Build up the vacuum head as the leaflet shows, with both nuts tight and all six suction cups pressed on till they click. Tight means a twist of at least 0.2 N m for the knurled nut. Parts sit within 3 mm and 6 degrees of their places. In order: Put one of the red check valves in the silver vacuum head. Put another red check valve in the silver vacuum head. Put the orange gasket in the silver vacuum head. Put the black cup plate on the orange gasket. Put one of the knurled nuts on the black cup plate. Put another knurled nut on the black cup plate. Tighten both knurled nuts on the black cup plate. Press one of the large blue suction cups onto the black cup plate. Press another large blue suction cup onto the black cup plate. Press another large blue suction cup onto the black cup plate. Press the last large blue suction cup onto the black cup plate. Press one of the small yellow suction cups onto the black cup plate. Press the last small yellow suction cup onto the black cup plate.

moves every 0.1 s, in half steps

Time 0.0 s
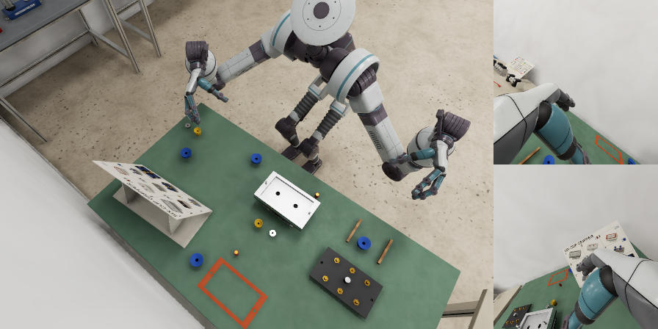C561 R463731439563546438427506432119t521486652i530630654m506630655e450803552 L632724361413542473481522596119t521513652i530370654m506370654e684819423

hold
R500480500 L500484500
R500446500 L500458500
R500414500 L500430500
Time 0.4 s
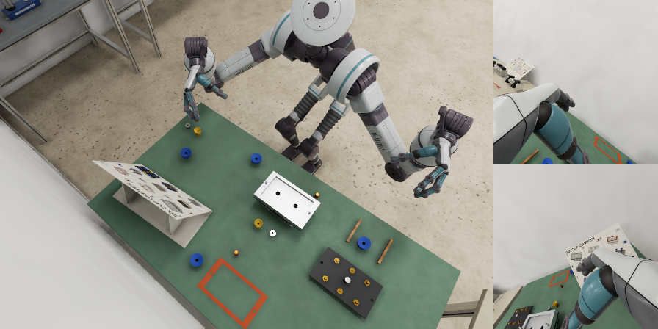C561 R463723439563546437427506432119t521486652i530630654m506630655e449800550 L632718361413542473481522596119t521513652i530370654m506370654e685816420

R500396500 L500414500
R501394502 L501404502
R501400502 L501402502
R502430499 L498402501
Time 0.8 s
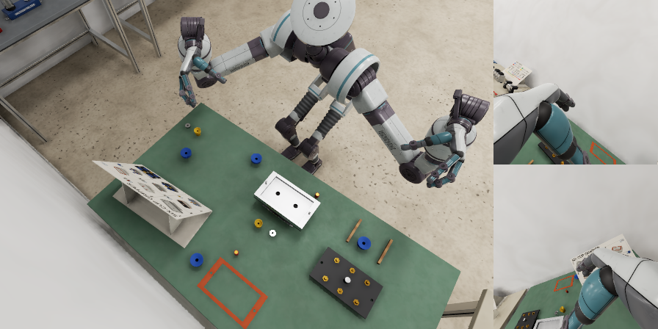C561 R463705440563547438427506432119t521486652i530630654m506630655e442782542 L632701361413543474482522596119t521513652i530370654m506370654e692797409

R500468500 L498404501
L498410501
L498418501
L500442500
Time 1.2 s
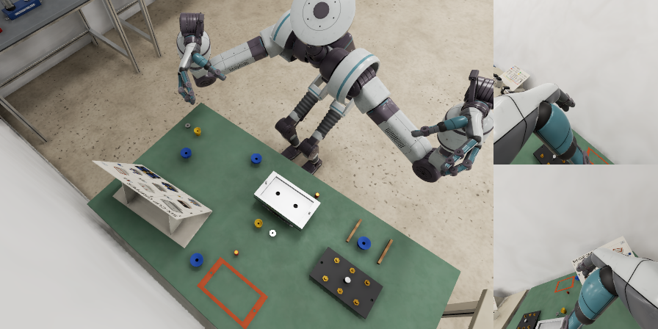C561 R463701440563547438427506432119t521486652i530630654m506630655e441779540 L632680361413543474482522596119t521513652i530370654m506370654e696778401

L501474502
L502496499
hold
hold
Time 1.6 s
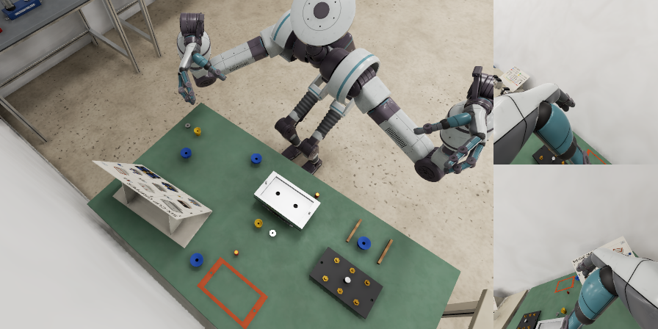C561 R463701440563547437427506432119t521486652i530630654m506630655e441779540 L632679361413542473482522596119t521513652i530370654m506370654e696775400

R500500500
hold
B499503500
B498507500
B497512500
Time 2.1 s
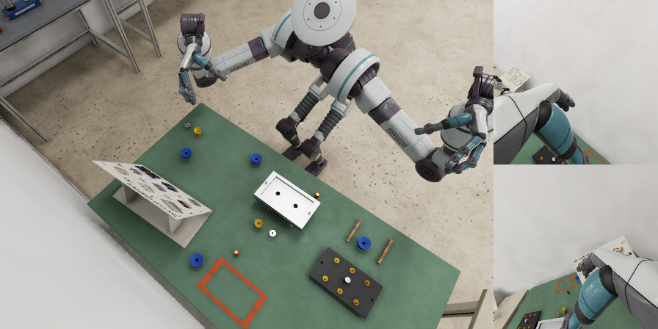C561 R464701439563546437427506432119t521486652i530630654m506630655e442779539 L633679360413542473481523596119t521513652i530370654m506370654e697775400

B495517500
B494521501
B493525501
B492529501
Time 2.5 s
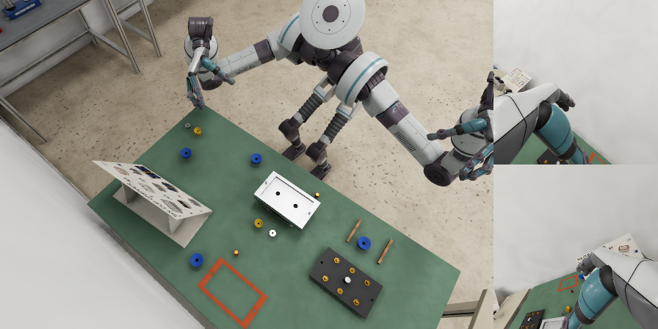C561 R473701433563546438427506431119t521486652i530630654m506630655e449779534 L642679355414542473481523596119t521513652i530370654m506370654e704775395

B491532500
B490534500
B489536501
B489538501
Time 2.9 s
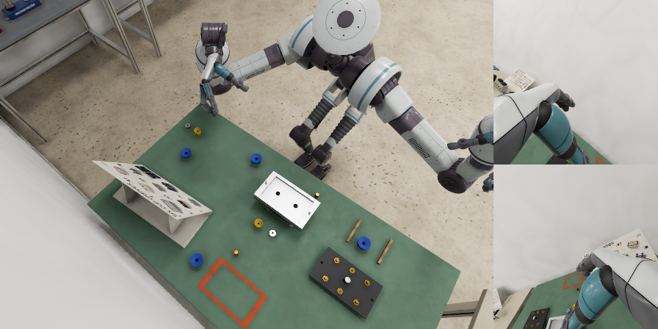C561 R486701425563547438428506431119t521486652i530630654m506630655e462779526 L655679347414542473481522596119t521513652i530370654m506370654e717775387

B489539501
B489539500
B489539501
B489538501
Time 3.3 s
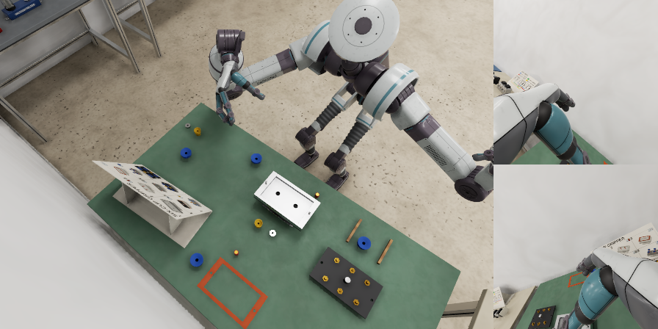C561 R500701415563547438428506431119t521486652i530630654m506630655e476779517 L670679337414542473481522596119t521513652i530370654m506370654e731775378

B489536501
B490534500
B491531500
B492528501
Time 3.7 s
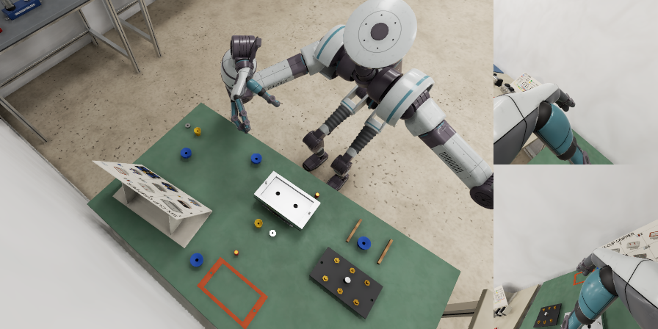C561 R512700408563547438428506431119t521486652i530630654m506630655e488779508 L681679330414542473481522596119t521513652i530370654m506370654e744775370

B493524501
B495520500
B496515500
B497511500
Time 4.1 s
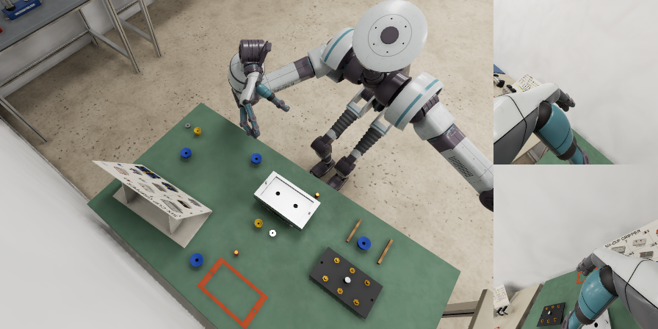C561 R520701402563547438428506431119t521486652i530630654m506630655e496779503 L689679325414542473481522596119t521513652i530370654m506370654e752775365

B498506500
hold
hold
hold
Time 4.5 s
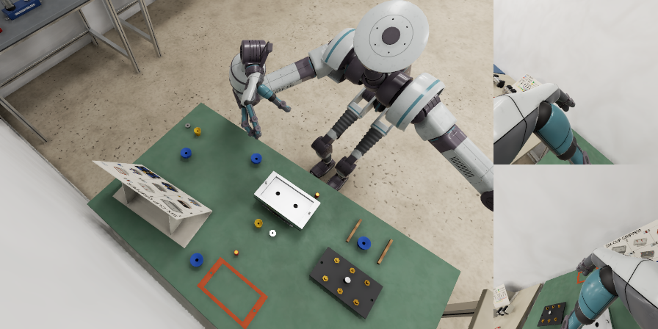C561 R521701402563547438428506431119t521486652i530630654m506630655e497779502 L690679325414542473481522596119t521513652i530370654m506370654e753775364

hold
hold
E499500
E484500
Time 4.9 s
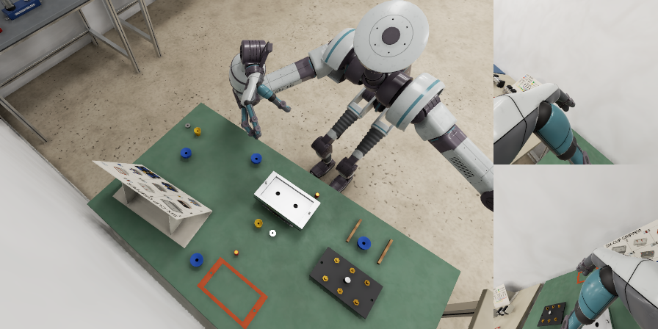C561 R521701402563547438428506431119t521486652i530630654m506630655e497779502 L690679324414542473481522596119t521513652i530370654m506370654e753775365

E457500
E431500
E420500
E434500
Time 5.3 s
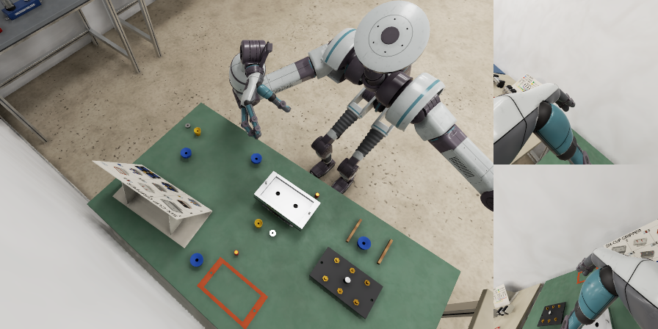C561 R520701402563547438428506431119t521486652i530630654m506630655e497779502 L690679324414542473481522596119t521513652i530370654m506370654e753775364

hold
hold
hold
hold
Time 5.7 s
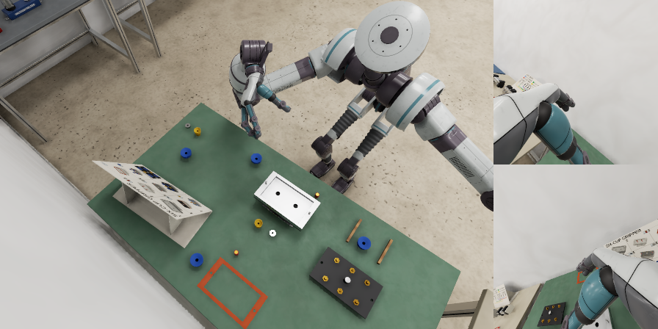C561 R520701402563547438428506431119t521486652i530630654m506630655e497779502 L690679324414542473481522596119t521513652i530370654m506370654e753775364

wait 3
Lm500501500
Li497500500m500518500
Li494500500m500550485
Li493500499m502567457
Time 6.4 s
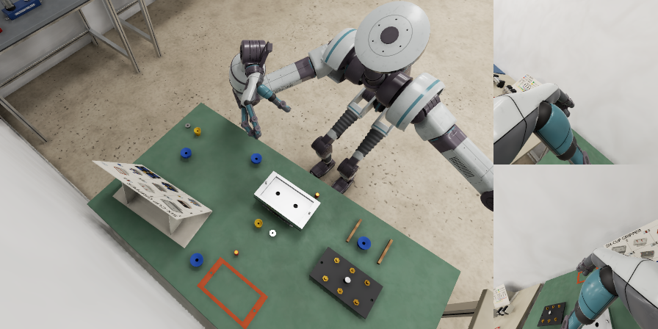C561 R520701402563547438428506431119t521486652i530630654m506630655e497779502 L690679325414542473481522596105t521514652i526371653m505405648e753775364

Li494500499m503555442
Lm503526455
Li499500500m501507478
Lm500501493
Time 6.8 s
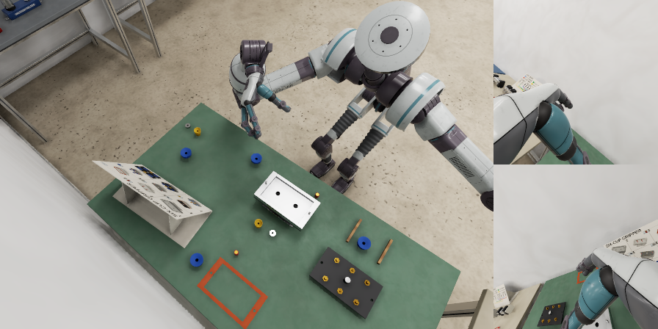C561 R520701402563547438428506431119t521486652i530630654m506630655e497779502 L690679325414542473481522596085t521514652i521371653m508445594e753775364

hold
hold
Ri499500500m500495500
Ri497500500m500471496
Ri494500499m501438475
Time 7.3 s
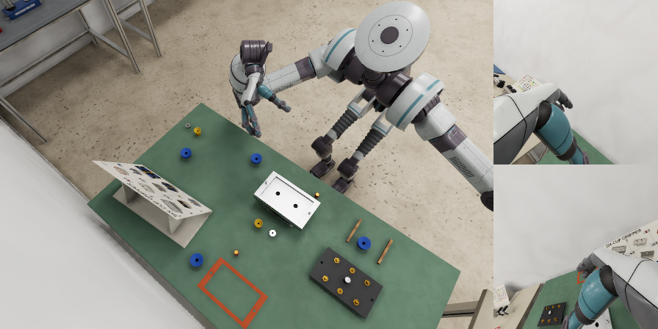C561 R520701402563547438428506431114t521486652i528629654m506612653e497779502 L690679325414542473481522596085t521514652i522371653m508445593e753775364

Ri493500499m502436452
Rm502457448
Rm502483467
Rm501495488
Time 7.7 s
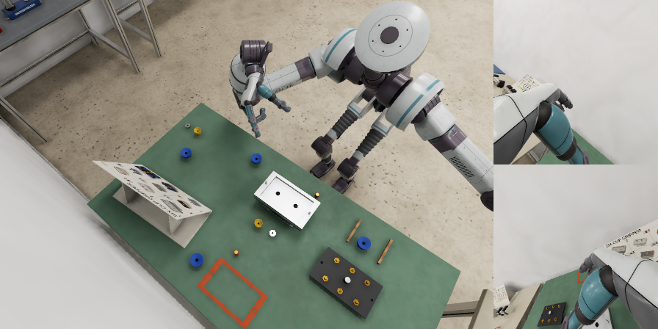C561 R520701402563547438428506431086t521486652i522629653m508555599e497779502 L690679325414542473481522596085t521514652i522371653m508445593e753775364

Rm501498492
hold
hold
hold
hold
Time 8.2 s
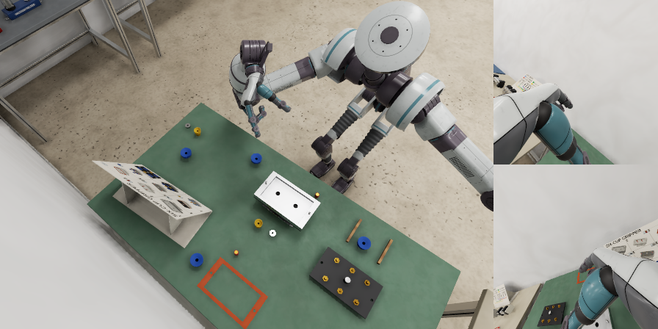C561 R520701402563547438428506431085t521486652i522629653m509554593e497779502 L690679325414542473481522596085t521514652i522371653m508445593e753775364

L472516498500502497500t500498501i500508502
L440534496503504494500t500495501i500512502
L415548494504504493500t500492501i500514501
L405554493503504491500t500490501i500512500
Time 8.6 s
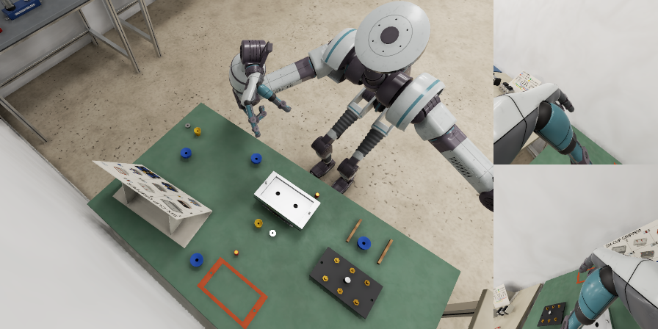C561 R521701402563547438428506431085t521486652i522629653m509554593e497779502 L679685324415546475483522596076t522510653i522383655m508445593e753776365

L401556494503506491500t500488501i500510500
L401556494503506491500i500510500
L401556494503506491500i500511500
L401558494503506491500t500498498i500511500
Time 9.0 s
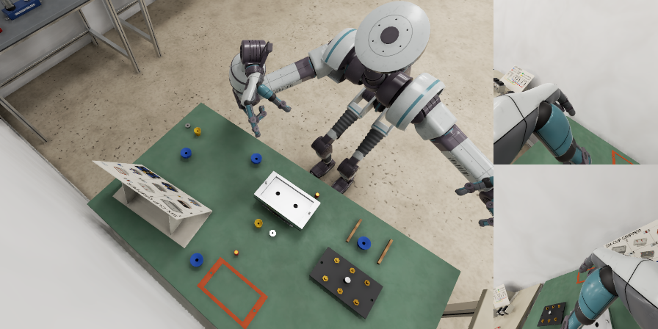C561 R521701402563547438428506431085t521486652i522629653m509554593e497779502 L656698323417553480489521597056t522498654i522398655m508445593e754776366

L401558494503506491500t500495499i500511500
L401556494503504491500t500492499i500511500
L401556494503504491500t500490500i501511500
L401556494503506491500t499490500i500505500
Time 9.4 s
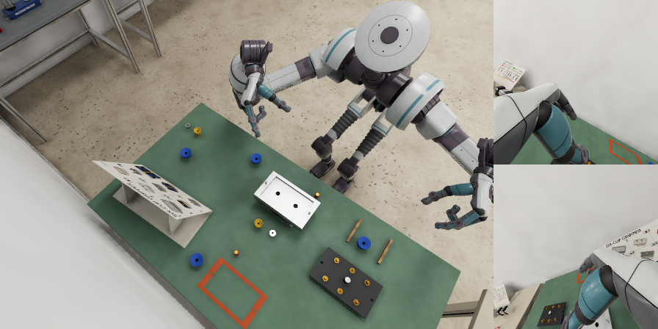C561 R520701402563547438428506431085t521486652i522629653m509554593e497779502 L635710322421558484494519598040t522489653i522411655m508445593e755770364

L401556494503506491500t499489500i500505500
L402556493503506491500t500488500i500503500
L401556491503504491500t500489500
L401556491503504491500t500489500
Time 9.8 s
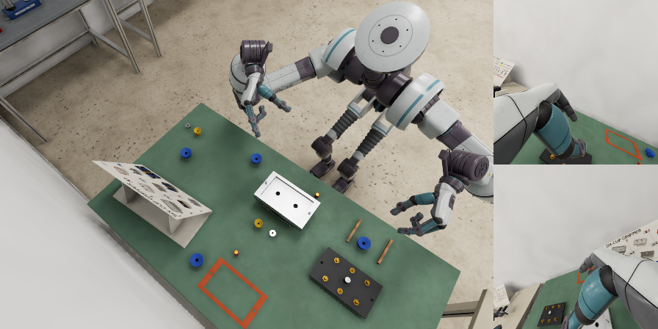C561 R521701402563547438428506431085t521486652i522629653m509554593e497779502 L615722321424564488499517598025t521475653i522414655m508445593e754756360

L401556494503504491500t501495499i501508499m500500499
L401556494503506491500t500501500i500501500m500501500
L401554494503506491500t500499500m500500501
L401556491503504491500t500498500i500501500m500500501e441376469
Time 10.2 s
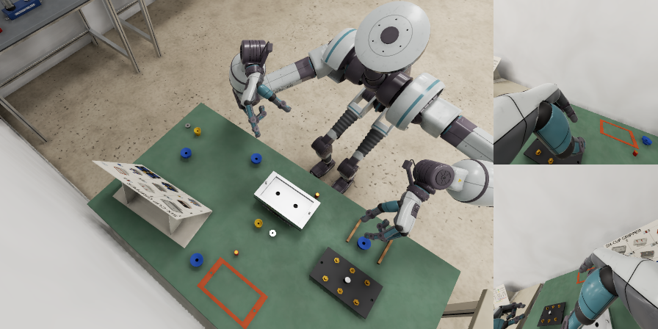C561 R521701402563547438428506431085t521486652i522629653m509554593e497779502 L594734320428569492504515599021t521472653i523416655m508446593e748732354

L399556493503504491500t501487498i502511498m500500497
L398556494503506491500t500498500i500498500m500500499
L398554494503506491500m500500501
L399554493503504491500m500500502
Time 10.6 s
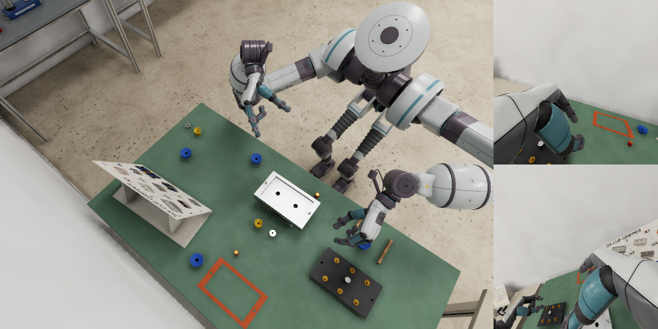C561 R520701402563547438428506431085t521486652i522629653m509554593e497779502 L576745319433574496508513599015t522467653i523418654m509446592e730708348

L399554493503504491500
L399554493503504491500
L398554494503506491500
L397554493503506491500
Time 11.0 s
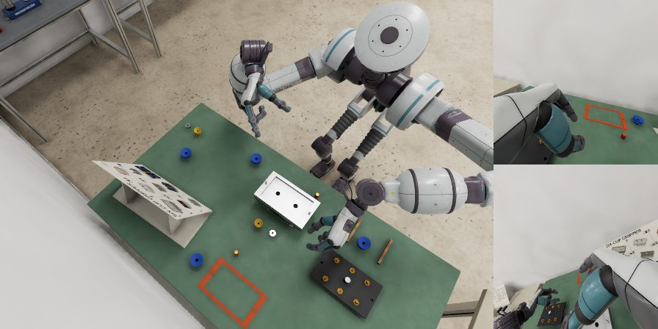C561 R520701402563547438428506431085t521486652i522629653m509554593e497779502 L553758318438579501514509599019t521469653i523415655m509446593e705695343

L397554493501504493500
L397554493501504493500
L398554494503504491500
L398554494503504491500e378506495
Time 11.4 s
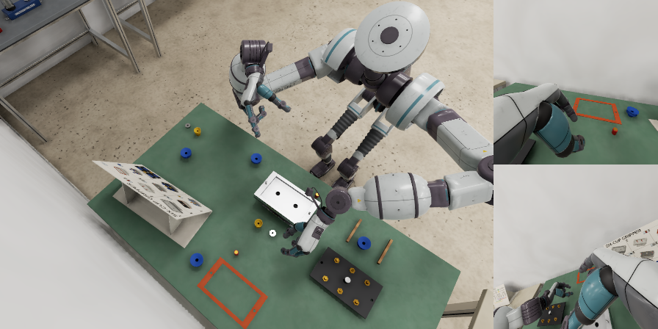C561 R520701402563547438428506431085t521486652i522629653m509554593e497779502 L532770316444583505517506598019t521469653i523415655m509446593e679691341

L397554493501504493500e391538487
L395554494501506493500e399568482
L397556493501506493500e405578484
L398554494501504493500e406586488
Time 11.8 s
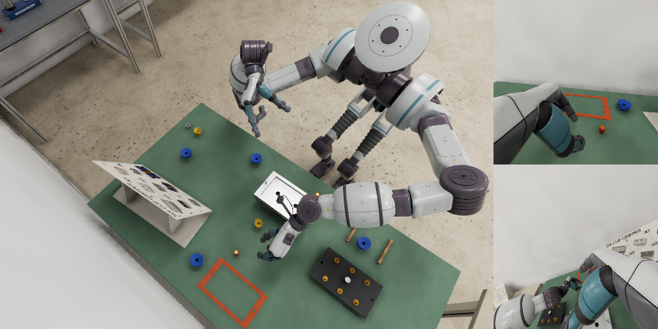C561 R520701402563547438428506431085t521486652i522629653m509554593e497779502 L514781315449586508521503598019t521469653i523415655m509446593e657702338

L405548496503504494500e416588492
L415542497503504494500e425584498
L433534495e436564503
L449526496500502497500e452548507
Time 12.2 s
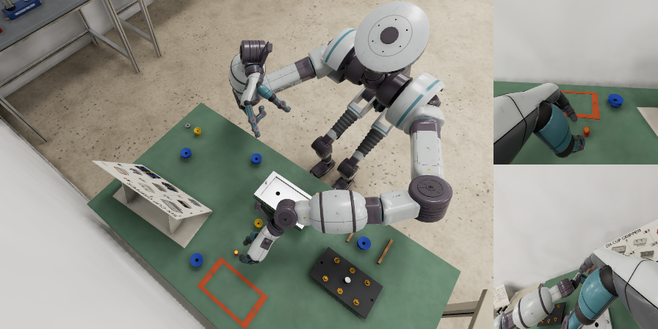C561 R520701402563547438428506431085t521486652i522629653m509554593e497779502 L496792314454588512524500597019t521469653i523415655m509446593e641718338

L470512497e472530504
Le492514500
hold
L500498500
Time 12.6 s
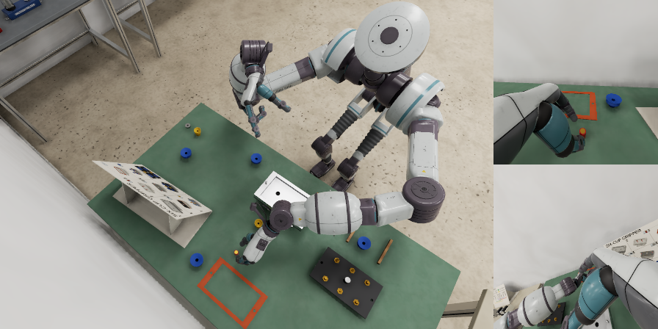C561 R521701402563547438428506431085t521486652i522629653m509554593e497779502 L494793314455589512525500597019t521469653i523415655m509446593e637722339

hold
hold
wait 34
L499504501
L489522500501498501500e494536497
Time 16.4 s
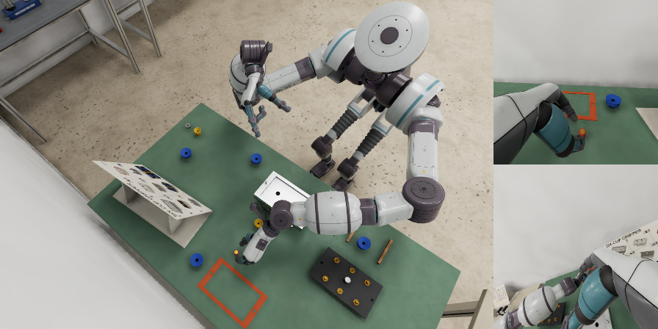C561 R520701402563547438428506431085t521486652i522629653m509554593e497779502 L493792314455588512525500597019t521469653i523415655m509446593e637722339

L482540499500496503500e490582493
L480548501e493606493
L482540502501498501500e494608497
L489520500e497574500
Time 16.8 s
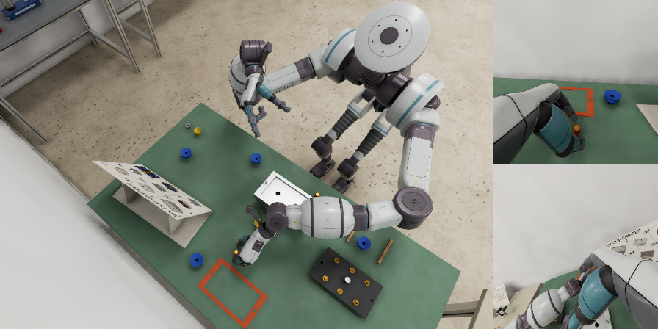C561 R520701402563547438428506431085t521486652i522629653m509554593e497779502 L490800314454588511523500597019t521469653i523415655m509446593e635740338

L497506500e501532501
hold
Lt500498500i500501500
Lt500495500i500504500
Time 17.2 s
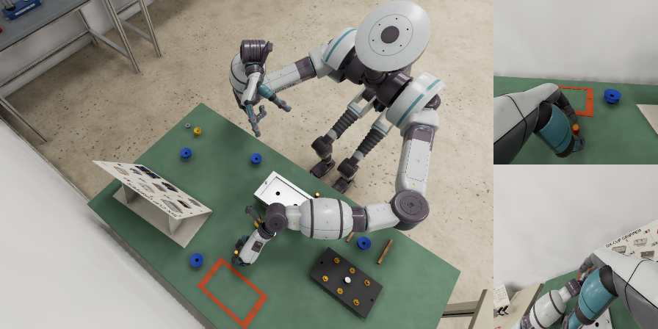C561 R521700402563547438428506431085t521486652i522629653m509554593e497779502 L489801314453588511523499597019t521469653i523415655m509446593e635744338

hold
Lt500496500i500504500
Lt500497500i500504500
Lt500497500i500504500
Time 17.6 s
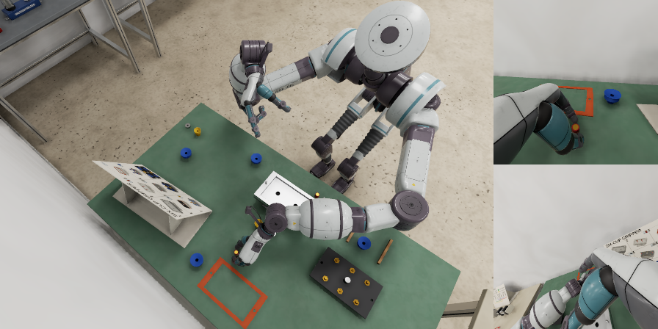C561 R520701402563547438428506431085t521486652i522629653m509554593e497779502 L489801314453588511523499597011t522464653i523419655m509446593e635744338

Lt500497500i501504500
Lt500496500i501504500
Lt500496500i501504500
Lt500496500i500504500
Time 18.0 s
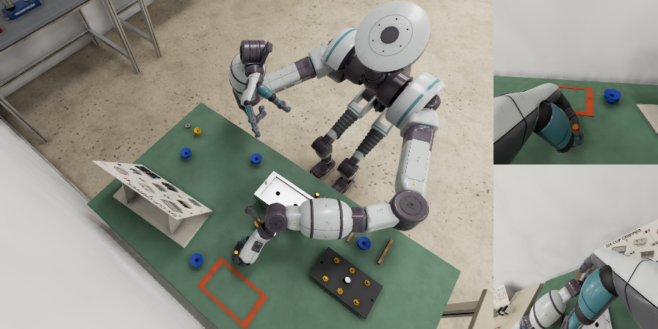C561 R520701402563547438428506431085t521486652i522629653m509554593e497779502 L489801314453588511523499597006t522461653i524424655m509446593e635744338

Lt500501500i499500500
Lt500497499i500503499m500500499
Lt500494498i501506498m500500496
Lt500491497i501508497
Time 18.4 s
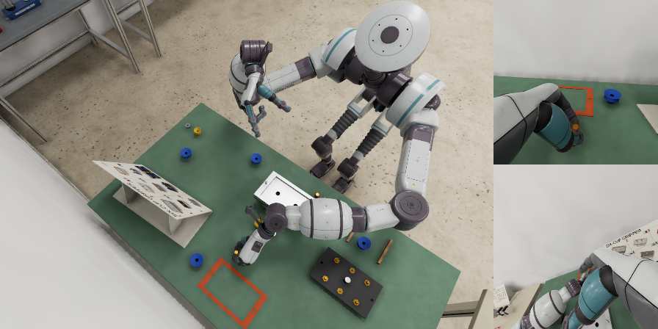C561 R520701402563547438428506431085t521486652i522629653m509554593e497779502 L489801314453588511523499597004t522459653i524425655m509446592e635744338

Lm500500496
Lt501491498i501508498m500500496
Lm500500496
Lm500500496
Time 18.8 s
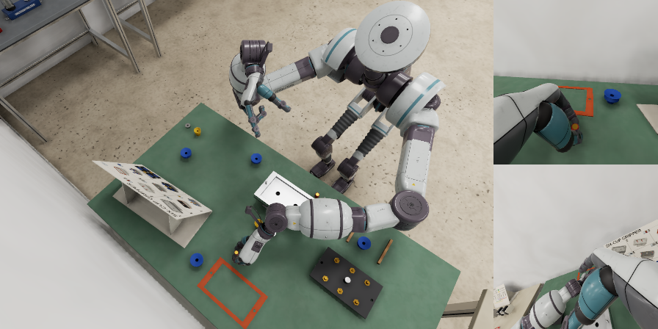C561 R520701402563547438428506431085t521486652i522629653m509554593e497779502 L489801314453588511523499597002t521458653i524425654m509445586e635744338

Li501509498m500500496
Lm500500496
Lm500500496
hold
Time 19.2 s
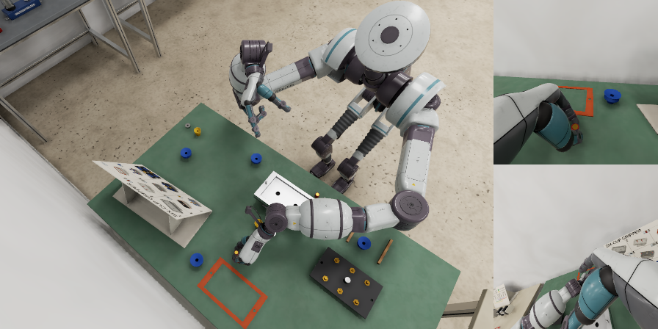C561 R520701402563547438428506431085t521486652i522629653m509554593e497779502 L489801314453588511523499597002t521458653i524426655m509445582e635744338

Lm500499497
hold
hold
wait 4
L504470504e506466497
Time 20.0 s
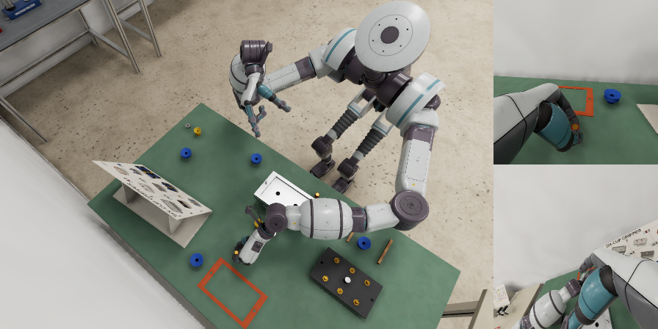C561 R520701402563547438428506431085t521486652i522629653m509554593e497779502 L489801314453588512523499597003t521458653i524426655m509444579e635744338

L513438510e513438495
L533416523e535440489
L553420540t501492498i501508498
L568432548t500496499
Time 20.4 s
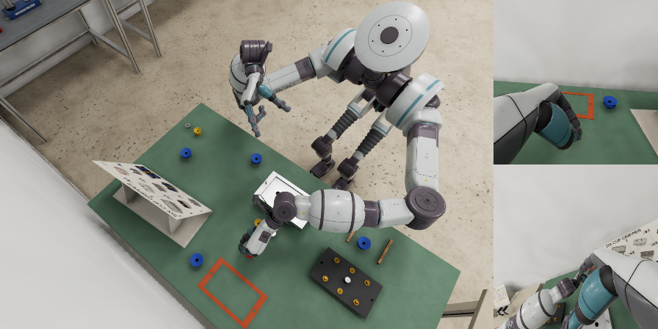C561 R520701402563547438428506431085t521486652i522629653m509554593e497779502 L496787319453588511522500597000t522451651i525433653m509444579e642733336

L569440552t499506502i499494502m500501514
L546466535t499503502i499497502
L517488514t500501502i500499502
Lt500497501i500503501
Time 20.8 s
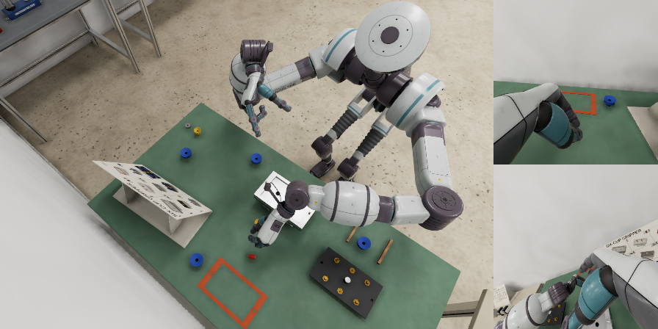C561 R521700402563547438428506431085t521486652i522629653m509554593e497779502 L505778326453588511522500597000t521454653i524431655m509446592e651728334

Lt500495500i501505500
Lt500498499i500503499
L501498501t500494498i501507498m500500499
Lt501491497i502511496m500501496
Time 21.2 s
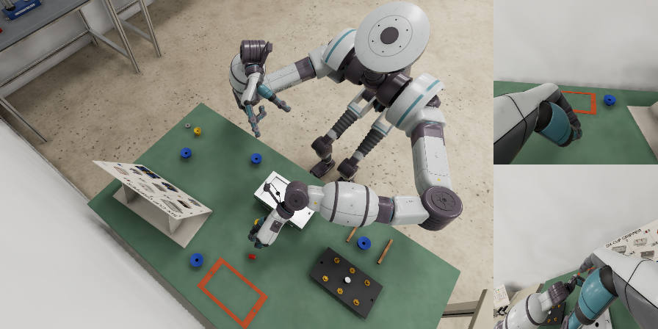C561 R521701402563547438428506431085t521486652i522629653m509554593e497779502 L505779326453588511523499597000t521451653i525434655m509445592e651728334

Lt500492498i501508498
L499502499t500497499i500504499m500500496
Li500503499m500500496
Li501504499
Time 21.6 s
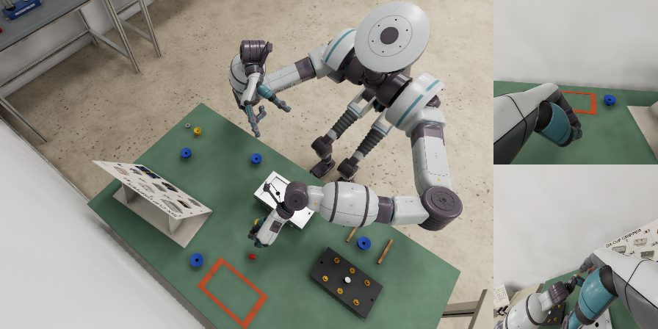C561 R520701402563547438428506431085t521486652i522629653m509554593e497779502 L505779326453588511523499597000t521452653i525436655m509446587e651728334

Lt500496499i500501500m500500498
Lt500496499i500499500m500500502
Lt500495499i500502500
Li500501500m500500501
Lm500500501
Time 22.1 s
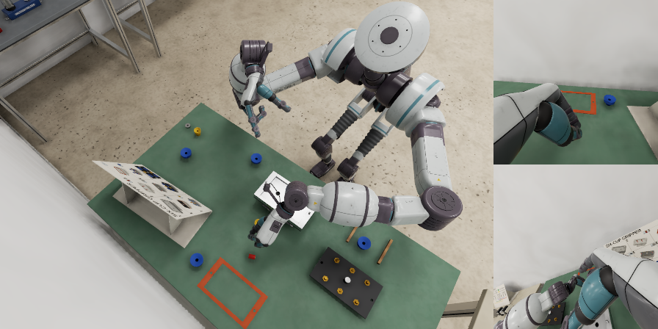C561 R520701402563547438428506431085t521486652i522629653m509554593e497779502 L505779326453588511523499597000t521452653i525435655m509446588e651728334

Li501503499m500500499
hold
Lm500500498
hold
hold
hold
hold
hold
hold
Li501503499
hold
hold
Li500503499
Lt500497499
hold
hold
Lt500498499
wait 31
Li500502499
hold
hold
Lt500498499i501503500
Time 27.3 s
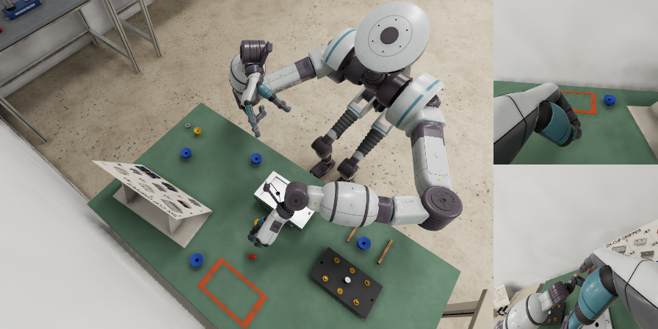C561 R520701402563547438428506431085t521486652i522629653m509554593e497779502 L505779326453588511523499597000t521450653i525434655m509446586e651728334

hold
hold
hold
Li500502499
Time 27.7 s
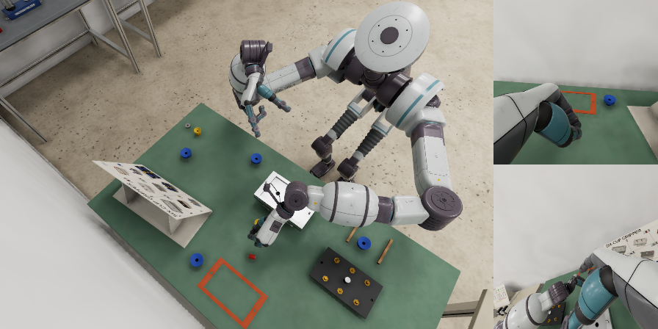C561 R520701402563547438428506431085t521486652i522629653m509554593e497779502 L505779326453588511523499597000t521451653i526435655m509446586e651728334

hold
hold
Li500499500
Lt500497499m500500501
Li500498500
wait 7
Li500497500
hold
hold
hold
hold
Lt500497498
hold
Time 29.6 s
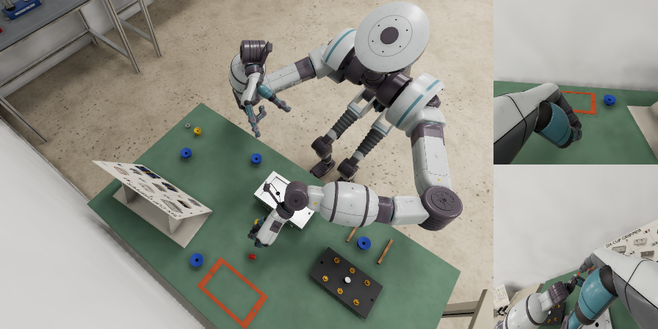C561 R520701402563547438428506431085t521486652i522629653m509554593e497779502 L505779326453588511523499597000t520453653i526437655m509446587e651728334

hold
Li500497500m500500499
hold
hold
hold
hold
hold
hold
hold
hold
hold
hold
hold
hold
hold
hold
hold
hold
hold
hold
hold
hold
hold
hold
hold
hold
hold
hold
hold
hold
Lt500497499
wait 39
L514518483502500507500t500499500i500495501
L526540464503502517500t500508500i499486502m500500503
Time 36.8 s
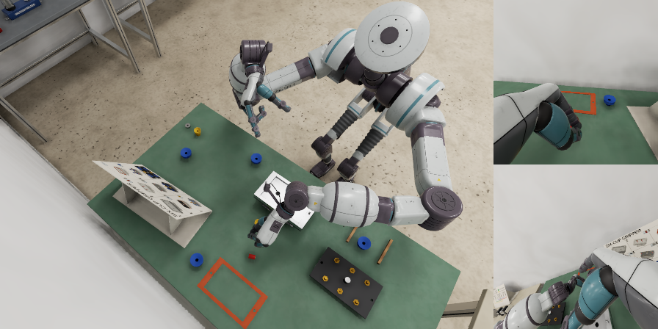C561 R520701402563547438428506431085t521486652i522629653m509554593e497779502 L505780325452587512523500597000t520454652i527437655m509446586e652729333

L537558447506502522500t500517501i498477503m500500506
L541562442508502527500t500518501i497475502m500500507e572534488
L538560445508502527500i497480500e566526491
L534552452505502524500t500505500i497488498e555516494
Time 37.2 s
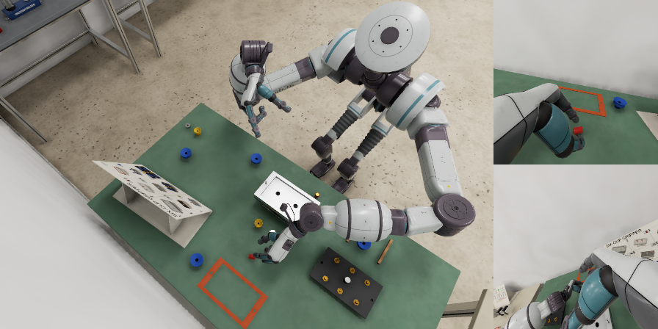C561 R521701401563547438428506431085t521486652i522629653m509554593e497779502 L512790315440579515524499597017t520469653i524417658m509446592e666736331

L527546462505500518500t501501500i499498498e544514497
L520532470503500514500t501499500e531508499
L512520484i500503499e514504500
L507508493500500503500
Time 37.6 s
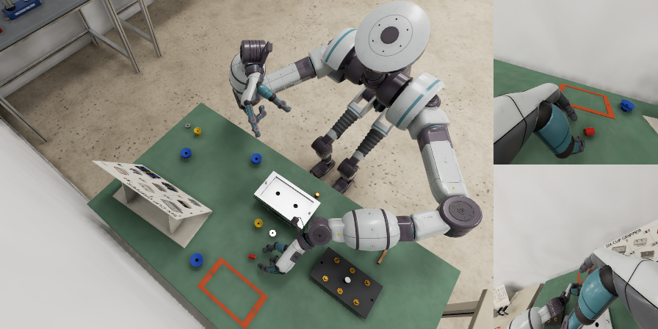C561 R520701402563547438428506431085t521486652i522629653m509554593e497779502 L516798308431570518525500597022t521471653i523412656m509446593e672738330

Lt500499500i500501499
hold
Lt500499500
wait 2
Li499501500
Lt500499500
L493502502
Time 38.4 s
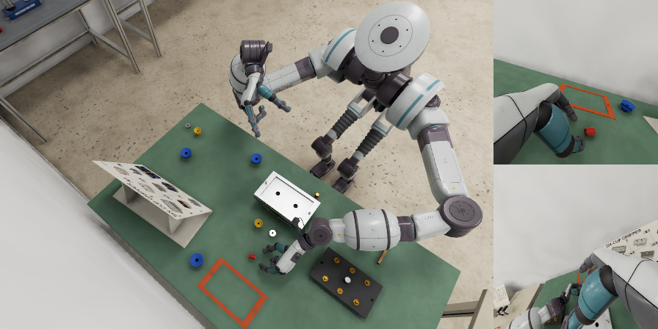C561 R520701402563547438428506431085t521486652i522629653m509554593e497779502 L517798308431570518525500597020t521470653i522414655m509446593e673738330

L471512508500496500500
L454520511501494499500
L454526511501494499500
L469524507
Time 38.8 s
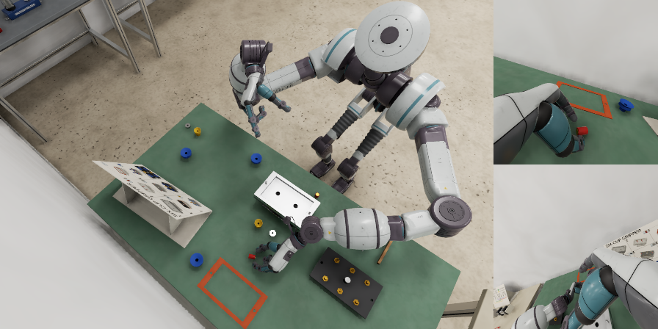C561 R520701402563547438428506431085t521486652i522629653m509554593e497779502 L509801309431570516522499598019t521469653i522414655m509446593e664740331

L486516503
L497502500
L500502500
Lt499498500i500502500
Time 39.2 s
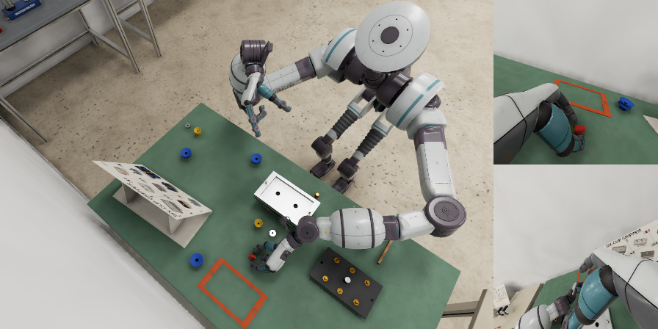C561 R521701402563547438428506431085t521486652i522629653m509554593e497779502 L508803310430570516521499598018t522469653i522415655m509446593e662741331

Lt499496500i501505500
hold
Lt499496500i501505500
Lt499496500i500504500
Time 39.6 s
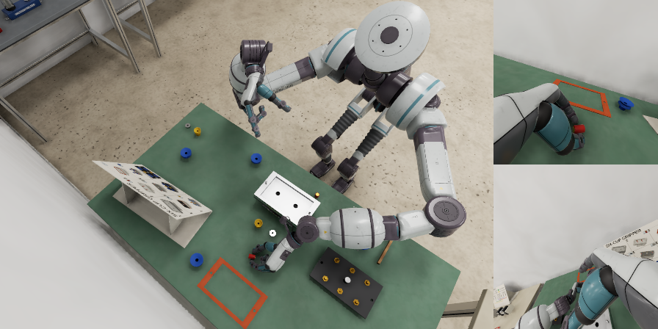C561 R520701402563547438428506431085t521486652i522629653m509554593e497779502 L507803310431570516521499598012t523466653i524420655m509446593e662741331

Lt499496500i500504500
Lt498496500i500504500
Lt498495500i500505500
Lt498495500i500505500
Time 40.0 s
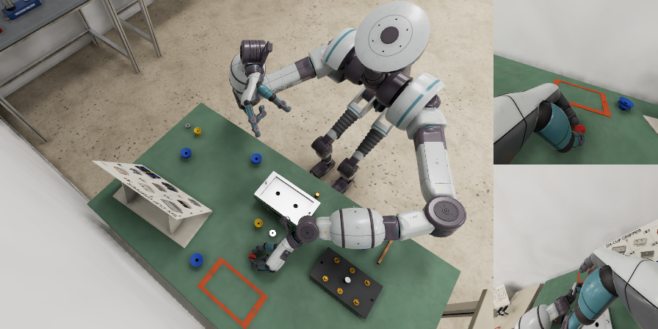C561 R521701402563547438428506431085t521486652i522629653m509554593e497779502 L507803310431570516521499598006t523462654i524425655m509446593e662741331

Lt499494500i501505500
Lt498498500i500501500
Lt499495498i501504498m500500499
Lt499491497i501508497m500500496
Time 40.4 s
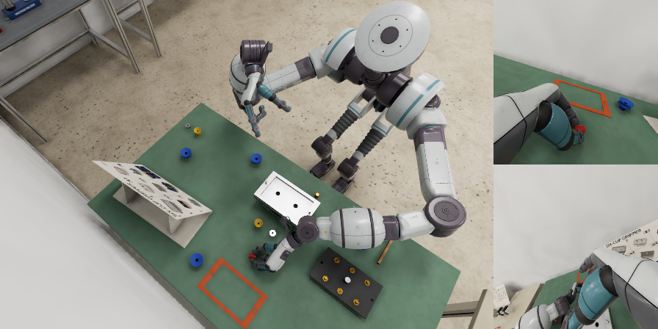C561 R521701402563547438428506431085t521486652i522629653m509554593e497779502 L508803310430570516521499598004t523460654i524426655m509446593e662741331

Lt500488496i502511496
Lt499489497m500500496
Lm500500496
Li501510497m500500496
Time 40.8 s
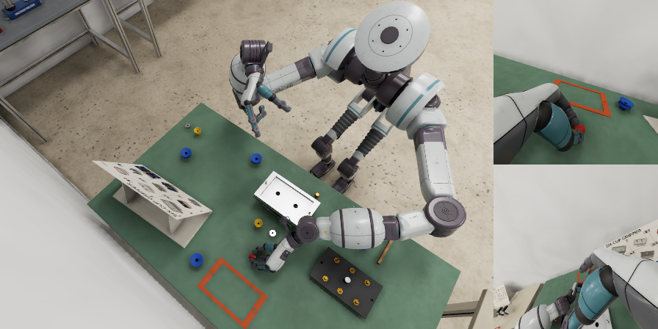C561 R520701402563547438428506431085t521486652i522629653m509554593e497779502 L507803310431570516521499598002t523459653i524427654m509446588e662741331

Lm500500496
Lm500500496
hold
Lm500500496
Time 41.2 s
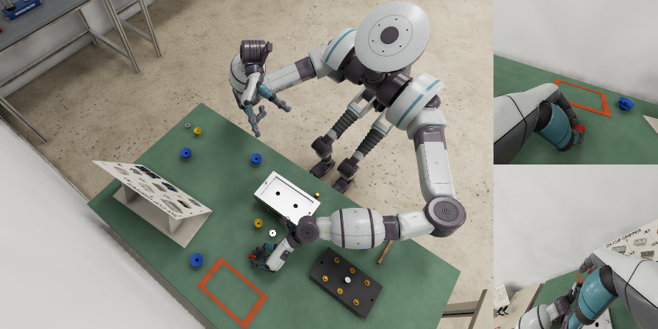C561 R520701402563547438428506431085t521486652i522629653m509554593e497779502 L507803310430570516521499598002t523459653i524427654m509446583e662741331

hold
hold
Lt500490497m500499498
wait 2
L503470503497502497500
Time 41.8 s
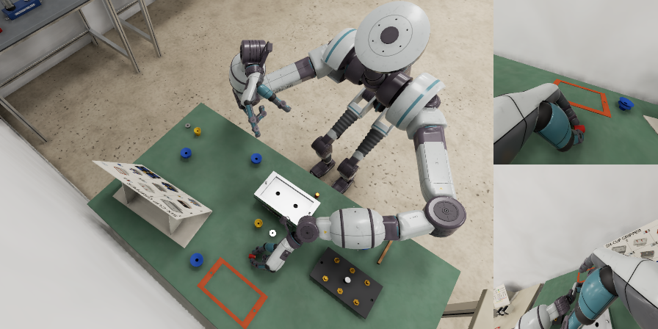C561 R520701402563547438428506431085t521486652i522629653m509554593e497779502 L507803310431570516521499598003t523459653i524427654m509445579e662741331

L509436511493506493500
L518414528484512482500t500491498i501509498m500499499
L532422544477516470500t500492498i501508498e510424504
L537428551472520463500t501491497
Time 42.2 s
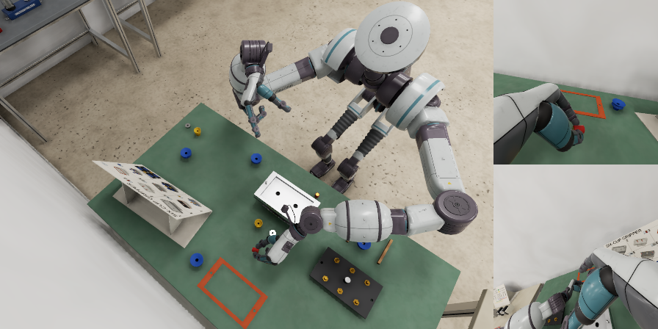C561 R521700402563547438428506431085t521486652i522629653m509554593e497779502 L512789315440579513528506596003t522459653i524427655m509444578e664728332

L540438554469522460500t502490497i502510497
L537436554469524460500
L538442556469522460500
L537448557469522460500
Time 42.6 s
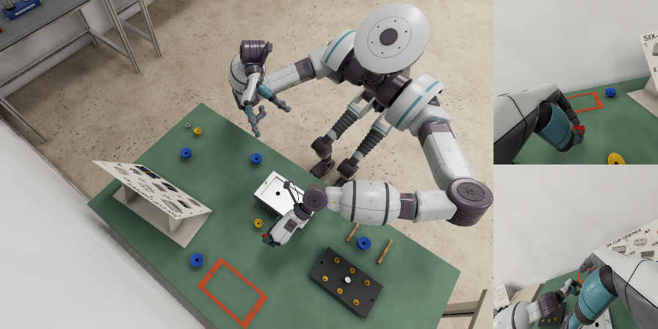C561 R520701402563547438428506431085t521486652i522629653m509554593e497779502 L521777326465594501546517587003t522459653i525427655m509444578e665712334

L536458558469522460500e485436519
L537470557471522458500e482442519
L538480558471522458500e478446520
L538492558469522460500e472448523
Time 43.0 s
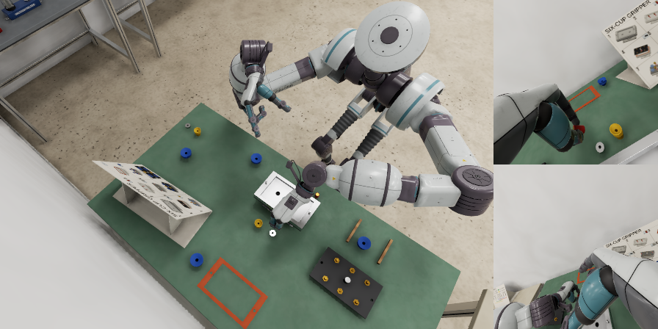C561 R521701402563547438428506431085t521486652i522629653m509554593e497779502 L529771336487598485562519576003t522459653i525427655m509444578e662700338

L538498558471522461500
L538508558471522461500e465462522
L538514558469522460500e463492510
L538520558469520460500e459518500
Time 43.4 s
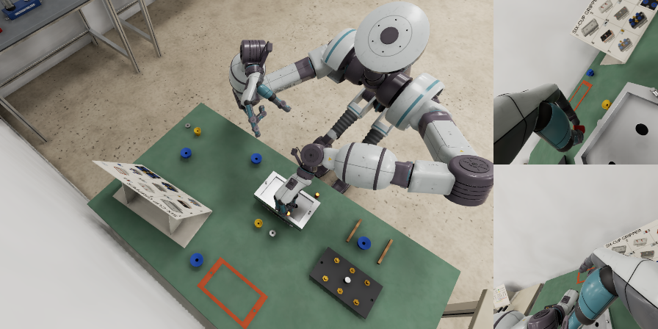C561 R521701402563547438428506431085t521486652i522629653m509554593e497779502 L539771348511592461579515559003t522459653i525427655m509444578e657693342

L537522557471520461500e457530496
L534524554474520464500e453530500
L531526549476516467500e453514506
L522536535484512476500e462520502
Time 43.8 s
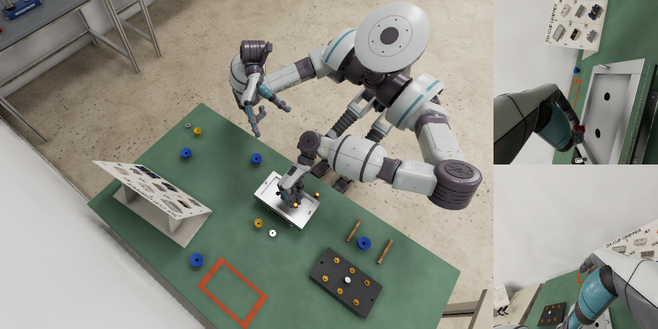C561 R521701402563547438428506431085t521486652i522629653m509554593e497779502 L547775358526577442589504545003t522459653i525427655m509444578e648698342

L512540519490506488500e473538494
L506532508496502493500t502492498i500508497e483536492
Lt502495499i500505498
Lt501496499i500504498m500501502
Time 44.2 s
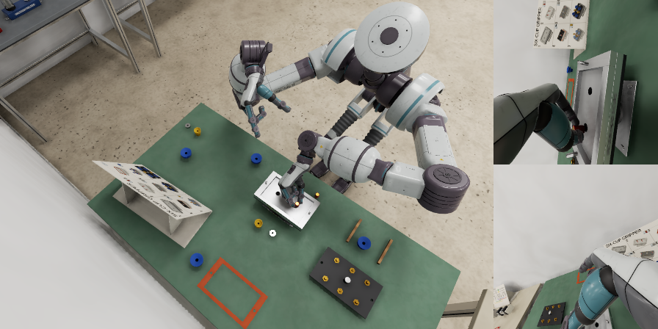C561 R520701402563547438428506431085t521486652i522629653m509554593e497779502 L549780361529573438590501543003t523459653i524427655m509444578e645704341

Lt501496499m500501503
Lm500501503
Lm500500502
hold
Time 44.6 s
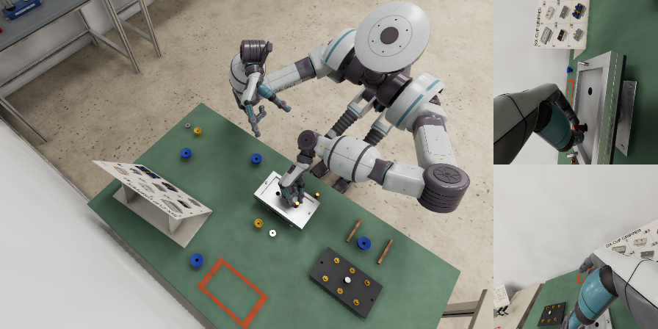C561 R520701402563547438428506431085t521486652i522629653m509554593e497779502 L549780361529573438590500543003t523459653i524426654m509445581e644704341

hold
hold
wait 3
L500502500
L496504502
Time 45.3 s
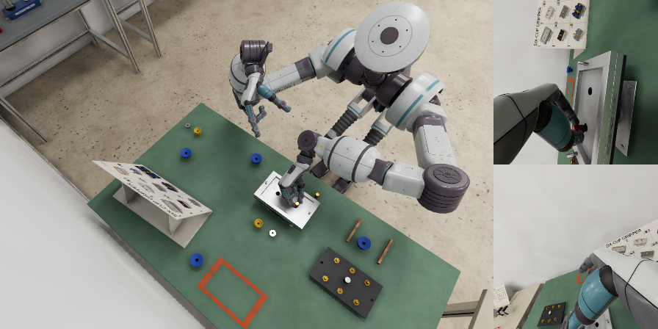C561 R520701402563547438428506431085t521486652i522629653m509554593e497779502 L549781361529573438590500543003t523459653i524426654m509445582e644704341

L496506502
L497508503
L500508500
L500508500
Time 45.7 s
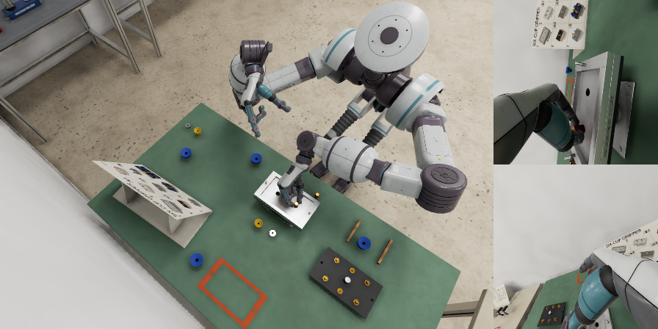C561 R520701402563547438428506431085t521486652i522629653m509554593e497779502 L548782361529573438590500543003t523459653i524426654m509445582e643704341

L500508500
L500508500
L500506500
L500504500
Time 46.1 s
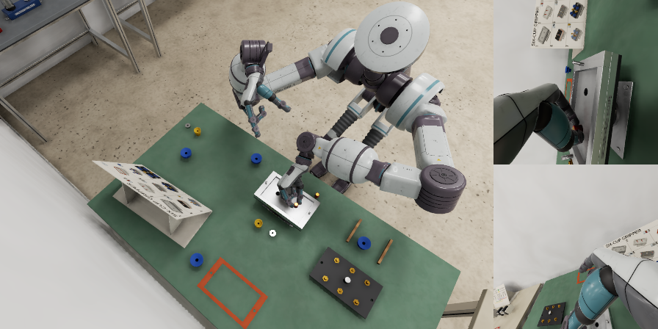C561 R520701402563547438428506431085t521486652i522629653m509554593e497779502 L548783361529573438590500543003t523459653i524427654m509445582e643705341

hold
Lm500500501
Lt501494499i501506499
Li501507498m500500499
Lt500497499i500503499m500500499
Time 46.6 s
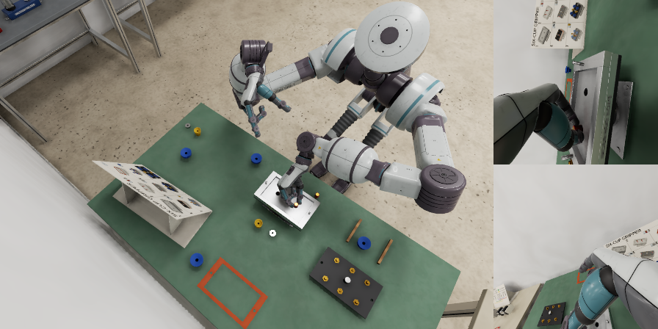C561 R520701402563547438428506431085t521486652i522629653m509554593e497779502 L548783361529573438590500543003t523459653i524427655m509445582e643705341

Lt500500499i500499500
Lt500501500
Lt500501500i500499500
Lt500501500i500498500
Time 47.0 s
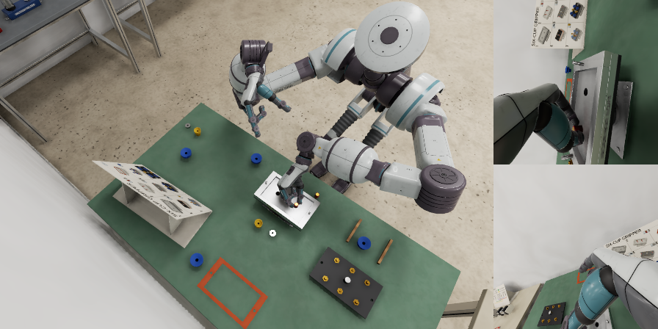C561 R521701402563547438428506431085t521486652i522629653m509554593e497779502 L548783361529573438590501543005t523461653i524426654m509445581e643705341

Lt500501500i499497500
Lt500505500i499493500m500500502
Lt500506500i499491500
Lt499507500i499491500m500503506
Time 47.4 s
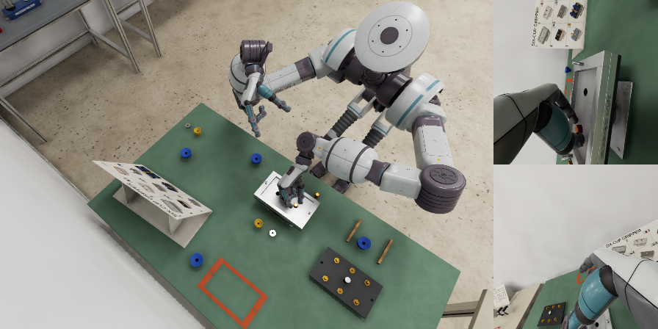C561 R520701402563547438428506431085t521486652i522629653m509554593e497779502 L548783361529573438590500543013t522466653i523419654m509445583e643705341

Li499493500m500502506
Lt499503500m500500504
Lt500496499i500501500m499499505
Lt501492499i501506500m500499501
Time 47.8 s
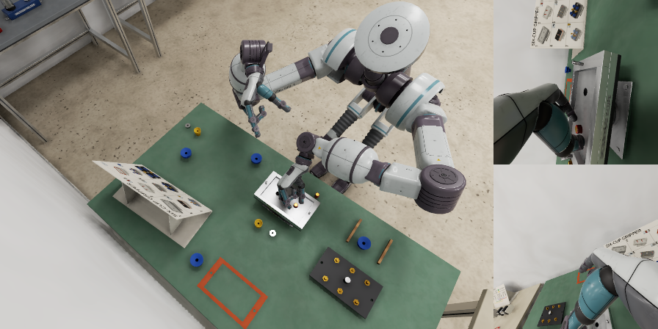C561 R520701402563547438428506431085t521486652i522629653m509554593e497779502 L548784361529573438590500543016t521467653i523415654m509446590e643705341

Lt501492499m500500497
Lt500494499i501506499m500500496
Lt500496499i501505499m500500496
Lt499505501i499498501m500498504
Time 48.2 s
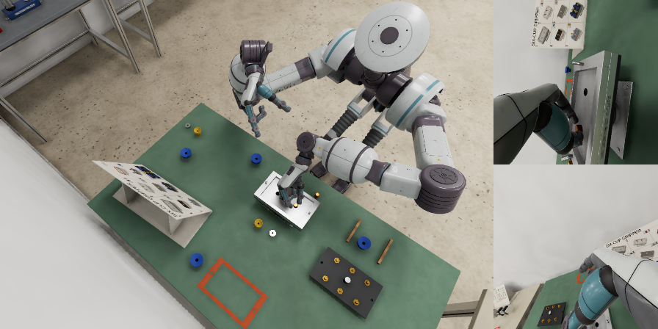C561 R520701402563547438428506431085t521486652i522629653m509554593e497779502 L548783361529573438590500543006t522460652i524421654m509446586e643705341

hold
Li499495501
Lm500500502
Lm500501502
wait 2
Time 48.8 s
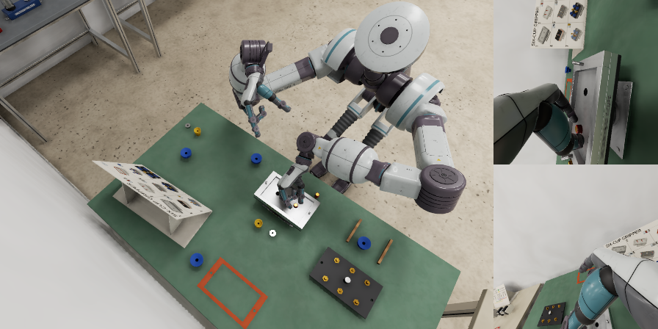C561 R520701402563547438428506431085t521486652i522629653m509554593e497779502 L548783361529573438590500543014t521466653i523417655m509446593e643705341

Lm500501501
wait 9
Li500500501
hold
hold
hold
hold
Li500500499
Re492490520
Re480474550
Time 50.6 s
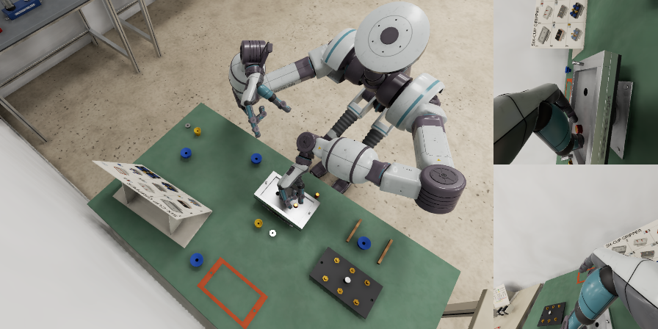C561 R521701401563547438428506431085t521486652i522629653m509554593e497779503 L548783361529573438590501543014t521466653i523417655m509446593e643705341

Re474462571
Re474456577
Re478452576 Li500501500
R500500500e481450573
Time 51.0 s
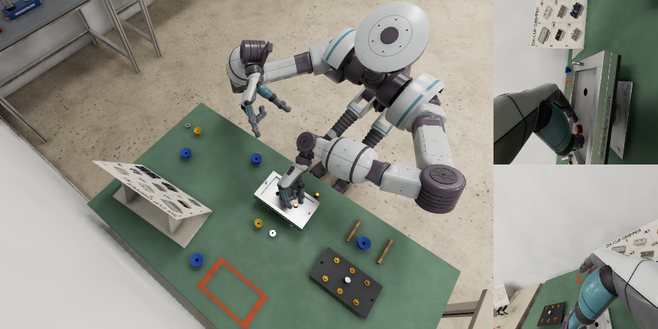C561 R520701402563547438428506431085t521486652i522629653m509554593e492770518 L548783361529573438590500543014t521466653i523417655m509446593e643705341

R500498500e484448570
Re486448567
Re490446563
Re493446560
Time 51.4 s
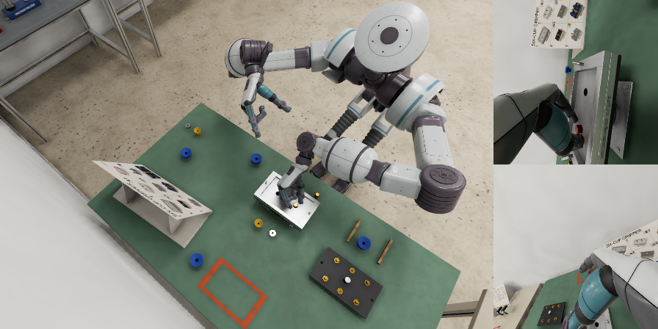C561 R520701402563547438428506431085t521486652i522629653m509554593e489759532 L548783361529573438590500543014t521466653i523418655m509446593e643705341

R501498501e496444557
Re499444551
Re500446550
Re503442547
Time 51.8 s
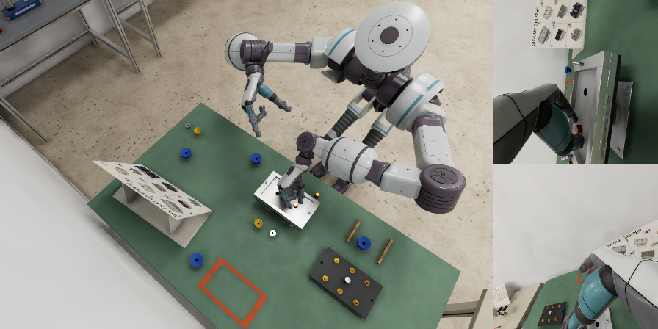C561 R521701402563547438428506431085t521486652i522629653m509554593e488747542 L548783361529573438590500543014t521466653i523418655m509446593e643705341

Re504444545
Re505448541
Re507450539
Re508450535
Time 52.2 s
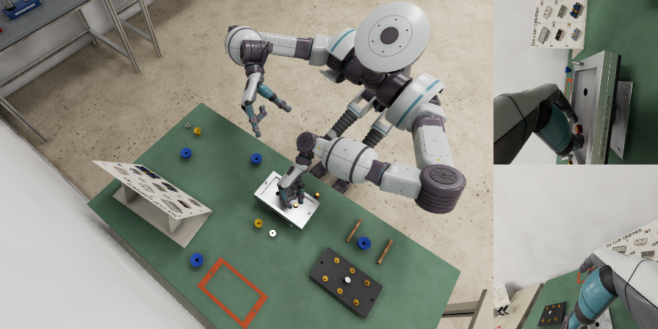C561 R521701402563546438428506431085t521486652i522629653m509554593e489736551 L548783361529573438590500543014t521466653i523418655m509446593e643705341

R500500500e509448531
Re509452528
Re511450524
Re513450524
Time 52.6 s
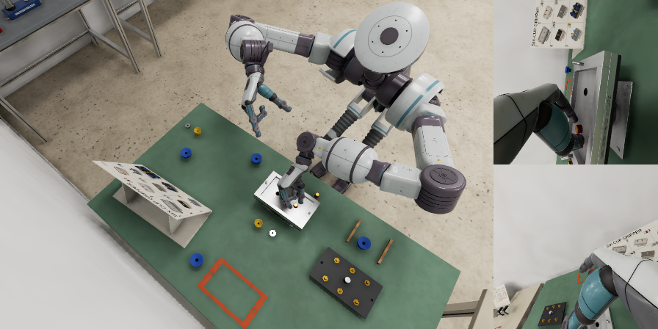C561 R521701402563546438428506431085t521486652i522629653m509554593e491727556 L548783361529573438590500543014t521466653i523418655m509446593e643705341

Re515444525
Re516444524
R500500500e515452519 Li500499500
Re515456517
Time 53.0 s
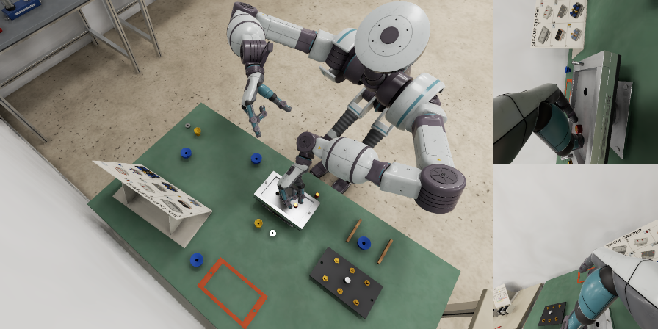C561 R521701402563546438428506431085t521486652i522629653m509554593e494716562 L548783361529573438590500543014t521466653i523418655m509446593e643705341

Re515458517
Re515460514
Re512468511
hold
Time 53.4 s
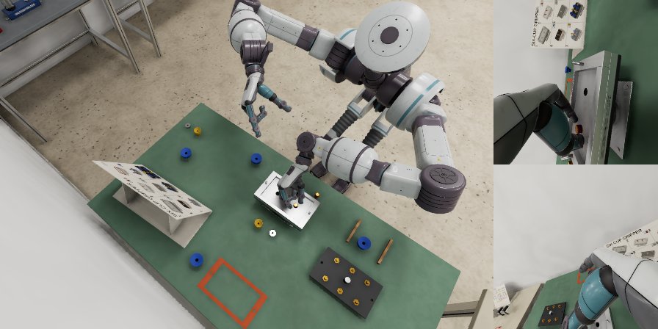C561 R520701402563546438428506431085t521486652i522629653m509554593e497708564 L548783361529573438590500543014t521466653i523418655m509446593e643705341

hold
hold
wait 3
L493474516
L491446527502496507500i500500501e493488507
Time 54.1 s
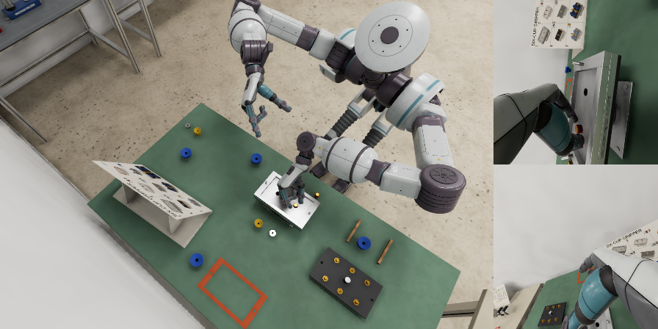C561 R520701402563546438427506431085t521486652i522629653m509554593e497708564 L548782362529573438590500543014t521466653i523418655m509446593e642704341

L509434505505482524500e528504491
L536444468508468541500e571518474
L555452439513460551500i500501499e600522470
R511502494501500501500t500502500i499491502 L562462432513458553500e607528472
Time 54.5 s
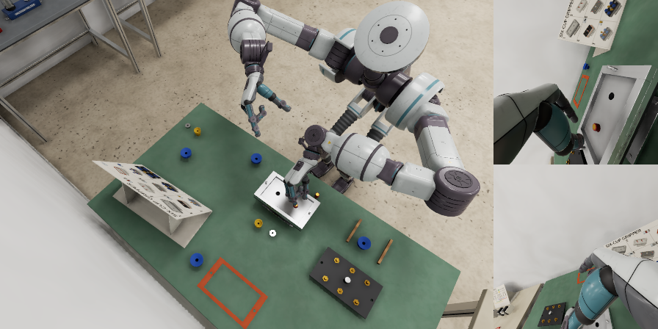C561 R520701402563546438427506431085t521486652i522629653m509554593e497708564 L553770359520582447578519559014t521466653i523418655m509446593e654706338

R534500488509504508500t500505501i500488502e497488477 L562468429513458553500e610530477
R563500480516508515500t500508501i500486501e493478452 L559470432511460552500i500499500e606534482
R591510471522512521500t500509501i500488500e489474424 L560474433511460552500e600540487
R605522465525514523500t500510500i500489500e487476403 L563478433511460552500
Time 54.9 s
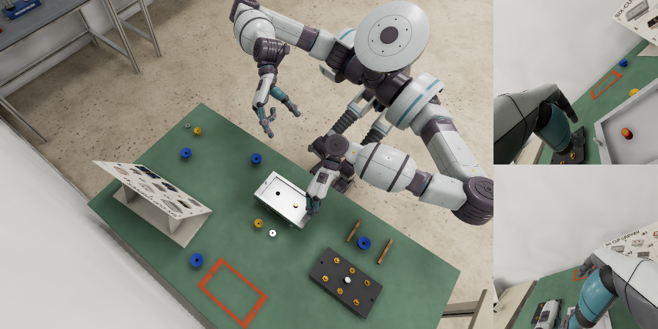C561 R531702398555557440424506436069t522494653i522614654m509554593e496705556 L564764345500591459546537581014t521466653i523418655m509446593e677713333

R599544465523514522500t500511500i500490500e490478397 L563482433511460552500
R587564469522512518500t500511500i500489500e491488398 L560484433510460551500
R569582477519510515500t500511500i500489500e492502410 L558488436510458551500
R553596482514508511500t500511500i500489500e495508427 L559492438511458552500
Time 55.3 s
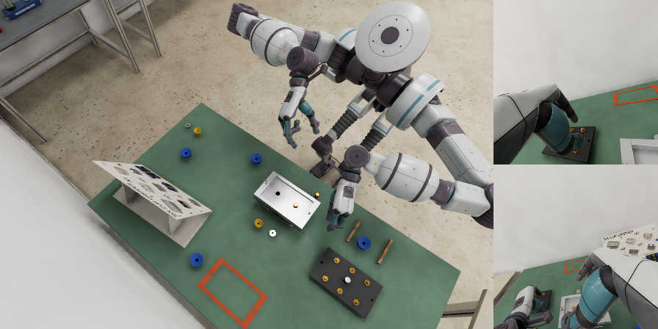C561 R549715392541573445417505444050t522507653i522600654m509554593e494702536 L576760331477590463505539592014t521466653i523418655m509446593e696721333

R542604485510506510500t500512500i501489500e494510448 L559496438511460552500
R536608488509504508500t500511500i501489500e496514452 L559498438511460552500
R534608491509504508500t500511500i500496500e494520451 L561502439511460552500
R531608491509504505500t500510500i500496500e496526446 L559504440511460552500
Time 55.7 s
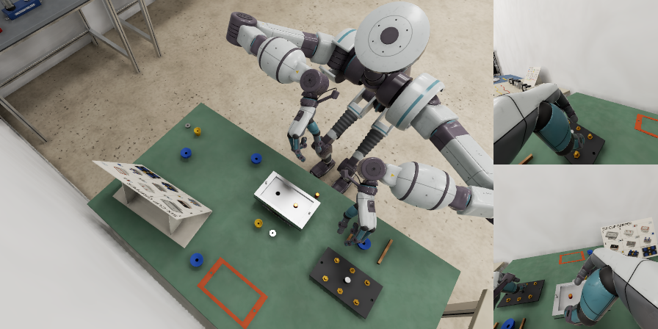C561 R556737390535579449415503447030t522521653i522588654m509554593e493706525 L588760318455580461466525591014t521466653i523418655m509446593e713729336

R531608488509504505500t500510500i500497500e498524441 L554502443510464548500
R531610488509504508500t500501500i500496500e500524436 L545504449508468541500
R532608489509504508500t501510498i502485497m500500497e504528429 L537504461508472532500
R532608489507504507500t500501500i500499500m499500500e505534428 L527502471506480525500
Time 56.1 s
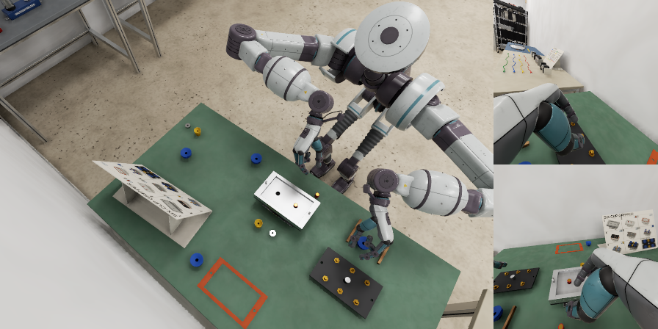C561 R562757388530582452414502449022t522528653i523585654m509554593e492711512 L597760308443568454442507582014t521466653i523418655m509446593e723734340

R532608489507506507500t500502500i500499500e505538425 L515500484503488514500
R531606491507506507500t500509498i501495499m500500499e508540425
R528598491507504507500t499500501i499504501m500500501e512542429
R525588491507504504500i499505501e514538436
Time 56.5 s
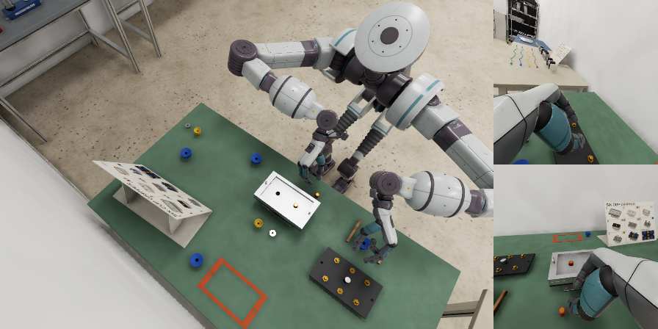C561 R569782386524587456412500453009t522536652i524578653m509554591e494720497 L599760305441564451436499577014t521466653i523418655m509446593e725734341

R521570492504504504500
R515554495504502504500t500498500 L500502500
R508528497
hold
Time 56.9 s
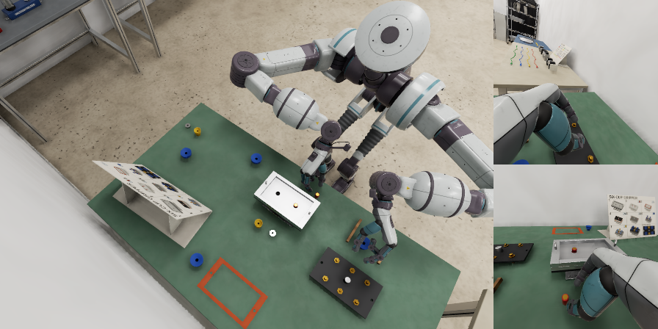C561 R572794384521588458411500454018t521531653i523585655m508554593e496726489 L599760305441564451436499577014t521466653i523418655m509446593e725734341

hold
hold
hold
hold
R508520486e505510480
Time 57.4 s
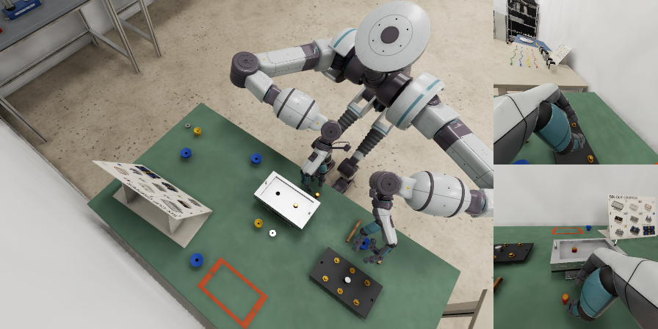C561 R572794384521588458411500454018t521531653i523585655m508554593e496726489 L599760305441564451436500577014t521466653i523418655m509446593e725734341

R515540473e510522463
R516546471e512526461
R512532478
R505518491
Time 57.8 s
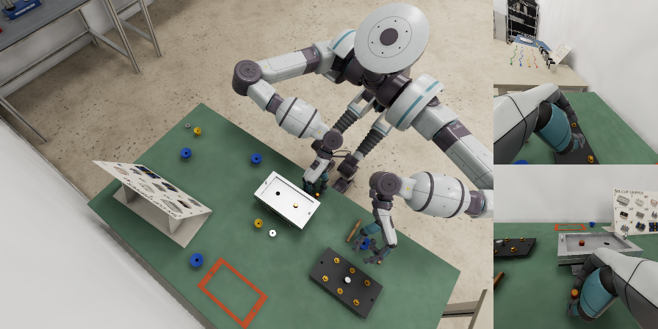C561 R575802379521589459411500454018t521531653i523585655m508554593e498730482 L599760305441564451436499577014t521466653i523418655m509446593e725735340

R501506499
R500500500500500500500
Rt500502500i500498500
Rt500505500i500495500
Rt500505500
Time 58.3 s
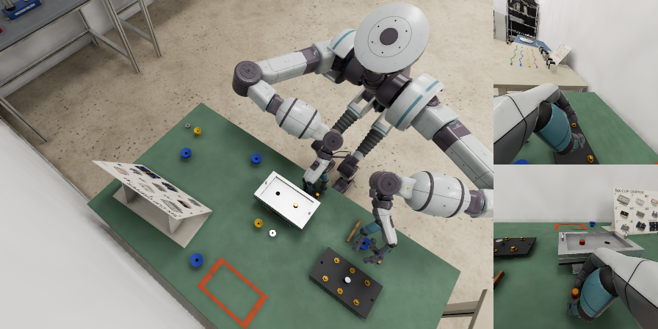C561 R575802379521589459411500454016t521532653i523583655m508554593e498731481 L599760305441564451436499577014t521466653i523418655m509446593e725735340

Rt500505500i501495500
Rt500504500i501495500
Rt500504500i501495500
Rt500504500i500495500
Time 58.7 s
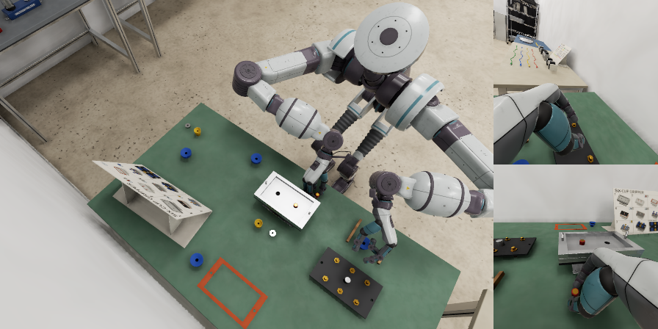C561 R575802379521589459411500454008t521538653i524578655m508554593e498731481 L599760305441564451436500577014t521466653i523418655m509446593e725735340

Rt500504500i500495500
Rt500501500i500497500
Rt500503499i500496499m500500499
Rt500507498i501493498m500500496
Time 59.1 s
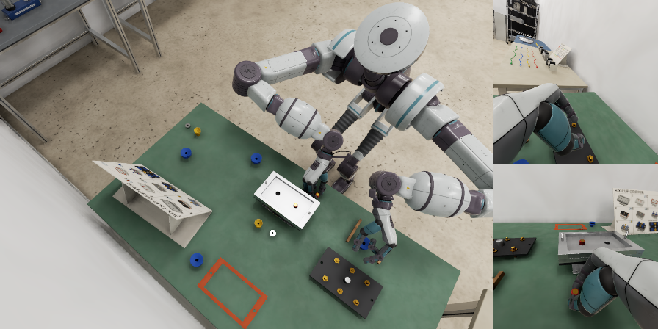C561 R575802379521589459411500454005t521539653i524574655m508554593e498731481 L599760305441564451436500577014t521466653i523418655m509446593e725735340

Rt501511497i502490497
Rm500500496
Rt501511497i502489496m500500496
Rm500500496
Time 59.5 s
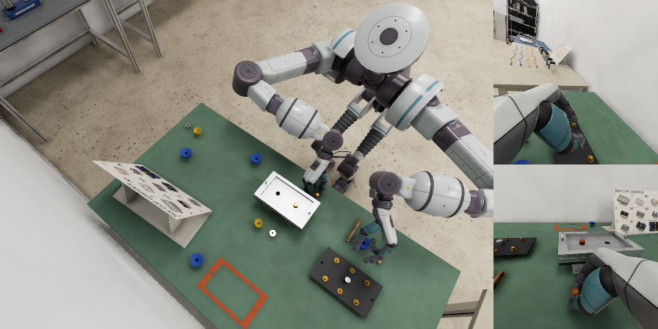C561 R575802379521589459411500454003t521541653i524573655m508554588e498731481 L599760305441564451436500577014t521466653i523418655m509446593e725735340

Rm500500496
Ri501490497m500500496
R499494501 L499500499500502500500t500503500i499498500
R497470500m500500496 L489498497500514497500t500506500i499494500
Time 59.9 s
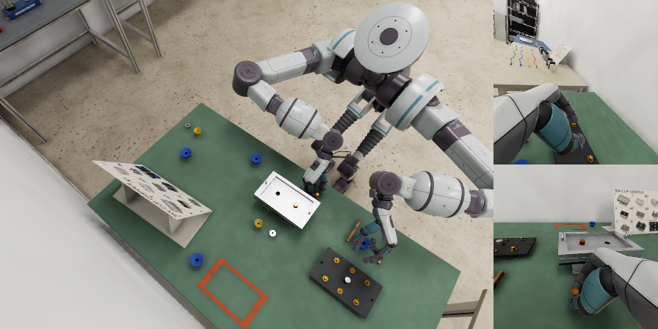C561 R575802379521589459411500454003t521541653i524573655m508555583e498731481 L599760305441564451436500577014t521466653i523418655m509446593e725735340

R493440499e502460513 L476496494498526496500t500509500i499491500
R484416499t502511497m500501497e499440524 L466494490497538494500t500509500i499491500e527498512
R474404498500502500500e497436533 L461494488498546493500e530506512
R466404498e494444538 L460500487500548492500e521512509
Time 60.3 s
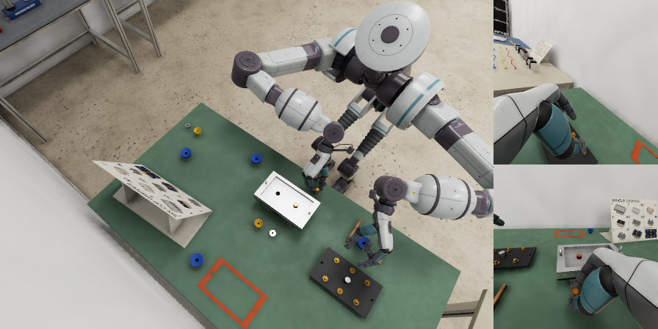C561 R573789379521589458411499454003t521541653i524573655m508555580e498721486 L593759304435566464453503588028t521475653i522408655m509446593e729735342

R457400493500502500500e496446543 L456492486498548493500
R443412493500502500500e493454551 L454494484498550493500
R429428494500504500500e489470555 L454492487498550496500
R413462493e486494556 L454494487498550496500
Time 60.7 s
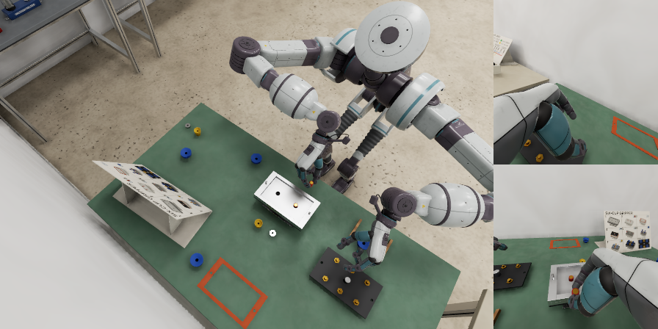C561 R561768378520589458410500457003t521541653i524574655m508556579e496712496 L582759302430571490491505599030t521477653i522407655m509446593e731735343

R403490489500504500500e484510551 L451490484497550494500
R399524490500504500500e483526547 L451494484498550493500
R405538490499504501500e484532540 L451494484498548493500
R415544491499504501500e487532534 L451492484498548493500
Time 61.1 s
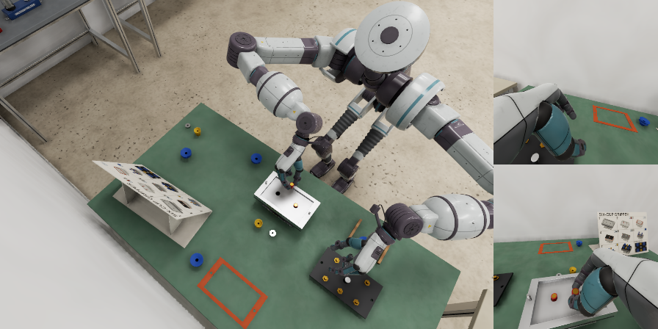C561 R541770375519589458409500459003t521541653i524574655m508556579e492715506 L572757300435575513526506596030t521477653i522407655m509446593e727733341

R432546493500504500500e488534522 L451494484498548493500
R457544496e492530512 L451494484500548494500
R480542498499502501500e495522506 L449492484500548494500
R494530500 L450496486498548493500
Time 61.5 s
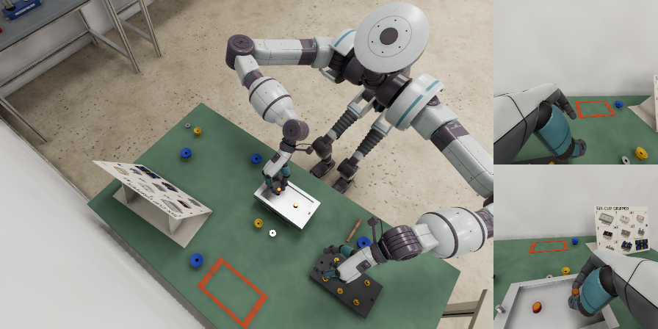C561 R531780375518589458408500461003t521541653i524574655m508556579e491722509 L563757298448579534558503582030t521477653i522407655m509446593e714731337

L449490487497546494500
L454498490498540493500
L459496491498536496500
L467496494498530496500
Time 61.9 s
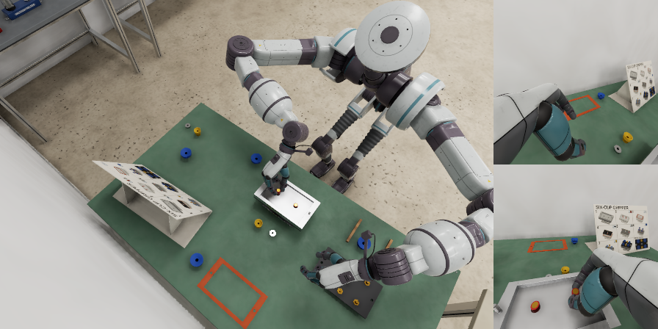C561 R530781375517589458408499461003t521541653i524574655m508556579e491722509 L554755297464581546580501560030t521477653i522407655m509446593e697730333

L476498496500522497500
L487498499499512499500
hold
L501498499500500500500
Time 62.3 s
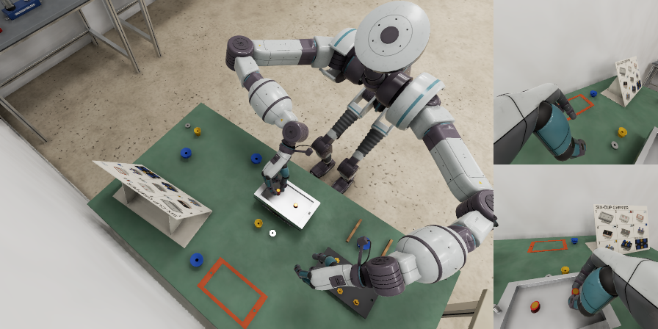C561 R530781375517589457408499461003t521541653i524574655m508556579e491722509 L551755296470582549586501551030t521477653i522407655m509446593e690730332

hold
hold
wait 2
L500500500
R500504500
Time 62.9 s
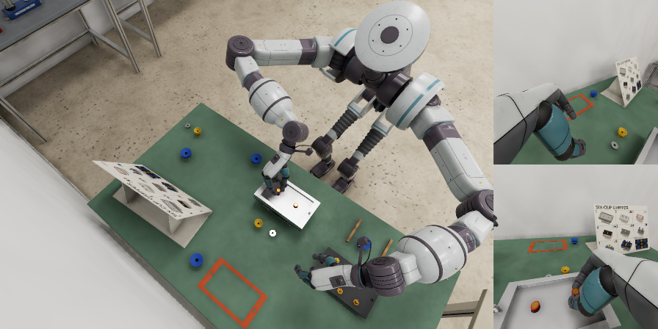C561 R531781375517589457408499461003t521541653i524574655m508556579e491722509 L551755296470582550586500551030t521477653i522407655m509446593e690730332

R500508500
R500510500500500497500
R500510500
R499508501500500500500
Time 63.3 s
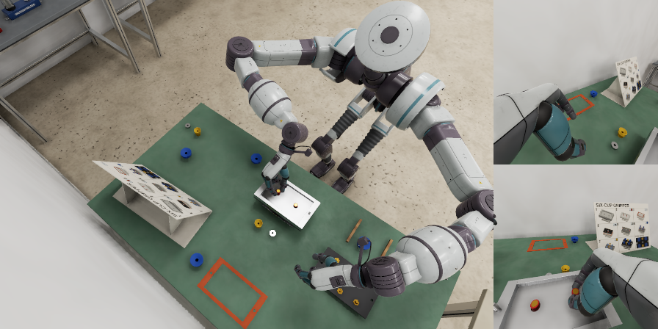C561 R531782375518589457408500461003t521541653i524574655m508556579e490723509 L551755296470582549586500551030t521477653i522407655m509446593e690730332

R500508500
R500508500
R500508500
R500506500
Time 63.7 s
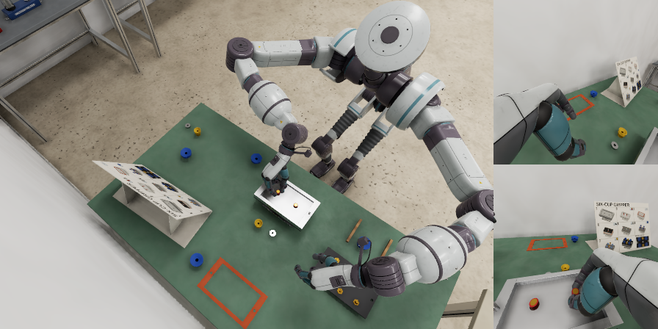C561 R530784375518589457408500461003t522541653i524574655m508556579e490724509 L551755296470582549586500551030t521477653i522407655m509446593e690730332

hold
R500500500
hold
hold
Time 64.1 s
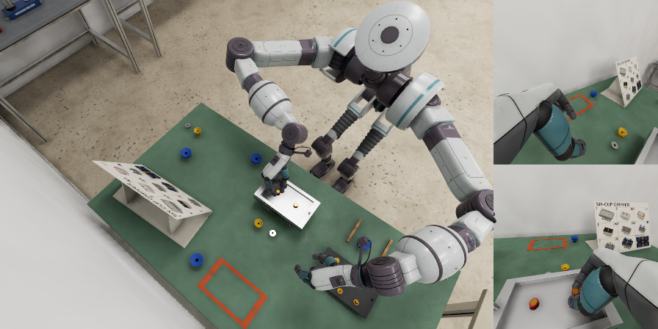C561 R530784375518589458408500461003t522541653i524574655m508556579e490724509 L551755296470582549586500551030t521477653i522407655m509446593e690730332

hold
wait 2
Rt501510498m500500499
Rt501505499i501495499
Rt500500499i500501500m500500501
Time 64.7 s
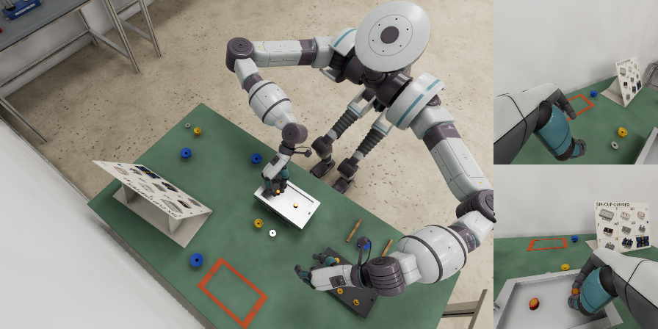C561 R530784375518589458408500461004t522541653i524574655m508556579e490724509 L551755296470582549586500551030t521477653i522407655m509446593e690730332

Rt500499500m500500501
hold
Rt500499500i500501500
Rt500498500
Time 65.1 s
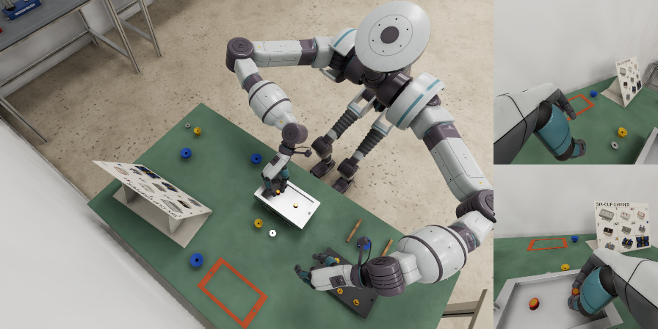C561 R530784375518589458408500461006t522539653i524576655m509556580e490724509 L551755296470582549586500551030t521477653i522407655m509446593e690730332

Rt500494500i499506500m500500501
Rt500492500i499507499m500501504
Rt500492500i499505499m500499508
Rt499494500m500499505
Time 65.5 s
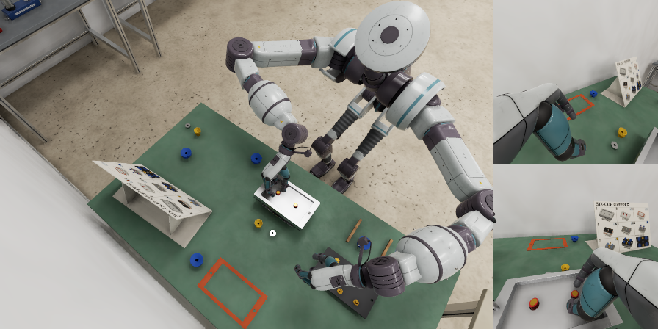C561 R530784375518589458408500461017t522532653i523582654m509555585e490724509 L551755296470582549586500551030t521477653i522407655m509446593e690730332

Rm500497506
Rm500498505
Ri500500501
Rm500500503
Rt500500501m500501502
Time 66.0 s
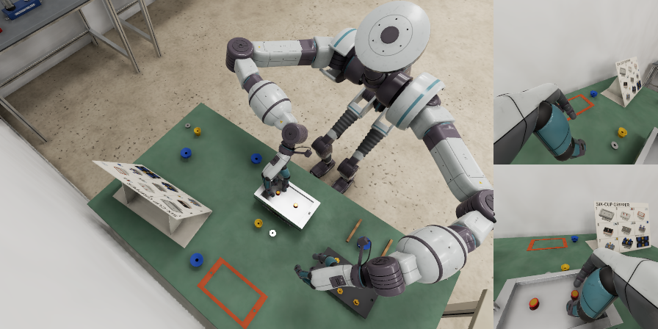C561 R530784375518589458408500461017t521530653i523583655m509553591e490724509 L551755296470582549586500551030t521477653i522407655m509446593e690730332

Rt500501501
Rm500501501
Rt499502500m500501501 L501498499
hold
L503496497499498501500
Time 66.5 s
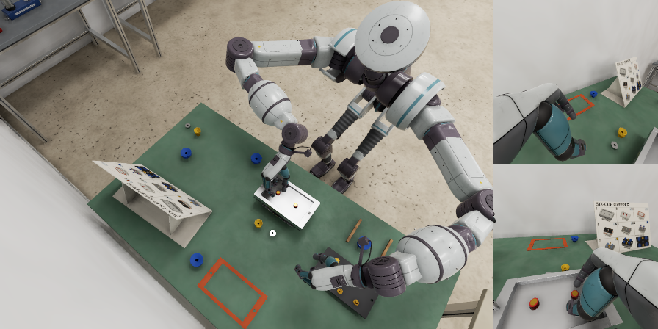C561 R531784375518589458408500461017t521531654i523583655m509554593e490724509 L551754296470582549586500551030t521477653i522407655m509446593e690729332

L503496497497496500500
Rt500502500 L504494496e509488503
L504492496497498500500e509484503
R499502499t500502500 L503492494497496500500e509486503
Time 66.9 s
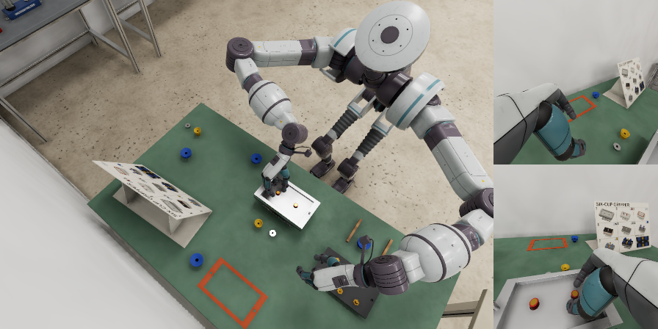C561 R531784375518589458408500461016t522532654i523582655m509554593e490724509 L552753295469582547585502553030t521477653i522407655m509446593e692727332

Rt499502499 L505490494e509488505
L505490494499496501500e509488503
L508490491496494502500e511486503
L508488491496494502500e513482504
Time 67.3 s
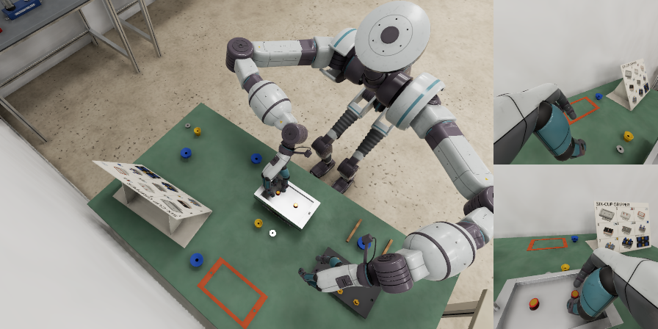C561 R530784375518589458408500461014t521534653i523582655m509554593e490724509 L553751294467583545583503556030t521477653i522407655m509446593e694725332

L511486491496494502500e513480504
Rt499500500 L511486491496494502500e513482504
L512486490496494502500e519482507
L514484488497492503500e517482505
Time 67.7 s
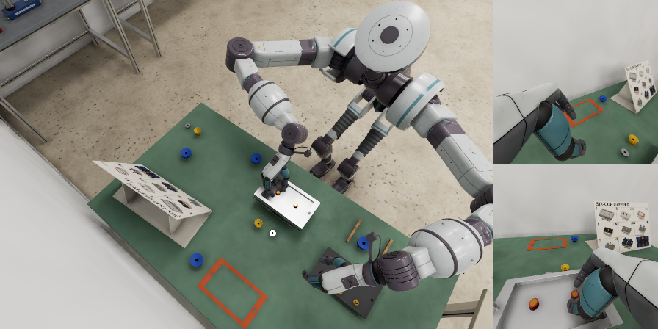C561 R530784375518589458408500461014t521534653i523582655m509554593e490725509 L555748291463584540580506560030t521477653i522407655m509446593e697721334

Rt499499500 L515486487497492503500e519480507
L518486487496492502500e519482507
Rt500499501 L518482487494492503500e523482508
Rt500499501 L519484488496492504500e523482508
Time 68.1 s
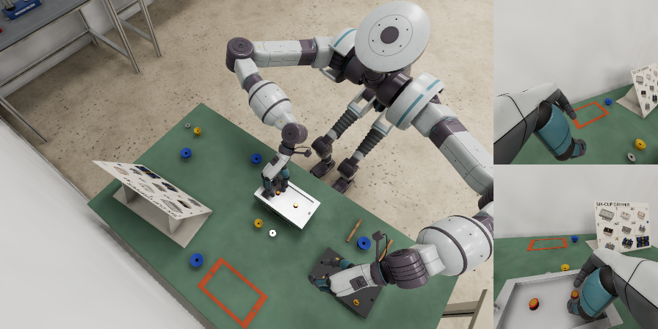C561 R530784375518589458408500461014t521534653i523582655m509554593e490725509 L559745289459584536576509564030t521477653i522407655m509446593e701717335

Rt500498501 L521484487496490504500e524478509
L524486484497490503500e526480511
Rt500498500 L525484485496490504500e530482512
L525486485496490504500e531484513
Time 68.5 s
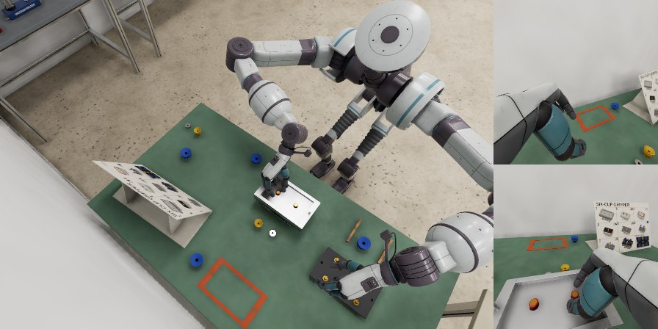C561 R530784375518589458408500461015t521533654i523582655m509554593e490724509 L563742286455584531572513569030t521477653i522407655m509446593e707713337

L528484485497490506500e531484513
L528484485497490506500e529482513
L531486485497490506500e531488513
L531488485499490507500e533488515
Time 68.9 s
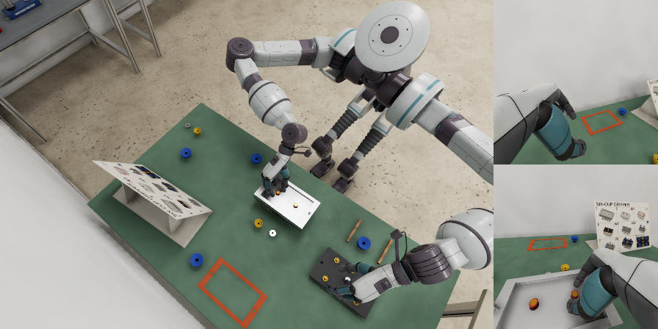C561 R530784375518589458408500461015t522533653i523582655m509554593e490725509 L569739282449582526565518574030t521477653i522407655m509446593e713710340

Rt500498500 L532488486499490507500e534488516
L532488486499490507500e534490516
L534490488499490510500e533492515
L534492488499490510500e536492517
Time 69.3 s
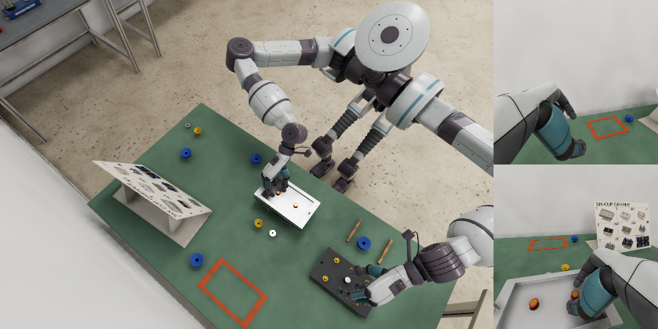C561 R530784375518589458408500461016t522532653i523582655m509554593e490724509 L575736279441578521558522578030t521477653i522407655m509446593e721708343

L535494489500490511500e534496516
Rt499500500 L535494492502490510500e537504516
L535496492502490510500e533502515
L532498495502492513500e534504516
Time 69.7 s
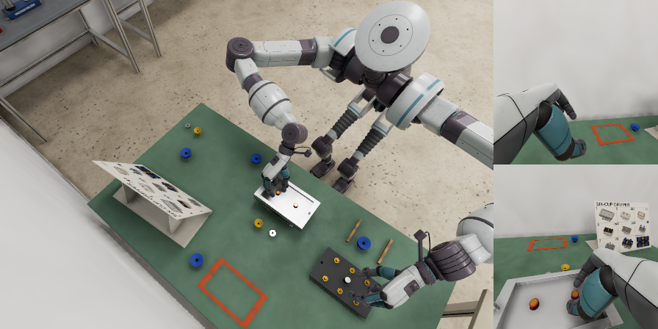C561 R530784375518589458408500461016t522532653i523582655m509554593e490724509 L581735278435574518551525582030t521477653i522407655m509446593e729708347

L531500496502492513500e534506516
L530502498503492511500e534510516
Rt499501500 L528500499505492513500e532508516
L528504502505494515500e532510516
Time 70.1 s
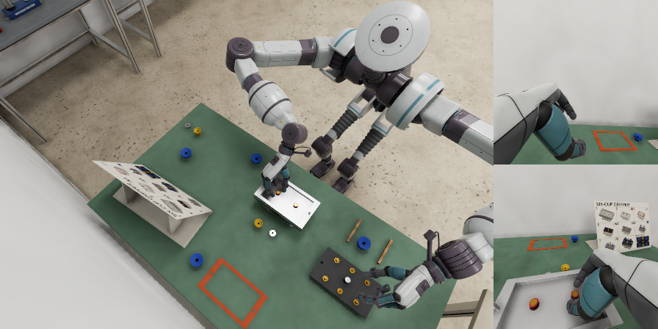C561 R530784375518589457408500461016t521532653i523582655m509554593e490724509 L588735277427566515543528586030t521477653i522407655m509446593e736710350

L526504502505494515500e530514515
L523506505505494515500e529518513
L520508508505494515500e527520512
L519508509506496517500e526524511
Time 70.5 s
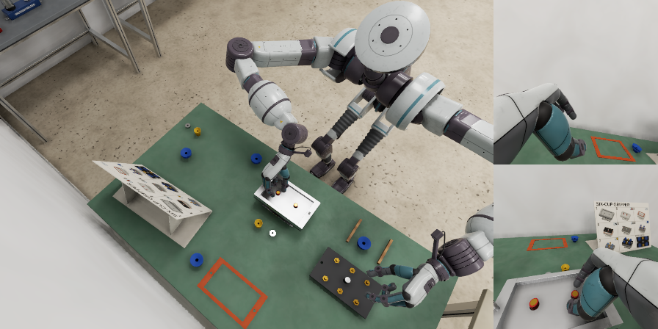C561 R530784375518589458408500461015t521532653i523582655m509554593e490725509 L592736278419557514536530588030t521477653i522407655m509446593e742713353

L517508511508498515500e526526511
L515512514508498515500e526530511
L512512514508498515500
L509512514508498515500
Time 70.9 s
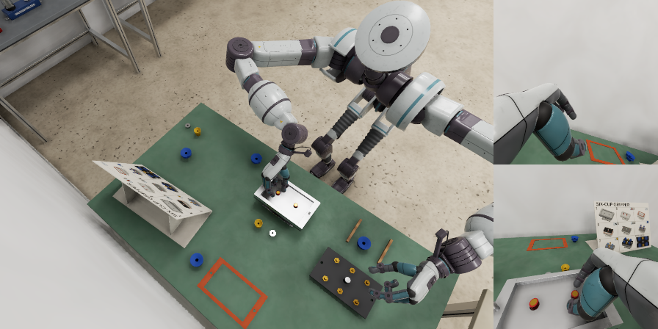C561 R530784375518589457408500461015t521533653i523582655m509554593e490724509 L595737281413546515531529591030t521477653i522407655m509446593e747719355

L507512513508498515500
L506512511506498514500
L505516510507500513500
L502518507507502510500
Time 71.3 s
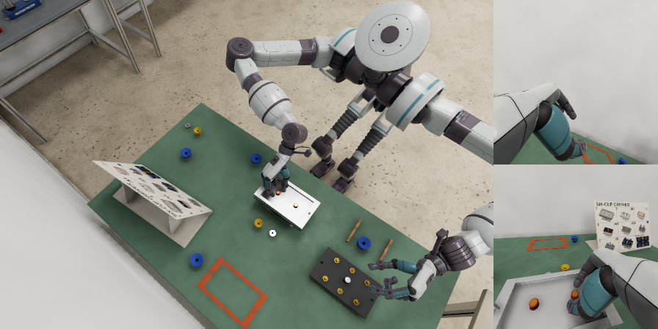C561 R530784375518589457408500461015t521533653i523582655m509554593e490724509 L595739284408537516527527592030t521477653i522407655m509446593e750724357

L499520501507502507500e506552497
L497522497e501546496
L496524496504500501500e498546493
Rt500500501 L494524492506502500500
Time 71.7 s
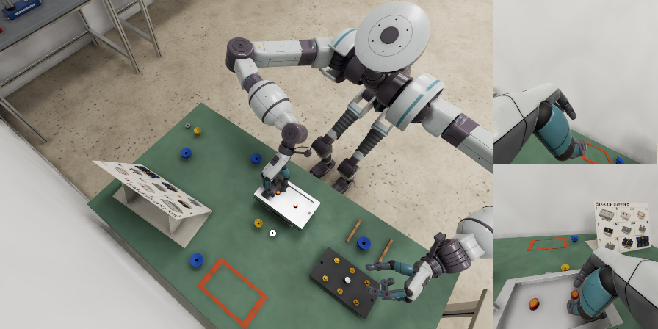C561 R530784375518589457408500461015t521533653i523582655m509554593e490725509 L595744283408534518528524593030t521477653i522407655m509446593e750734356

L490528488504504496500
L487530485503504494500e481548485
L484534485503504491500e477544484
L481530485501506490500e473540482
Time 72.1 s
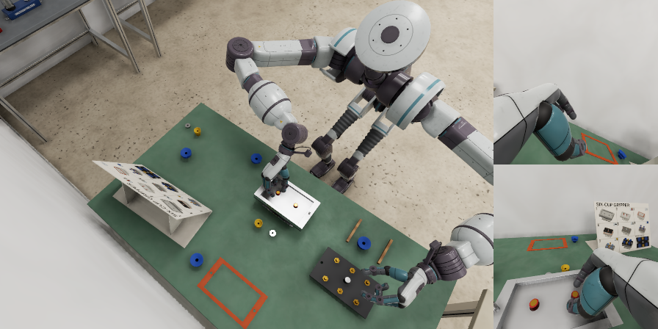C561 R530784374518589457408500461015t521533654i523582655m509554593e490724509 L592749281410537522531521593030t521477653i522407655m509446593e747744353

Rt500500499 L477534486501508487500e468540481
L476530488501508487500e470532482
L473530491501508487500e464532480
L469526495498510487500e460530478
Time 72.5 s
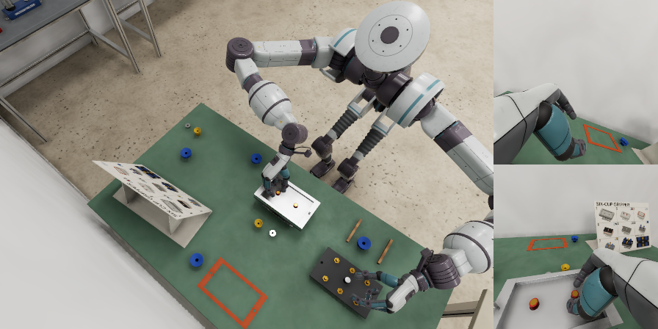C561 R530784375518589458408500461015t522533653i523582655m509554593e490725509 L586757279416546529540517590030t521477653i522407655m509446593e740752349

Rt499500500 L466522498498512487500e457528479
L463520501498512487500e458520480
L462518505498512487500e453518477
L462512505498512487500e454514479
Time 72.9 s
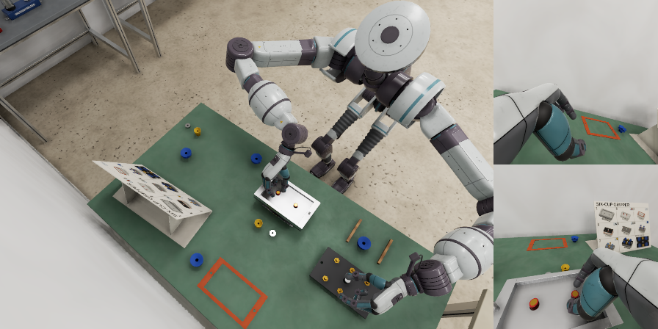C561 R530784375518589458408500461015t522533653i523582655m509554593e490724509 L579761280423553536550514586030t521477653i522407655m509446593e731757344

L462512508498514487500e451514479
L462508511498514487500e453508480
L462506511497514489500e454502481
L462502514495514487500e454498481
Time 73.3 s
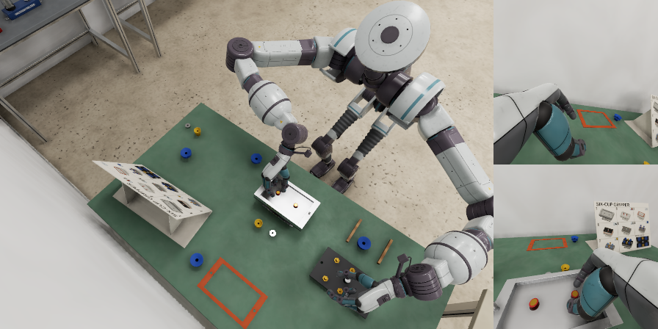C561 R530784375518589458408500461015t522533653i523582655m509554593e490724509 L571763283432560542559511580030t521477653i522407655m509446593e721759340

L462500514495514487500e451500482
L464498515495514487500e453496483
Rt499500500 L466498515495514490500e457492484
L469494515495514490500e459490486
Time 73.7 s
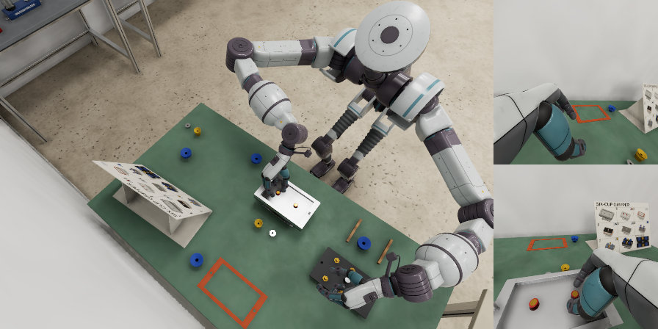C561 R530784375518589458408500461015t522533653i523582655m509554593e490724509 L564763286442567547568509573030t521477653i522407655m509446593e711758337

L471494514495514490500e461490488
L469490515495512490500e457488487
L472490515495512490500e463488490
L475490515495512490500e463486490
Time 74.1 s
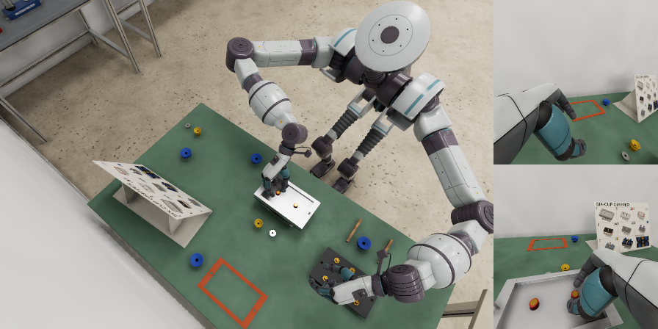C561 R530784375518589458408500461014t522533653i523582655m509554593e490724509 L559761290451572550575506566030t521477653i522407655m509446593e703756334

L479488513494510492500e467486491
L479488513494510492500e469486492
L482488513494510492500e469486492
L482488510496510493500e473482494
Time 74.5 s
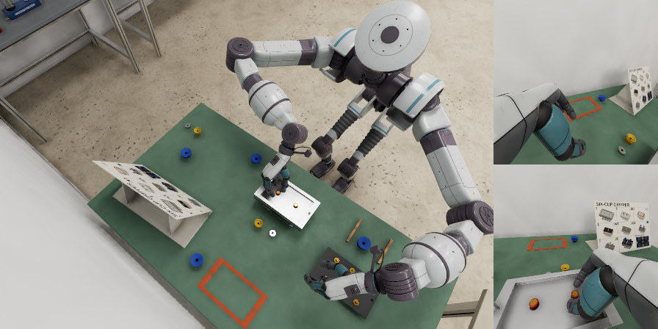C561 R530784375518589458408500461014t521533653i523582655m509554593e490724509 L555759292458576550580504560030t521477653i522407655m509446593e696753333

L483488512497508494500e473486494
L486490512497508494500e477488495
L489490509496508493500
L490492507497506494500
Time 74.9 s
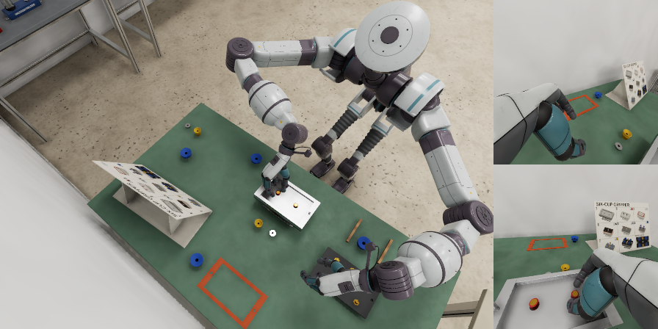C561 R530784375518589458408500461014t521534653i523582655m509554593e490725509 L553757295466579550584502555030t521477653i522407655m509446593e691751332

Rt499499501 L489490506497504497500
L492494506497504497500
L495492506497504497500
L496494504498504496500
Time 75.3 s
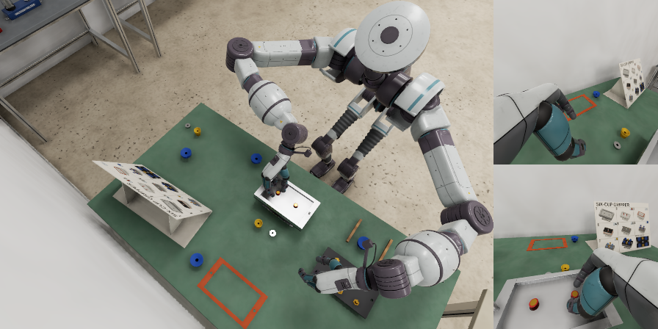C561 R530784375518589458408500461014t521534654i523582655m509554593e490724509 L551755296469581550585501552030t521477653i522407655m509446593e688749331

Rt499499500 L496496502e493488499
L496498502499502499500
hold
hold
hold
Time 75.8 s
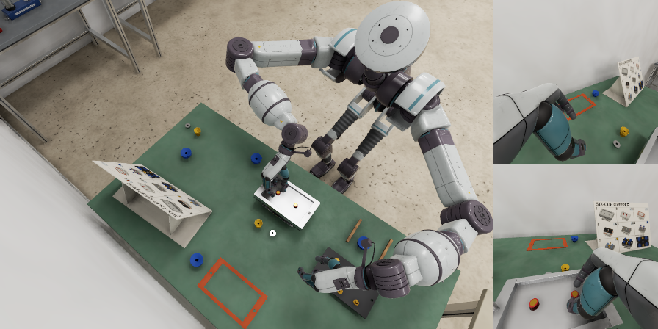C561 R530784375518589458408500461014t521534654i523582655m509554593e490724509 L551755296470582549586501551030t521477653i522407655m509446593e687748331

Rt499498499 Li500499500
Lt500507501i499492501
Lt500519502i499480501
Lt501526501i500470499
Lt501526499i501472497
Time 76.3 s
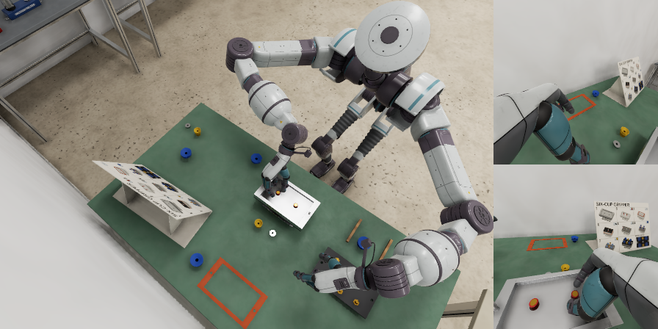C561 R530784375518589458408500461015t521533653i523582655m509554593e490725509 L551755296470582549586500551064t521498655i521382655m509446593e687748331

Lt501520497i501483497
hold
Rt499500501
hold
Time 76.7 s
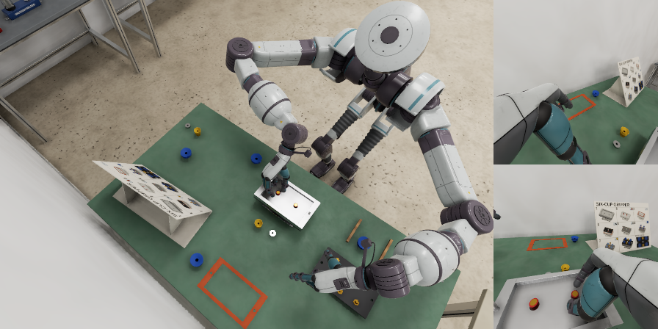C561 R530784375518589458408500461015t521533653i523582655m509554593e490725509 L551755296470582549586500551085t522513652i522370653m509446593e687748331

R497492506 L492506500499498499500t500497501i500503501
R489470523 L472522498494492495500t500493501i500506502
R477446542497504500500t500501500 L450540497488488489500t500490501i500509502
R462434558494512500500t501501500e495472567 L433554498484484485500t500489500i500510501
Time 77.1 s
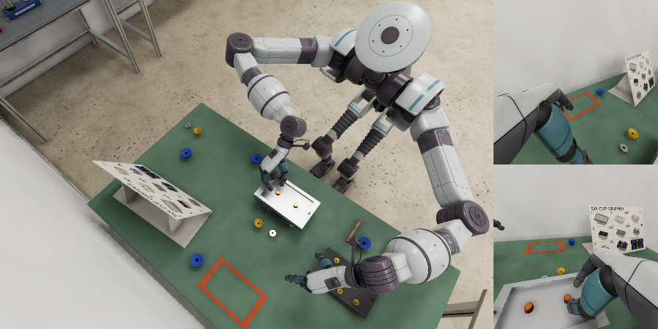C561 R527776380517588456407499463015t521533654i523582655m509554593e490723515 L544761295472585543583499556072t522505653i522378655m509446593e683748331

R451438566492520500500e498474575 L422560498483482484500t500489500i500510500
R443444570490528502500e499480574 L421562497480480484500t500489500i500510499
R437454573489532500500e501490575 L419568495480480484500t500489500i500510500
R434460573487534502500e502494574 L419564495480480484500t500490498i500510498
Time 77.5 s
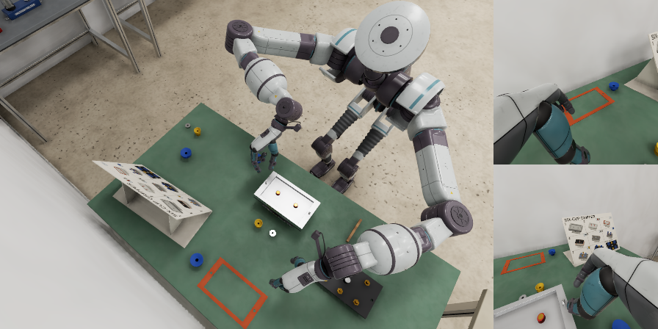C561 R515765395507584446402497483015t521533654i523582655m509554593e489719531 L528774294477593529574497567053t522492653i522391655m509446593e670747331

R433468574487536502500e502502571 L419564495480480484500t500490492i500511492
R433480577487536502500e503512566 L421564497478480482500t501489485i501511487
R433490574487536502500e503514566 L419566495478480482500t502490482i503510483
R431498573487536502500e505518562 L419562495480480484500t502493487i503509488
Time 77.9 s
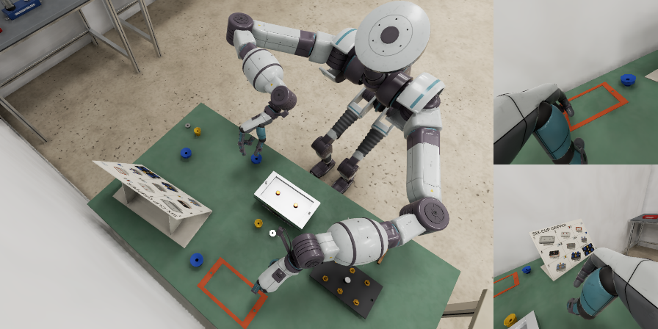C561 R502761408493579439400495505015t521533654i523582655m509554593e490720546 L514786293485598515565498576033t523479640i523405642m509446593e651747333

R431504573487536502500e506520558 L422562495480480484500t501493494i502509494
R431504573486536503500e507518559 L431556495481482485500t500492498i501509498
R434502573486536503500e509514555 L442546497483486489500t500490500i501505500
R436504574487536502500e509520552 L455540498487488490500t500493500i501505500
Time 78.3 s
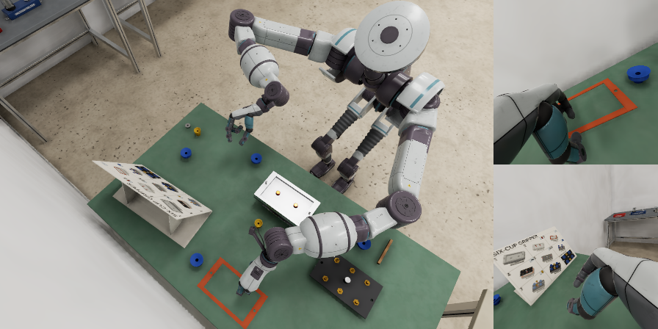C561 R485761426474572435406496534015t521533654i523582655m509554593e492724559 L499799291495600502554501584017t524468634i526416635m509446593e631748340

R438500568487534502500e510518545 L466524498490490493500t500501500
R441502562487532502500e510514539 L482514499t500505499i500505499m500500499
R449502554490528502500 L496506499t500503500i500501500m499500500
R460502542493522502500 Lt500497500
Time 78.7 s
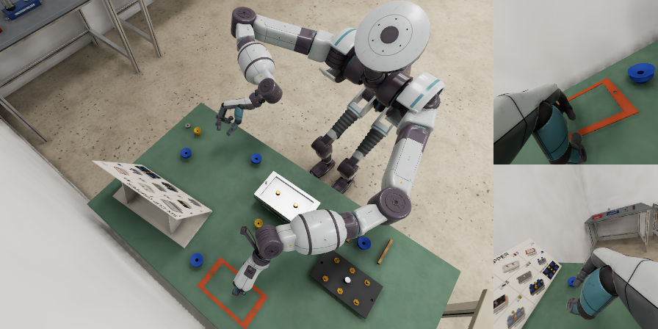C561 R473761438460566436415499553015t521533654i523582655m509554593e494728568 L495801291497600499551503586017t524470633i526420635m508446593e624748343

R474502528494516500500
R485502513 Lt500500499
R494500503 Lt500498500i500499500
hold
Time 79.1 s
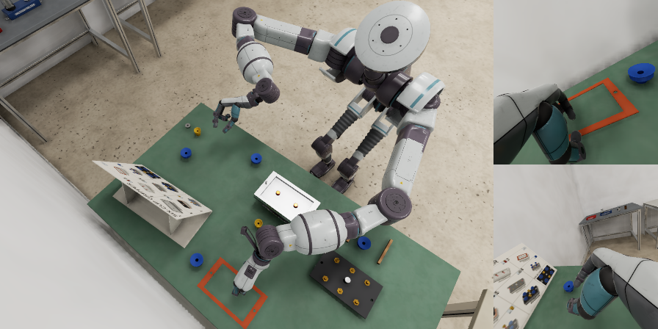C561 R470761441456565437418500557015t521533654i523582655m509554593e495729570 L495801291497600498551503586015t524467633i526419635m508446593e624748343

hold
hold
hold
L501504501
L501508501499502499500
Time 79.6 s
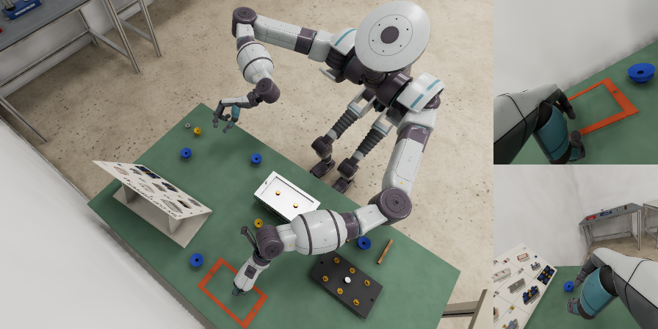C561 R471761441456565437418500557015t521533654i523582655m509554593e495729570 L495801291497600498551503586013t524466633i526418635m508446593e624748343

L501512501
L501512501
L503512503499500499500
L501510501
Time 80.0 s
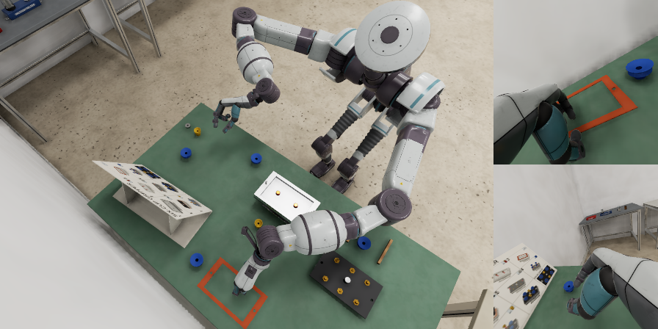C561 R471761441456565437418500557015t521533654i523582655m509554593e495729570 L496804291498600497552503585013t524466633i526418635m508446593e624749343

L500510500
L500510500
L500510500
L500510500
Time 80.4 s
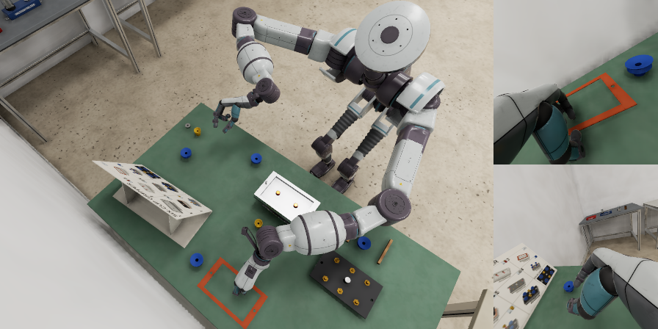C561 R471761441456565437418500557015t521533654i523582655m509554593e495729570 L496806291498600497552503585013t524466633i526418635m508446593e624751343

L500510500
L500508500
L500508500
L500510500
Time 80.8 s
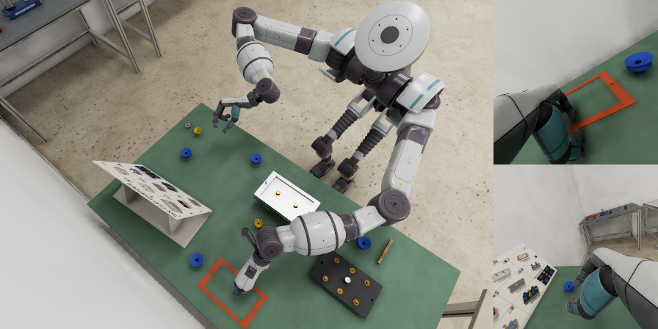C561 R471761441456565437418500557015t521533654i523582655m509554593e495729570 L496808291498600497552503585013t524466633i526418635m508446593e624751343

L500512500
L500500500
hold
hold
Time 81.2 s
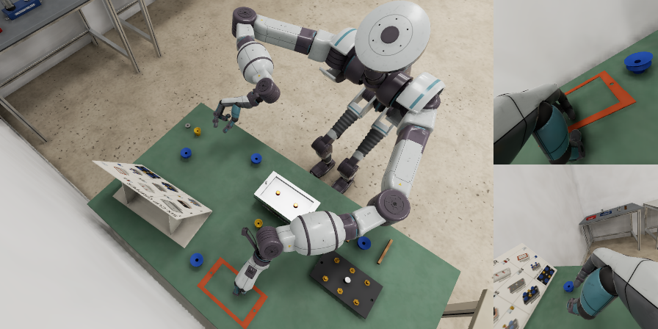C561 R471761441456565437418500557015t521533654i523582655m509554593e495729570 L496808291498600497552503585013t524465633i526418635m508446593e624752343

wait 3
Lt500499500i500501500
Lt500496500i500505500
hold
Lt500496500i500505500
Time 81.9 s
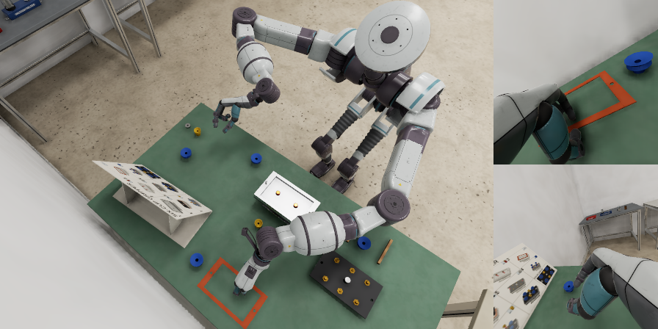C561 R471761441456565437418500557015t521533654i523582655m509554593e495729570 L496808291498600497552503585009t524463633i526422635m508446593e624752343

Li501505500
Li501505500
Lt500498500i501505500
L500502500t500497500i500505500
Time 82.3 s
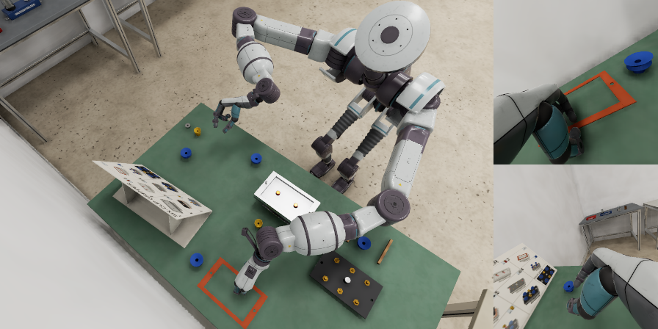C561 R471761441456565437418500557015t521533654i523582655m509554593e495729570 L496808291498600497552503585003t524460633i527427635m508446593e624752343

L500504500t500496500i500505500
L500506500t500496500i500502500
L500508500t500499499
Lt501495497i501505497m501500498
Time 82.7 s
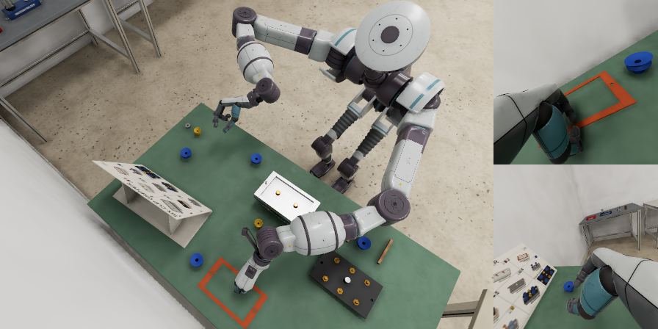C561 R471761441456565437418500557015t521533654i523582655m509554593e495729570 L496808291498600497552504585000t524458634i527429636m508446593e624752343

Lt501492495i502509495m501501496
Lt501489495i502511494
Lm500500496
Li502511495m500500496
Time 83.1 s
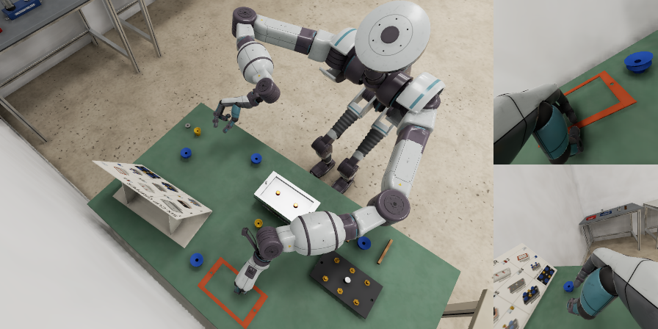C561 R471761441456565437418500557015t521533654i523582655m509554593e495729570 L496808291498600497552503585000t524458633i527430635m509446588e624752343

Lm500500496
Lm500500496
hold
L499500499m500500496
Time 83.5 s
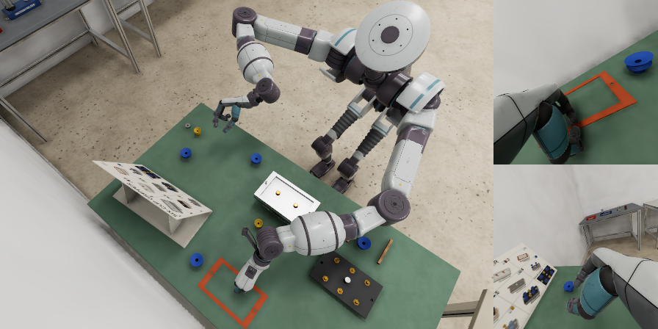C561 R471761441456565437418500557015t521533654i523582655m509554593e495729570 L496808291498600497552503585000t524458633i528430635m509446584e624752343

L499490499
L500478500m500499497
L504458507
L509442514
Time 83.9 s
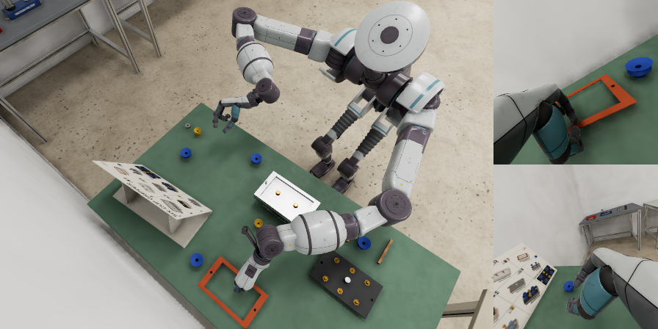C561 R470761441456565437418500557015t521533654i523582655m509554593e495729570 L496804292498600497552503585000t524458633i528430636m509446580e625750343

L519438532m500499498
L530442550e545470479
L539452561
L541454567
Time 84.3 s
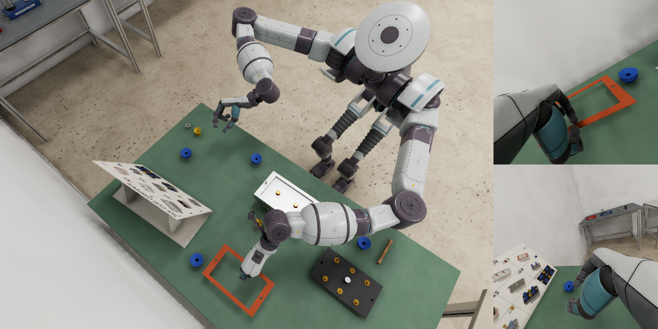C561 R471761441456565437418500557015t521533654i523582655m509554593e495729570 L503791302498600496552504585000t524458633i528430637m509445578e633745339

L543458568501502499500
L542458570e545478485
L542458570
L542458570
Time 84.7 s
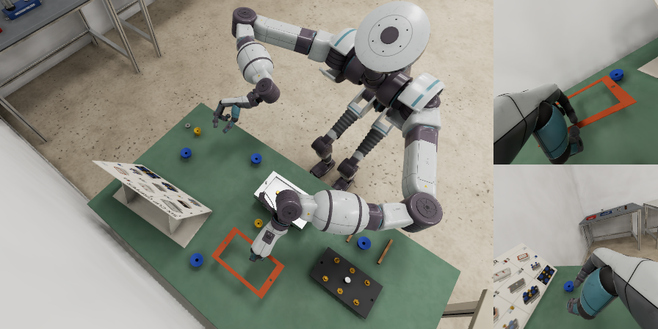C561 R471761441457565437418500557015t521533654i523582655m509554593e495729570 L512782316498600496553505585000t524458633i528429637m509445578e643741335

L543462571i502512492
L544464569e532482492
L544468572e531480493
L546472574e531484493
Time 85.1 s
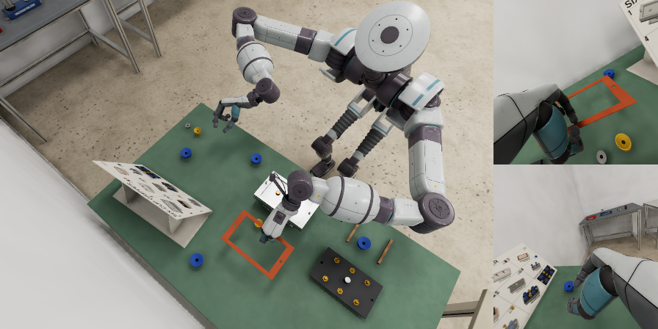C561 R471761441456565437418500557015t521533654i523582655m509554593e495729570 L522775331498600496553505585000t524458633i528430637m509445578e650738333

L546478577504502498500e524492495
L547484575e524494495
L546488577e520490497
L547492578e516492498
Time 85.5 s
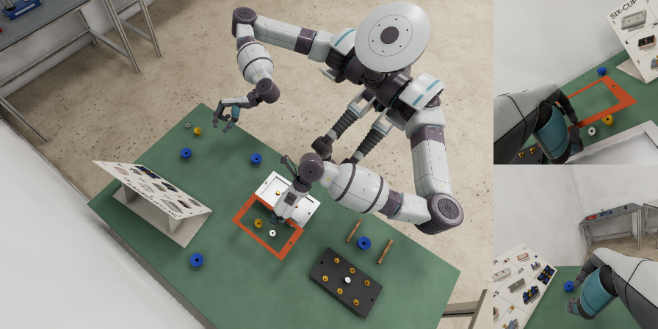C561 R471761441457565437418500557015t521533654i523582655m509554593e495729570 L530772345497600497554504584000t524458633i528430637m509445578e656737332

L547494578e513496498
L547498578e508494500
L546500577
L545498575
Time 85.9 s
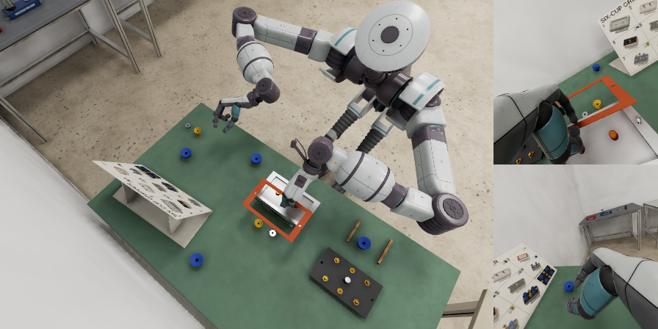C561 R471761441456565437418500557015t521533654i523582655m509554593e495729570 L542771363497600497554504584000t524458633i528430637m509445578e659736332

L543500571
L539502564t502490496e496492502
L533510553
L525518540
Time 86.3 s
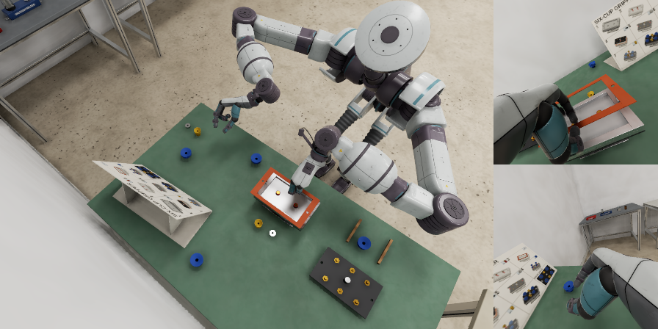C561 R471761441456565437418500557015t521533654i523582655m509554593e495729570 L550772375497600497554504584000t525458633i528430636m509445578e659735332

L515526525
L507528513501502499500
L502520504
hold
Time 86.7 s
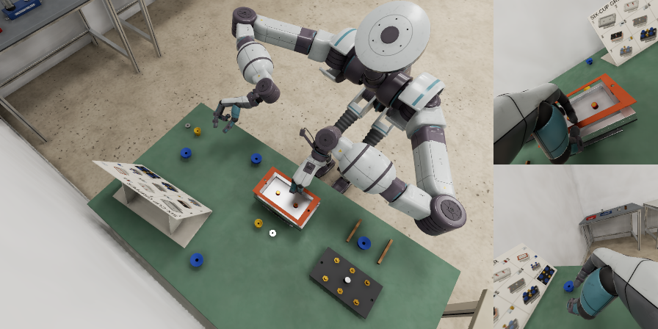C561 R470761441456565437418500557015t521533654i523582655m509554593e495729570 L551776377498600497554503584000t525458633i528430636m509445578e659738332

hold
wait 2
L506500500494498503500
L510500498490498507500
L510500501489498509500
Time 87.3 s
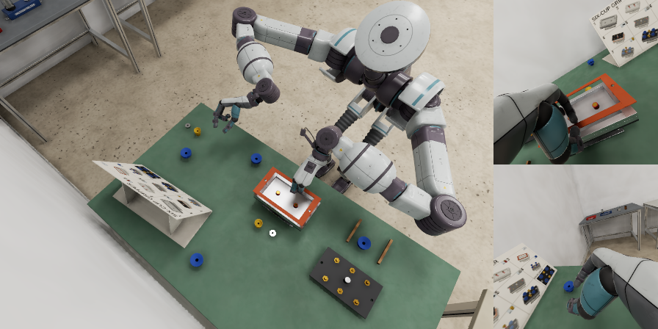C561 R470761441456565437418500557015t521533654i523582655m509554593e495729570 L552776377496600494553507584000t525458633i528430636m509445578e660738332

L510498501492500506500
L504500501494500503500
hold
hold
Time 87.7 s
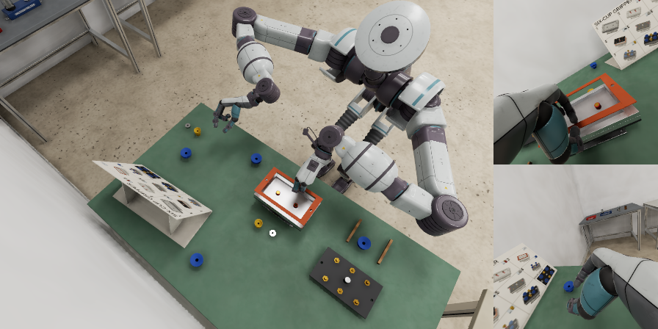C561 R471761441456565437418500557015t521533654i523582655m509554593e495729570 L553776377493599490553512584000t525458633i528430636m509445578e660739332

hold
hold
L500500500
L501504499501502501500
L501508499
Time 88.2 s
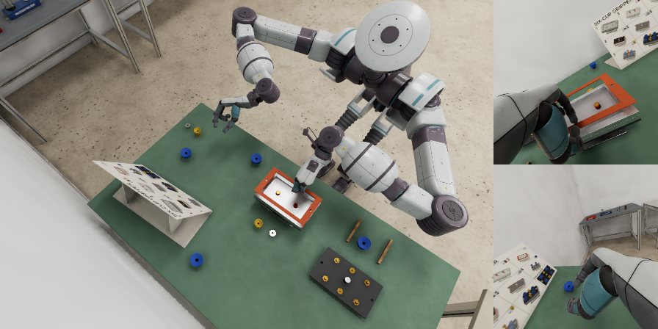C561 R470761441456565437418500557015t521533654i523582655m509554593e495729570 L553777377493599490553512584000t525458633i528430636m509445578e661739331

L501506499
L500504500
L500502500
L501502501
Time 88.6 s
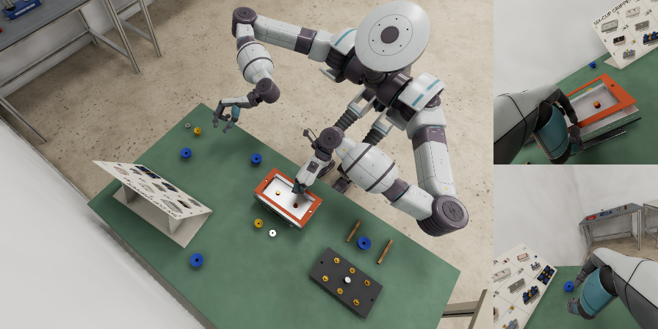C561 R470761441456565437418500557015t521533654i523582655m509554593e495729570 L553778377492599491553512584000t525458633i528430636m509445578e661740331

L501502501
hold
L499504501
L497504500
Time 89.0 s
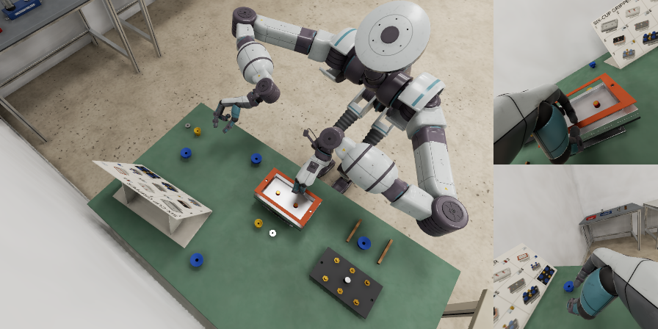C561 R471761441456565437418500557015t521533654i523582655m509554593e495729570 L553778377492599491553512584000t525458633i528430636m509445578e661740331

L497504500
L499502499
L500502497
L500502497e503492500
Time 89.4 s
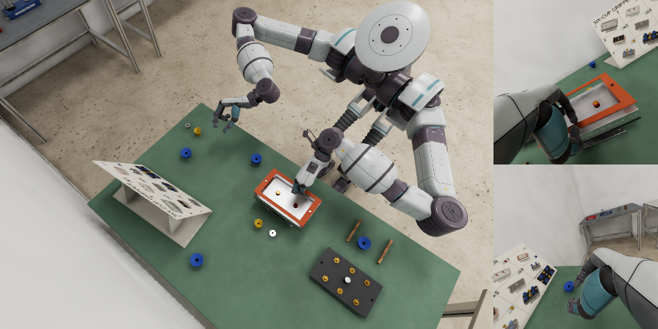C561 R471761441456565437418500557015t521533654i523582655m509554593e495729570 L553779376492599491553512584000t525458633i528430636m509445578e661740331

L501502499e503494500
L503502500
hold
L501502501
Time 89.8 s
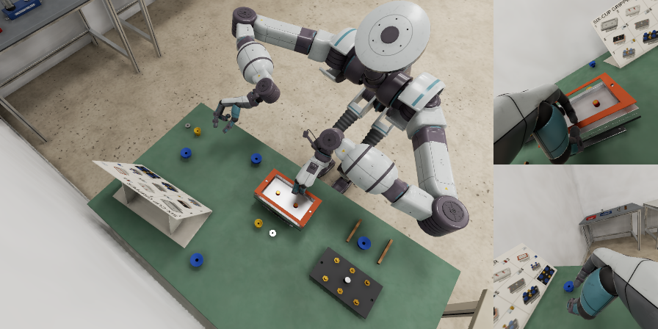C561 R471761441456565437418500557015t521533654i523582655m509554593e495729570 L553780377492599491553512584000t525458633i528430636m509445578e662740331

hold
L499502501
hold
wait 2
L500502500
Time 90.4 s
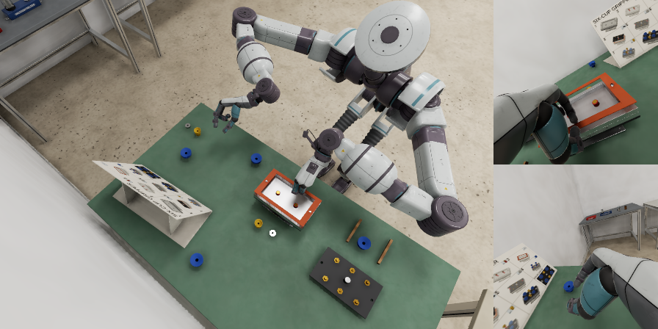C561 R471761441456565437418500557015t521533654i523582655m509554593e495729570 L553780377492599491553512584000t525458633i528430636m509445578e662740331

L500506500
L500508500
L500508500
L500510500
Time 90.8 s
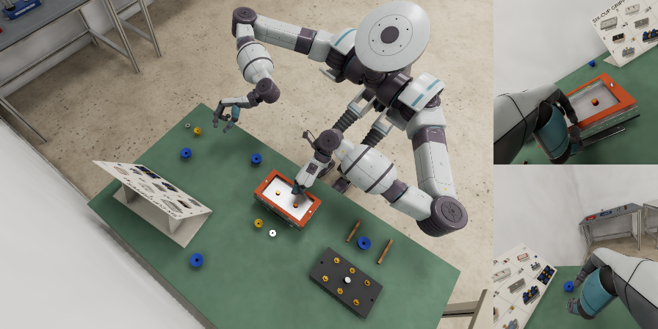C561 R471761441456565437418500557015t521533654i523582655m509554593e495729570 L553781377492599491553512584000t525458633i528430636m509445578e662741331

L500510500
L501510501
L501508501
L500508500
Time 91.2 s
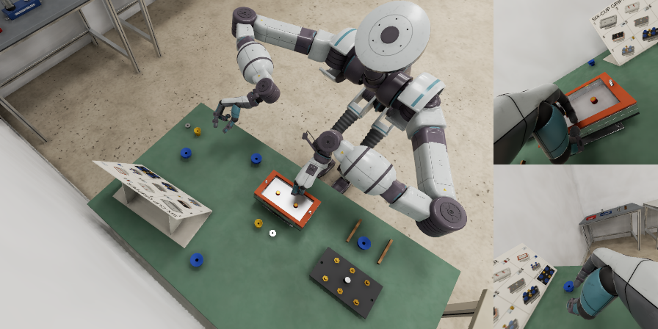C561 R470761441456565437418500557015t521533654i523582655m509554593e495729570 L553783377492599491553512584000t525458634i528430636m509445578e662742331

L501510501
L501508501
hold
hold
L500500500
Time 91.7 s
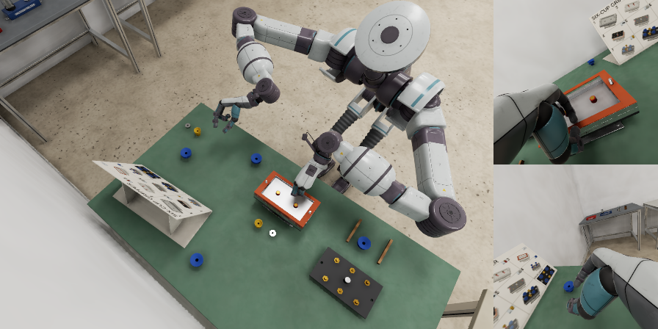C561 R470761441456565437418500557015t521533654i523582655m509554593e495729570 L553784377492599491553512584001t525458634i528430636m509445578e662743331

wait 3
Lt501494498i501507496
Lt500499499i500501499
Lt500501500i500499500
hold
Lt500502500i500499500
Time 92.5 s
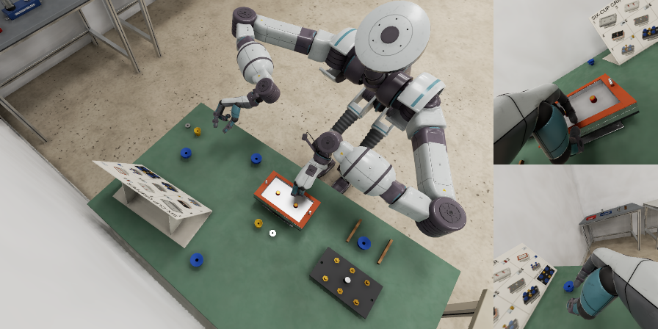C561 R471761441456565437418500557015t521533654i523582655m509554593e495729570 L553784377492599491553512584002t525459634i528429635m509445578e662743331

Lt500503500i499495500m500501504
Lt500505500i499492500m500501508
Lt499506500i498491500m500501511
Lt499504500m500501509
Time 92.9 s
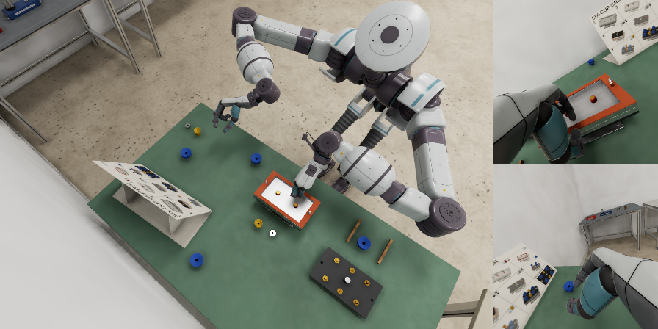C561 R471761441456565437418500557015t521533654i523582655m509554593e495729570 L553784377492599491553512584010t524464634i527421636m509446588e662743331

Lt500501500m500500506
hold
Lm500499502
L501494501
L503482503
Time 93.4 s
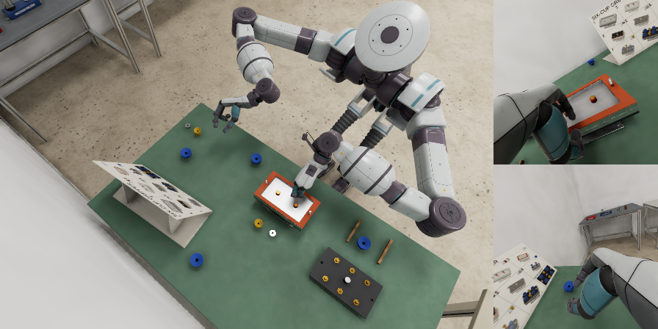C561 R471761441456565437418500557015t521533654i523582655m509554593e495729570 L553784377492599491553512584012t525465634i526419636m509446592e662743331

L503466503501500499500
L504452501
L504442501e501470499
L504444501e500468500
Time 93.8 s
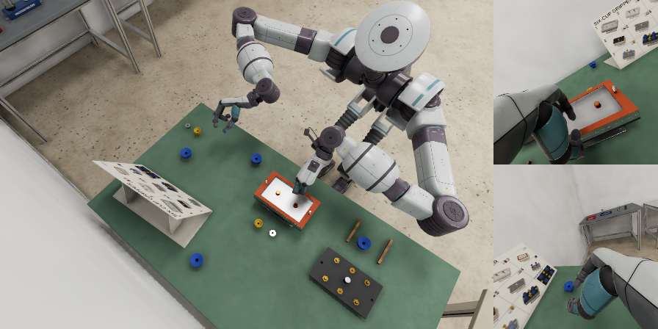C561 R470761441456565437418500557015t521533654i523582655m509554593e495729570 L554775377493599491554511584012t525464634i526419636m509445593e662739331

L503456500e500474500
L501478501
hold
hold
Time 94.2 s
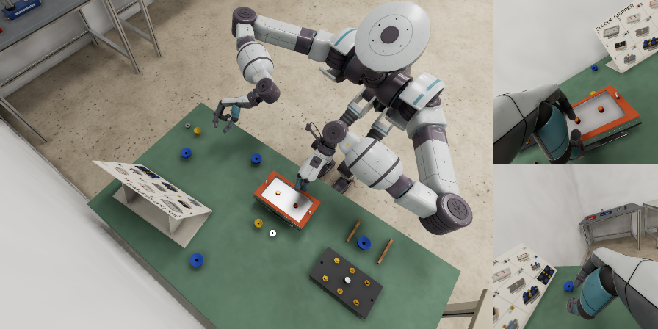C561 R471761441456565437418500557015t521533654i523582655m509554593e495729570 L554769377493599491553511584012t525464634i526419636m509445593e661735331

hold
Li500499501
Lt500505506i498491510
Lt500518517i496474518
Lt501539519i496464516
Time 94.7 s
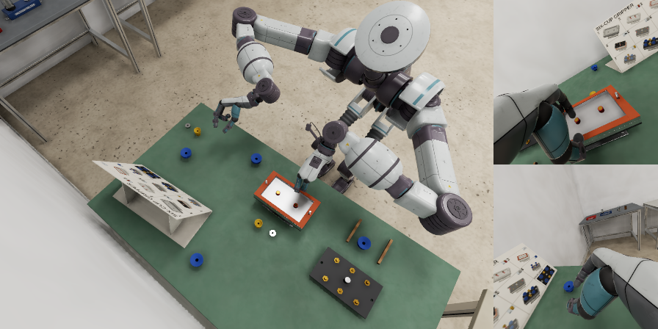C561 R471761441456565437418500557015t521533654i523582655m509554593e495729570 L554769377493599491553511584031t525475645i523401651m509445593e661735331

Lt498541512i498463507
Lt499529503i500479501
Lt497513498i500489498
Lt498506498
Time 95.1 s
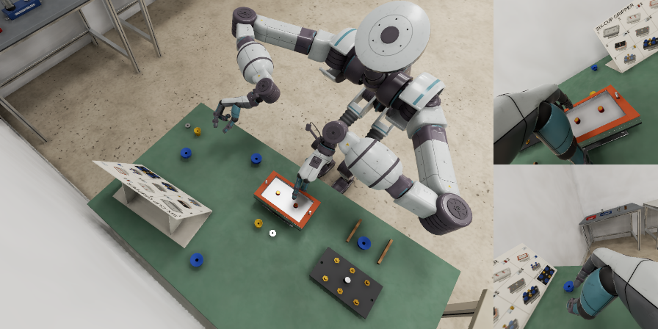C561 R471761441456565437418500557015t521533654i523582655m509554593e495729570 L554769377493599491554511584082t523511653i522372653m509445593e661735331

Lt498503499
hold
Rt500498500i500503500m500500501
Rt500488502i500515502m499499514
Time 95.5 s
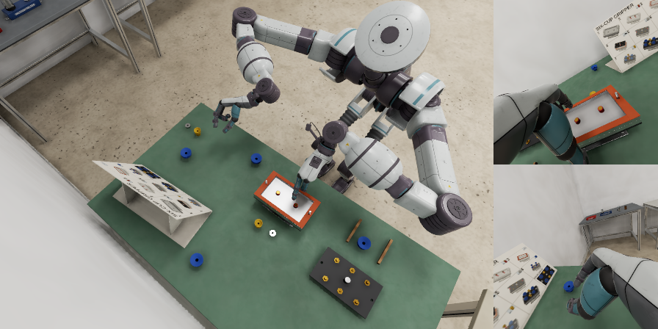C561 R471761441456565437418500557015t521533654i523583655m509554593e495729570 L554769377493599491554511584086t521514652i521370653m509445593e661735331

Rt500471502i503528502m498517542
Rt500461499i506536500m497554557
Rt501468498i509532497m499568546
Rt500478496i508520496m502554520
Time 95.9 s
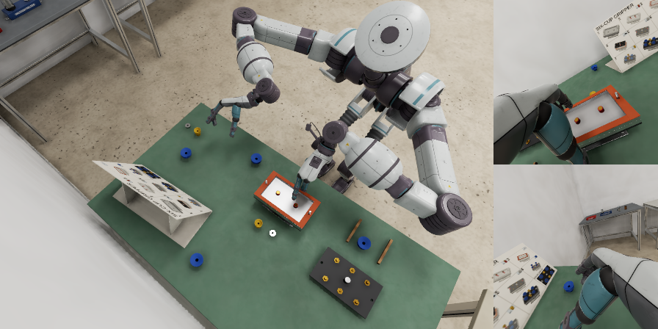C561 R471761441456565437418500557103t521493654i530624655m506609655e495729570 L554769377493599491554511584085t521514652i521370653m509445593e661735331

Rm503531502
Rm502514499
Rt501500500i501502500m501502500 Li500501500
R490506507506496500500t500504501i501498500m500492500 L509500481502498504500t500497501i500504501
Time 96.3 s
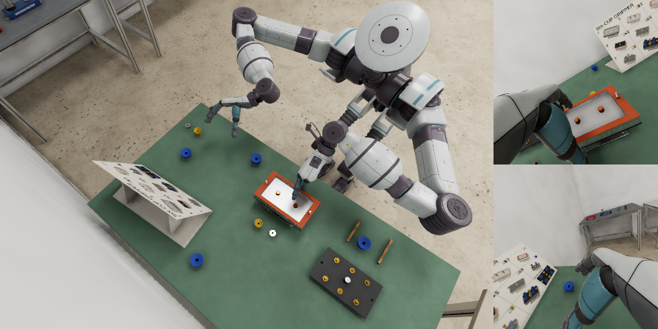C561 R471761441456565437418500557119t521487652i533626655m509629655e495729570 L554769377493599491553511584085t521514652i521371653m509445593e661735332

R476516516513488498500t500508501i500495500m500488500 L526500453503494508500t500493502i500507502
R461524527520482497500t500510501i500491500m500489500 L543500425507488513500t500490501i500509501
R450528533524476495500t500511500i500490500m500490500 L555498409509486517500t500489501i500510501e624516499
R447532535527474495500t500511500i500490500m500490500 L560500402509484517500t500490500i500510500e633512505
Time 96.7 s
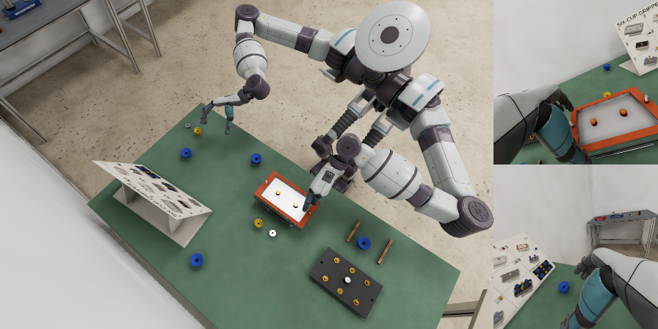C561 R464766446465574442412495547097t522498653i533617655m509614655e498731578 L561769364486599495547511588070t522503654i522381655m509445593e680739330

R446534537527474498500t500511500i500490500m500489500 L559500399508484518500t500490499i500510500e635514512
R444534535527474498500t500511500i500490500m500489500 L558504401509484520500t500490500i500511500e626512521
R442534536527474495500t500511500i500490500m500489500 L558508401509484520500t500490500i500511500e621510526
R444534536527474495500t500511500i500490500m500489500 L558512401508484518500t500490500i500511500e613510529
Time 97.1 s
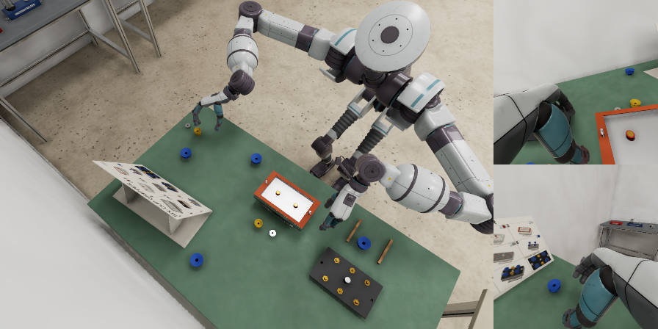C561 R451775454480586454404491525068t522513653i533603655m509599655e502732587 L574770341472596499533511594049t522490654i522396655m509445593e706741334

R446536537528474496500t500510500i500489500m500489500 L558518401509484517500t500490500i500511500e604512532
R446536534528474496500t500510500i500489500m500489500 L557524402509484517500t500491500i500511500e599506535
R443534534528474496500t500509500i500489500m500495500 L555528404508484518500t500491500i500506500
R446536534525474496500t500509500i500494500m500496500 L555536406508486518500t500491500i500505500
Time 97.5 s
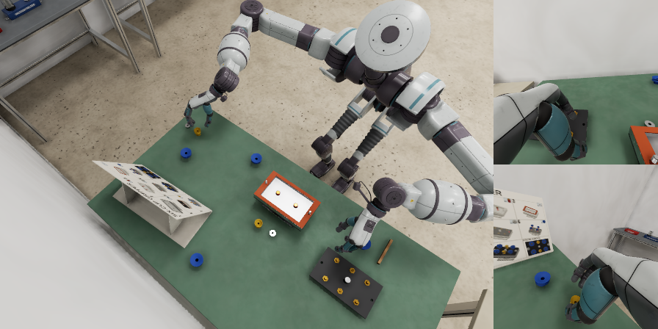C561 R441783462490595469401491504044t522524653i533590655m509588655e504733590 L585775320460592502521508597032t522479653i522407655m509445593e726742341

R446538534525476496500t500503500i500495500 L555542406508486518500t500501500
R447534533527476498500t500503500 L555544406506484517500t500495499i501510499m500500498
R449534531528474496500t500501500i500497500m500498500 L554544408508484515500t500499500i500502500m499500500
R450534530525476496500t500505499i500496499m500497499e491494486 L550542415508486515500t500499500
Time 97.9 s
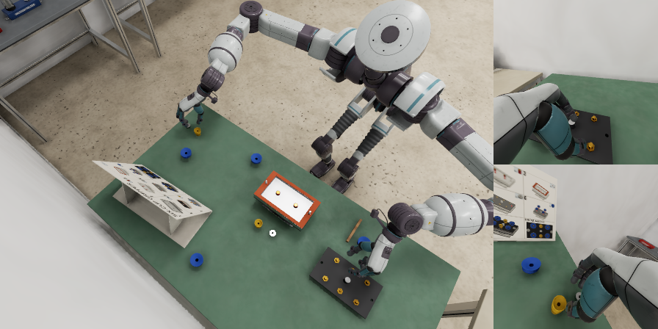C561 R431789469496599485401494486038t522528653i533586655m509586655e503733589 L594783303451587502512504599025t522475653i522414654m509446591e739742348

R454532528523480497500t500502500i500500499m501500500e492492485 L546538422506488514500t500493499i500505499m500500499
R462524522518482498500i500501500 L538532437505490513500t500498500i500499500m500500501
R472520518516486498500 L530524448503490511500
R483514512508492500500 L519516468
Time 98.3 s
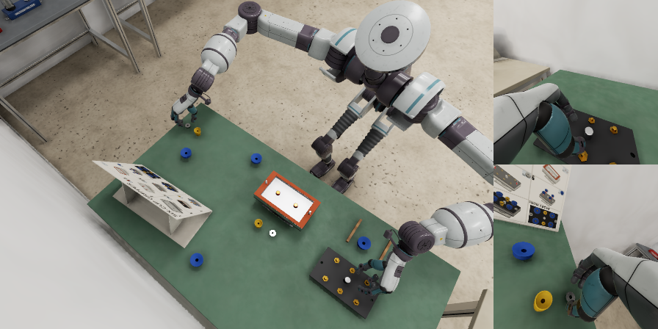C561 R423795475500600500404500472036t522530653i533586655m510586655e502732586 L602790288443582502503500600024t522473653i522412654m508446593e745742351

R492506506504496501500 L508506486
L501500499
L499500501500500500500
hold
L500500500
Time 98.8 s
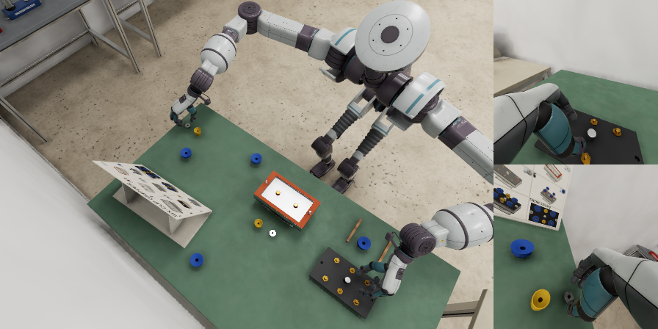C561 R422796475500600501404500471036t522530653i533586655m510586655e501733586 L603790287443582502503500600024t521473653i522411654m508446593e745742352

hold
hold
L496502502
L480508506
L465514511501498501500
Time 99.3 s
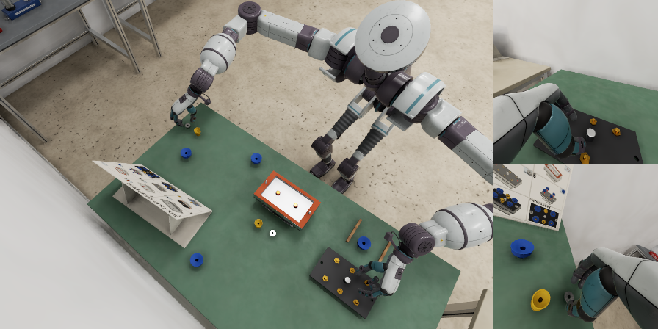C561 R423796475500600501404500471036t522530653i533586655m510586655e501733586 L601791288443582502503500600024t521473653i522411654m508446593e744742351

L458522510
L463526507
L475526504
L483520500
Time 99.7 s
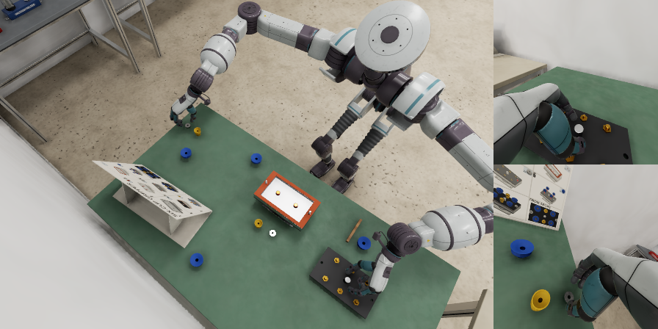C561 R422796475500600501404500471036t522530653i533586655m510586655e501733586 L594795289442581502502499600024t521473653i522411654m508446593e738745347

L492510500
hold
hold
Lt500498500i500501500
L500502500t500495500i500504500
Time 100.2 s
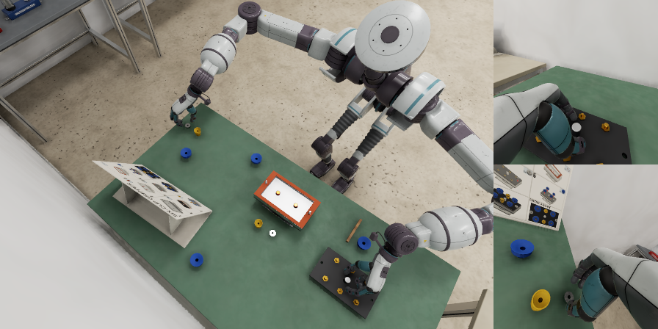C561 R422796475500600501404500471036t522530653i533586655m510586655e501733586 L593797290442581502502499600024t522473653i522411654m508446593e737746347

hold
Lt500495500i500504500
Lt500496500i501504500
Lt500496500i501504500
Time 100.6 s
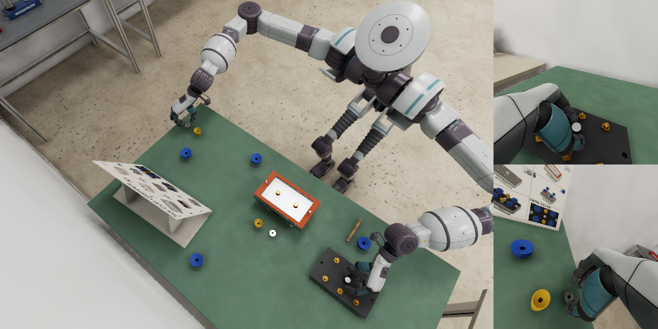C561 R422796475500600501404500471036t522530653i533586655m510586655e501733586 L593797289442581502502499600017t522468653i523415655m508446593e737746347

Lt499496500i500504500
Lt500496500i500504500
Lt500496500i500504500
Lt500501500i500504500
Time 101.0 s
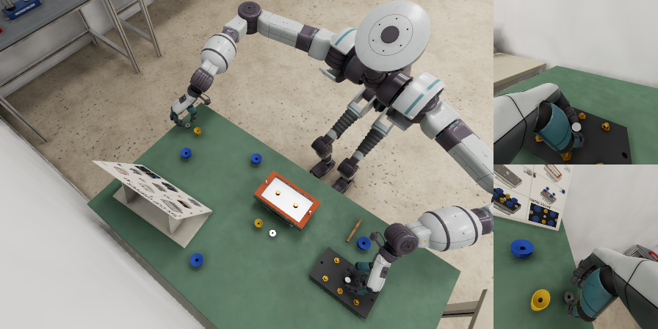C561 R422796475500600501404500471036t522530653i533586655m510586655e501733586 L593797290442581502502499600010t521463653i523421655m508446593e737746347

Lt500501500i500504500
Li501504500
Li501504500
Lt501494499i501504499
Lt501483495i502515495m500500497
Lt502476493i503521492m500501496
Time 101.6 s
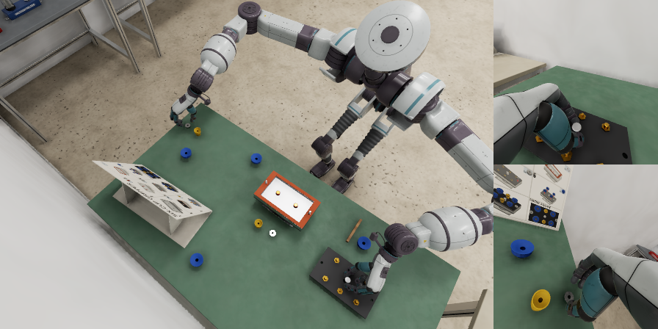C561 R422796475500600501404500471036t522530653i533586655m510586655e501733586 L593797289442581502502499600007t522463653i524425655m508445592e737746347

hold
Lt502477493i504522492m500500496
Li504523491m500500496
Lt502476492m500500496
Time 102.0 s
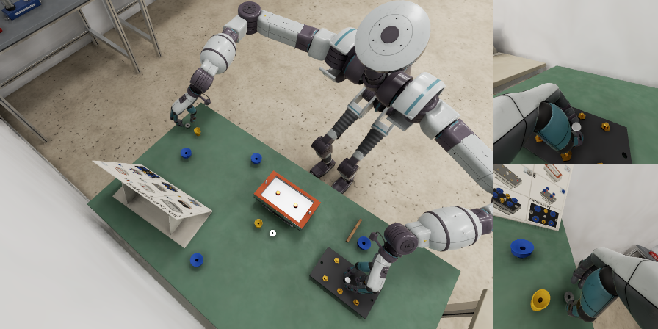C561 R422796475500600501404500471036t522530653i533586655m510586655e501733586 L593797290442581502502499600005t521461653i524426654m508446587e737746347

Lt502474491i504525490m500500496
L500496500t503472490i505527489m500500496
L501484499t503470489i505529488m500500496
L500468500m500500496
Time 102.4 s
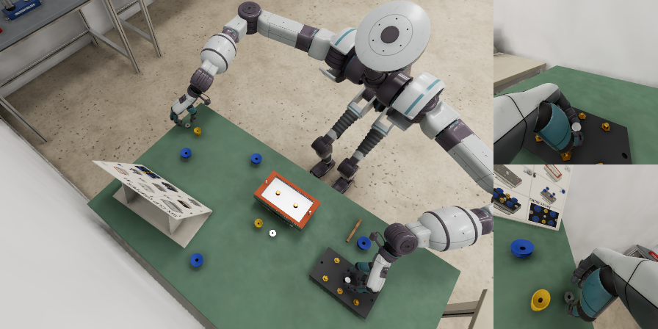C561 R422796475500600501404500471036t522530653i533586655m510586655e501733586 L593797289442582502502499600005t521461653i526426655m508446582e737746347

L497444506i503529487
L492430514t506471490m500499498e497484497
L484420529t511473490m500498498e491484495
L473420543t515474491e484490491
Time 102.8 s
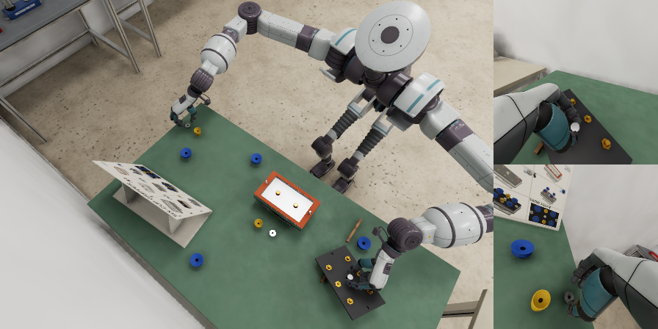C561 R422796475500600501404500471036t522530653i533586655m510586655e501733586 L591784292442581502502499600002t513458652i529427655m508445579e737743346

L463428553e473496485
R500500500 L461436556t515473490e467494483
L459440561e463494481
L458444565e458494480
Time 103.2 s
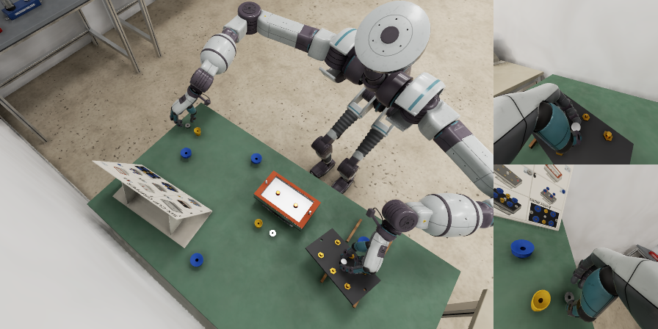C561 R422796475500600501404500471036t522530653i533586655m510586655e501733586 L584773302442582502502500600004t517460652i528427655m508444578e731742343

L457450566e454496479
L454456569e450498477
L450468574t511471489e443498476
L450476574e440500476
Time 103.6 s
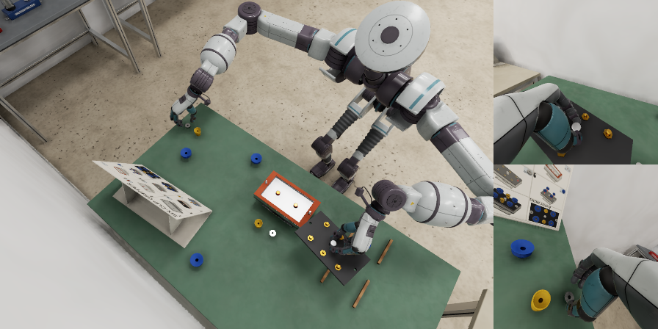C561 R422796475500600501404500471036t522530653i533586655m510586655e501733586 L574763318442581501502500600004t519460653i528427655m508444578e720742338

L450486576t512471489e436496478
L450492576
L450492576
L450498576
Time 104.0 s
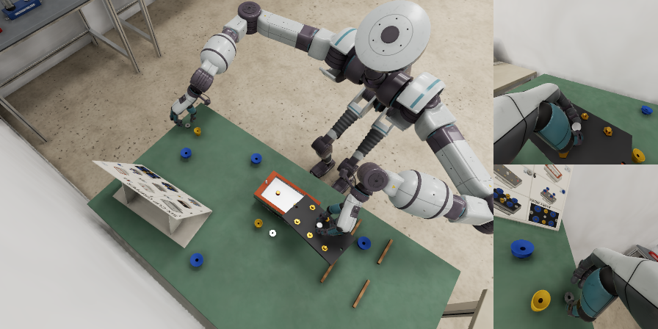C561 R422796475500600501404500471036t522530653i533586655m510586655e501732586 L564762334442581501502500600005t521460653i528427655m508444578e706742334

L448496575t511470488e420500482
L448496578e415496485
L450494576e415496488
L451494575e415494491
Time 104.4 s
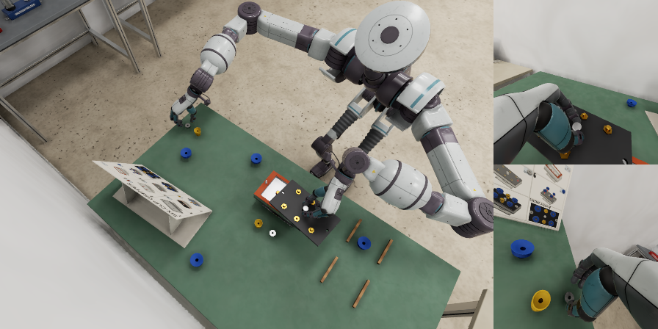C561 R422796475500600501404500471036t522530653i533586655m510586655e501733586 L553762350442581501502500600005t523461653i528427655m508444578e689742331

L455496568e416496495
L461498562e425500498
L469504550e439502500
L476514540e456506500
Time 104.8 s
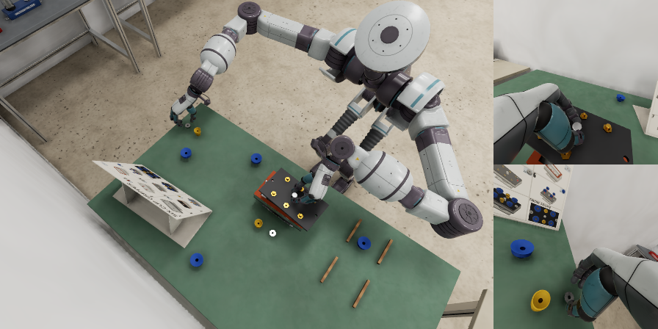C561 R422796475500600501404500471036t522530653i533586655m510586655e501733586 L544763362442582501502500600005t523461653i528427655m508444578e673742330

L486520523e473510502
L495522511e492512500
L500514503t510470488e500508500
Le504500498
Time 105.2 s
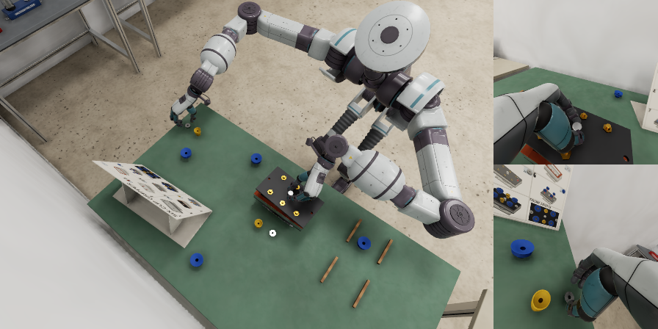C561 R422796475500600501404500471036t522530653i533586655m510586655e501733586 L542768366442582502502500600005t523461653i528427655m508444578e669745331

hold
hold
hold
hold
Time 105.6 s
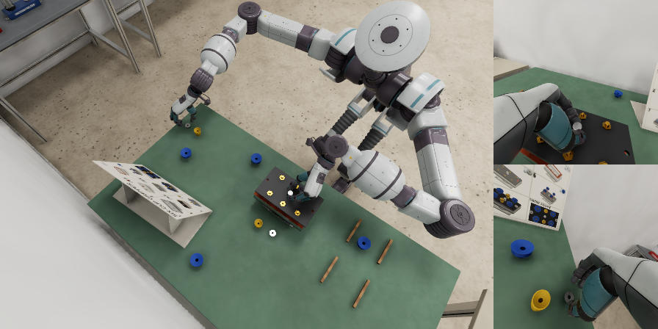C561 R422796475500600501404500471036t522530653i533586655m510586655e501733586 L542767366442582502502500600005t527461653i528427655m508444578e669744331

L500500506496496496500
L499502510493492493500
L496502513491490492500
L496500510493490493500
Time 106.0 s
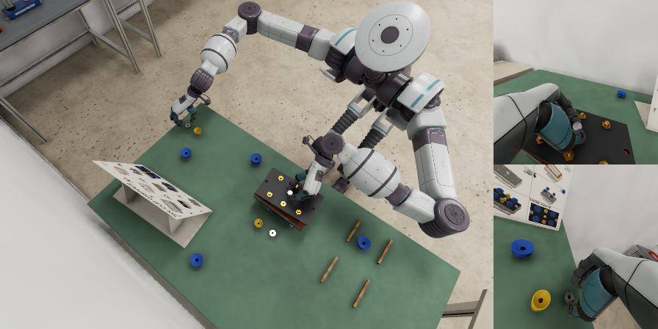C561 R422796475500600501404500471036t522530653i533586655m510586655e501733586 L542769367445584496498504600005t527461653i528427655m508444578e664744331

hold
L501494501499498499500
Lt504470488
hold
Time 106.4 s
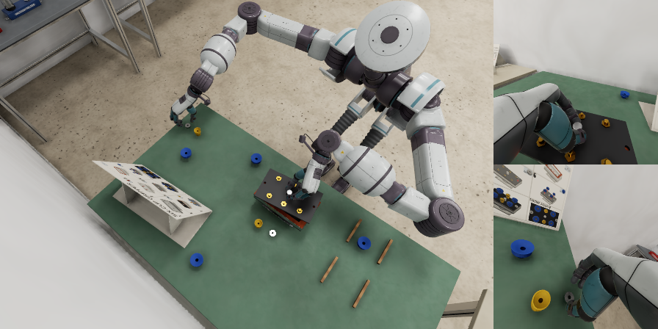C561 R422796475500600501404500471036t522530653i533586655m510586655e501733586 L542769367447584493495506600005t528461653i528427655m508444578e661743332

L501496501
hold
hold
hold
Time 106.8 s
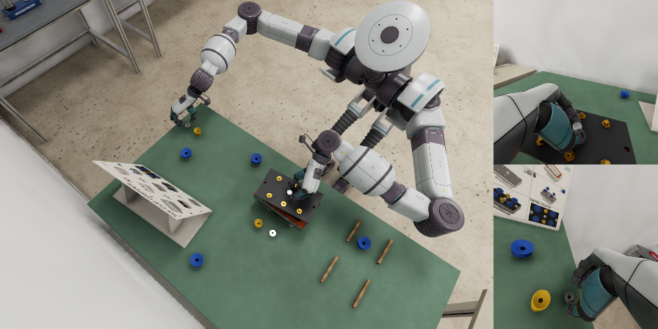C561 R422796475500600501404500471036t522530653i533586655m510586655e501733586 L542769367447585493495506600005t528461653i528427655m508444578e661743332

L501496501500506500500
L501496501499512501500
L501496501500514503500
L501494499499516504500t503470489
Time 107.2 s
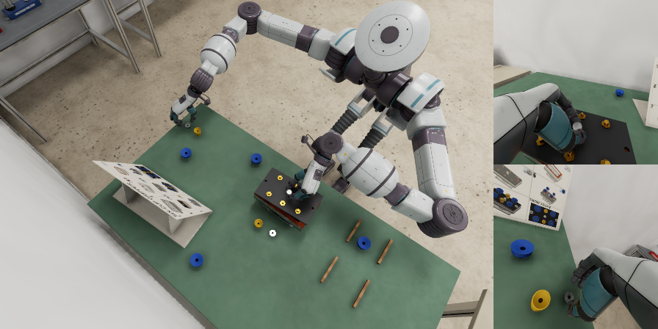C561 R422796475500600501404500471036t522530653i533586655m510586655e501733586 L541769367446584497503506600005t528461653i528427655m508444578e664744331

L501494499499514504500
L501494501500510503500
L503496503
L501496501500502500500
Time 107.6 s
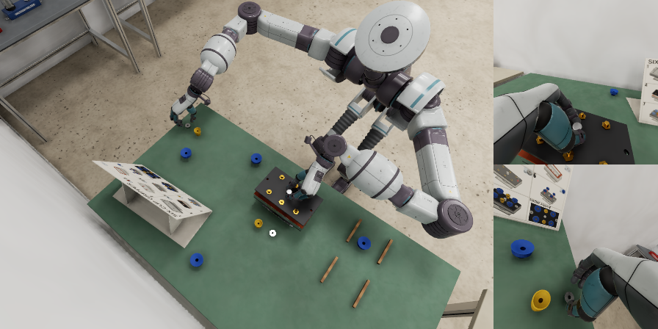C561 R422796475500600501404500471036t522530653i533586655m510586655e501733586 L541769367445583500509506599006t527461653i528427655m508444578e668745331

hold
hold
hold
L501498501501498501500
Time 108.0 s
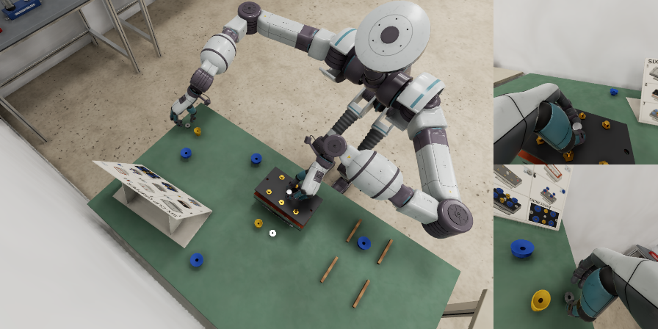C561 R422796475500600501404500471036t522530653i533586655m510586655e501733586 L541769367445583500509506599006t527461653i528427655m508444578e668745331

L500500500504496501500e497498500
L500504500506494503500e497500500
L500504500
L501506501
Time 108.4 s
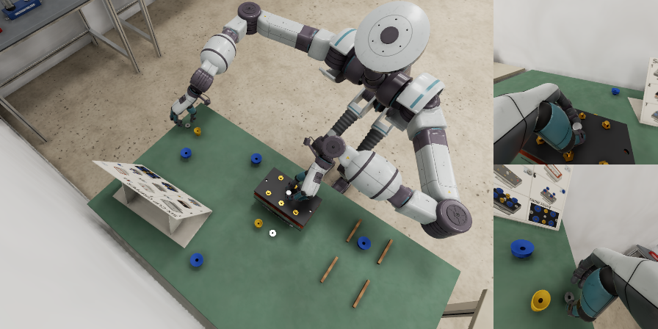C561 R422796475500600501404500471036t522530653i533586655m510586655e501733586 L541771367444583501506504600006t527461653i528427655m508444578e668745331

L501506501
L503506500
L503506500
L501506501
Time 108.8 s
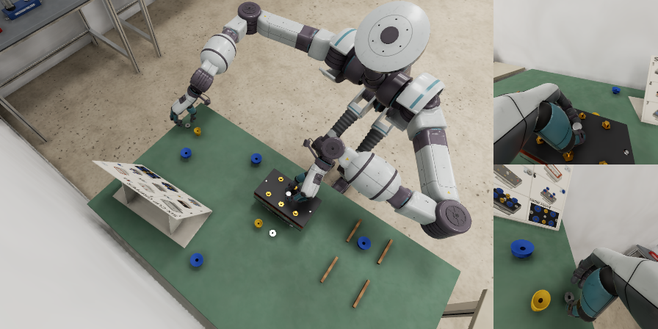C561 R422796475500600501404500471036t522530653i533586655m510586655e501733586 L541773367444583501506504600006t526461653i528427655m508444578e668747331

L501506501
L501506501t503470488
L501506501
L501506501
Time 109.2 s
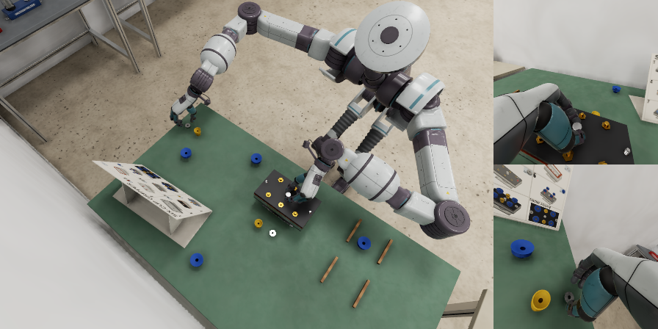C561 R422796475500600501404500471036t522530653i533586655m510586655e501733586 L541775367444583500506504600005t526461653i528427655m508444578e668748331

L501506501
L503506500e501498501
L503506500e501498501
L501504501e503500500
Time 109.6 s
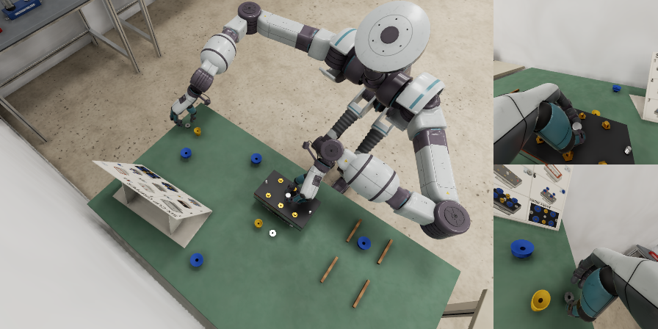C561 R422796475500600501404500471036t522530653i533586655m510586655e501733586 L541777367444583500506504600005t526461653i528426655m508444578e668748331

L501504501e499502501
hold
L500496500
hold
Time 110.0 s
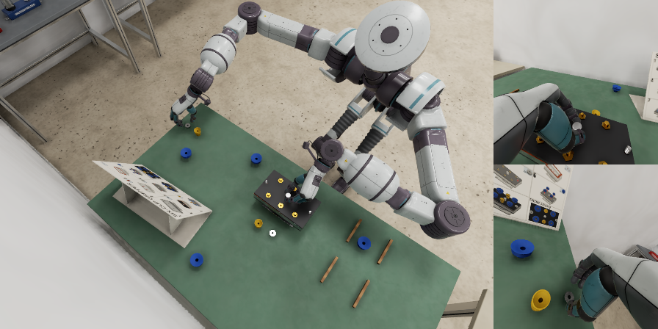C561 R422796475500600501404500471036t522530653i533586655m510586655e501733586 L541777367444583501506504600005t526461653i528426655m508444578e668749331

hold
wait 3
R501518501 L501500501t501480494i500521492
R501536501 Lt500495499i499505499
R501542501499500499500 Lt500501500i501500500
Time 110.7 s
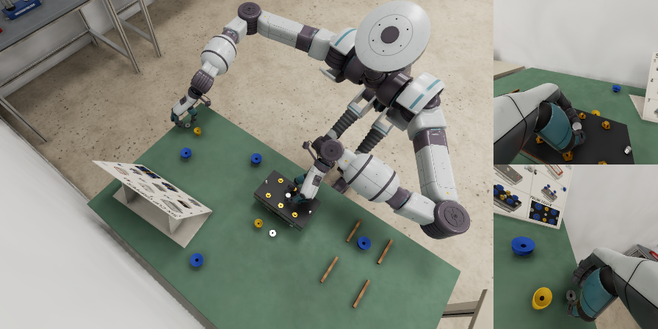C561 R423799475500600501404500471036t522530653i533586655m510586655e501734586 L541777367443582500506504600006t526461653i526426655m508444578e668749331

R500532500 Li501500500
R500518500 Lt501500500i501500500
Lt500501500i500500499
Lt500503499i500497499
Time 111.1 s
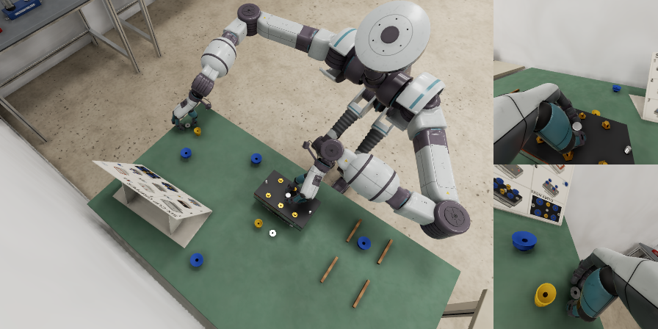C561 R423803475500600500404500471036t521530653i533586655m510586655e501735585 L541777367444583500506504600009t526463653i528424655m508444578e668749331

Rt500504500i500496500m500496500 L500502500t498507499i499492499m500501505
Rt500505500i500494500m500495500 Lt497508500i497488500m500501507
Rt500505500i500494500m499495500 Lt496505501i495492500m500500507
Rt500505500i500494500m500495500 Li496497500m500500508
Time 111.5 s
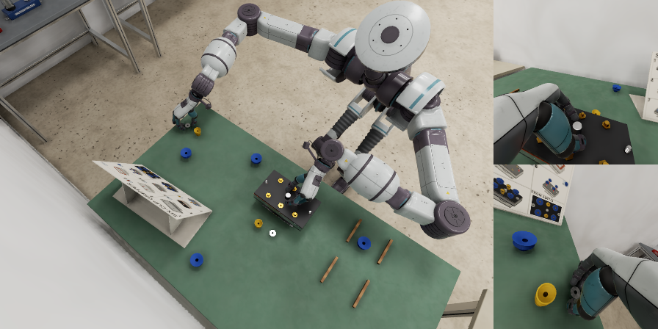C561 R423803475500600500404500471029t521533653i533582655m510582655e501735585 L541777367444583501506504600020t524470653i526414655m508445583e668749331

Rt500505500i500494500m500495500 Lt497500500m500500507
Rt500505500i500494500m500495500 Lm500500503
Rt500506500i500494500m500494500 Lt497501500m500500502
Rt500501500i500499500m500495500 Lt497501500m500500502
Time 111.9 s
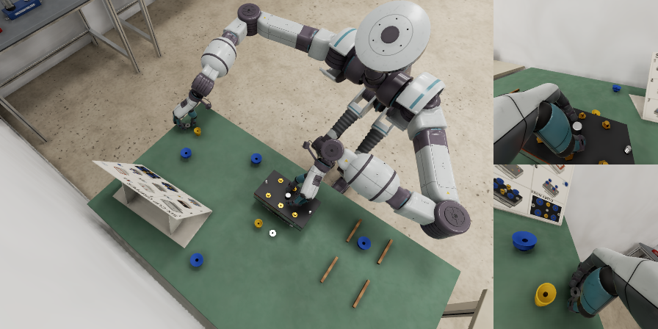C561 R423803475500600500404500471019t521536654i534576656m509576655e501735585 L541777367444583501506504600021t523470653i523413655m509445590e668749331

Rt500503499i500497499m500499499
Rt500509497i499494498m499498498 Lt496501500
Rt501514496i499492497m499496497 Lm500501501
R500502500t501518495i498491497m499494497
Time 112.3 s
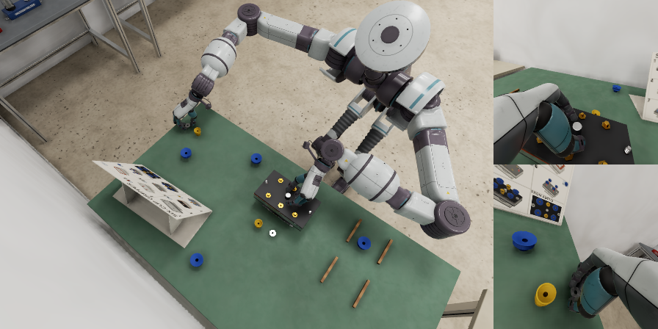C561 R423804475500600500404500471017t521537653i534575655m509575654e501735585 L541777367444583501506503600020t522470653i523413655m509446593e668749331

Rt502516496m500494498 L503496500t496501500
L511482500
Ri499491497 L520466499
L525452499t502500500
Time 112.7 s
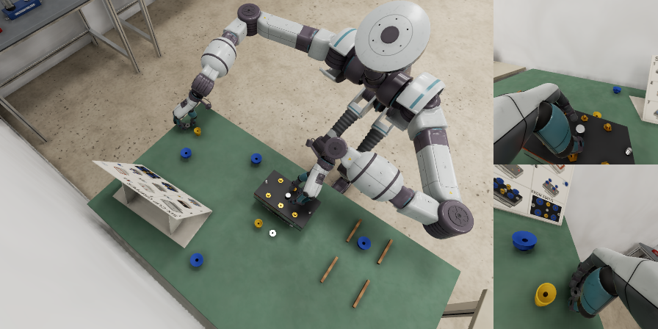C561 R423804475500600500404500471017t521538653i534575655m509575654e501735586 L544772367444583501506504600021t519471653i523413655m509446593e670747331

L527448498e521470498
L525450499e521468498
L518464501
L508482500
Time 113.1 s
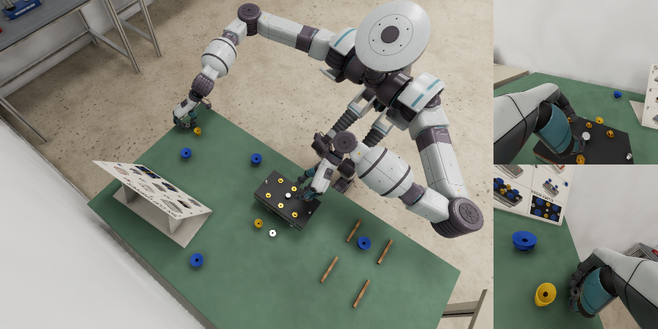C561 R423803475500600500404500471017t521538653i534575655m509575654e501735585 L548763367443582500506504600020t521471653i523413655m509446593e674742330

hold
hold
hold
Lt501501500i500498501m500500501
Lt500510502i500487502m499498514
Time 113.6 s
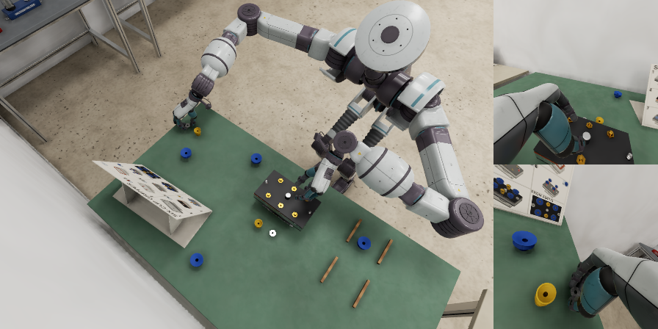C561 R423804475500600500404500471017t521538653i534575655m509575654e501735585 L549763367444583501506504600022t521471653i523412655m509446593e674742330

Lt500525502i503474502m498488538
Lt500535500i508465499m498453556
Lt501529498i509471497m499429546
Lt501521496i508482497m502437523
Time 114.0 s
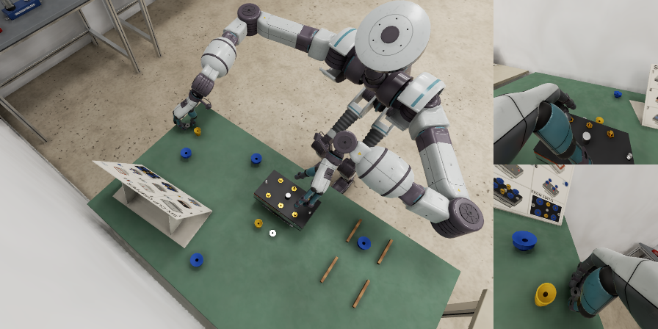C561 R423804475500600500404500471017t521538653i534575655m509575654e501735585 L549763367444583501506504600102t521506654i531375655m506392654e674742330

Lm503465504
Lm502488499
hold
hold
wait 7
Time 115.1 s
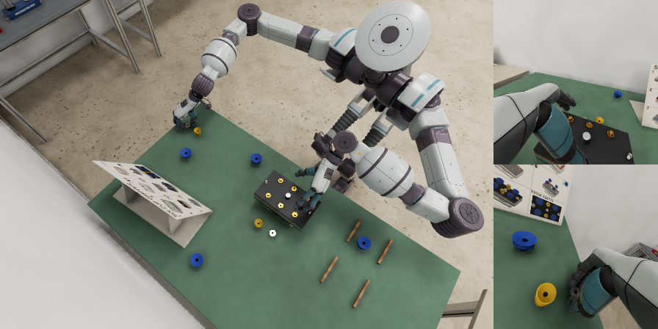C561 R423804475500600500404500471017t521538653i534575655m509575654e501735585 L549763367444583501506504600119t522514652i534370654m509370654e674742330

R504472496 L522500477500492503500
R512442487 L544498451499484507500
R536428465499496501500e497478492 L563496430497476509500e575502502
R561436445501494501500e492476482 L571494422497472511500e582496506
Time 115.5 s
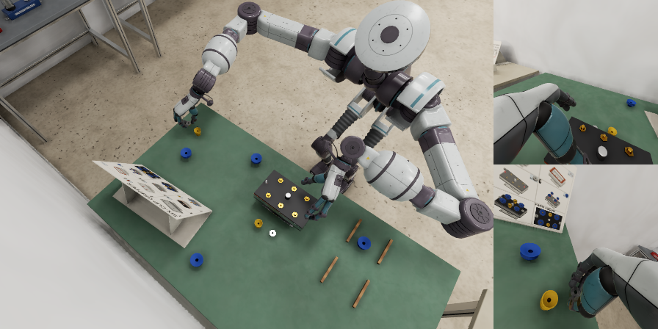C561 R428793471500600499405500469017t521538653i534575655m509575654e501733585 L558762356440580492494505600119t522514652i534370654m509370654e684743331

R572448433501492501500t503516496i498490497e489480473 L573496417497470511500
R573458429501492499500e486482468 L571498419499472510500
R573458429501492499500e485480464 L570498420499472510500
R573456429500492500500e485476458 L571496419497470511500
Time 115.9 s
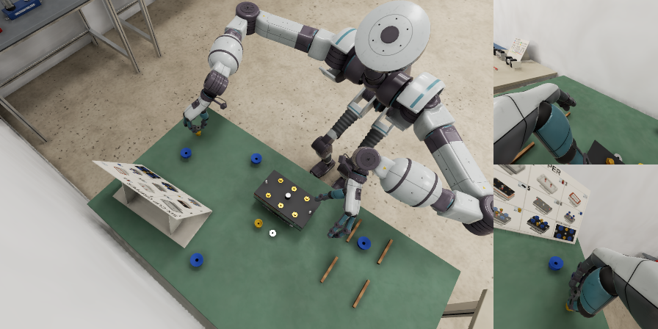C561 R443783456499600500407499464016t523538653i535575655m509574654e499729579 L572761338437575479473504596119t522514652i534370654m509370654e702743333

R574458430500490500500e486476462 L571496419496470510500
R574458430499490499500e486472454 L571498419496470510500
R573460429500492497500 L570496420497470511500
R573462429501492499500 L570498420497470511500
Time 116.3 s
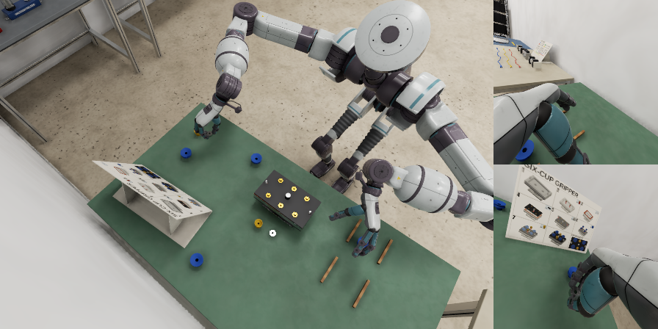C561 R458775441499600500409499458016t523538653i535575655m509574654e496723570 L587760321437569464453502588119t522514652i534370654m509370654e716743337

R576464426500490500500 L564498426497472509500
R577470427500490500500e487474438 L556498435497476509500
R577476427500492500500e488472434 L544498448499482507500
R577480427500492500500t500514496e490474430 L534498461497486506500
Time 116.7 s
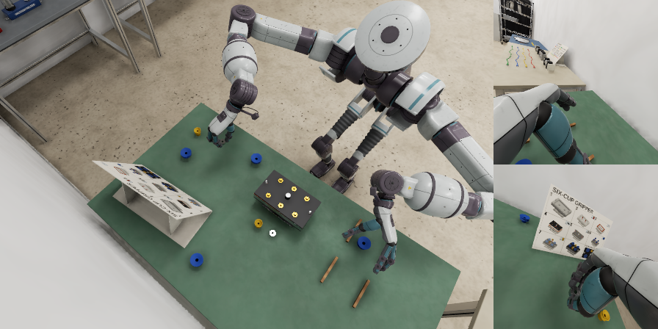C561 R474769426499600500412499453016t523539653i535575655m509574654e493718557 L598760307439565454440500580119t522514652i534370654m509370654e726743341

R578488423500490500500e491476425 L519500480
R578492423499490499500e494476422 L507498493499496501500
R580498424500490497500e495480421 L499500499500498500500
R580500424500490500500e496484419
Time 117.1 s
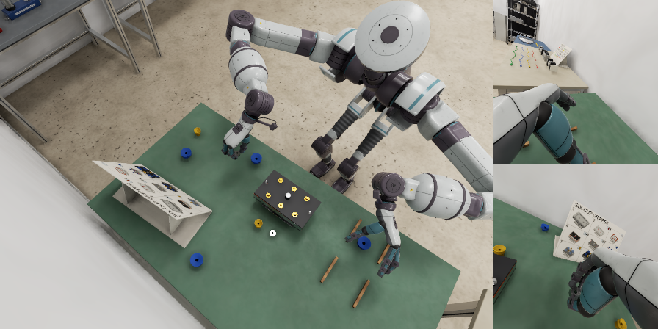C561 R491767410499600500415499447016t523539653i535575655m509574654e491713541 L600760305440564452437500578119t522514652i534370654m509370654e727743341

R580500424500490500500e499486417
R580500424500492500500e503486412
R580500424499492499500e507486411
R579500426499490499500e510488413
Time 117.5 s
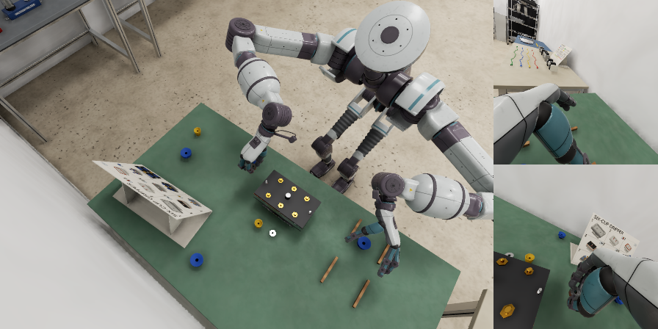C561 R505768396499600500418499442016t523539653i535575655m509575654e491710522 L600760305440564452437500578119t522514652i534370654m509370654e727743341

R570502432499492501500e512488420
R559510443499494501500
R540522464500494500500
R521534481
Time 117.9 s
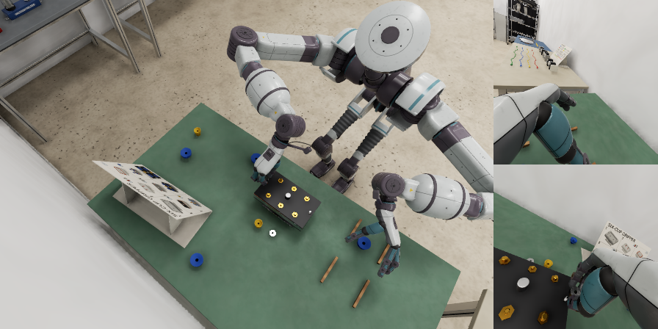C561 R518771384498600500422499438016t523539653i535575655m509574654e494709508 L600760305440564452437500578119t522514652i534370654m509370654e727743341

R505526494
Rt499514496
hold
hold
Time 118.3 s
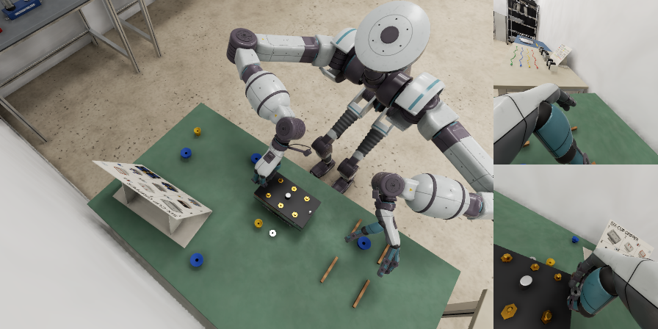C561 R518773383499600500422499438016t522539653i535575655m509575654e493711507 L600760305440564452437500578119t522514652i534370654m509370654e727743341

hold
L500500500
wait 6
R501502501
R503504506
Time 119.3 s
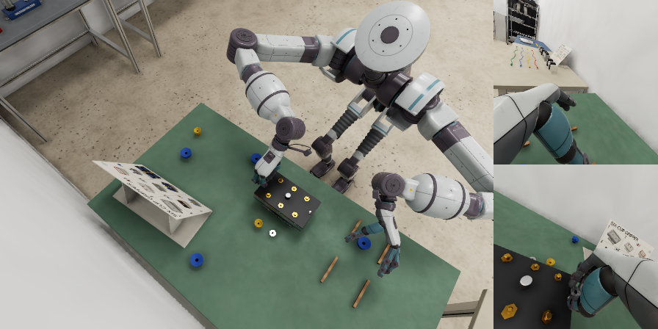C561 R518773383499600500422499438016t522539653i535575655m509575654e493711507 L600760305440564452437500578119t522514652i534370654m509370654e727743341

R503506506
R501508501
R500510500
R500510500
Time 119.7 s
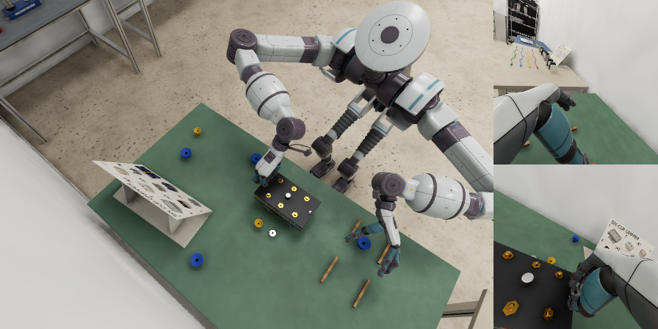C561 R519775384499600500422499438016t522539653i535575655m509575654e493712507 L600760305440564452437500578119t522514652i534370654m509370654e727743341

R500508500
R500508500
R500508500
R500508500e501496499
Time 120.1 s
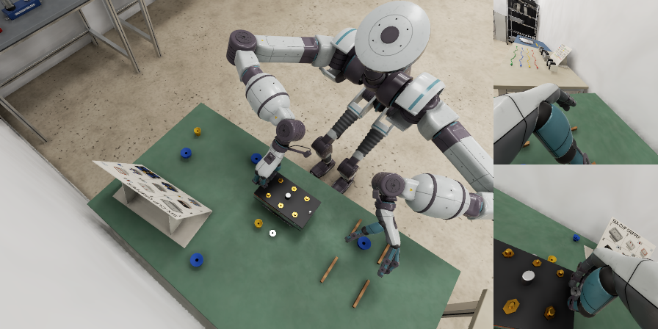C561 R519776384499600500422499438016t522539653i535575655m509575654e493713507 L600760305440564452437500578119t522514652i534370654m509370654e727743341

R500506500
hold
hold
hold
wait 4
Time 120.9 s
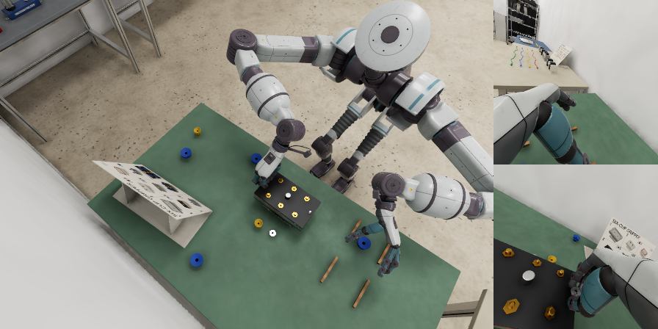C561 R519777384499600500422499438016t522539653i535575655m509575654e493713507 L600760306440564452437500578119t522514652i534370654m509370654e727743341

L471490511505504491500t500491502i500505501m500504501
L437480523509508481500t500488502i500508501m500507501e421492467
R499506499500500500500 L407472531513512474500t500486501i500511500m500510500e383484458
L398468535516514468500t499488500i500510500m500511500e364480460
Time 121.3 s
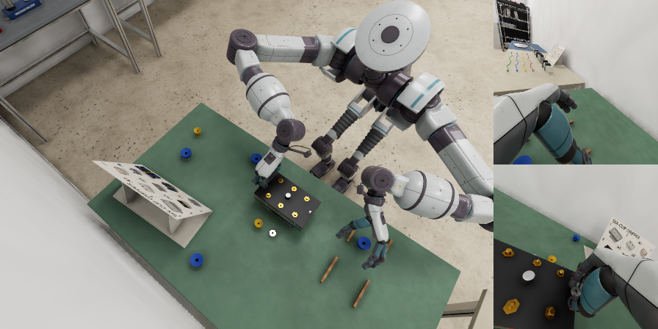C561 R519777384498600500422498438016t522538653i535574655m509575654e493713507 L587756311447575461443503582100t522500653i533381655m509379655e713741336

L394466537517514467500t499490500i500510500m500511500e356476466
L394468537518514470500t500490500i500510500m500511500e358468476
L392474538518514470500t500489500i500511500m500511500e364444487
Re499504501 L392480538516516468500t500489500i500511500m500511500e375416498
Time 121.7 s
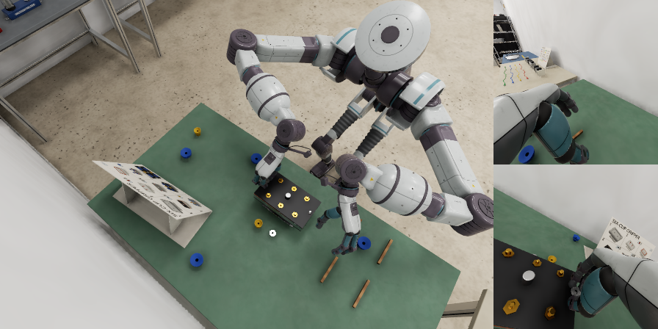C561 R519777384498600500422498438016t521538653i535574655m509575654e493713507 L565750320463590476452504588074t521488653i533394655m509392655e684734331

Re500500500 L394494537516516468500t500490500i500511500m500511500e383402510
L398518535516514471500t500491500i500511500m500511500e392410519
Ri497490497 L407546531515512476500t500492500i500511500m500511500e403420524
L420570526512512478500t500492500i500511500m500511500e412436527
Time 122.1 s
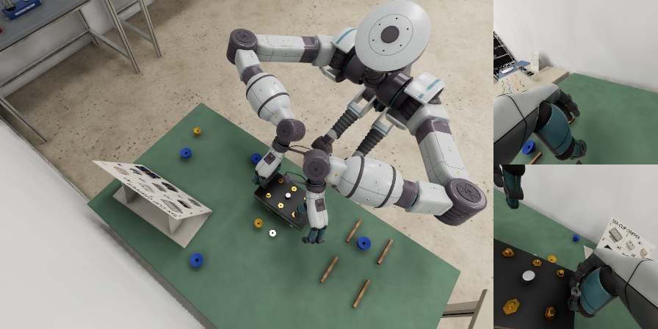C561 R519777384498600500422498438016t521538653i534574655m509575654e493712507 L547754327479597488461503592053t521478653i533406655m509404655e660715334

L436588522509510481500t500492500i500505500m500505500e424478519
L447600518508508486500t500498500i500505500m500505500e432520510
L452606515508506488500t500497500m500504500e435540507
L454602514508506488500t500499500m500502500e439540509
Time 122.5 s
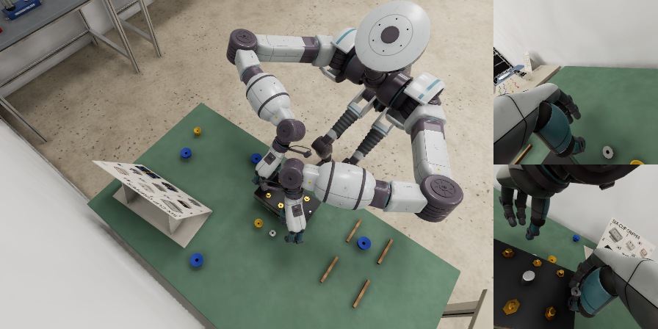C561 R519777384498600499422498438016t521538653i534574655m509575654e493712507 L535776332492600496467502594038t521472653i533414655m509413655e645715337

L459594514505506489500t501493499i500504499m500504499e447540510
L462584514505506491500t500499500i501500500m500501500e452536510
L469568509504504493500i500499500
L479554508503504494500
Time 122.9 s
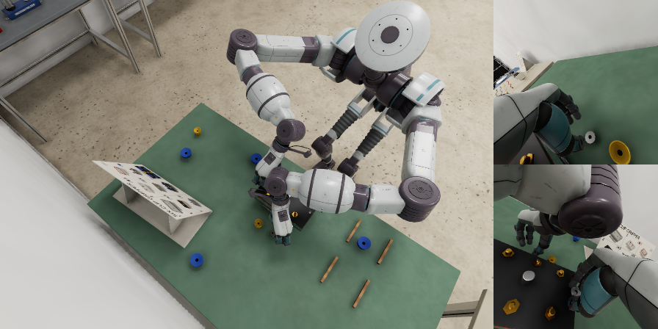C561 R519777384498600499422498438016t521538653i534574655m509575654e493712507 L528792335499600500471500596035t522469653i534415654m509414655e634723340

L486526503
hold
L500500500
hold
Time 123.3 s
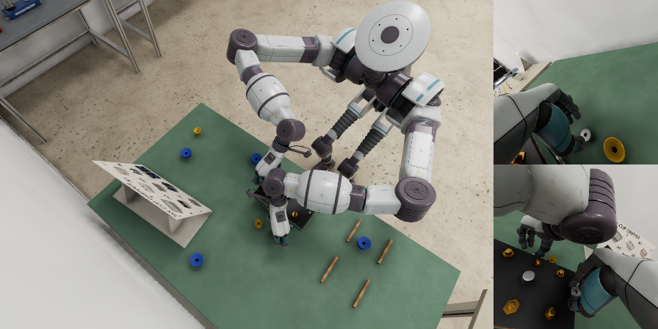C561 R519777384498600499422498438016t521538653i534574655m509575654e493712507 L527795336500600500472500596036t521470653i533414655m509414655e632725340

hold
hold
L492518506501500499500
L485534510
L486542509
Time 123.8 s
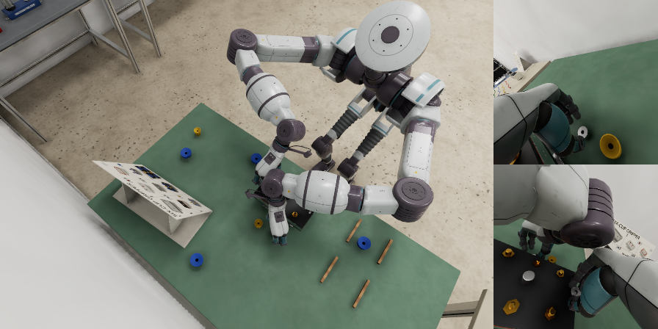C561 R519777384498600499422498438016t521538653i534574655m509575654e493712507 L525798337500600500472500596036t521470653i533414655m509414655e630727341

L493532502e492508503
L500520500e496502502
hold
hold
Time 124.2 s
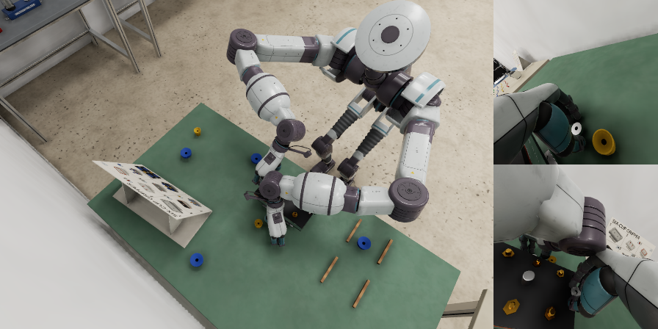C561 R519777384498600499422498438016t521538653i534574655m509575654e493712507 L525803337500600500472500596036t522470653i533414655m509414655e629728341

Lt500498500i500501500m500502500
Lt500494500i500505500m500505500
hold
Lt500495500i500505500m500505500
Lt500495500i500505500m500505500
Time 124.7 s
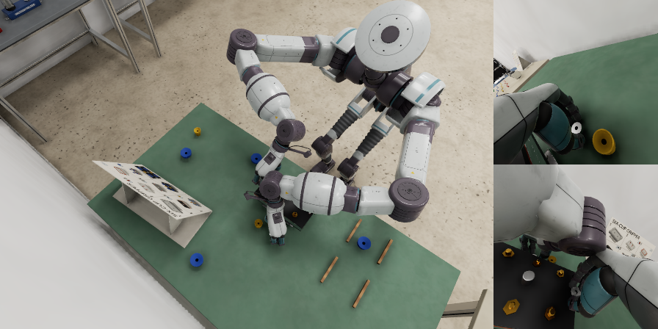C561 R519777384498600499422498438016t521538653i534574655m509575654e493712507 L525803337500600500472500596026t522465653i533419655m509419655e629728341

Lt500495500i500505500m500505500
Lt500495500i500505500m500505500
Lt500499500i500501500m500505500
Lm500505500
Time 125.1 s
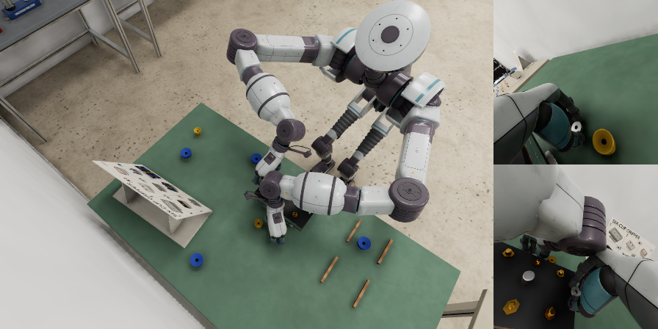C561 R519777384498600499422498438016t521538653i534574655m509575654e493712507 L525802337500600500472500596019t522463654i534422655m509425655e629728341

Lt500495499i500503499m500501499
Lt500489497i499505499m500502498
hold
Lt501489497i499505499m500504498
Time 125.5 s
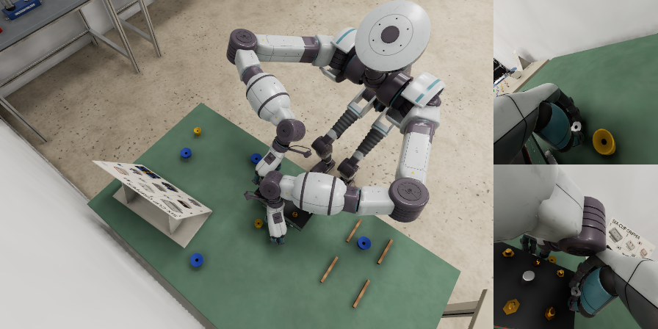C561 R519777384498600499422498438016t521538653i534574655m509574654e493712507 L525803337500600500472500596017t521461653i534423655m509425654e629728341

Li499506498m500505498
hold
hold
L500470500
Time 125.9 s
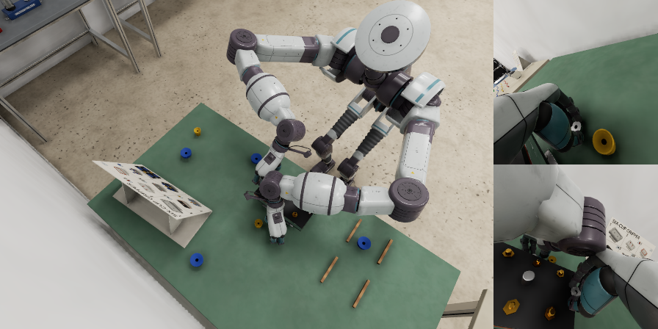C561 R519777384498600499422498438016t521538653i534574655m509575654e493712507 L525803337500600500472500596016t521461653i534423655m509425654e629728341

L504438501500504500500
L511410505500514500500t501489497i499506498e531454493
L520404508500522500500e545446490
L527398509500528500500t501488497i499507498m500505498e558446488
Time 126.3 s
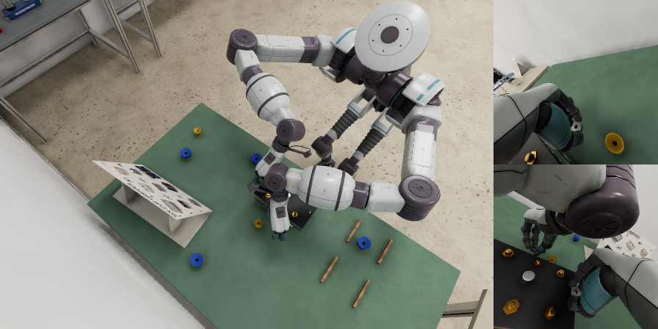C561 R519777384498600499422498438016t521538653i534574655m509574654e493712507 L527787338500600500480500598016t521461653i534423655m509425654e634720340

L531402510500532500500t501487496m500506497e563450488
L534414510500536500500t502486496i499508498m500507497e566460488
L534426510500536500500e569470488
L539448512501536499500e573482487
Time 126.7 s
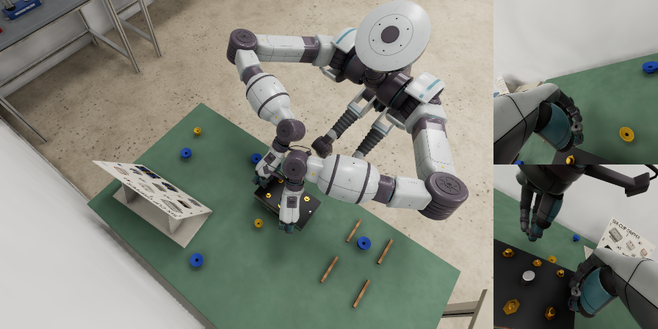C561 R519777384498600499422498438016t521538653i534574655m509574654e493712507 L534768340500600499505501600016t522460653i534423655m509425654e648711337

L536462512501538499500e572486488
L536476512500538500500
L536486512500538500500
L536494512501538501500
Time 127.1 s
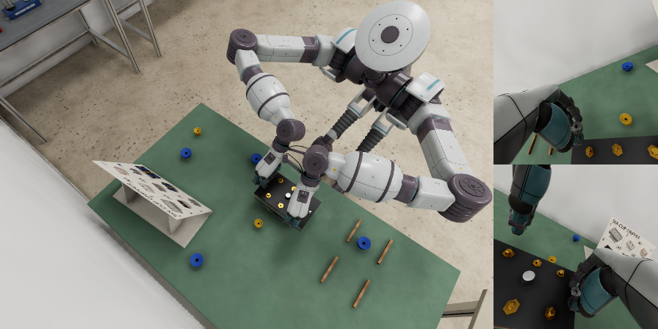C561 R519777384498600499422498438016t521538653i534574655m509574654e493712507 L541763343500600498529501596016t522460653i534423655m509425654e662710335

L536500512501536501500
L539504512500536500500
L536508512500538500500e571514495
L536510512503538500500
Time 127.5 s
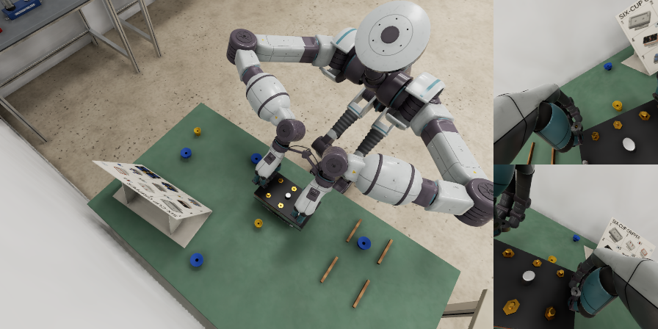C561 R519777384498600499422498438016t521538653i534574655m509574654e493712507 L550763345499600498557502582016t522460653i534423655m509425654e677714333

L536512512503536500500
L536512512500536500500
L536512512500536500500
L533514509501534501500
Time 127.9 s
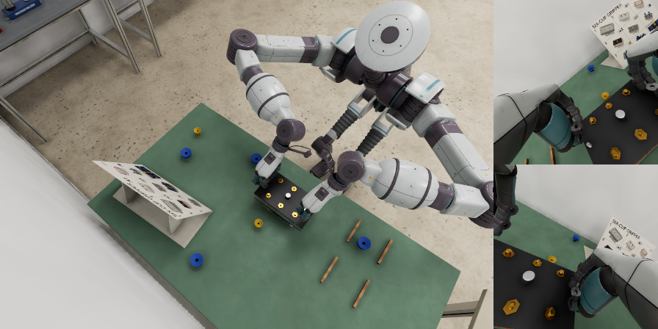C561 R519777384498600499422498438016t521538653i534574655m509574654e493712507 L557765348499600498576502565016t522460653i534423655m509425654e690718333

L529520508503530500500
L520532505503520500500e535516503
L511536505503512500500
L503526503500506500500
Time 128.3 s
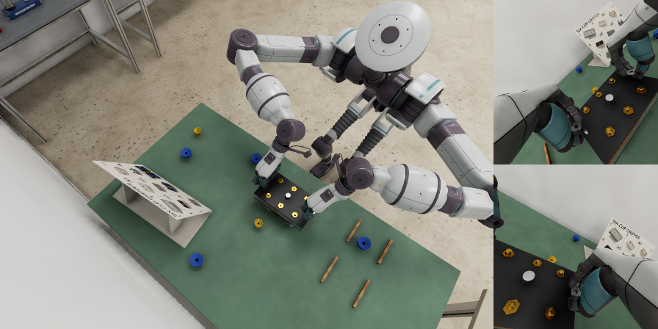C561 R519777384498600499422498438016t521538653i534574655m509574654e493712507 L562770349499600499585502552016t522460653i534423655m509425654e698722334

hold
hold
hold
hold
L499502501501500501500
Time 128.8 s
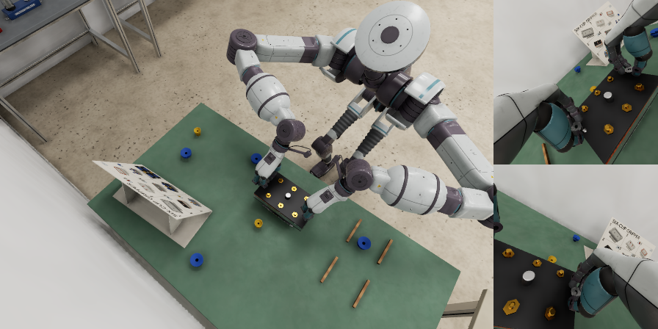C561 R519777384498600499422498438016t521538653i534574655m509574654e493712507 L562772349499600498586502551016t522460653i534423655m509425654e698723334

L496504504504500501500
L495506506506500503500
L496508504
L499508501
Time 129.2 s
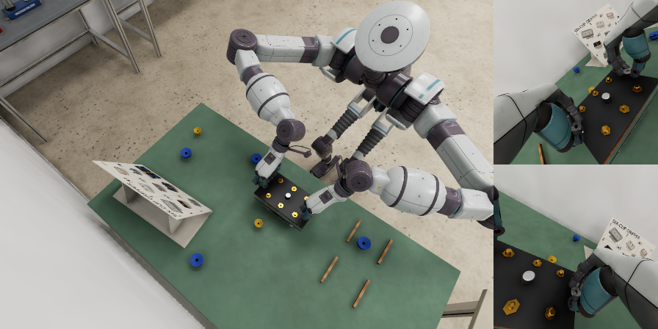C561 R519777384498600499422498438016t521538653i534574655m509574654e493712507 L561773350498600501586501551016t522460653i534423655m509425654e698724333

L500508500
L499510499
L499510499
L499510499
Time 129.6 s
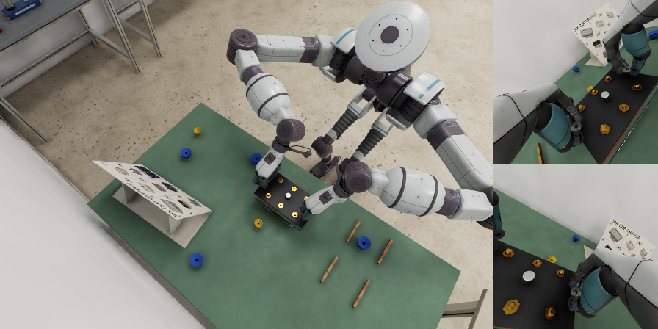C561 R519777384498600499422498438016t521538653i534574655m509574654e493712507 L561775351497600501586502551016t522460653i534423655m509426654e698725333

L500510500
L500510500
hold
L499506499
hold
Li498508497m499505498
hold
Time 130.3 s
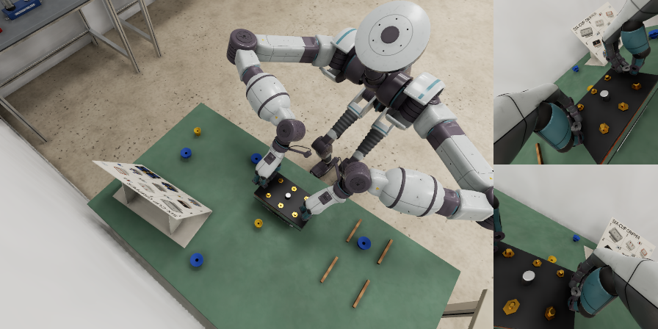C561 R519777384498600499422498438016t521538653i534574655m509575654e493712507 L561776351497600501586502551015t522461653i534423655m509426654e698725333

R497506500501500499500t500515496i498489496 L496506499500500497500t501485496i498509497
R496508499503502497500 L493506499498502493500
R496510499503526497500 L493506499497524494500e499486501
R496510499503556497500 L494508497500554497500i499508498
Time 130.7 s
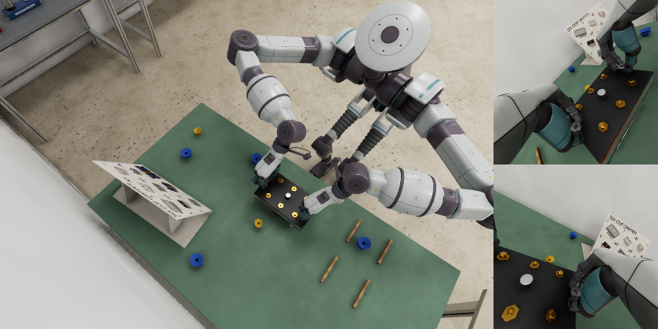C561 R519777384500600500415500447016t521538653i534574655m509574654e493712505 L561776351501600500592500540015t521461653i533424654m508427654e697724333

R499508499501574499500e522488427 L497506497500574500500e521510504
R499510499503578500500e526488423 L497508494501578501500
R497510500503578500500e530488421 L496506496501576501500
R499510499503578500500e543460420 L497508497501576501500
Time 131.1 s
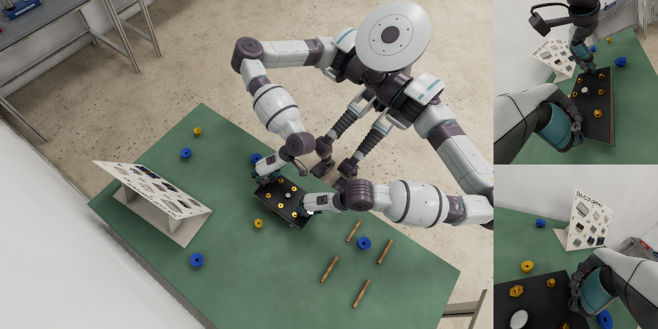C561 R519777384501600500400501493016t520538653i534573655m509574654e498710490 L561776351501600500600499493015t522461653i534424654m508427653e699726333

R500510500504578501500e553436424 L496508499501578501500
R500510500504580501500e560430425 L496506499501580499500
R500510500503586500500e563440425 L496508499501586499500
R500510500503594500500t501514496i498491497m500497499e556464429 L496508499501594499500t500486496i499507498m500504499
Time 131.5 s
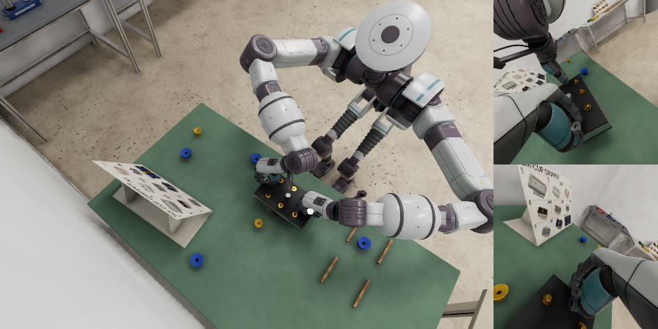C561 R518777384500600500413501549016t520538653i534573654m509574654e509697476 L560776351500600499580499440015t522461653i534424654m508427654e691729332

R500510500503598500500t501506499i499496499m500499500e545490435 L496508499501600499500t500494498i499503499m500502499
R499510499504598498500t500499500i500501500m500501500e541498439 L496508499501600499500t500501500i499500500m500500499
R500510500504570498500e526502461 L496508499501570499500i500499500m500500499
R500508500503532500500i500501500m500501500 L497506500500532497500t500501500m500499500
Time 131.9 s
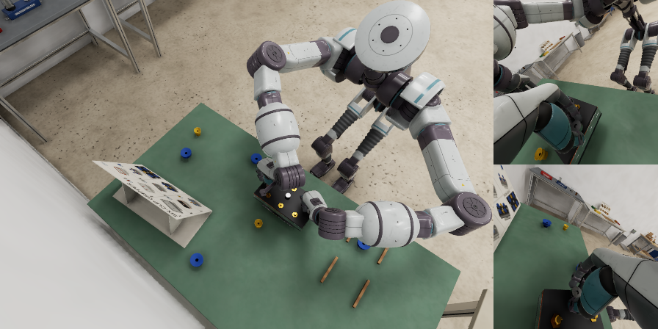C561 R518777384500600501461500592019t519535653i534575655m509576654e517695465 L560777350499600501526501403018t523462653i534421655m508426653e674732331

Rt501500500i500501500 Lt500501500i500500499m500498501
Rt501498500i500502500m500502500 Lt500502500i500499500m500497501
R501504499t501496500i500505500m500504500 Lt500504500i500497500m500495501
Lt500503500i500497500m500495500
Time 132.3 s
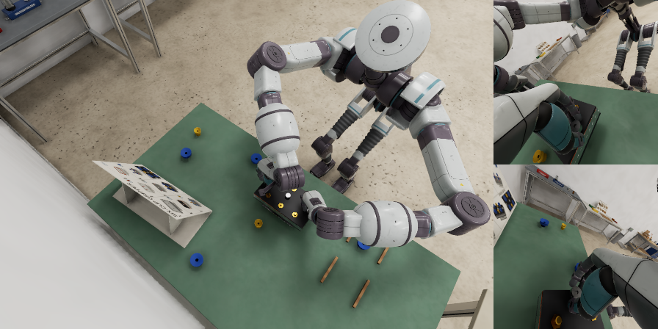C561 R518777384500600501462499592022t520535653i534577655m509578654e517695465 L560777351500600500525500403022t523464653i534420655m508423654e673732331

R501504499500484500500t501496500i500502500m500502500 L500500500500486500500i500498500m500497500
R501504499500444500500t501496500 L500500500500454500500t499500500
R501502499500410500500e487472540 L501500499500426500500m501499500
R503502500500396500500 L503500500500414500500
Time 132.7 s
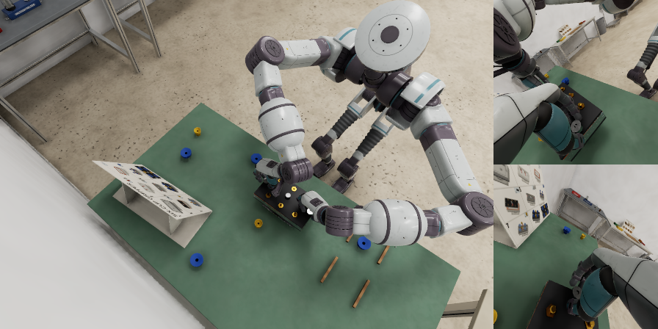C561 R518778383500600501426500567027t522532653i534579655m509580654e516692469 L560777350502600500558499419027t522466653i534419655m509420654e680732331

R501502501500394500500t499497501e474470569 L503500500500412503500i499500500e584484508
R500502503500396500500t499499500 L499500501500414503500
R500502503499398501500t498499500e450512588 L499500501500416503500
R501502501497404500500t498500500 L499500501500420503500t500499500e548480510
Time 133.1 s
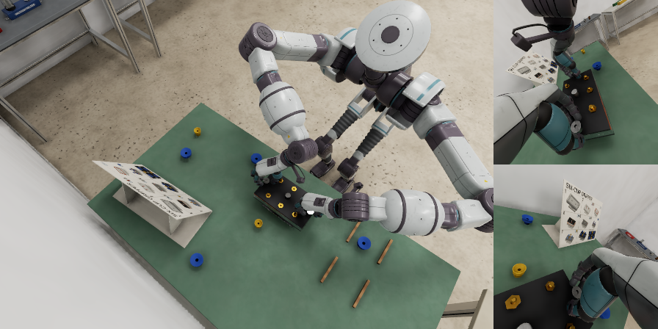C561 R518778384500600502400500500028t521530653i534579655m509580654e509690484 L560777350502600501594498467027t522466653i533419654m509419654e695728332

R499502501499408499500t499502500i500501500 L499500501500424503500
R500502500499410499500 L500498500499428501500
R500500500497410497500t501503500i500502500m500501500 L501502501499428501500
R500500503497412497500e462536593 L499500501499428501500
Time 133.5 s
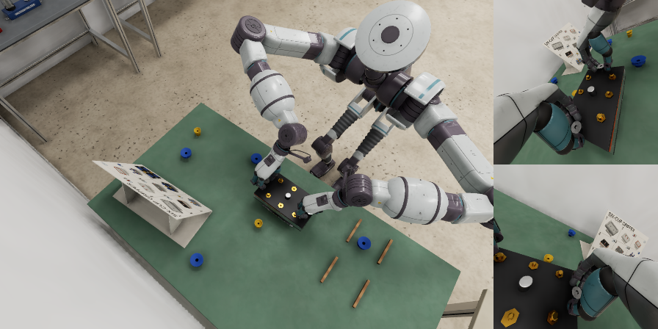C561 R519778384500600502420501440027t520533653i534580655m509580654e500695502 L560777350501600501598499520026t522466654i533419654m509419654e700725333

R497502503496412499500 L499502501497426500500
R499500501497412497500t500501500e472538576 L499500501497428500500e464496494
R499500501497418497500t500501500 L499500501497432500500
R499500499497424497500t500501500 L499500501499438499500
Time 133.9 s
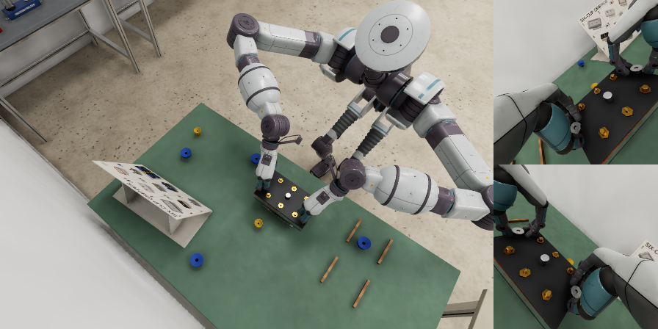C561 R518778384500600502462502408027t521534653i534581655m509581654e494702516 L560777351500600501580499560026t521466654i533419654m509419654e694724333

R499502499499428499500e484540532 L497500500499440499500
R499500499499430499500 L497502500499442499500e438476499
R499502499497432497500m500501500e480576506 L500502500497442497500
R497500500498432496500 L500500500497442497500t501498499
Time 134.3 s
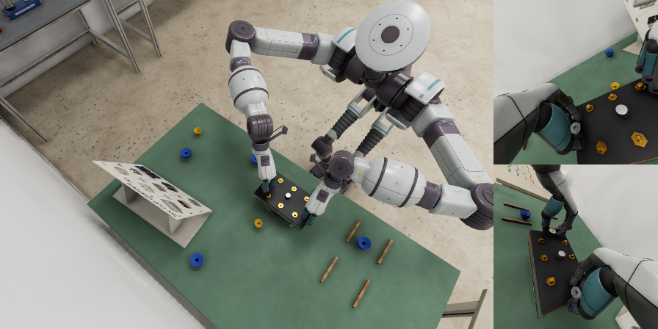C561 R519778384499600501517501401026t521534653i534581655m509581654e491712520 L560777350500600501544499590027t521466654i533419654m509419654e683720332

R496504502500428497500 L497502500500440497500e429470505
R499500499501426499500 L497500500500438497500
R501502499501422499500 L500500500498436496500
R501502499501414499500 L500500500498430496500t500499500e421462514
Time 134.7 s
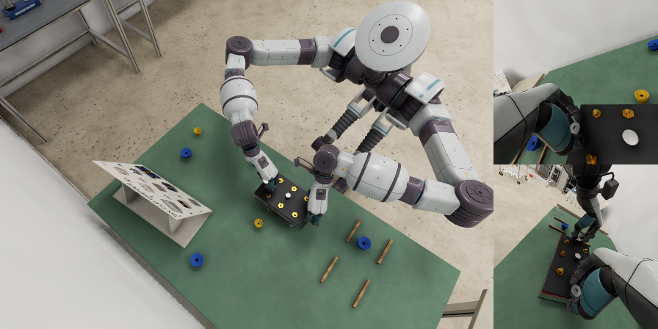C561 R518778384499600501566501425026t521534653i534581655m509582654e489726514 L560777351500600501500499600026t521466653i533419654m509419654e669716333

R500504497501406499500t500501500i500499500 L497502500500424497500t500501500i500501500e416436525
R500502500501400499500t500505500i500495500m500496500 L497500500497416497500i500504500m500504500e417422532
R501502499501402499500 L500500500498416496500e422426536
R501502499503432500500t500505500i499500500m500496500 L501498499498444496500i500504500e446448528
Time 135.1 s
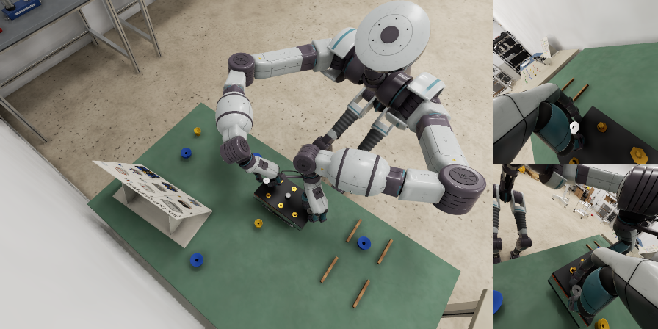C561 R518778384501600499598499483020t521538653i534578655m509578654e493733496 L560777351500600500446500584024t521467653i533423654m509422654e654702339

R501502499503476500500t500504500i500501500m500496500 L500498500500482497500i500504500m500499500
R500502500504532501500t500502499i500497499m501500500 L500500500501534499500i500504500
R500502500501576501500t501507498i499493499m500498499e479484574 L500500503500576500500i500504500
R500500500500598503500t502513496i499491498m500495498 L501498501500596500500i500504500
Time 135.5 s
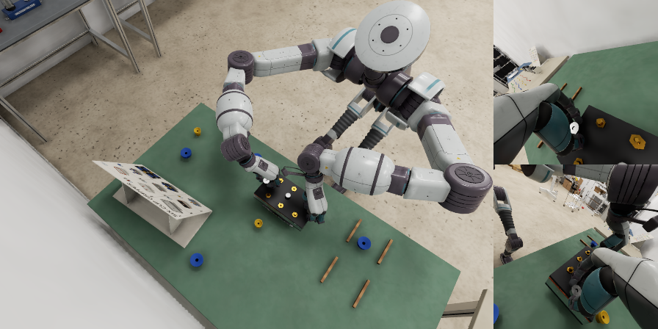C561 R518778384500600502589501455018t521540653i534578655m509578654e492732499 L560777351501600500474500597023t521466653i533427655m509421654e657700339

R500500500499600501500t502515496i498492498m499494498 L501500501499600501500i500504500
R500502500497592500500i498491497m499493497e488460585 L501502499500592503500t500495499i500502499m500502499e603542479
R500500500496582499500i498492498 L501502499501584501500t501490498i499505498m500504499e601560477
R499500499497576500500t502515496m500495498 L503500500501578501500t501484496i499506497m499507498
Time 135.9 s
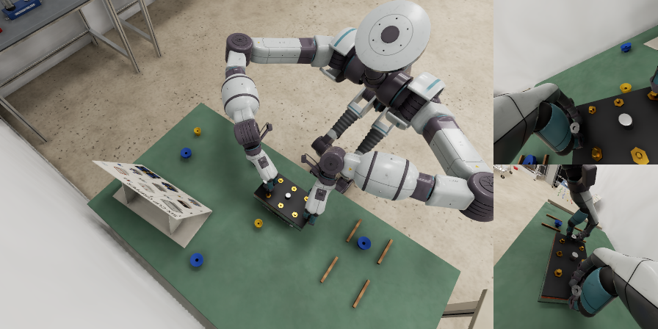C561 R519778384500600502545501410016t521540653i534577655m508575653e489724515 L560777351502600500537499593018t522464653i534428654m509423653e675707335

R500500497497574500500 L501500499500574503500t501487497
R499500499497570500500e510436521 L501500499502570504500t500487497i499507498
R499500499499568501500 L501500496503570503500m500505498
R500500497499570501500e506476497 L501500496503570503500t499487497i498508498e565522504
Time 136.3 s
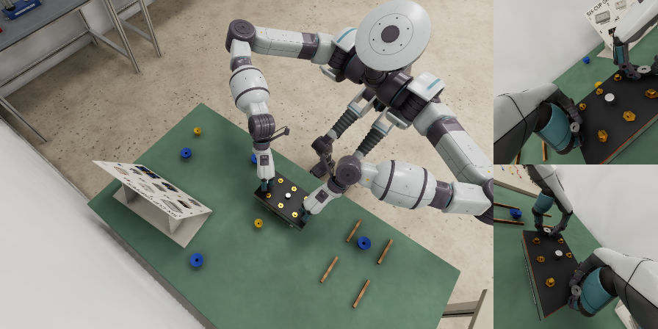C561 R519778384501600501495501400016t521540653i534577655m509575653e491711520 L560777351502600500578499563016t523462653i534428654m508424653e690714334

R500500497499572501500e495526487 L501500496503572503500
R497500497500572500500e494540475 L500500494501572501500
R498500496501572501500 L500500494501574501500
R498500496500574503500 L501500493503574503500
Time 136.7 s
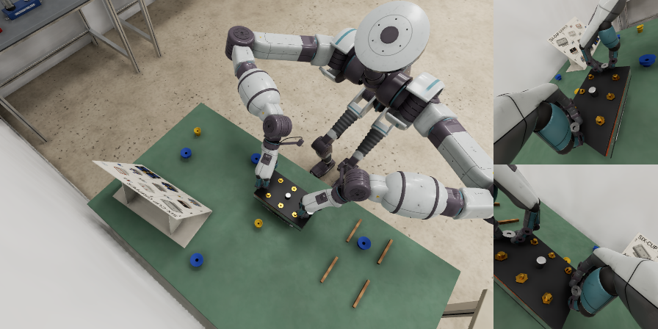C561 R519778384502600501452501412016t521539653i534576655m509575653e491716516 L560777351502600499598498522016t522463653i533428655m509424653e699718334

R498500496500574503500e515474440 L500500492503572503500
R497500497501574501500 L498502493501572501500
R497502497503574503500e523474423 L498502493501572501500
R498502496504574501500 L497502492501574501500
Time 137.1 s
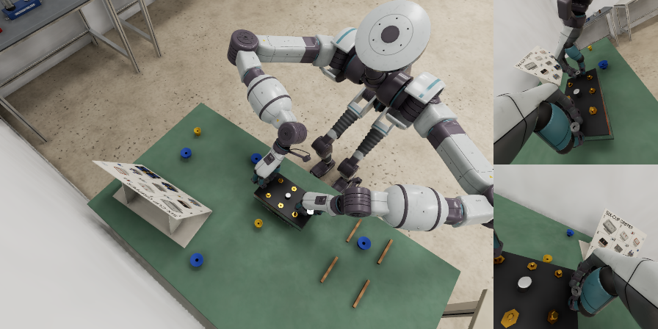C561 R519778384501600500411501455016t520539653i534576655m509575653e494711504 L561777351501600500593499464016t523462653i534428655m509424653e697723333

R498502496504580501500e529480417 L497502492501580501500e449520487
R497502497503586500500 L497502492501586499500e430516489
R497502497504594501500e550456407 L496502493501592499500t497488497e415514494
R497504497504600501500e567426403 L496502493501600499500e399514493
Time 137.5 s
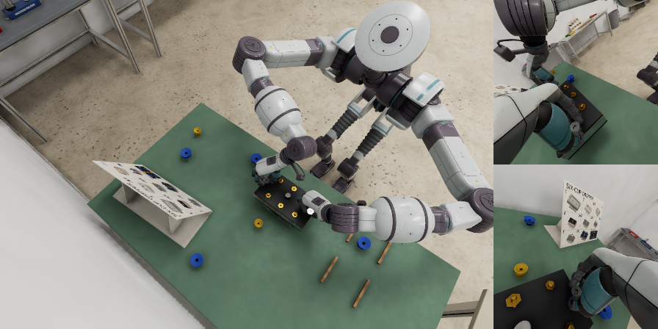C561 R519778384501600499401501516016t520539653i534575655m509575653e501707487 L561777351500600500554500416016t523462653i534427655m509424653e685727331

R499504499504604501500e577420405 L496502493501604499500e388508499
R499502499506606500500t505514496i499494498m500497499e566454413 L494502495500606497500t498490497e385504502
R497504500506608500500t502506498i499497499m500498499e556478423 L491502497499608499500t500496499i499504499m500503499e386500507
R497504500504606498500t500499500i500499500m500499500e549486434 L493502499499606499500t501501500i500499500m500501500e393496511
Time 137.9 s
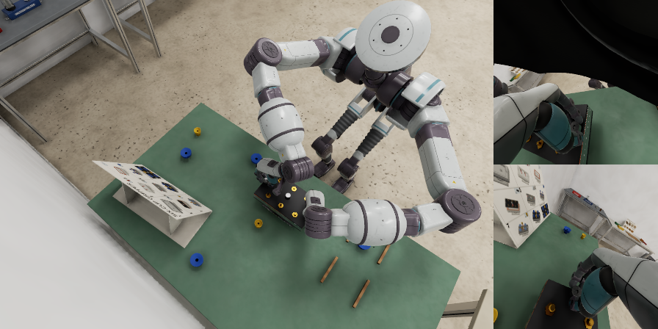C561 R519778384500600499440500580017t518538653i534576655m509575654e514695470 L561777351499600501480501402016t522461653i534426655m509423654e664728332

R499502499504576498500i500501500m500501500e536490457 L493502499500576497500t501501500m500500499
R500502500504536498500t501500500 L494502500498536496500t500501500m500500499
Rt502500500i500502500m500501500 Lt500501500i500500499m500499500
Rt502499500i500502500m500502500 Lt500502500i499499499m500498500
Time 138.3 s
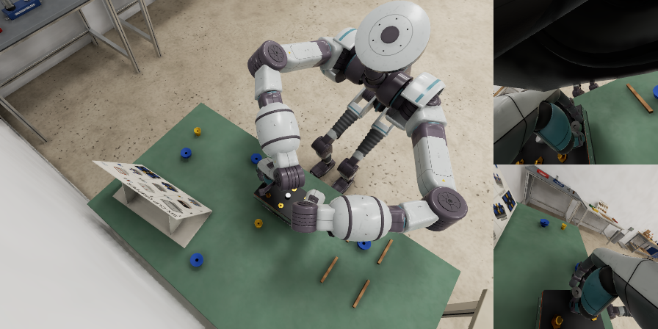C561 R518777384500600500462500592020t517536653i534577655m509577654e518694465 L560777351500600501457501410019t523463653i534424655m509422653e654728333

R501504499t503497500i500504500m500504500 Lt500504500i499498499m500496500
Rm500503500 Lt500503500i499498500
R500504500500486500500t503496500m500501500 L499500499500486500500m500498500
R500504500500448500500e495480520 L499500499500448500500m500501500e544500489
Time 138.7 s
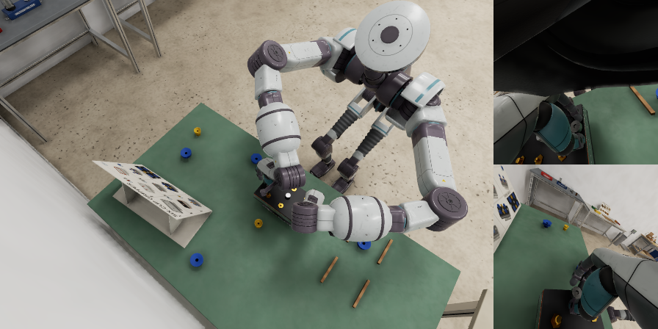C561 R518778384500600500455500589026t519534653i534580655m509580654e518694465 L560777351501600500464501407026t522466653i534421655m509418653e654728333

R501502499501412499500 L501500499500414500500t500499500m500502500
R506502500501396499500t501498501e480470553 L501500499499398501500m500502500e601500486
R504502501500394500500 L501502499500394503500i500501500
R503502503500392500500 L499500499500392503500t500499500e617494498
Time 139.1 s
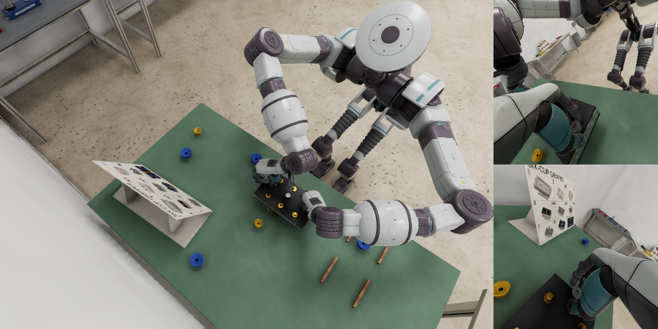C561 R518777384500600501407500537027t521533653i534581655m509580654e514688475 L560777351502600499535499406024t522465653i534421655m509420653e672728331

R501502501499394499500t499499500e445516591 L499500499502394504500i500502500
R501502501499402499500t498499500 L499502499502402504500
R499502501499408499500t499501500 L500502500502410504500e584486510
R501502501499414499500m500501500 L501500499500416503500
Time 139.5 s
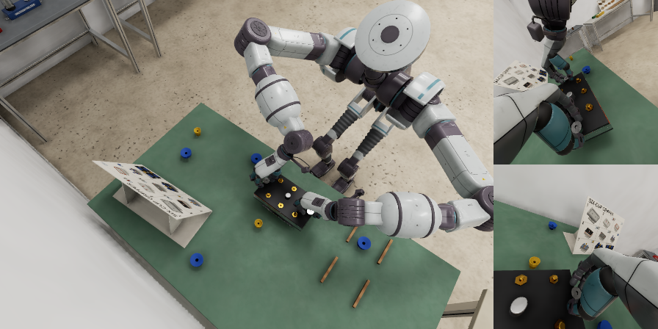C561 R518778384500600502403500476027t520532653i534581655m509579654e504691493 L560777351502600500583498444023t522465653i534423655m509420653e691725332

R501502501499420499500t500502500 L503500500500422503500
R500502503499426499500e468526577 L500500500499426504500e540476510
R499500501499428499500 L499500501499428504500
R499500501497428497500e475530567 L500500500499430501500
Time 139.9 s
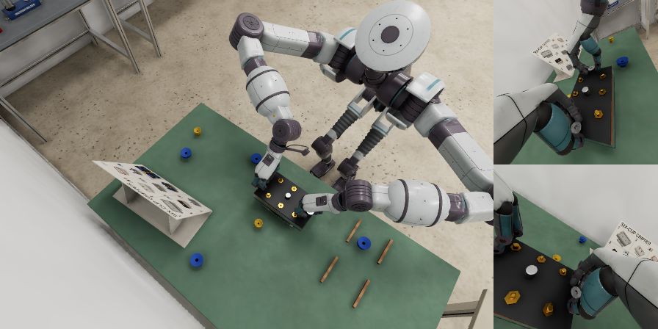C561 R518778384499600502434501425026t521534653i534581655m509580654e498696508 L560777350501600501600499502023t522465653i534423655m509420653e699720334

R500502500497428497500 L500500500500430500500
R499502501499428499500 L499500501497430500500
R499502501499430499500e484532540 L499500501497432500500
R497500500497432497500 L499500501497432500500i500499500
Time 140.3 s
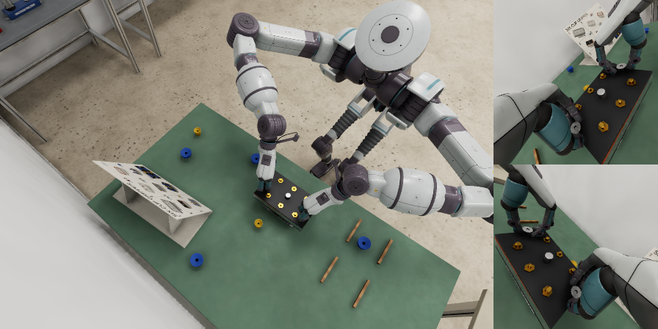C561 R518778384499600501479501402026t521534653i534581655m509580654e494702518 L560777350500600501587499549024t522466653i534423655m509420653e697717334

R499500501498432496500 L500500500499432499500t501498499
R497502500500432497500e478580509 L500502500499432499500
R499502499499432499500 L497500500499434499500t501499500
R497502500500432497500t501500500m500501501 L497500500497432497500e425472501
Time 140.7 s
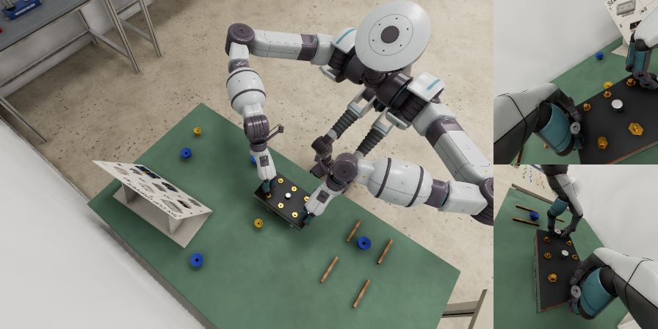C561 R518778384499600501527501404026t521534653i534581655m509580654e491715520 L560777351499600502554499584024t522466653i534422655m509420653e687713334

R500500500500428497500i500501500 L499500499497428497500t501498500
R501502499500424497500 L499500499498424496500e411468507
R500502497501416499500 L499502499498416496500
R499502499501408499500t500501500m500499500 L499500499498408496500t499499500i500502499m500498501e394480513
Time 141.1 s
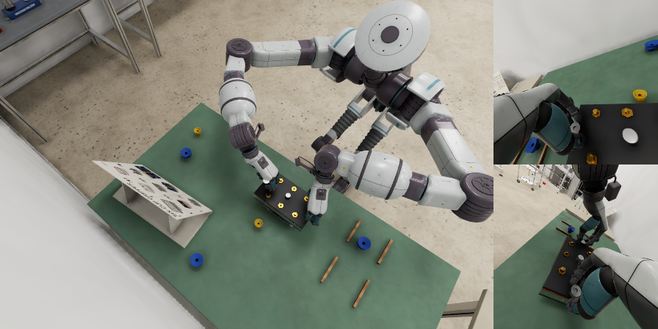C561 R518778384499600500574501433027t521534653i534581655m509581655e490727512 L560777351499600501500499600023t522465653i534422655m509420653e670708335

R501502499501402499500t500505500i500496500m500496500 L499502499498402496500t499500500i500506499m500501501e396480517
R501502499501396499500t500506500i500495500m500494500 L499502499498398496500t499501500i500506500m500503501e398456530
R503502497503420500500i500495500m500494500 L500500500498422496500e424450530
R501502499503460500500t500505500i499500500m500499500 L501498501498462496500m500505500
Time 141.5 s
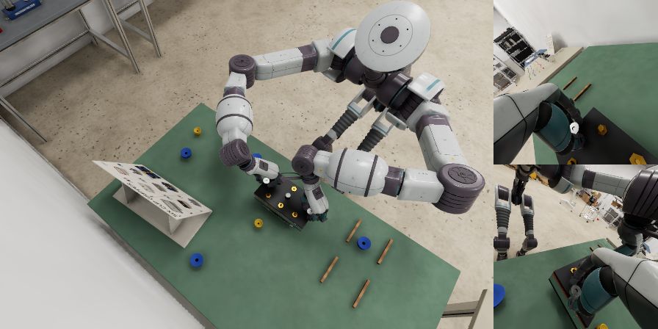C561 R518778383501600500599499487019t521539654i534579655m509576655e493733493 L560777350499600500443499582020t521466653i534428655m509422655e652701340

R501502501503514500500t500504499i499497499m500499499 L501500501500516497500t500499500m500501500
R500502503501564501500t501509497i499494498m500496498e481490564 L500500503500566497500t500493499i499503499m500503499e551496490
R500502503501594501500t502514495i499492498m500493497 L500500503500594500500t501487497i499506497m500505497
R500500500500600500500t502515495i499492498m500493497e480468600 L501500501500600500500t501485496i499508497m500506497e597506485
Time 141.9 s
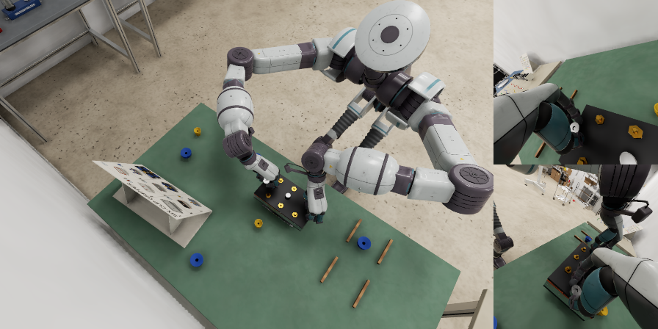C561 R518778384500600502583502444016t520540653i534578654m509576654e491731502 L560777351501600500486500599017t522463653i534428655m509424654e660700338

R500500500497594500500 L501500501501594501500e601532480
R500500500496584499500 L503498500501586501500t500486497i498509498m500506498e601554477
R500500500496578499500 L503500497500580503500t500487497
R500500500497574500500t503514496 L503500497500574503500i498509497
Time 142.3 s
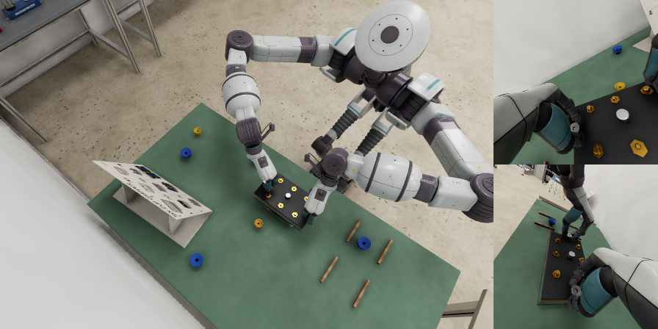C561 R518778384501600502536501407016t521540653i534577654m509575654e490721517 L560777351502600500545500589016t523463653i534429655m509424654e678708335

R501500499499570501500e509434525 L503500497503572503500e582530498
R501500499499568501500 L503500497503570503500
R501500499499570501500e510458501 L503500497502570504500
R501500499500572500500e500508489 L503500494501570501500
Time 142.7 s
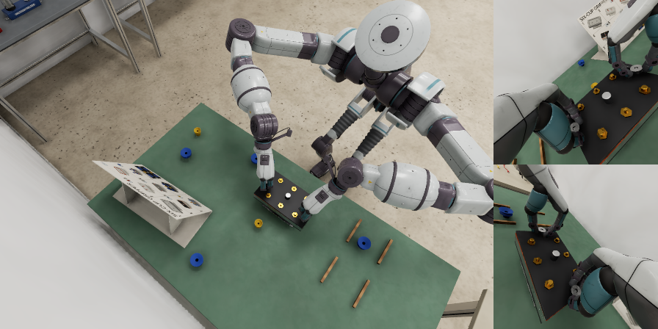C561 R518778384501600501493501400016t521540653i534577654m509575654e492710521 L560777351501600500579499561016t523463653i534429655m509424654e692714334

R500500497500572500500e495532476 L503500494501572501500
R498500496501572501500 L500500494501572501500
R500500497500572503500 L501500493503572503500
R501500496500572503500 L503500491503572503500e510522498
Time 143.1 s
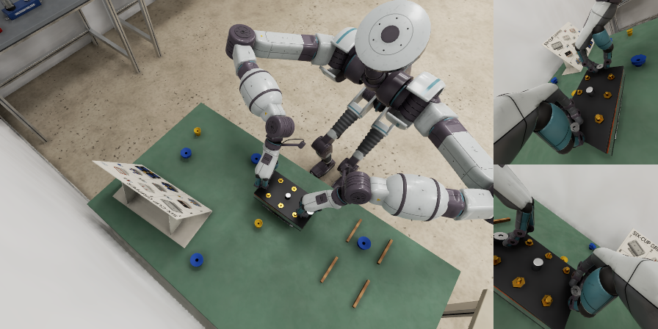C561 R519778384501600500440501420016t521539653i534577654m509574654e492713515 L560777351501600500600499507016t523463653i534428655m509425654e699719334

R500500497501572501500 L500500492501570501500e498520496
R498500496501574501500 L500500492501572501500t498486496
R498500496503574503500 L500500492501572501500
R498500496503578503500e527486416 L498500490501576501500e459518491
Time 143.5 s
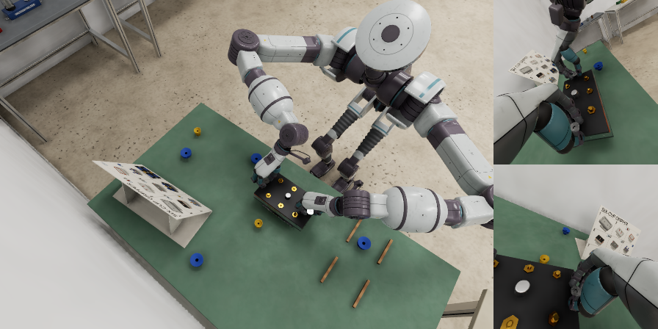C561 R519778384501600500408501461016t520539653i534577654m509574654e495709502 L561777352500600500590499457016t524462653i534428655m509424654e697723333

R498502496503584500500t504516496m500496499 L497500492501584499500e439516489
R498502496503590500500e538484407 L497500492501590499500e422516489
R498502496504598501500e558446401 L494502492501598499500e406514491
R498502496504604501500e572428400 L496500493500604500500e392510497
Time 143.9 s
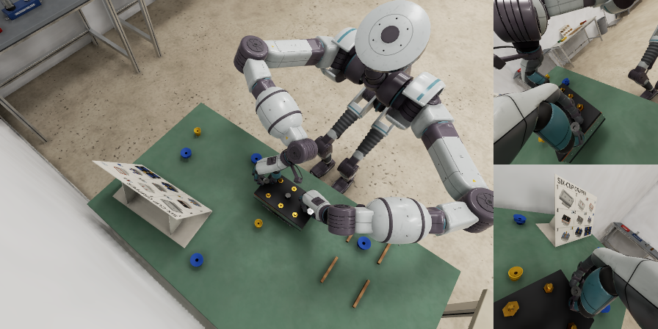C561 R519778384501600499402501517016t520539653i534576654m509574654e503704484 L561777351500600500552500415016t524462653i534427655m509424654e682727331

R498502496506606500500e577430407 L496500493501606499500t497488496e384506500
R497502497506608500500t503510498i499497499m500497499e560468419 L494502495500606497500t498493498i499506498m500504498e384502503
R497504497506608500500t501501500i500499500m500499500e550490429 L493500496497606497500t500499500i500501500m500501500e386496513
R497504497503590500500t500499500i500501500m500500499e538494448 L491500497497590497500t501501500i500499500m500501500e407494514
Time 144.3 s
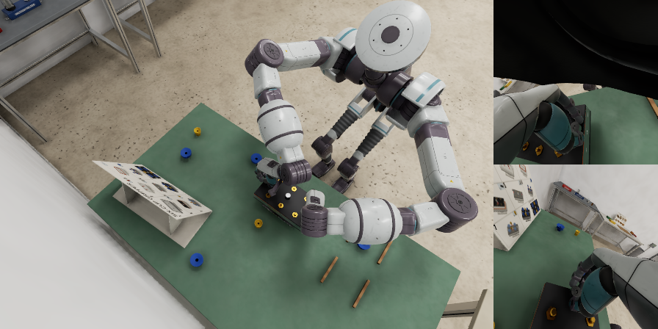C561 R519777384500600500441500581017t518538653i534577654m509575655e515695468 L561777351499600501479501402017t523462653i535427655m510422655e661728332

R499504499503552500500t502499500m500500499 L493500499498552496500t501501500m500500499e447496510
Rt503499500i500502500m500500499 L496502499t500502500i499500499m500500499
Rm500501500 L499502499499504499500m500499499
Rt504497500i500504500m500503500 Lt500504500i499498499m500496500
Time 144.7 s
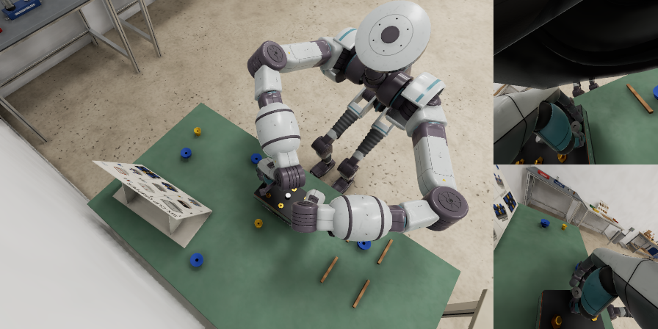C561 R518777384499600500461500592021t517536653i534578654m509577654e517695465 L560777351500600501457501410021t524464653i535423655m510421654e654727333

Rt504497500i500502500m500504500 Lm500496500
Rt504497500m500503500 Lt500502500m500497500
R503504500501476499500t503498500m500501500 L499500499500476500500
R503504500501436499500t503498500e494480524 L499500499500436500500t500498500m500501500e555500491
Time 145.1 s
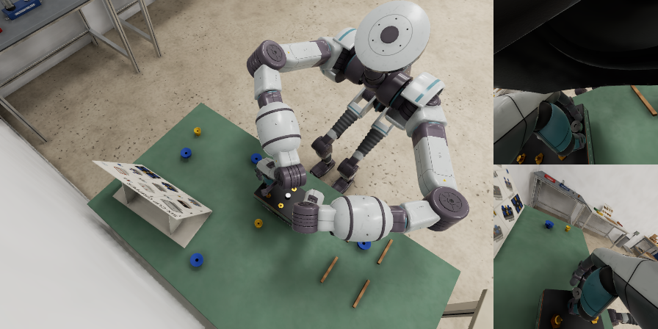C561 R518777384499600500456500590026t520533653i534580654m509580654e517694466 L560777351500600500462500407027t524467653i534421655m510418654e655727333

R504502498501406499500m500499500 L503500497500406500500
R506502500501394499500e479470557 L503500497500394500500i500501500e606498490
R506502500501392499500 L501500499500392503500
R503502503501392499500t498499501 L499500499502392504500i500501500e616492500
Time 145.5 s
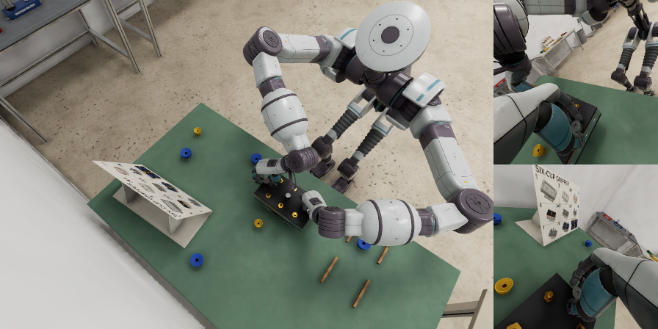C561 R518778383500600501405500531027t523532653i534580654m509579654e513688477 L560777351502600499541498409024t524465653i535421655m510419654e674727331

R503502503501396499500t498500500e443520592 L499500499502398504500
R503502503499404499500t497501500 L500500500502404504500i500501500
R500502503499410499500m500501500 L500500500500410503500
R500502503499418499500 L501500499500418503500e564484511
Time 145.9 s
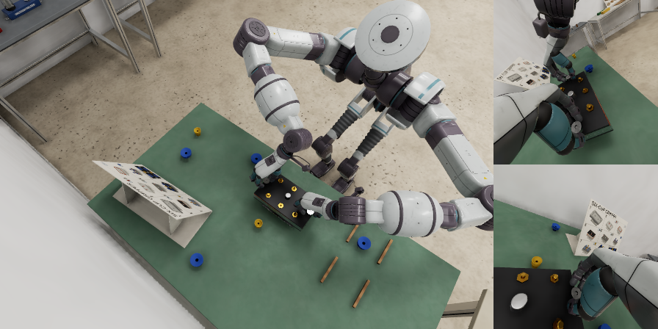C561 R518778384499600501407500464027t520533653i534580654m509580654e503692495 L560777350503600500589498455024t524465653i535422655m510419654e692723332

R501500501499422499500t499501500e467524582 L500500500499424504500
R501500501500426497500m500501500 L501500501499428504500
R500500503500428497500e472530570 L500500503500428503500e521474509
R499502501499428499500t501501500 L500500500499428501500i500499500e510484504
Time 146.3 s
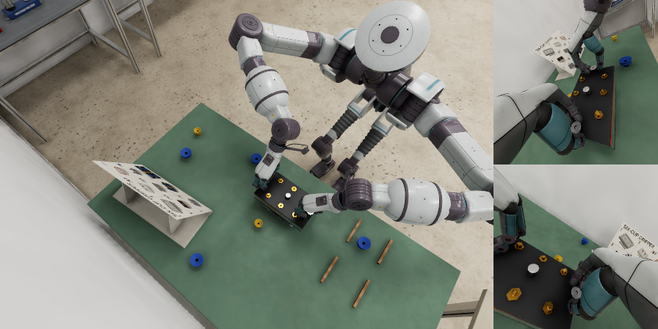C561 R518778384499600502437501422026t520534653i534580654m509581654e497697509 L560777351501600501600499506024t524465653i534423655m510419654e699719334

R499502501499428499500i500501500 L500498500499430501500
R499502501500430497500 L500500500499430501500
R499500501498430496500e483538539 L499500501499432499500e469474501
R497500500498430496500 L499500501499432499500
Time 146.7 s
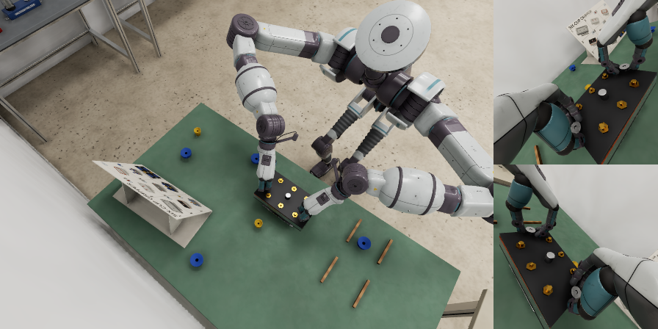C561 R519778384499600501483501401026t521534653i534581654m509581654e494704518 L560777350501600501585499553025t523466653i535422655m510419654e697716334

R497500500499432499500 L497500500499432499500
R499500499500434497500e479580505 L497500500499432499500e441470499
R499500499500434497500 L499500499497432497500
R497504500500430497500 L500500500497430497500
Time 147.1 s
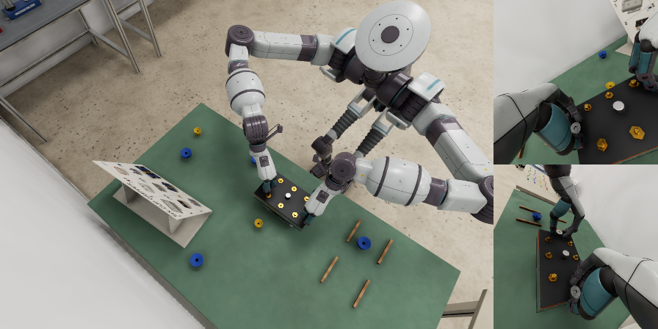C561 R518778384499600501530501405026t521534653i534581654m509581654e490717519 L560777350500600501550499586025t523466653i535422655m510419654e686711334

R500502500500424497500 L499500501497428497500e419472504
R500502500501420496500 L499500499497422497500t500498499
R500502500501414499500e505550433 L499500499498414496500e401474511
R501502499501406499500t501501500i500499500m500499500 L499502499500406497500t498500500i499502500m500501500
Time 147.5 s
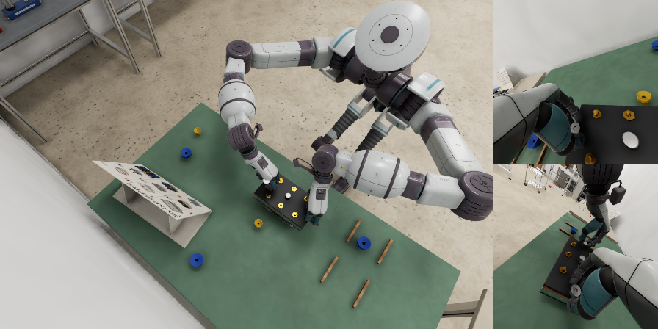C561 R518778384499600500578501437026t521534653i534581654m509581654e490729510 L560777351499600501495499600024t523465653i535422655m510419654e669706335

R501502499501400499500t501505500i499500500m500496500e521528399 L500500500498400496500t498501500i499505500m500505500e397484518
R503502497503400497500m500495500 L500502500498400496500i499505500e402464528
R503502497503430497500t500504500i500501500m500501500 L500500500498432496500t499501500i500505500m500505500
R503502500503474500500t500504500m500502500 L500500500498476496500i500499500m500502500
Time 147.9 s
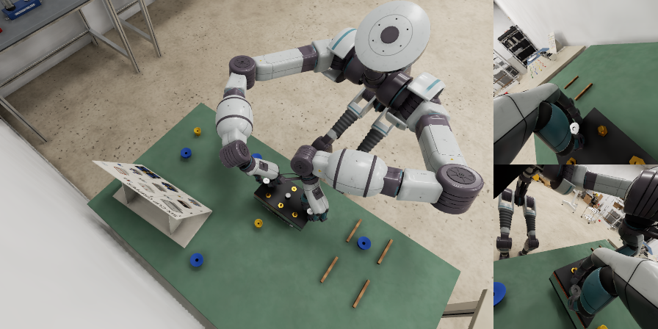C561 R518778383501600500599499487021t522538653i533581654m509578654e494733492 L560777350499600500443499582021t522466653i534427655m510423655e652701340

R503500503501532501500t500501500i500499500m500499500 L501500501500534497500t500495499i500502499m499502499e520490499
R503500503501576501500t500507498i500496499m500494498 L500500503501578499500t501489498i499503499m499504498
R500500503500596500500t501512496i499494499m499491498e476480598 L502498504500598500500t501485497i499506498m499506497
R501500501499598499500t502514496 L501498501501600501500i499507498m500506497
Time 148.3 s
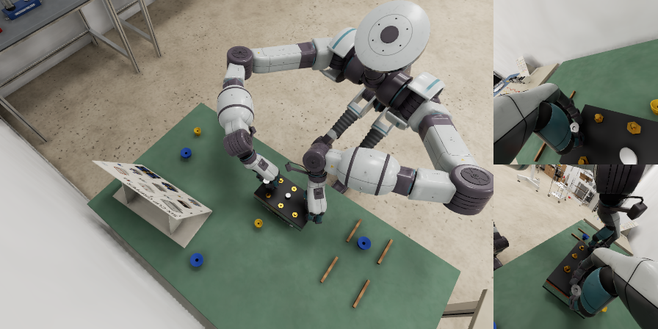C561 R518778384499600502580502440017t521540653i533579654m509577654e491731504 L560777351501600500491500600016t523462653i534428654m509424654e661701338

R501500501497590497500i499494499m499492498e488460585 L503498500501592501500i499508497m500508497
R503500500496582499500t502513496 L504498498500584503500t499488497
R503500500497576500500 L504498498500578503500
R503500500497572500500e507440534 L503498497502574504500i498507498
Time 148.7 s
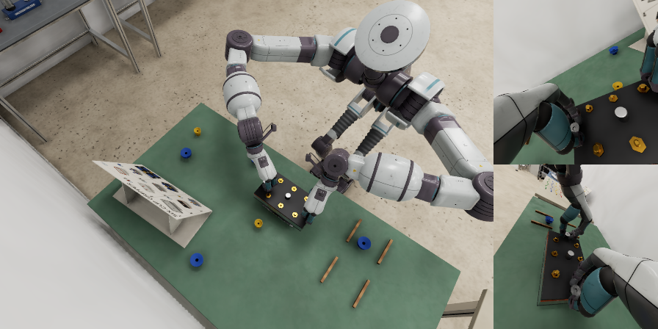C561 R518778384500600502533502406016t521540653i533578654m508575654e490721518 L560777351502600500549499587015t523463653i534429654m509425654e679707335

R501498499497570500500 L503498497503570503500
R501498499497568500500 L504498496500568503500e572530499
R503500497500570500500e506476497 L503500494500570503500
R503498497500572500500e497518486 L503498494503572503500
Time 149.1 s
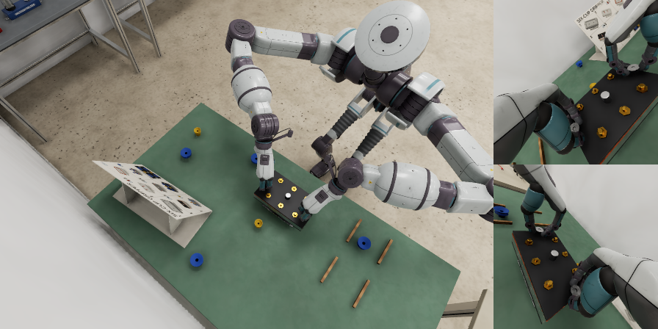C561 R518778384501600501483501401016t520540653i533578654m508575654e491711520 L560777351502600499585499553016t523463653i533429654m509425654e693713335

R501500496500574500500e495532473 L503498494503574503500t497487497
R501498496500572500500 L501498493501572501500
R501500496501572501500t505515496i499495498 L503498491501570501500
R503500494501572501500 L501500490503570503500
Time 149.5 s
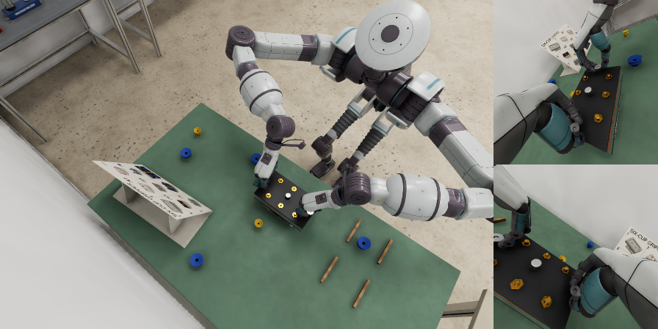C561 R518778384501600500442501419015t519540653i533578654m508574654e491714514 L560777352502600500599498510016t523463653i533429654m509425654e699717335

R503500494503572503500e518476432 L501500490503572503500
R501500493503572503500 L500500489501572501500
R501500493503574503500e526474420 L500500489501574501500
R500500494501580501500 L497500489501580501500t496487496m499506498
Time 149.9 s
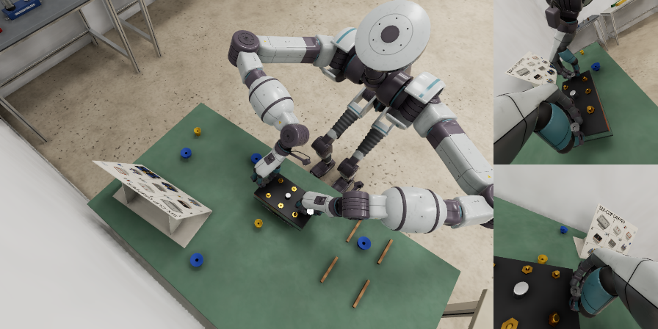C561 R519778385501600500406501465016t519539653i533577653m508574654e495710501 L561777352501600500588499453016t524462653i534428654m509425654e696723333

R498500493503586500500e533486410 L497500489501584501500
R498502493503594500500e547468401 L495500490500592500500
R498502493504600501500e562440399 L494500492501600499500
R498502493506606500500t507515496e578420400 L494502492501604499500
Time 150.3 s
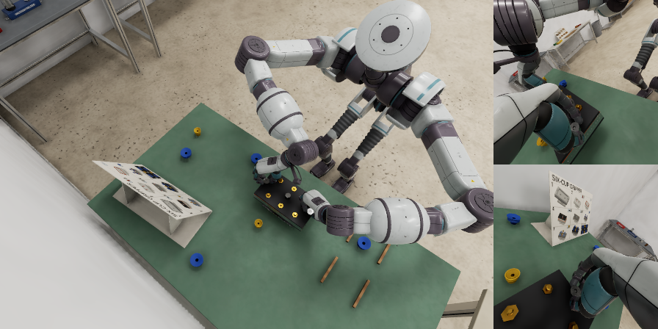C561 R519778384501600499405501532015t518540653i533577653m508574654e503703483 L561777351500600500539500408015t523462653i534428655m508424655e681727331

R497502494506608500500e572442409 L493500493501606499500t495489496m500507497
R496502496504608501500t504507499i500498500m500498499e556480421 L491500495499608499500t498495499i499504499m500504499
R494502495503606500500t499500500i500499500m500499500e546492434 L490500496499608499500t501500500i500499500m500501500
R494502497504580498500t500499500i500501500m500501500e534496452 L491500497498580496500t501501500m500500499
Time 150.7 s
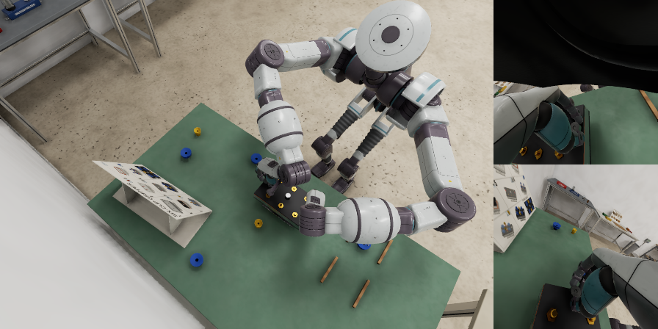C561 R519777384500600499453500588017t515538653i533577654m508575654e515695467 L561777351499600501465501406018t524462653i534425655m509423656e660728332

R497502497504540498500t502499500 L493500499498538496500t500501500
Ri500502500 Lt499501500i499501500m500499500
Rt504500500i500502500m500501500 Lt499502500i499500499m500498500
Rt503500500m500502500 Lt499504500i499498499m500496500
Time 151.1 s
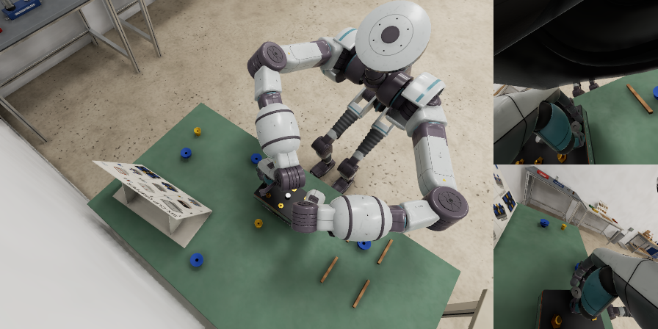C561 R518777384499600501462499592021t516536653i533579654m508576654e517695465 L560777351500600501457501410021t524464653i534424655m509422655e654727333

Rt503500500m500502499 Lt500503500m500496500
R500504500500490497500i500499500 L497502500500492500500t500501500m500498500
R500504500500452497500t503500500i500498500 L497502500500454500500t500499500
R503502500501416499500i500497500m500499500e487474537 L500500500500416500500e577504485
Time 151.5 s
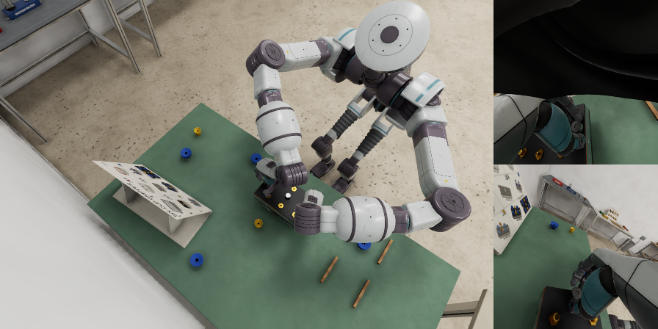C561 R518778384501600500442500582023t519535653i533579654m508578653e516694467 L560777351501600500477500403026t523466653i534421655m509419655e657728333

R504502501501396501500 L503500497500396500500i500502499
R504502501500392500500t500501499e475470567 L503500497500394503500t500499500e612496495
R501502501500392500500t499502499 L501500499500392503500
R500502503500394500500 L499500499500394503500e610492503
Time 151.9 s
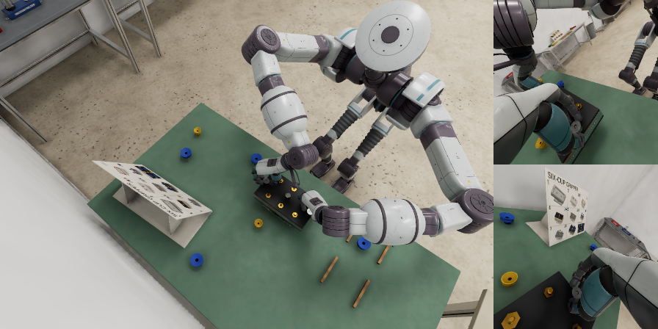C561 R518778383500600501402500520021t520535652i533577654m508578654e512689479 L560777351502600499551498414024t523465653i534422654m509419655e677727331

R501502501499400499500t498501500e442530594 L499500499502400504500i499502500e599486509
R500500503499408499500 L501500499502408504500
R499500504499414499500t498502500 L500500500502416504500
R500500503499420499500t498501500e464524584 L500500500500422503500i500502500e554476513
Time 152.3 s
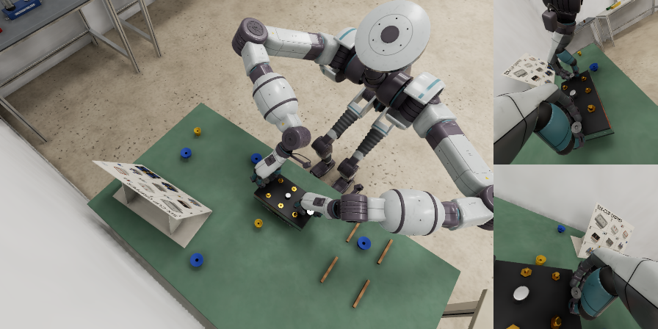C561 R518778384500600501410500456022t518535653i533577654m508577654e502694497 L560777351502600501592499462024t523465653i533423654m509419655e694724333

R499502501499424499500 L501500499500426503500
R499500501499426499500 L501500501499428501500
R499500501499428499500t499502500e475530567 L500500503499428501500
R497500500499430499500 L499500501499428501500e501508499
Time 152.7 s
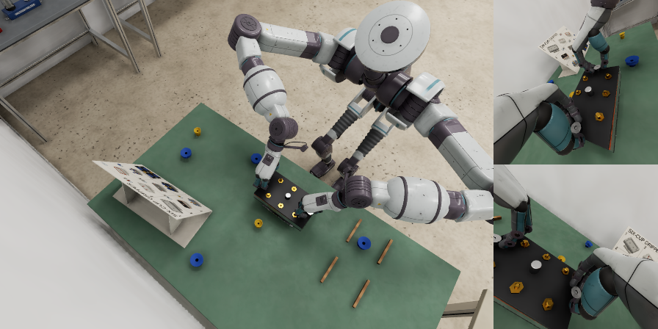C561 R519778384499600501444501417021t517536653i533577654m508577654e496699511 L560777351501600501599499513024t523466653i534424654m509419655e699719334

R497500500500430497500 L500500500499430501500i500499500e488534492
R499500499500430497500t500502499 L500502497499430501500t501499499
R497502500498430496500 L499500499499432499500
R496500502497432497500 L499500501499432499500t501498499
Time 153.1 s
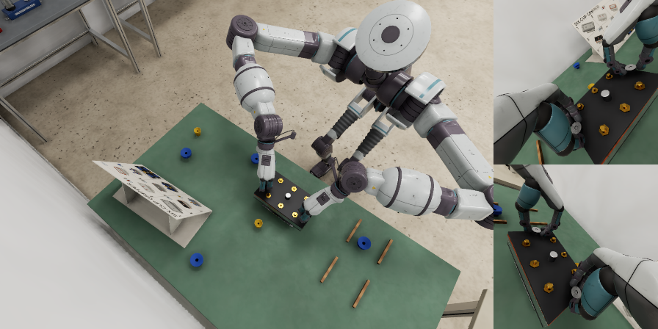C561 R519778384499600501490501400021t517536652i533577654m508577654e493705519 L560777350500600502581499559025t523466653i534423654m509419655e695722333

R497500500497432497500e482570508 L497500503499432499500
R499500499500432497500e482584496 L499500499497432497500t501498500
R499502499501430499500 L500500497497432497500e426474499
R497502500500428497500 L499500499497428497500
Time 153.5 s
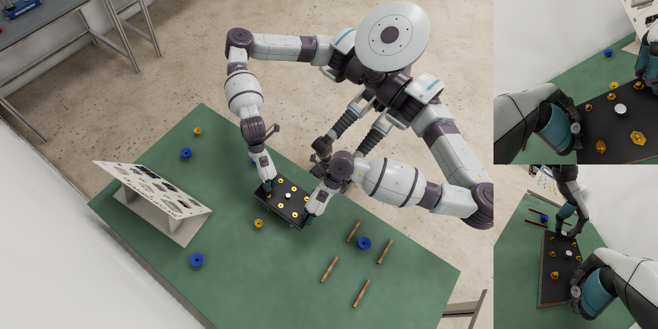C561 R518778384499600501539501408020t517537652i533578654m508577654e490720519 L560777350500600501544499590025t523465653i534423654m509419655e683719332

R499500499500424497500t501500500 L499500499497424497500e411474504
R500502500503418497500i499498499 L499502499498418496500
R499502499501410499500 L497500500500410497500t501497500e399456517
R500502500501402499500t504501501i500502501m501498501 L497500500500402497500t498501500i500503500m500504499e393424531
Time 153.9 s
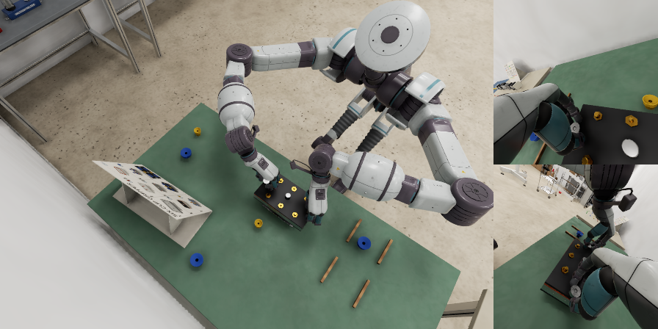C561 R518778384499600500579501439021t518537652i533579654m508577654e490730508 L560777351499600502493498600023t524465653i534423654m509419655e666714334

R500500500501396499500t503503501i501503501m501497501 L500500500498396496500i500504501m500505500e399412540
R500502500503414497500t503503501m501496501 L501498499497416494500m500505500e420428538
R501502499504454498500t501504501m500501500 L501498499498456496500i500499500m500505500
R501502501504508501500t501502500i500498500m500498499 L503500500500510497500t499498500i500501499m500501499
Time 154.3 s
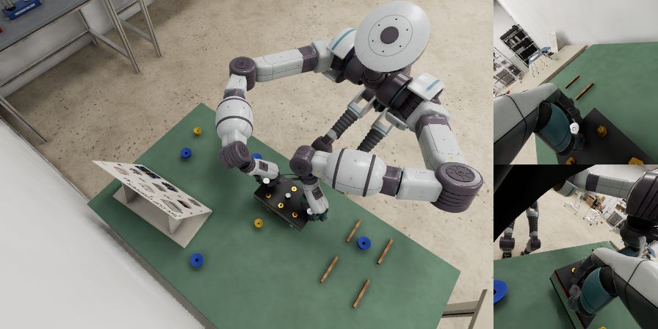C561 R518778383501600500599499490020t521538654i534582655m509576655e494734491 L560777350500600500442500581021t522466653i534427655m509423655e651700340

R502502504501562501500t500508498i499494499m500496498e482490563 L501500501501562499500t500493499i500503499m500502498e545496493
R502502504500592500500t501513495i499492498m500493497 L500500503500594500500t501488497i499506498m500504497
R500500503500602500500t502515495m499493497e477470605 L500500503499604501500t501485496i499507498m500506498
R500500500499598499500t502515495i499493498m499491497 L503498500500598503500t500487497
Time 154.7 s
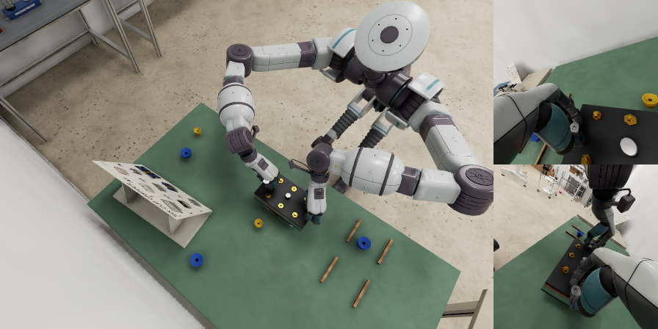C561 R518778384500600502573502432016t520540653i534578654m509575654e490730506 L560777351502600500503500600016t523463652i534429654m509424654e664701338

R501500501497588500500e492454578 L504498498500588503500i499506498m500507498e600552479
R500498500497578500500t502515496 L501498499500580503500
R501498499497574500500e504440545 L503498497500576503500t498488497
R501498499497572500500 L503498497503572503500
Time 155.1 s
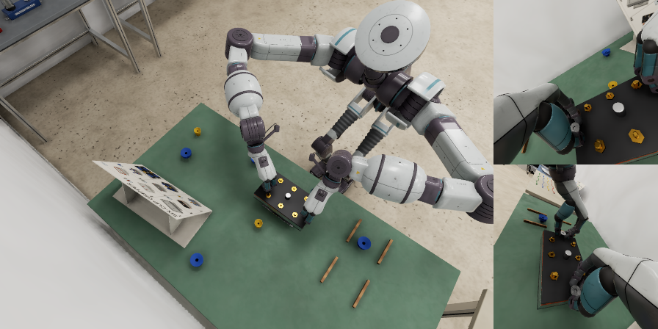C561 R518778384500600502525502403015t521540653i534578654m508573654e490720518 L560777351502600500556499583016t524463653i534429654m509424654e682710334

R501498499497568500500 L501498496503570503500
R501498499499568501500e507466504 L501498496502570504500
R501498499500570500500e500504492 L501498496502570504500
R500498497500574500500m500495498e495530479 L503498494502572504500
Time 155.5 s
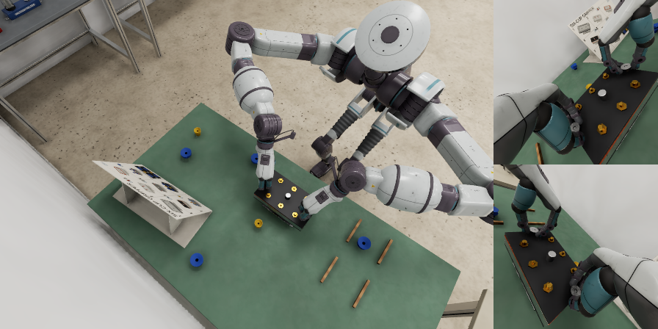C561 R518778384501600501475501403016t518539653i534578654m508574654e491714520 L560777351501600500589499545016t524463653i534429654m509425654e695716334

R500498497499574501500 L500498494501574501500
R501498496500574503500 L501498493501574501500
R504500496501574501500t509516496i499494499m500494498 L500498492503572503500t497487496
R504500496501574501500e518476432 L500498492503572503500
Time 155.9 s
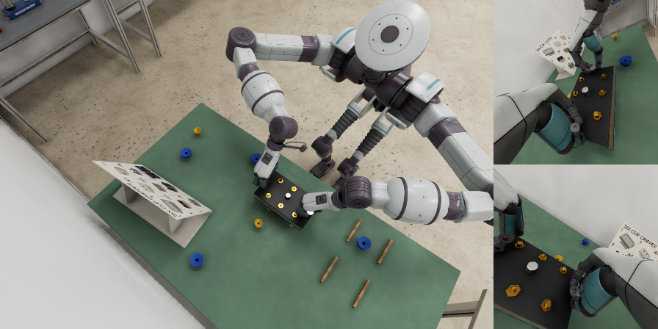C561 R518778385501600500429501429013t516541653i534577654m509571653e492714512 L560777351501600500600499494016t524463653i534429654m509425654e699721334

R503500494501574501500 L500498492501572501500e481520493
R504500493503574500500t510516495i499494498m500497499 L497500492501574501500
R503502491503578500500 L497500492501578501500
R503502491504584501500e531494406 L497500492503584500500e439518486
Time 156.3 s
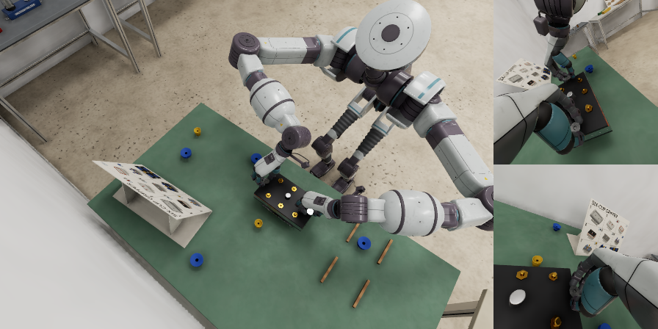C561 R518778385501600499403501476013t516540653i533576654m509570653e496710498 L561777351500600499582499442016t523462653i534428654m509425654e694726332

R503502491504592501500t506516496m500496498e547464401 L497500492501590499500e421512494
R501502490504600501500e565428399 L496500493501598499500e404510494
R500502492504604501500e574422402 L496500493501604499500e391508496
R500502492503606500500e570444409 L494500495501608499500t496489497i498508497e384504500
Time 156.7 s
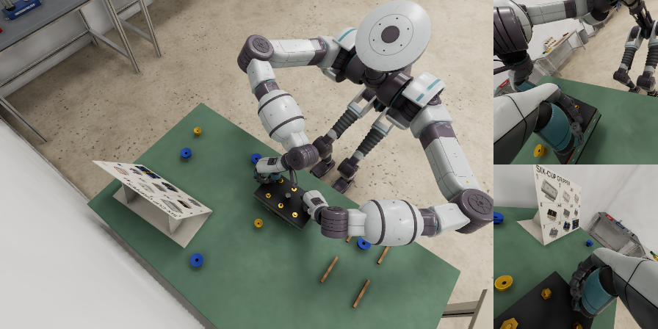C561 R519778385500600500411500546012t514541652i533576654m509571653e507699479 L561777351500600500524500403016t522461652i534427654m509424654e676728331

R497502492503608500500t505508498i500497499m500497499e557474419 L493500496500608497500t498494499i499505499m500504499e384500506
R496502493504608498500t501500500i500499500m500499500e552486428 L494500497500606497500t501500500i500501500m500501500e387496512
R496502493504588498500t501499500i500501500m500499500e542486449 L494500497500588497500t501501500i500499500
R497502494503548500500t502499500m500500499e525490474 L494500497500548497500t501501500m500500499
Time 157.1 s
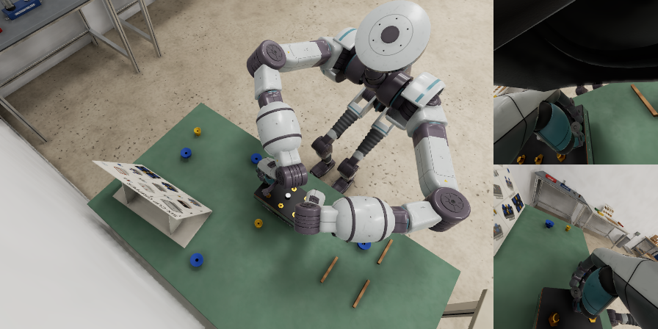C561 R519778384500600500455500589014t511539652i534576654m509573654e517694466 L560777351499600501462501407018t523463653i535426655m509423655e656728333

Rt503499500i500502500m500500499 Lt500501499i500500499m500499499
Rt503499500i500502500m500500499 Lt500502500i500500499
Rt503496500i500504500m500503499 Lt500503500i499499500m500498500
Rt503496500i500503500 L499500499499500499500t500502501i499499500m500498500
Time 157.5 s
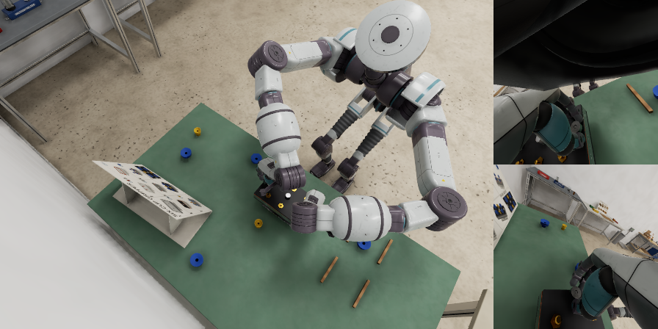C561 R519778384499600500461499592019t512537652i534579654m509574653e518694465 L560777351500600501457501410022t523464652i535423655m509421654e654728333

R499502499500492497500t503496500i500501500m500503500 L499500499499494499500t501500500m500498500
R501502499500458497500i500499500 L500500500499458499500t500498500
R501502499501418499500t502498501i500498500e490474534 L500500500499418501500i500501499e575504488
R506500500501398499500 L501500499500398503500m500501500
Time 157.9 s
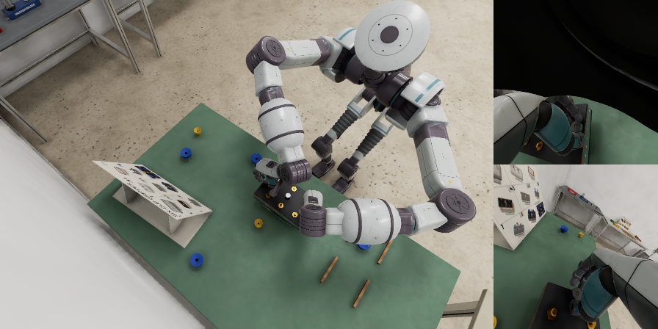C561 R518778383500600500429500571024t516533652i534579654m509578653e517692468 L560777350501600499493499400023t523464653i535422655m509420654e661728332

R507500501501392499500t506499501i500502501m501502501e476470563 L501500499500392503500e611498490
R501502501500392500500t506501501m501504501 L499500499501392501500i499502499
R500502503500394500500t506502501e447514588 L499500499502394504500e613488503
R500502503499400499500 L499500499502400504500i499503500
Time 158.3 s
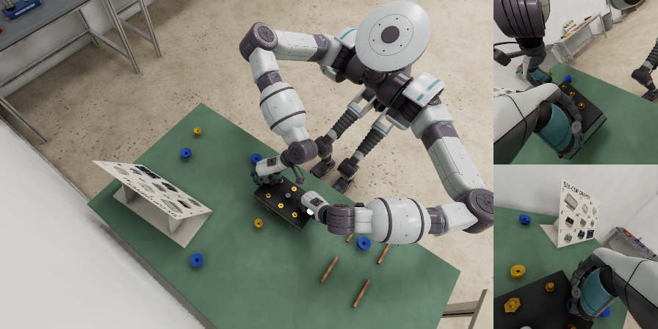C561 R518778384500600501401500512027t522534653i534581655m509581654e510689483 L560777351502600500557498418022t523464653i534422654m509421654e682727331

R500502503499406499500 L500500500502406504500
R501502501499412499500 L500500500502414504500e574478512
R501502501499420499500t499501500 L501500499499420504500t501499500
R499502501499424499500t498501500e468526577 L500498500500426503500
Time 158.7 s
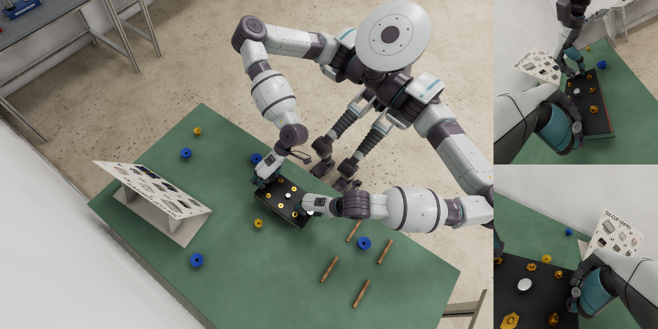C561 R519778383500600502416500445026t523535654i534581655m510582654e501694501 L560777350502600500596498474022t522465653i534423655m509421654e696722333

R497502503499426499500t498500500 L500500503500428503500
R497502503499428499500e475530567 L501500501499428501500t502498499
R497502503499430499500t498500499 L500500500499428501500i500501499
R499502501498430496500t498500499 L497500500497430500500t501498499
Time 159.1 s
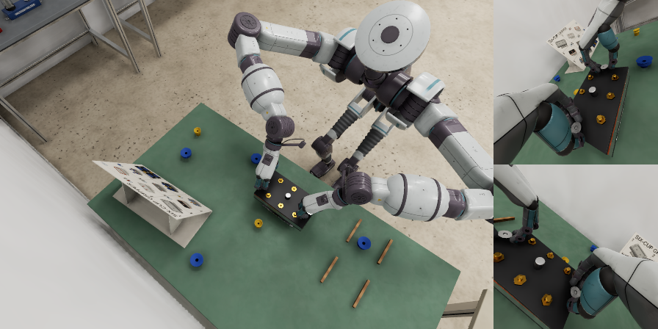C561 R518778384499600501454501411026t522535653i534581655m510582654e496699514 L560777351501600501597499525022t523465653i534424654m509421654e700718334

R500502500498430496500e481538543 L497500500497432500500
R497500500500430497500 L500500500499432499500t501497499
R497500500499432499500 L500500500499432499500t501496499i501500500
R497500497500432497500e480568509 L499500501499432499500
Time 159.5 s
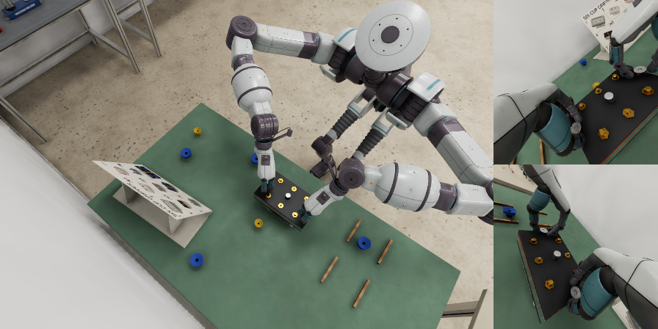C561 R519778384499600501502501400026t521534653i534581655m510582654e493707520 L560777351500600501574499568022t523465652i534424654m509421654e693715334

R497502500500434497500e480584498 L497500500499432499500t501496500i501500501
R497504500500432497500t501500500 L497500500497432497500t501496500i500499501
R497504500500428497500 L499502499497428497500
R499502499500424497500 L499502499498424496500t501496499e410474505
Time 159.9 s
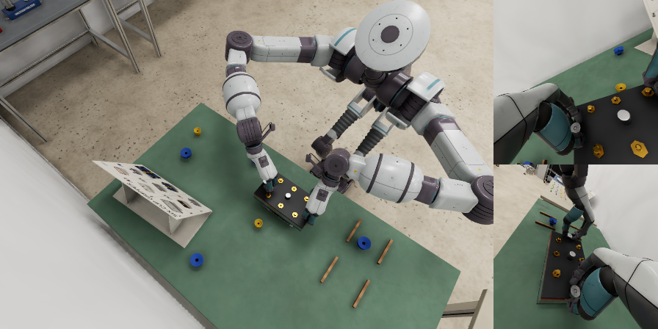C561 R518778384499600500550501413026t522534653i534581655m510582654e489722517 L560777351499600501531499595022t523464653i535423655m509421654e680711334

R500502497503416497500e503550442 L499502499498418496500
R501502499503406497500 L499500499498408496500t502496499e393476514
R501502499503398497500t500503500i500496500m500497500 L497502497498400496500t499501501i499504500m500503500e390472520
R500502497501396499500t500504500i500495500m500495500 L497500497498394496500t499502501i499505500m500505500e395454530
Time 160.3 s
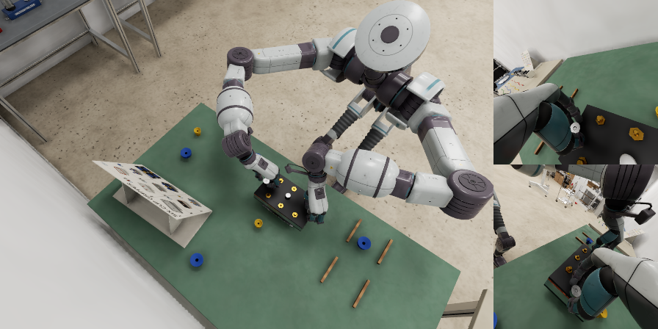C561 R518778384500600500589500455026t522535653i534581655m510581654e491731503 L560777351499600501474499597022t523464653i534424655m509421654e661706336

R501502499503416500500i500494500 L499500499498416496500i499505500e420456529
R503502500503456500500t500503501i500499500m500501500 L501500501498456496500t499499500i500501500m499500500
R501502501503510500500t500499500i500498499m500499500 L501500501501510496500t500493499i499502499m500502499
R500502503503562500500t500505499i499496499m499497499 L500500503501562499500t500487497i499504498m500504498e545494493
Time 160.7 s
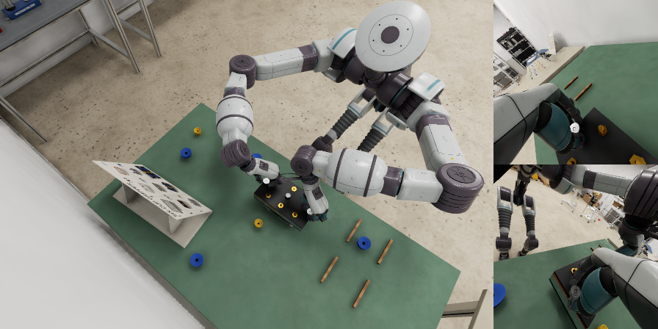C561 R518778383500600500599500486021t522537654i534578655m509579655e494733493 L560777350500600500444500583019t522465653i534427655m509423655e651701340

R499502501501592501500t501512496i499494498m499493498 L500500503500594500500t500484496i499507497m500507497
R499500501500602500500t501514496i499492498m499492497e479472601 L503500503500604500500t500487496e599508483
R500500500499598499500 L503500500500600500500t499487496i499507498m499509497e606532479
R500500500496588499500t501512497i498491498m500492497 L504498498501590501500e603552479
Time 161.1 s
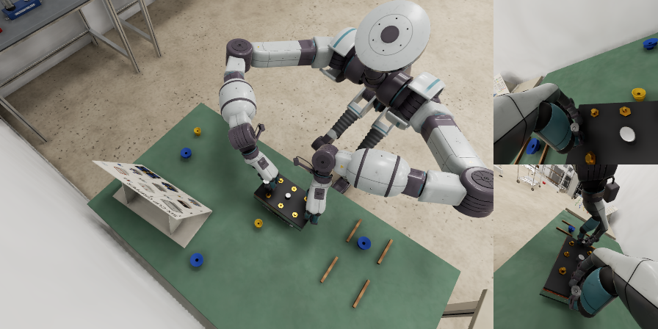C561 R518778384500600502568502427015t522540652i534576654m509576654e490727511 L560777351501600500510500600014t524461653i534429654m509424654e668703337

R499500499496580499500i498492498m500493498 L504498498500580503500
R499500499497574500500e504442545 L504500496500576503500
R499500499497572500500t501513496 L504498496501572501500
R500500497499570501500 L504498496501570501500
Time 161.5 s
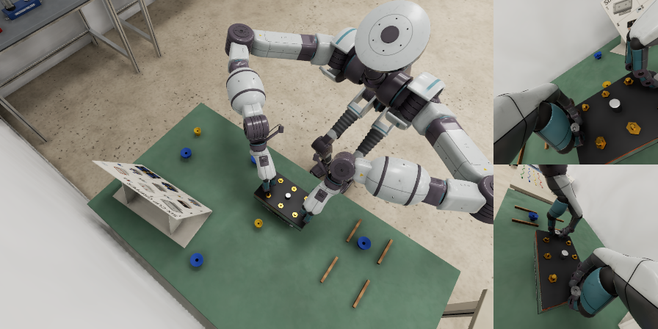C561 R519778384501600501513501401015t522540653i534575655m509575654e490716520 L560777351502600500565499576014t525462653i534430654m508425654e685711334

R500500497500568500500 L504500496503570503500t496486496m500507497e569526502
R500500497500568500500e505480491 L503498494503570503500
R499500499499568501500e495526485 L504498493500570503500
R499500499499570501500e495538470 L503500491500570503500
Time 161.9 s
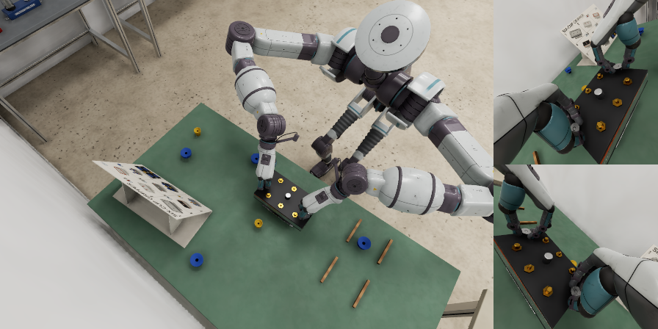C561 R519778384501600501471501404015t522539653i534575654m509575654e491712519 L560777352501600500591499541014t524462653i534430654m509425654e696715335

R499500499501572501500 L503498491501570501500
R498500496501572501500 L501498490501570501500
R498500496501572501500e517472439 L500500489501570501500
R499500499501572501500 L500498489501572501500t495486496i499505498
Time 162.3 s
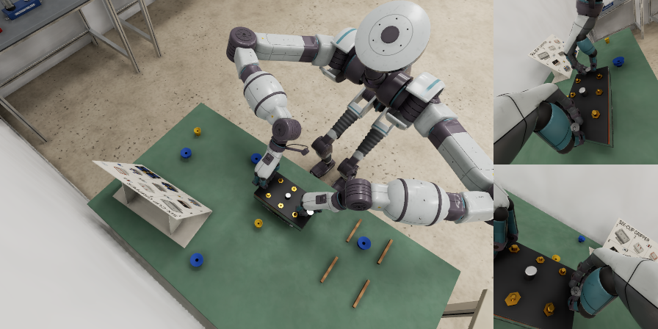C561 R519778384501600500423501436015t521539653i534575654m509574654e493712509 L560777352501600499599499485014t525462653i534430654m509425654e699720334

R497500497503572503500 L498500487501574501500
R497502497504576501500e526482420 L497500489501576501500
R497500497503584500500 L497500489501582501500t498486496i498506498m500506497e443518490
R499502499503590500500e537482408 L495500490501588499500e425514489
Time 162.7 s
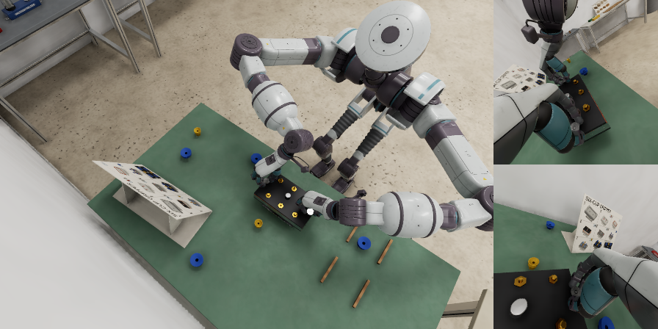C561 R519778384501600499401501488015t521538653i534574654m509574654e497709494 L561777351500600500575500434014t525461653i534428654m509424655e692725332

R500502497504596501500e554452402 L493500490501598499500e406514491
R500502497506602500500e571424402 L494500492500604500500e392512494
R499502499506606500500e580420407 L493500493500606500500e384506500
R499502499503608500500t502510498i499496499m500497499e564460418 L491500495499608499500t498491497i499505498m500505498e381502506
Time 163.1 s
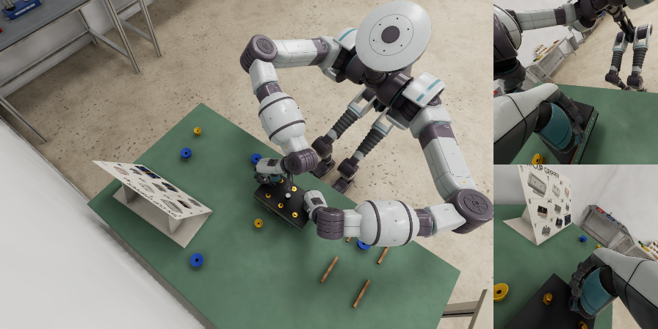C561 R519778384500600499418500558015t520539653i534574654m509575654e509697476 L561777351499600501511501401014t526460653i534427655m509423655e673728331

R499502499503608500500t501503500i500499500m500499500e552484428 L491500497500608497500t499498499i500502499m500502499e384498509
R497502500504598498500t500499500i500500499m500499500e539496444 L491500497500598497500t500501500i500501500m500501500e399496514
R500502500504560498500i500501500m500499499 L493500499499560499500t500502500i499500500m500500499
R503504500503522497500t502500499i500502500 L496500502497524497500i499500499
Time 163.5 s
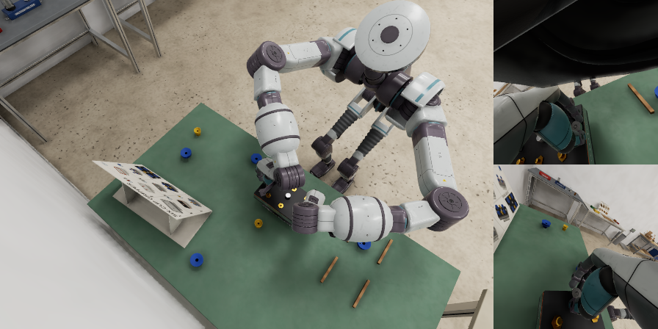C561 R518777384499600500461499592021t518535653i534575654m509579656e517695465 L560777350500600501457501410019t527462653i535424655m509422655e655727333

Ri500502500m499498498 Lt499502500i499501499m500499499
Rt502499500i500504500m499499498 Lt499504500i500499499m500497500
R504502498501490499500t502499500 L497500500500490500500m500496500
R503502500501454499500t502498500m499498498e498482517 L499500499500452500500t500502500i499499499
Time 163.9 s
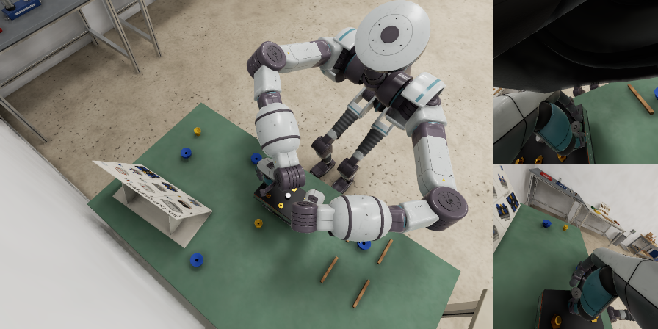C561 R518778384500600501456499590024t520535653i534578654m509580655e517695465 L560777351501600500462501408025t526466653i535422654m509419654e654727333

R501502499499416499500t502498500 L499500499500414500500t500499500m500499500e575500488
R503502500500396500500e480468556 L503500497499396501500
R504502501500392500500 L501500499500392503500i499501500
R501500501500392500500t498498500e467474579 L499500499502392504500i499501500
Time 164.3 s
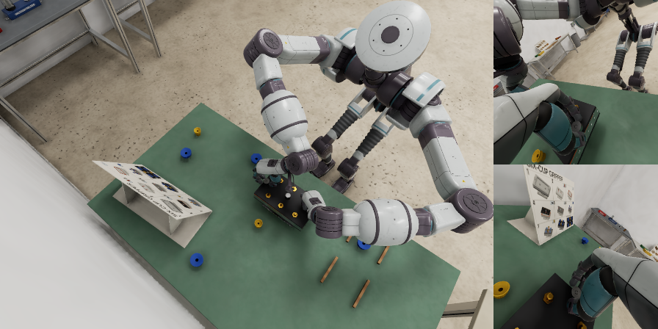C561 R519778384500600501407500537025t522534653i534579654m508579654e514689475 L560777351502600499534499406024t526464653i534421654m509418654e672726331

R499504501499394499500t499500500i500502500m501502500e449508592 L499502499502394504500i500502500
R500500503499400499500t499501501m501502501e440530598 L501498499500400503500
R499500504499406499500 L500500500502408504500i500502500
R499500501497414500500t500501500 L499500499500416506500e568478512
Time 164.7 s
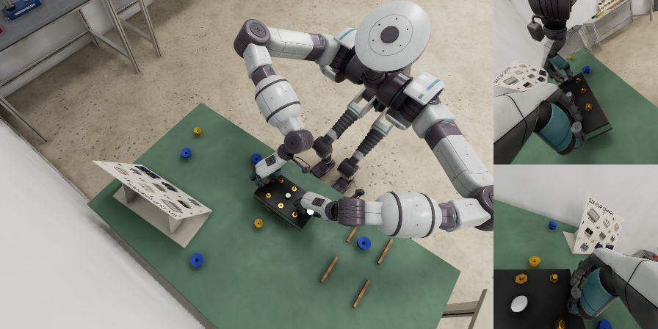C561 R518778384500600502405501469026t521534653i534581654m509581655e504692493 L560777351502600500587498450024t526465653i534423654m509418654e691724332

R500500500497422500500t500501500 L501500499499424504500t500499500
R499500501499426499500e470524576 L501498501500428503500
R499500501499428499500 L500500503500428503500
R499500501497428497500e475528570 L499498501499428501500i500501500
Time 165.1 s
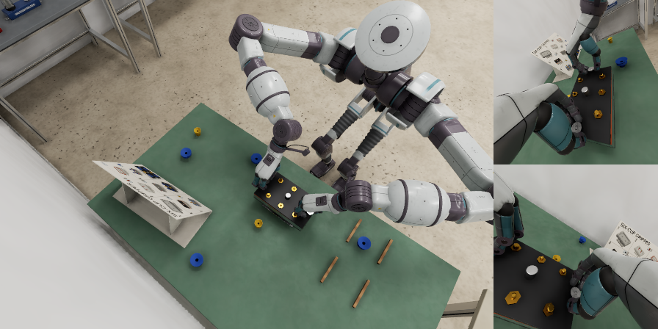C561 R519778384499600502434501425026t522535653i534581654m509581655e498697508 L560777351501600501600499501024t526465653i534423654m509418654e699719334

R499502501497428497500 L500500500499430501500e501510499
R496500502497428497500 L500500500497430500500i501500500e486532492
R497502500500430497500 L501502499499430499500t501498499i500499500
R497500500500430497500 L499500499499430499500
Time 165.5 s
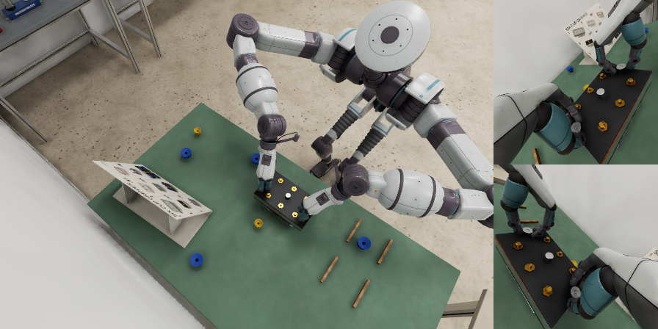C561 R519778384499600502479502402025t522535653i534581654m509581655e494703518 L560777350501600502587499549023t526465653i534423654m509418654e697722333

R497500500499432499500 L497500500497432500500t501498500
R497500500497432497500e481568512 L499500501497432500500
R497500500498432496500e482582496 L499500499497432497500
R496502499500432497500 L499500499497432497500
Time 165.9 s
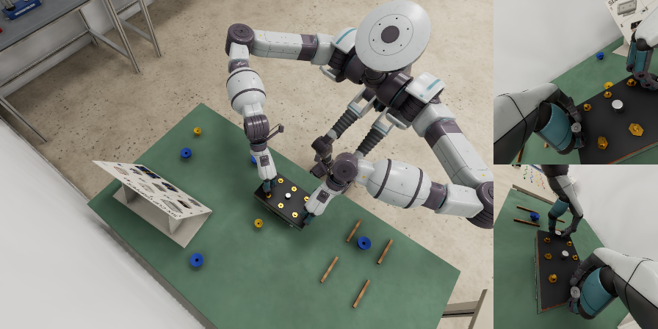C561 R519778384500600501527501404025t522535653i534581654m509581655e490716520 L560777351500600501554499584024t527465653i534422654m509418654e687718333

R496504499500428497500 L497502500498428496500
R499500499500424497500 L499498499498424496500t500498499e410480503
R500502500501416499500 L499500499498416496500t500498499e404480506
R500500500501406499500 L500500500498408496500e394454519
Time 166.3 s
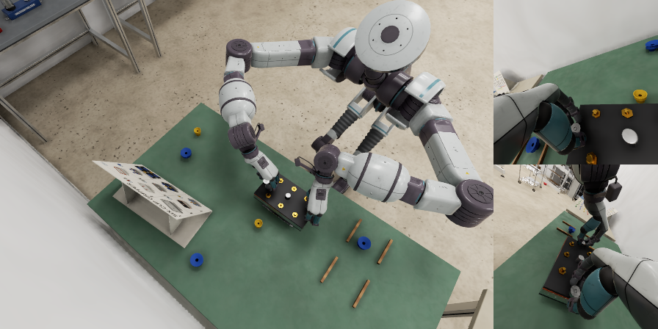C561 R518778384499600500575501434025t522535653i534581654m509581655e490728511 L560777351499600502500498600023t527464653i534422654m509418654e670715333

R500504497501400499500t500503500i500498500m500496500 L500502500498400496500t495501500i500503500m500503500e393416534
R500502497501394499500t500505500i500496500m500495500 L499500499498394496500i500504500m500504500e397410543
R501502499503416500500m500495500 L500498500498414496500m500504500e422434536
R501502499503456500500t500504500i500502500m500500499 L501498499498456496500i500504500m500504500
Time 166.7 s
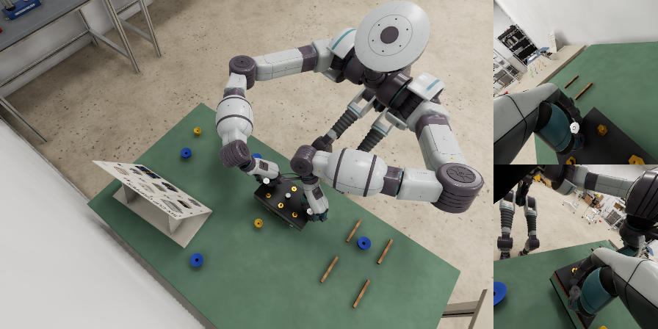C561 R518778383501600500600499491019t522538653i534578654m509577655e494733492 L560777350499600501440499580021t522465653i534427654m509421654e652701340

R500500500503510500500t500502499i499500500m500499499 L503498500500510497500t499499500i500499500m500501500e500484506
R499500501501562501500t500508498i499497500m500497499 L501500501500562497500t500495499i499501499m500502499
R500500503501594501500t501513496i499494499m500493498e474482594 L500500503500594500500t500489498i499503499m499504498
R500500503500604500500t501514496i499493498 L500498503500604500500t501485496i499506498m499506497
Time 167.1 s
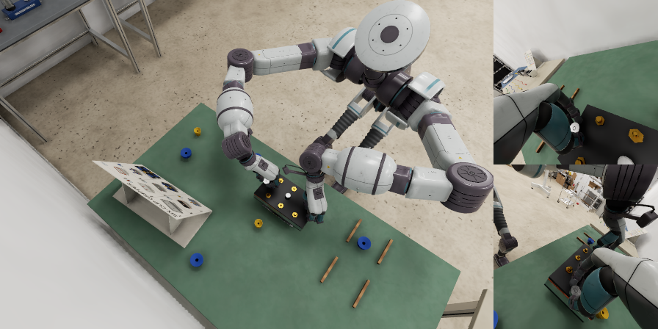C561 R518778384500600502586501448016t521540653i534578654m509576654e491731501 L560777351501600501481500598017t522462653i533427654m509423654e658699339

R500500500497598500500t502514496i499492498m499492497e484464592 L503498500500600503500t500488497
R500500500497588500500i499493498 L503500500500590503500t500487497i499508498m500507498e605554476
R500500500497580500500e498446564 L504498498500582503500m500506498
R501500499497576500500 L504500496501576501500t499488497e589554488
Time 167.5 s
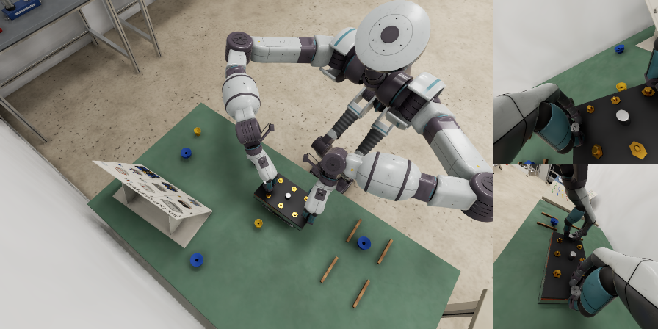C561 R518778384500600502539502408015t521540653i534577654m508575654e490723516 L560777351502600500543500590016t524462653i534428654m509424654e677707335

R499500499497572500500 L503500497501572501500t498487496
R499498499497570500500 L503500494502570504500
R500500497499568501500 L503500494502568504500e571532501
R501500499499568501500e504484496 L503500494503568503500
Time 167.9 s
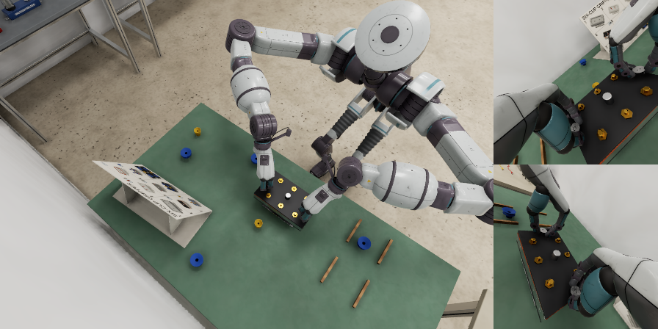C561 R518778384501600501496501400015t522540653i534577654m508574654e491711520 L560777351501600500577499563016t523462653i534428654m509424654e692715334

R500500497499568501500m500496498e495526485 L501500493501570501500
R498500496500570500500e495534470 L501500493501570501500
R498500496501572501500 L501500493501570501500
R498500496500572503500 L501500490503570503500
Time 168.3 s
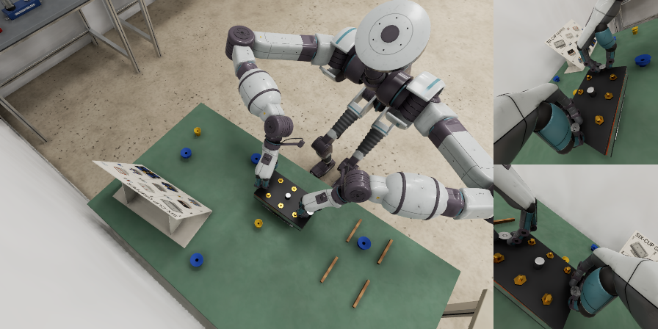C561 R519778384501600501448501414016t521539653i534577654m508574654e491715515 L560777352502600499598499518016t523462653i534428654m509424654e699718334

R498500496500572503500 L501500490503572503500
R498500496501574501500e519472433 L498500490501572501500
R498500496501574501500 L498500490501572501500t496487496
R498500496503578503500t504515496m500496499 L498500490500576500500e459518491
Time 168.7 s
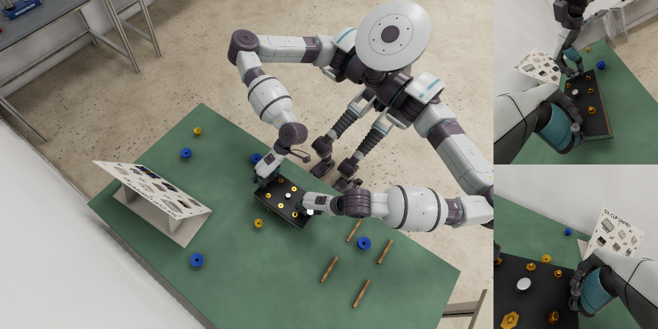C561 R519778384501600499409501458016t520539653i534576654m508574654e494711503 L561777352500600500592500461016t524462653i534428655m509424654e697724333

R497500497504584501500e530486413 L495500490501584499500e442516486
R497502497504590501500e538476407 L495500490501590499500e425516487
R498502496504598501500e554450402 L495500490501596499500e411516490
R498502496504604501500e571426402 L494500492500602500500t499487497i498507498e395510497
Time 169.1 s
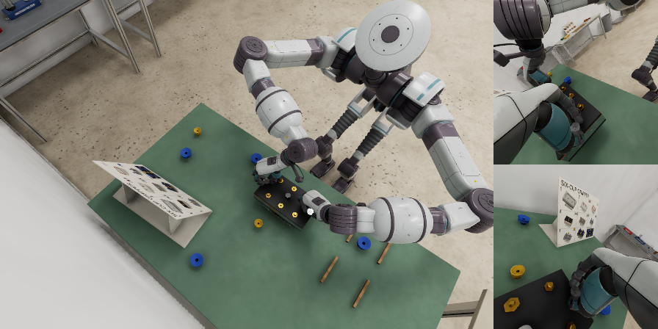C561 R519778384501600499403501523015t520539653i534576654m508574654e502705485 L561777351500600500548500412016t524461653i534427655m509423654e684727331

R497504497504606501500e577426407 L493500493501606499500e384506500
R497502497503608500500t503511497i499496499m500497499e563462419 L491500495500608497500t499492498i499505498m500505498e380502508
R496504499504608498500t501503500i500499500m500499500e555480428 L491502497500608497500t499498499i500502499m500502499e381498512
R496502499504598498500t500499500i500501500m500500499e541496442 L493500499497598497500t499501500i500501500m500501500e399496514
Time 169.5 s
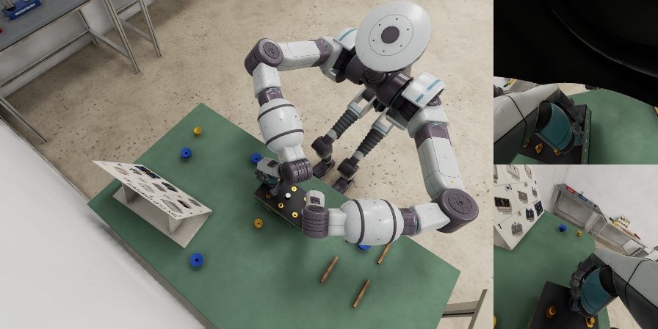C561 R519777384500600499445500584017t519538653i534576654m508575654e514695469 L561777351499600501474501403017t525461653i535425655m509423654e662728332

R499502499504562498500m500501500 L493500499497562497500t499501500i499500500m500499500
Rt502500500i500502500 Lt499501500i499500500
Rt502500500m500501500 Lt499501499m500499499
Rt503498500i500504500m500503500 Lt499503499i500499499m500497499
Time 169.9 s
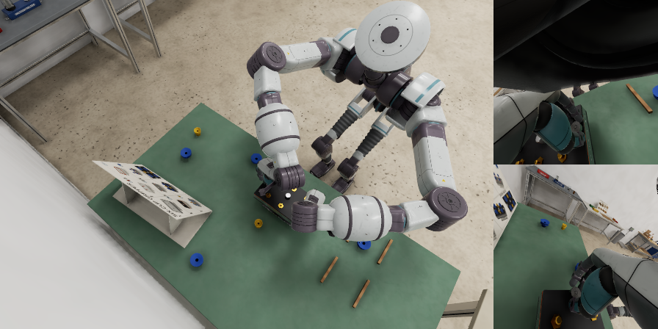C561 R518777384500600500462500592021t518536653i534578654m508576654e517696465 L560777350500600500457500410020t524463653i534423656m509421654e654728333

R500504500501500499500i500502500 Lt499503500
Rt503498500i500501500 Lm500498500
R500504500500474500500t503498500 L499500501500474500500t499500500m500500501
R501504499500430500500e492478526 L500500500500432500500t500498500i499501499e562500490
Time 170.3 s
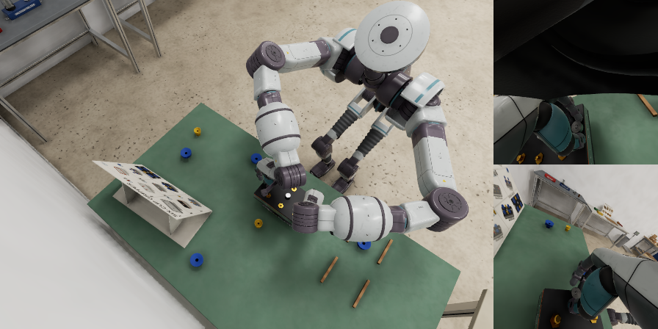C561 R518778384500600500450500587024t521535653i534580654m508579654e517695466 L560777351501600500469500405025t523465653i535421655m509419654e655728333

R503502500501400499500 L503500497500402500500i499502499m500501500
R504502501501392499500t500498500e478468561 L503500497501392501500e610498491
R501502501500392500500 L501500499502390504500
R501502501500390500500t498498500 L499500499500390503500e617488501
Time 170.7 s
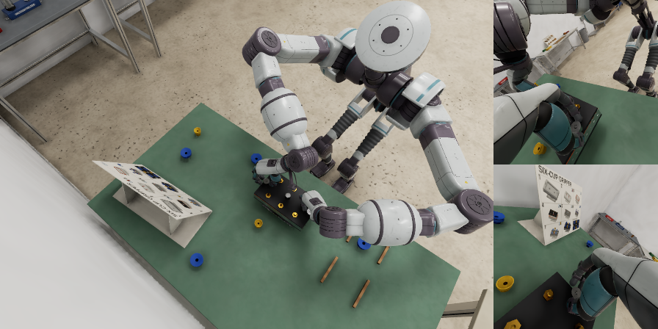C561 R518778383500600501404500528025t523534653i534580654m508579654e512689477 L560777351502600499544499410022t524464653i534422654m509420654e675728331

R501502501499396499500t498499500e442526594 L499500499502396504500i500502500
R500500503499404499500t497499500 L499500499502406504500
R497502503497412500500t499501500m500501500 L499500499502414504500i500502500
R500500500497418500500i500501500m500502500e463520586 L500498500500420503500e560478512
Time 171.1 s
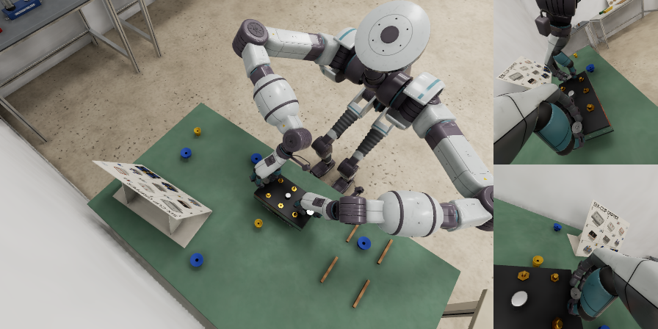C561 R518778384500600501408500462026t521533653i534580654m508580654e502694495 L560777350502600501590498456023t523465653i534423654m509420654e693725332

R501500501499424499500 L501498501500424503500
R500500503499428499500t500502500e471526574 L501498501499428504500
R497502503497428497500t500501500 L500500500499428501500i499501500
R499500501497426497500e478528567 L500500500499428501500t501498499
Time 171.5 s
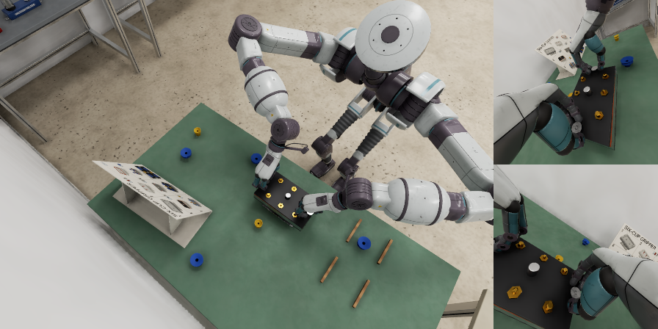C561 R518778384499600501439501421026t521535653i534581654m508581654e497699510 L560777350501600501600499508023t523465653i534423655m509420654e700720334

R499500501499428499500 L499502501499428501500e493516496
R499500501499430499500 L499500501497430500500i500500501e480536489
R499500499500430497500 L499502499499432499500i501499500
R497502500498432496500m501500500 L499500499499432499500t500497500
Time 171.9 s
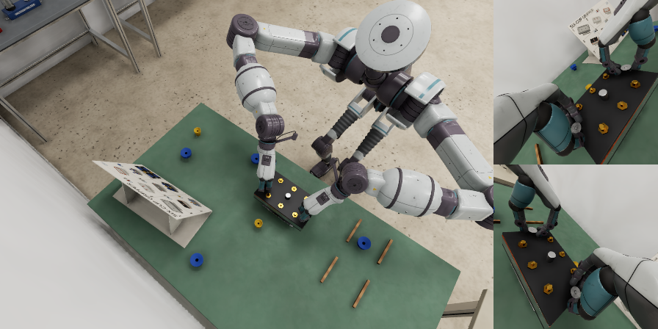C561 R519778384499600502485502401026t521535653i534581654m508581654e494704518 L560777350501600502584499554023t524465652i534423655m509420654e696723333

R497500500497432497500e481568515 L497500500499432499500
R497500500499432499500e479588505 L497500500497432500500e436476498
R497502500500432497500 L497500500497432497500
R497502500500428497500 L499500499497428497500t502497500
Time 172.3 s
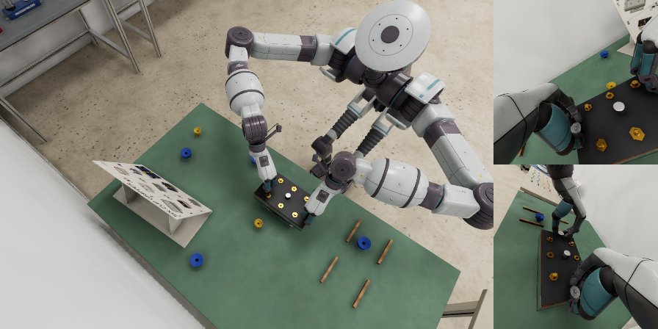C561 R518778384499600501533501406026t521535653i534581654m509581654e490719519 L560777351500600501548499588023t522465653i535423655m509420654e685719332

R499502499500424497500 L499502499497424497500e412474502
R499500499501418499500 L499500499497420497500t502496499
R500502500501410499500e508544425 L497500500498410496500t502496499e397464513
R501502499501402499500i500501500m500499500 L496502499500400497500t499499500i499501500m500500501e393432526
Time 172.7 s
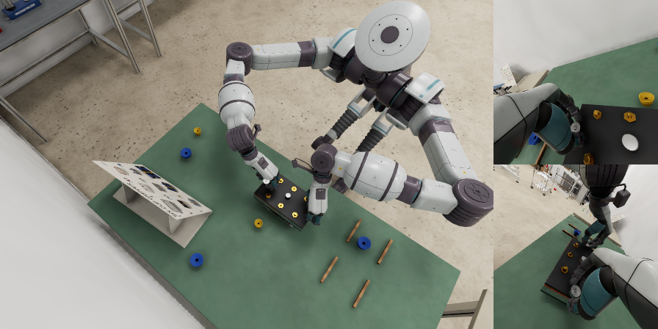C561 R518778384499600500576501435026t521535653i534581654m509581654e490730509 L560777351499600501499499600021t524463653i534423654m509420654e667715333

R501502499501396499500t500504500m500495500 L499500499498394496500t498502500i499504500m500504500e395410538
R501502499503396500500 L501500499500398494500m500504500e405410545
R503502497504428498500t500504500i500501500m499500500 L501498499498430496500t499501500i500504500m500505500e437438534
R501502499504474498500t500504501i500501501m500501500 L501498499498476496500t499498500i499500500m500501500
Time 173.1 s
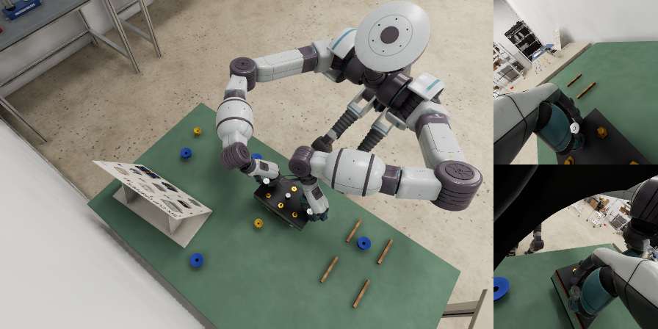C561 R518778383501600500600499496021t521538653i534582654m509578654e494733490 L560777350499600500436499577019t522465653i534428654m509423655e650699341

R500500503501532501500t501500500m500499500 L501498501500534497500t500492499i499502499m500503499
R500500503501578501500t501506498i499498500m500496499e475490581 L500500503501580499500t501486497i499504498m500504497
R500500503500602500500t501511496i499496499m500493498 L501498501500600500500t500486496i499506497m500506497
R500500500499604501500t501513496i499495498m499492497e478470605 L503498500499604501500t500487496i499508498m499507497
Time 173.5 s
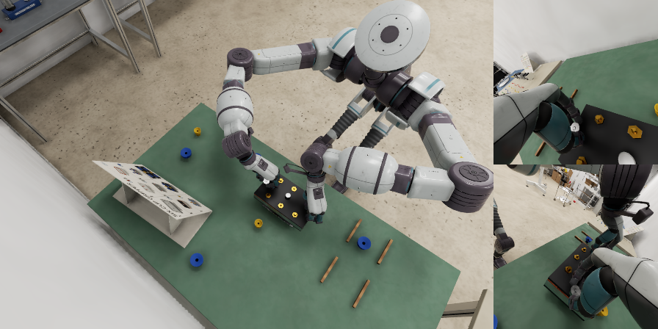C561 R518778384500600502583501445018t521540652i533580654m509577654e491732502 L560777351502600501485500599016t523462653i533427654m509423654e659699339

R501500499497596500500 L503498500500598503500i499507498e605544476
R501500499497588500500t501512497i499495499m499492498 L504498498500588503500t499487497e604562474
R501498499496580499500m500493498 L504498496500582503500t498488497
R501498499497574500500 L504498496500576503500
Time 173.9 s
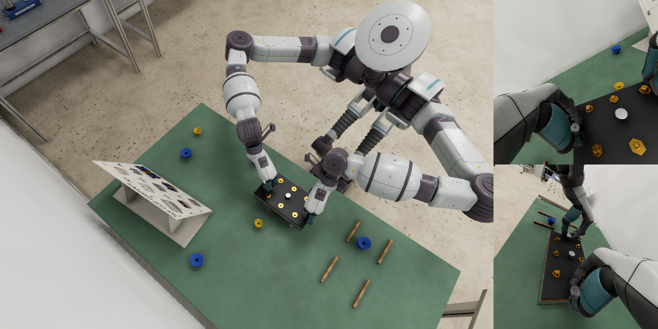C561 R518778384500600502542502409017t522540653i533579654m508575654e490722517 L560777351502600500540499592015t524462653i533429654m508424654e678708335

R501498499497572500500e508442527 L504498496503572503500e582532498
R501498499497570500500 L503498494503570503500
R501500499499568501500e509460503 L503498494502570504500
R501500496500568500500e500502492 L504498493500570503500
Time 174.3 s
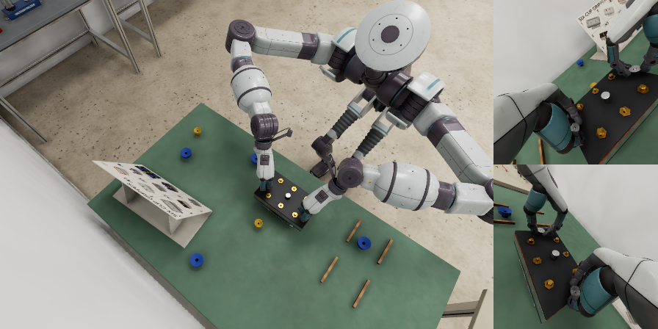C561 R518778384500600501486501401017t521539653i533579654m509575654e491712520 L560777352502600500583499555015t524462653i533429654m508424654e692714334

R501498496500570500500t500514496e494534480 L503498491500570503500t497487496
R500500497500572500500 L500498492501570501500
R500500497500572503500 L501498490503572503500e524520501
R500500494500572503500 L501498490503572503500
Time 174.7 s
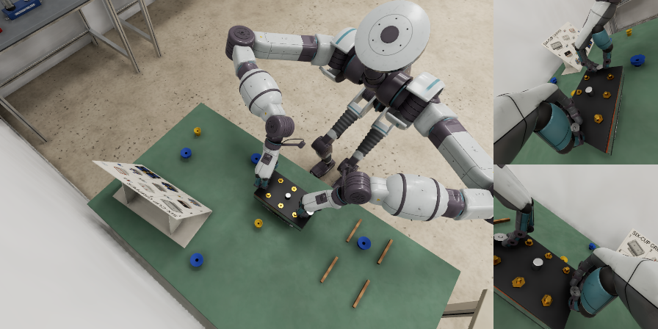C561 R519778384501600500440501420017t520539653i533578654m509575654e491714515 L560777352502600500600498507015t524462653i534429654m508424654e699719334

R500500494501574501500 L500498489502572504500
R500500494503576500500t503514496i500498499 L497498489500574503500t495487496
R500500494504576501500e525478419 L497498489501574501500
R500502494504580501500 L497500489501578501500
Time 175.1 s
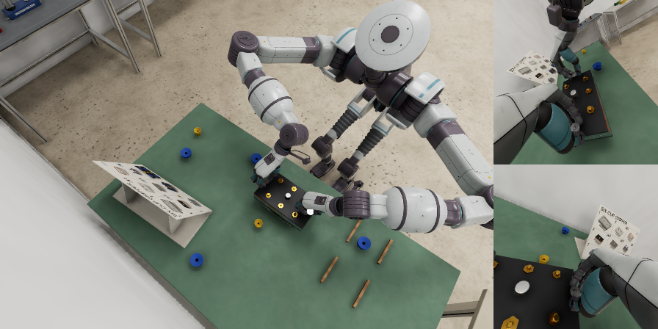C561 R519778384501600500407501463017t518539653i533577653m509575654e495711501 L561777352501600500589499455015t524462653i534428654m508424654e696724333

R498502496504584501500t505515496e533484410 L495500490500584500500
R500502494504592501500e545462405 L494500489500592500500
R498502493504600501500e564430401 L493500490501600499500
R497502494504606501500t509515496e575422400 L493500490501606499500t499487497m500506498
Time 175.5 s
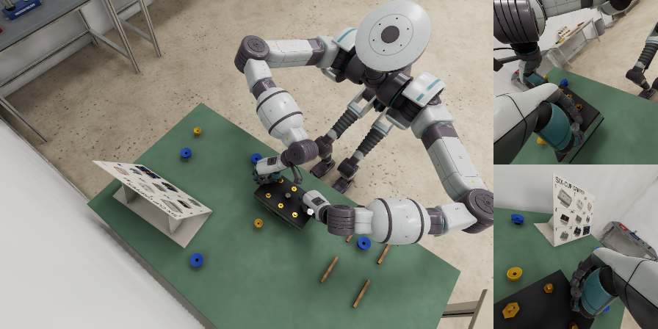C561 R519778384500600499404501529016t516540652i533578653m509575654e503703483 L561777351500600500541500409015t524461653i534428654m508423654e682728331

R497502497506610500500e571442410 L493500493500608500500
R497502497504610498500t505507499i500499500m500497499e557474422 L490500496499608499500t499494499i499503499m500504499
R496502496504610498500t501499500i500501500m500499500e549488434 L491500497500608497500t499501500i500501500m500501500
R493502496504586498500m500502500e541486451 L490500499500586497500t499501500i500500499m500500499
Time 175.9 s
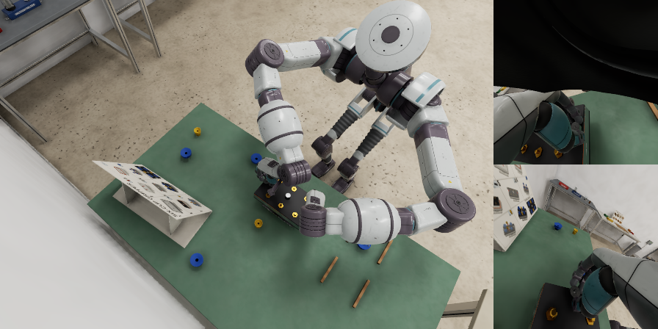C561 R519778384500600500451500587017t513539652i533578653m509575654e515695468 L561777350499600501467501406017t525461653i534426654m508422655e660729332

R496502496503544500500t503498501i500501500m500502500 L492500500498544496500t499502499i500500499m500500499
Rt503500500i500501500 L494500500497514497500i499500499m500499499
Rt502499500i500502500m500501500 L497500500t499502500m500498500
Rt502498500m500501500 Lt499503500i499500500m500497500
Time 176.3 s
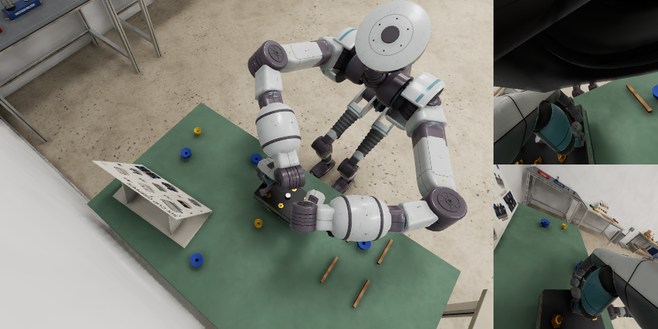C561 R518778384499600500461500592021t515537652i533580653m509577654e518694465 L560777350501600500456501410021t524463653i534424654m508421654e654728333

Rt502498500i500501500m500502500 Lt499502500
R500502500501500499500i500499500 L497498500m500499500
R501500501503500497500t503498501i500498500 L496496502
R501500501503478497500i500497500 L497494503499474501500t500499500m500501500
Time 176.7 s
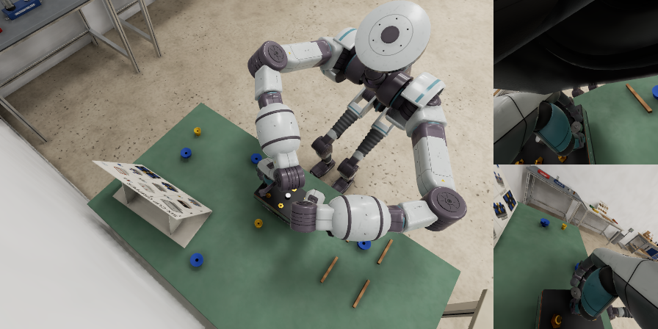C561 R518777384501600501460499592023t517536653i533579653m509579654e518694465 L560777351501600500458500409024t523465652i534422655m508419654e653728333

R500500500500434497500m500499500 L499496501499430501500i499502499e565500490
R503500500499402499500 L501496499499398501500
R506500500499390499500t499500500e478468561 L501496499500386503500i499503499e614498490
R503500500499390499500 L499498499502386504500i499504499
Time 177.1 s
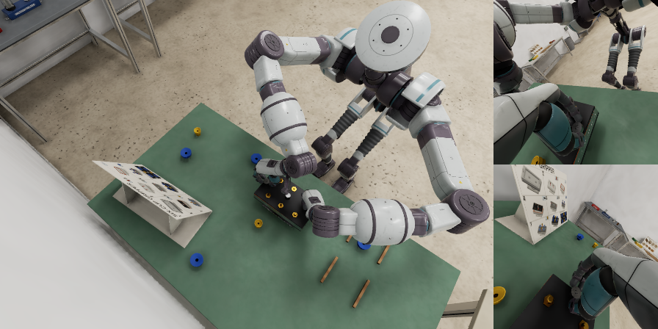C561 R519777384502600502411501546022t518535653i533578653m509578654e515689473 L560776351502600498527498404023t523464653i534423654m508420654e670728331

R500500503499392499500t498501499 L500498497502388504500e617492501
R500498503497398500500e442524594 L500498497502394504500
R500498503497410500500 L500498500500406506500t500499500i500503499
R499500501496418499500 L499498499500414506500e575486511
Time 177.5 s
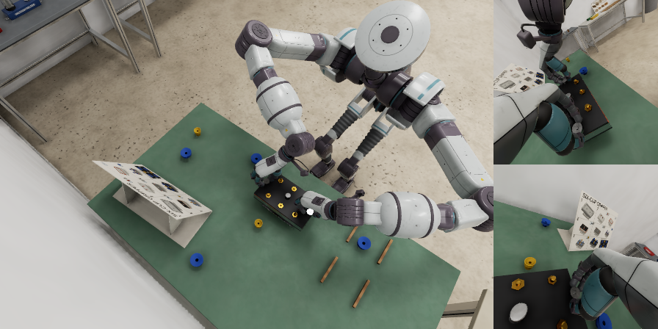C561 R518777384501600503402501479022t516536652i533577653m509578654e505692490 L560776351502600499584498446022t523465653i534424654m508420654e690725332

R499500499497422497500 L500498497502420504500
R500498500497426497500e468520577 L500498500502424504500t501498500e544476511
R499500501497430497500 L500500500499428504500
R500498503497430497500 L500498503497428503500
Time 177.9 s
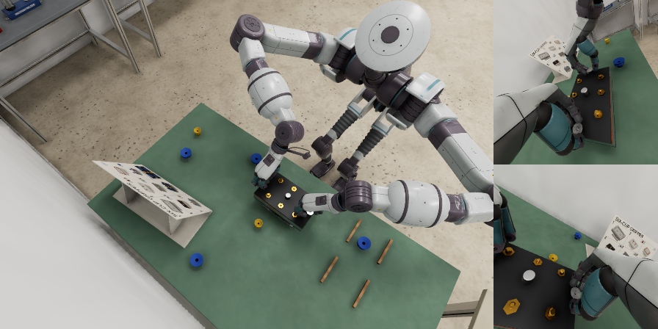C561 R519777384501600503426502433022t516535652i533577653m509578654e499696505 L560776350501600500600499497023t522466653i534425653m508420654e699721334

R499500501497430497500e475532564 L500500503499428501500t502496499e504498501
R499500501497430497500 L499500501499428501500t502496499i500501500e489520495
R499502499497440497500 L499502499499438501500i500499500e479536491
R499504499497466497500 L500504497499464501500
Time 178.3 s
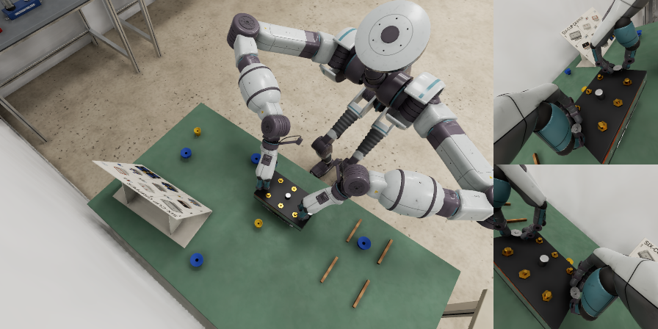C561 R519777384500600502459502409022t516536652i533578653m509578654e495701516 L560776351500600501592499539021t523465653i534426653m508420654e697723333

R500506500499488499500 L499506499t501496499e490520496
L499504499499498499500t501496499i500499501
R500502500
hold
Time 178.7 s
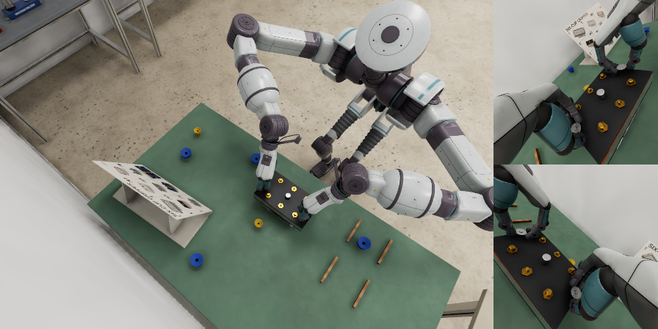C561 R519778384501600502464502407022t516536652i533578653m509578654e494703517 L560777351501600500590499544022t524464653i534424654m508420654e696726333

Rt505501501i500501501m500498500 L499502499t498501501m501501501
Rt505503501i500499501m500496500 Li500504501m501504501
Rt504504501i500498501 Lt498501500i500504500
Rt502500500i500496500m500496500 Li500505500m500506500
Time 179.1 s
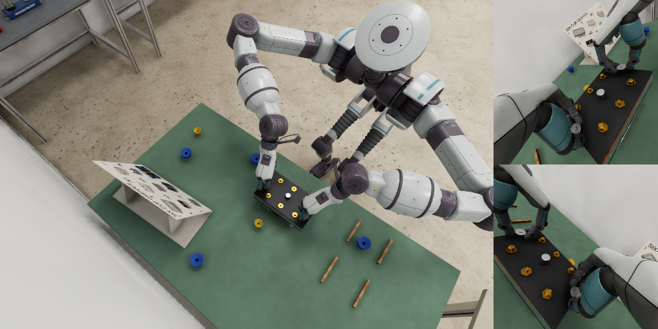C561 R518778384501600502464502407019t520537653i533577655m509575655e494703517 L560777351501600500590499544021t522466653i534427655m509424655e696726333

Rt502509498i500497499m500497499 Lt499500500i500507500m500506500
Rt503520494i499492497m499492496 Li500501500m500506500
Rt504531489i498487495m499488494 Lt499495499i499502499m500502499
Rt504531489m499488494 Lt501483496i498506497m499506496
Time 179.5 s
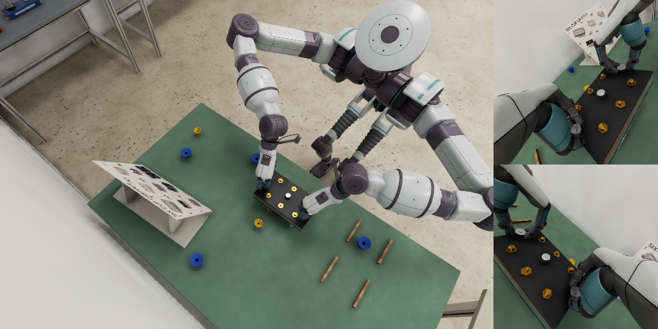C561 R518778384501600502464502407015t520539653i534576654m508573654e494703517 L560777351501600500590499544018t522466653i534428655m509427655e696726333

Ri498486495m499487494 Lt502472491i497513494m499511493
Rt505530489 Lt503475492i498512495
Lt502479494i498511496m499509496
Rm500487494 Lt502480494
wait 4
R501502499500502500500
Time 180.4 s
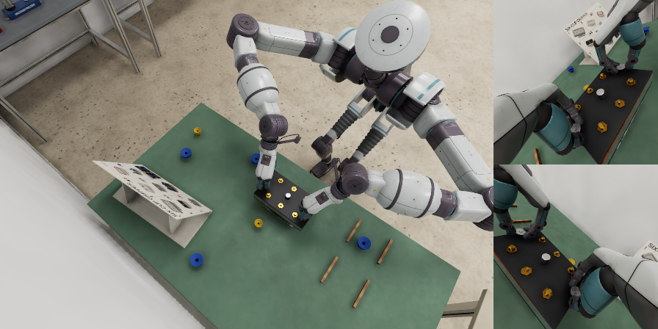C561 R518778384501600502464502407014t520539653i534575654m509573654e494703517 L560777351501600500590499544015t522464653i534429654m509427654e696726333

R501502499500518500500
R500502497500534500500
R500502497500542500500e512480470 Lt503476492i497512495m500510495
R501502499501544501500 Lt503475492i497513495m500511495
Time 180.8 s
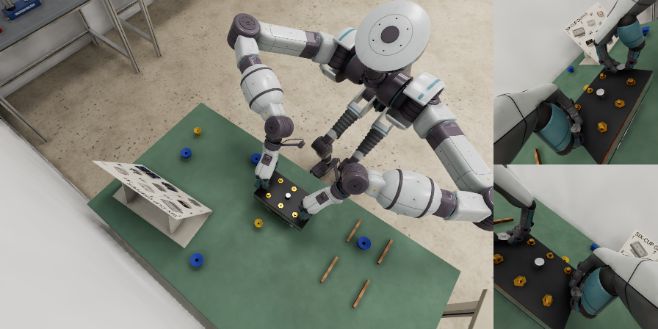C561 R519778384502600501444502417014t516540652i534574654m509574654e495701514 L560777351501600500590499544015t522463653i534429654m509427654e696726333

R501502499501544501500
R501502499501544501500e516478460 Lm499511495
R501502499501544501500t511529489m499485493 Lt503472490i497514494m499512494
R501502496501544501500 Lt503471490i497515494m499513494
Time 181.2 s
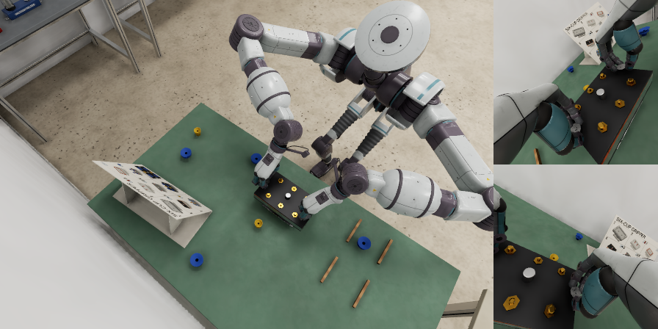C561 R519778384501600501421502438012t513541652i535574653m509573653e498697507 L560777351501600500590499544015t522463653i534429654m509427654e696726333

R500502497501546501500t514529490m499487494e518484451 Lm499513494
R500502497501546501500
R501502496501546501500e521482451
R500502497503542500500t517529490i496488496
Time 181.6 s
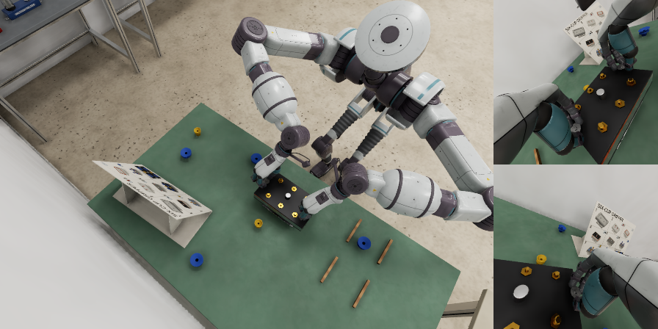C561 R519778384501600500407501462011t511542651i535573653m508572653e501694498 L560777351501600500590499544015t522463653i534429654m509427654e696726333

R500502497503534500500
R500502497503524500500t520528490
R500502497501518501500
R500502497501516501500t521529489i497487495
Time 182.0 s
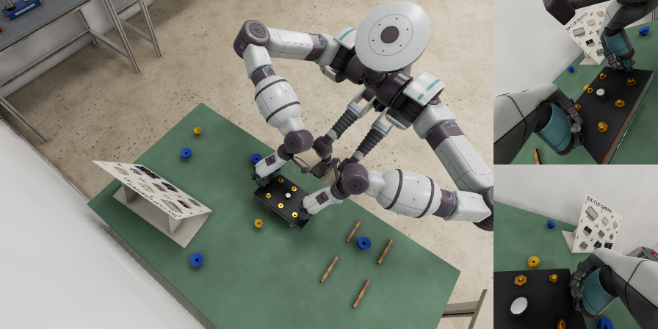C561 R519778384501600501402501479011t511541651i534574653m508573653e503693493 L560777351501600500590499544015t522463653i534429654m509427654e696726333

R500502497503518500500
R500500500500496500500t523529489
hold
hold
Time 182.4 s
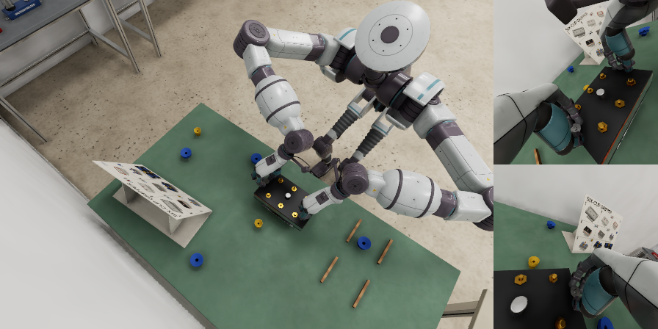C561 R519778384501600500402501478012t513541651i535575654m508573654e503694493 L560777351501600500590499544014t522463653i534429654m509428654e696726333

Rt522530489i496485495
hold
L500500500500510500500
L500500500500526500500
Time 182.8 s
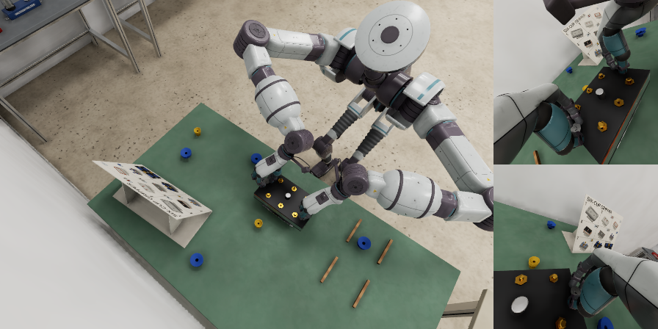C561 R519778384501600501402501479014t523540653i534574654m508573654e503693493 L560777351501600500592499540014t522463653i534429654m509428654e697726333

Rt511531488 L499500499500538500500t503473491i497514495m499511495
R499502499 L500500497500542500500t503480494i498511496m499508497
L500500497500544500500t503477492i497512495m499509496
L500502497501544501500t502474491i497514494m499511495e506504500
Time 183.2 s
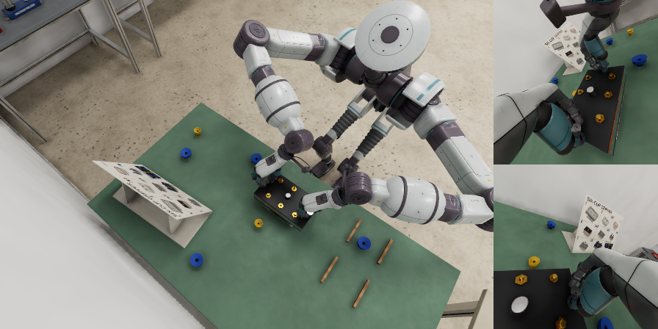C561 R519778384501600501402501479014t523539653i534574654m508573654e503694493 L560777351501600499600499510015t524463653i534429655m509428654e699729333

L499502499503542500500t502471489i497516493m499512494
Rt509531488 L499500499501542499500
L499500499500544500500
L499500499500544500500t501472490
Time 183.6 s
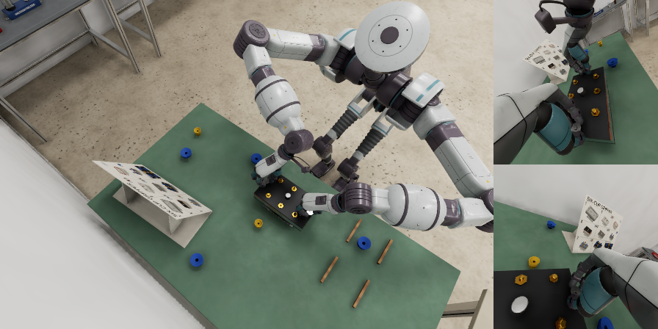C561 R519778384501600501402501479014t524540653i534575654m508573654e503694493 L560777351500600499598500479013t524462652i535429654m508428654e698730333

Rt508530488 L497500497501544499500
L497500497501544499500e474508495
L498500496501544499500
Rt507530489 L497500497500542500500
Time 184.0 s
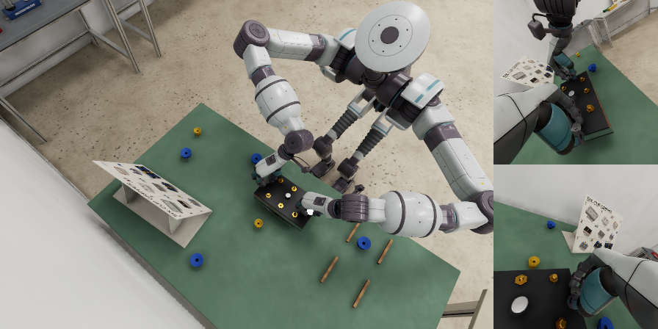C561 R519778384501600501402501479014t523540653i534575654m508573654e503694493 L560777351500600500586500449013t524462652i535429654m508429654e694732332

L497500497500542500500
L497500497501544499500e460502495
L497502497500544497500
Rt506530489 L497502497499544499500
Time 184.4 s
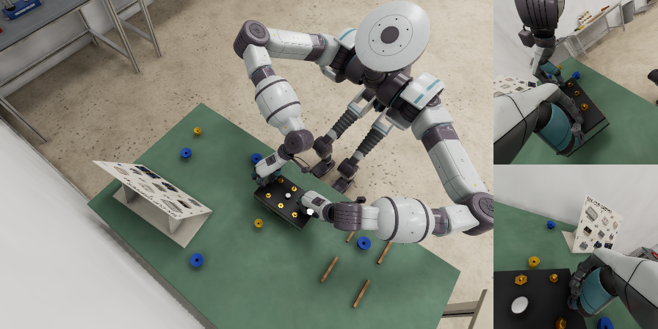C561 R519778384501600501402501479014t523540653i534574654m508573654e503694493 L560777351500600500570500428013t524462652i535429654m508429654e687734331

L497502497499544499500t499472490i495516494m500510496
L497502497500544497500
L497502497500534497500e460500498
Rt505530489
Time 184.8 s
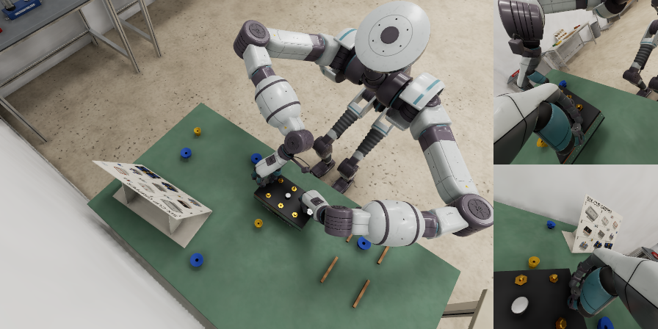C561 R519778384501600501402501479014t523540653i534574654m508573654e503694493 L560777351500600500545500411014t524462652i534428655m508428654e679735330

hold
hold
L499502499500500500500
hold
Rt504530489i497486495
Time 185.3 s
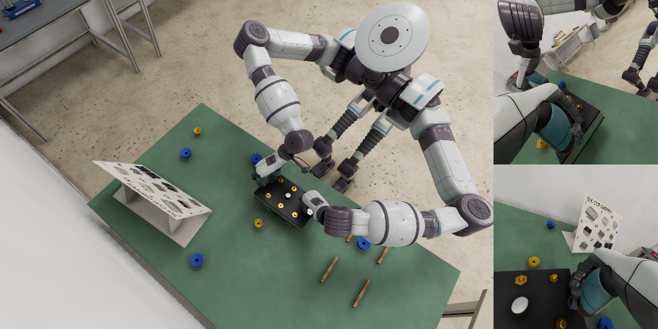C561 R519778384501600501402501479014t522540653i534574654m508573654e503694493 L560777351500600501545501410014t524462652i534428655m508428654e679735330

hold
L499500499500500500500t498473490i497518493m500511495
hold
hold
hold
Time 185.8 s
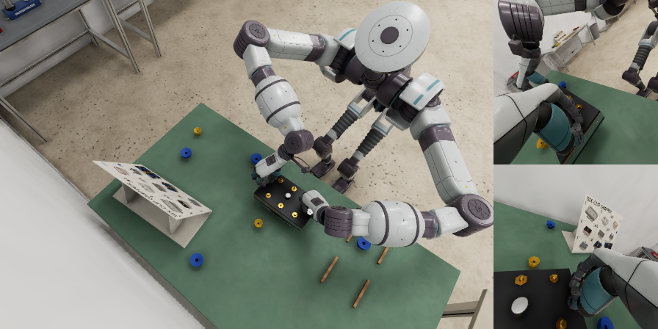C561 R519778384501600501402501479014t522540653i534574654m508573654e503694493 L560777351500600501545501411013t523462652i535428655m509428654e679735330

Rt503528490m500488494 Lt498474491i496516493m500511495
Rt501514496i498494498m500494498 Lt499487497i498508498m500505498
Rt501500500i500501500m500499500 Lt501500500i500500501m500501500
Rt500499500m500501500 Lt501500500i500499500m499500500
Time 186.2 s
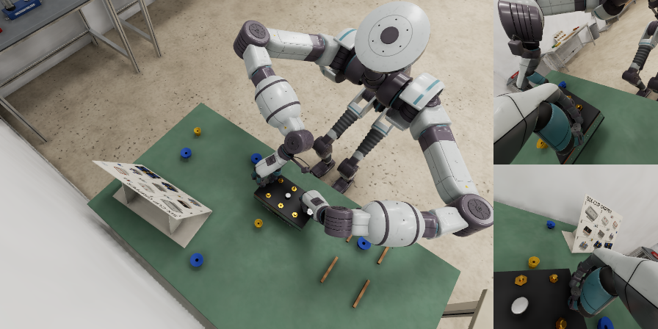C561 R519778384501600501402501479015t522539653i534575654m508574654e503694493 L560777351500600501545501410015t522463653i534428655m509427655e679735330

Ri500501500 L499502499t500500499m500500499
Rt500500499m500501500 Lt500500499i500499499m500499499
Rt500499500i500501500m500502500 Lt500501500i500499500m500498500
Rt500496500i500504500m500505500 Lt499505500i500494500m500494500
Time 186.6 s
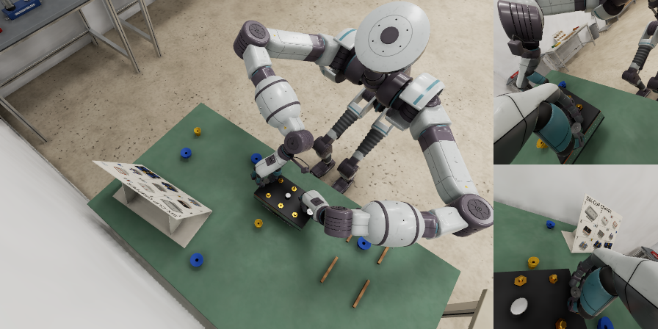C561 R519778384501600501402501480019t522536653i534577654m508576654e503694493 L560777351500600501545501410019t523465652i535426655m508425654e679735330

Ri500505500 Li500491499m500492500
Rt500496500i500505500 Lt499503500i499491499m501493500
Lt499499501m501497500
Rt501497500m500499500 Lt499497500i499500500
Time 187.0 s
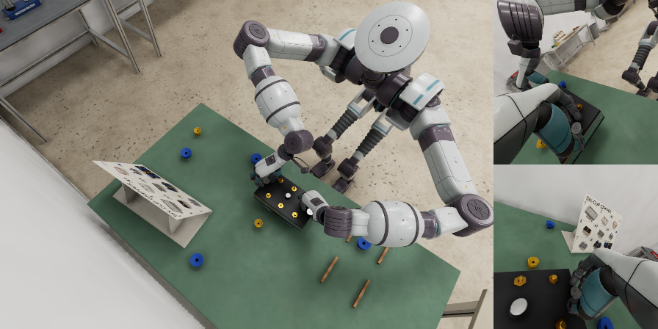C561 R518778384501600501402501480026t522534653i534581654m508580654e503694493 L560777351500600501545501410031t522468653i534416654m509418654e679735330

Rm500499500 Lt499497500m500501500
Rt500500501m501502500 Li500502501
Rt499503500i499501500m501501500
Rt500508499i499498500m501498499
R499500499t500513497i499495499m500495498 L499500499
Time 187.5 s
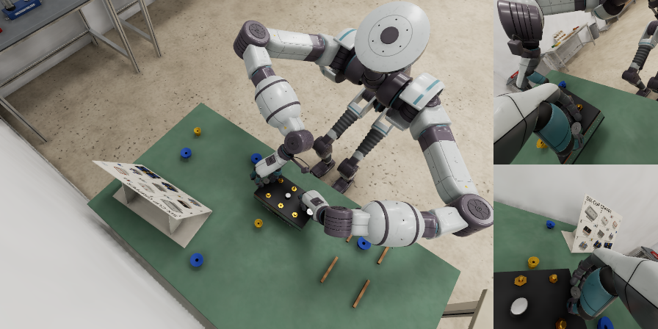C561 R519778384501600501402501480026t522535653i533582654m509580654e503694493 L560777351500600501545501410027t521466653i534418655m509419654e679735330

R500498497 L496496496499500499500
R500496497t500508498m500496499 L496496493497474497500
Rt500496501i501503501m501505502 L498498496497432497500e562486504
Rt500495501m501506502 L501500499499414501500
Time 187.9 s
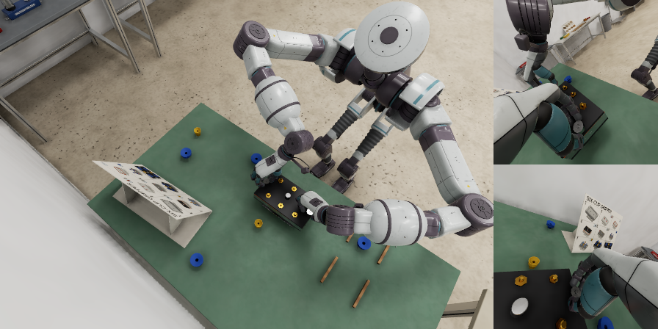C561 R519778384501600501402501480020t521537653i533578653m509577653e503694493 L559777350502600499563498422027t521466653i534419655m509419654e683734331

Rt500495501m501507502 L504498501500444503500
Rt500498501m500502501 L501500501500480503500
Rt500500501
Rt500501500m500499500
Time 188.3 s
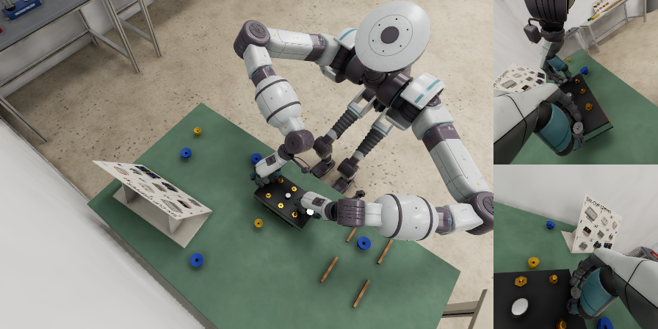C561 R519777384501600501402501480028t521533654i534581654m509582655e503694493 L560776350501600499580498440027t521466653i534419655m509419654e690733331

hold
Rt500501499m500499499
L500500500500506500500t500499500i500504499m500503500
L500500500500522500500t500497500i500506499m500505500
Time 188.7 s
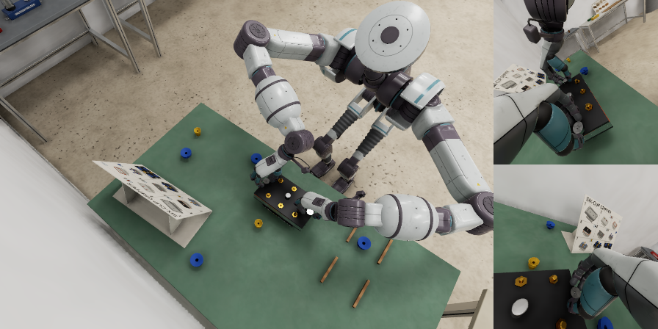C561 R519777384501600501402501480026t521535653i534581654m509581654e503693493 L560776350501600499579499439026t521466653i534419655m509419654e690733331

L499502499500536500500i500506500
L499500499501542499500t500497500m500505500
L500500500501544499500t500497500i499499500m500505500e456502497
L500502500500544497500t500502500m500505500
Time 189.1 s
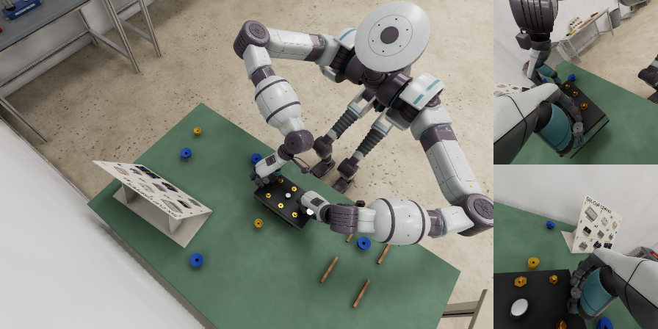C561 R519777384501600501402501480026t521535653i534581654m509581654e503693493 L560776350501600500559499419019t522463653i534422655m509425654e683735331

L500500500499544499500m500505500
L500500500499542499500t500497499i500505499m500501499
L500500500501542499500t501484496i499511497m499506496
L501502499500542497500t503473492i498516495m499510494e452498501
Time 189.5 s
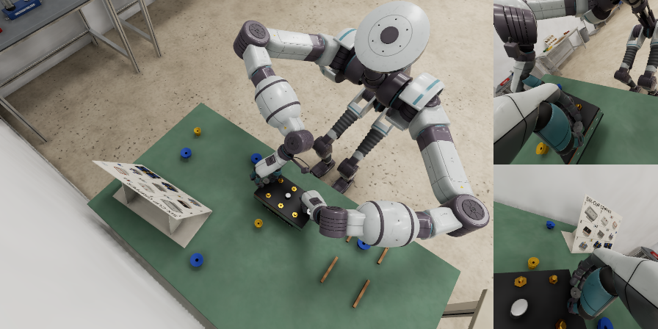C561 R519777384501600501402501480026t521535653i534581654m509581654e503693493 L560776350500600499531499405017t522462652i534421655m509428654e674736330

L501500499500544497500t502476492
L500500500500544497500t502481494i498513496m500508497
L500500500500542497500e452496504
L500500500499542499500i498514496
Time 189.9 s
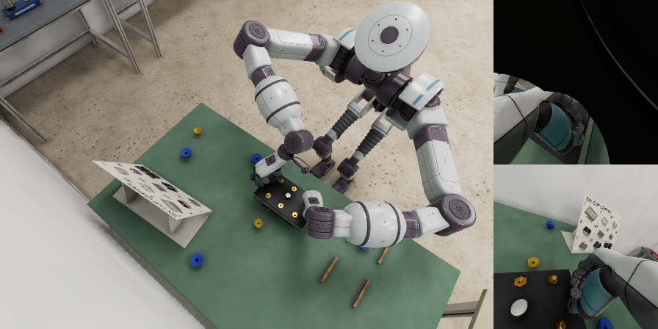C561 R518777384501600501402501480026t521535653i534581654m509581654e503694493 L559776350501600500500500400014t522460652i534421655m509429654e664736331

L501500499499544499500t502481494m499509496
L501500499499544499500t502479493i497515495
L501500499500542497500t503476492i497517495m499511495e458494507
L503500497500542497500t503475491i497518494m500511494
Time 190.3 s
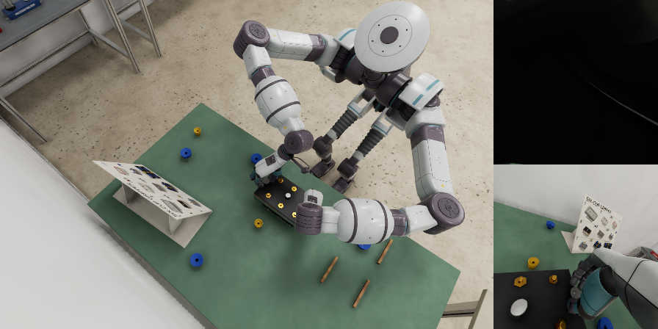C561 R518777384501600501402501480026t521535653i534581654m509581654e503694493 L559776351501600499472500404014t522459652i534421655m508429654e655736332

L503500497499544499500t503474490i497519494m500512494e468474508
L503500497500544500500e472454509
L503500497499536499500e479446510
L504500496499520499500
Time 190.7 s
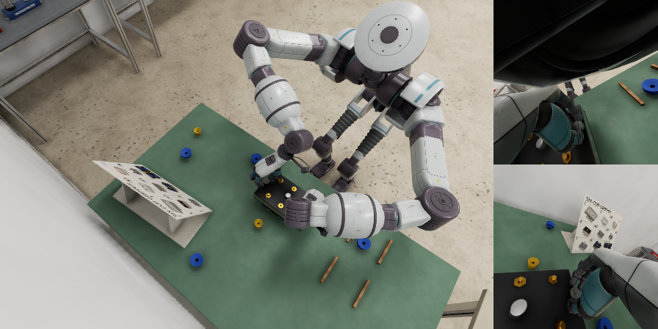C561 R518777384501600501402501480026t521535653i534581654m509581654e503693493 L559776351501600500444501417013t522459652i534421655m509429654e649728334

hold
hold
hold
L501500499500500500500
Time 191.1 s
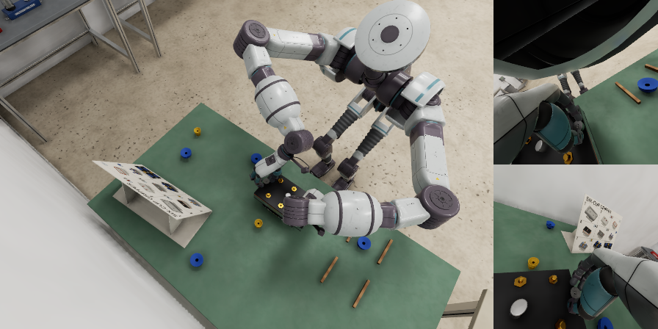C561 R518777384501600501402501480026t521535653i534581654m509581654e503693493 L559776351501600500440500420013t522459652i534421655m509430654e648727335

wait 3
L500500500500500500500
hold
hold
Lt501474490i497520493m499510495
L500500500
hold
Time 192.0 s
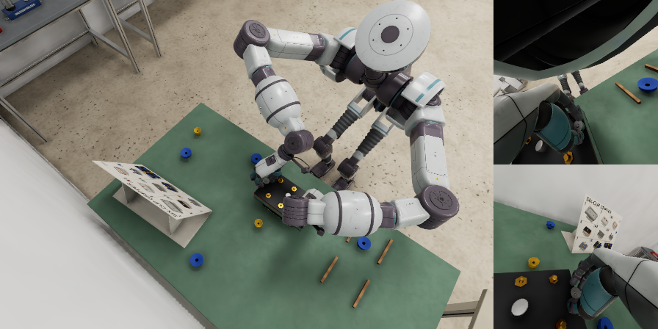C561 R519777384501600501402501480026t521535653i534581654m509581654e503693493 L559776351501600500440501420013t523459652i535421655m509430653e648727335

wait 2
Lt500477492i496518494m500509496
Lt500489497i498508498m500504498
Lt500501500i501500500m499500500
Li500499500m500499500
Lm500499500
Lt500500499i499499500m500499500
Lt500501500i500499500m500498500
Lt500504500i500496500m500495500
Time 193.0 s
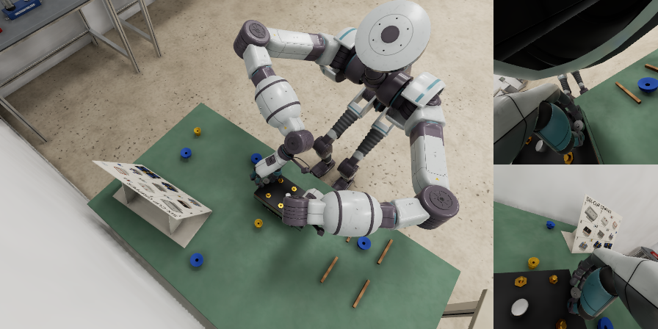C561 R519777384501600501402501480026t521535653i534581654m509581654e503693493 L559776351501600500440501420018t523462652i535418656m508428654e648727335

Lt500504500i500496499
Lt500503500
Lt499500500i499501499m500495500
Lt499500501i499503500
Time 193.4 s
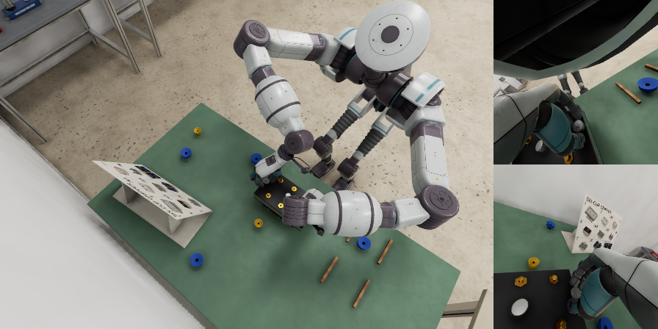C561 R519777384501600501402501480026t521535653i534581654m509581654e503693493 L559776351501600500440501420026t523465652i535415655m508423654e648727335

hold
Li499502500m501498501
hold
hold
L504500496i500501500
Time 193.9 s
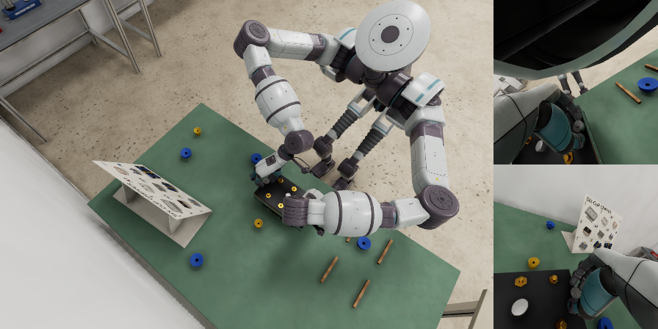C561 R519777384501600501402501480026t521535653i534581654m509581654e503693493 L559776351501600500440501420026t522465653i534418655m509419655e648727335

R499498501 L511498491499498501500e518486498
L512498490499476501500e534470496
L507498496500448503500e549480492
L503504497501450501500e541498492
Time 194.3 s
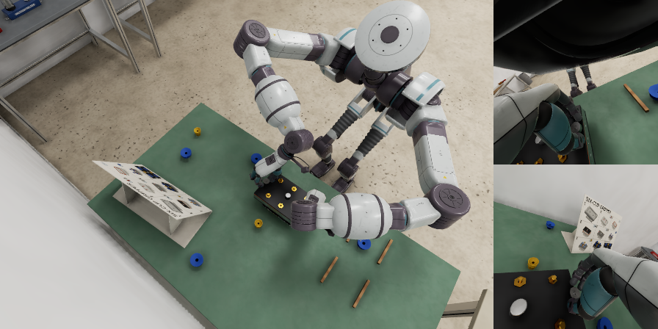C561 R519777384501600501402501480026t521534653i534581654m509581654e503693493 L561776350500600499459499409027t522465653i534419655m509418655e654724334

L501506499501474501500m499501499
L499504499
Lm499503499
L499500499500500500500
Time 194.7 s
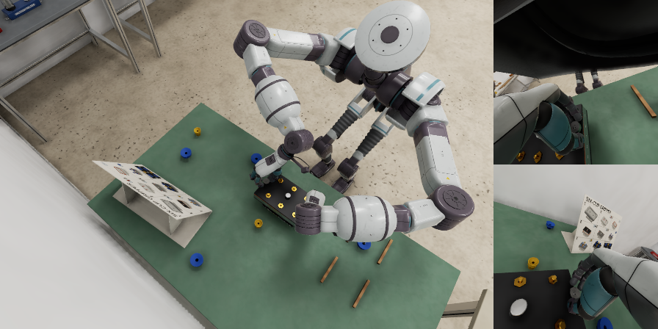C561 R518777384501600501402501480026t521534653i534581654m509581654e503693493 L561777350500600500465500406026t522465653i534419655m508418654e657724333

Li500501500m500501500
Lt500496500i500504500m501500500
Lt500495500i500505500
Li500505500
L500502500t499496500i500503500
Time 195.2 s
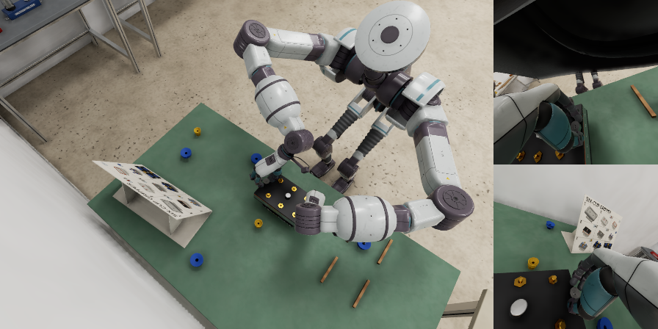C561 R518777384501600501402501480026t521534653i534581654m509581654e503693493 L561777350500600500465500406021t522462653i534422655m509417655e657724333

Lt499496500i500500499
Lt499496500
Lt501493498i499506499m499505499
Lt502482494i498512497m499510496
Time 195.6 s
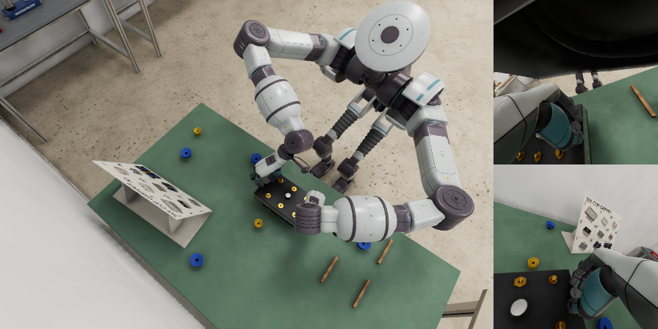C561 R518777384501600501402501480026t521534653i534581654m509581654e503693493 L561777350500600500465500406017t521458653i534423655m509418655e657724333

Lt503474489i497516495m499515494
hold
Lt503475490
Lm500512495
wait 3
L500500500500518500500
L500500500500534500500
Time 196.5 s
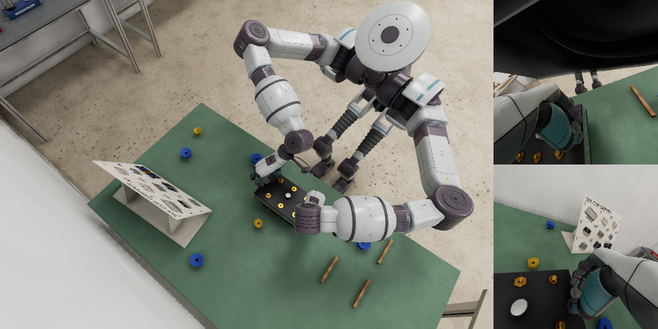C561 R519777384501600501402501480026t521534653i534581654m509581654e503693493 L561777350500600500461500408015t522457652i533425654m509420654e656725333

L500500500500542500500t503474490i498514495m499513495e469496507
L500500500499544499500t502472489i498515495
R501500499 L501500499499544499500e468472511
L501500499499544499500t500472489e471448516
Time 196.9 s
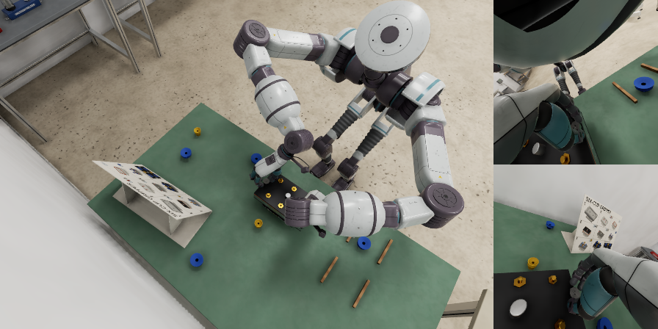C561 R518777384501600501402501480026t521534653i534581654m509581654e503693493 L560777350500600500435500424014t525457653i534425654m508421654e649723335

L501500499500544500500e478438518
L501500499500544500500e476440519
L501500501499544501500t498473489i498511496e478448518
L501498501497544500500e478456518
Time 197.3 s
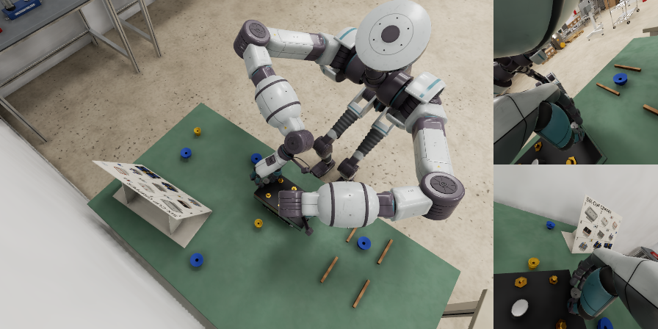C561 R519777384501600501402501480026t521535653i534581654m509581654e503693493 L561777349500600500415500448010t526456652i533430653m508421654e644711339

L500498503499544499500e481468515
L501498501499544499500t495474489i498508497m501512495
L503498503499546499500e489482509
L503498503500542500500
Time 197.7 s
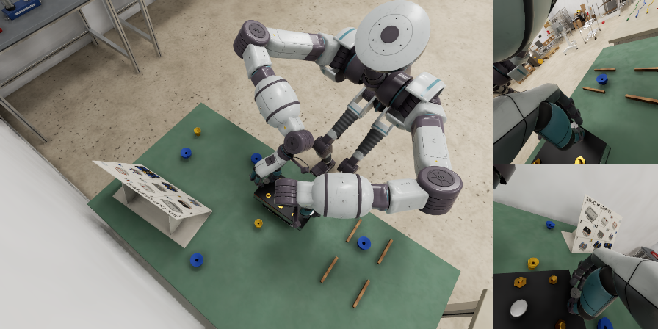C561 R518777384501600501402501480026t521534653i534581654m509581654e503693493 L560777349500600500404500473010t527455652i533430653m508421653e641706341

L503498503500526500500e497484506
Lt493474489
hold
hold
L501500501500500500500t491474489
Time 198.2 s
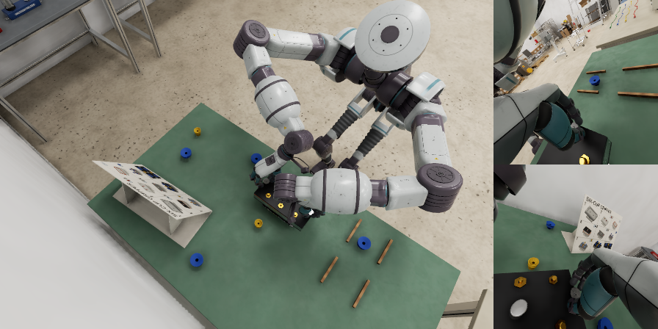C561 R518777384501600501402501480026t521534653i534581654m509581654e503693493 L560777349500600500401500488010t527456652i533430653m508421653e641704342

hold
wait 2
Lt495485494i499504498m500508497
Lt499497500i500501500m500501500
Lt500501500i500499500m500499500
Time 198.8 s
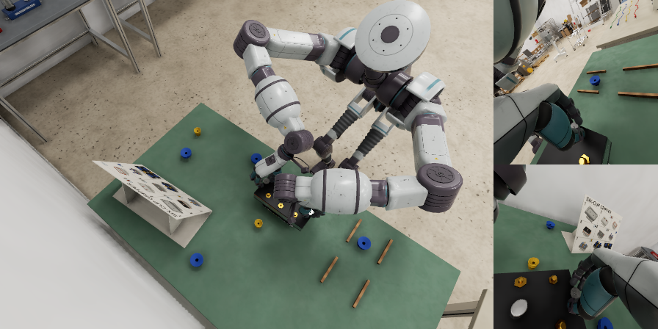C561 R518777384501600501402501480026t521534653i534581654m509581654e503693493 L560777349500600500401500487011t527457652i533430653m508421654e641704342

hold
Lt499500500i500499500m500499500
L500500500i500499500m500499500
Lt499503499i500496500m500496500
Li500496500m500496500
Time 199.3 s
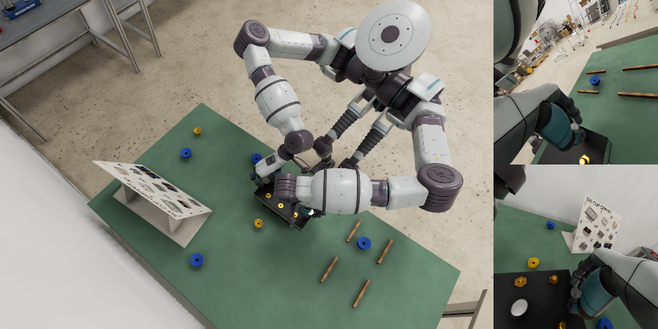C561 R519777384501600501402501480026t521534653i534581654m509581654e503693493 L560777349500600500401500488016t527459653i533428653m508418654e641704342

Lt499503499i500497500
Lt499501500i500499500m500501500
Lt498502501i500497501
Lt497503501i500496501m501502500
Lt496503501i500495501
Lm501501500
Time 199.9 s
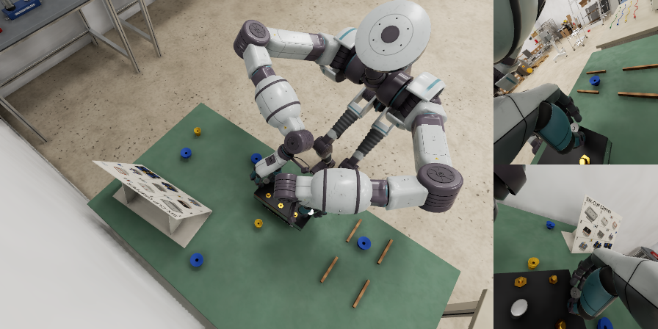C561 R519777384501600501402501480026t521534653i534581654m509581654e503693493 L560777350500600500401500488023t525463653i533422654m508417654e641704342

Lt497502500
L500500503
R500500500500500503500 L502496507500502500500m500501501
R501500499 L502494507499488499500
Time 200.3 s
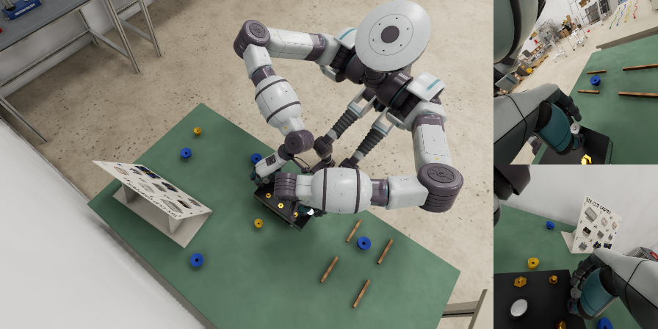C561 R518777384500600501402500480026t521534653i534581654m509581654e503693493 L560776350500600500401500488026t521465653i533419654m509418654e641704342

L502496504499450501500e508500497
L501500501499416501500
L500500497501400501500e535510486
L500500497503398500500e545510485
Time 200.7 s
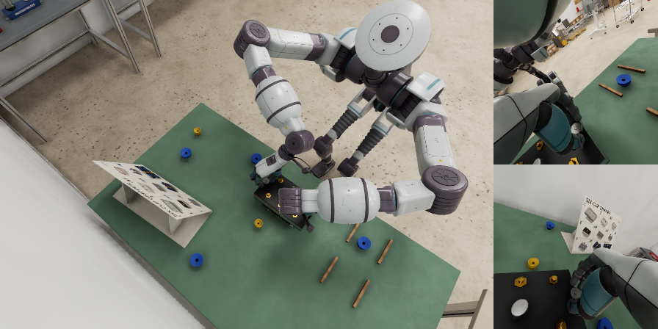C561 R519777384500600501402500480026t521534653i534581654m509581654e504693492 L561776351500600498419499442026t521466653i533419654m509419655e644705340

L500498500501398501500e560506483
L500500500501414501500
L501502499503452503500e539502490
L501506499503484503500
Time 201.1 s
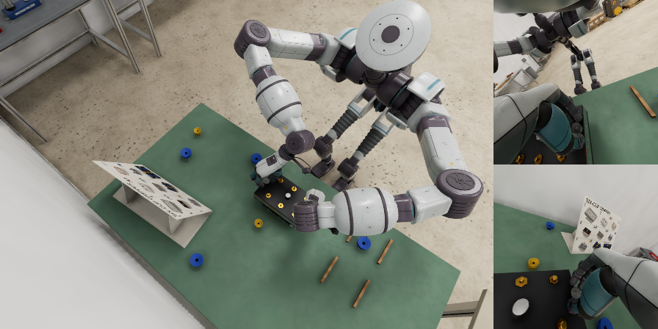C561 R519777383499600501402500480026t521534653i534581654m509581654e504693492 L561776351501600499463499407026t521466653i533419654m509419655e654706337

hold
hold
hold
Lt500498500i500502500m500503500
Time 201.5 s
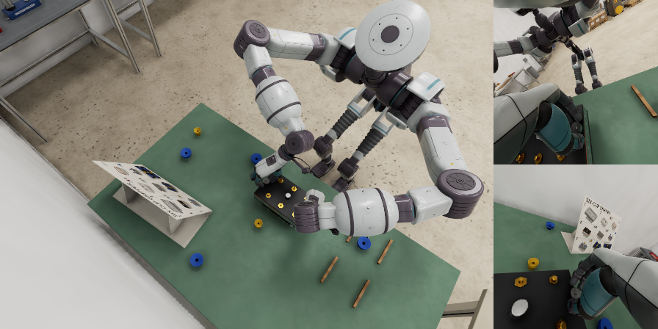C561 R519777383500600501402500480026t521534653i534581654m509581654e504693492 L561777351500600499464500407026t521466653i533419654m509419655e655706337

Lt500496500i500504500m500506500
Lt500496500i500504500
Lt500496500i500505500m500502499
Lt500501500i500505500m500500499
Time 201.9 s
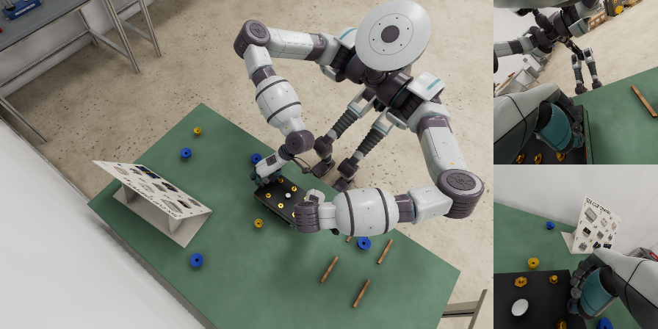C561 R519777384500600501402500480026t521534653i534581654m509581654e504693492 L561777351500600499464500407020t521463653i534424655m509422655e655706337

Lt500497500i500501500m500503499
Lt501485496i499506498m499509497
Lt502476492i498509496m499513495
hold
Lt502478493i498510496m499513495
hold
Li499510497
Lt501479493
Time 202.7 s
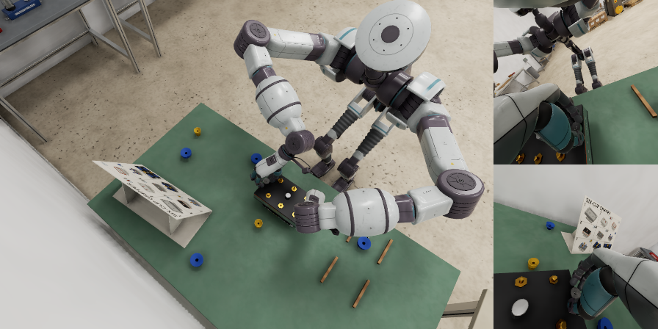C561 R519777383500600501402500480026t521534653i534581654m509581654e504693492 L561777351500600499464500407016t522461653i534425654m508424655e655706337

hold
hold
L499500501500518500500
L499500501500534500500
L499500501500542500500t501477492i498510496e465496508
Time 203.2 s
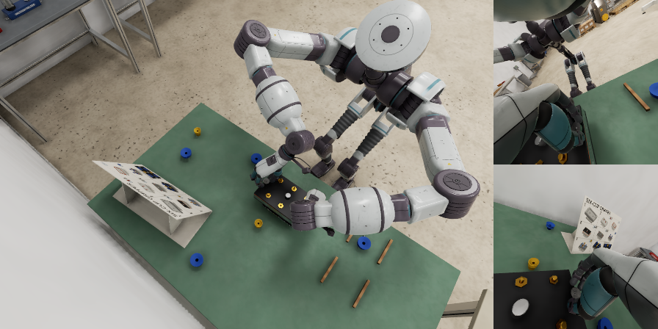C561 R519777383499600501402500480026t521534653i534581654m509581654e504693492 L561777351500600500450500413016t524461653i534425654m508425654e653707338

L500500500499544499500t500474491i498512496m500513495
L500500500499544499500t499471489i497514495m500514494
L501500501499544499500t498470489i497514495
L501500501499544499500e475494509
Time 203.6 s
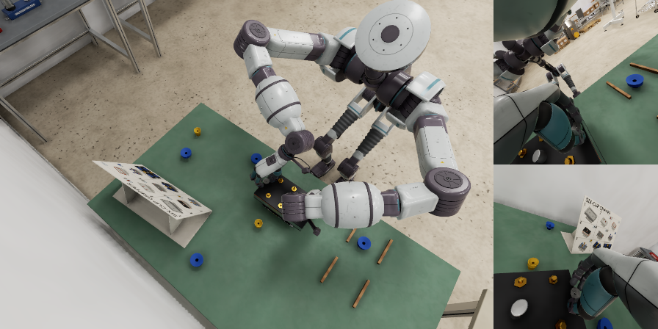C561 R518777384500600501402500480026t521534653i534581654m509581654e504693492 L560777351500600500426500433014t525460653i533425654m508427654e647707339

L503500500499544499500i498515495
L501500499499544499500
L503500497499544499500e482492508
L503500497499544499500t495471488m500510495
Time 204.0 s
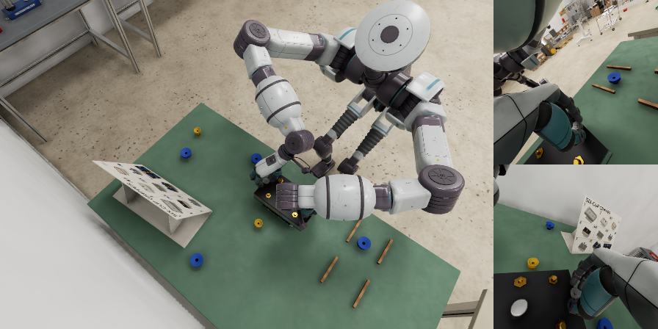C561 R518777384500600501402500480026t521534653i534581654m509581654e504693492 L560777351500600500409500459012t527460653i534424654m508429653e642706341

L504500496499544499500
L504500496500534500500t492471489i497516494m500509496
L504500496500522500500e497492503
L504500496500516500500
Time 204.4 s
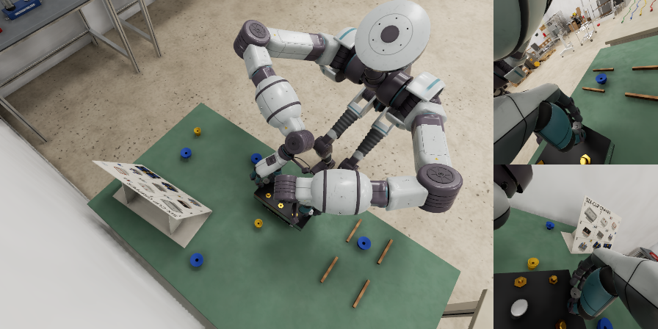C561 R518777384500600501402500480026t521534653i534581654m509581654e504693492 L560777351500600500403500477012t528459653i534424654m508429653e641705341

L501500499500500500500t491472488
hold
Lt490471488m501508496
hold
hold
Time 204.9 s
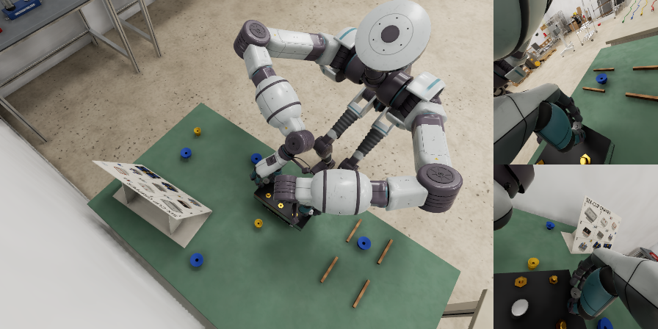C561 R519777384500600501402500480026t521534653i534581654m509581654e504693492 L560777351500600500403500477013t527460653i535424654m509429654e641705341

L500500500500500500500t490472488
hold
hold
Lt490472488m500508496
hold
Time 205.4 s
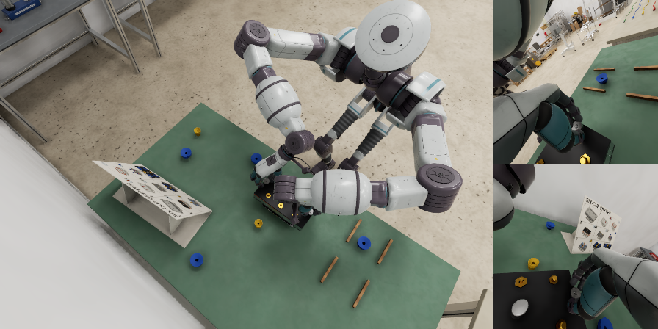C561 R519777383500600501402500480026t521534653i534581654m509581654e504693492 L560777352500600500403500476013t524460653i535424654m509428654e640705342

L500500500500500500500
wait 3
Lt495483495i498510497m500505498
Lt499497499i500502499m500501499
Lt500501500i500499500m500499500
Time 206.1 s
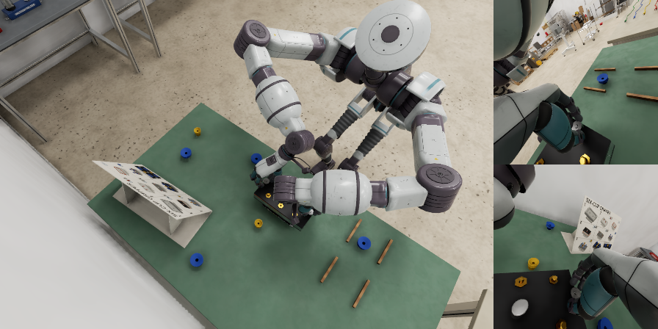C561 R519777384500600501402500480026t521534653i534581654m509581654e504693492 L560777352500600500403500475015t525461653i535423655m509428654e640705342

hold
Lt499500500i499500500m500499500
Lt499501500i500499500m500498500
Lt499504500i500496500m500495500
Lm500494500
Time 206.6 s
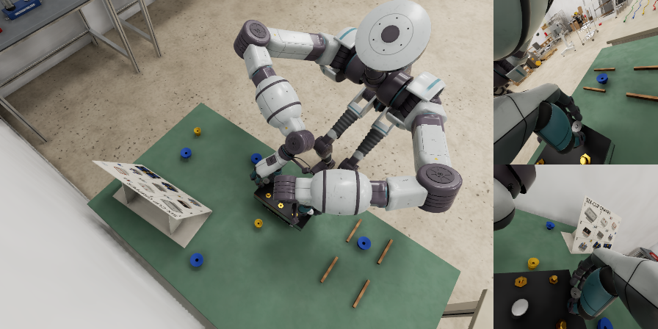C561 R519777384500600501402500480026t521534653i534581654m509581654e504693492 L560777352500600500403500476022t524464653i535419655m508424654e640705342

Lt499503499
Li499500500
Lt499500500
Lt498499501m500498501
hold
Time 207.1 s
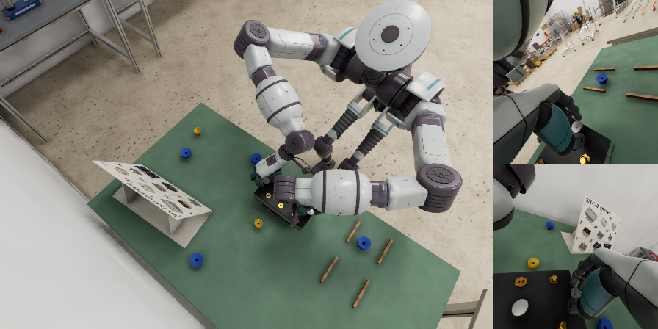C561 R519777383500600501402500480026t521534653i534581654m509581654e504693492 L560777352500600500403500476026t523466653i534418655m508420654e640705342

hold
Lt499500500
R499490501t500497500i500503500m500504500 L501490499500498500500t499503500i500498500m501497500
R495464506t500496500i500504500 L503466497500492500500t498505500i499496500m501496500
R485442519e492488534 L505452494500474500500t499504500e513480504
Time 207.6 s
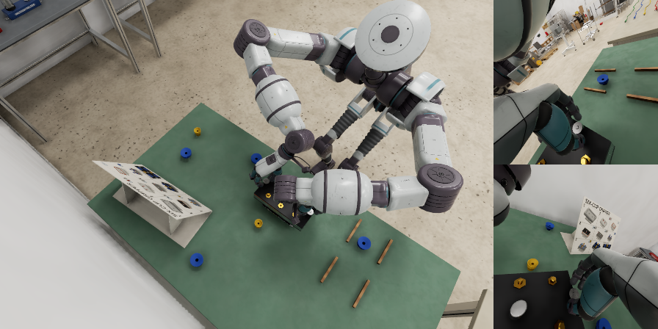C561 R518774384500600501402500480031t521532653i534583654m509584654e504692493 L560774351500600500404500474030t522468653i534417655m509417655e641704342

R466442542e476510560 L510462493500444500500m500498500e527484498
R449456559 L510482490500420500500e538500489
R448470558 L508494488501412501500e550506484
R460476542 L508496486501412501500e559504484
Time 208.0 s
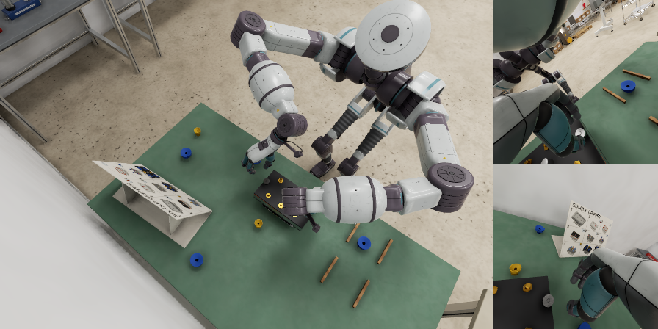C561 R511765393500600500402500480034t521531653i534585654m509585654e500692508 L561769350500600499422500437034t521469653i533415655m509415655e648702340

R482488522 L514494485501410501500
L514494485501408501500e584530475
R501500499 L512496487503410503500e597546473
L511496486503412503500e600552476
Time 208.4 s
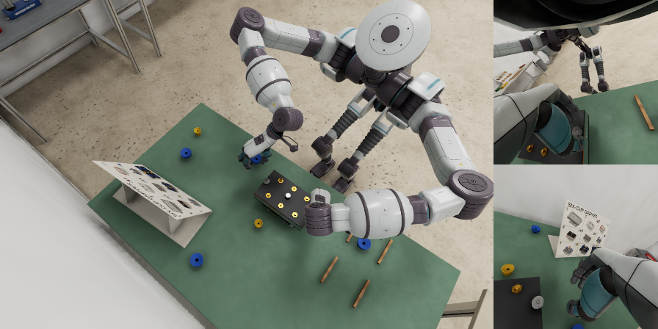C561 R507763397500600501402500480034t521530653i534585654m509585654e499692511 L564767347501600499484499401034t521470653i533415655m509415655e664707336

L510494487503410503500e604544483
L511494488503410503500
L511492488502410504500
L512492487500410503500e603516504
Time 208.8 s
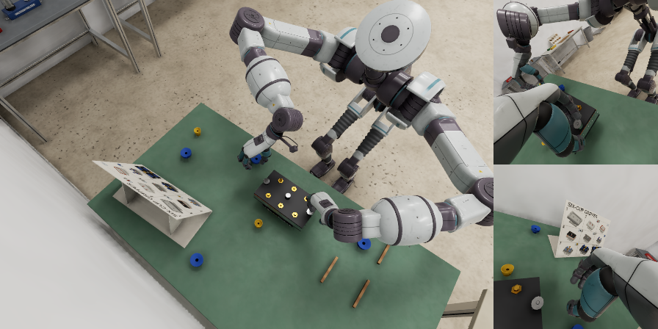C561 R507763397500600501402500480034t521530653i534585654m509585654e499692511 L566766344501600499547499412034t521470653i533415655m509415655e684713334

L512494487500410503500e599514509
L511494488502412504500e592508513
L511492491502414504500e583494517
L511492491500416503500e570486519
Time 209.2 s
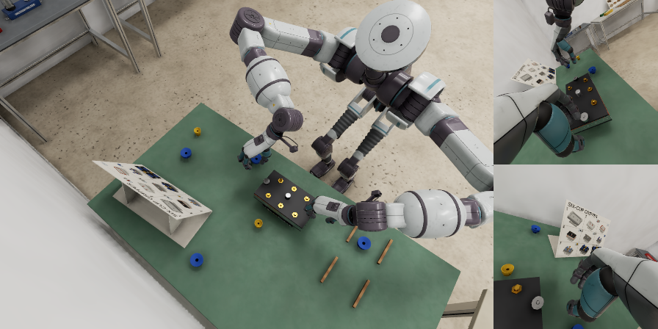C561 R507763397500600501402500480034t521530653i534585654m509585654e499692511 L568765342502600500587499450034t521470653i533415655m509415655e702713336

L510492493499422504500e554484518
L507494493497426503500e541498512
L507494493499428501500e526520502
L508498491500426500500e511540494
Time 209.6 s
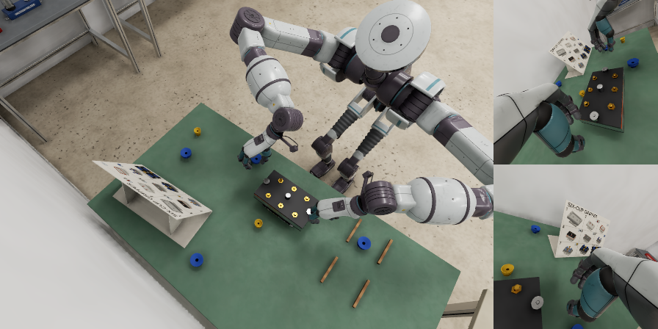C561 R507762397500600501402500480034t521530653i534585654m509585654e499692511 L570763340501600501599499511034t521470653i533415655m509415655e710713338

L508498488499428501500e501536493
L507496490497434500500e490518493
L505494494497452500500e487502496
Le490494499
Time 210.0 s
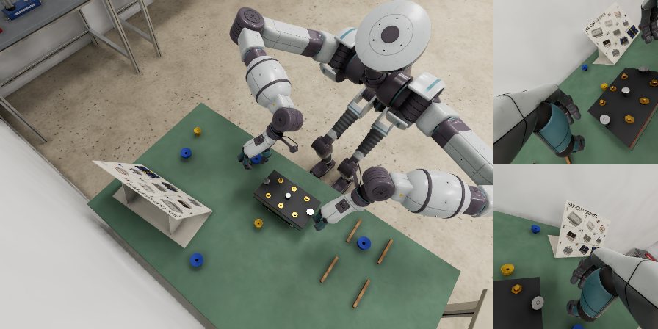C561 R507763397500600501402500480034t521530653i534585654m509585654e499692511 L571762338500600501585500553034t521470653i533415655m509415655e709717337

hold
hold
hold
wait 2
Rt500496501i499507502m499496498
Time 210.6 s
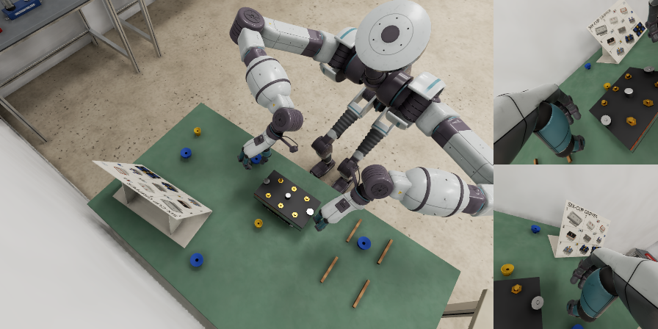C561 R507763397500600501402500480034t521530653i534585654m509585654e499692511 L571762338500600500583500555034t521470653i533415655m509415655e709717337

Rt500482503i496521503m498480484
Rt501471502i495533501m498471463
Rt500462498i491531498m500476449
Rt501472496i493525495m501489457
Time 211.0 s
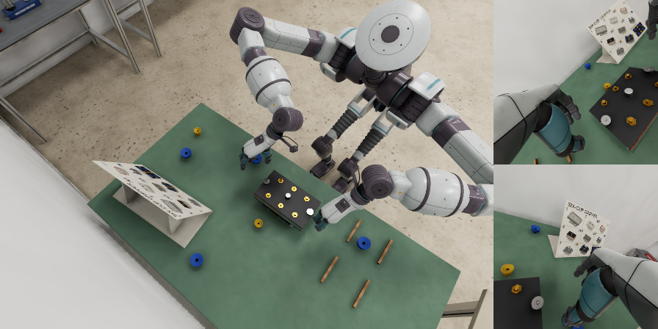C561 R507763397500600501402500480063t521503655i529617656m507556618e499692511 L571762338500600500584500555034t521470653i533415655m509415655e709717337

Rt500483496i493513496m501497479
Rm501499493
Rm500500496
Rt500499500
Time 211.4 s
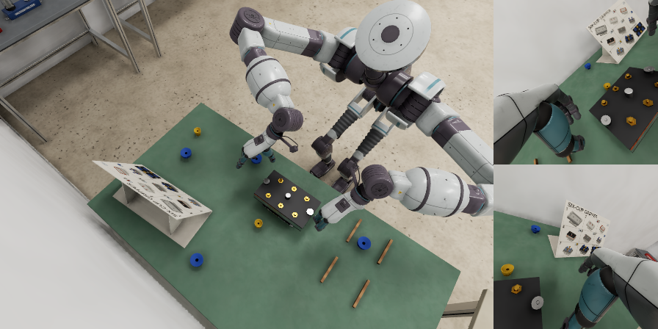C561 R507763397500600501402500480084t521487652i522629653m509554595e499692511 L571762338500600500584500555034t521470653i533415655m509415655e709717337

Li500499500
Lt500508501i499490502m499508494
Lt500523503i496477503m498523477
Lt500536501i492464500m499531454
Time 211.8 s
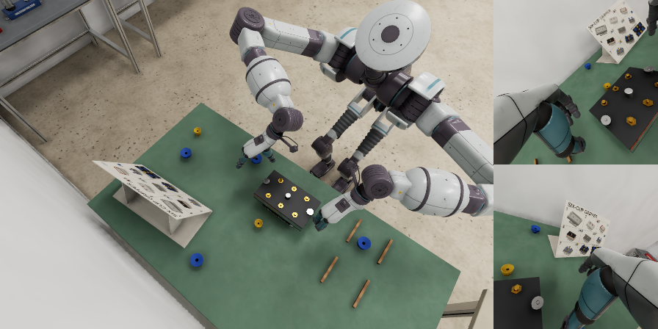C561 R507763397500600501402500480085t521486652i522629653m508554593e499692511 L571762338500600500584500555043t521478655i532404657m508425647e709717337

Lt501535497i492470497m500522451
Lt501523496i493479495m501507464
Li495491497m501500483
Lm500499493
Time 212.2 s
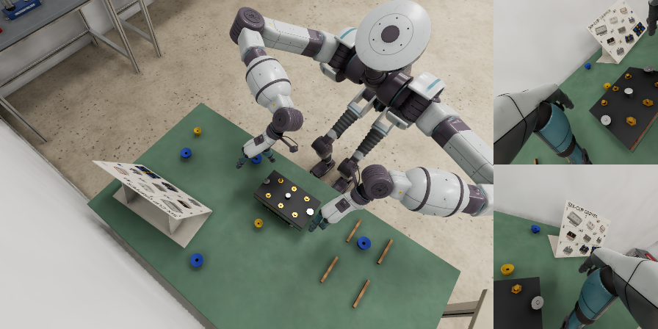C561 R507763397500600501402500480085t521486652i522629653m508554593e499692511 L571762338500600500584500555083t522512652i523372653m508446596e709717337

Lm500500497
hold
hold
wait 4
Le500488503
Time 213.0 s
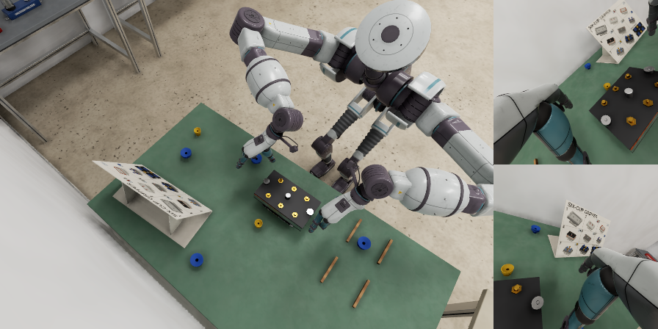C561 R507763397500600501402500480085t521486652i522629653m508554593e499692511 L571762338500600500584500555085t522514652i521371653m508446593e709717337

Le503478506
Le502472507
L499500501e502472507
Le500466508
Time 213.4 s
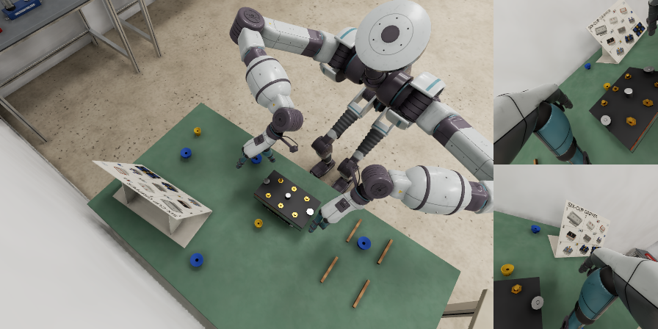C561 R507763397500600501402500480085t521486652i522629653m508554593e499692511 L571763338500600500584500555085t522514652i521371653m508446593e709712338

Le500468508
Le503472508
hold
hold
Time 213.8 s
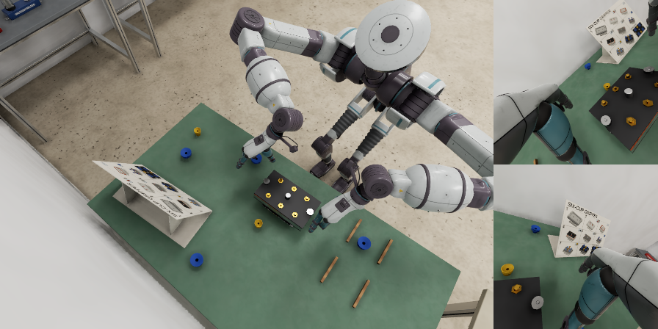C561 R507763397500600501402500480085t521486652i522629653m508554593e499692511 L571762338500600500584500555085t522514652i521371653m508446593e710706340

hold
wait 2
R498514517490498496500t500503501i500490502 L471500489504494504500t500493501i500503501e480514489
R495528534479496494500t500506501i500486502 L441500478509488511500t500489502i500506502e456528480
R491542550469494490500t500509501i500485501 L416502470510484515500t500487501i500509502e438540475
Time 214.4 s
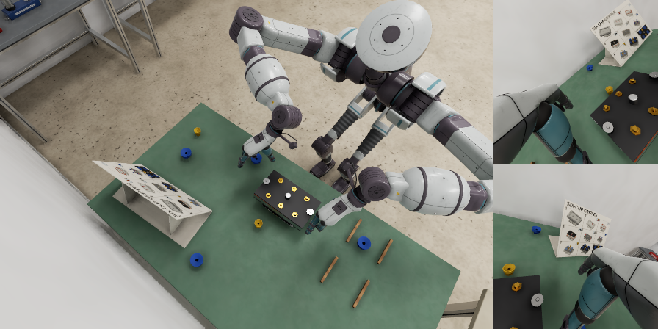C561 R507764398501600496402500479081t521487652i522624654m508554593e497695518 L568762337498600502582501557081t522510653i521372653m508446593e705709338

R490548557464494488500t500511500i500488500 L404500467512482517500t500488500i500511501e431536476
R493550560463494487500t500511500i500489500 L400502466513482518500t500490500i500511500
R495550558461494488500t500511500i500489500 L400500463512482519500t499490499i500509499
R495550558461492488500t500511500i500494500 L401502465510482521500t499490500i500509500e426506491
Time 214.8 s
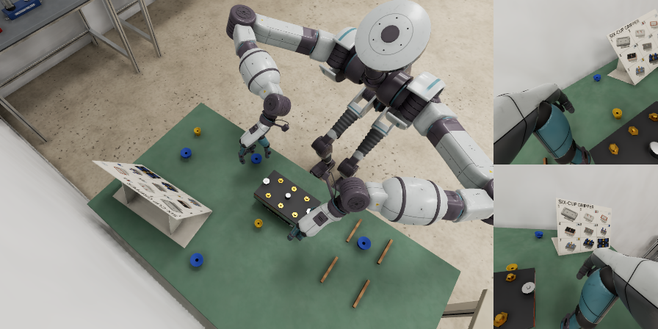C561 R506775410510595469403501474057t522502653i522606654m508554593e492710544 L545763330484598512573504568057t522494653i522388655m508446593e690714334

R495552558463492487500t500511500i500495500 L400504466510482521500t500494500i500510500e429506494
R493552560463494487500t500501500i500498500 L400508466510482521500t500495500i500505500e425510495
R493554560463494487500t500507500i500490500m500500499 L401516465512480519500t500497500i500504500e426516496
R493552557460492487500t500501500i500499500m501500500 L401520465512480522500t500497500i500504500e425520498
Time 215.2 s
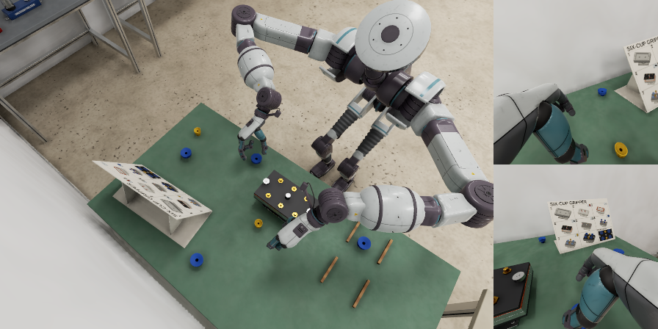C561 R506784419518584449405502469047t522510653i522601654m508554593e495727570 L526764324471594517564506576046t521487653i522396655m508446593e674716333

R493554557460492487500t500505500 L403528466510482521500t500494500i500508500m500500499e425522501
R494550553464494488500t500503500m500500501 L406536466510482521500t500500501i500501500m501500500
R494544547469494490500 L407544467510482518500t500498500i500503500
R497534535476496491500 L410548467510482518500t500501500i500498500e424538508
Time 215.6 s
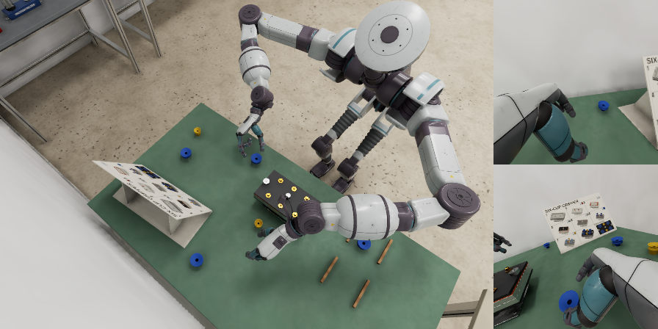C561 R505793430527567431407501464042t522514653i522600654m509554593e504740591 L505770317457588521553506585040t521484654i522401655m509446593e658722333

R498530528481496493500 L411554469509482520500e424542511
R499516516 L413554470509482520500m499500500e421546514
R499508507496500499500 L413558470510482518500e420552518
R500500500499500499500 L411556469510484518500e420552523
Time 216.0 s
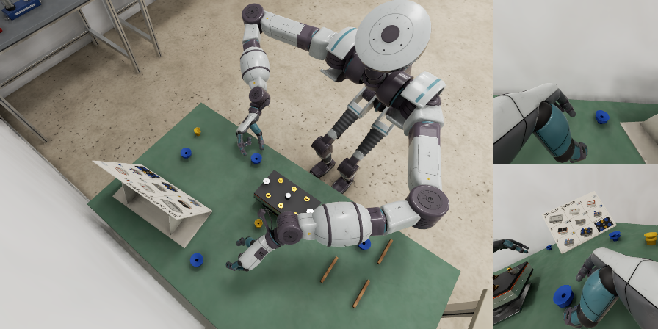C561 R505797434531558425407500462041t522515653i522600654m508554593e508743597 L484782311443579523540503591041t521484653i522400655m508446593e641731336

L413556470508484518500e416554528
L420550474506484517500e423550532
L430544478506484514500
L444530480506488511500
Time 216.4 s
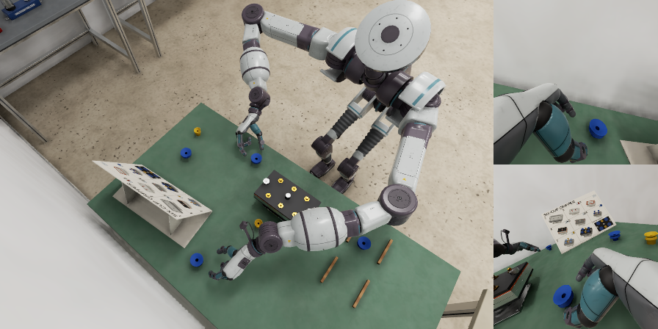C561 R505798434531558425407500462041t522515653i522600654m508554593e508742597 L467792305433571521531500595041t521484653i522400655m508446593e624742343

R500500500 L459526486505490510500
L476514491
hold
hold
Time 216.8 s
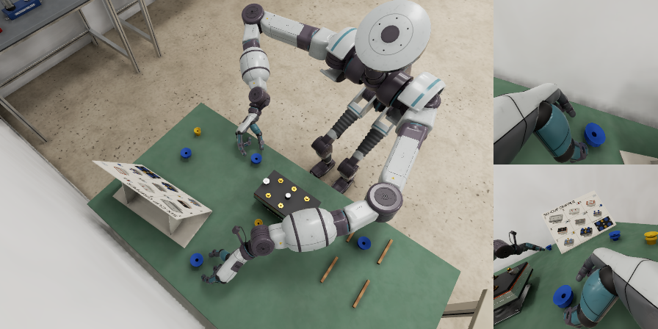C561 R505798434531558425407500462041t522515653i522600654m508554593e508742597 L460796303429568520527499596041t521484653i522400655m508446593e618746346

hold
hold
hold
R509506476
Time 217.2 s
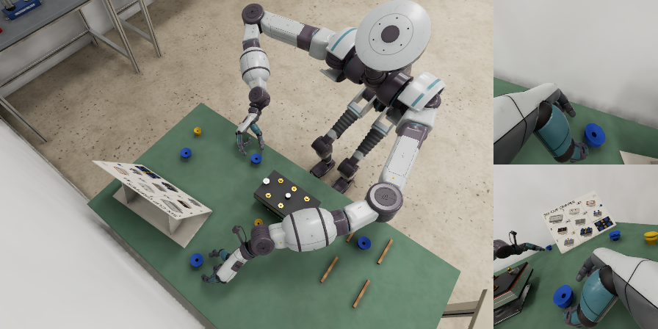C561 R505798434531558425407500462041t522515653i522600654m508554593e508742597 L461796303429568520526499596041t521484653i522400655m508446593e618746346

R519510454
R520516453
R515518464
R508512483
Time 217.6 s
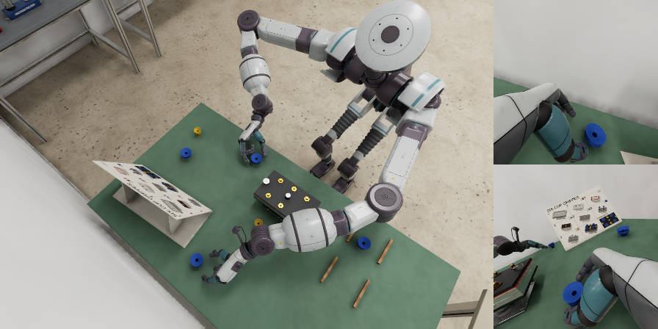C561 R508801426531558425408500462041t522515653i522600654m508554593e502745588 L461796303429568520526499596041t521484653i522400655m508446593e618746346

hold
hold
R500500500t500502500i500498500
Rt500505500i500495500e498494496
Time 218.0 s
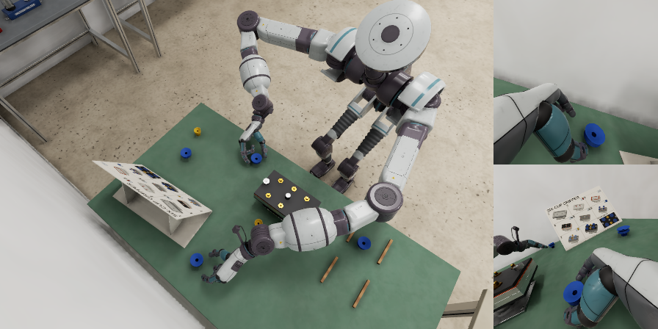C561 R509801425531558425407500462040t522516653i522600654m508554593e502745587 L461796304429568520526500596041t521484653i522400655m508446593e618746346

hold
Rt500504500i500495500
Rt500504500i500496500
Ri500496500
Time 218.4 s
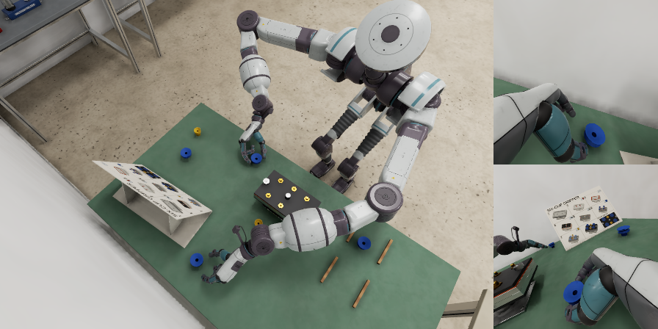C561 R509801425531558425407500462033t521521653i522594654m508554593e502744586 L461796303429567520526500596041t521484653i522400655m508446593e618746346

Rt500504500i500496500
Rt500504500i500496500
Rt500504500i500496500
Rt500504500i500496500
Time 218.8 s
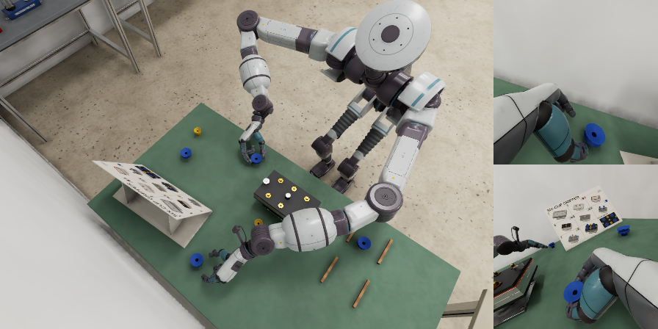C561 R509801425531558425407500462026t521526653i522589654m508554593e502744586 L461796303429568520526500596041t521484653i522400655m508446593e618746346

Rt500504500i500496500
Rt500499500i500496500
Rt500509498i501491498m500500498
Rt502520495i503481495m500499496
Rt502530492i504474492
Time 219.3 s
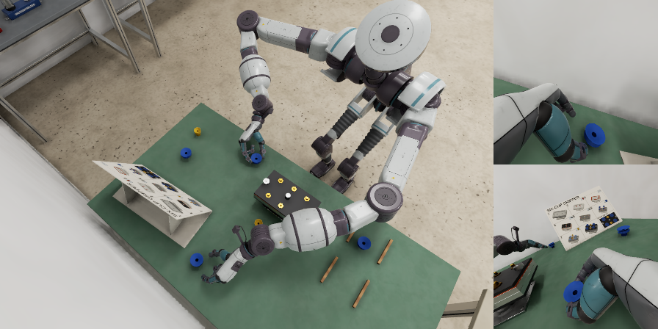C561 R509801425531558425407500462022t521528653i523586654m508554591e502744586 L461796303429568520526500596041t521484653i522400655m508446593e618746346

Rm500500496
Rt503528493i504474493m500500496
Rm500500496
Rm500500496
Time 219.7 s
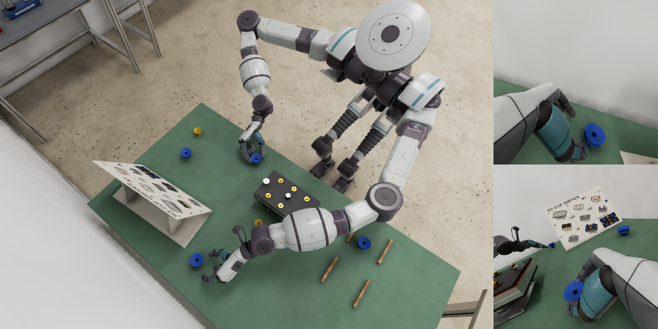C561 R509801425531558425407500462020t521530653i522586654m509554586e502744586 L461796303429567520526500596041t521484653i522400655m508446593e618746346

R501496499t502521495i503479494m500500496
R501470496499502499500t502514497i502486497m500500496
R503440489t502511498i502489498m500500496
R508422469500504500500t502513497i502487497m500500496e485468475
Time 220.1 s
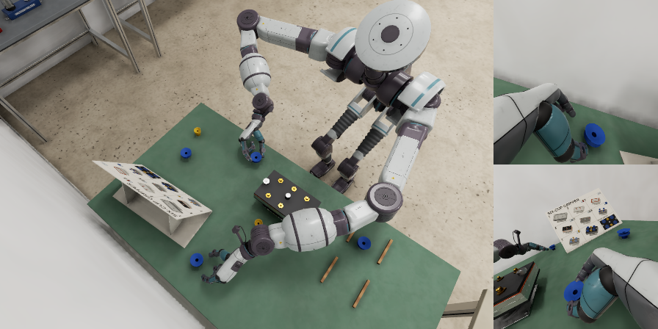C561 R509795424531557424407501463020t521529653i522586654m509554581e502743586 L460796304429568520527500596041t521484653i522400655m508446593e618746346

R514418447499508501500t501511498i501488498m500501497e472464446
R515420432499510501500t501513497i501487497m500502498e465468426
R516424425500510500500t501516497i502484496e465470412
R518428423500510500500t502519496i503481495e466468408
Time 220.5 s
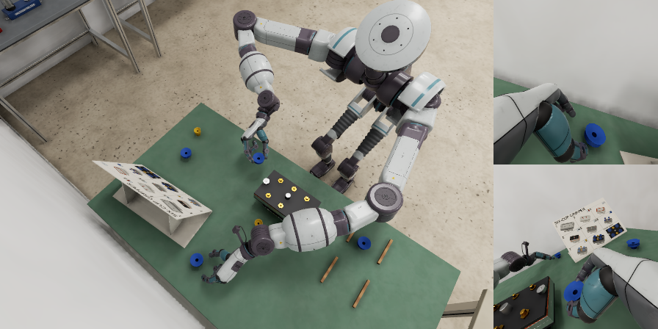C561 R511778411526557422405500469021t521529653i522586654m509556578e495736572 L461796303429568520526499596041t521484653i522400655m508446593e618746346

R520432420497512500500t502522495i503478494e469466399
R522442413497514500500t503525493i504476493
R524456405499514499500t503528492i504473492
R524476399499516499500e482480362
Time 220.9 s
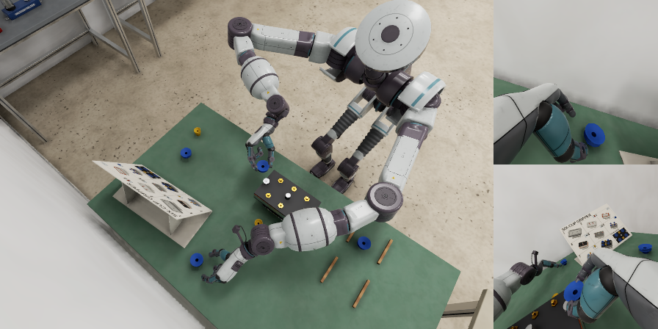C561 R515767396520556419403500476021t521530653i523586654m509556578e489730549 L461796304429568520527500596041t521484653i522400655m508446593e618746346

R524490399499516501500e489488360
R521498407499514501500e498494371
R519508422497512500500e503502392
R513522449497508500500t503524494i504476493e502516431
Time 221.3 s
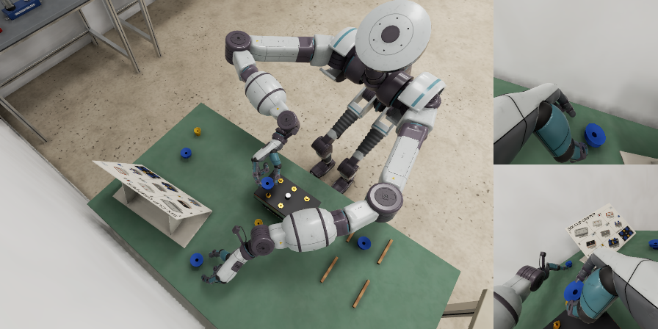C561 R519765374511555417401500487020t522530653i522586654m509556578e488728523 L461796303429567520526499596041t521484653i522400655m508446593e618746346

R508536474500504500500t503525493i504474492e500540462
R500524492t503527493i504473492e500534486
Rt502521495i503479494
R500498500t502515497i502484496
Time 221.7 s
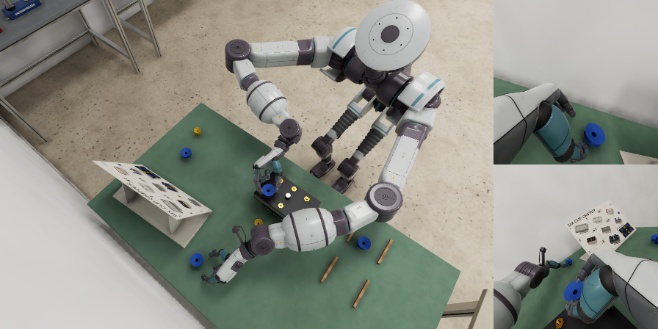C561 R520770370510555417401501489020t522530653i522586654m509556578e488734518 L460796304429568520527499596041t521484653i522400655m508446593e618746346

Rt502511498i502489498
hold
Rt501512498
hold
hold
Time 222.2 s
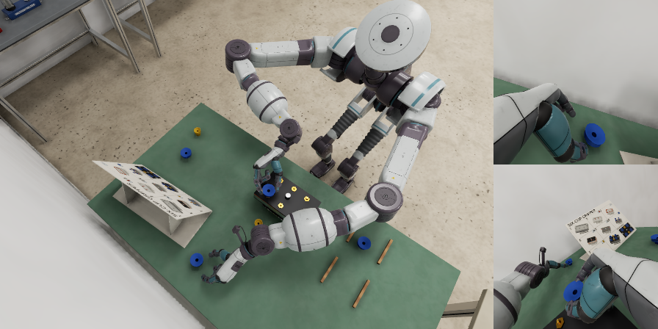C561 R520770370510555417401500489022t522529653i523586655m509556578e488734518 L461796303429568520526500596041t521484653i522400655m508446593e618746346

hold
R500506500496500502500e500518500
R501510501492500503500e499536504
R501514501t501513497i501487497e500542503
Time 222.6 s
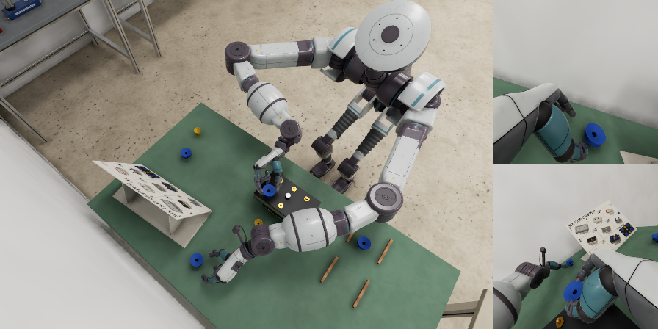C561 R520771370509552415401499489022t522529653i523586655m509556578e488737519 L461796303429568520526499596041t521484653i522400655m508446593e618746346

R500512500t501512498i501488498e500534503
R500510500e501520499
R500510500e500514500
R500510500e501512499
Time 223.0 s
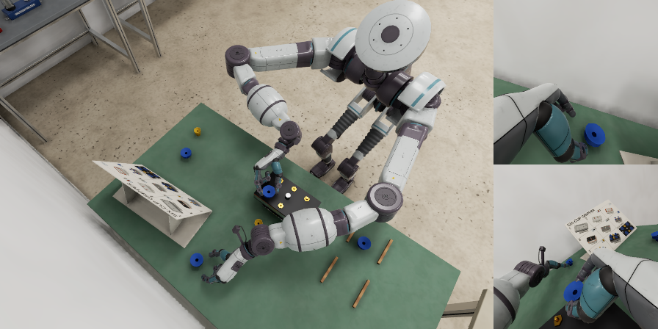C561 R520773370509552415401499489022t522529653i522586655m509556578e488742519 L461796303429568520526500596041t521484653i522400655m508446593e618746346

R500510500e501508499
R500510500e501512499
R500510500e500522503
R500512500t501515497i502485496e501530501
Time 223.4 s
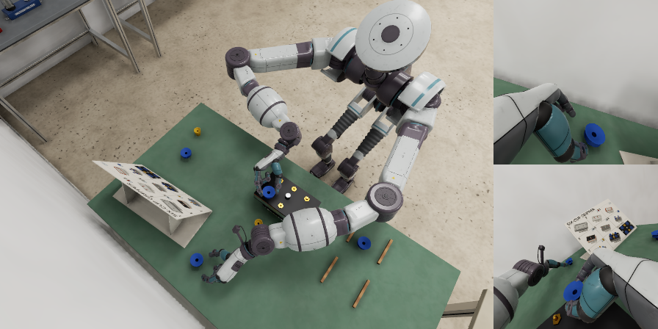C561 R520775370509552415401498489022t523529653i523586655m509556578e488745519 L461796304429567520526500596041t521484653i522400655m508446593e618746346

R499514501t501518496i503482495e502532504
R499500499500500500500t501522495i503479494e500498500
Rt500524494i503477494e500488497
hold
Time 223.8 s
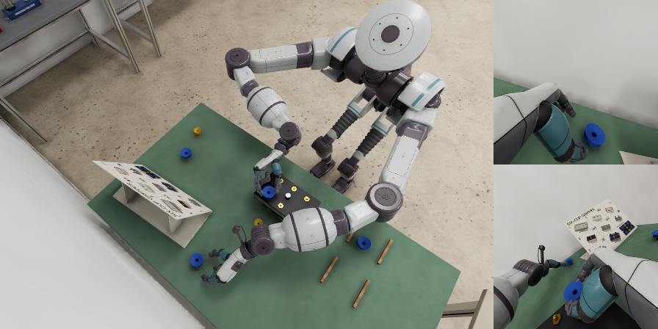C561 R520775370509552415401498488021t523529653i523585654m509556578e488746519 L461796303429567520527500596041t521484653i522400655m508446593e618746346

hold
hold
hold
R500498500t501525493i504476493
R500496500t501528492i504474492
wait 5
R500500500500500500500
hold
hold
hold
R500500500500500500500
hold
hold
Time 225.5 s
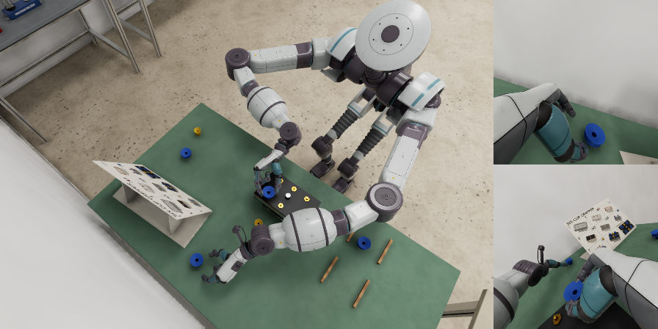C561 R520775370509552415401499489022t522528653i522586655m509556578e488746519 L461796303429568520526500596041t521484653i522400655m508446593e618746346

hold
Rt501519495i503481495
Rt500506499i501494499
Rt500499500i500501500
hold
Rt500499500i500501500
hold
Rt500497500i500503500
Rt500493500i499507500m500499505
Rt500492500i499508500m500499507
Rt499495500i499505500m500500507
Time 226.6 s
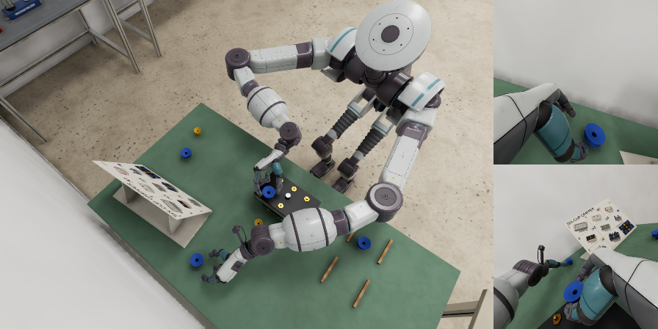C561 R520775370509552415401499489030t522523653i522592655m509555581e488746519 L461796303429568520526500596041t521484653i522400655m508446593e618746346

Rt500499500i500501500m500500508
Rt500501500m500500507
Rm500499506
hold
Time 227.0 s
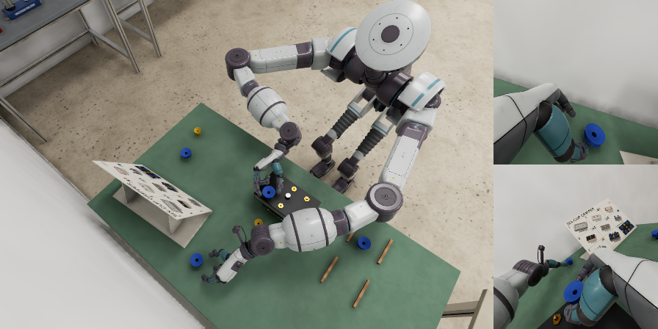C561 R520775370509552415401499489034t522521653i521595655m509555590e488746519 L461796303429568520526500596041t521484653i522400655m508446593e618746346

Rm500500502
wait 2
L481502512
L462504522499500501500
L454510528
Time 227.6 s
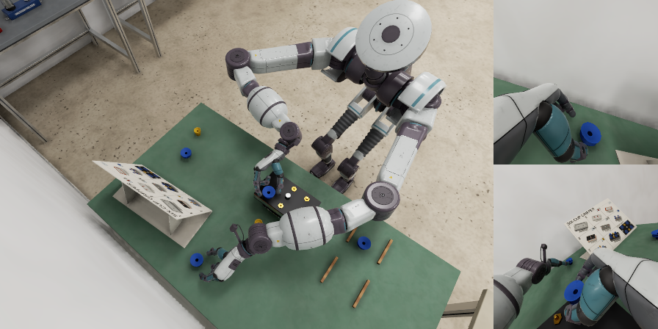C561 R521774370509552415401499489033t522521653i522595655m509554593e488746519 L457796306429567520527500596041t521484653i522400655m508446593e614747348

L458516521499500501500
L466516512
L476516508
L487510505
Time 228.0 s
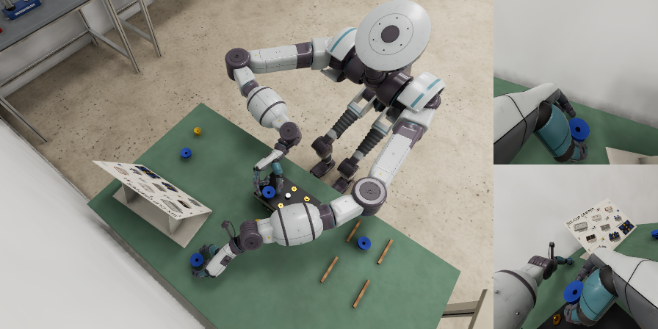C561 R520775370509552415401499489033t522521653i522595655m509554593e488746519 L450799309429567520527500596041t521484653i522400655m508446593e607750354

L496506502
hold
Lt500498500i500501500
Lt500495500i500505500
hold
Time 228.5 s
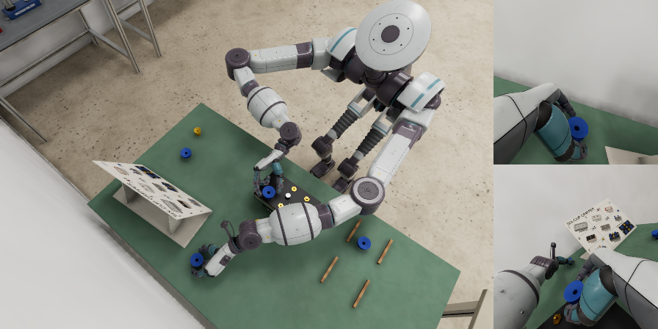C561 R520775370509552415401499489033t522521653i522595655m509554593e488746519 L449800309428567520527500596039t521482653i522401655m508446593e606751354

Lt500496500i500505500
Lt500496500i500505500
Li500505500
Lt500496500i500505500
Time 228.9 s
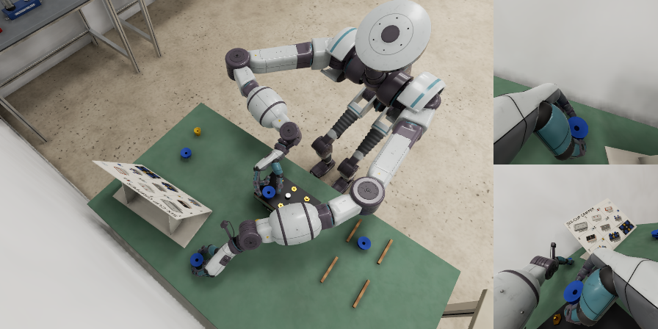C561 R520775370509552415401499489033t522521653i522595655m509554593e488746519 L449800309428567520527500596031t521477653i522407655m508446593e606751354

Lt500496500i500506500
Lt500496500i500506500
Lt500496500i500506500
Lt500499500i500502500
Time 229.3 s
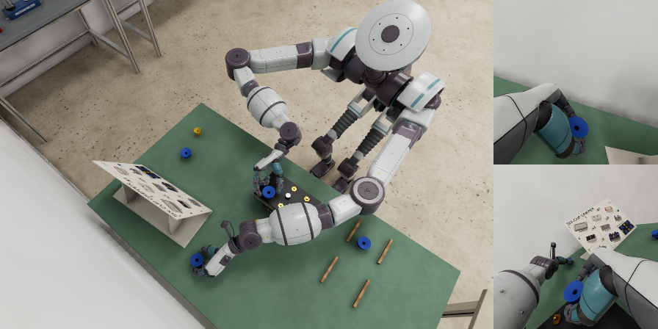C561 R520775370509552415401499489033t522521653i522595655m509554593e488746519 L449800309428567520527500596025t521474654i522412655m508446593e606751354

Lt501489498i502511498m500500498
Lt502478495i504522494m500501496
Lt503470492i505529491
Lm500500496
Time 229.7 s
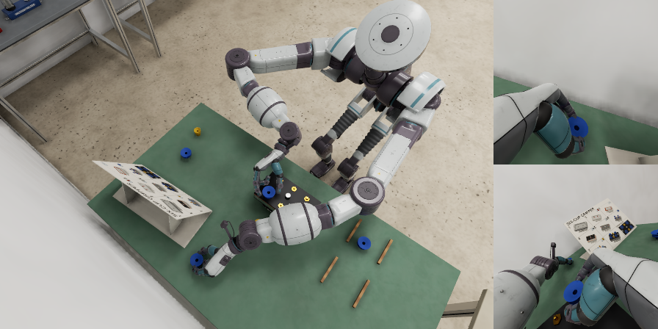C561 R520775370509552415401499489033t522521653i522595655m509554593e488746519 L449800309428567520527500596020t521471653i524415654m508447589e606751354

Lt503471492i504528491m501500496
Lt503474493i503526492m501500496
Lt502481496i501519495m500500496
Lt502488498i501513497m500500496
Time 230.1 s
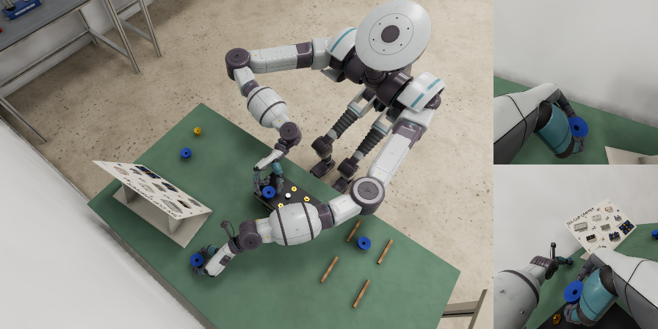C561 R520775370509552415401499489033t522521653i522595655m509554593e488746519 L449800309428567520527500596020t521471653i522415654m509446584e606751354

R499498504 L501494501m500500496e500490497
R495486528501500501500 L509470503m500500496e514474488
R486472556501502501500t500498500i500502500 L521442509500498500500m500499497e533462474
R465470575501506501500t500495500i500505500 L553436523500496500500t502485497i502515497e572460453
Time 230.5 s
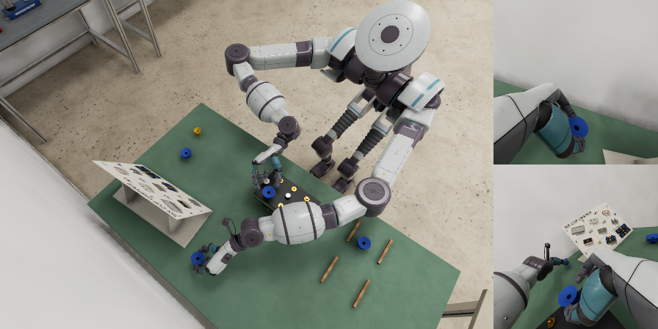C561 R519772375508552415401499489034t522521653i522595655m509554593e488744525 L451795310428567519526501597021t522472653i523415654m509446580e610746352

R444480577500510500500 L583448537501494501500m500498499e599468439
R426490570501514499500 L600464540503494500500t502482496i502517496e612476440
R417498562503516500500 L602474541503494500500t502479495i503520495e609482449
R413500560503516500500 L602476544503494500500t502476494i503523493e604484457
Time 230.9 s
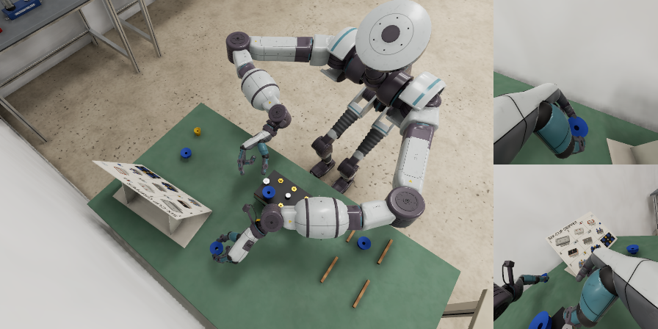C561 R505769391501553415400499499040t522516653i522600655m509554593e488742542 L470785317426566515520501598022t522471653i523415655m509444579e631741340

R413502560503516500500 L603474545503494500500t503474493i504526492e599484465
R414500562503518500500 L603468545503494500500t503471492i504529491e595482472
R414506562503518500500 L605474544501494499500e590486478
R413510560503518500500 L603474542501494499500e586486482
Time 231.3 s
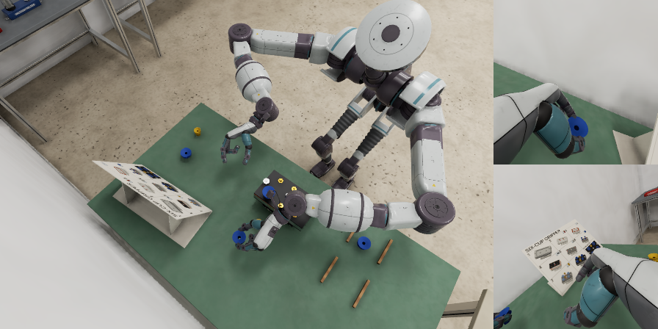C561 R484770405490554417401499512040t522516653i522600655m509554593e491741556 L495778327425565510514501599021t522471653i523415654m509444579e651738333

R413518560503518500500 L602476544501494499500e589488485
R415524560500516500500 L602474544503494500500e585488489
R417528559500516500500 L602472541503492500500e580486494
R418536557503516500500 L603472542503492497500e578486496
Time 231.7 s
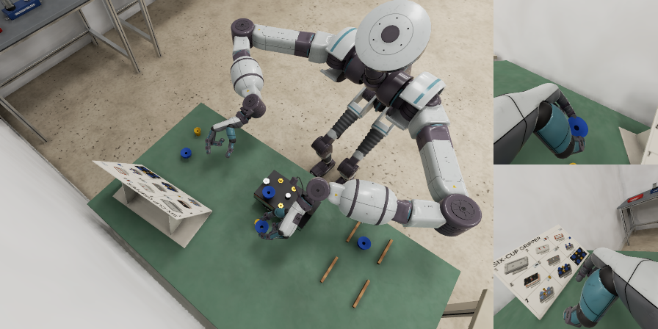C561 R466775418480555419403499523040t522516653i522600655m509554593e494742568 L516772335424564506508500600021t522471653i523415654m509444579e669736331

R421542555503516500500 L602474544503494497500e578488499
R421548555503516500500 L602474544501494499500e578490502
R421548555501516501500 L600474542501494499500e578488505
R424548554501516501500 L594478540503494500500e570492508
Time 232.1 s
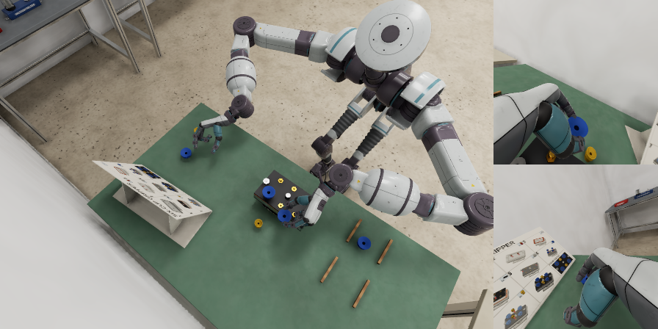C561 R449785429472556422406499534041t522516653i522600655m509554593e496745575 L537766344423564502502500600021t522471653i523415654m509444579e686734331

R425548553501516499500 L582484533503494500500e561492508
R431544550501514499500 L556508522501496499500e541502506
R438538543501512501500 L531528513
R449532534501510501500 L510530507
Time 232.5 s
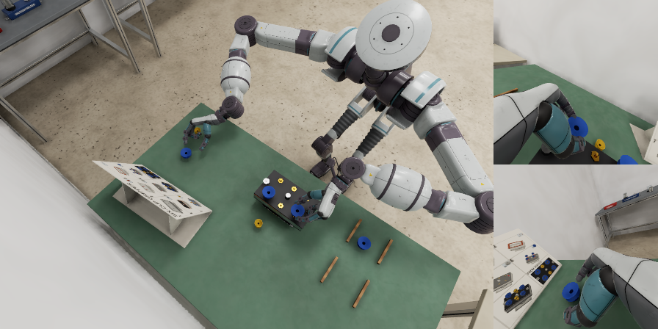C561 R436793439466557425409499541041t522516653i522600655m509554593e498746579 L548768348423564500500499600021t522471653i523415654m509444579e696734332

R461526527501508499500 Lt503478495i504522494m500500499
R479512516500506500500 Lt502485497i502515497m500500498
R495502506 Lt502488498i502513498m500500499
Li501513497
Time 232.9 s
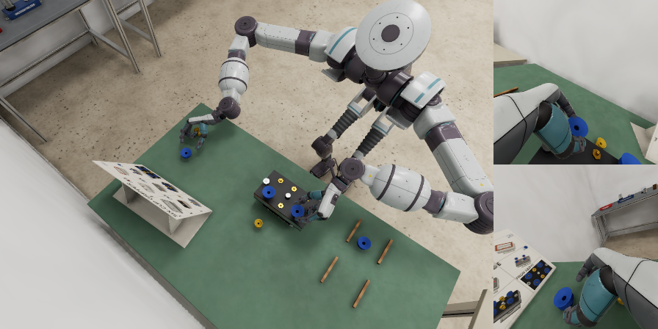C561 R431796442463557427411499545041t522516653i522600655m509554593e499748579 L548769348423564501500499600022t522471653i523414655m509444578e696735332

L501500499
hold
hold
hold
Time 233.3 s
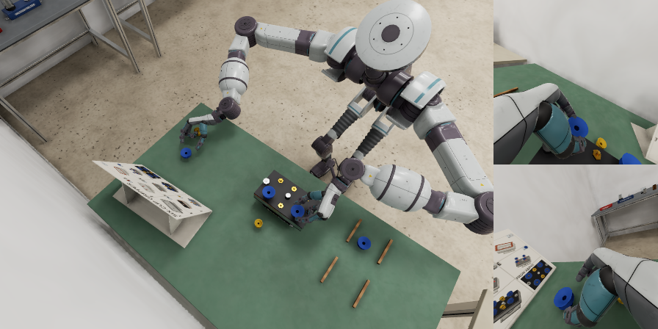C561 R431796442463557427411499545041t522516653i522600655m509554593e499748579 L548769348423564501500499600022t522472653i523415655m509444578e696735332

L499502501497498503500
L496506504495498509500
L497510506495500511500
L499510504
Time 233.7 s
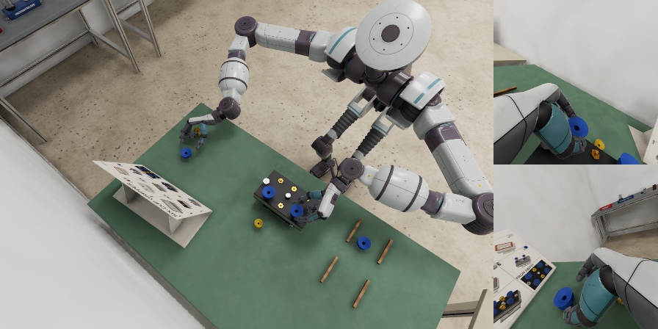C561 R431796442463557427411499545041t522516653i522600655m509554593e499748579 L547770348420560498499502600022t522472653i522415655m509444578e696737332

L500510503
L500508500
L500508500
L500510500
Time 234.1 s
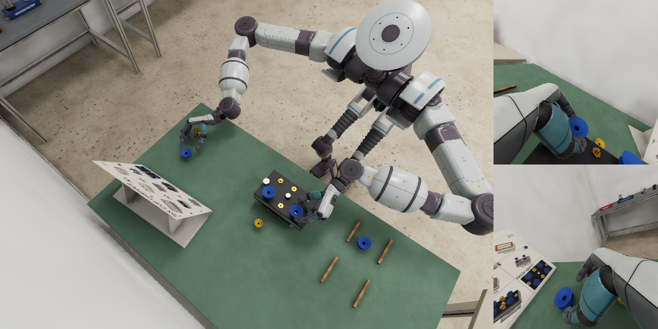C561 R431796442463557427411499545041t522516653i522600655m509554593e499748579 L547772349420560498499502600022t522472653i522415655m509444578e696738332

L500510500
L500510500
L500510500
L500512500t500485497i502514497m500500501
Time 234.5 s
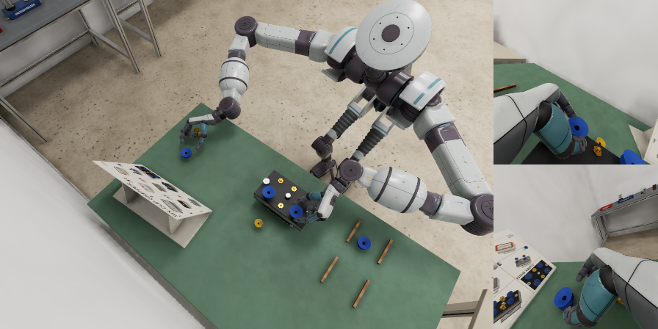C561 R431796442463557427411499545041t522516653i522600655m509554593e499748579 L547773349420559498500502600022t523472653i523415655m509444578e696739332

L501516501t500482496i502517496
L500500500t500477494i503521494
hold
Lt500478495
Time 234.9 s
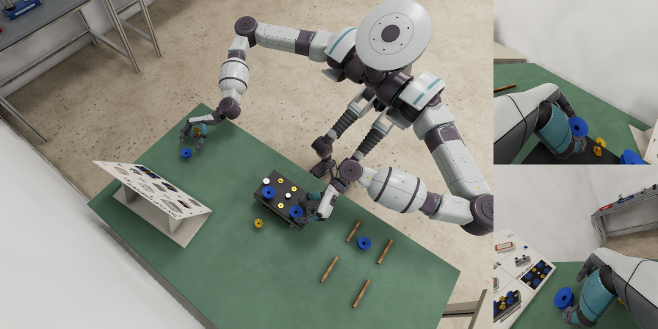C561 R431796442463557427411499545041t522516653i522600655m509554593e499748579 L547773349420560498500502600021t523471653i523415654m509444579e696739332

hold
hold
hold
L501498501
L501496501t501475493i504524493
Lt501472493i504527492
Lt502471492i505528491
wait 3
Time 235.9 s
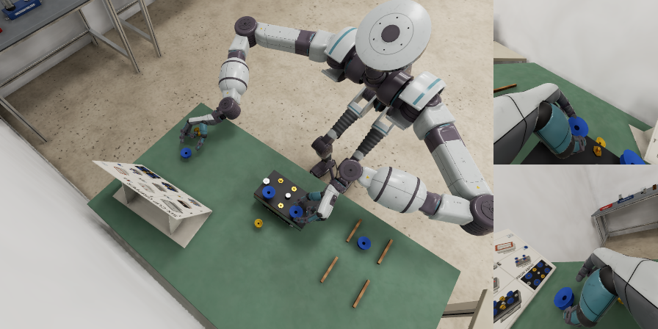C561 R431796442463557427411499545041t522516653i522600655m509554593e499748579 L547773349420560499499501600021t522471653i523415655m509444579e696739332

L500500500
hold
hold
hold
L500500500500500500500
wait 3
R489510476 Lt500480495i502520494
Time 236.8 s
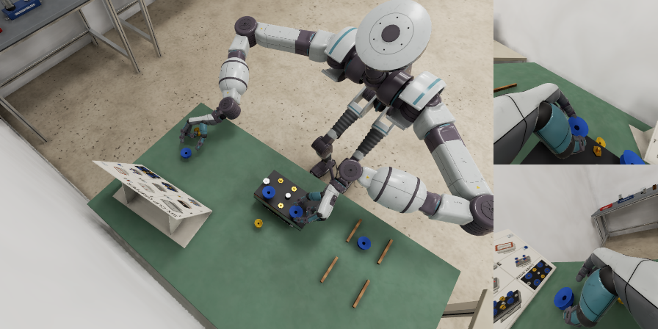C561 R430796442462557427411499545041t522516653i522600655m509554593e499748579 L547773349420560498499501600021t523471653i523415655m509444579e696739332

R479522455500500497500 Lt500494499i501506499
R477528451 Lt500501500i501500500
R483522465 Li501500500
R491512483 Lt500501500i500499500
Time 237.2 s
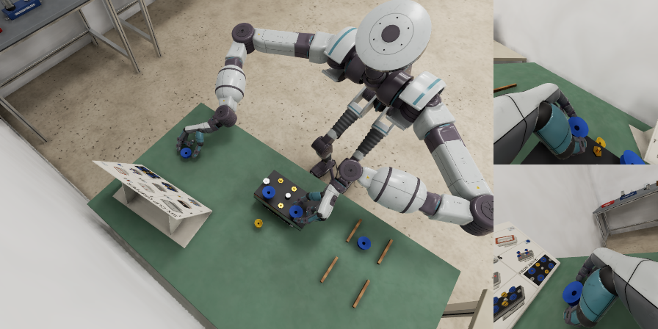C561 R427801434463558427411500545041t522516653i522600655m509554593e495751571 L547773349420560499499501600024t523473653i524414655m509444579e696739332

hold
Lt500503500i499497500
Rt500503500i500498500 Lt500507500i499492500m500501505
Rt500506500i500495500 Lt499507500i498491500m500500507
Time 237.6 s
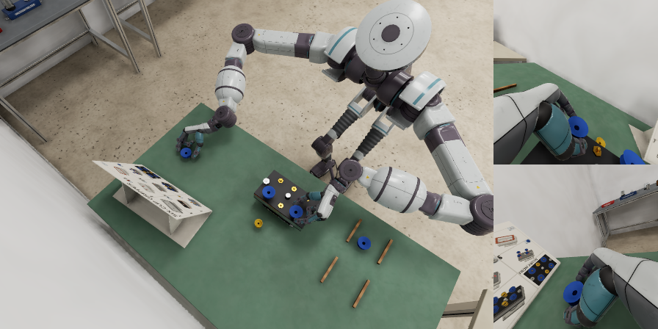C561 R426801433463558427411500545039t522517653i522599655m509554593e495751570 L547773349420560498499501600031t522477653i522408655m509445581e696739332

Lt499503500m500500507
Rt500505500i500495500 Li499499500m500500507
Rt500504500i500495500 Lm500501506
Ri500495500 Lm500501506
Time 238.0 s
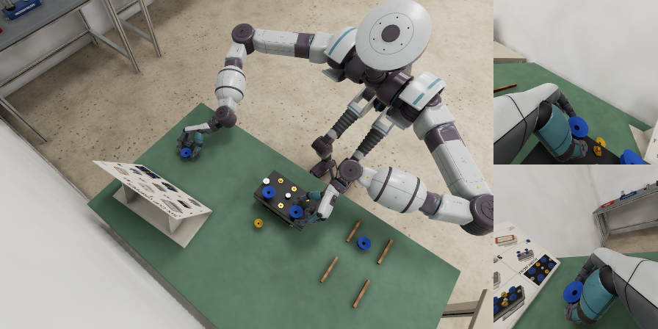C561 R426801433463558427411500545030t521523653i522593655m509554593e495751570 L547773349420560499499501600034t522479653i521405655m509445590e696739332

Rt500503500i501495500
Rt500503500i501495500
Rt500504500i501495500
Rt500504500i500495500
Ri500496499
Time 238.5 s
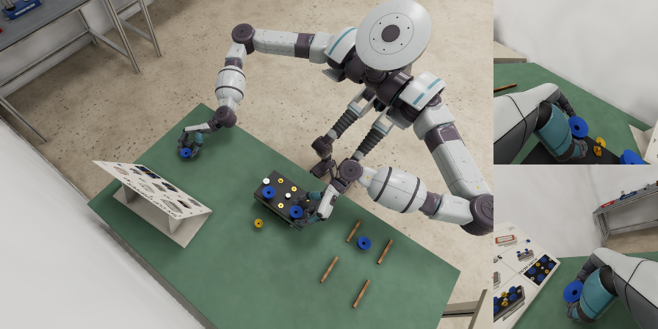C561 R426801433463558427411500545024t521526653i523588655m509554593e495751570 L547773349420560499499501600033t522479653i521405655m509446592e696739332

Rt501514497i502485496m500500497
Rt502525494i504475493m500499496
Rt502529492i504473492
Rt502529492i504473492m500500496
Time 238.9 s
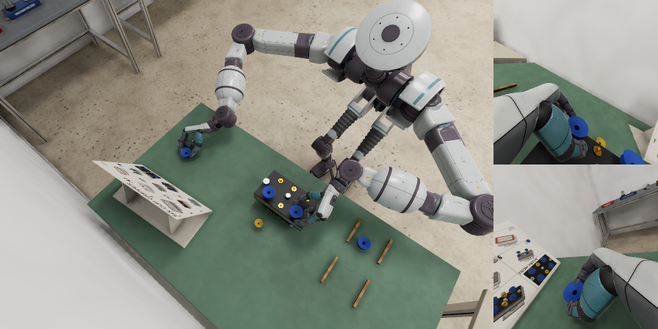C561 R426801433463558427411500545019t522529653i523584654m509554589e495751570 L547773349420560499499501600033t522479653i521405655m509446592e696739332

Rm500500496
Rt503528492m500500496
Rt503525493i504477493m500500496
Rt502518496i503483496m500500496
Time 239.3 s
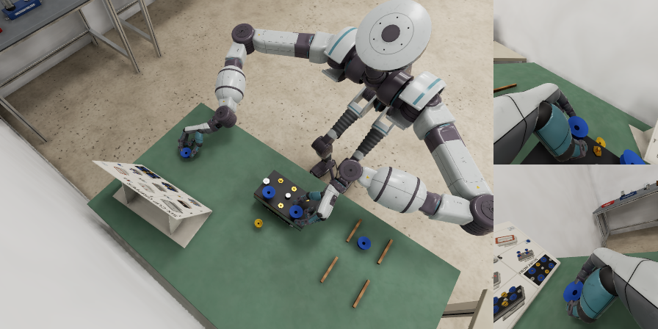C561 R426801433463558427411500545019t521529653i523584654m509554585e495751570 L547773349420560499499501600033t522479653i521405655m509446592e696739332

R501496499t501511498i501489498m500500496e499508501 L503498500e504508498
R508470497500498500500t501512498m500500496e500498506 L525484499e528502502
R522444491500496500500m500501497e500486508 L551468496499502499500t500502500i500498500e561492511
R552432477499490501500t501514497i502487497e502478507 L573458478500504497500t500505500i500495500e593484521
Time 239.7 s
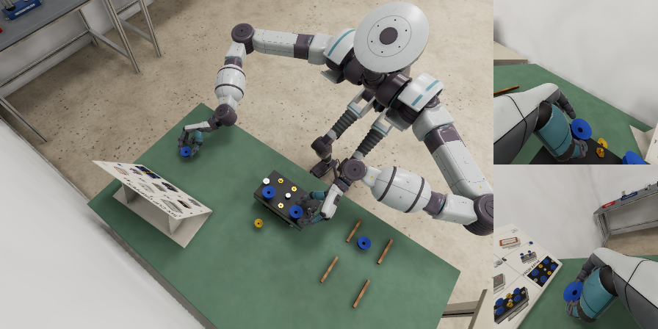C561 R427798433464558427410500544020t521529653i523584655m509554580e495750571 L550772348420560498499502600033t522479653i521405655m509446592e702739333

R581450467499484501500i502486497m500502499e500486506 L584470458500506494500e613488532
R595466461500480500500t501515497m500501499e500492503 L580484438500508492500e616494538
R598474458499478499500t502518496i503483496e500494500 L574492430500508492500e607498541
R596474456499478499500t502521495i503480494e498496496 L576496429500508492500
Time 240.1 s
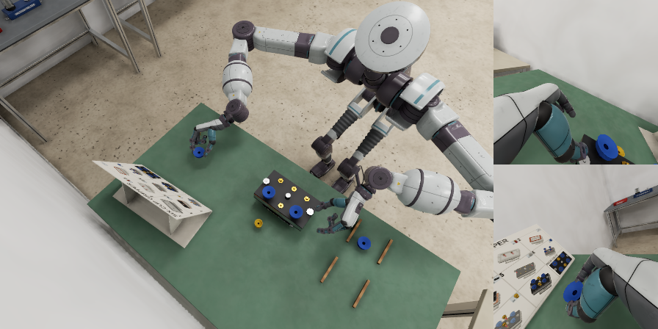C561 R444788426472557423406500534021t521529653i523585655m509556579e495748571 L567766339423564502504502600040t521484653i521400655m509445593e724738340

R599474456499478499500t503524494i504477493e495492490 L580500433500510492500
R599474456499478499500t503525493i504476492e494490486 L586510444501510490500
R599474456500478500500t503527492i504475492e494496483 L588522454501508490500
R599474456499478501500t503528492i504474492e492496482 L590534466500508492500
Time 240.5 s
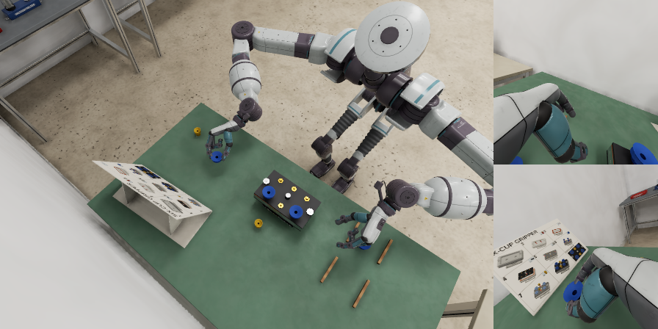C561 R468781415486557419402500517020t521529653i523584654m509556578e494747568 L586768325428569507511501599040t521484653i521400655m509445593e744739351

R598478458499478499500e491492478 L590546478498508493500
R598476458499478499500e491494472 L590554489500506494500
R596472456499478499500e491494466 L588554495501506493500
R598474458499478499500e490494461 L585554498500506492500
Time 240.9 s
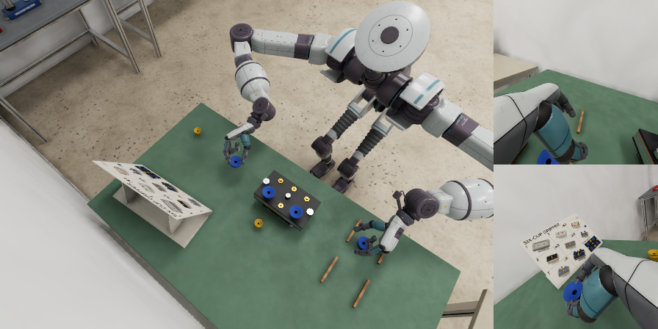C561 R489776406498556417400500502019t521530653i524584655m509556578e492746562 L604779322432573510516501599040t521484653i521400655m509445593e760741364

R599476456499478499500e489494456 L583554496500506492500
R596474456500478500500e489492451 L576550495500506494500
R598474455499478501500e489490448 L566542497501504496500
R598474455497478500500e490490444 L554536499501504496500
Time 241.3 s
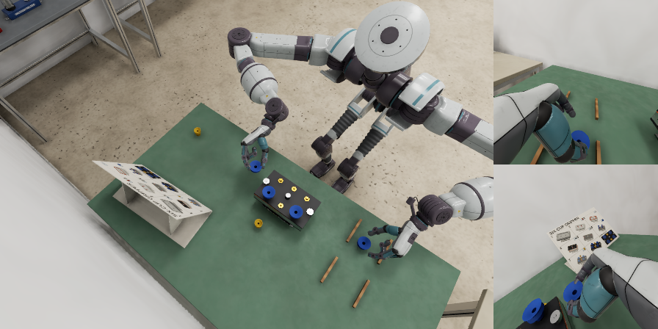C561 R510771397511555417401500487019t521530653i524584655m509556578e489744552 L621789321436576513520501598040t521484653i521400655m509445593e771742376

R598476458499478499500e491490442 L540526499
R589480461499480499500e493492444 L523516499
R577486465499482499500e496494449
R553508476500488500500
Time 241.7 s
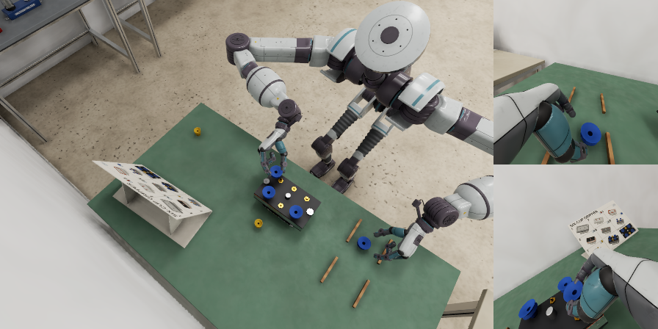C561 R529766389523554419404500473019t521530653i524584655m509556578e488742540 L626793321437576514521500598040t521484653i521400655m509445593e775741381

R529528486500492500500 L499500499499500499500
R510526495
hold
hold
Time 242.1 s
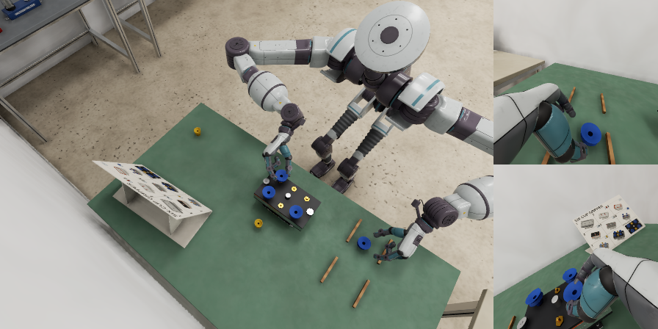C561 R533770387525554420405500470019t521530653i524584655m509556578e488745537 L626793321437577513522501598040t521484653i521400655m509445593e774741380

Rt504527492
hold
hold
R500502500
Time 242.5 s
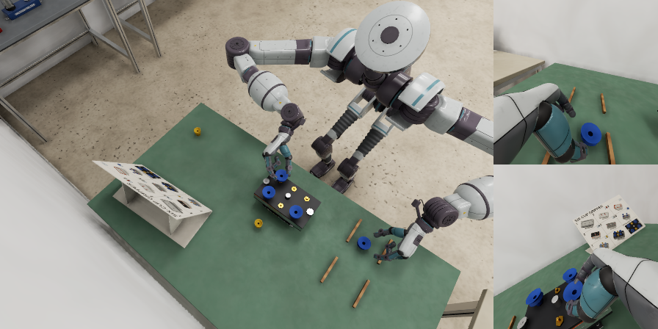C561 R533770387526554420405500470020t522530653i524584655m509556578e488745537 L626793321437577513521501598040t521484653i521400655m509445593e774741380

R501504501499500499500
R501508501498500496500
R500508500498500496500
R499508499
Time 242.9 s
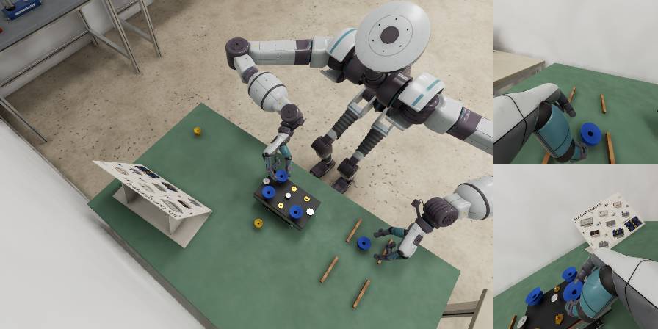C561 R534772387527553420405502470020t522530653i524584655m509556578e488747538 L626793321437577513521501598040t521484653i521400655m509445593e774741380

R500510500
R500512500
R500510500
R500510500e500500500
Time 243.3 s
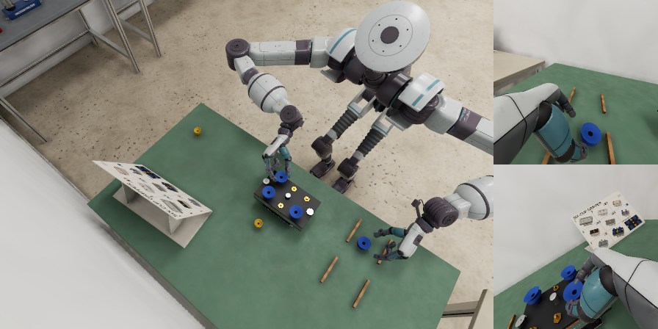C561 R533773387527553419405502470019t522530653i524584655m509556578e488748538 L626793321437577513521501598040t521484653i521400655m509445593e774741380

R500510500
R500510500
R500512500
R500514500
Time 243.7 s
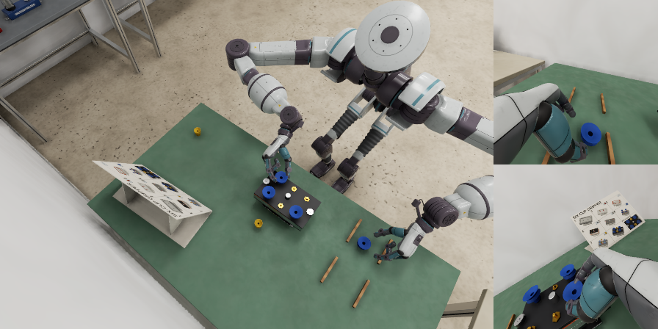C561 R533775387526553419405501470019t523530653i525584655m509556578e488749538 L626793321437577513521501598040t521484653i521400655m509445593e774741380

R499500499500500500500
hold
R500500497501500499500
hold
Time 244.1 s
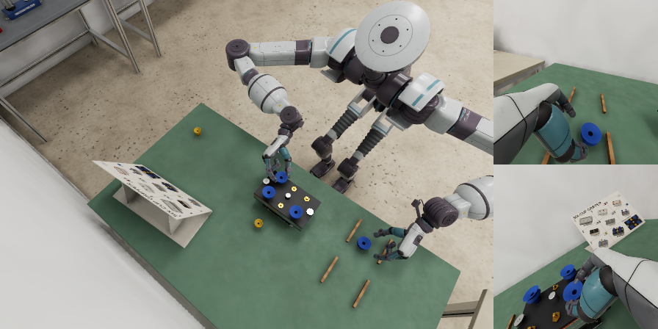C561 R533775387526552419405501470019t522530653i524584655m509556578e488749538 L626793321437577513521501598040t521484653i521400655m509445593e774741380

hold
hold
R500500500
R500496500
hold
hold
Rt505527492
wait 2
R500500500
hold
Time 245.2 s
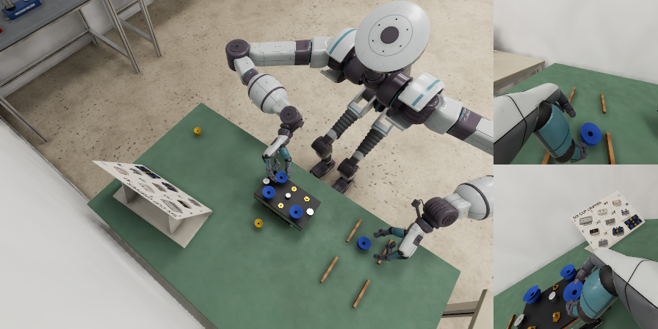C561 R533775387527553419405502470019t522530653i524584655m509556578e488749538 L626793321437577513521501598040t521484653i521400655m509445593e774741380

hold
hold
R500500500500500500500
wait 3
Rt504519496i502481495 L483508506
Rt501506499i500494499 L465516514501500501500
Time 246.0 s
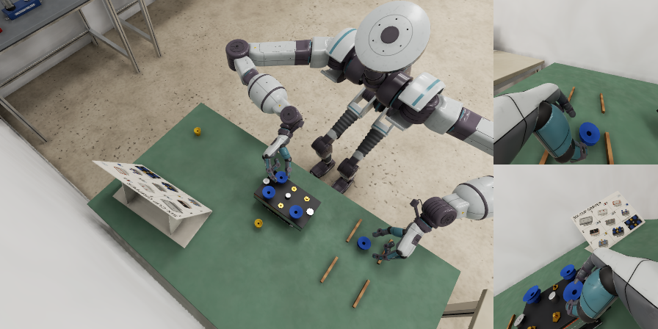C561 R533775387526552419405501470020t522530653i524584655m509556578e488749538 L624794322437577513522501598040t521484653i521400655m509445593e774741380

Rt500499500i500501500 L459522514
L465524511
Rt500500499i500501500 L473522508501502499500
Rt501500500 L483520506
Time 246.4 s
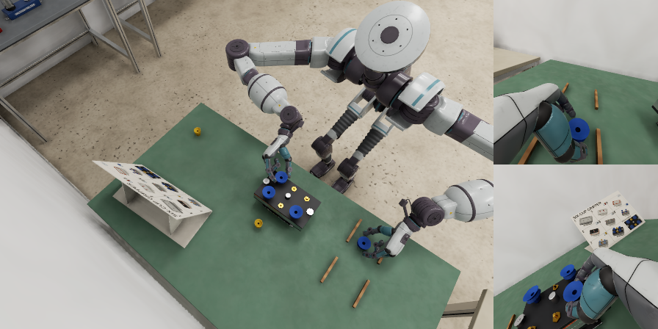C561 R533775387527552419405501470023t522528653i524586655m509556578e488749538 L618798324437577514522500598040t521484653i521400655m509445593e769742373

Rt501497500i500503500 L492512503500500500500
Rt500493500i499507499m500499505
Rt500492500i498510499m500499507 L500500500
Rm500500507 Lt500497500i500502500
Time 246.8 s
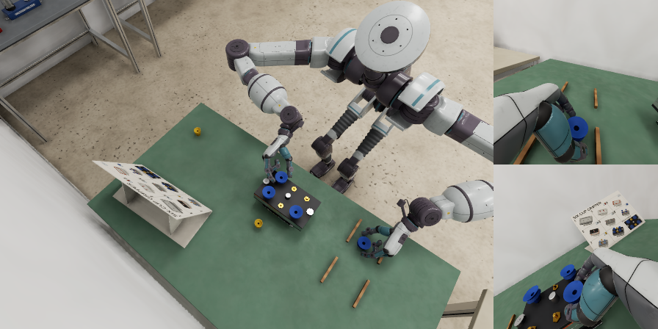C561 R534775387527553419405502470033t522521653i522594654m509555584e488749538 L617800324437577514522500598040t521484653i521400655m509445593e768742372

Rt500499500i499503500m500500508 Lt500494500i500505500
Ri500499501m500500507 Lt500494500
Ri500498501m500499506 Lt500495500i500505500
Lt500496500i501505500
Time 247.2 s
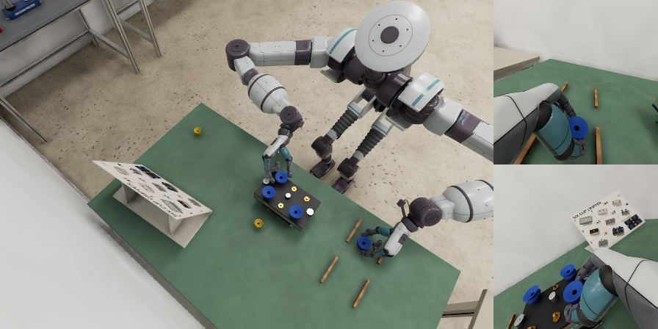C561 R533775387527553419405502470034t522521653i522595655m509555591e488749538 L617800324437577514522500598032t521478653i521405655m509445593e768742372

Li501505500
Lt500497500i501506500
Lt500497500i500505500
Lt500496500i500505500
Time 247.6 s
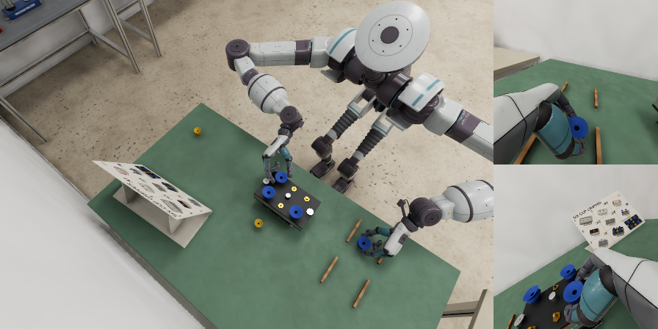C561 R534775387527553419405502470033t522521653i522594655m509554592e488749538 L617800324437577514522500598025t521474653i522412655m509445593e768742372

Lt500501500i500502500
Lt501491498i502511498m500500499
Lt502479496i503521495m500501496
Lt503470492i505528491
Li504527492m500500496
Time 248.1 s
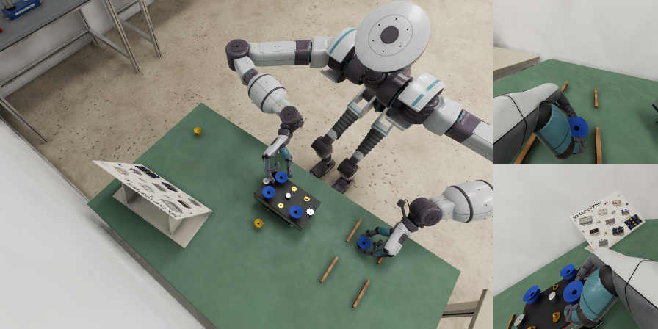C561 R533775387527553419405502470033t522521653i522594655m509554592e488749538 L617800324437577514522500598022t522473653i523415654m509446589e768742372

Lt502470492i504528491m500500496
Lt502477495i502522494m500500496
Lt501484497i501515497m500500496
R499498504 L499496501t501487498i501512498m500500496
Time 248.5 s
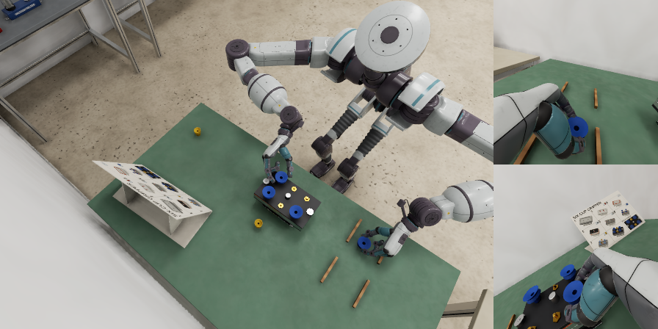C561 R533775387527553419405502470033t522521653i522594655m509554592e488749538 L617799324437577514522500598022t521472653i522415655m509446584e768742372

R491486524 L493470504m500500496
R479476552501502499500i500497500 L482440510500502500500i502513497m500500496
R458478570506504500500t499504501e509472586 L456430530500508500500t502485497i502514497m500499497
R441492577507508501500t500506500i501492499m500500499e514470596 L431438547501512501500t502486497i502513497
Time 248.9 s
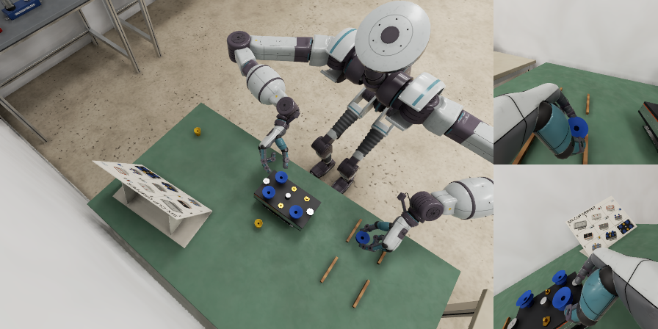C561 R528771398525554420404502472030t522522653i522592655m509554592e489746549 L611788329438576517525500597022t521473653i522415655m509445580e766741370

R427508571510510501500t500500501i500499500m500500501e518478594 L417450556501514501500m500498499
R421518566513512501500t500501500e519486587 L412458558501514501500t501483496i502516496m500499499
R420520565514512500500e522488579 L411458559501514501500t502480496i503519496
R421516563513512501500e523488572 L411456559500514503500t502477495i503521494
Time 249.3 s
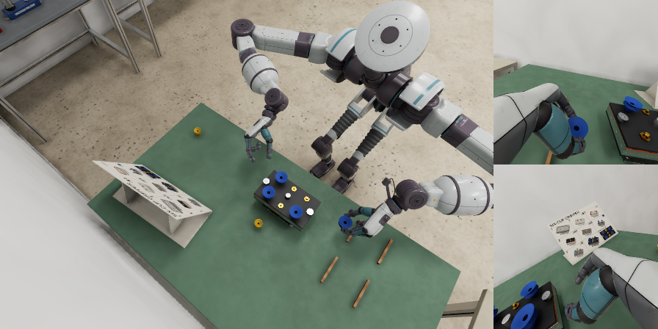C561 R511775412518561423402504480028t522524653i522591655m509554593e493742567 L593779341439575524535499594023t521473653i523415655m509444579e754740358

R423516564514512502500e523490569 L413458560499514501500t503475494i504524493
R421518566514512502500e526492560 L412458558499514501500t503472493i504527492
R420520564513514501500e526494557 L412456558501514501500t503473493i504525493
R420520564513514501500 L414458556501514501500t503472492i504526492
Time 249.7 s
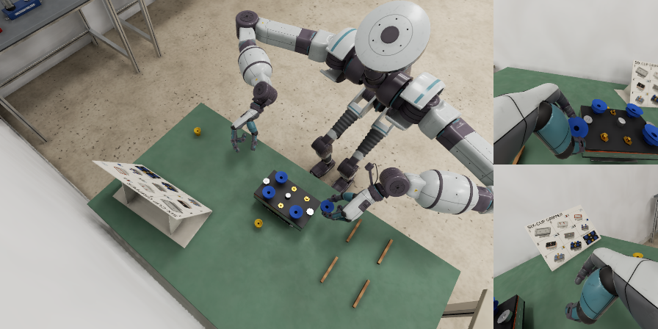C561 R494779426510568427401504490028t522524653i522591655m509554593e499741581 L575770354441575530544499590022t521472653i523415654m509444579e736738346

R420520564513512501500 L421462555500514503500t503473493i504525493
R421518566514512502500 L429472549500512503500t503472493i504526492e421480464
R421518566514514502500e522496540 L451498534501508501500t503471492i505528491
R423518564513514501500e521492533 L472520518t502477494i503522494
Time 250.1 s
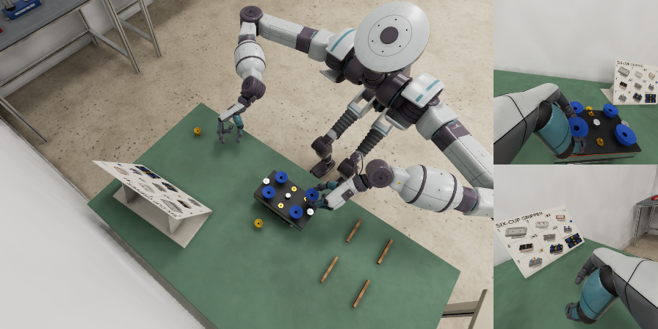C561 R477783440504575434400504499028t522524653i522591655m509554593e504741591 L562767363443575534550500586022t521472653i523415654m509444579e720734338

R423514562513512501500e521494533 L490522507t502482496i503516496m500500499
R424520563516512501500e518500528 Lt501487498i501512498e497510497
R421518563514514502500e515498522 Lt502485497i502513497
R420520564513514501500e515500525 Lt501487497i501512497
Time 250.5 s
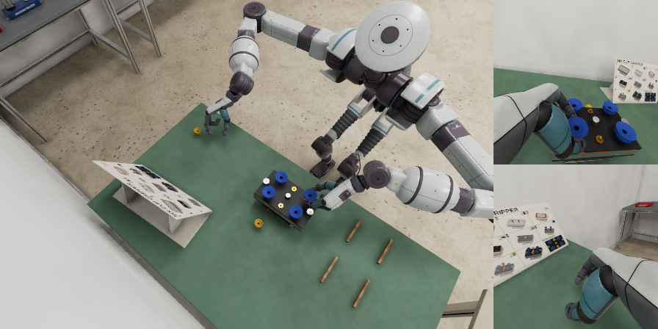C561 R461787454498581441400503508028t522524653i522591655m509554593e508740597 L561769364442574534550499586023t521473653i523415655m509444578e718735338

R421518563511512503500 Lm500500501
R424518563513512501500
R429516557513512501500 Lt502486498
R439514550511512503500
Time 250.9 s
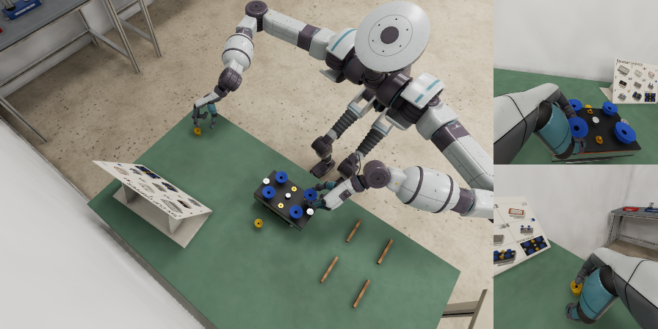C561 R447790465494585447401502516028t522524653i522591655m509554593e511741601 L561769364442574534550500586023t521473653i523415654m509444579e719735338

R452512540509510503500
R463510531506506503500
R478504518504504501500
hold
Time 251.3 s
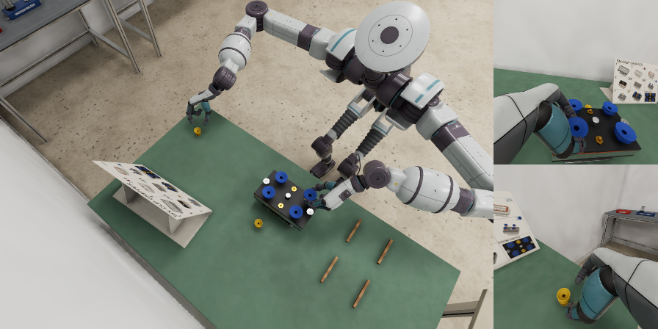C561 R439793472490587452402500520028t522524653i522591655m509554593e511741602 L561769364442574534550500586023t522473653i523415654m509444579e719735338

hold
hold
hold
hold
L499502501
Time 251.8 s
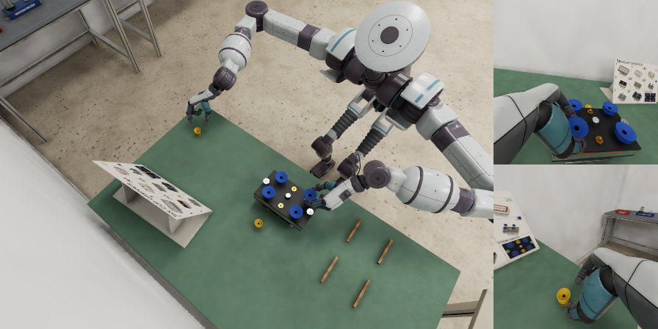C561 R439793472490587452402500521028t522524653i522591655m509554593e511741601 L561769364442574534550500586023t522473653i523415654m509444579e719735338

L496504502502500504500
L494508503503502506500
L497510503
L499510501
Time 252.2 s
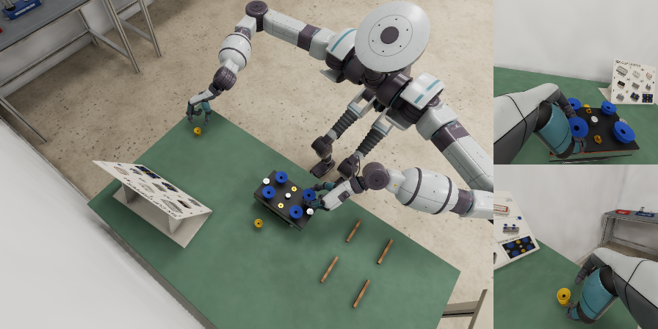C561 R439793472490587452402500521028t522524653i522591655m509554593e511741601 L560770364441572536551500586023t522473653i523415654m509444579e719736338

L499510501
L500510500
L500510500
L500508500
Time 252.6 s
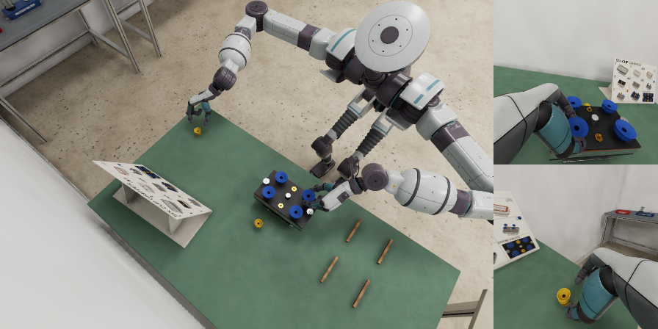C561 R439793472490587452402500521028t522524653i522591655m509554593e511741601 L560772364441572536551500586023t522473653i523415654m509444579e719737338

L500508500
L500510500
L500512500t500485497i502514497
L500514500t500482496i502517496
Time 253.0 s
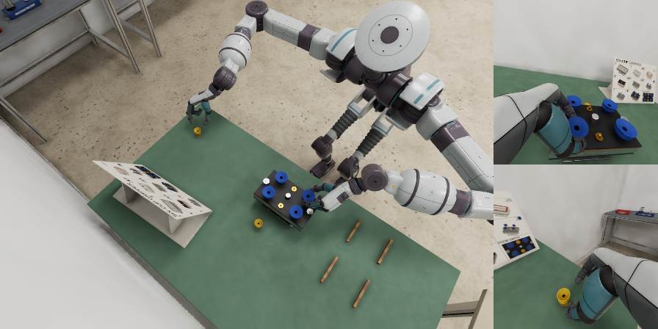C561 R439792472490587452402500521028t522524653i522591655m509554593e511741601 L560773364440572535551500586023t522473653i523415654m509444579e719738338

L500500500t501479495i503520495
Lt500478495i503521495
hold
hold
L501502499500500500500
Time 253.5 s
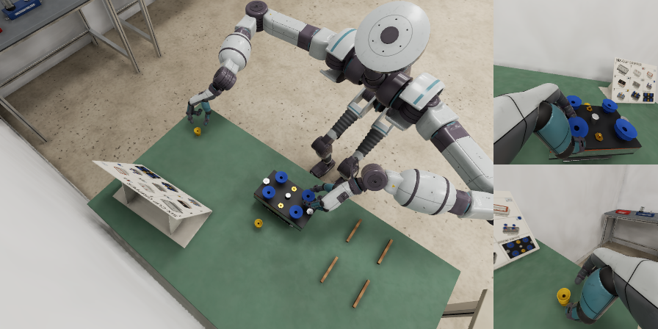C561 R439793472490587452402500521028t522524653i522591655m509554593e511741601 L560773364441572535551500586022t522472653i523415654m509444579e718738338

hold
L500500500t501476494i503522494
L500498500t502473493i504525493
L501496499t502471492i504528492
L501496499t501478495i503521495m500500499
Lt501482496i502516496
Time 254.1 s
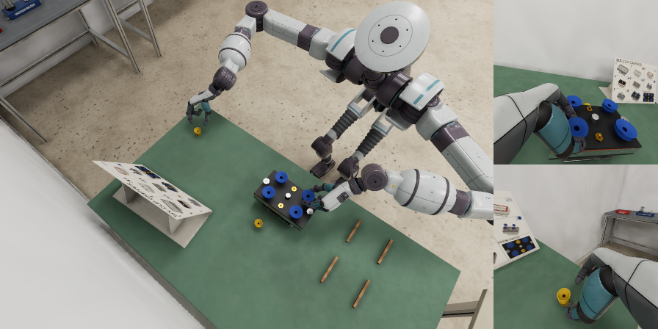C561 R438793472490587452402500521028t522524653i522591655m509554593e511741601 L560773364441572535551500586022t521472653i523415655m509444578e719738338

Lt501479495i503519495
L501496499500500500500t502476494i504522494
Lt502473493i504525493m500500501
Lt502470491i504527491
Lt502470492
hold
L500500500t503471492
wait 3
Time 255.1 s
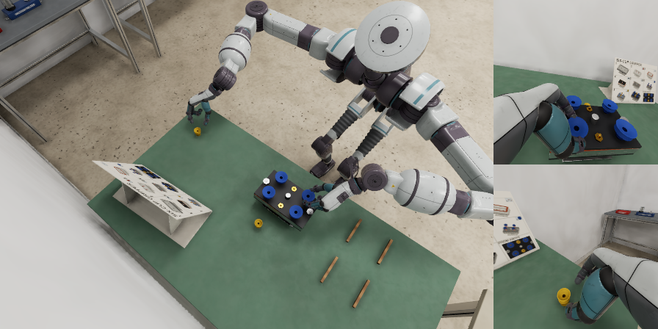C561 R439793472490587452402500521028t522524653i522591655m509554593e511741601 L560773364440572535551500586022t521472653i523416654m509444579e718738338

R497516480 Lt502476494i503522494
R492532462497500500500 Lt501491498i501508498
R490540461 Lt500501500i500501500
R494534475 Li500499500
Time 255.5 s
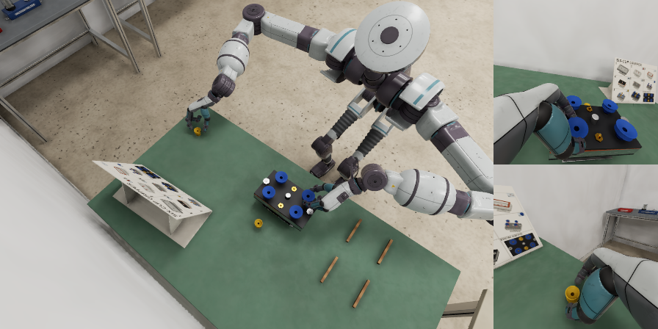C561 R437799466490587451402500521028t522524653i522591655m509554593e508742597 L560773364440572535551500586024t521474653i523415654m509444579e718738338

R498518487 Lt500501500
Li500499500
R500500500 Lt500502500i500498500
Rt500502500i500497500 Lt500505500i499493500m500501503
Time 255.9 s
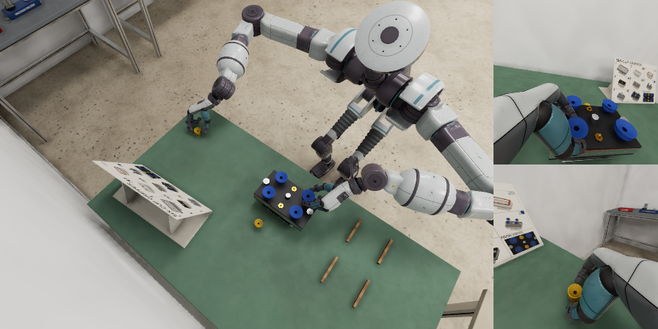C561 R437800465490587451402500521028t522524653i522591655m509554593e507743595 L560773364440572535551500586027t521476653i522412655m509444579e718738338

Rt500505500i501494500 Lt501506500i499491500m500502508
Lt500503500i499493500m500502509
Rt500505500i501494500 Li499498500m500501509
Rt499504500i500494500 Lt500499500m500499506
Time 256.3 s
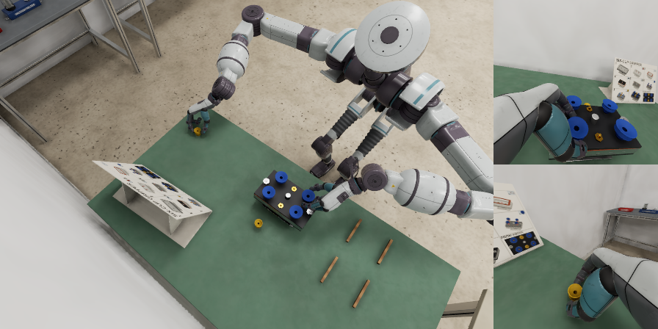C561 R437800465490587451402500521020t522529653i523585655m509554593e507743595 L560773364441572535551500586034t521480653i521404655m509447588e718738338

Rt499504500i500494500 Li500501500m500499504
Rt500504500i500494500 Lm500499503
Rt500505500i500494500
Rt500505500i501494500
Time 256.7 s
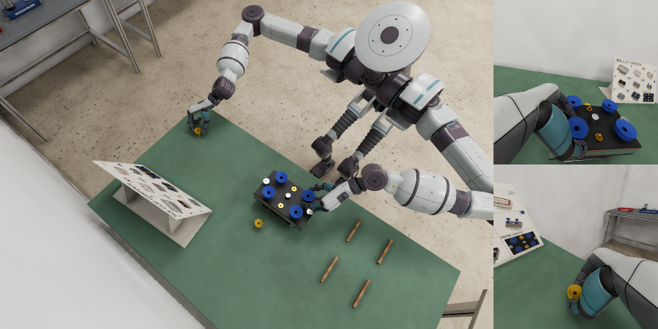C561 R437800465490587451402500521012t521533654i523579655m509554593e507743595 L560773364441572535551500586033t521479653i521405655m509445593e718738338

Rt501505499i501494499m500500499
Rt502515496i503484495m500500497
Rt503526492i505474490m500499496
Rt503529490i505472488m500499496
Rt503530490i504471488m500500496
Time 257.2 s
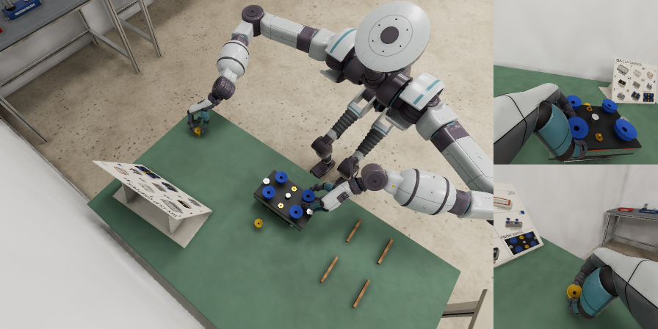C561 R437800465490587451402500521008t521536653i526576655m509553589e507743595 L560773364441572535551500586033t521479653i521405655m509445593e718738338

Rt502523493i502477492m500500496
Rt503514497i502486496m500500496
Rt502512497i502488497m500500496
R500496500m500500496 L504496498
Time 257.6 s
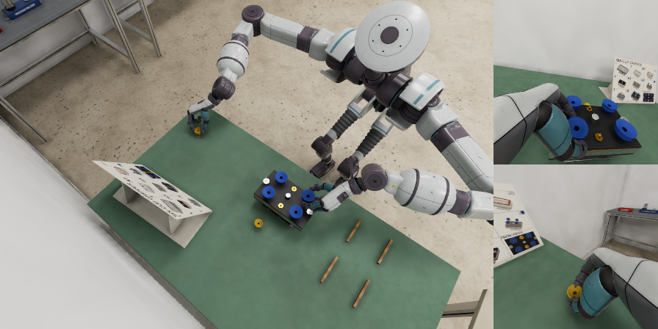C561 R437800465490587451402500521008t521536653i524576655m509554585e507743595 L560773364441572535551500586033t521479653i521405655m509445593e718738338

R504468496500498500500t502513497m500500496 L519478488
R512440487 L530458474499502499500t500499500i500502500
R532424467500492500500t502515496i502485495m500501497 L505446460497512497500i500501500
R549428445500488500500t503516496i502484495e484480474 L463444452494522495500t500492499i501508499m500500499
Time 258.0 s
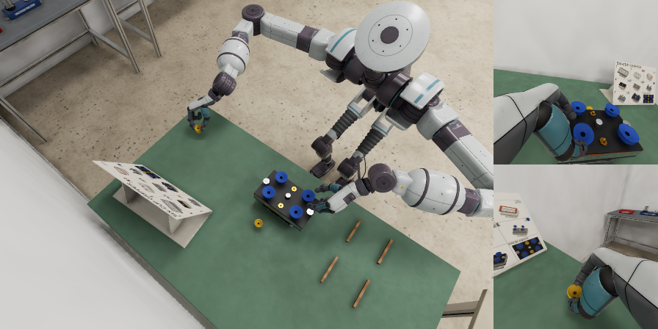C561 R439792463490586451402500520009t521536653i524576655m509554581e506741594 L564767361441573535552500585033t521479653i521406655m509445593e723736340

R558438431501486499500m500502498 L425452448493528493500t501482497i502517497m500501496
R560446425501484499500t503517495i503483494 L409460450491530492500t500499500i500501500m499500500e409468471
R562444426501484499500t503519495i503482494 L404470453490530490500t499503501e397470472
R564440429499484499500t503520494i503480493 L404478456488530492500t499508502e393476476
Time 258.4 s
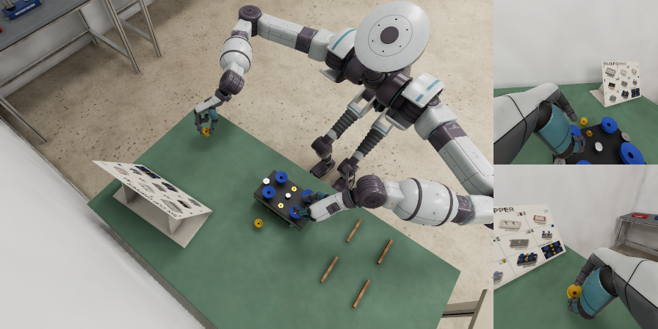C561 R451779449496587451400500509010t521536653i524576655m509556579e501737586 L549758351454578543569501573019t522470652i523415654m508446591e705730334

R565442429499484499500t503522494i503479493 L408506457490528493500m500500501e392494480
R562440426499484499500t503524492i504477491 L411530457491526495500e401504486
R564446426501484499500t503526492i504475491 L425564462493522493500e411518490
R564442426500484500500t504527491i505474490 L440580471493518496500e429528493
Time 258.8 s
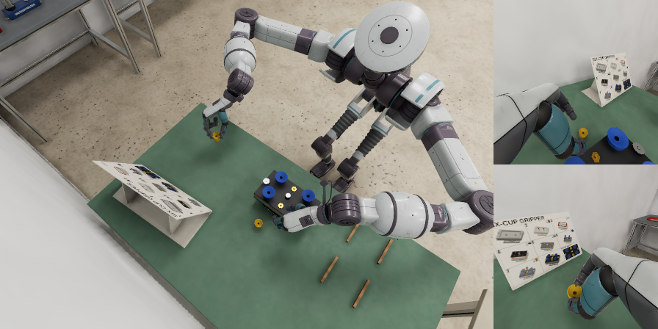C561 R466765432502587450400501497009t521536653i524576655m509556579e496733575 L529762342470583546583500555028t521475653i522409655m508446593e684731331

R566446427499484499500t504528491i505473489 L456594477494514497500e443536496
R567450426499484499500t504529490i505472488 L466596481494512497500e458538498
R569460422500482497500t504526492i503474490 L470590485494510497500e462534500
R570472417500482497500t504527491i504473489 L473580488496508499500e462532500
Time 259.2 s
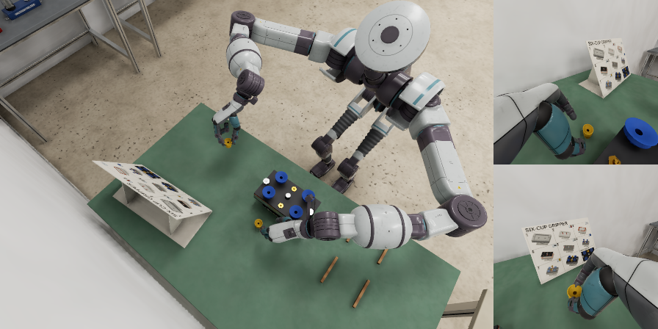C561 R479756418508587450401501487009t521536653i524575655m509556579e492728561 L522779339476586546588500547028t521475653i522409655m508446593e673738330

R571484416499482499500t504528490i505473489 L477564489499506499500
R574492416500482500500 L481546491499504499500
R576506417500482500500e489492418 L491524495
R575514417499482499500t504525492i503475490e492494421
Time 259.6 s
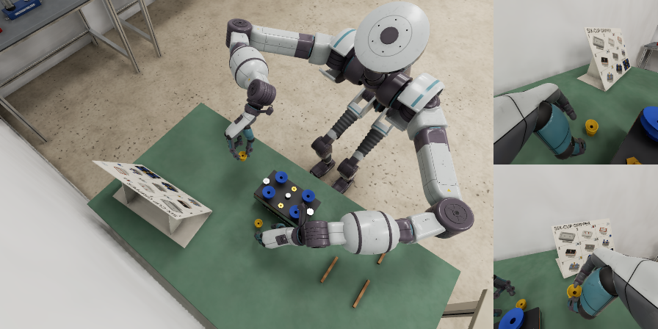C561 R494753401515587453403502474008t521537653i525575655m509556579e489726543 L517791337479586546590499543028t521475653i522409655m508446593e668743331

R573520417499482499500t504521494i502479493e494502422
R571524419499482499500t504524492i504476491e498506415
R570524417499482499500t504523493i504477492e500506415
R573524417499482499500t504525492i504476491e503506415
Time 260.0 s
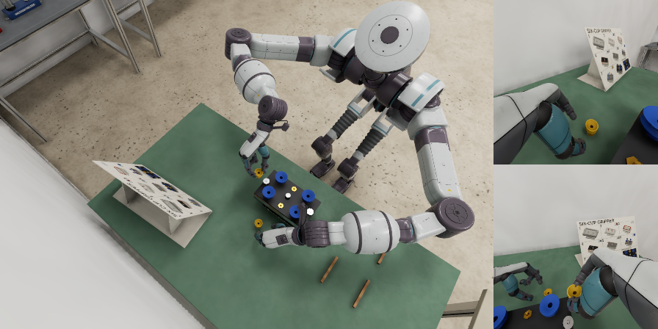C561 R509757383522587455408503462009t522536653i524576655m509556579e488726526 L517791337479586546590499543028t521475653i522409655m508446593e668742331

R573524417499482499500t504527491i504473489e506508415 L500502500
R571522419497482500500t504529490i505472488e510510413
R564526426499484499500e512512420
R556526438499486499500i505472489
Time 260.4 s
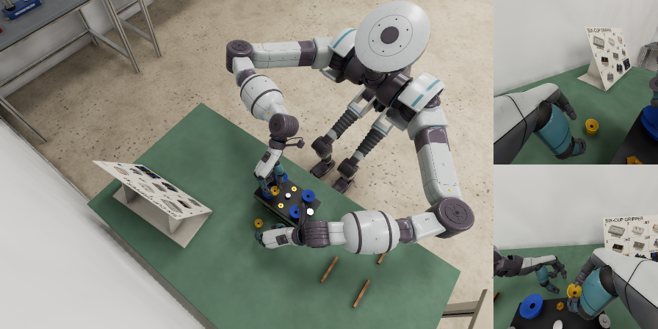C561 R526763364528586458414503449009t522536653i524575655m509556579e490728508 L517792336479586546590499543028t521475653i522409655m508446593e668743331

R536534459
R518540481497496500500
R505528494
Rt503522493i504478492
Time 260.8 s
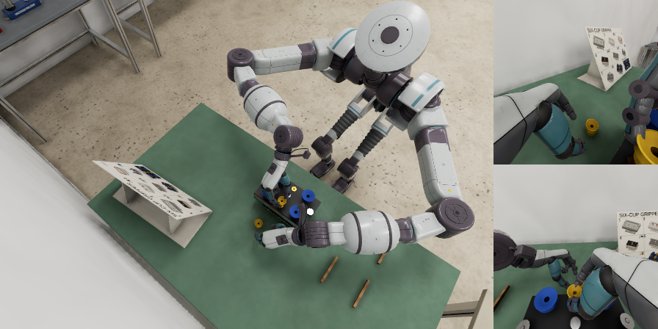C561 R532770359530586459417503445009t522536653i524576655m509556579e491732502 L517792336479586546590499543028t521475653i522409655m508446593e668742331

R499500501t503515496i503484495m500501499
Rt502513497i502487496
hold
Rm500499500
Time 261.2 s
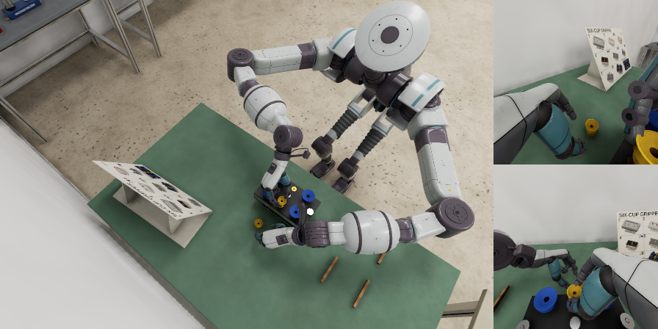C561 R532770359530586458417503445010t522535653i524576655m509557578e491732502 L517792337479586546590499543028t521475653i522409655m508446593e668742331

hold
hold
R500502500497500497500
R499504499493500490500
R497508500493500490500
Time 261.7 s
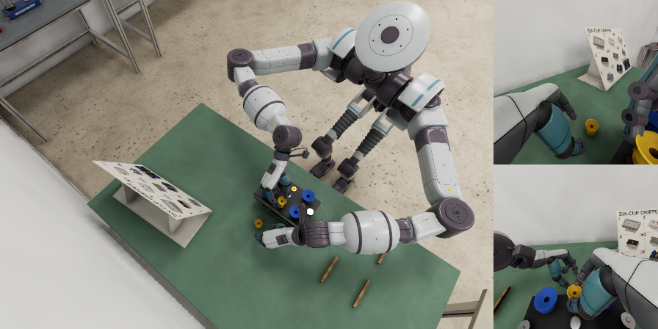C561 R532770359531585457417503445010t522535653i524576655m509556578e491734503 L517792336479586546590499543028t521475653i522409655m508446593e668742331

R499508501494500495500e496508513
R500508500
R500508500
R500512500t502516496i502486496m500500501
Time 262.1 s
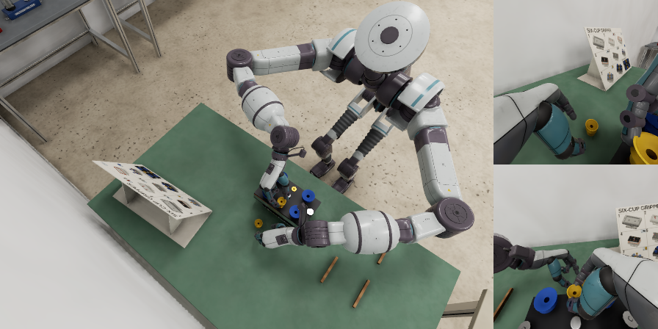C561 R531771358535582454417504445010t522535653i524575655m509556578e490735505 L517792337479586546590499543028t521475653i522409655m508446593e668743331

R500516500t502519495i503483495
R499502499500500500500t502523493i503479492
R501500499t502524493i504478492
hold
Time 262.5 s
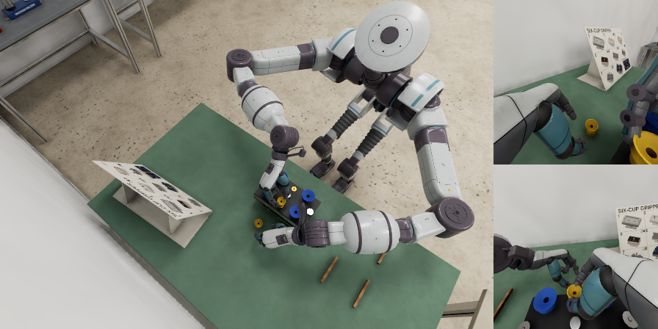C561 R531771359535582454417504445010t522535653i524575655m509556579e490736505 L517792337479586546590499543028t521475653i522409655m508446593e668743331

hold
hold
hold
R500498500501500499500t502522494i502480493
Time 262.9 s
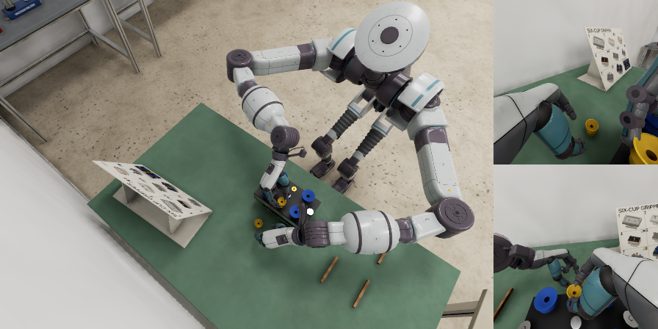C561 R532771358535582454417504445009t522536653i525575655m509556579e490736505 L517792337479586546590499543028t521475653i522409655m508446593e668743331

R500494500t502515496i501486496m500501499
Rt502514496i501488496m500500499
hold
Rt502514497i502487496
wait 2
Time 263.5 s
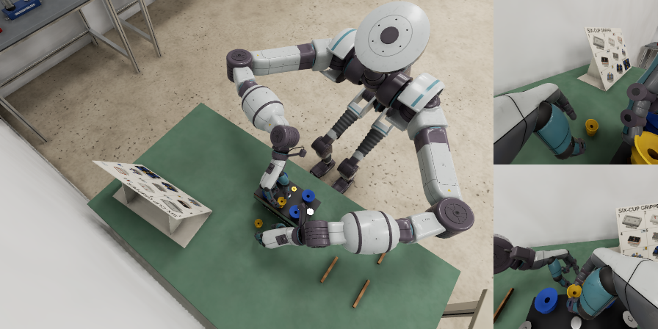C561 R532771358535582455417505445010t522535653i524576655m509556578e490735505 L517792337479586546590499543028t521475653i522409655m508446593e668743331

R500502500
R500504500
R500508500
R500508500
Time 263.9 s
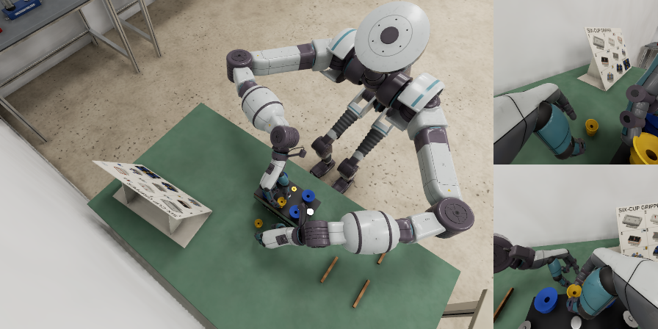C561 R532771358535582455417505445010t523535653i524576655m509556578e490736505 L517792337479586546590499543028t521475653i522409655m508446593e668743331

R499510501t501515496i502485496m500500501
Rt501518495i503482495
Rt501521494i504480493
R501508499t501524492i504477491
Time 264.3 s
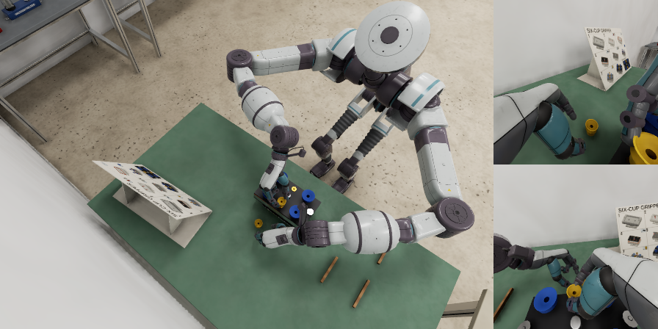C561 R531771359535582454417505445010t523535653i525575655m509556579e490736505 L517792337479586546590499543028t521475653i522409655m508446593e668743331

R501506499t501527491i504474490
Rt502529490i504472489
R501504499
R500502497
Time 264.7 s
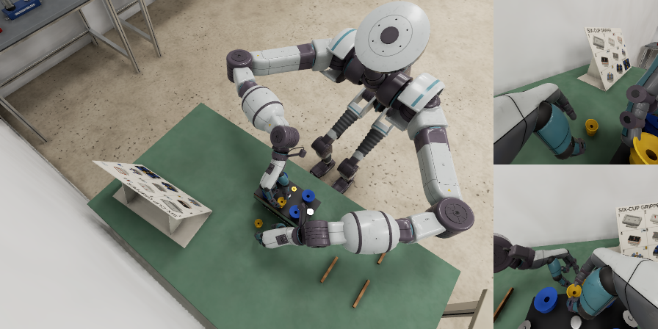C561 R532771359535582454417505445009t522536653i525576655m509556579e490736505 L517792337479586546590499543028t521475653i522409655m508446593e668743331

hold
R497500500t502526492i503474490
R499498501t502519494i502481493m500500499
R500500500t502513497i501487496
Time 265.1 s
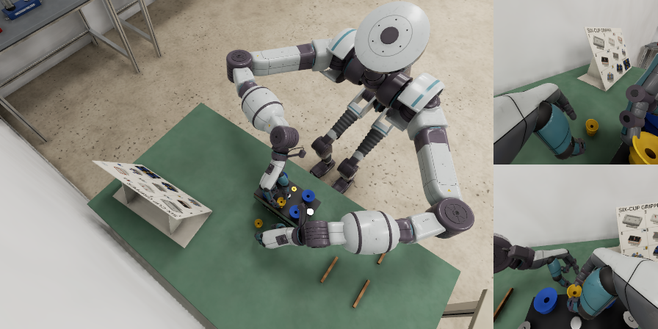C561 R531771358535582455417505445009t522536653i524576655m509556578e490736505 L517792336479586546590499543028t521475653i522409655m508446593e668743331

R500506500
R500508500
R500510500t501515496i502485495
R500512500t501518495i503482494m500500501
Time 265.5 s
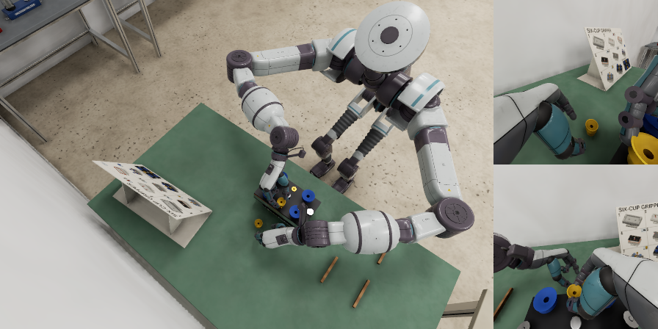C561 R531773358535582454417505445010t522535653i524576655m509556578e490737505 L517792337479586546590499543028t521475653i522409655m508446593e668743331

Rt501521494i503480493
R500504500t502524493i504477492
R501502501499500501500t502518495i503483494m500500499
R500506500t501513496i502487496
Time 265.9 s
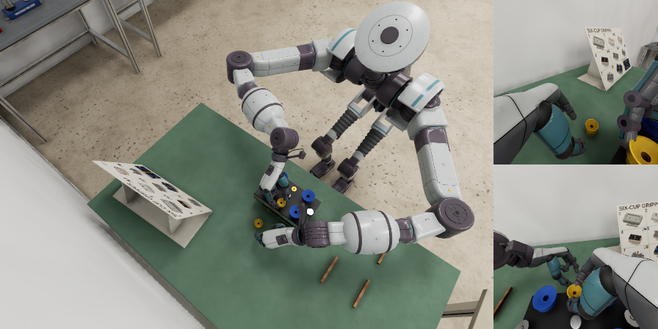C561 R531774358535582454417504445010t522536653i524576655m509556578e490738505 L517792337479586546590499543028t521475653i522409655m508446593e668743331

R500508500t501513497
R500510500
R500512500t501517495i502484495m500500501
R500512500500500500500t502521494i503482494
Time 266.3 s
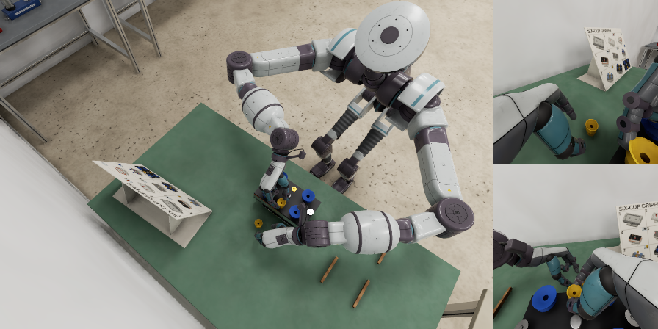C561 R531774358534582453417504445010t522535653i524575655m509556578e490739505 L517792337479586546590499543028t521475653i522409655m508446593e668743331

R500514500499500501500t502524493i503479493
R500512500499500501500t503526492i504477491
R500512500497500503500t503529491i505474490
R499512499497500503500t503530490i505473489
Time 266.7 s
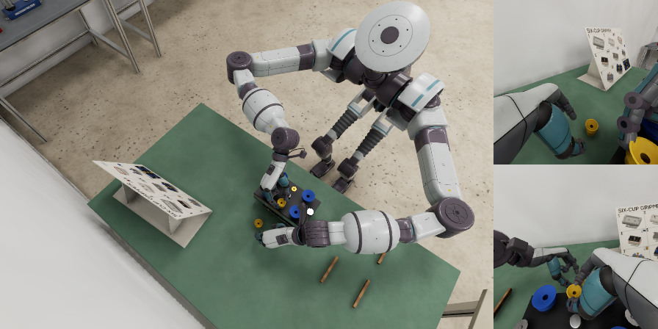C561 R531774359532581451417500445009t524535653i527575655m509556578e490739506 L517792337479586546590499543028t521475653i522409655m508446593e668743331

R500510497496500502500
R501508496t500529490i501473489
R500502497500500500500
hold
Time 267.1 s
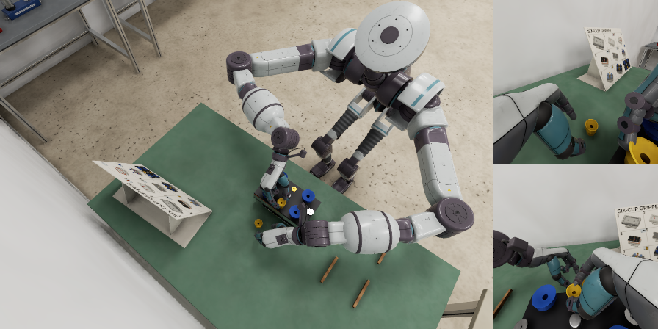C561 R531774359533581450417500445009t524536653i526575655m509556578e490740506 L517792337479586546590499543028t521475653i522409655m508446593e668743331

hold
hold
hold
R500500497
R500498497
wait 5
Rt501515496i501486495 L485508516
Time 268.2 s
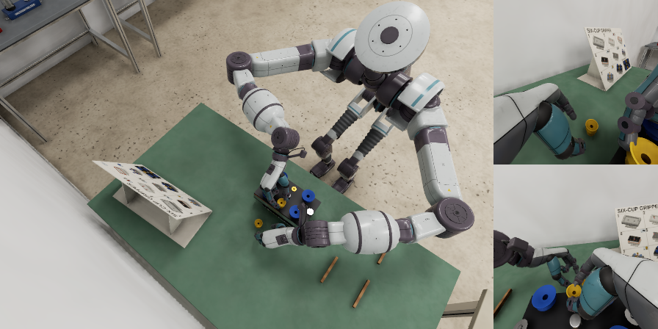C561 R531774359533581451417500445009t523536653i526575655m509556578e490740506 L517792337479586546590499543028t521475653i522409655m508446593e668743331

Rt500501500i500499500 L470514532
Rt500499500i500501500 L466524539499502501500
L473528532
Rt500500499i500501500 L482528525
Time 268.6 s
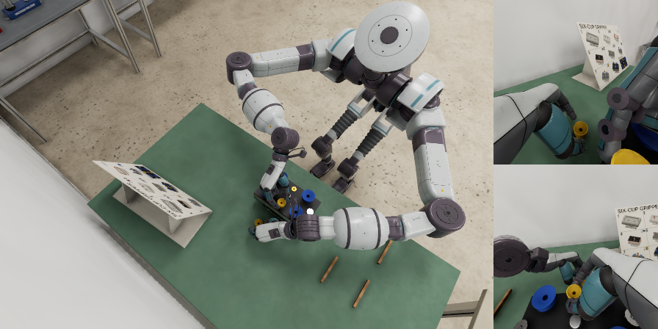C561 R531774358533581451417500445013t523533653i526577655m509556578e490740506 L511797344479586546591500543028t521475653i522409655m508446593e663745331

L489524517e490502502
Rt501496500i500505500m500500501 L497516509
Rt500495500i498509499m500499506
Rt499494500i497508499m500498509 L500500500
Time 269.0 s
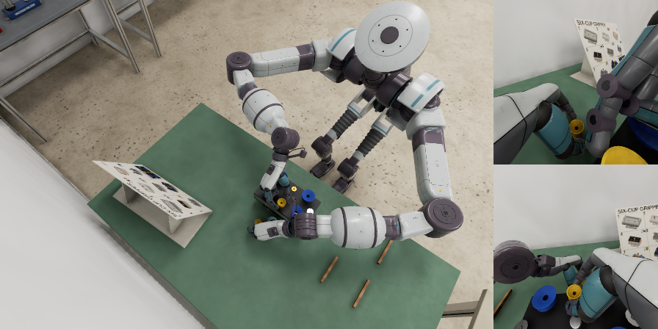C561 R531774358532581451417500445020t523529653i525583655m509555582e490740506 L510799346479586545590500543028t521475653i522409655m508446593e661745331

R500500500t498498500m500498509 Lt500496500i500501500
Rt499502500m499500507 Lt500493500i500504500
Ri499500500m499501505
Rm500500503 Lt500495500i500505500
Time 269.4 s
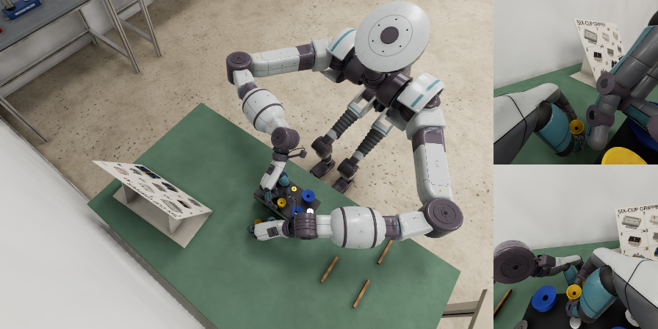C561 R531774358532581451417500445020t522530653i523587654m508554591e490740506 L510799346478586545590500543020t521469653i522412655m508446593e661745331

Rm500500503 Lt500495500i500505500
Lt500496500
Lt500496500i500505500
Lt500496500i501505500
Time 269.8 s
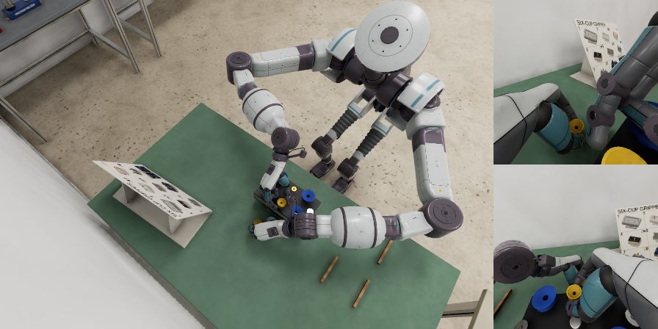C561 R531774358532581451417500445020t522530653i522587654m508554593e490740506 L510799346478586545590500543013t521465654i523417655m508446593e661745331

Lt500495500i501505500
Lt500498500i501505500
Lt501490497i501510497m500500499
Lt502480493i503520493m500501496
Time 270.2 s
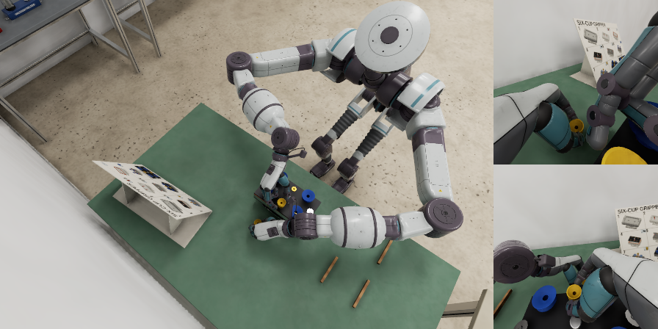C561 R531774358532581451417500445020t522530653i522587654m508554593e490740506 L510799346478586545590500543010t521463654i523419655m508446593e661745331

Lt503470489i504527490
Lt503472490m500500496
Lt504472490m500500496
Lm500500496
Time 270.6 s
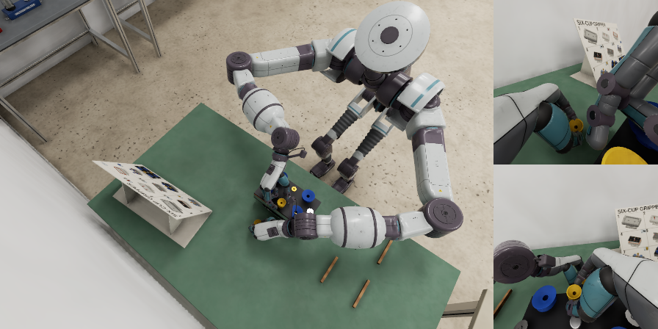C561 R531774358532581451417500445020t522530653i522587654m508554593e490740506 L510799346478586545590500543007t521461653i523421654m508446587e661745331

Li505526490m500500496
R497496503 L500494500
R488480519 L501470501m500500496
R474462539500502500500 L503440503
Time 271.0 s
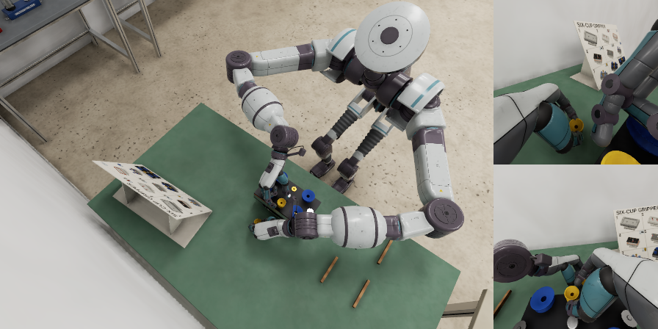C561 R530772360532581450417500445020t522530653i522586654m508554593e490739508 L510796346478586546590500543007t521460653i525421654m508446583e661744331

R461456562497512500500e490478563 L510414510m500500496e513460498
R451462578496522499500e491482577 L519402515500498500500e517452497
R444474585494530500500e492492581 L523398519t505473490m500499498e524452498
R443486584494534500500e496500576 L527400520500498500500e524454498
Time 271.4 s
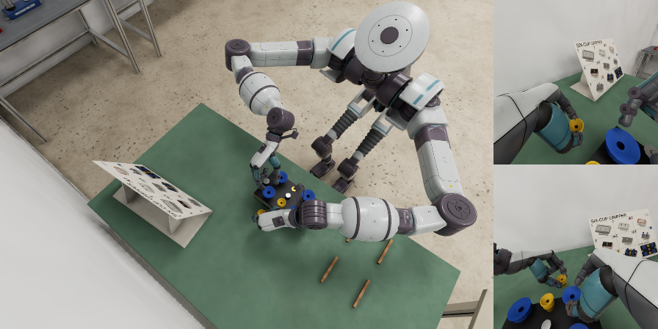C561 R520765374525579444410498457020t522530653i522586654m508554593e488736523 L513778348478586545590501544007t521460652i525421654m508446580e665736331

R443492581494536500500e498502572 L529400522e524454501
R444492582494536500500e499502571 L533404526501498499500
R443492584493536502500e502504568 L545418537501496499500
R443494584492538500500e505504562 L559436548500494500500t506474490m500499499
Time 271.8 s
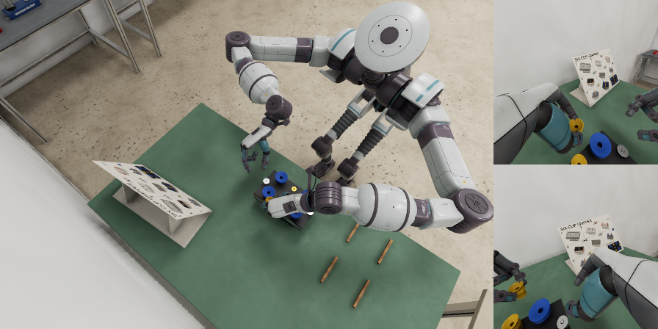C561 R506762393507575434401496485020t522530653i522586654m508554593e488737538 L522757355476586544588501547007t521460652i525421654m508445579e672727331

R444494582493538499500e506502558 L572468555500494500500
R444496579494538500500e506502555 L579500559501494499500
R443498578494536500500e509502552 L580526561501494499500
R443500578494536500500e509504552 L574536559501494499500
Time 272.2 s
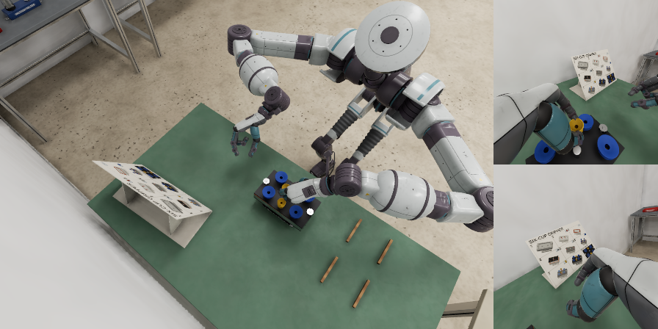C561 R496761408492571430400496508020t522530653i522586654m508554593e489738551 L537756366474587543586501551008t522460652i525421654m508444578e687725332

R443500581494538500500e508504549 L567544552501496499500
R443500581494538500500e510504545 L554544542500496497500
R443502578494538500500e510504542 L535544527
R443504578494538500500e510508539 L517542514
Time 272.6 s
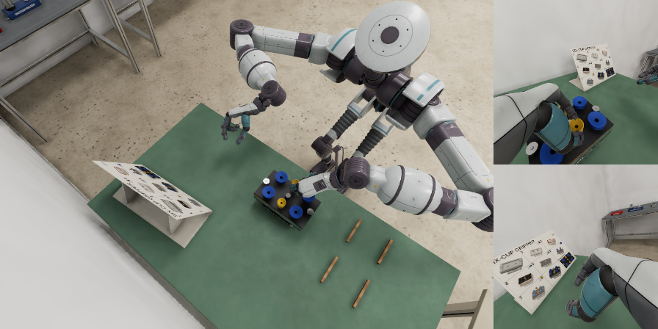C561 R483760425474568431406497534020t522530653i522586654m508554593e492739561 L548765374473587541584501554008t522460652i525421654m508444578e697728333

R447504571494534500500e511502532 L504528504
R454504561494530500500 L500512500
R462502549496526502500 L500500500t506473491
R473504538497520500500
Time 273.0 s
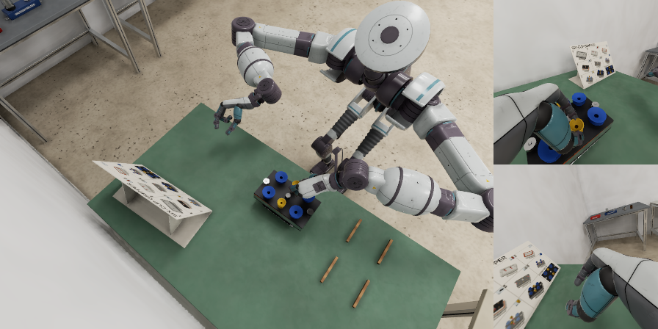C561 R472761439458564436416499554020t522530653i522586654m508554593e494740568 L549769375473587542584500553008t523461652i525421654m508444578e697729333

R485500519
R495500506
hold
hold
L499502501500500503500
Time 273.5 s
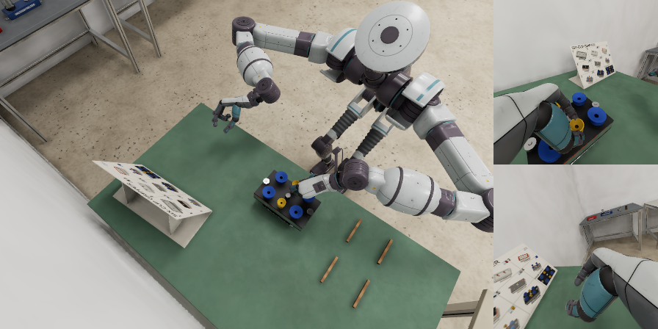C561 R471761441456564437418500557020t522530653i522586654m508554593e494740569 L549769375474587542585500553008t523461653i525421654m508444578e698729333

L497506503
L496508504499500504500
L497510503
L500510503
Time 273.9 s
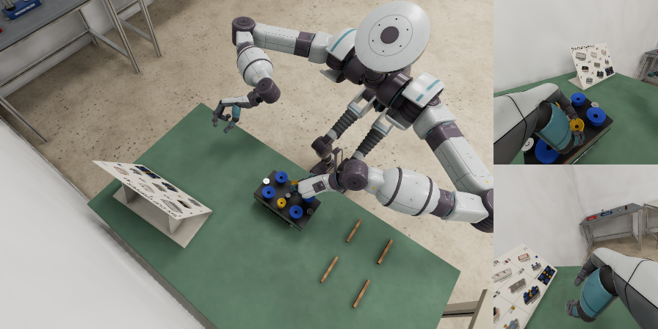C561 R471761441456564437418500557020t522530653i522586654m508554593e494740569 L548770376471587541584503553008t523461653i525421654m508444578e698730333

L501510501
L500512500
L500514500
L500512500
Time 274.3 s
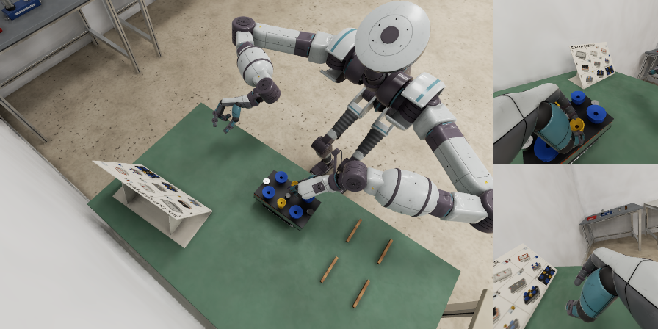C561 R471761441456564437418500557020t522530653i522586654m508554593e494740569 L548772376471586541584502553008t524461653i525421654m508444578e698731333

L500508500
L500508500
L500512500
L499514499
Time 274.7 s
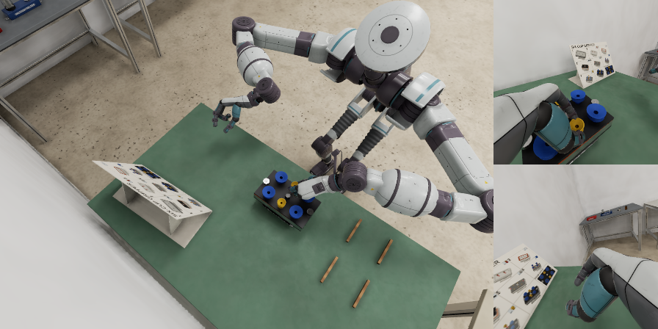C561 R471761441456564437418500557020t522530653i522586654m508554593e494740569 L548773376471586541584503553008t524461653i525421654m508444578e698732333

L499500499
hold
hold
hold
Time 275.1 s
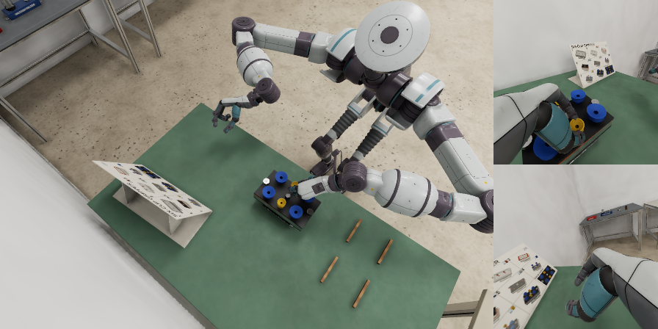C561 R471761441456564437418500557020t522530653i522586654m508554593e494740569 L548773376471586541585502553008t524461653i525421654m508444578e698732332

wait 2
L499498501
L499496501
hold
L499496499
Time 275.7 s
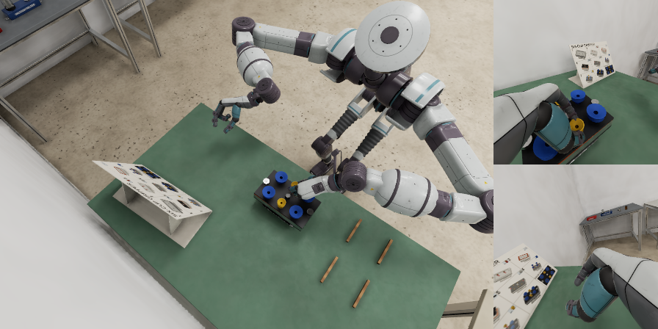C561 R471761441456564437418500557020t522530653i522586654m508554593e494740569 L548773376472587541585502553008t524461653i525421654m508444578e698732332

hold
hold
hold
L500500500
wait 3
Lt502483495i501516495
Lt500497499i500503499
Lt500501500i500499500
hold
Lt501500500
Lt500501500i500499500
Lt500504500i500496500
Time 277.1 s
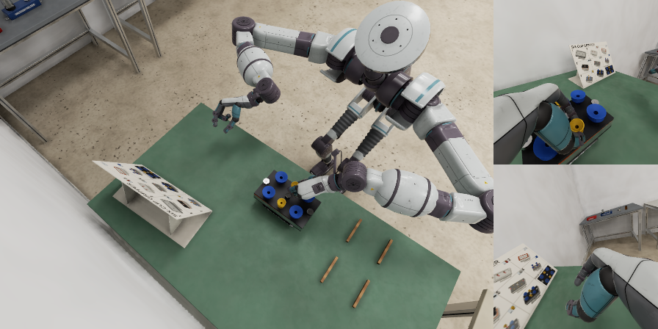C561 R471761441456564437418500557020t522530653i522586654m508554593e494740569 L548773376471586541584503553012t524464653i525418654m508444578e698732332

Lt500504500i500496500
Lt500504500
Lt499504500i499499500m500501505
Lm500502509
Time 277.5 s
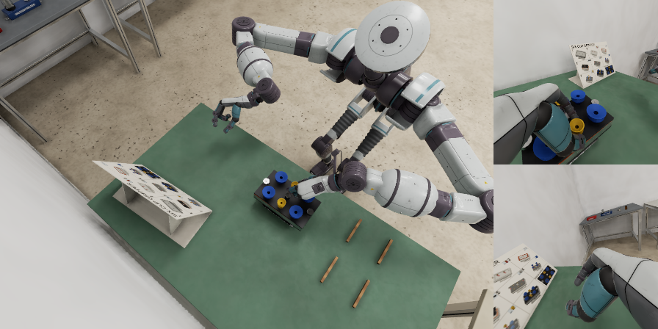C561 R471761441456564437418500557020t522530653i522586654m508554593e494740569 L548773376471586541584503553018t523469653i524415654m508445581e698732332

Lt498502500i498500500m500502509
Lm500500509
hold
Lm500500503
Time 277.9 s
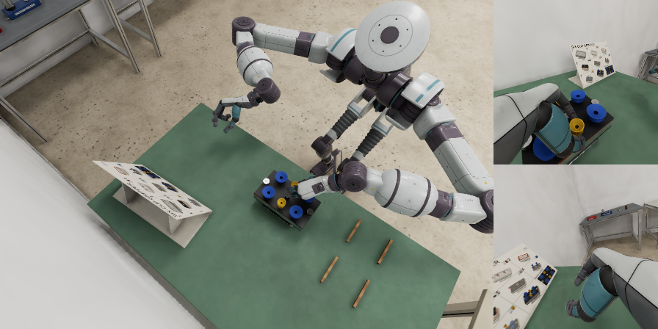C561 R471761441456564437418500557020t522530653i522586654m508554593e494740569 L548773376471586541584503553019t522470653i523414654m508446591e698732332

L504490493m500500502
L516466477
L530448457501492501500
L546450442502476504500
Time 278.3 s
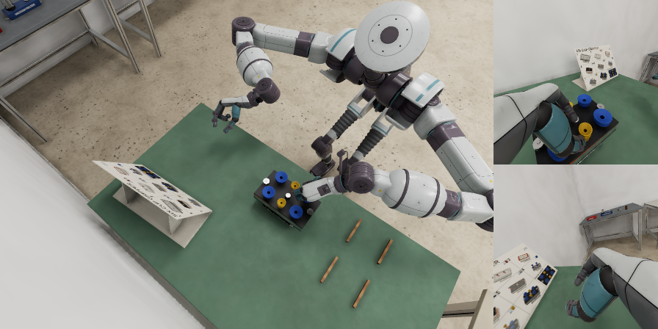C561 R471761441456564437418500557020t522530653i522586654m508554593e494740569 L552766369469586540582503557019t522470653i523414654m509446592e702731333

L556466435503462508500e577500520
L556480435503454511500
L553488438502450513500
L552496439502450510500
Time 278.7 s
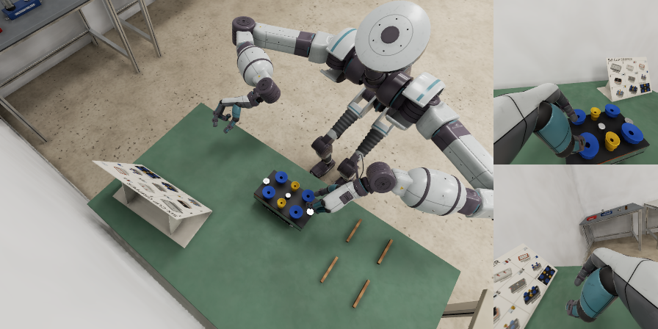C561 R471761441456564437418500557020t522530653i522586654m508554593e494740569 L562762357453583531562507578019t522470653i523414654m509446592e718732338

L552494439502450510500
L552494439502450510500
L551496441502448510500
L549498439502448510500e524502509
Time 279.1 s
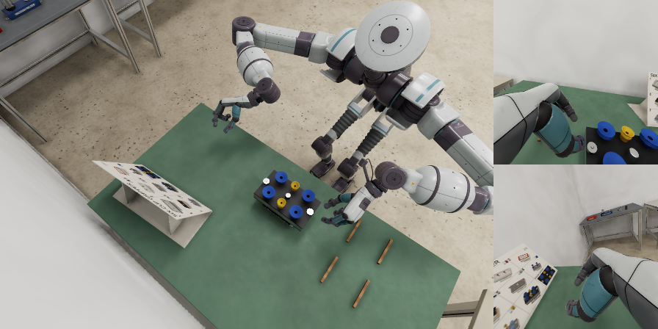C561 R471761441456564437418500557020t522530653i522586654m508554593e494740569 L573760342437577510525508596019t522470653i523414654m509446592e727735342

L548498441502450510500e517500508
L548498441502450510500e511500505
L548502441502450510500
L548502441502448510500
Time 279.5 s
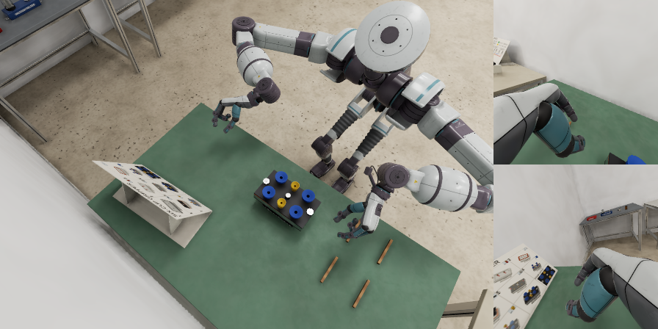C561 R471761441456564437418500557020t522530653i522586654m508554593e494740569 L583759328431571487489507599019t522470653i523414654m509446592e731735343

L548502441502448510500
L545502441502448510500
L541504442502450510500
L538504448502456507500
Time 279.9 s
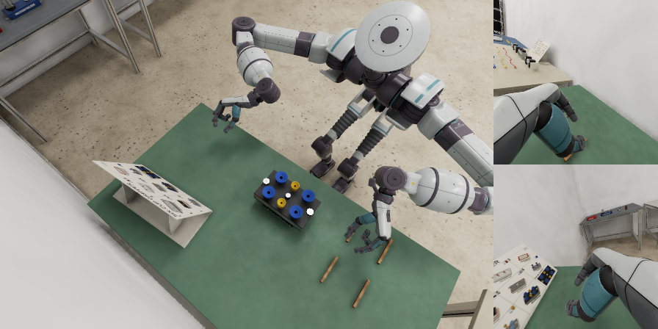C561 R471761441456564437418500557020t522530653i522586654m508554593e494740569 L593759315434566465455503589019t522470653i523414654m509446592e729736342

L533502454500462506500e477492489
L527502462502468504500
L518502473502476504500
L507502487
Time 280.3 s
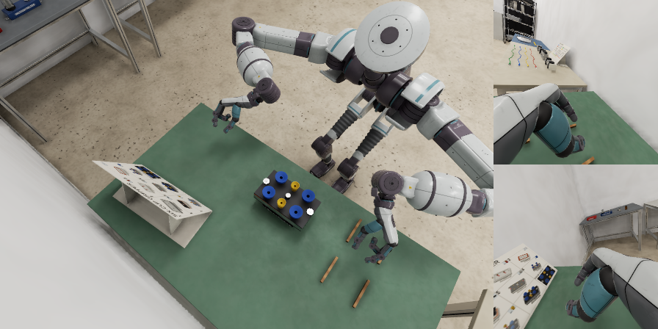C561 R471761441456564437418500557020t522530653i522586654m508554593e494740569 L598759307439564453438499579019t522470653i523414654m509446592e727735341

hold
L500500500499498499500
hold
hold
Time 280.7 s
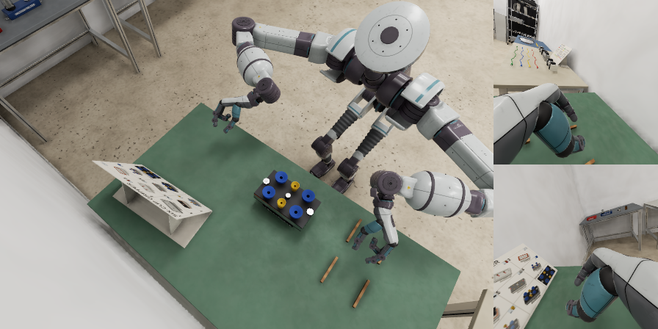C561 R471761441456564437418500557020t522530653i522586654m508554593e494740569 L598759307440564452437500578019t522470653i523414654m509446592e726735341

hold
hold
hold
hold
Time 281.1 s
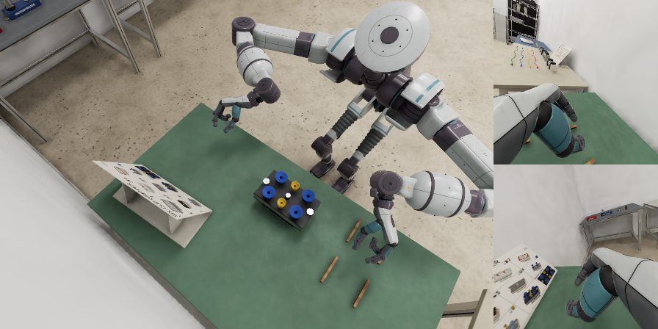C561 R471761441456564437418500557020t522530653i522586654m508554593e494740569 L598759307440564452437500578019t522470653i523414654m509446592e726735341

hold
hold
hold
hold
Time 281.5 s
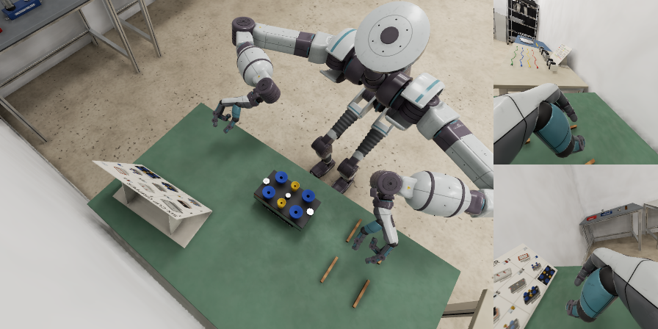C561 R471761441456564437418500557020t522530653i522586654m508554593e494740569 L598759307440564452437500578019t522470653i523414654m509446592e726735341

done
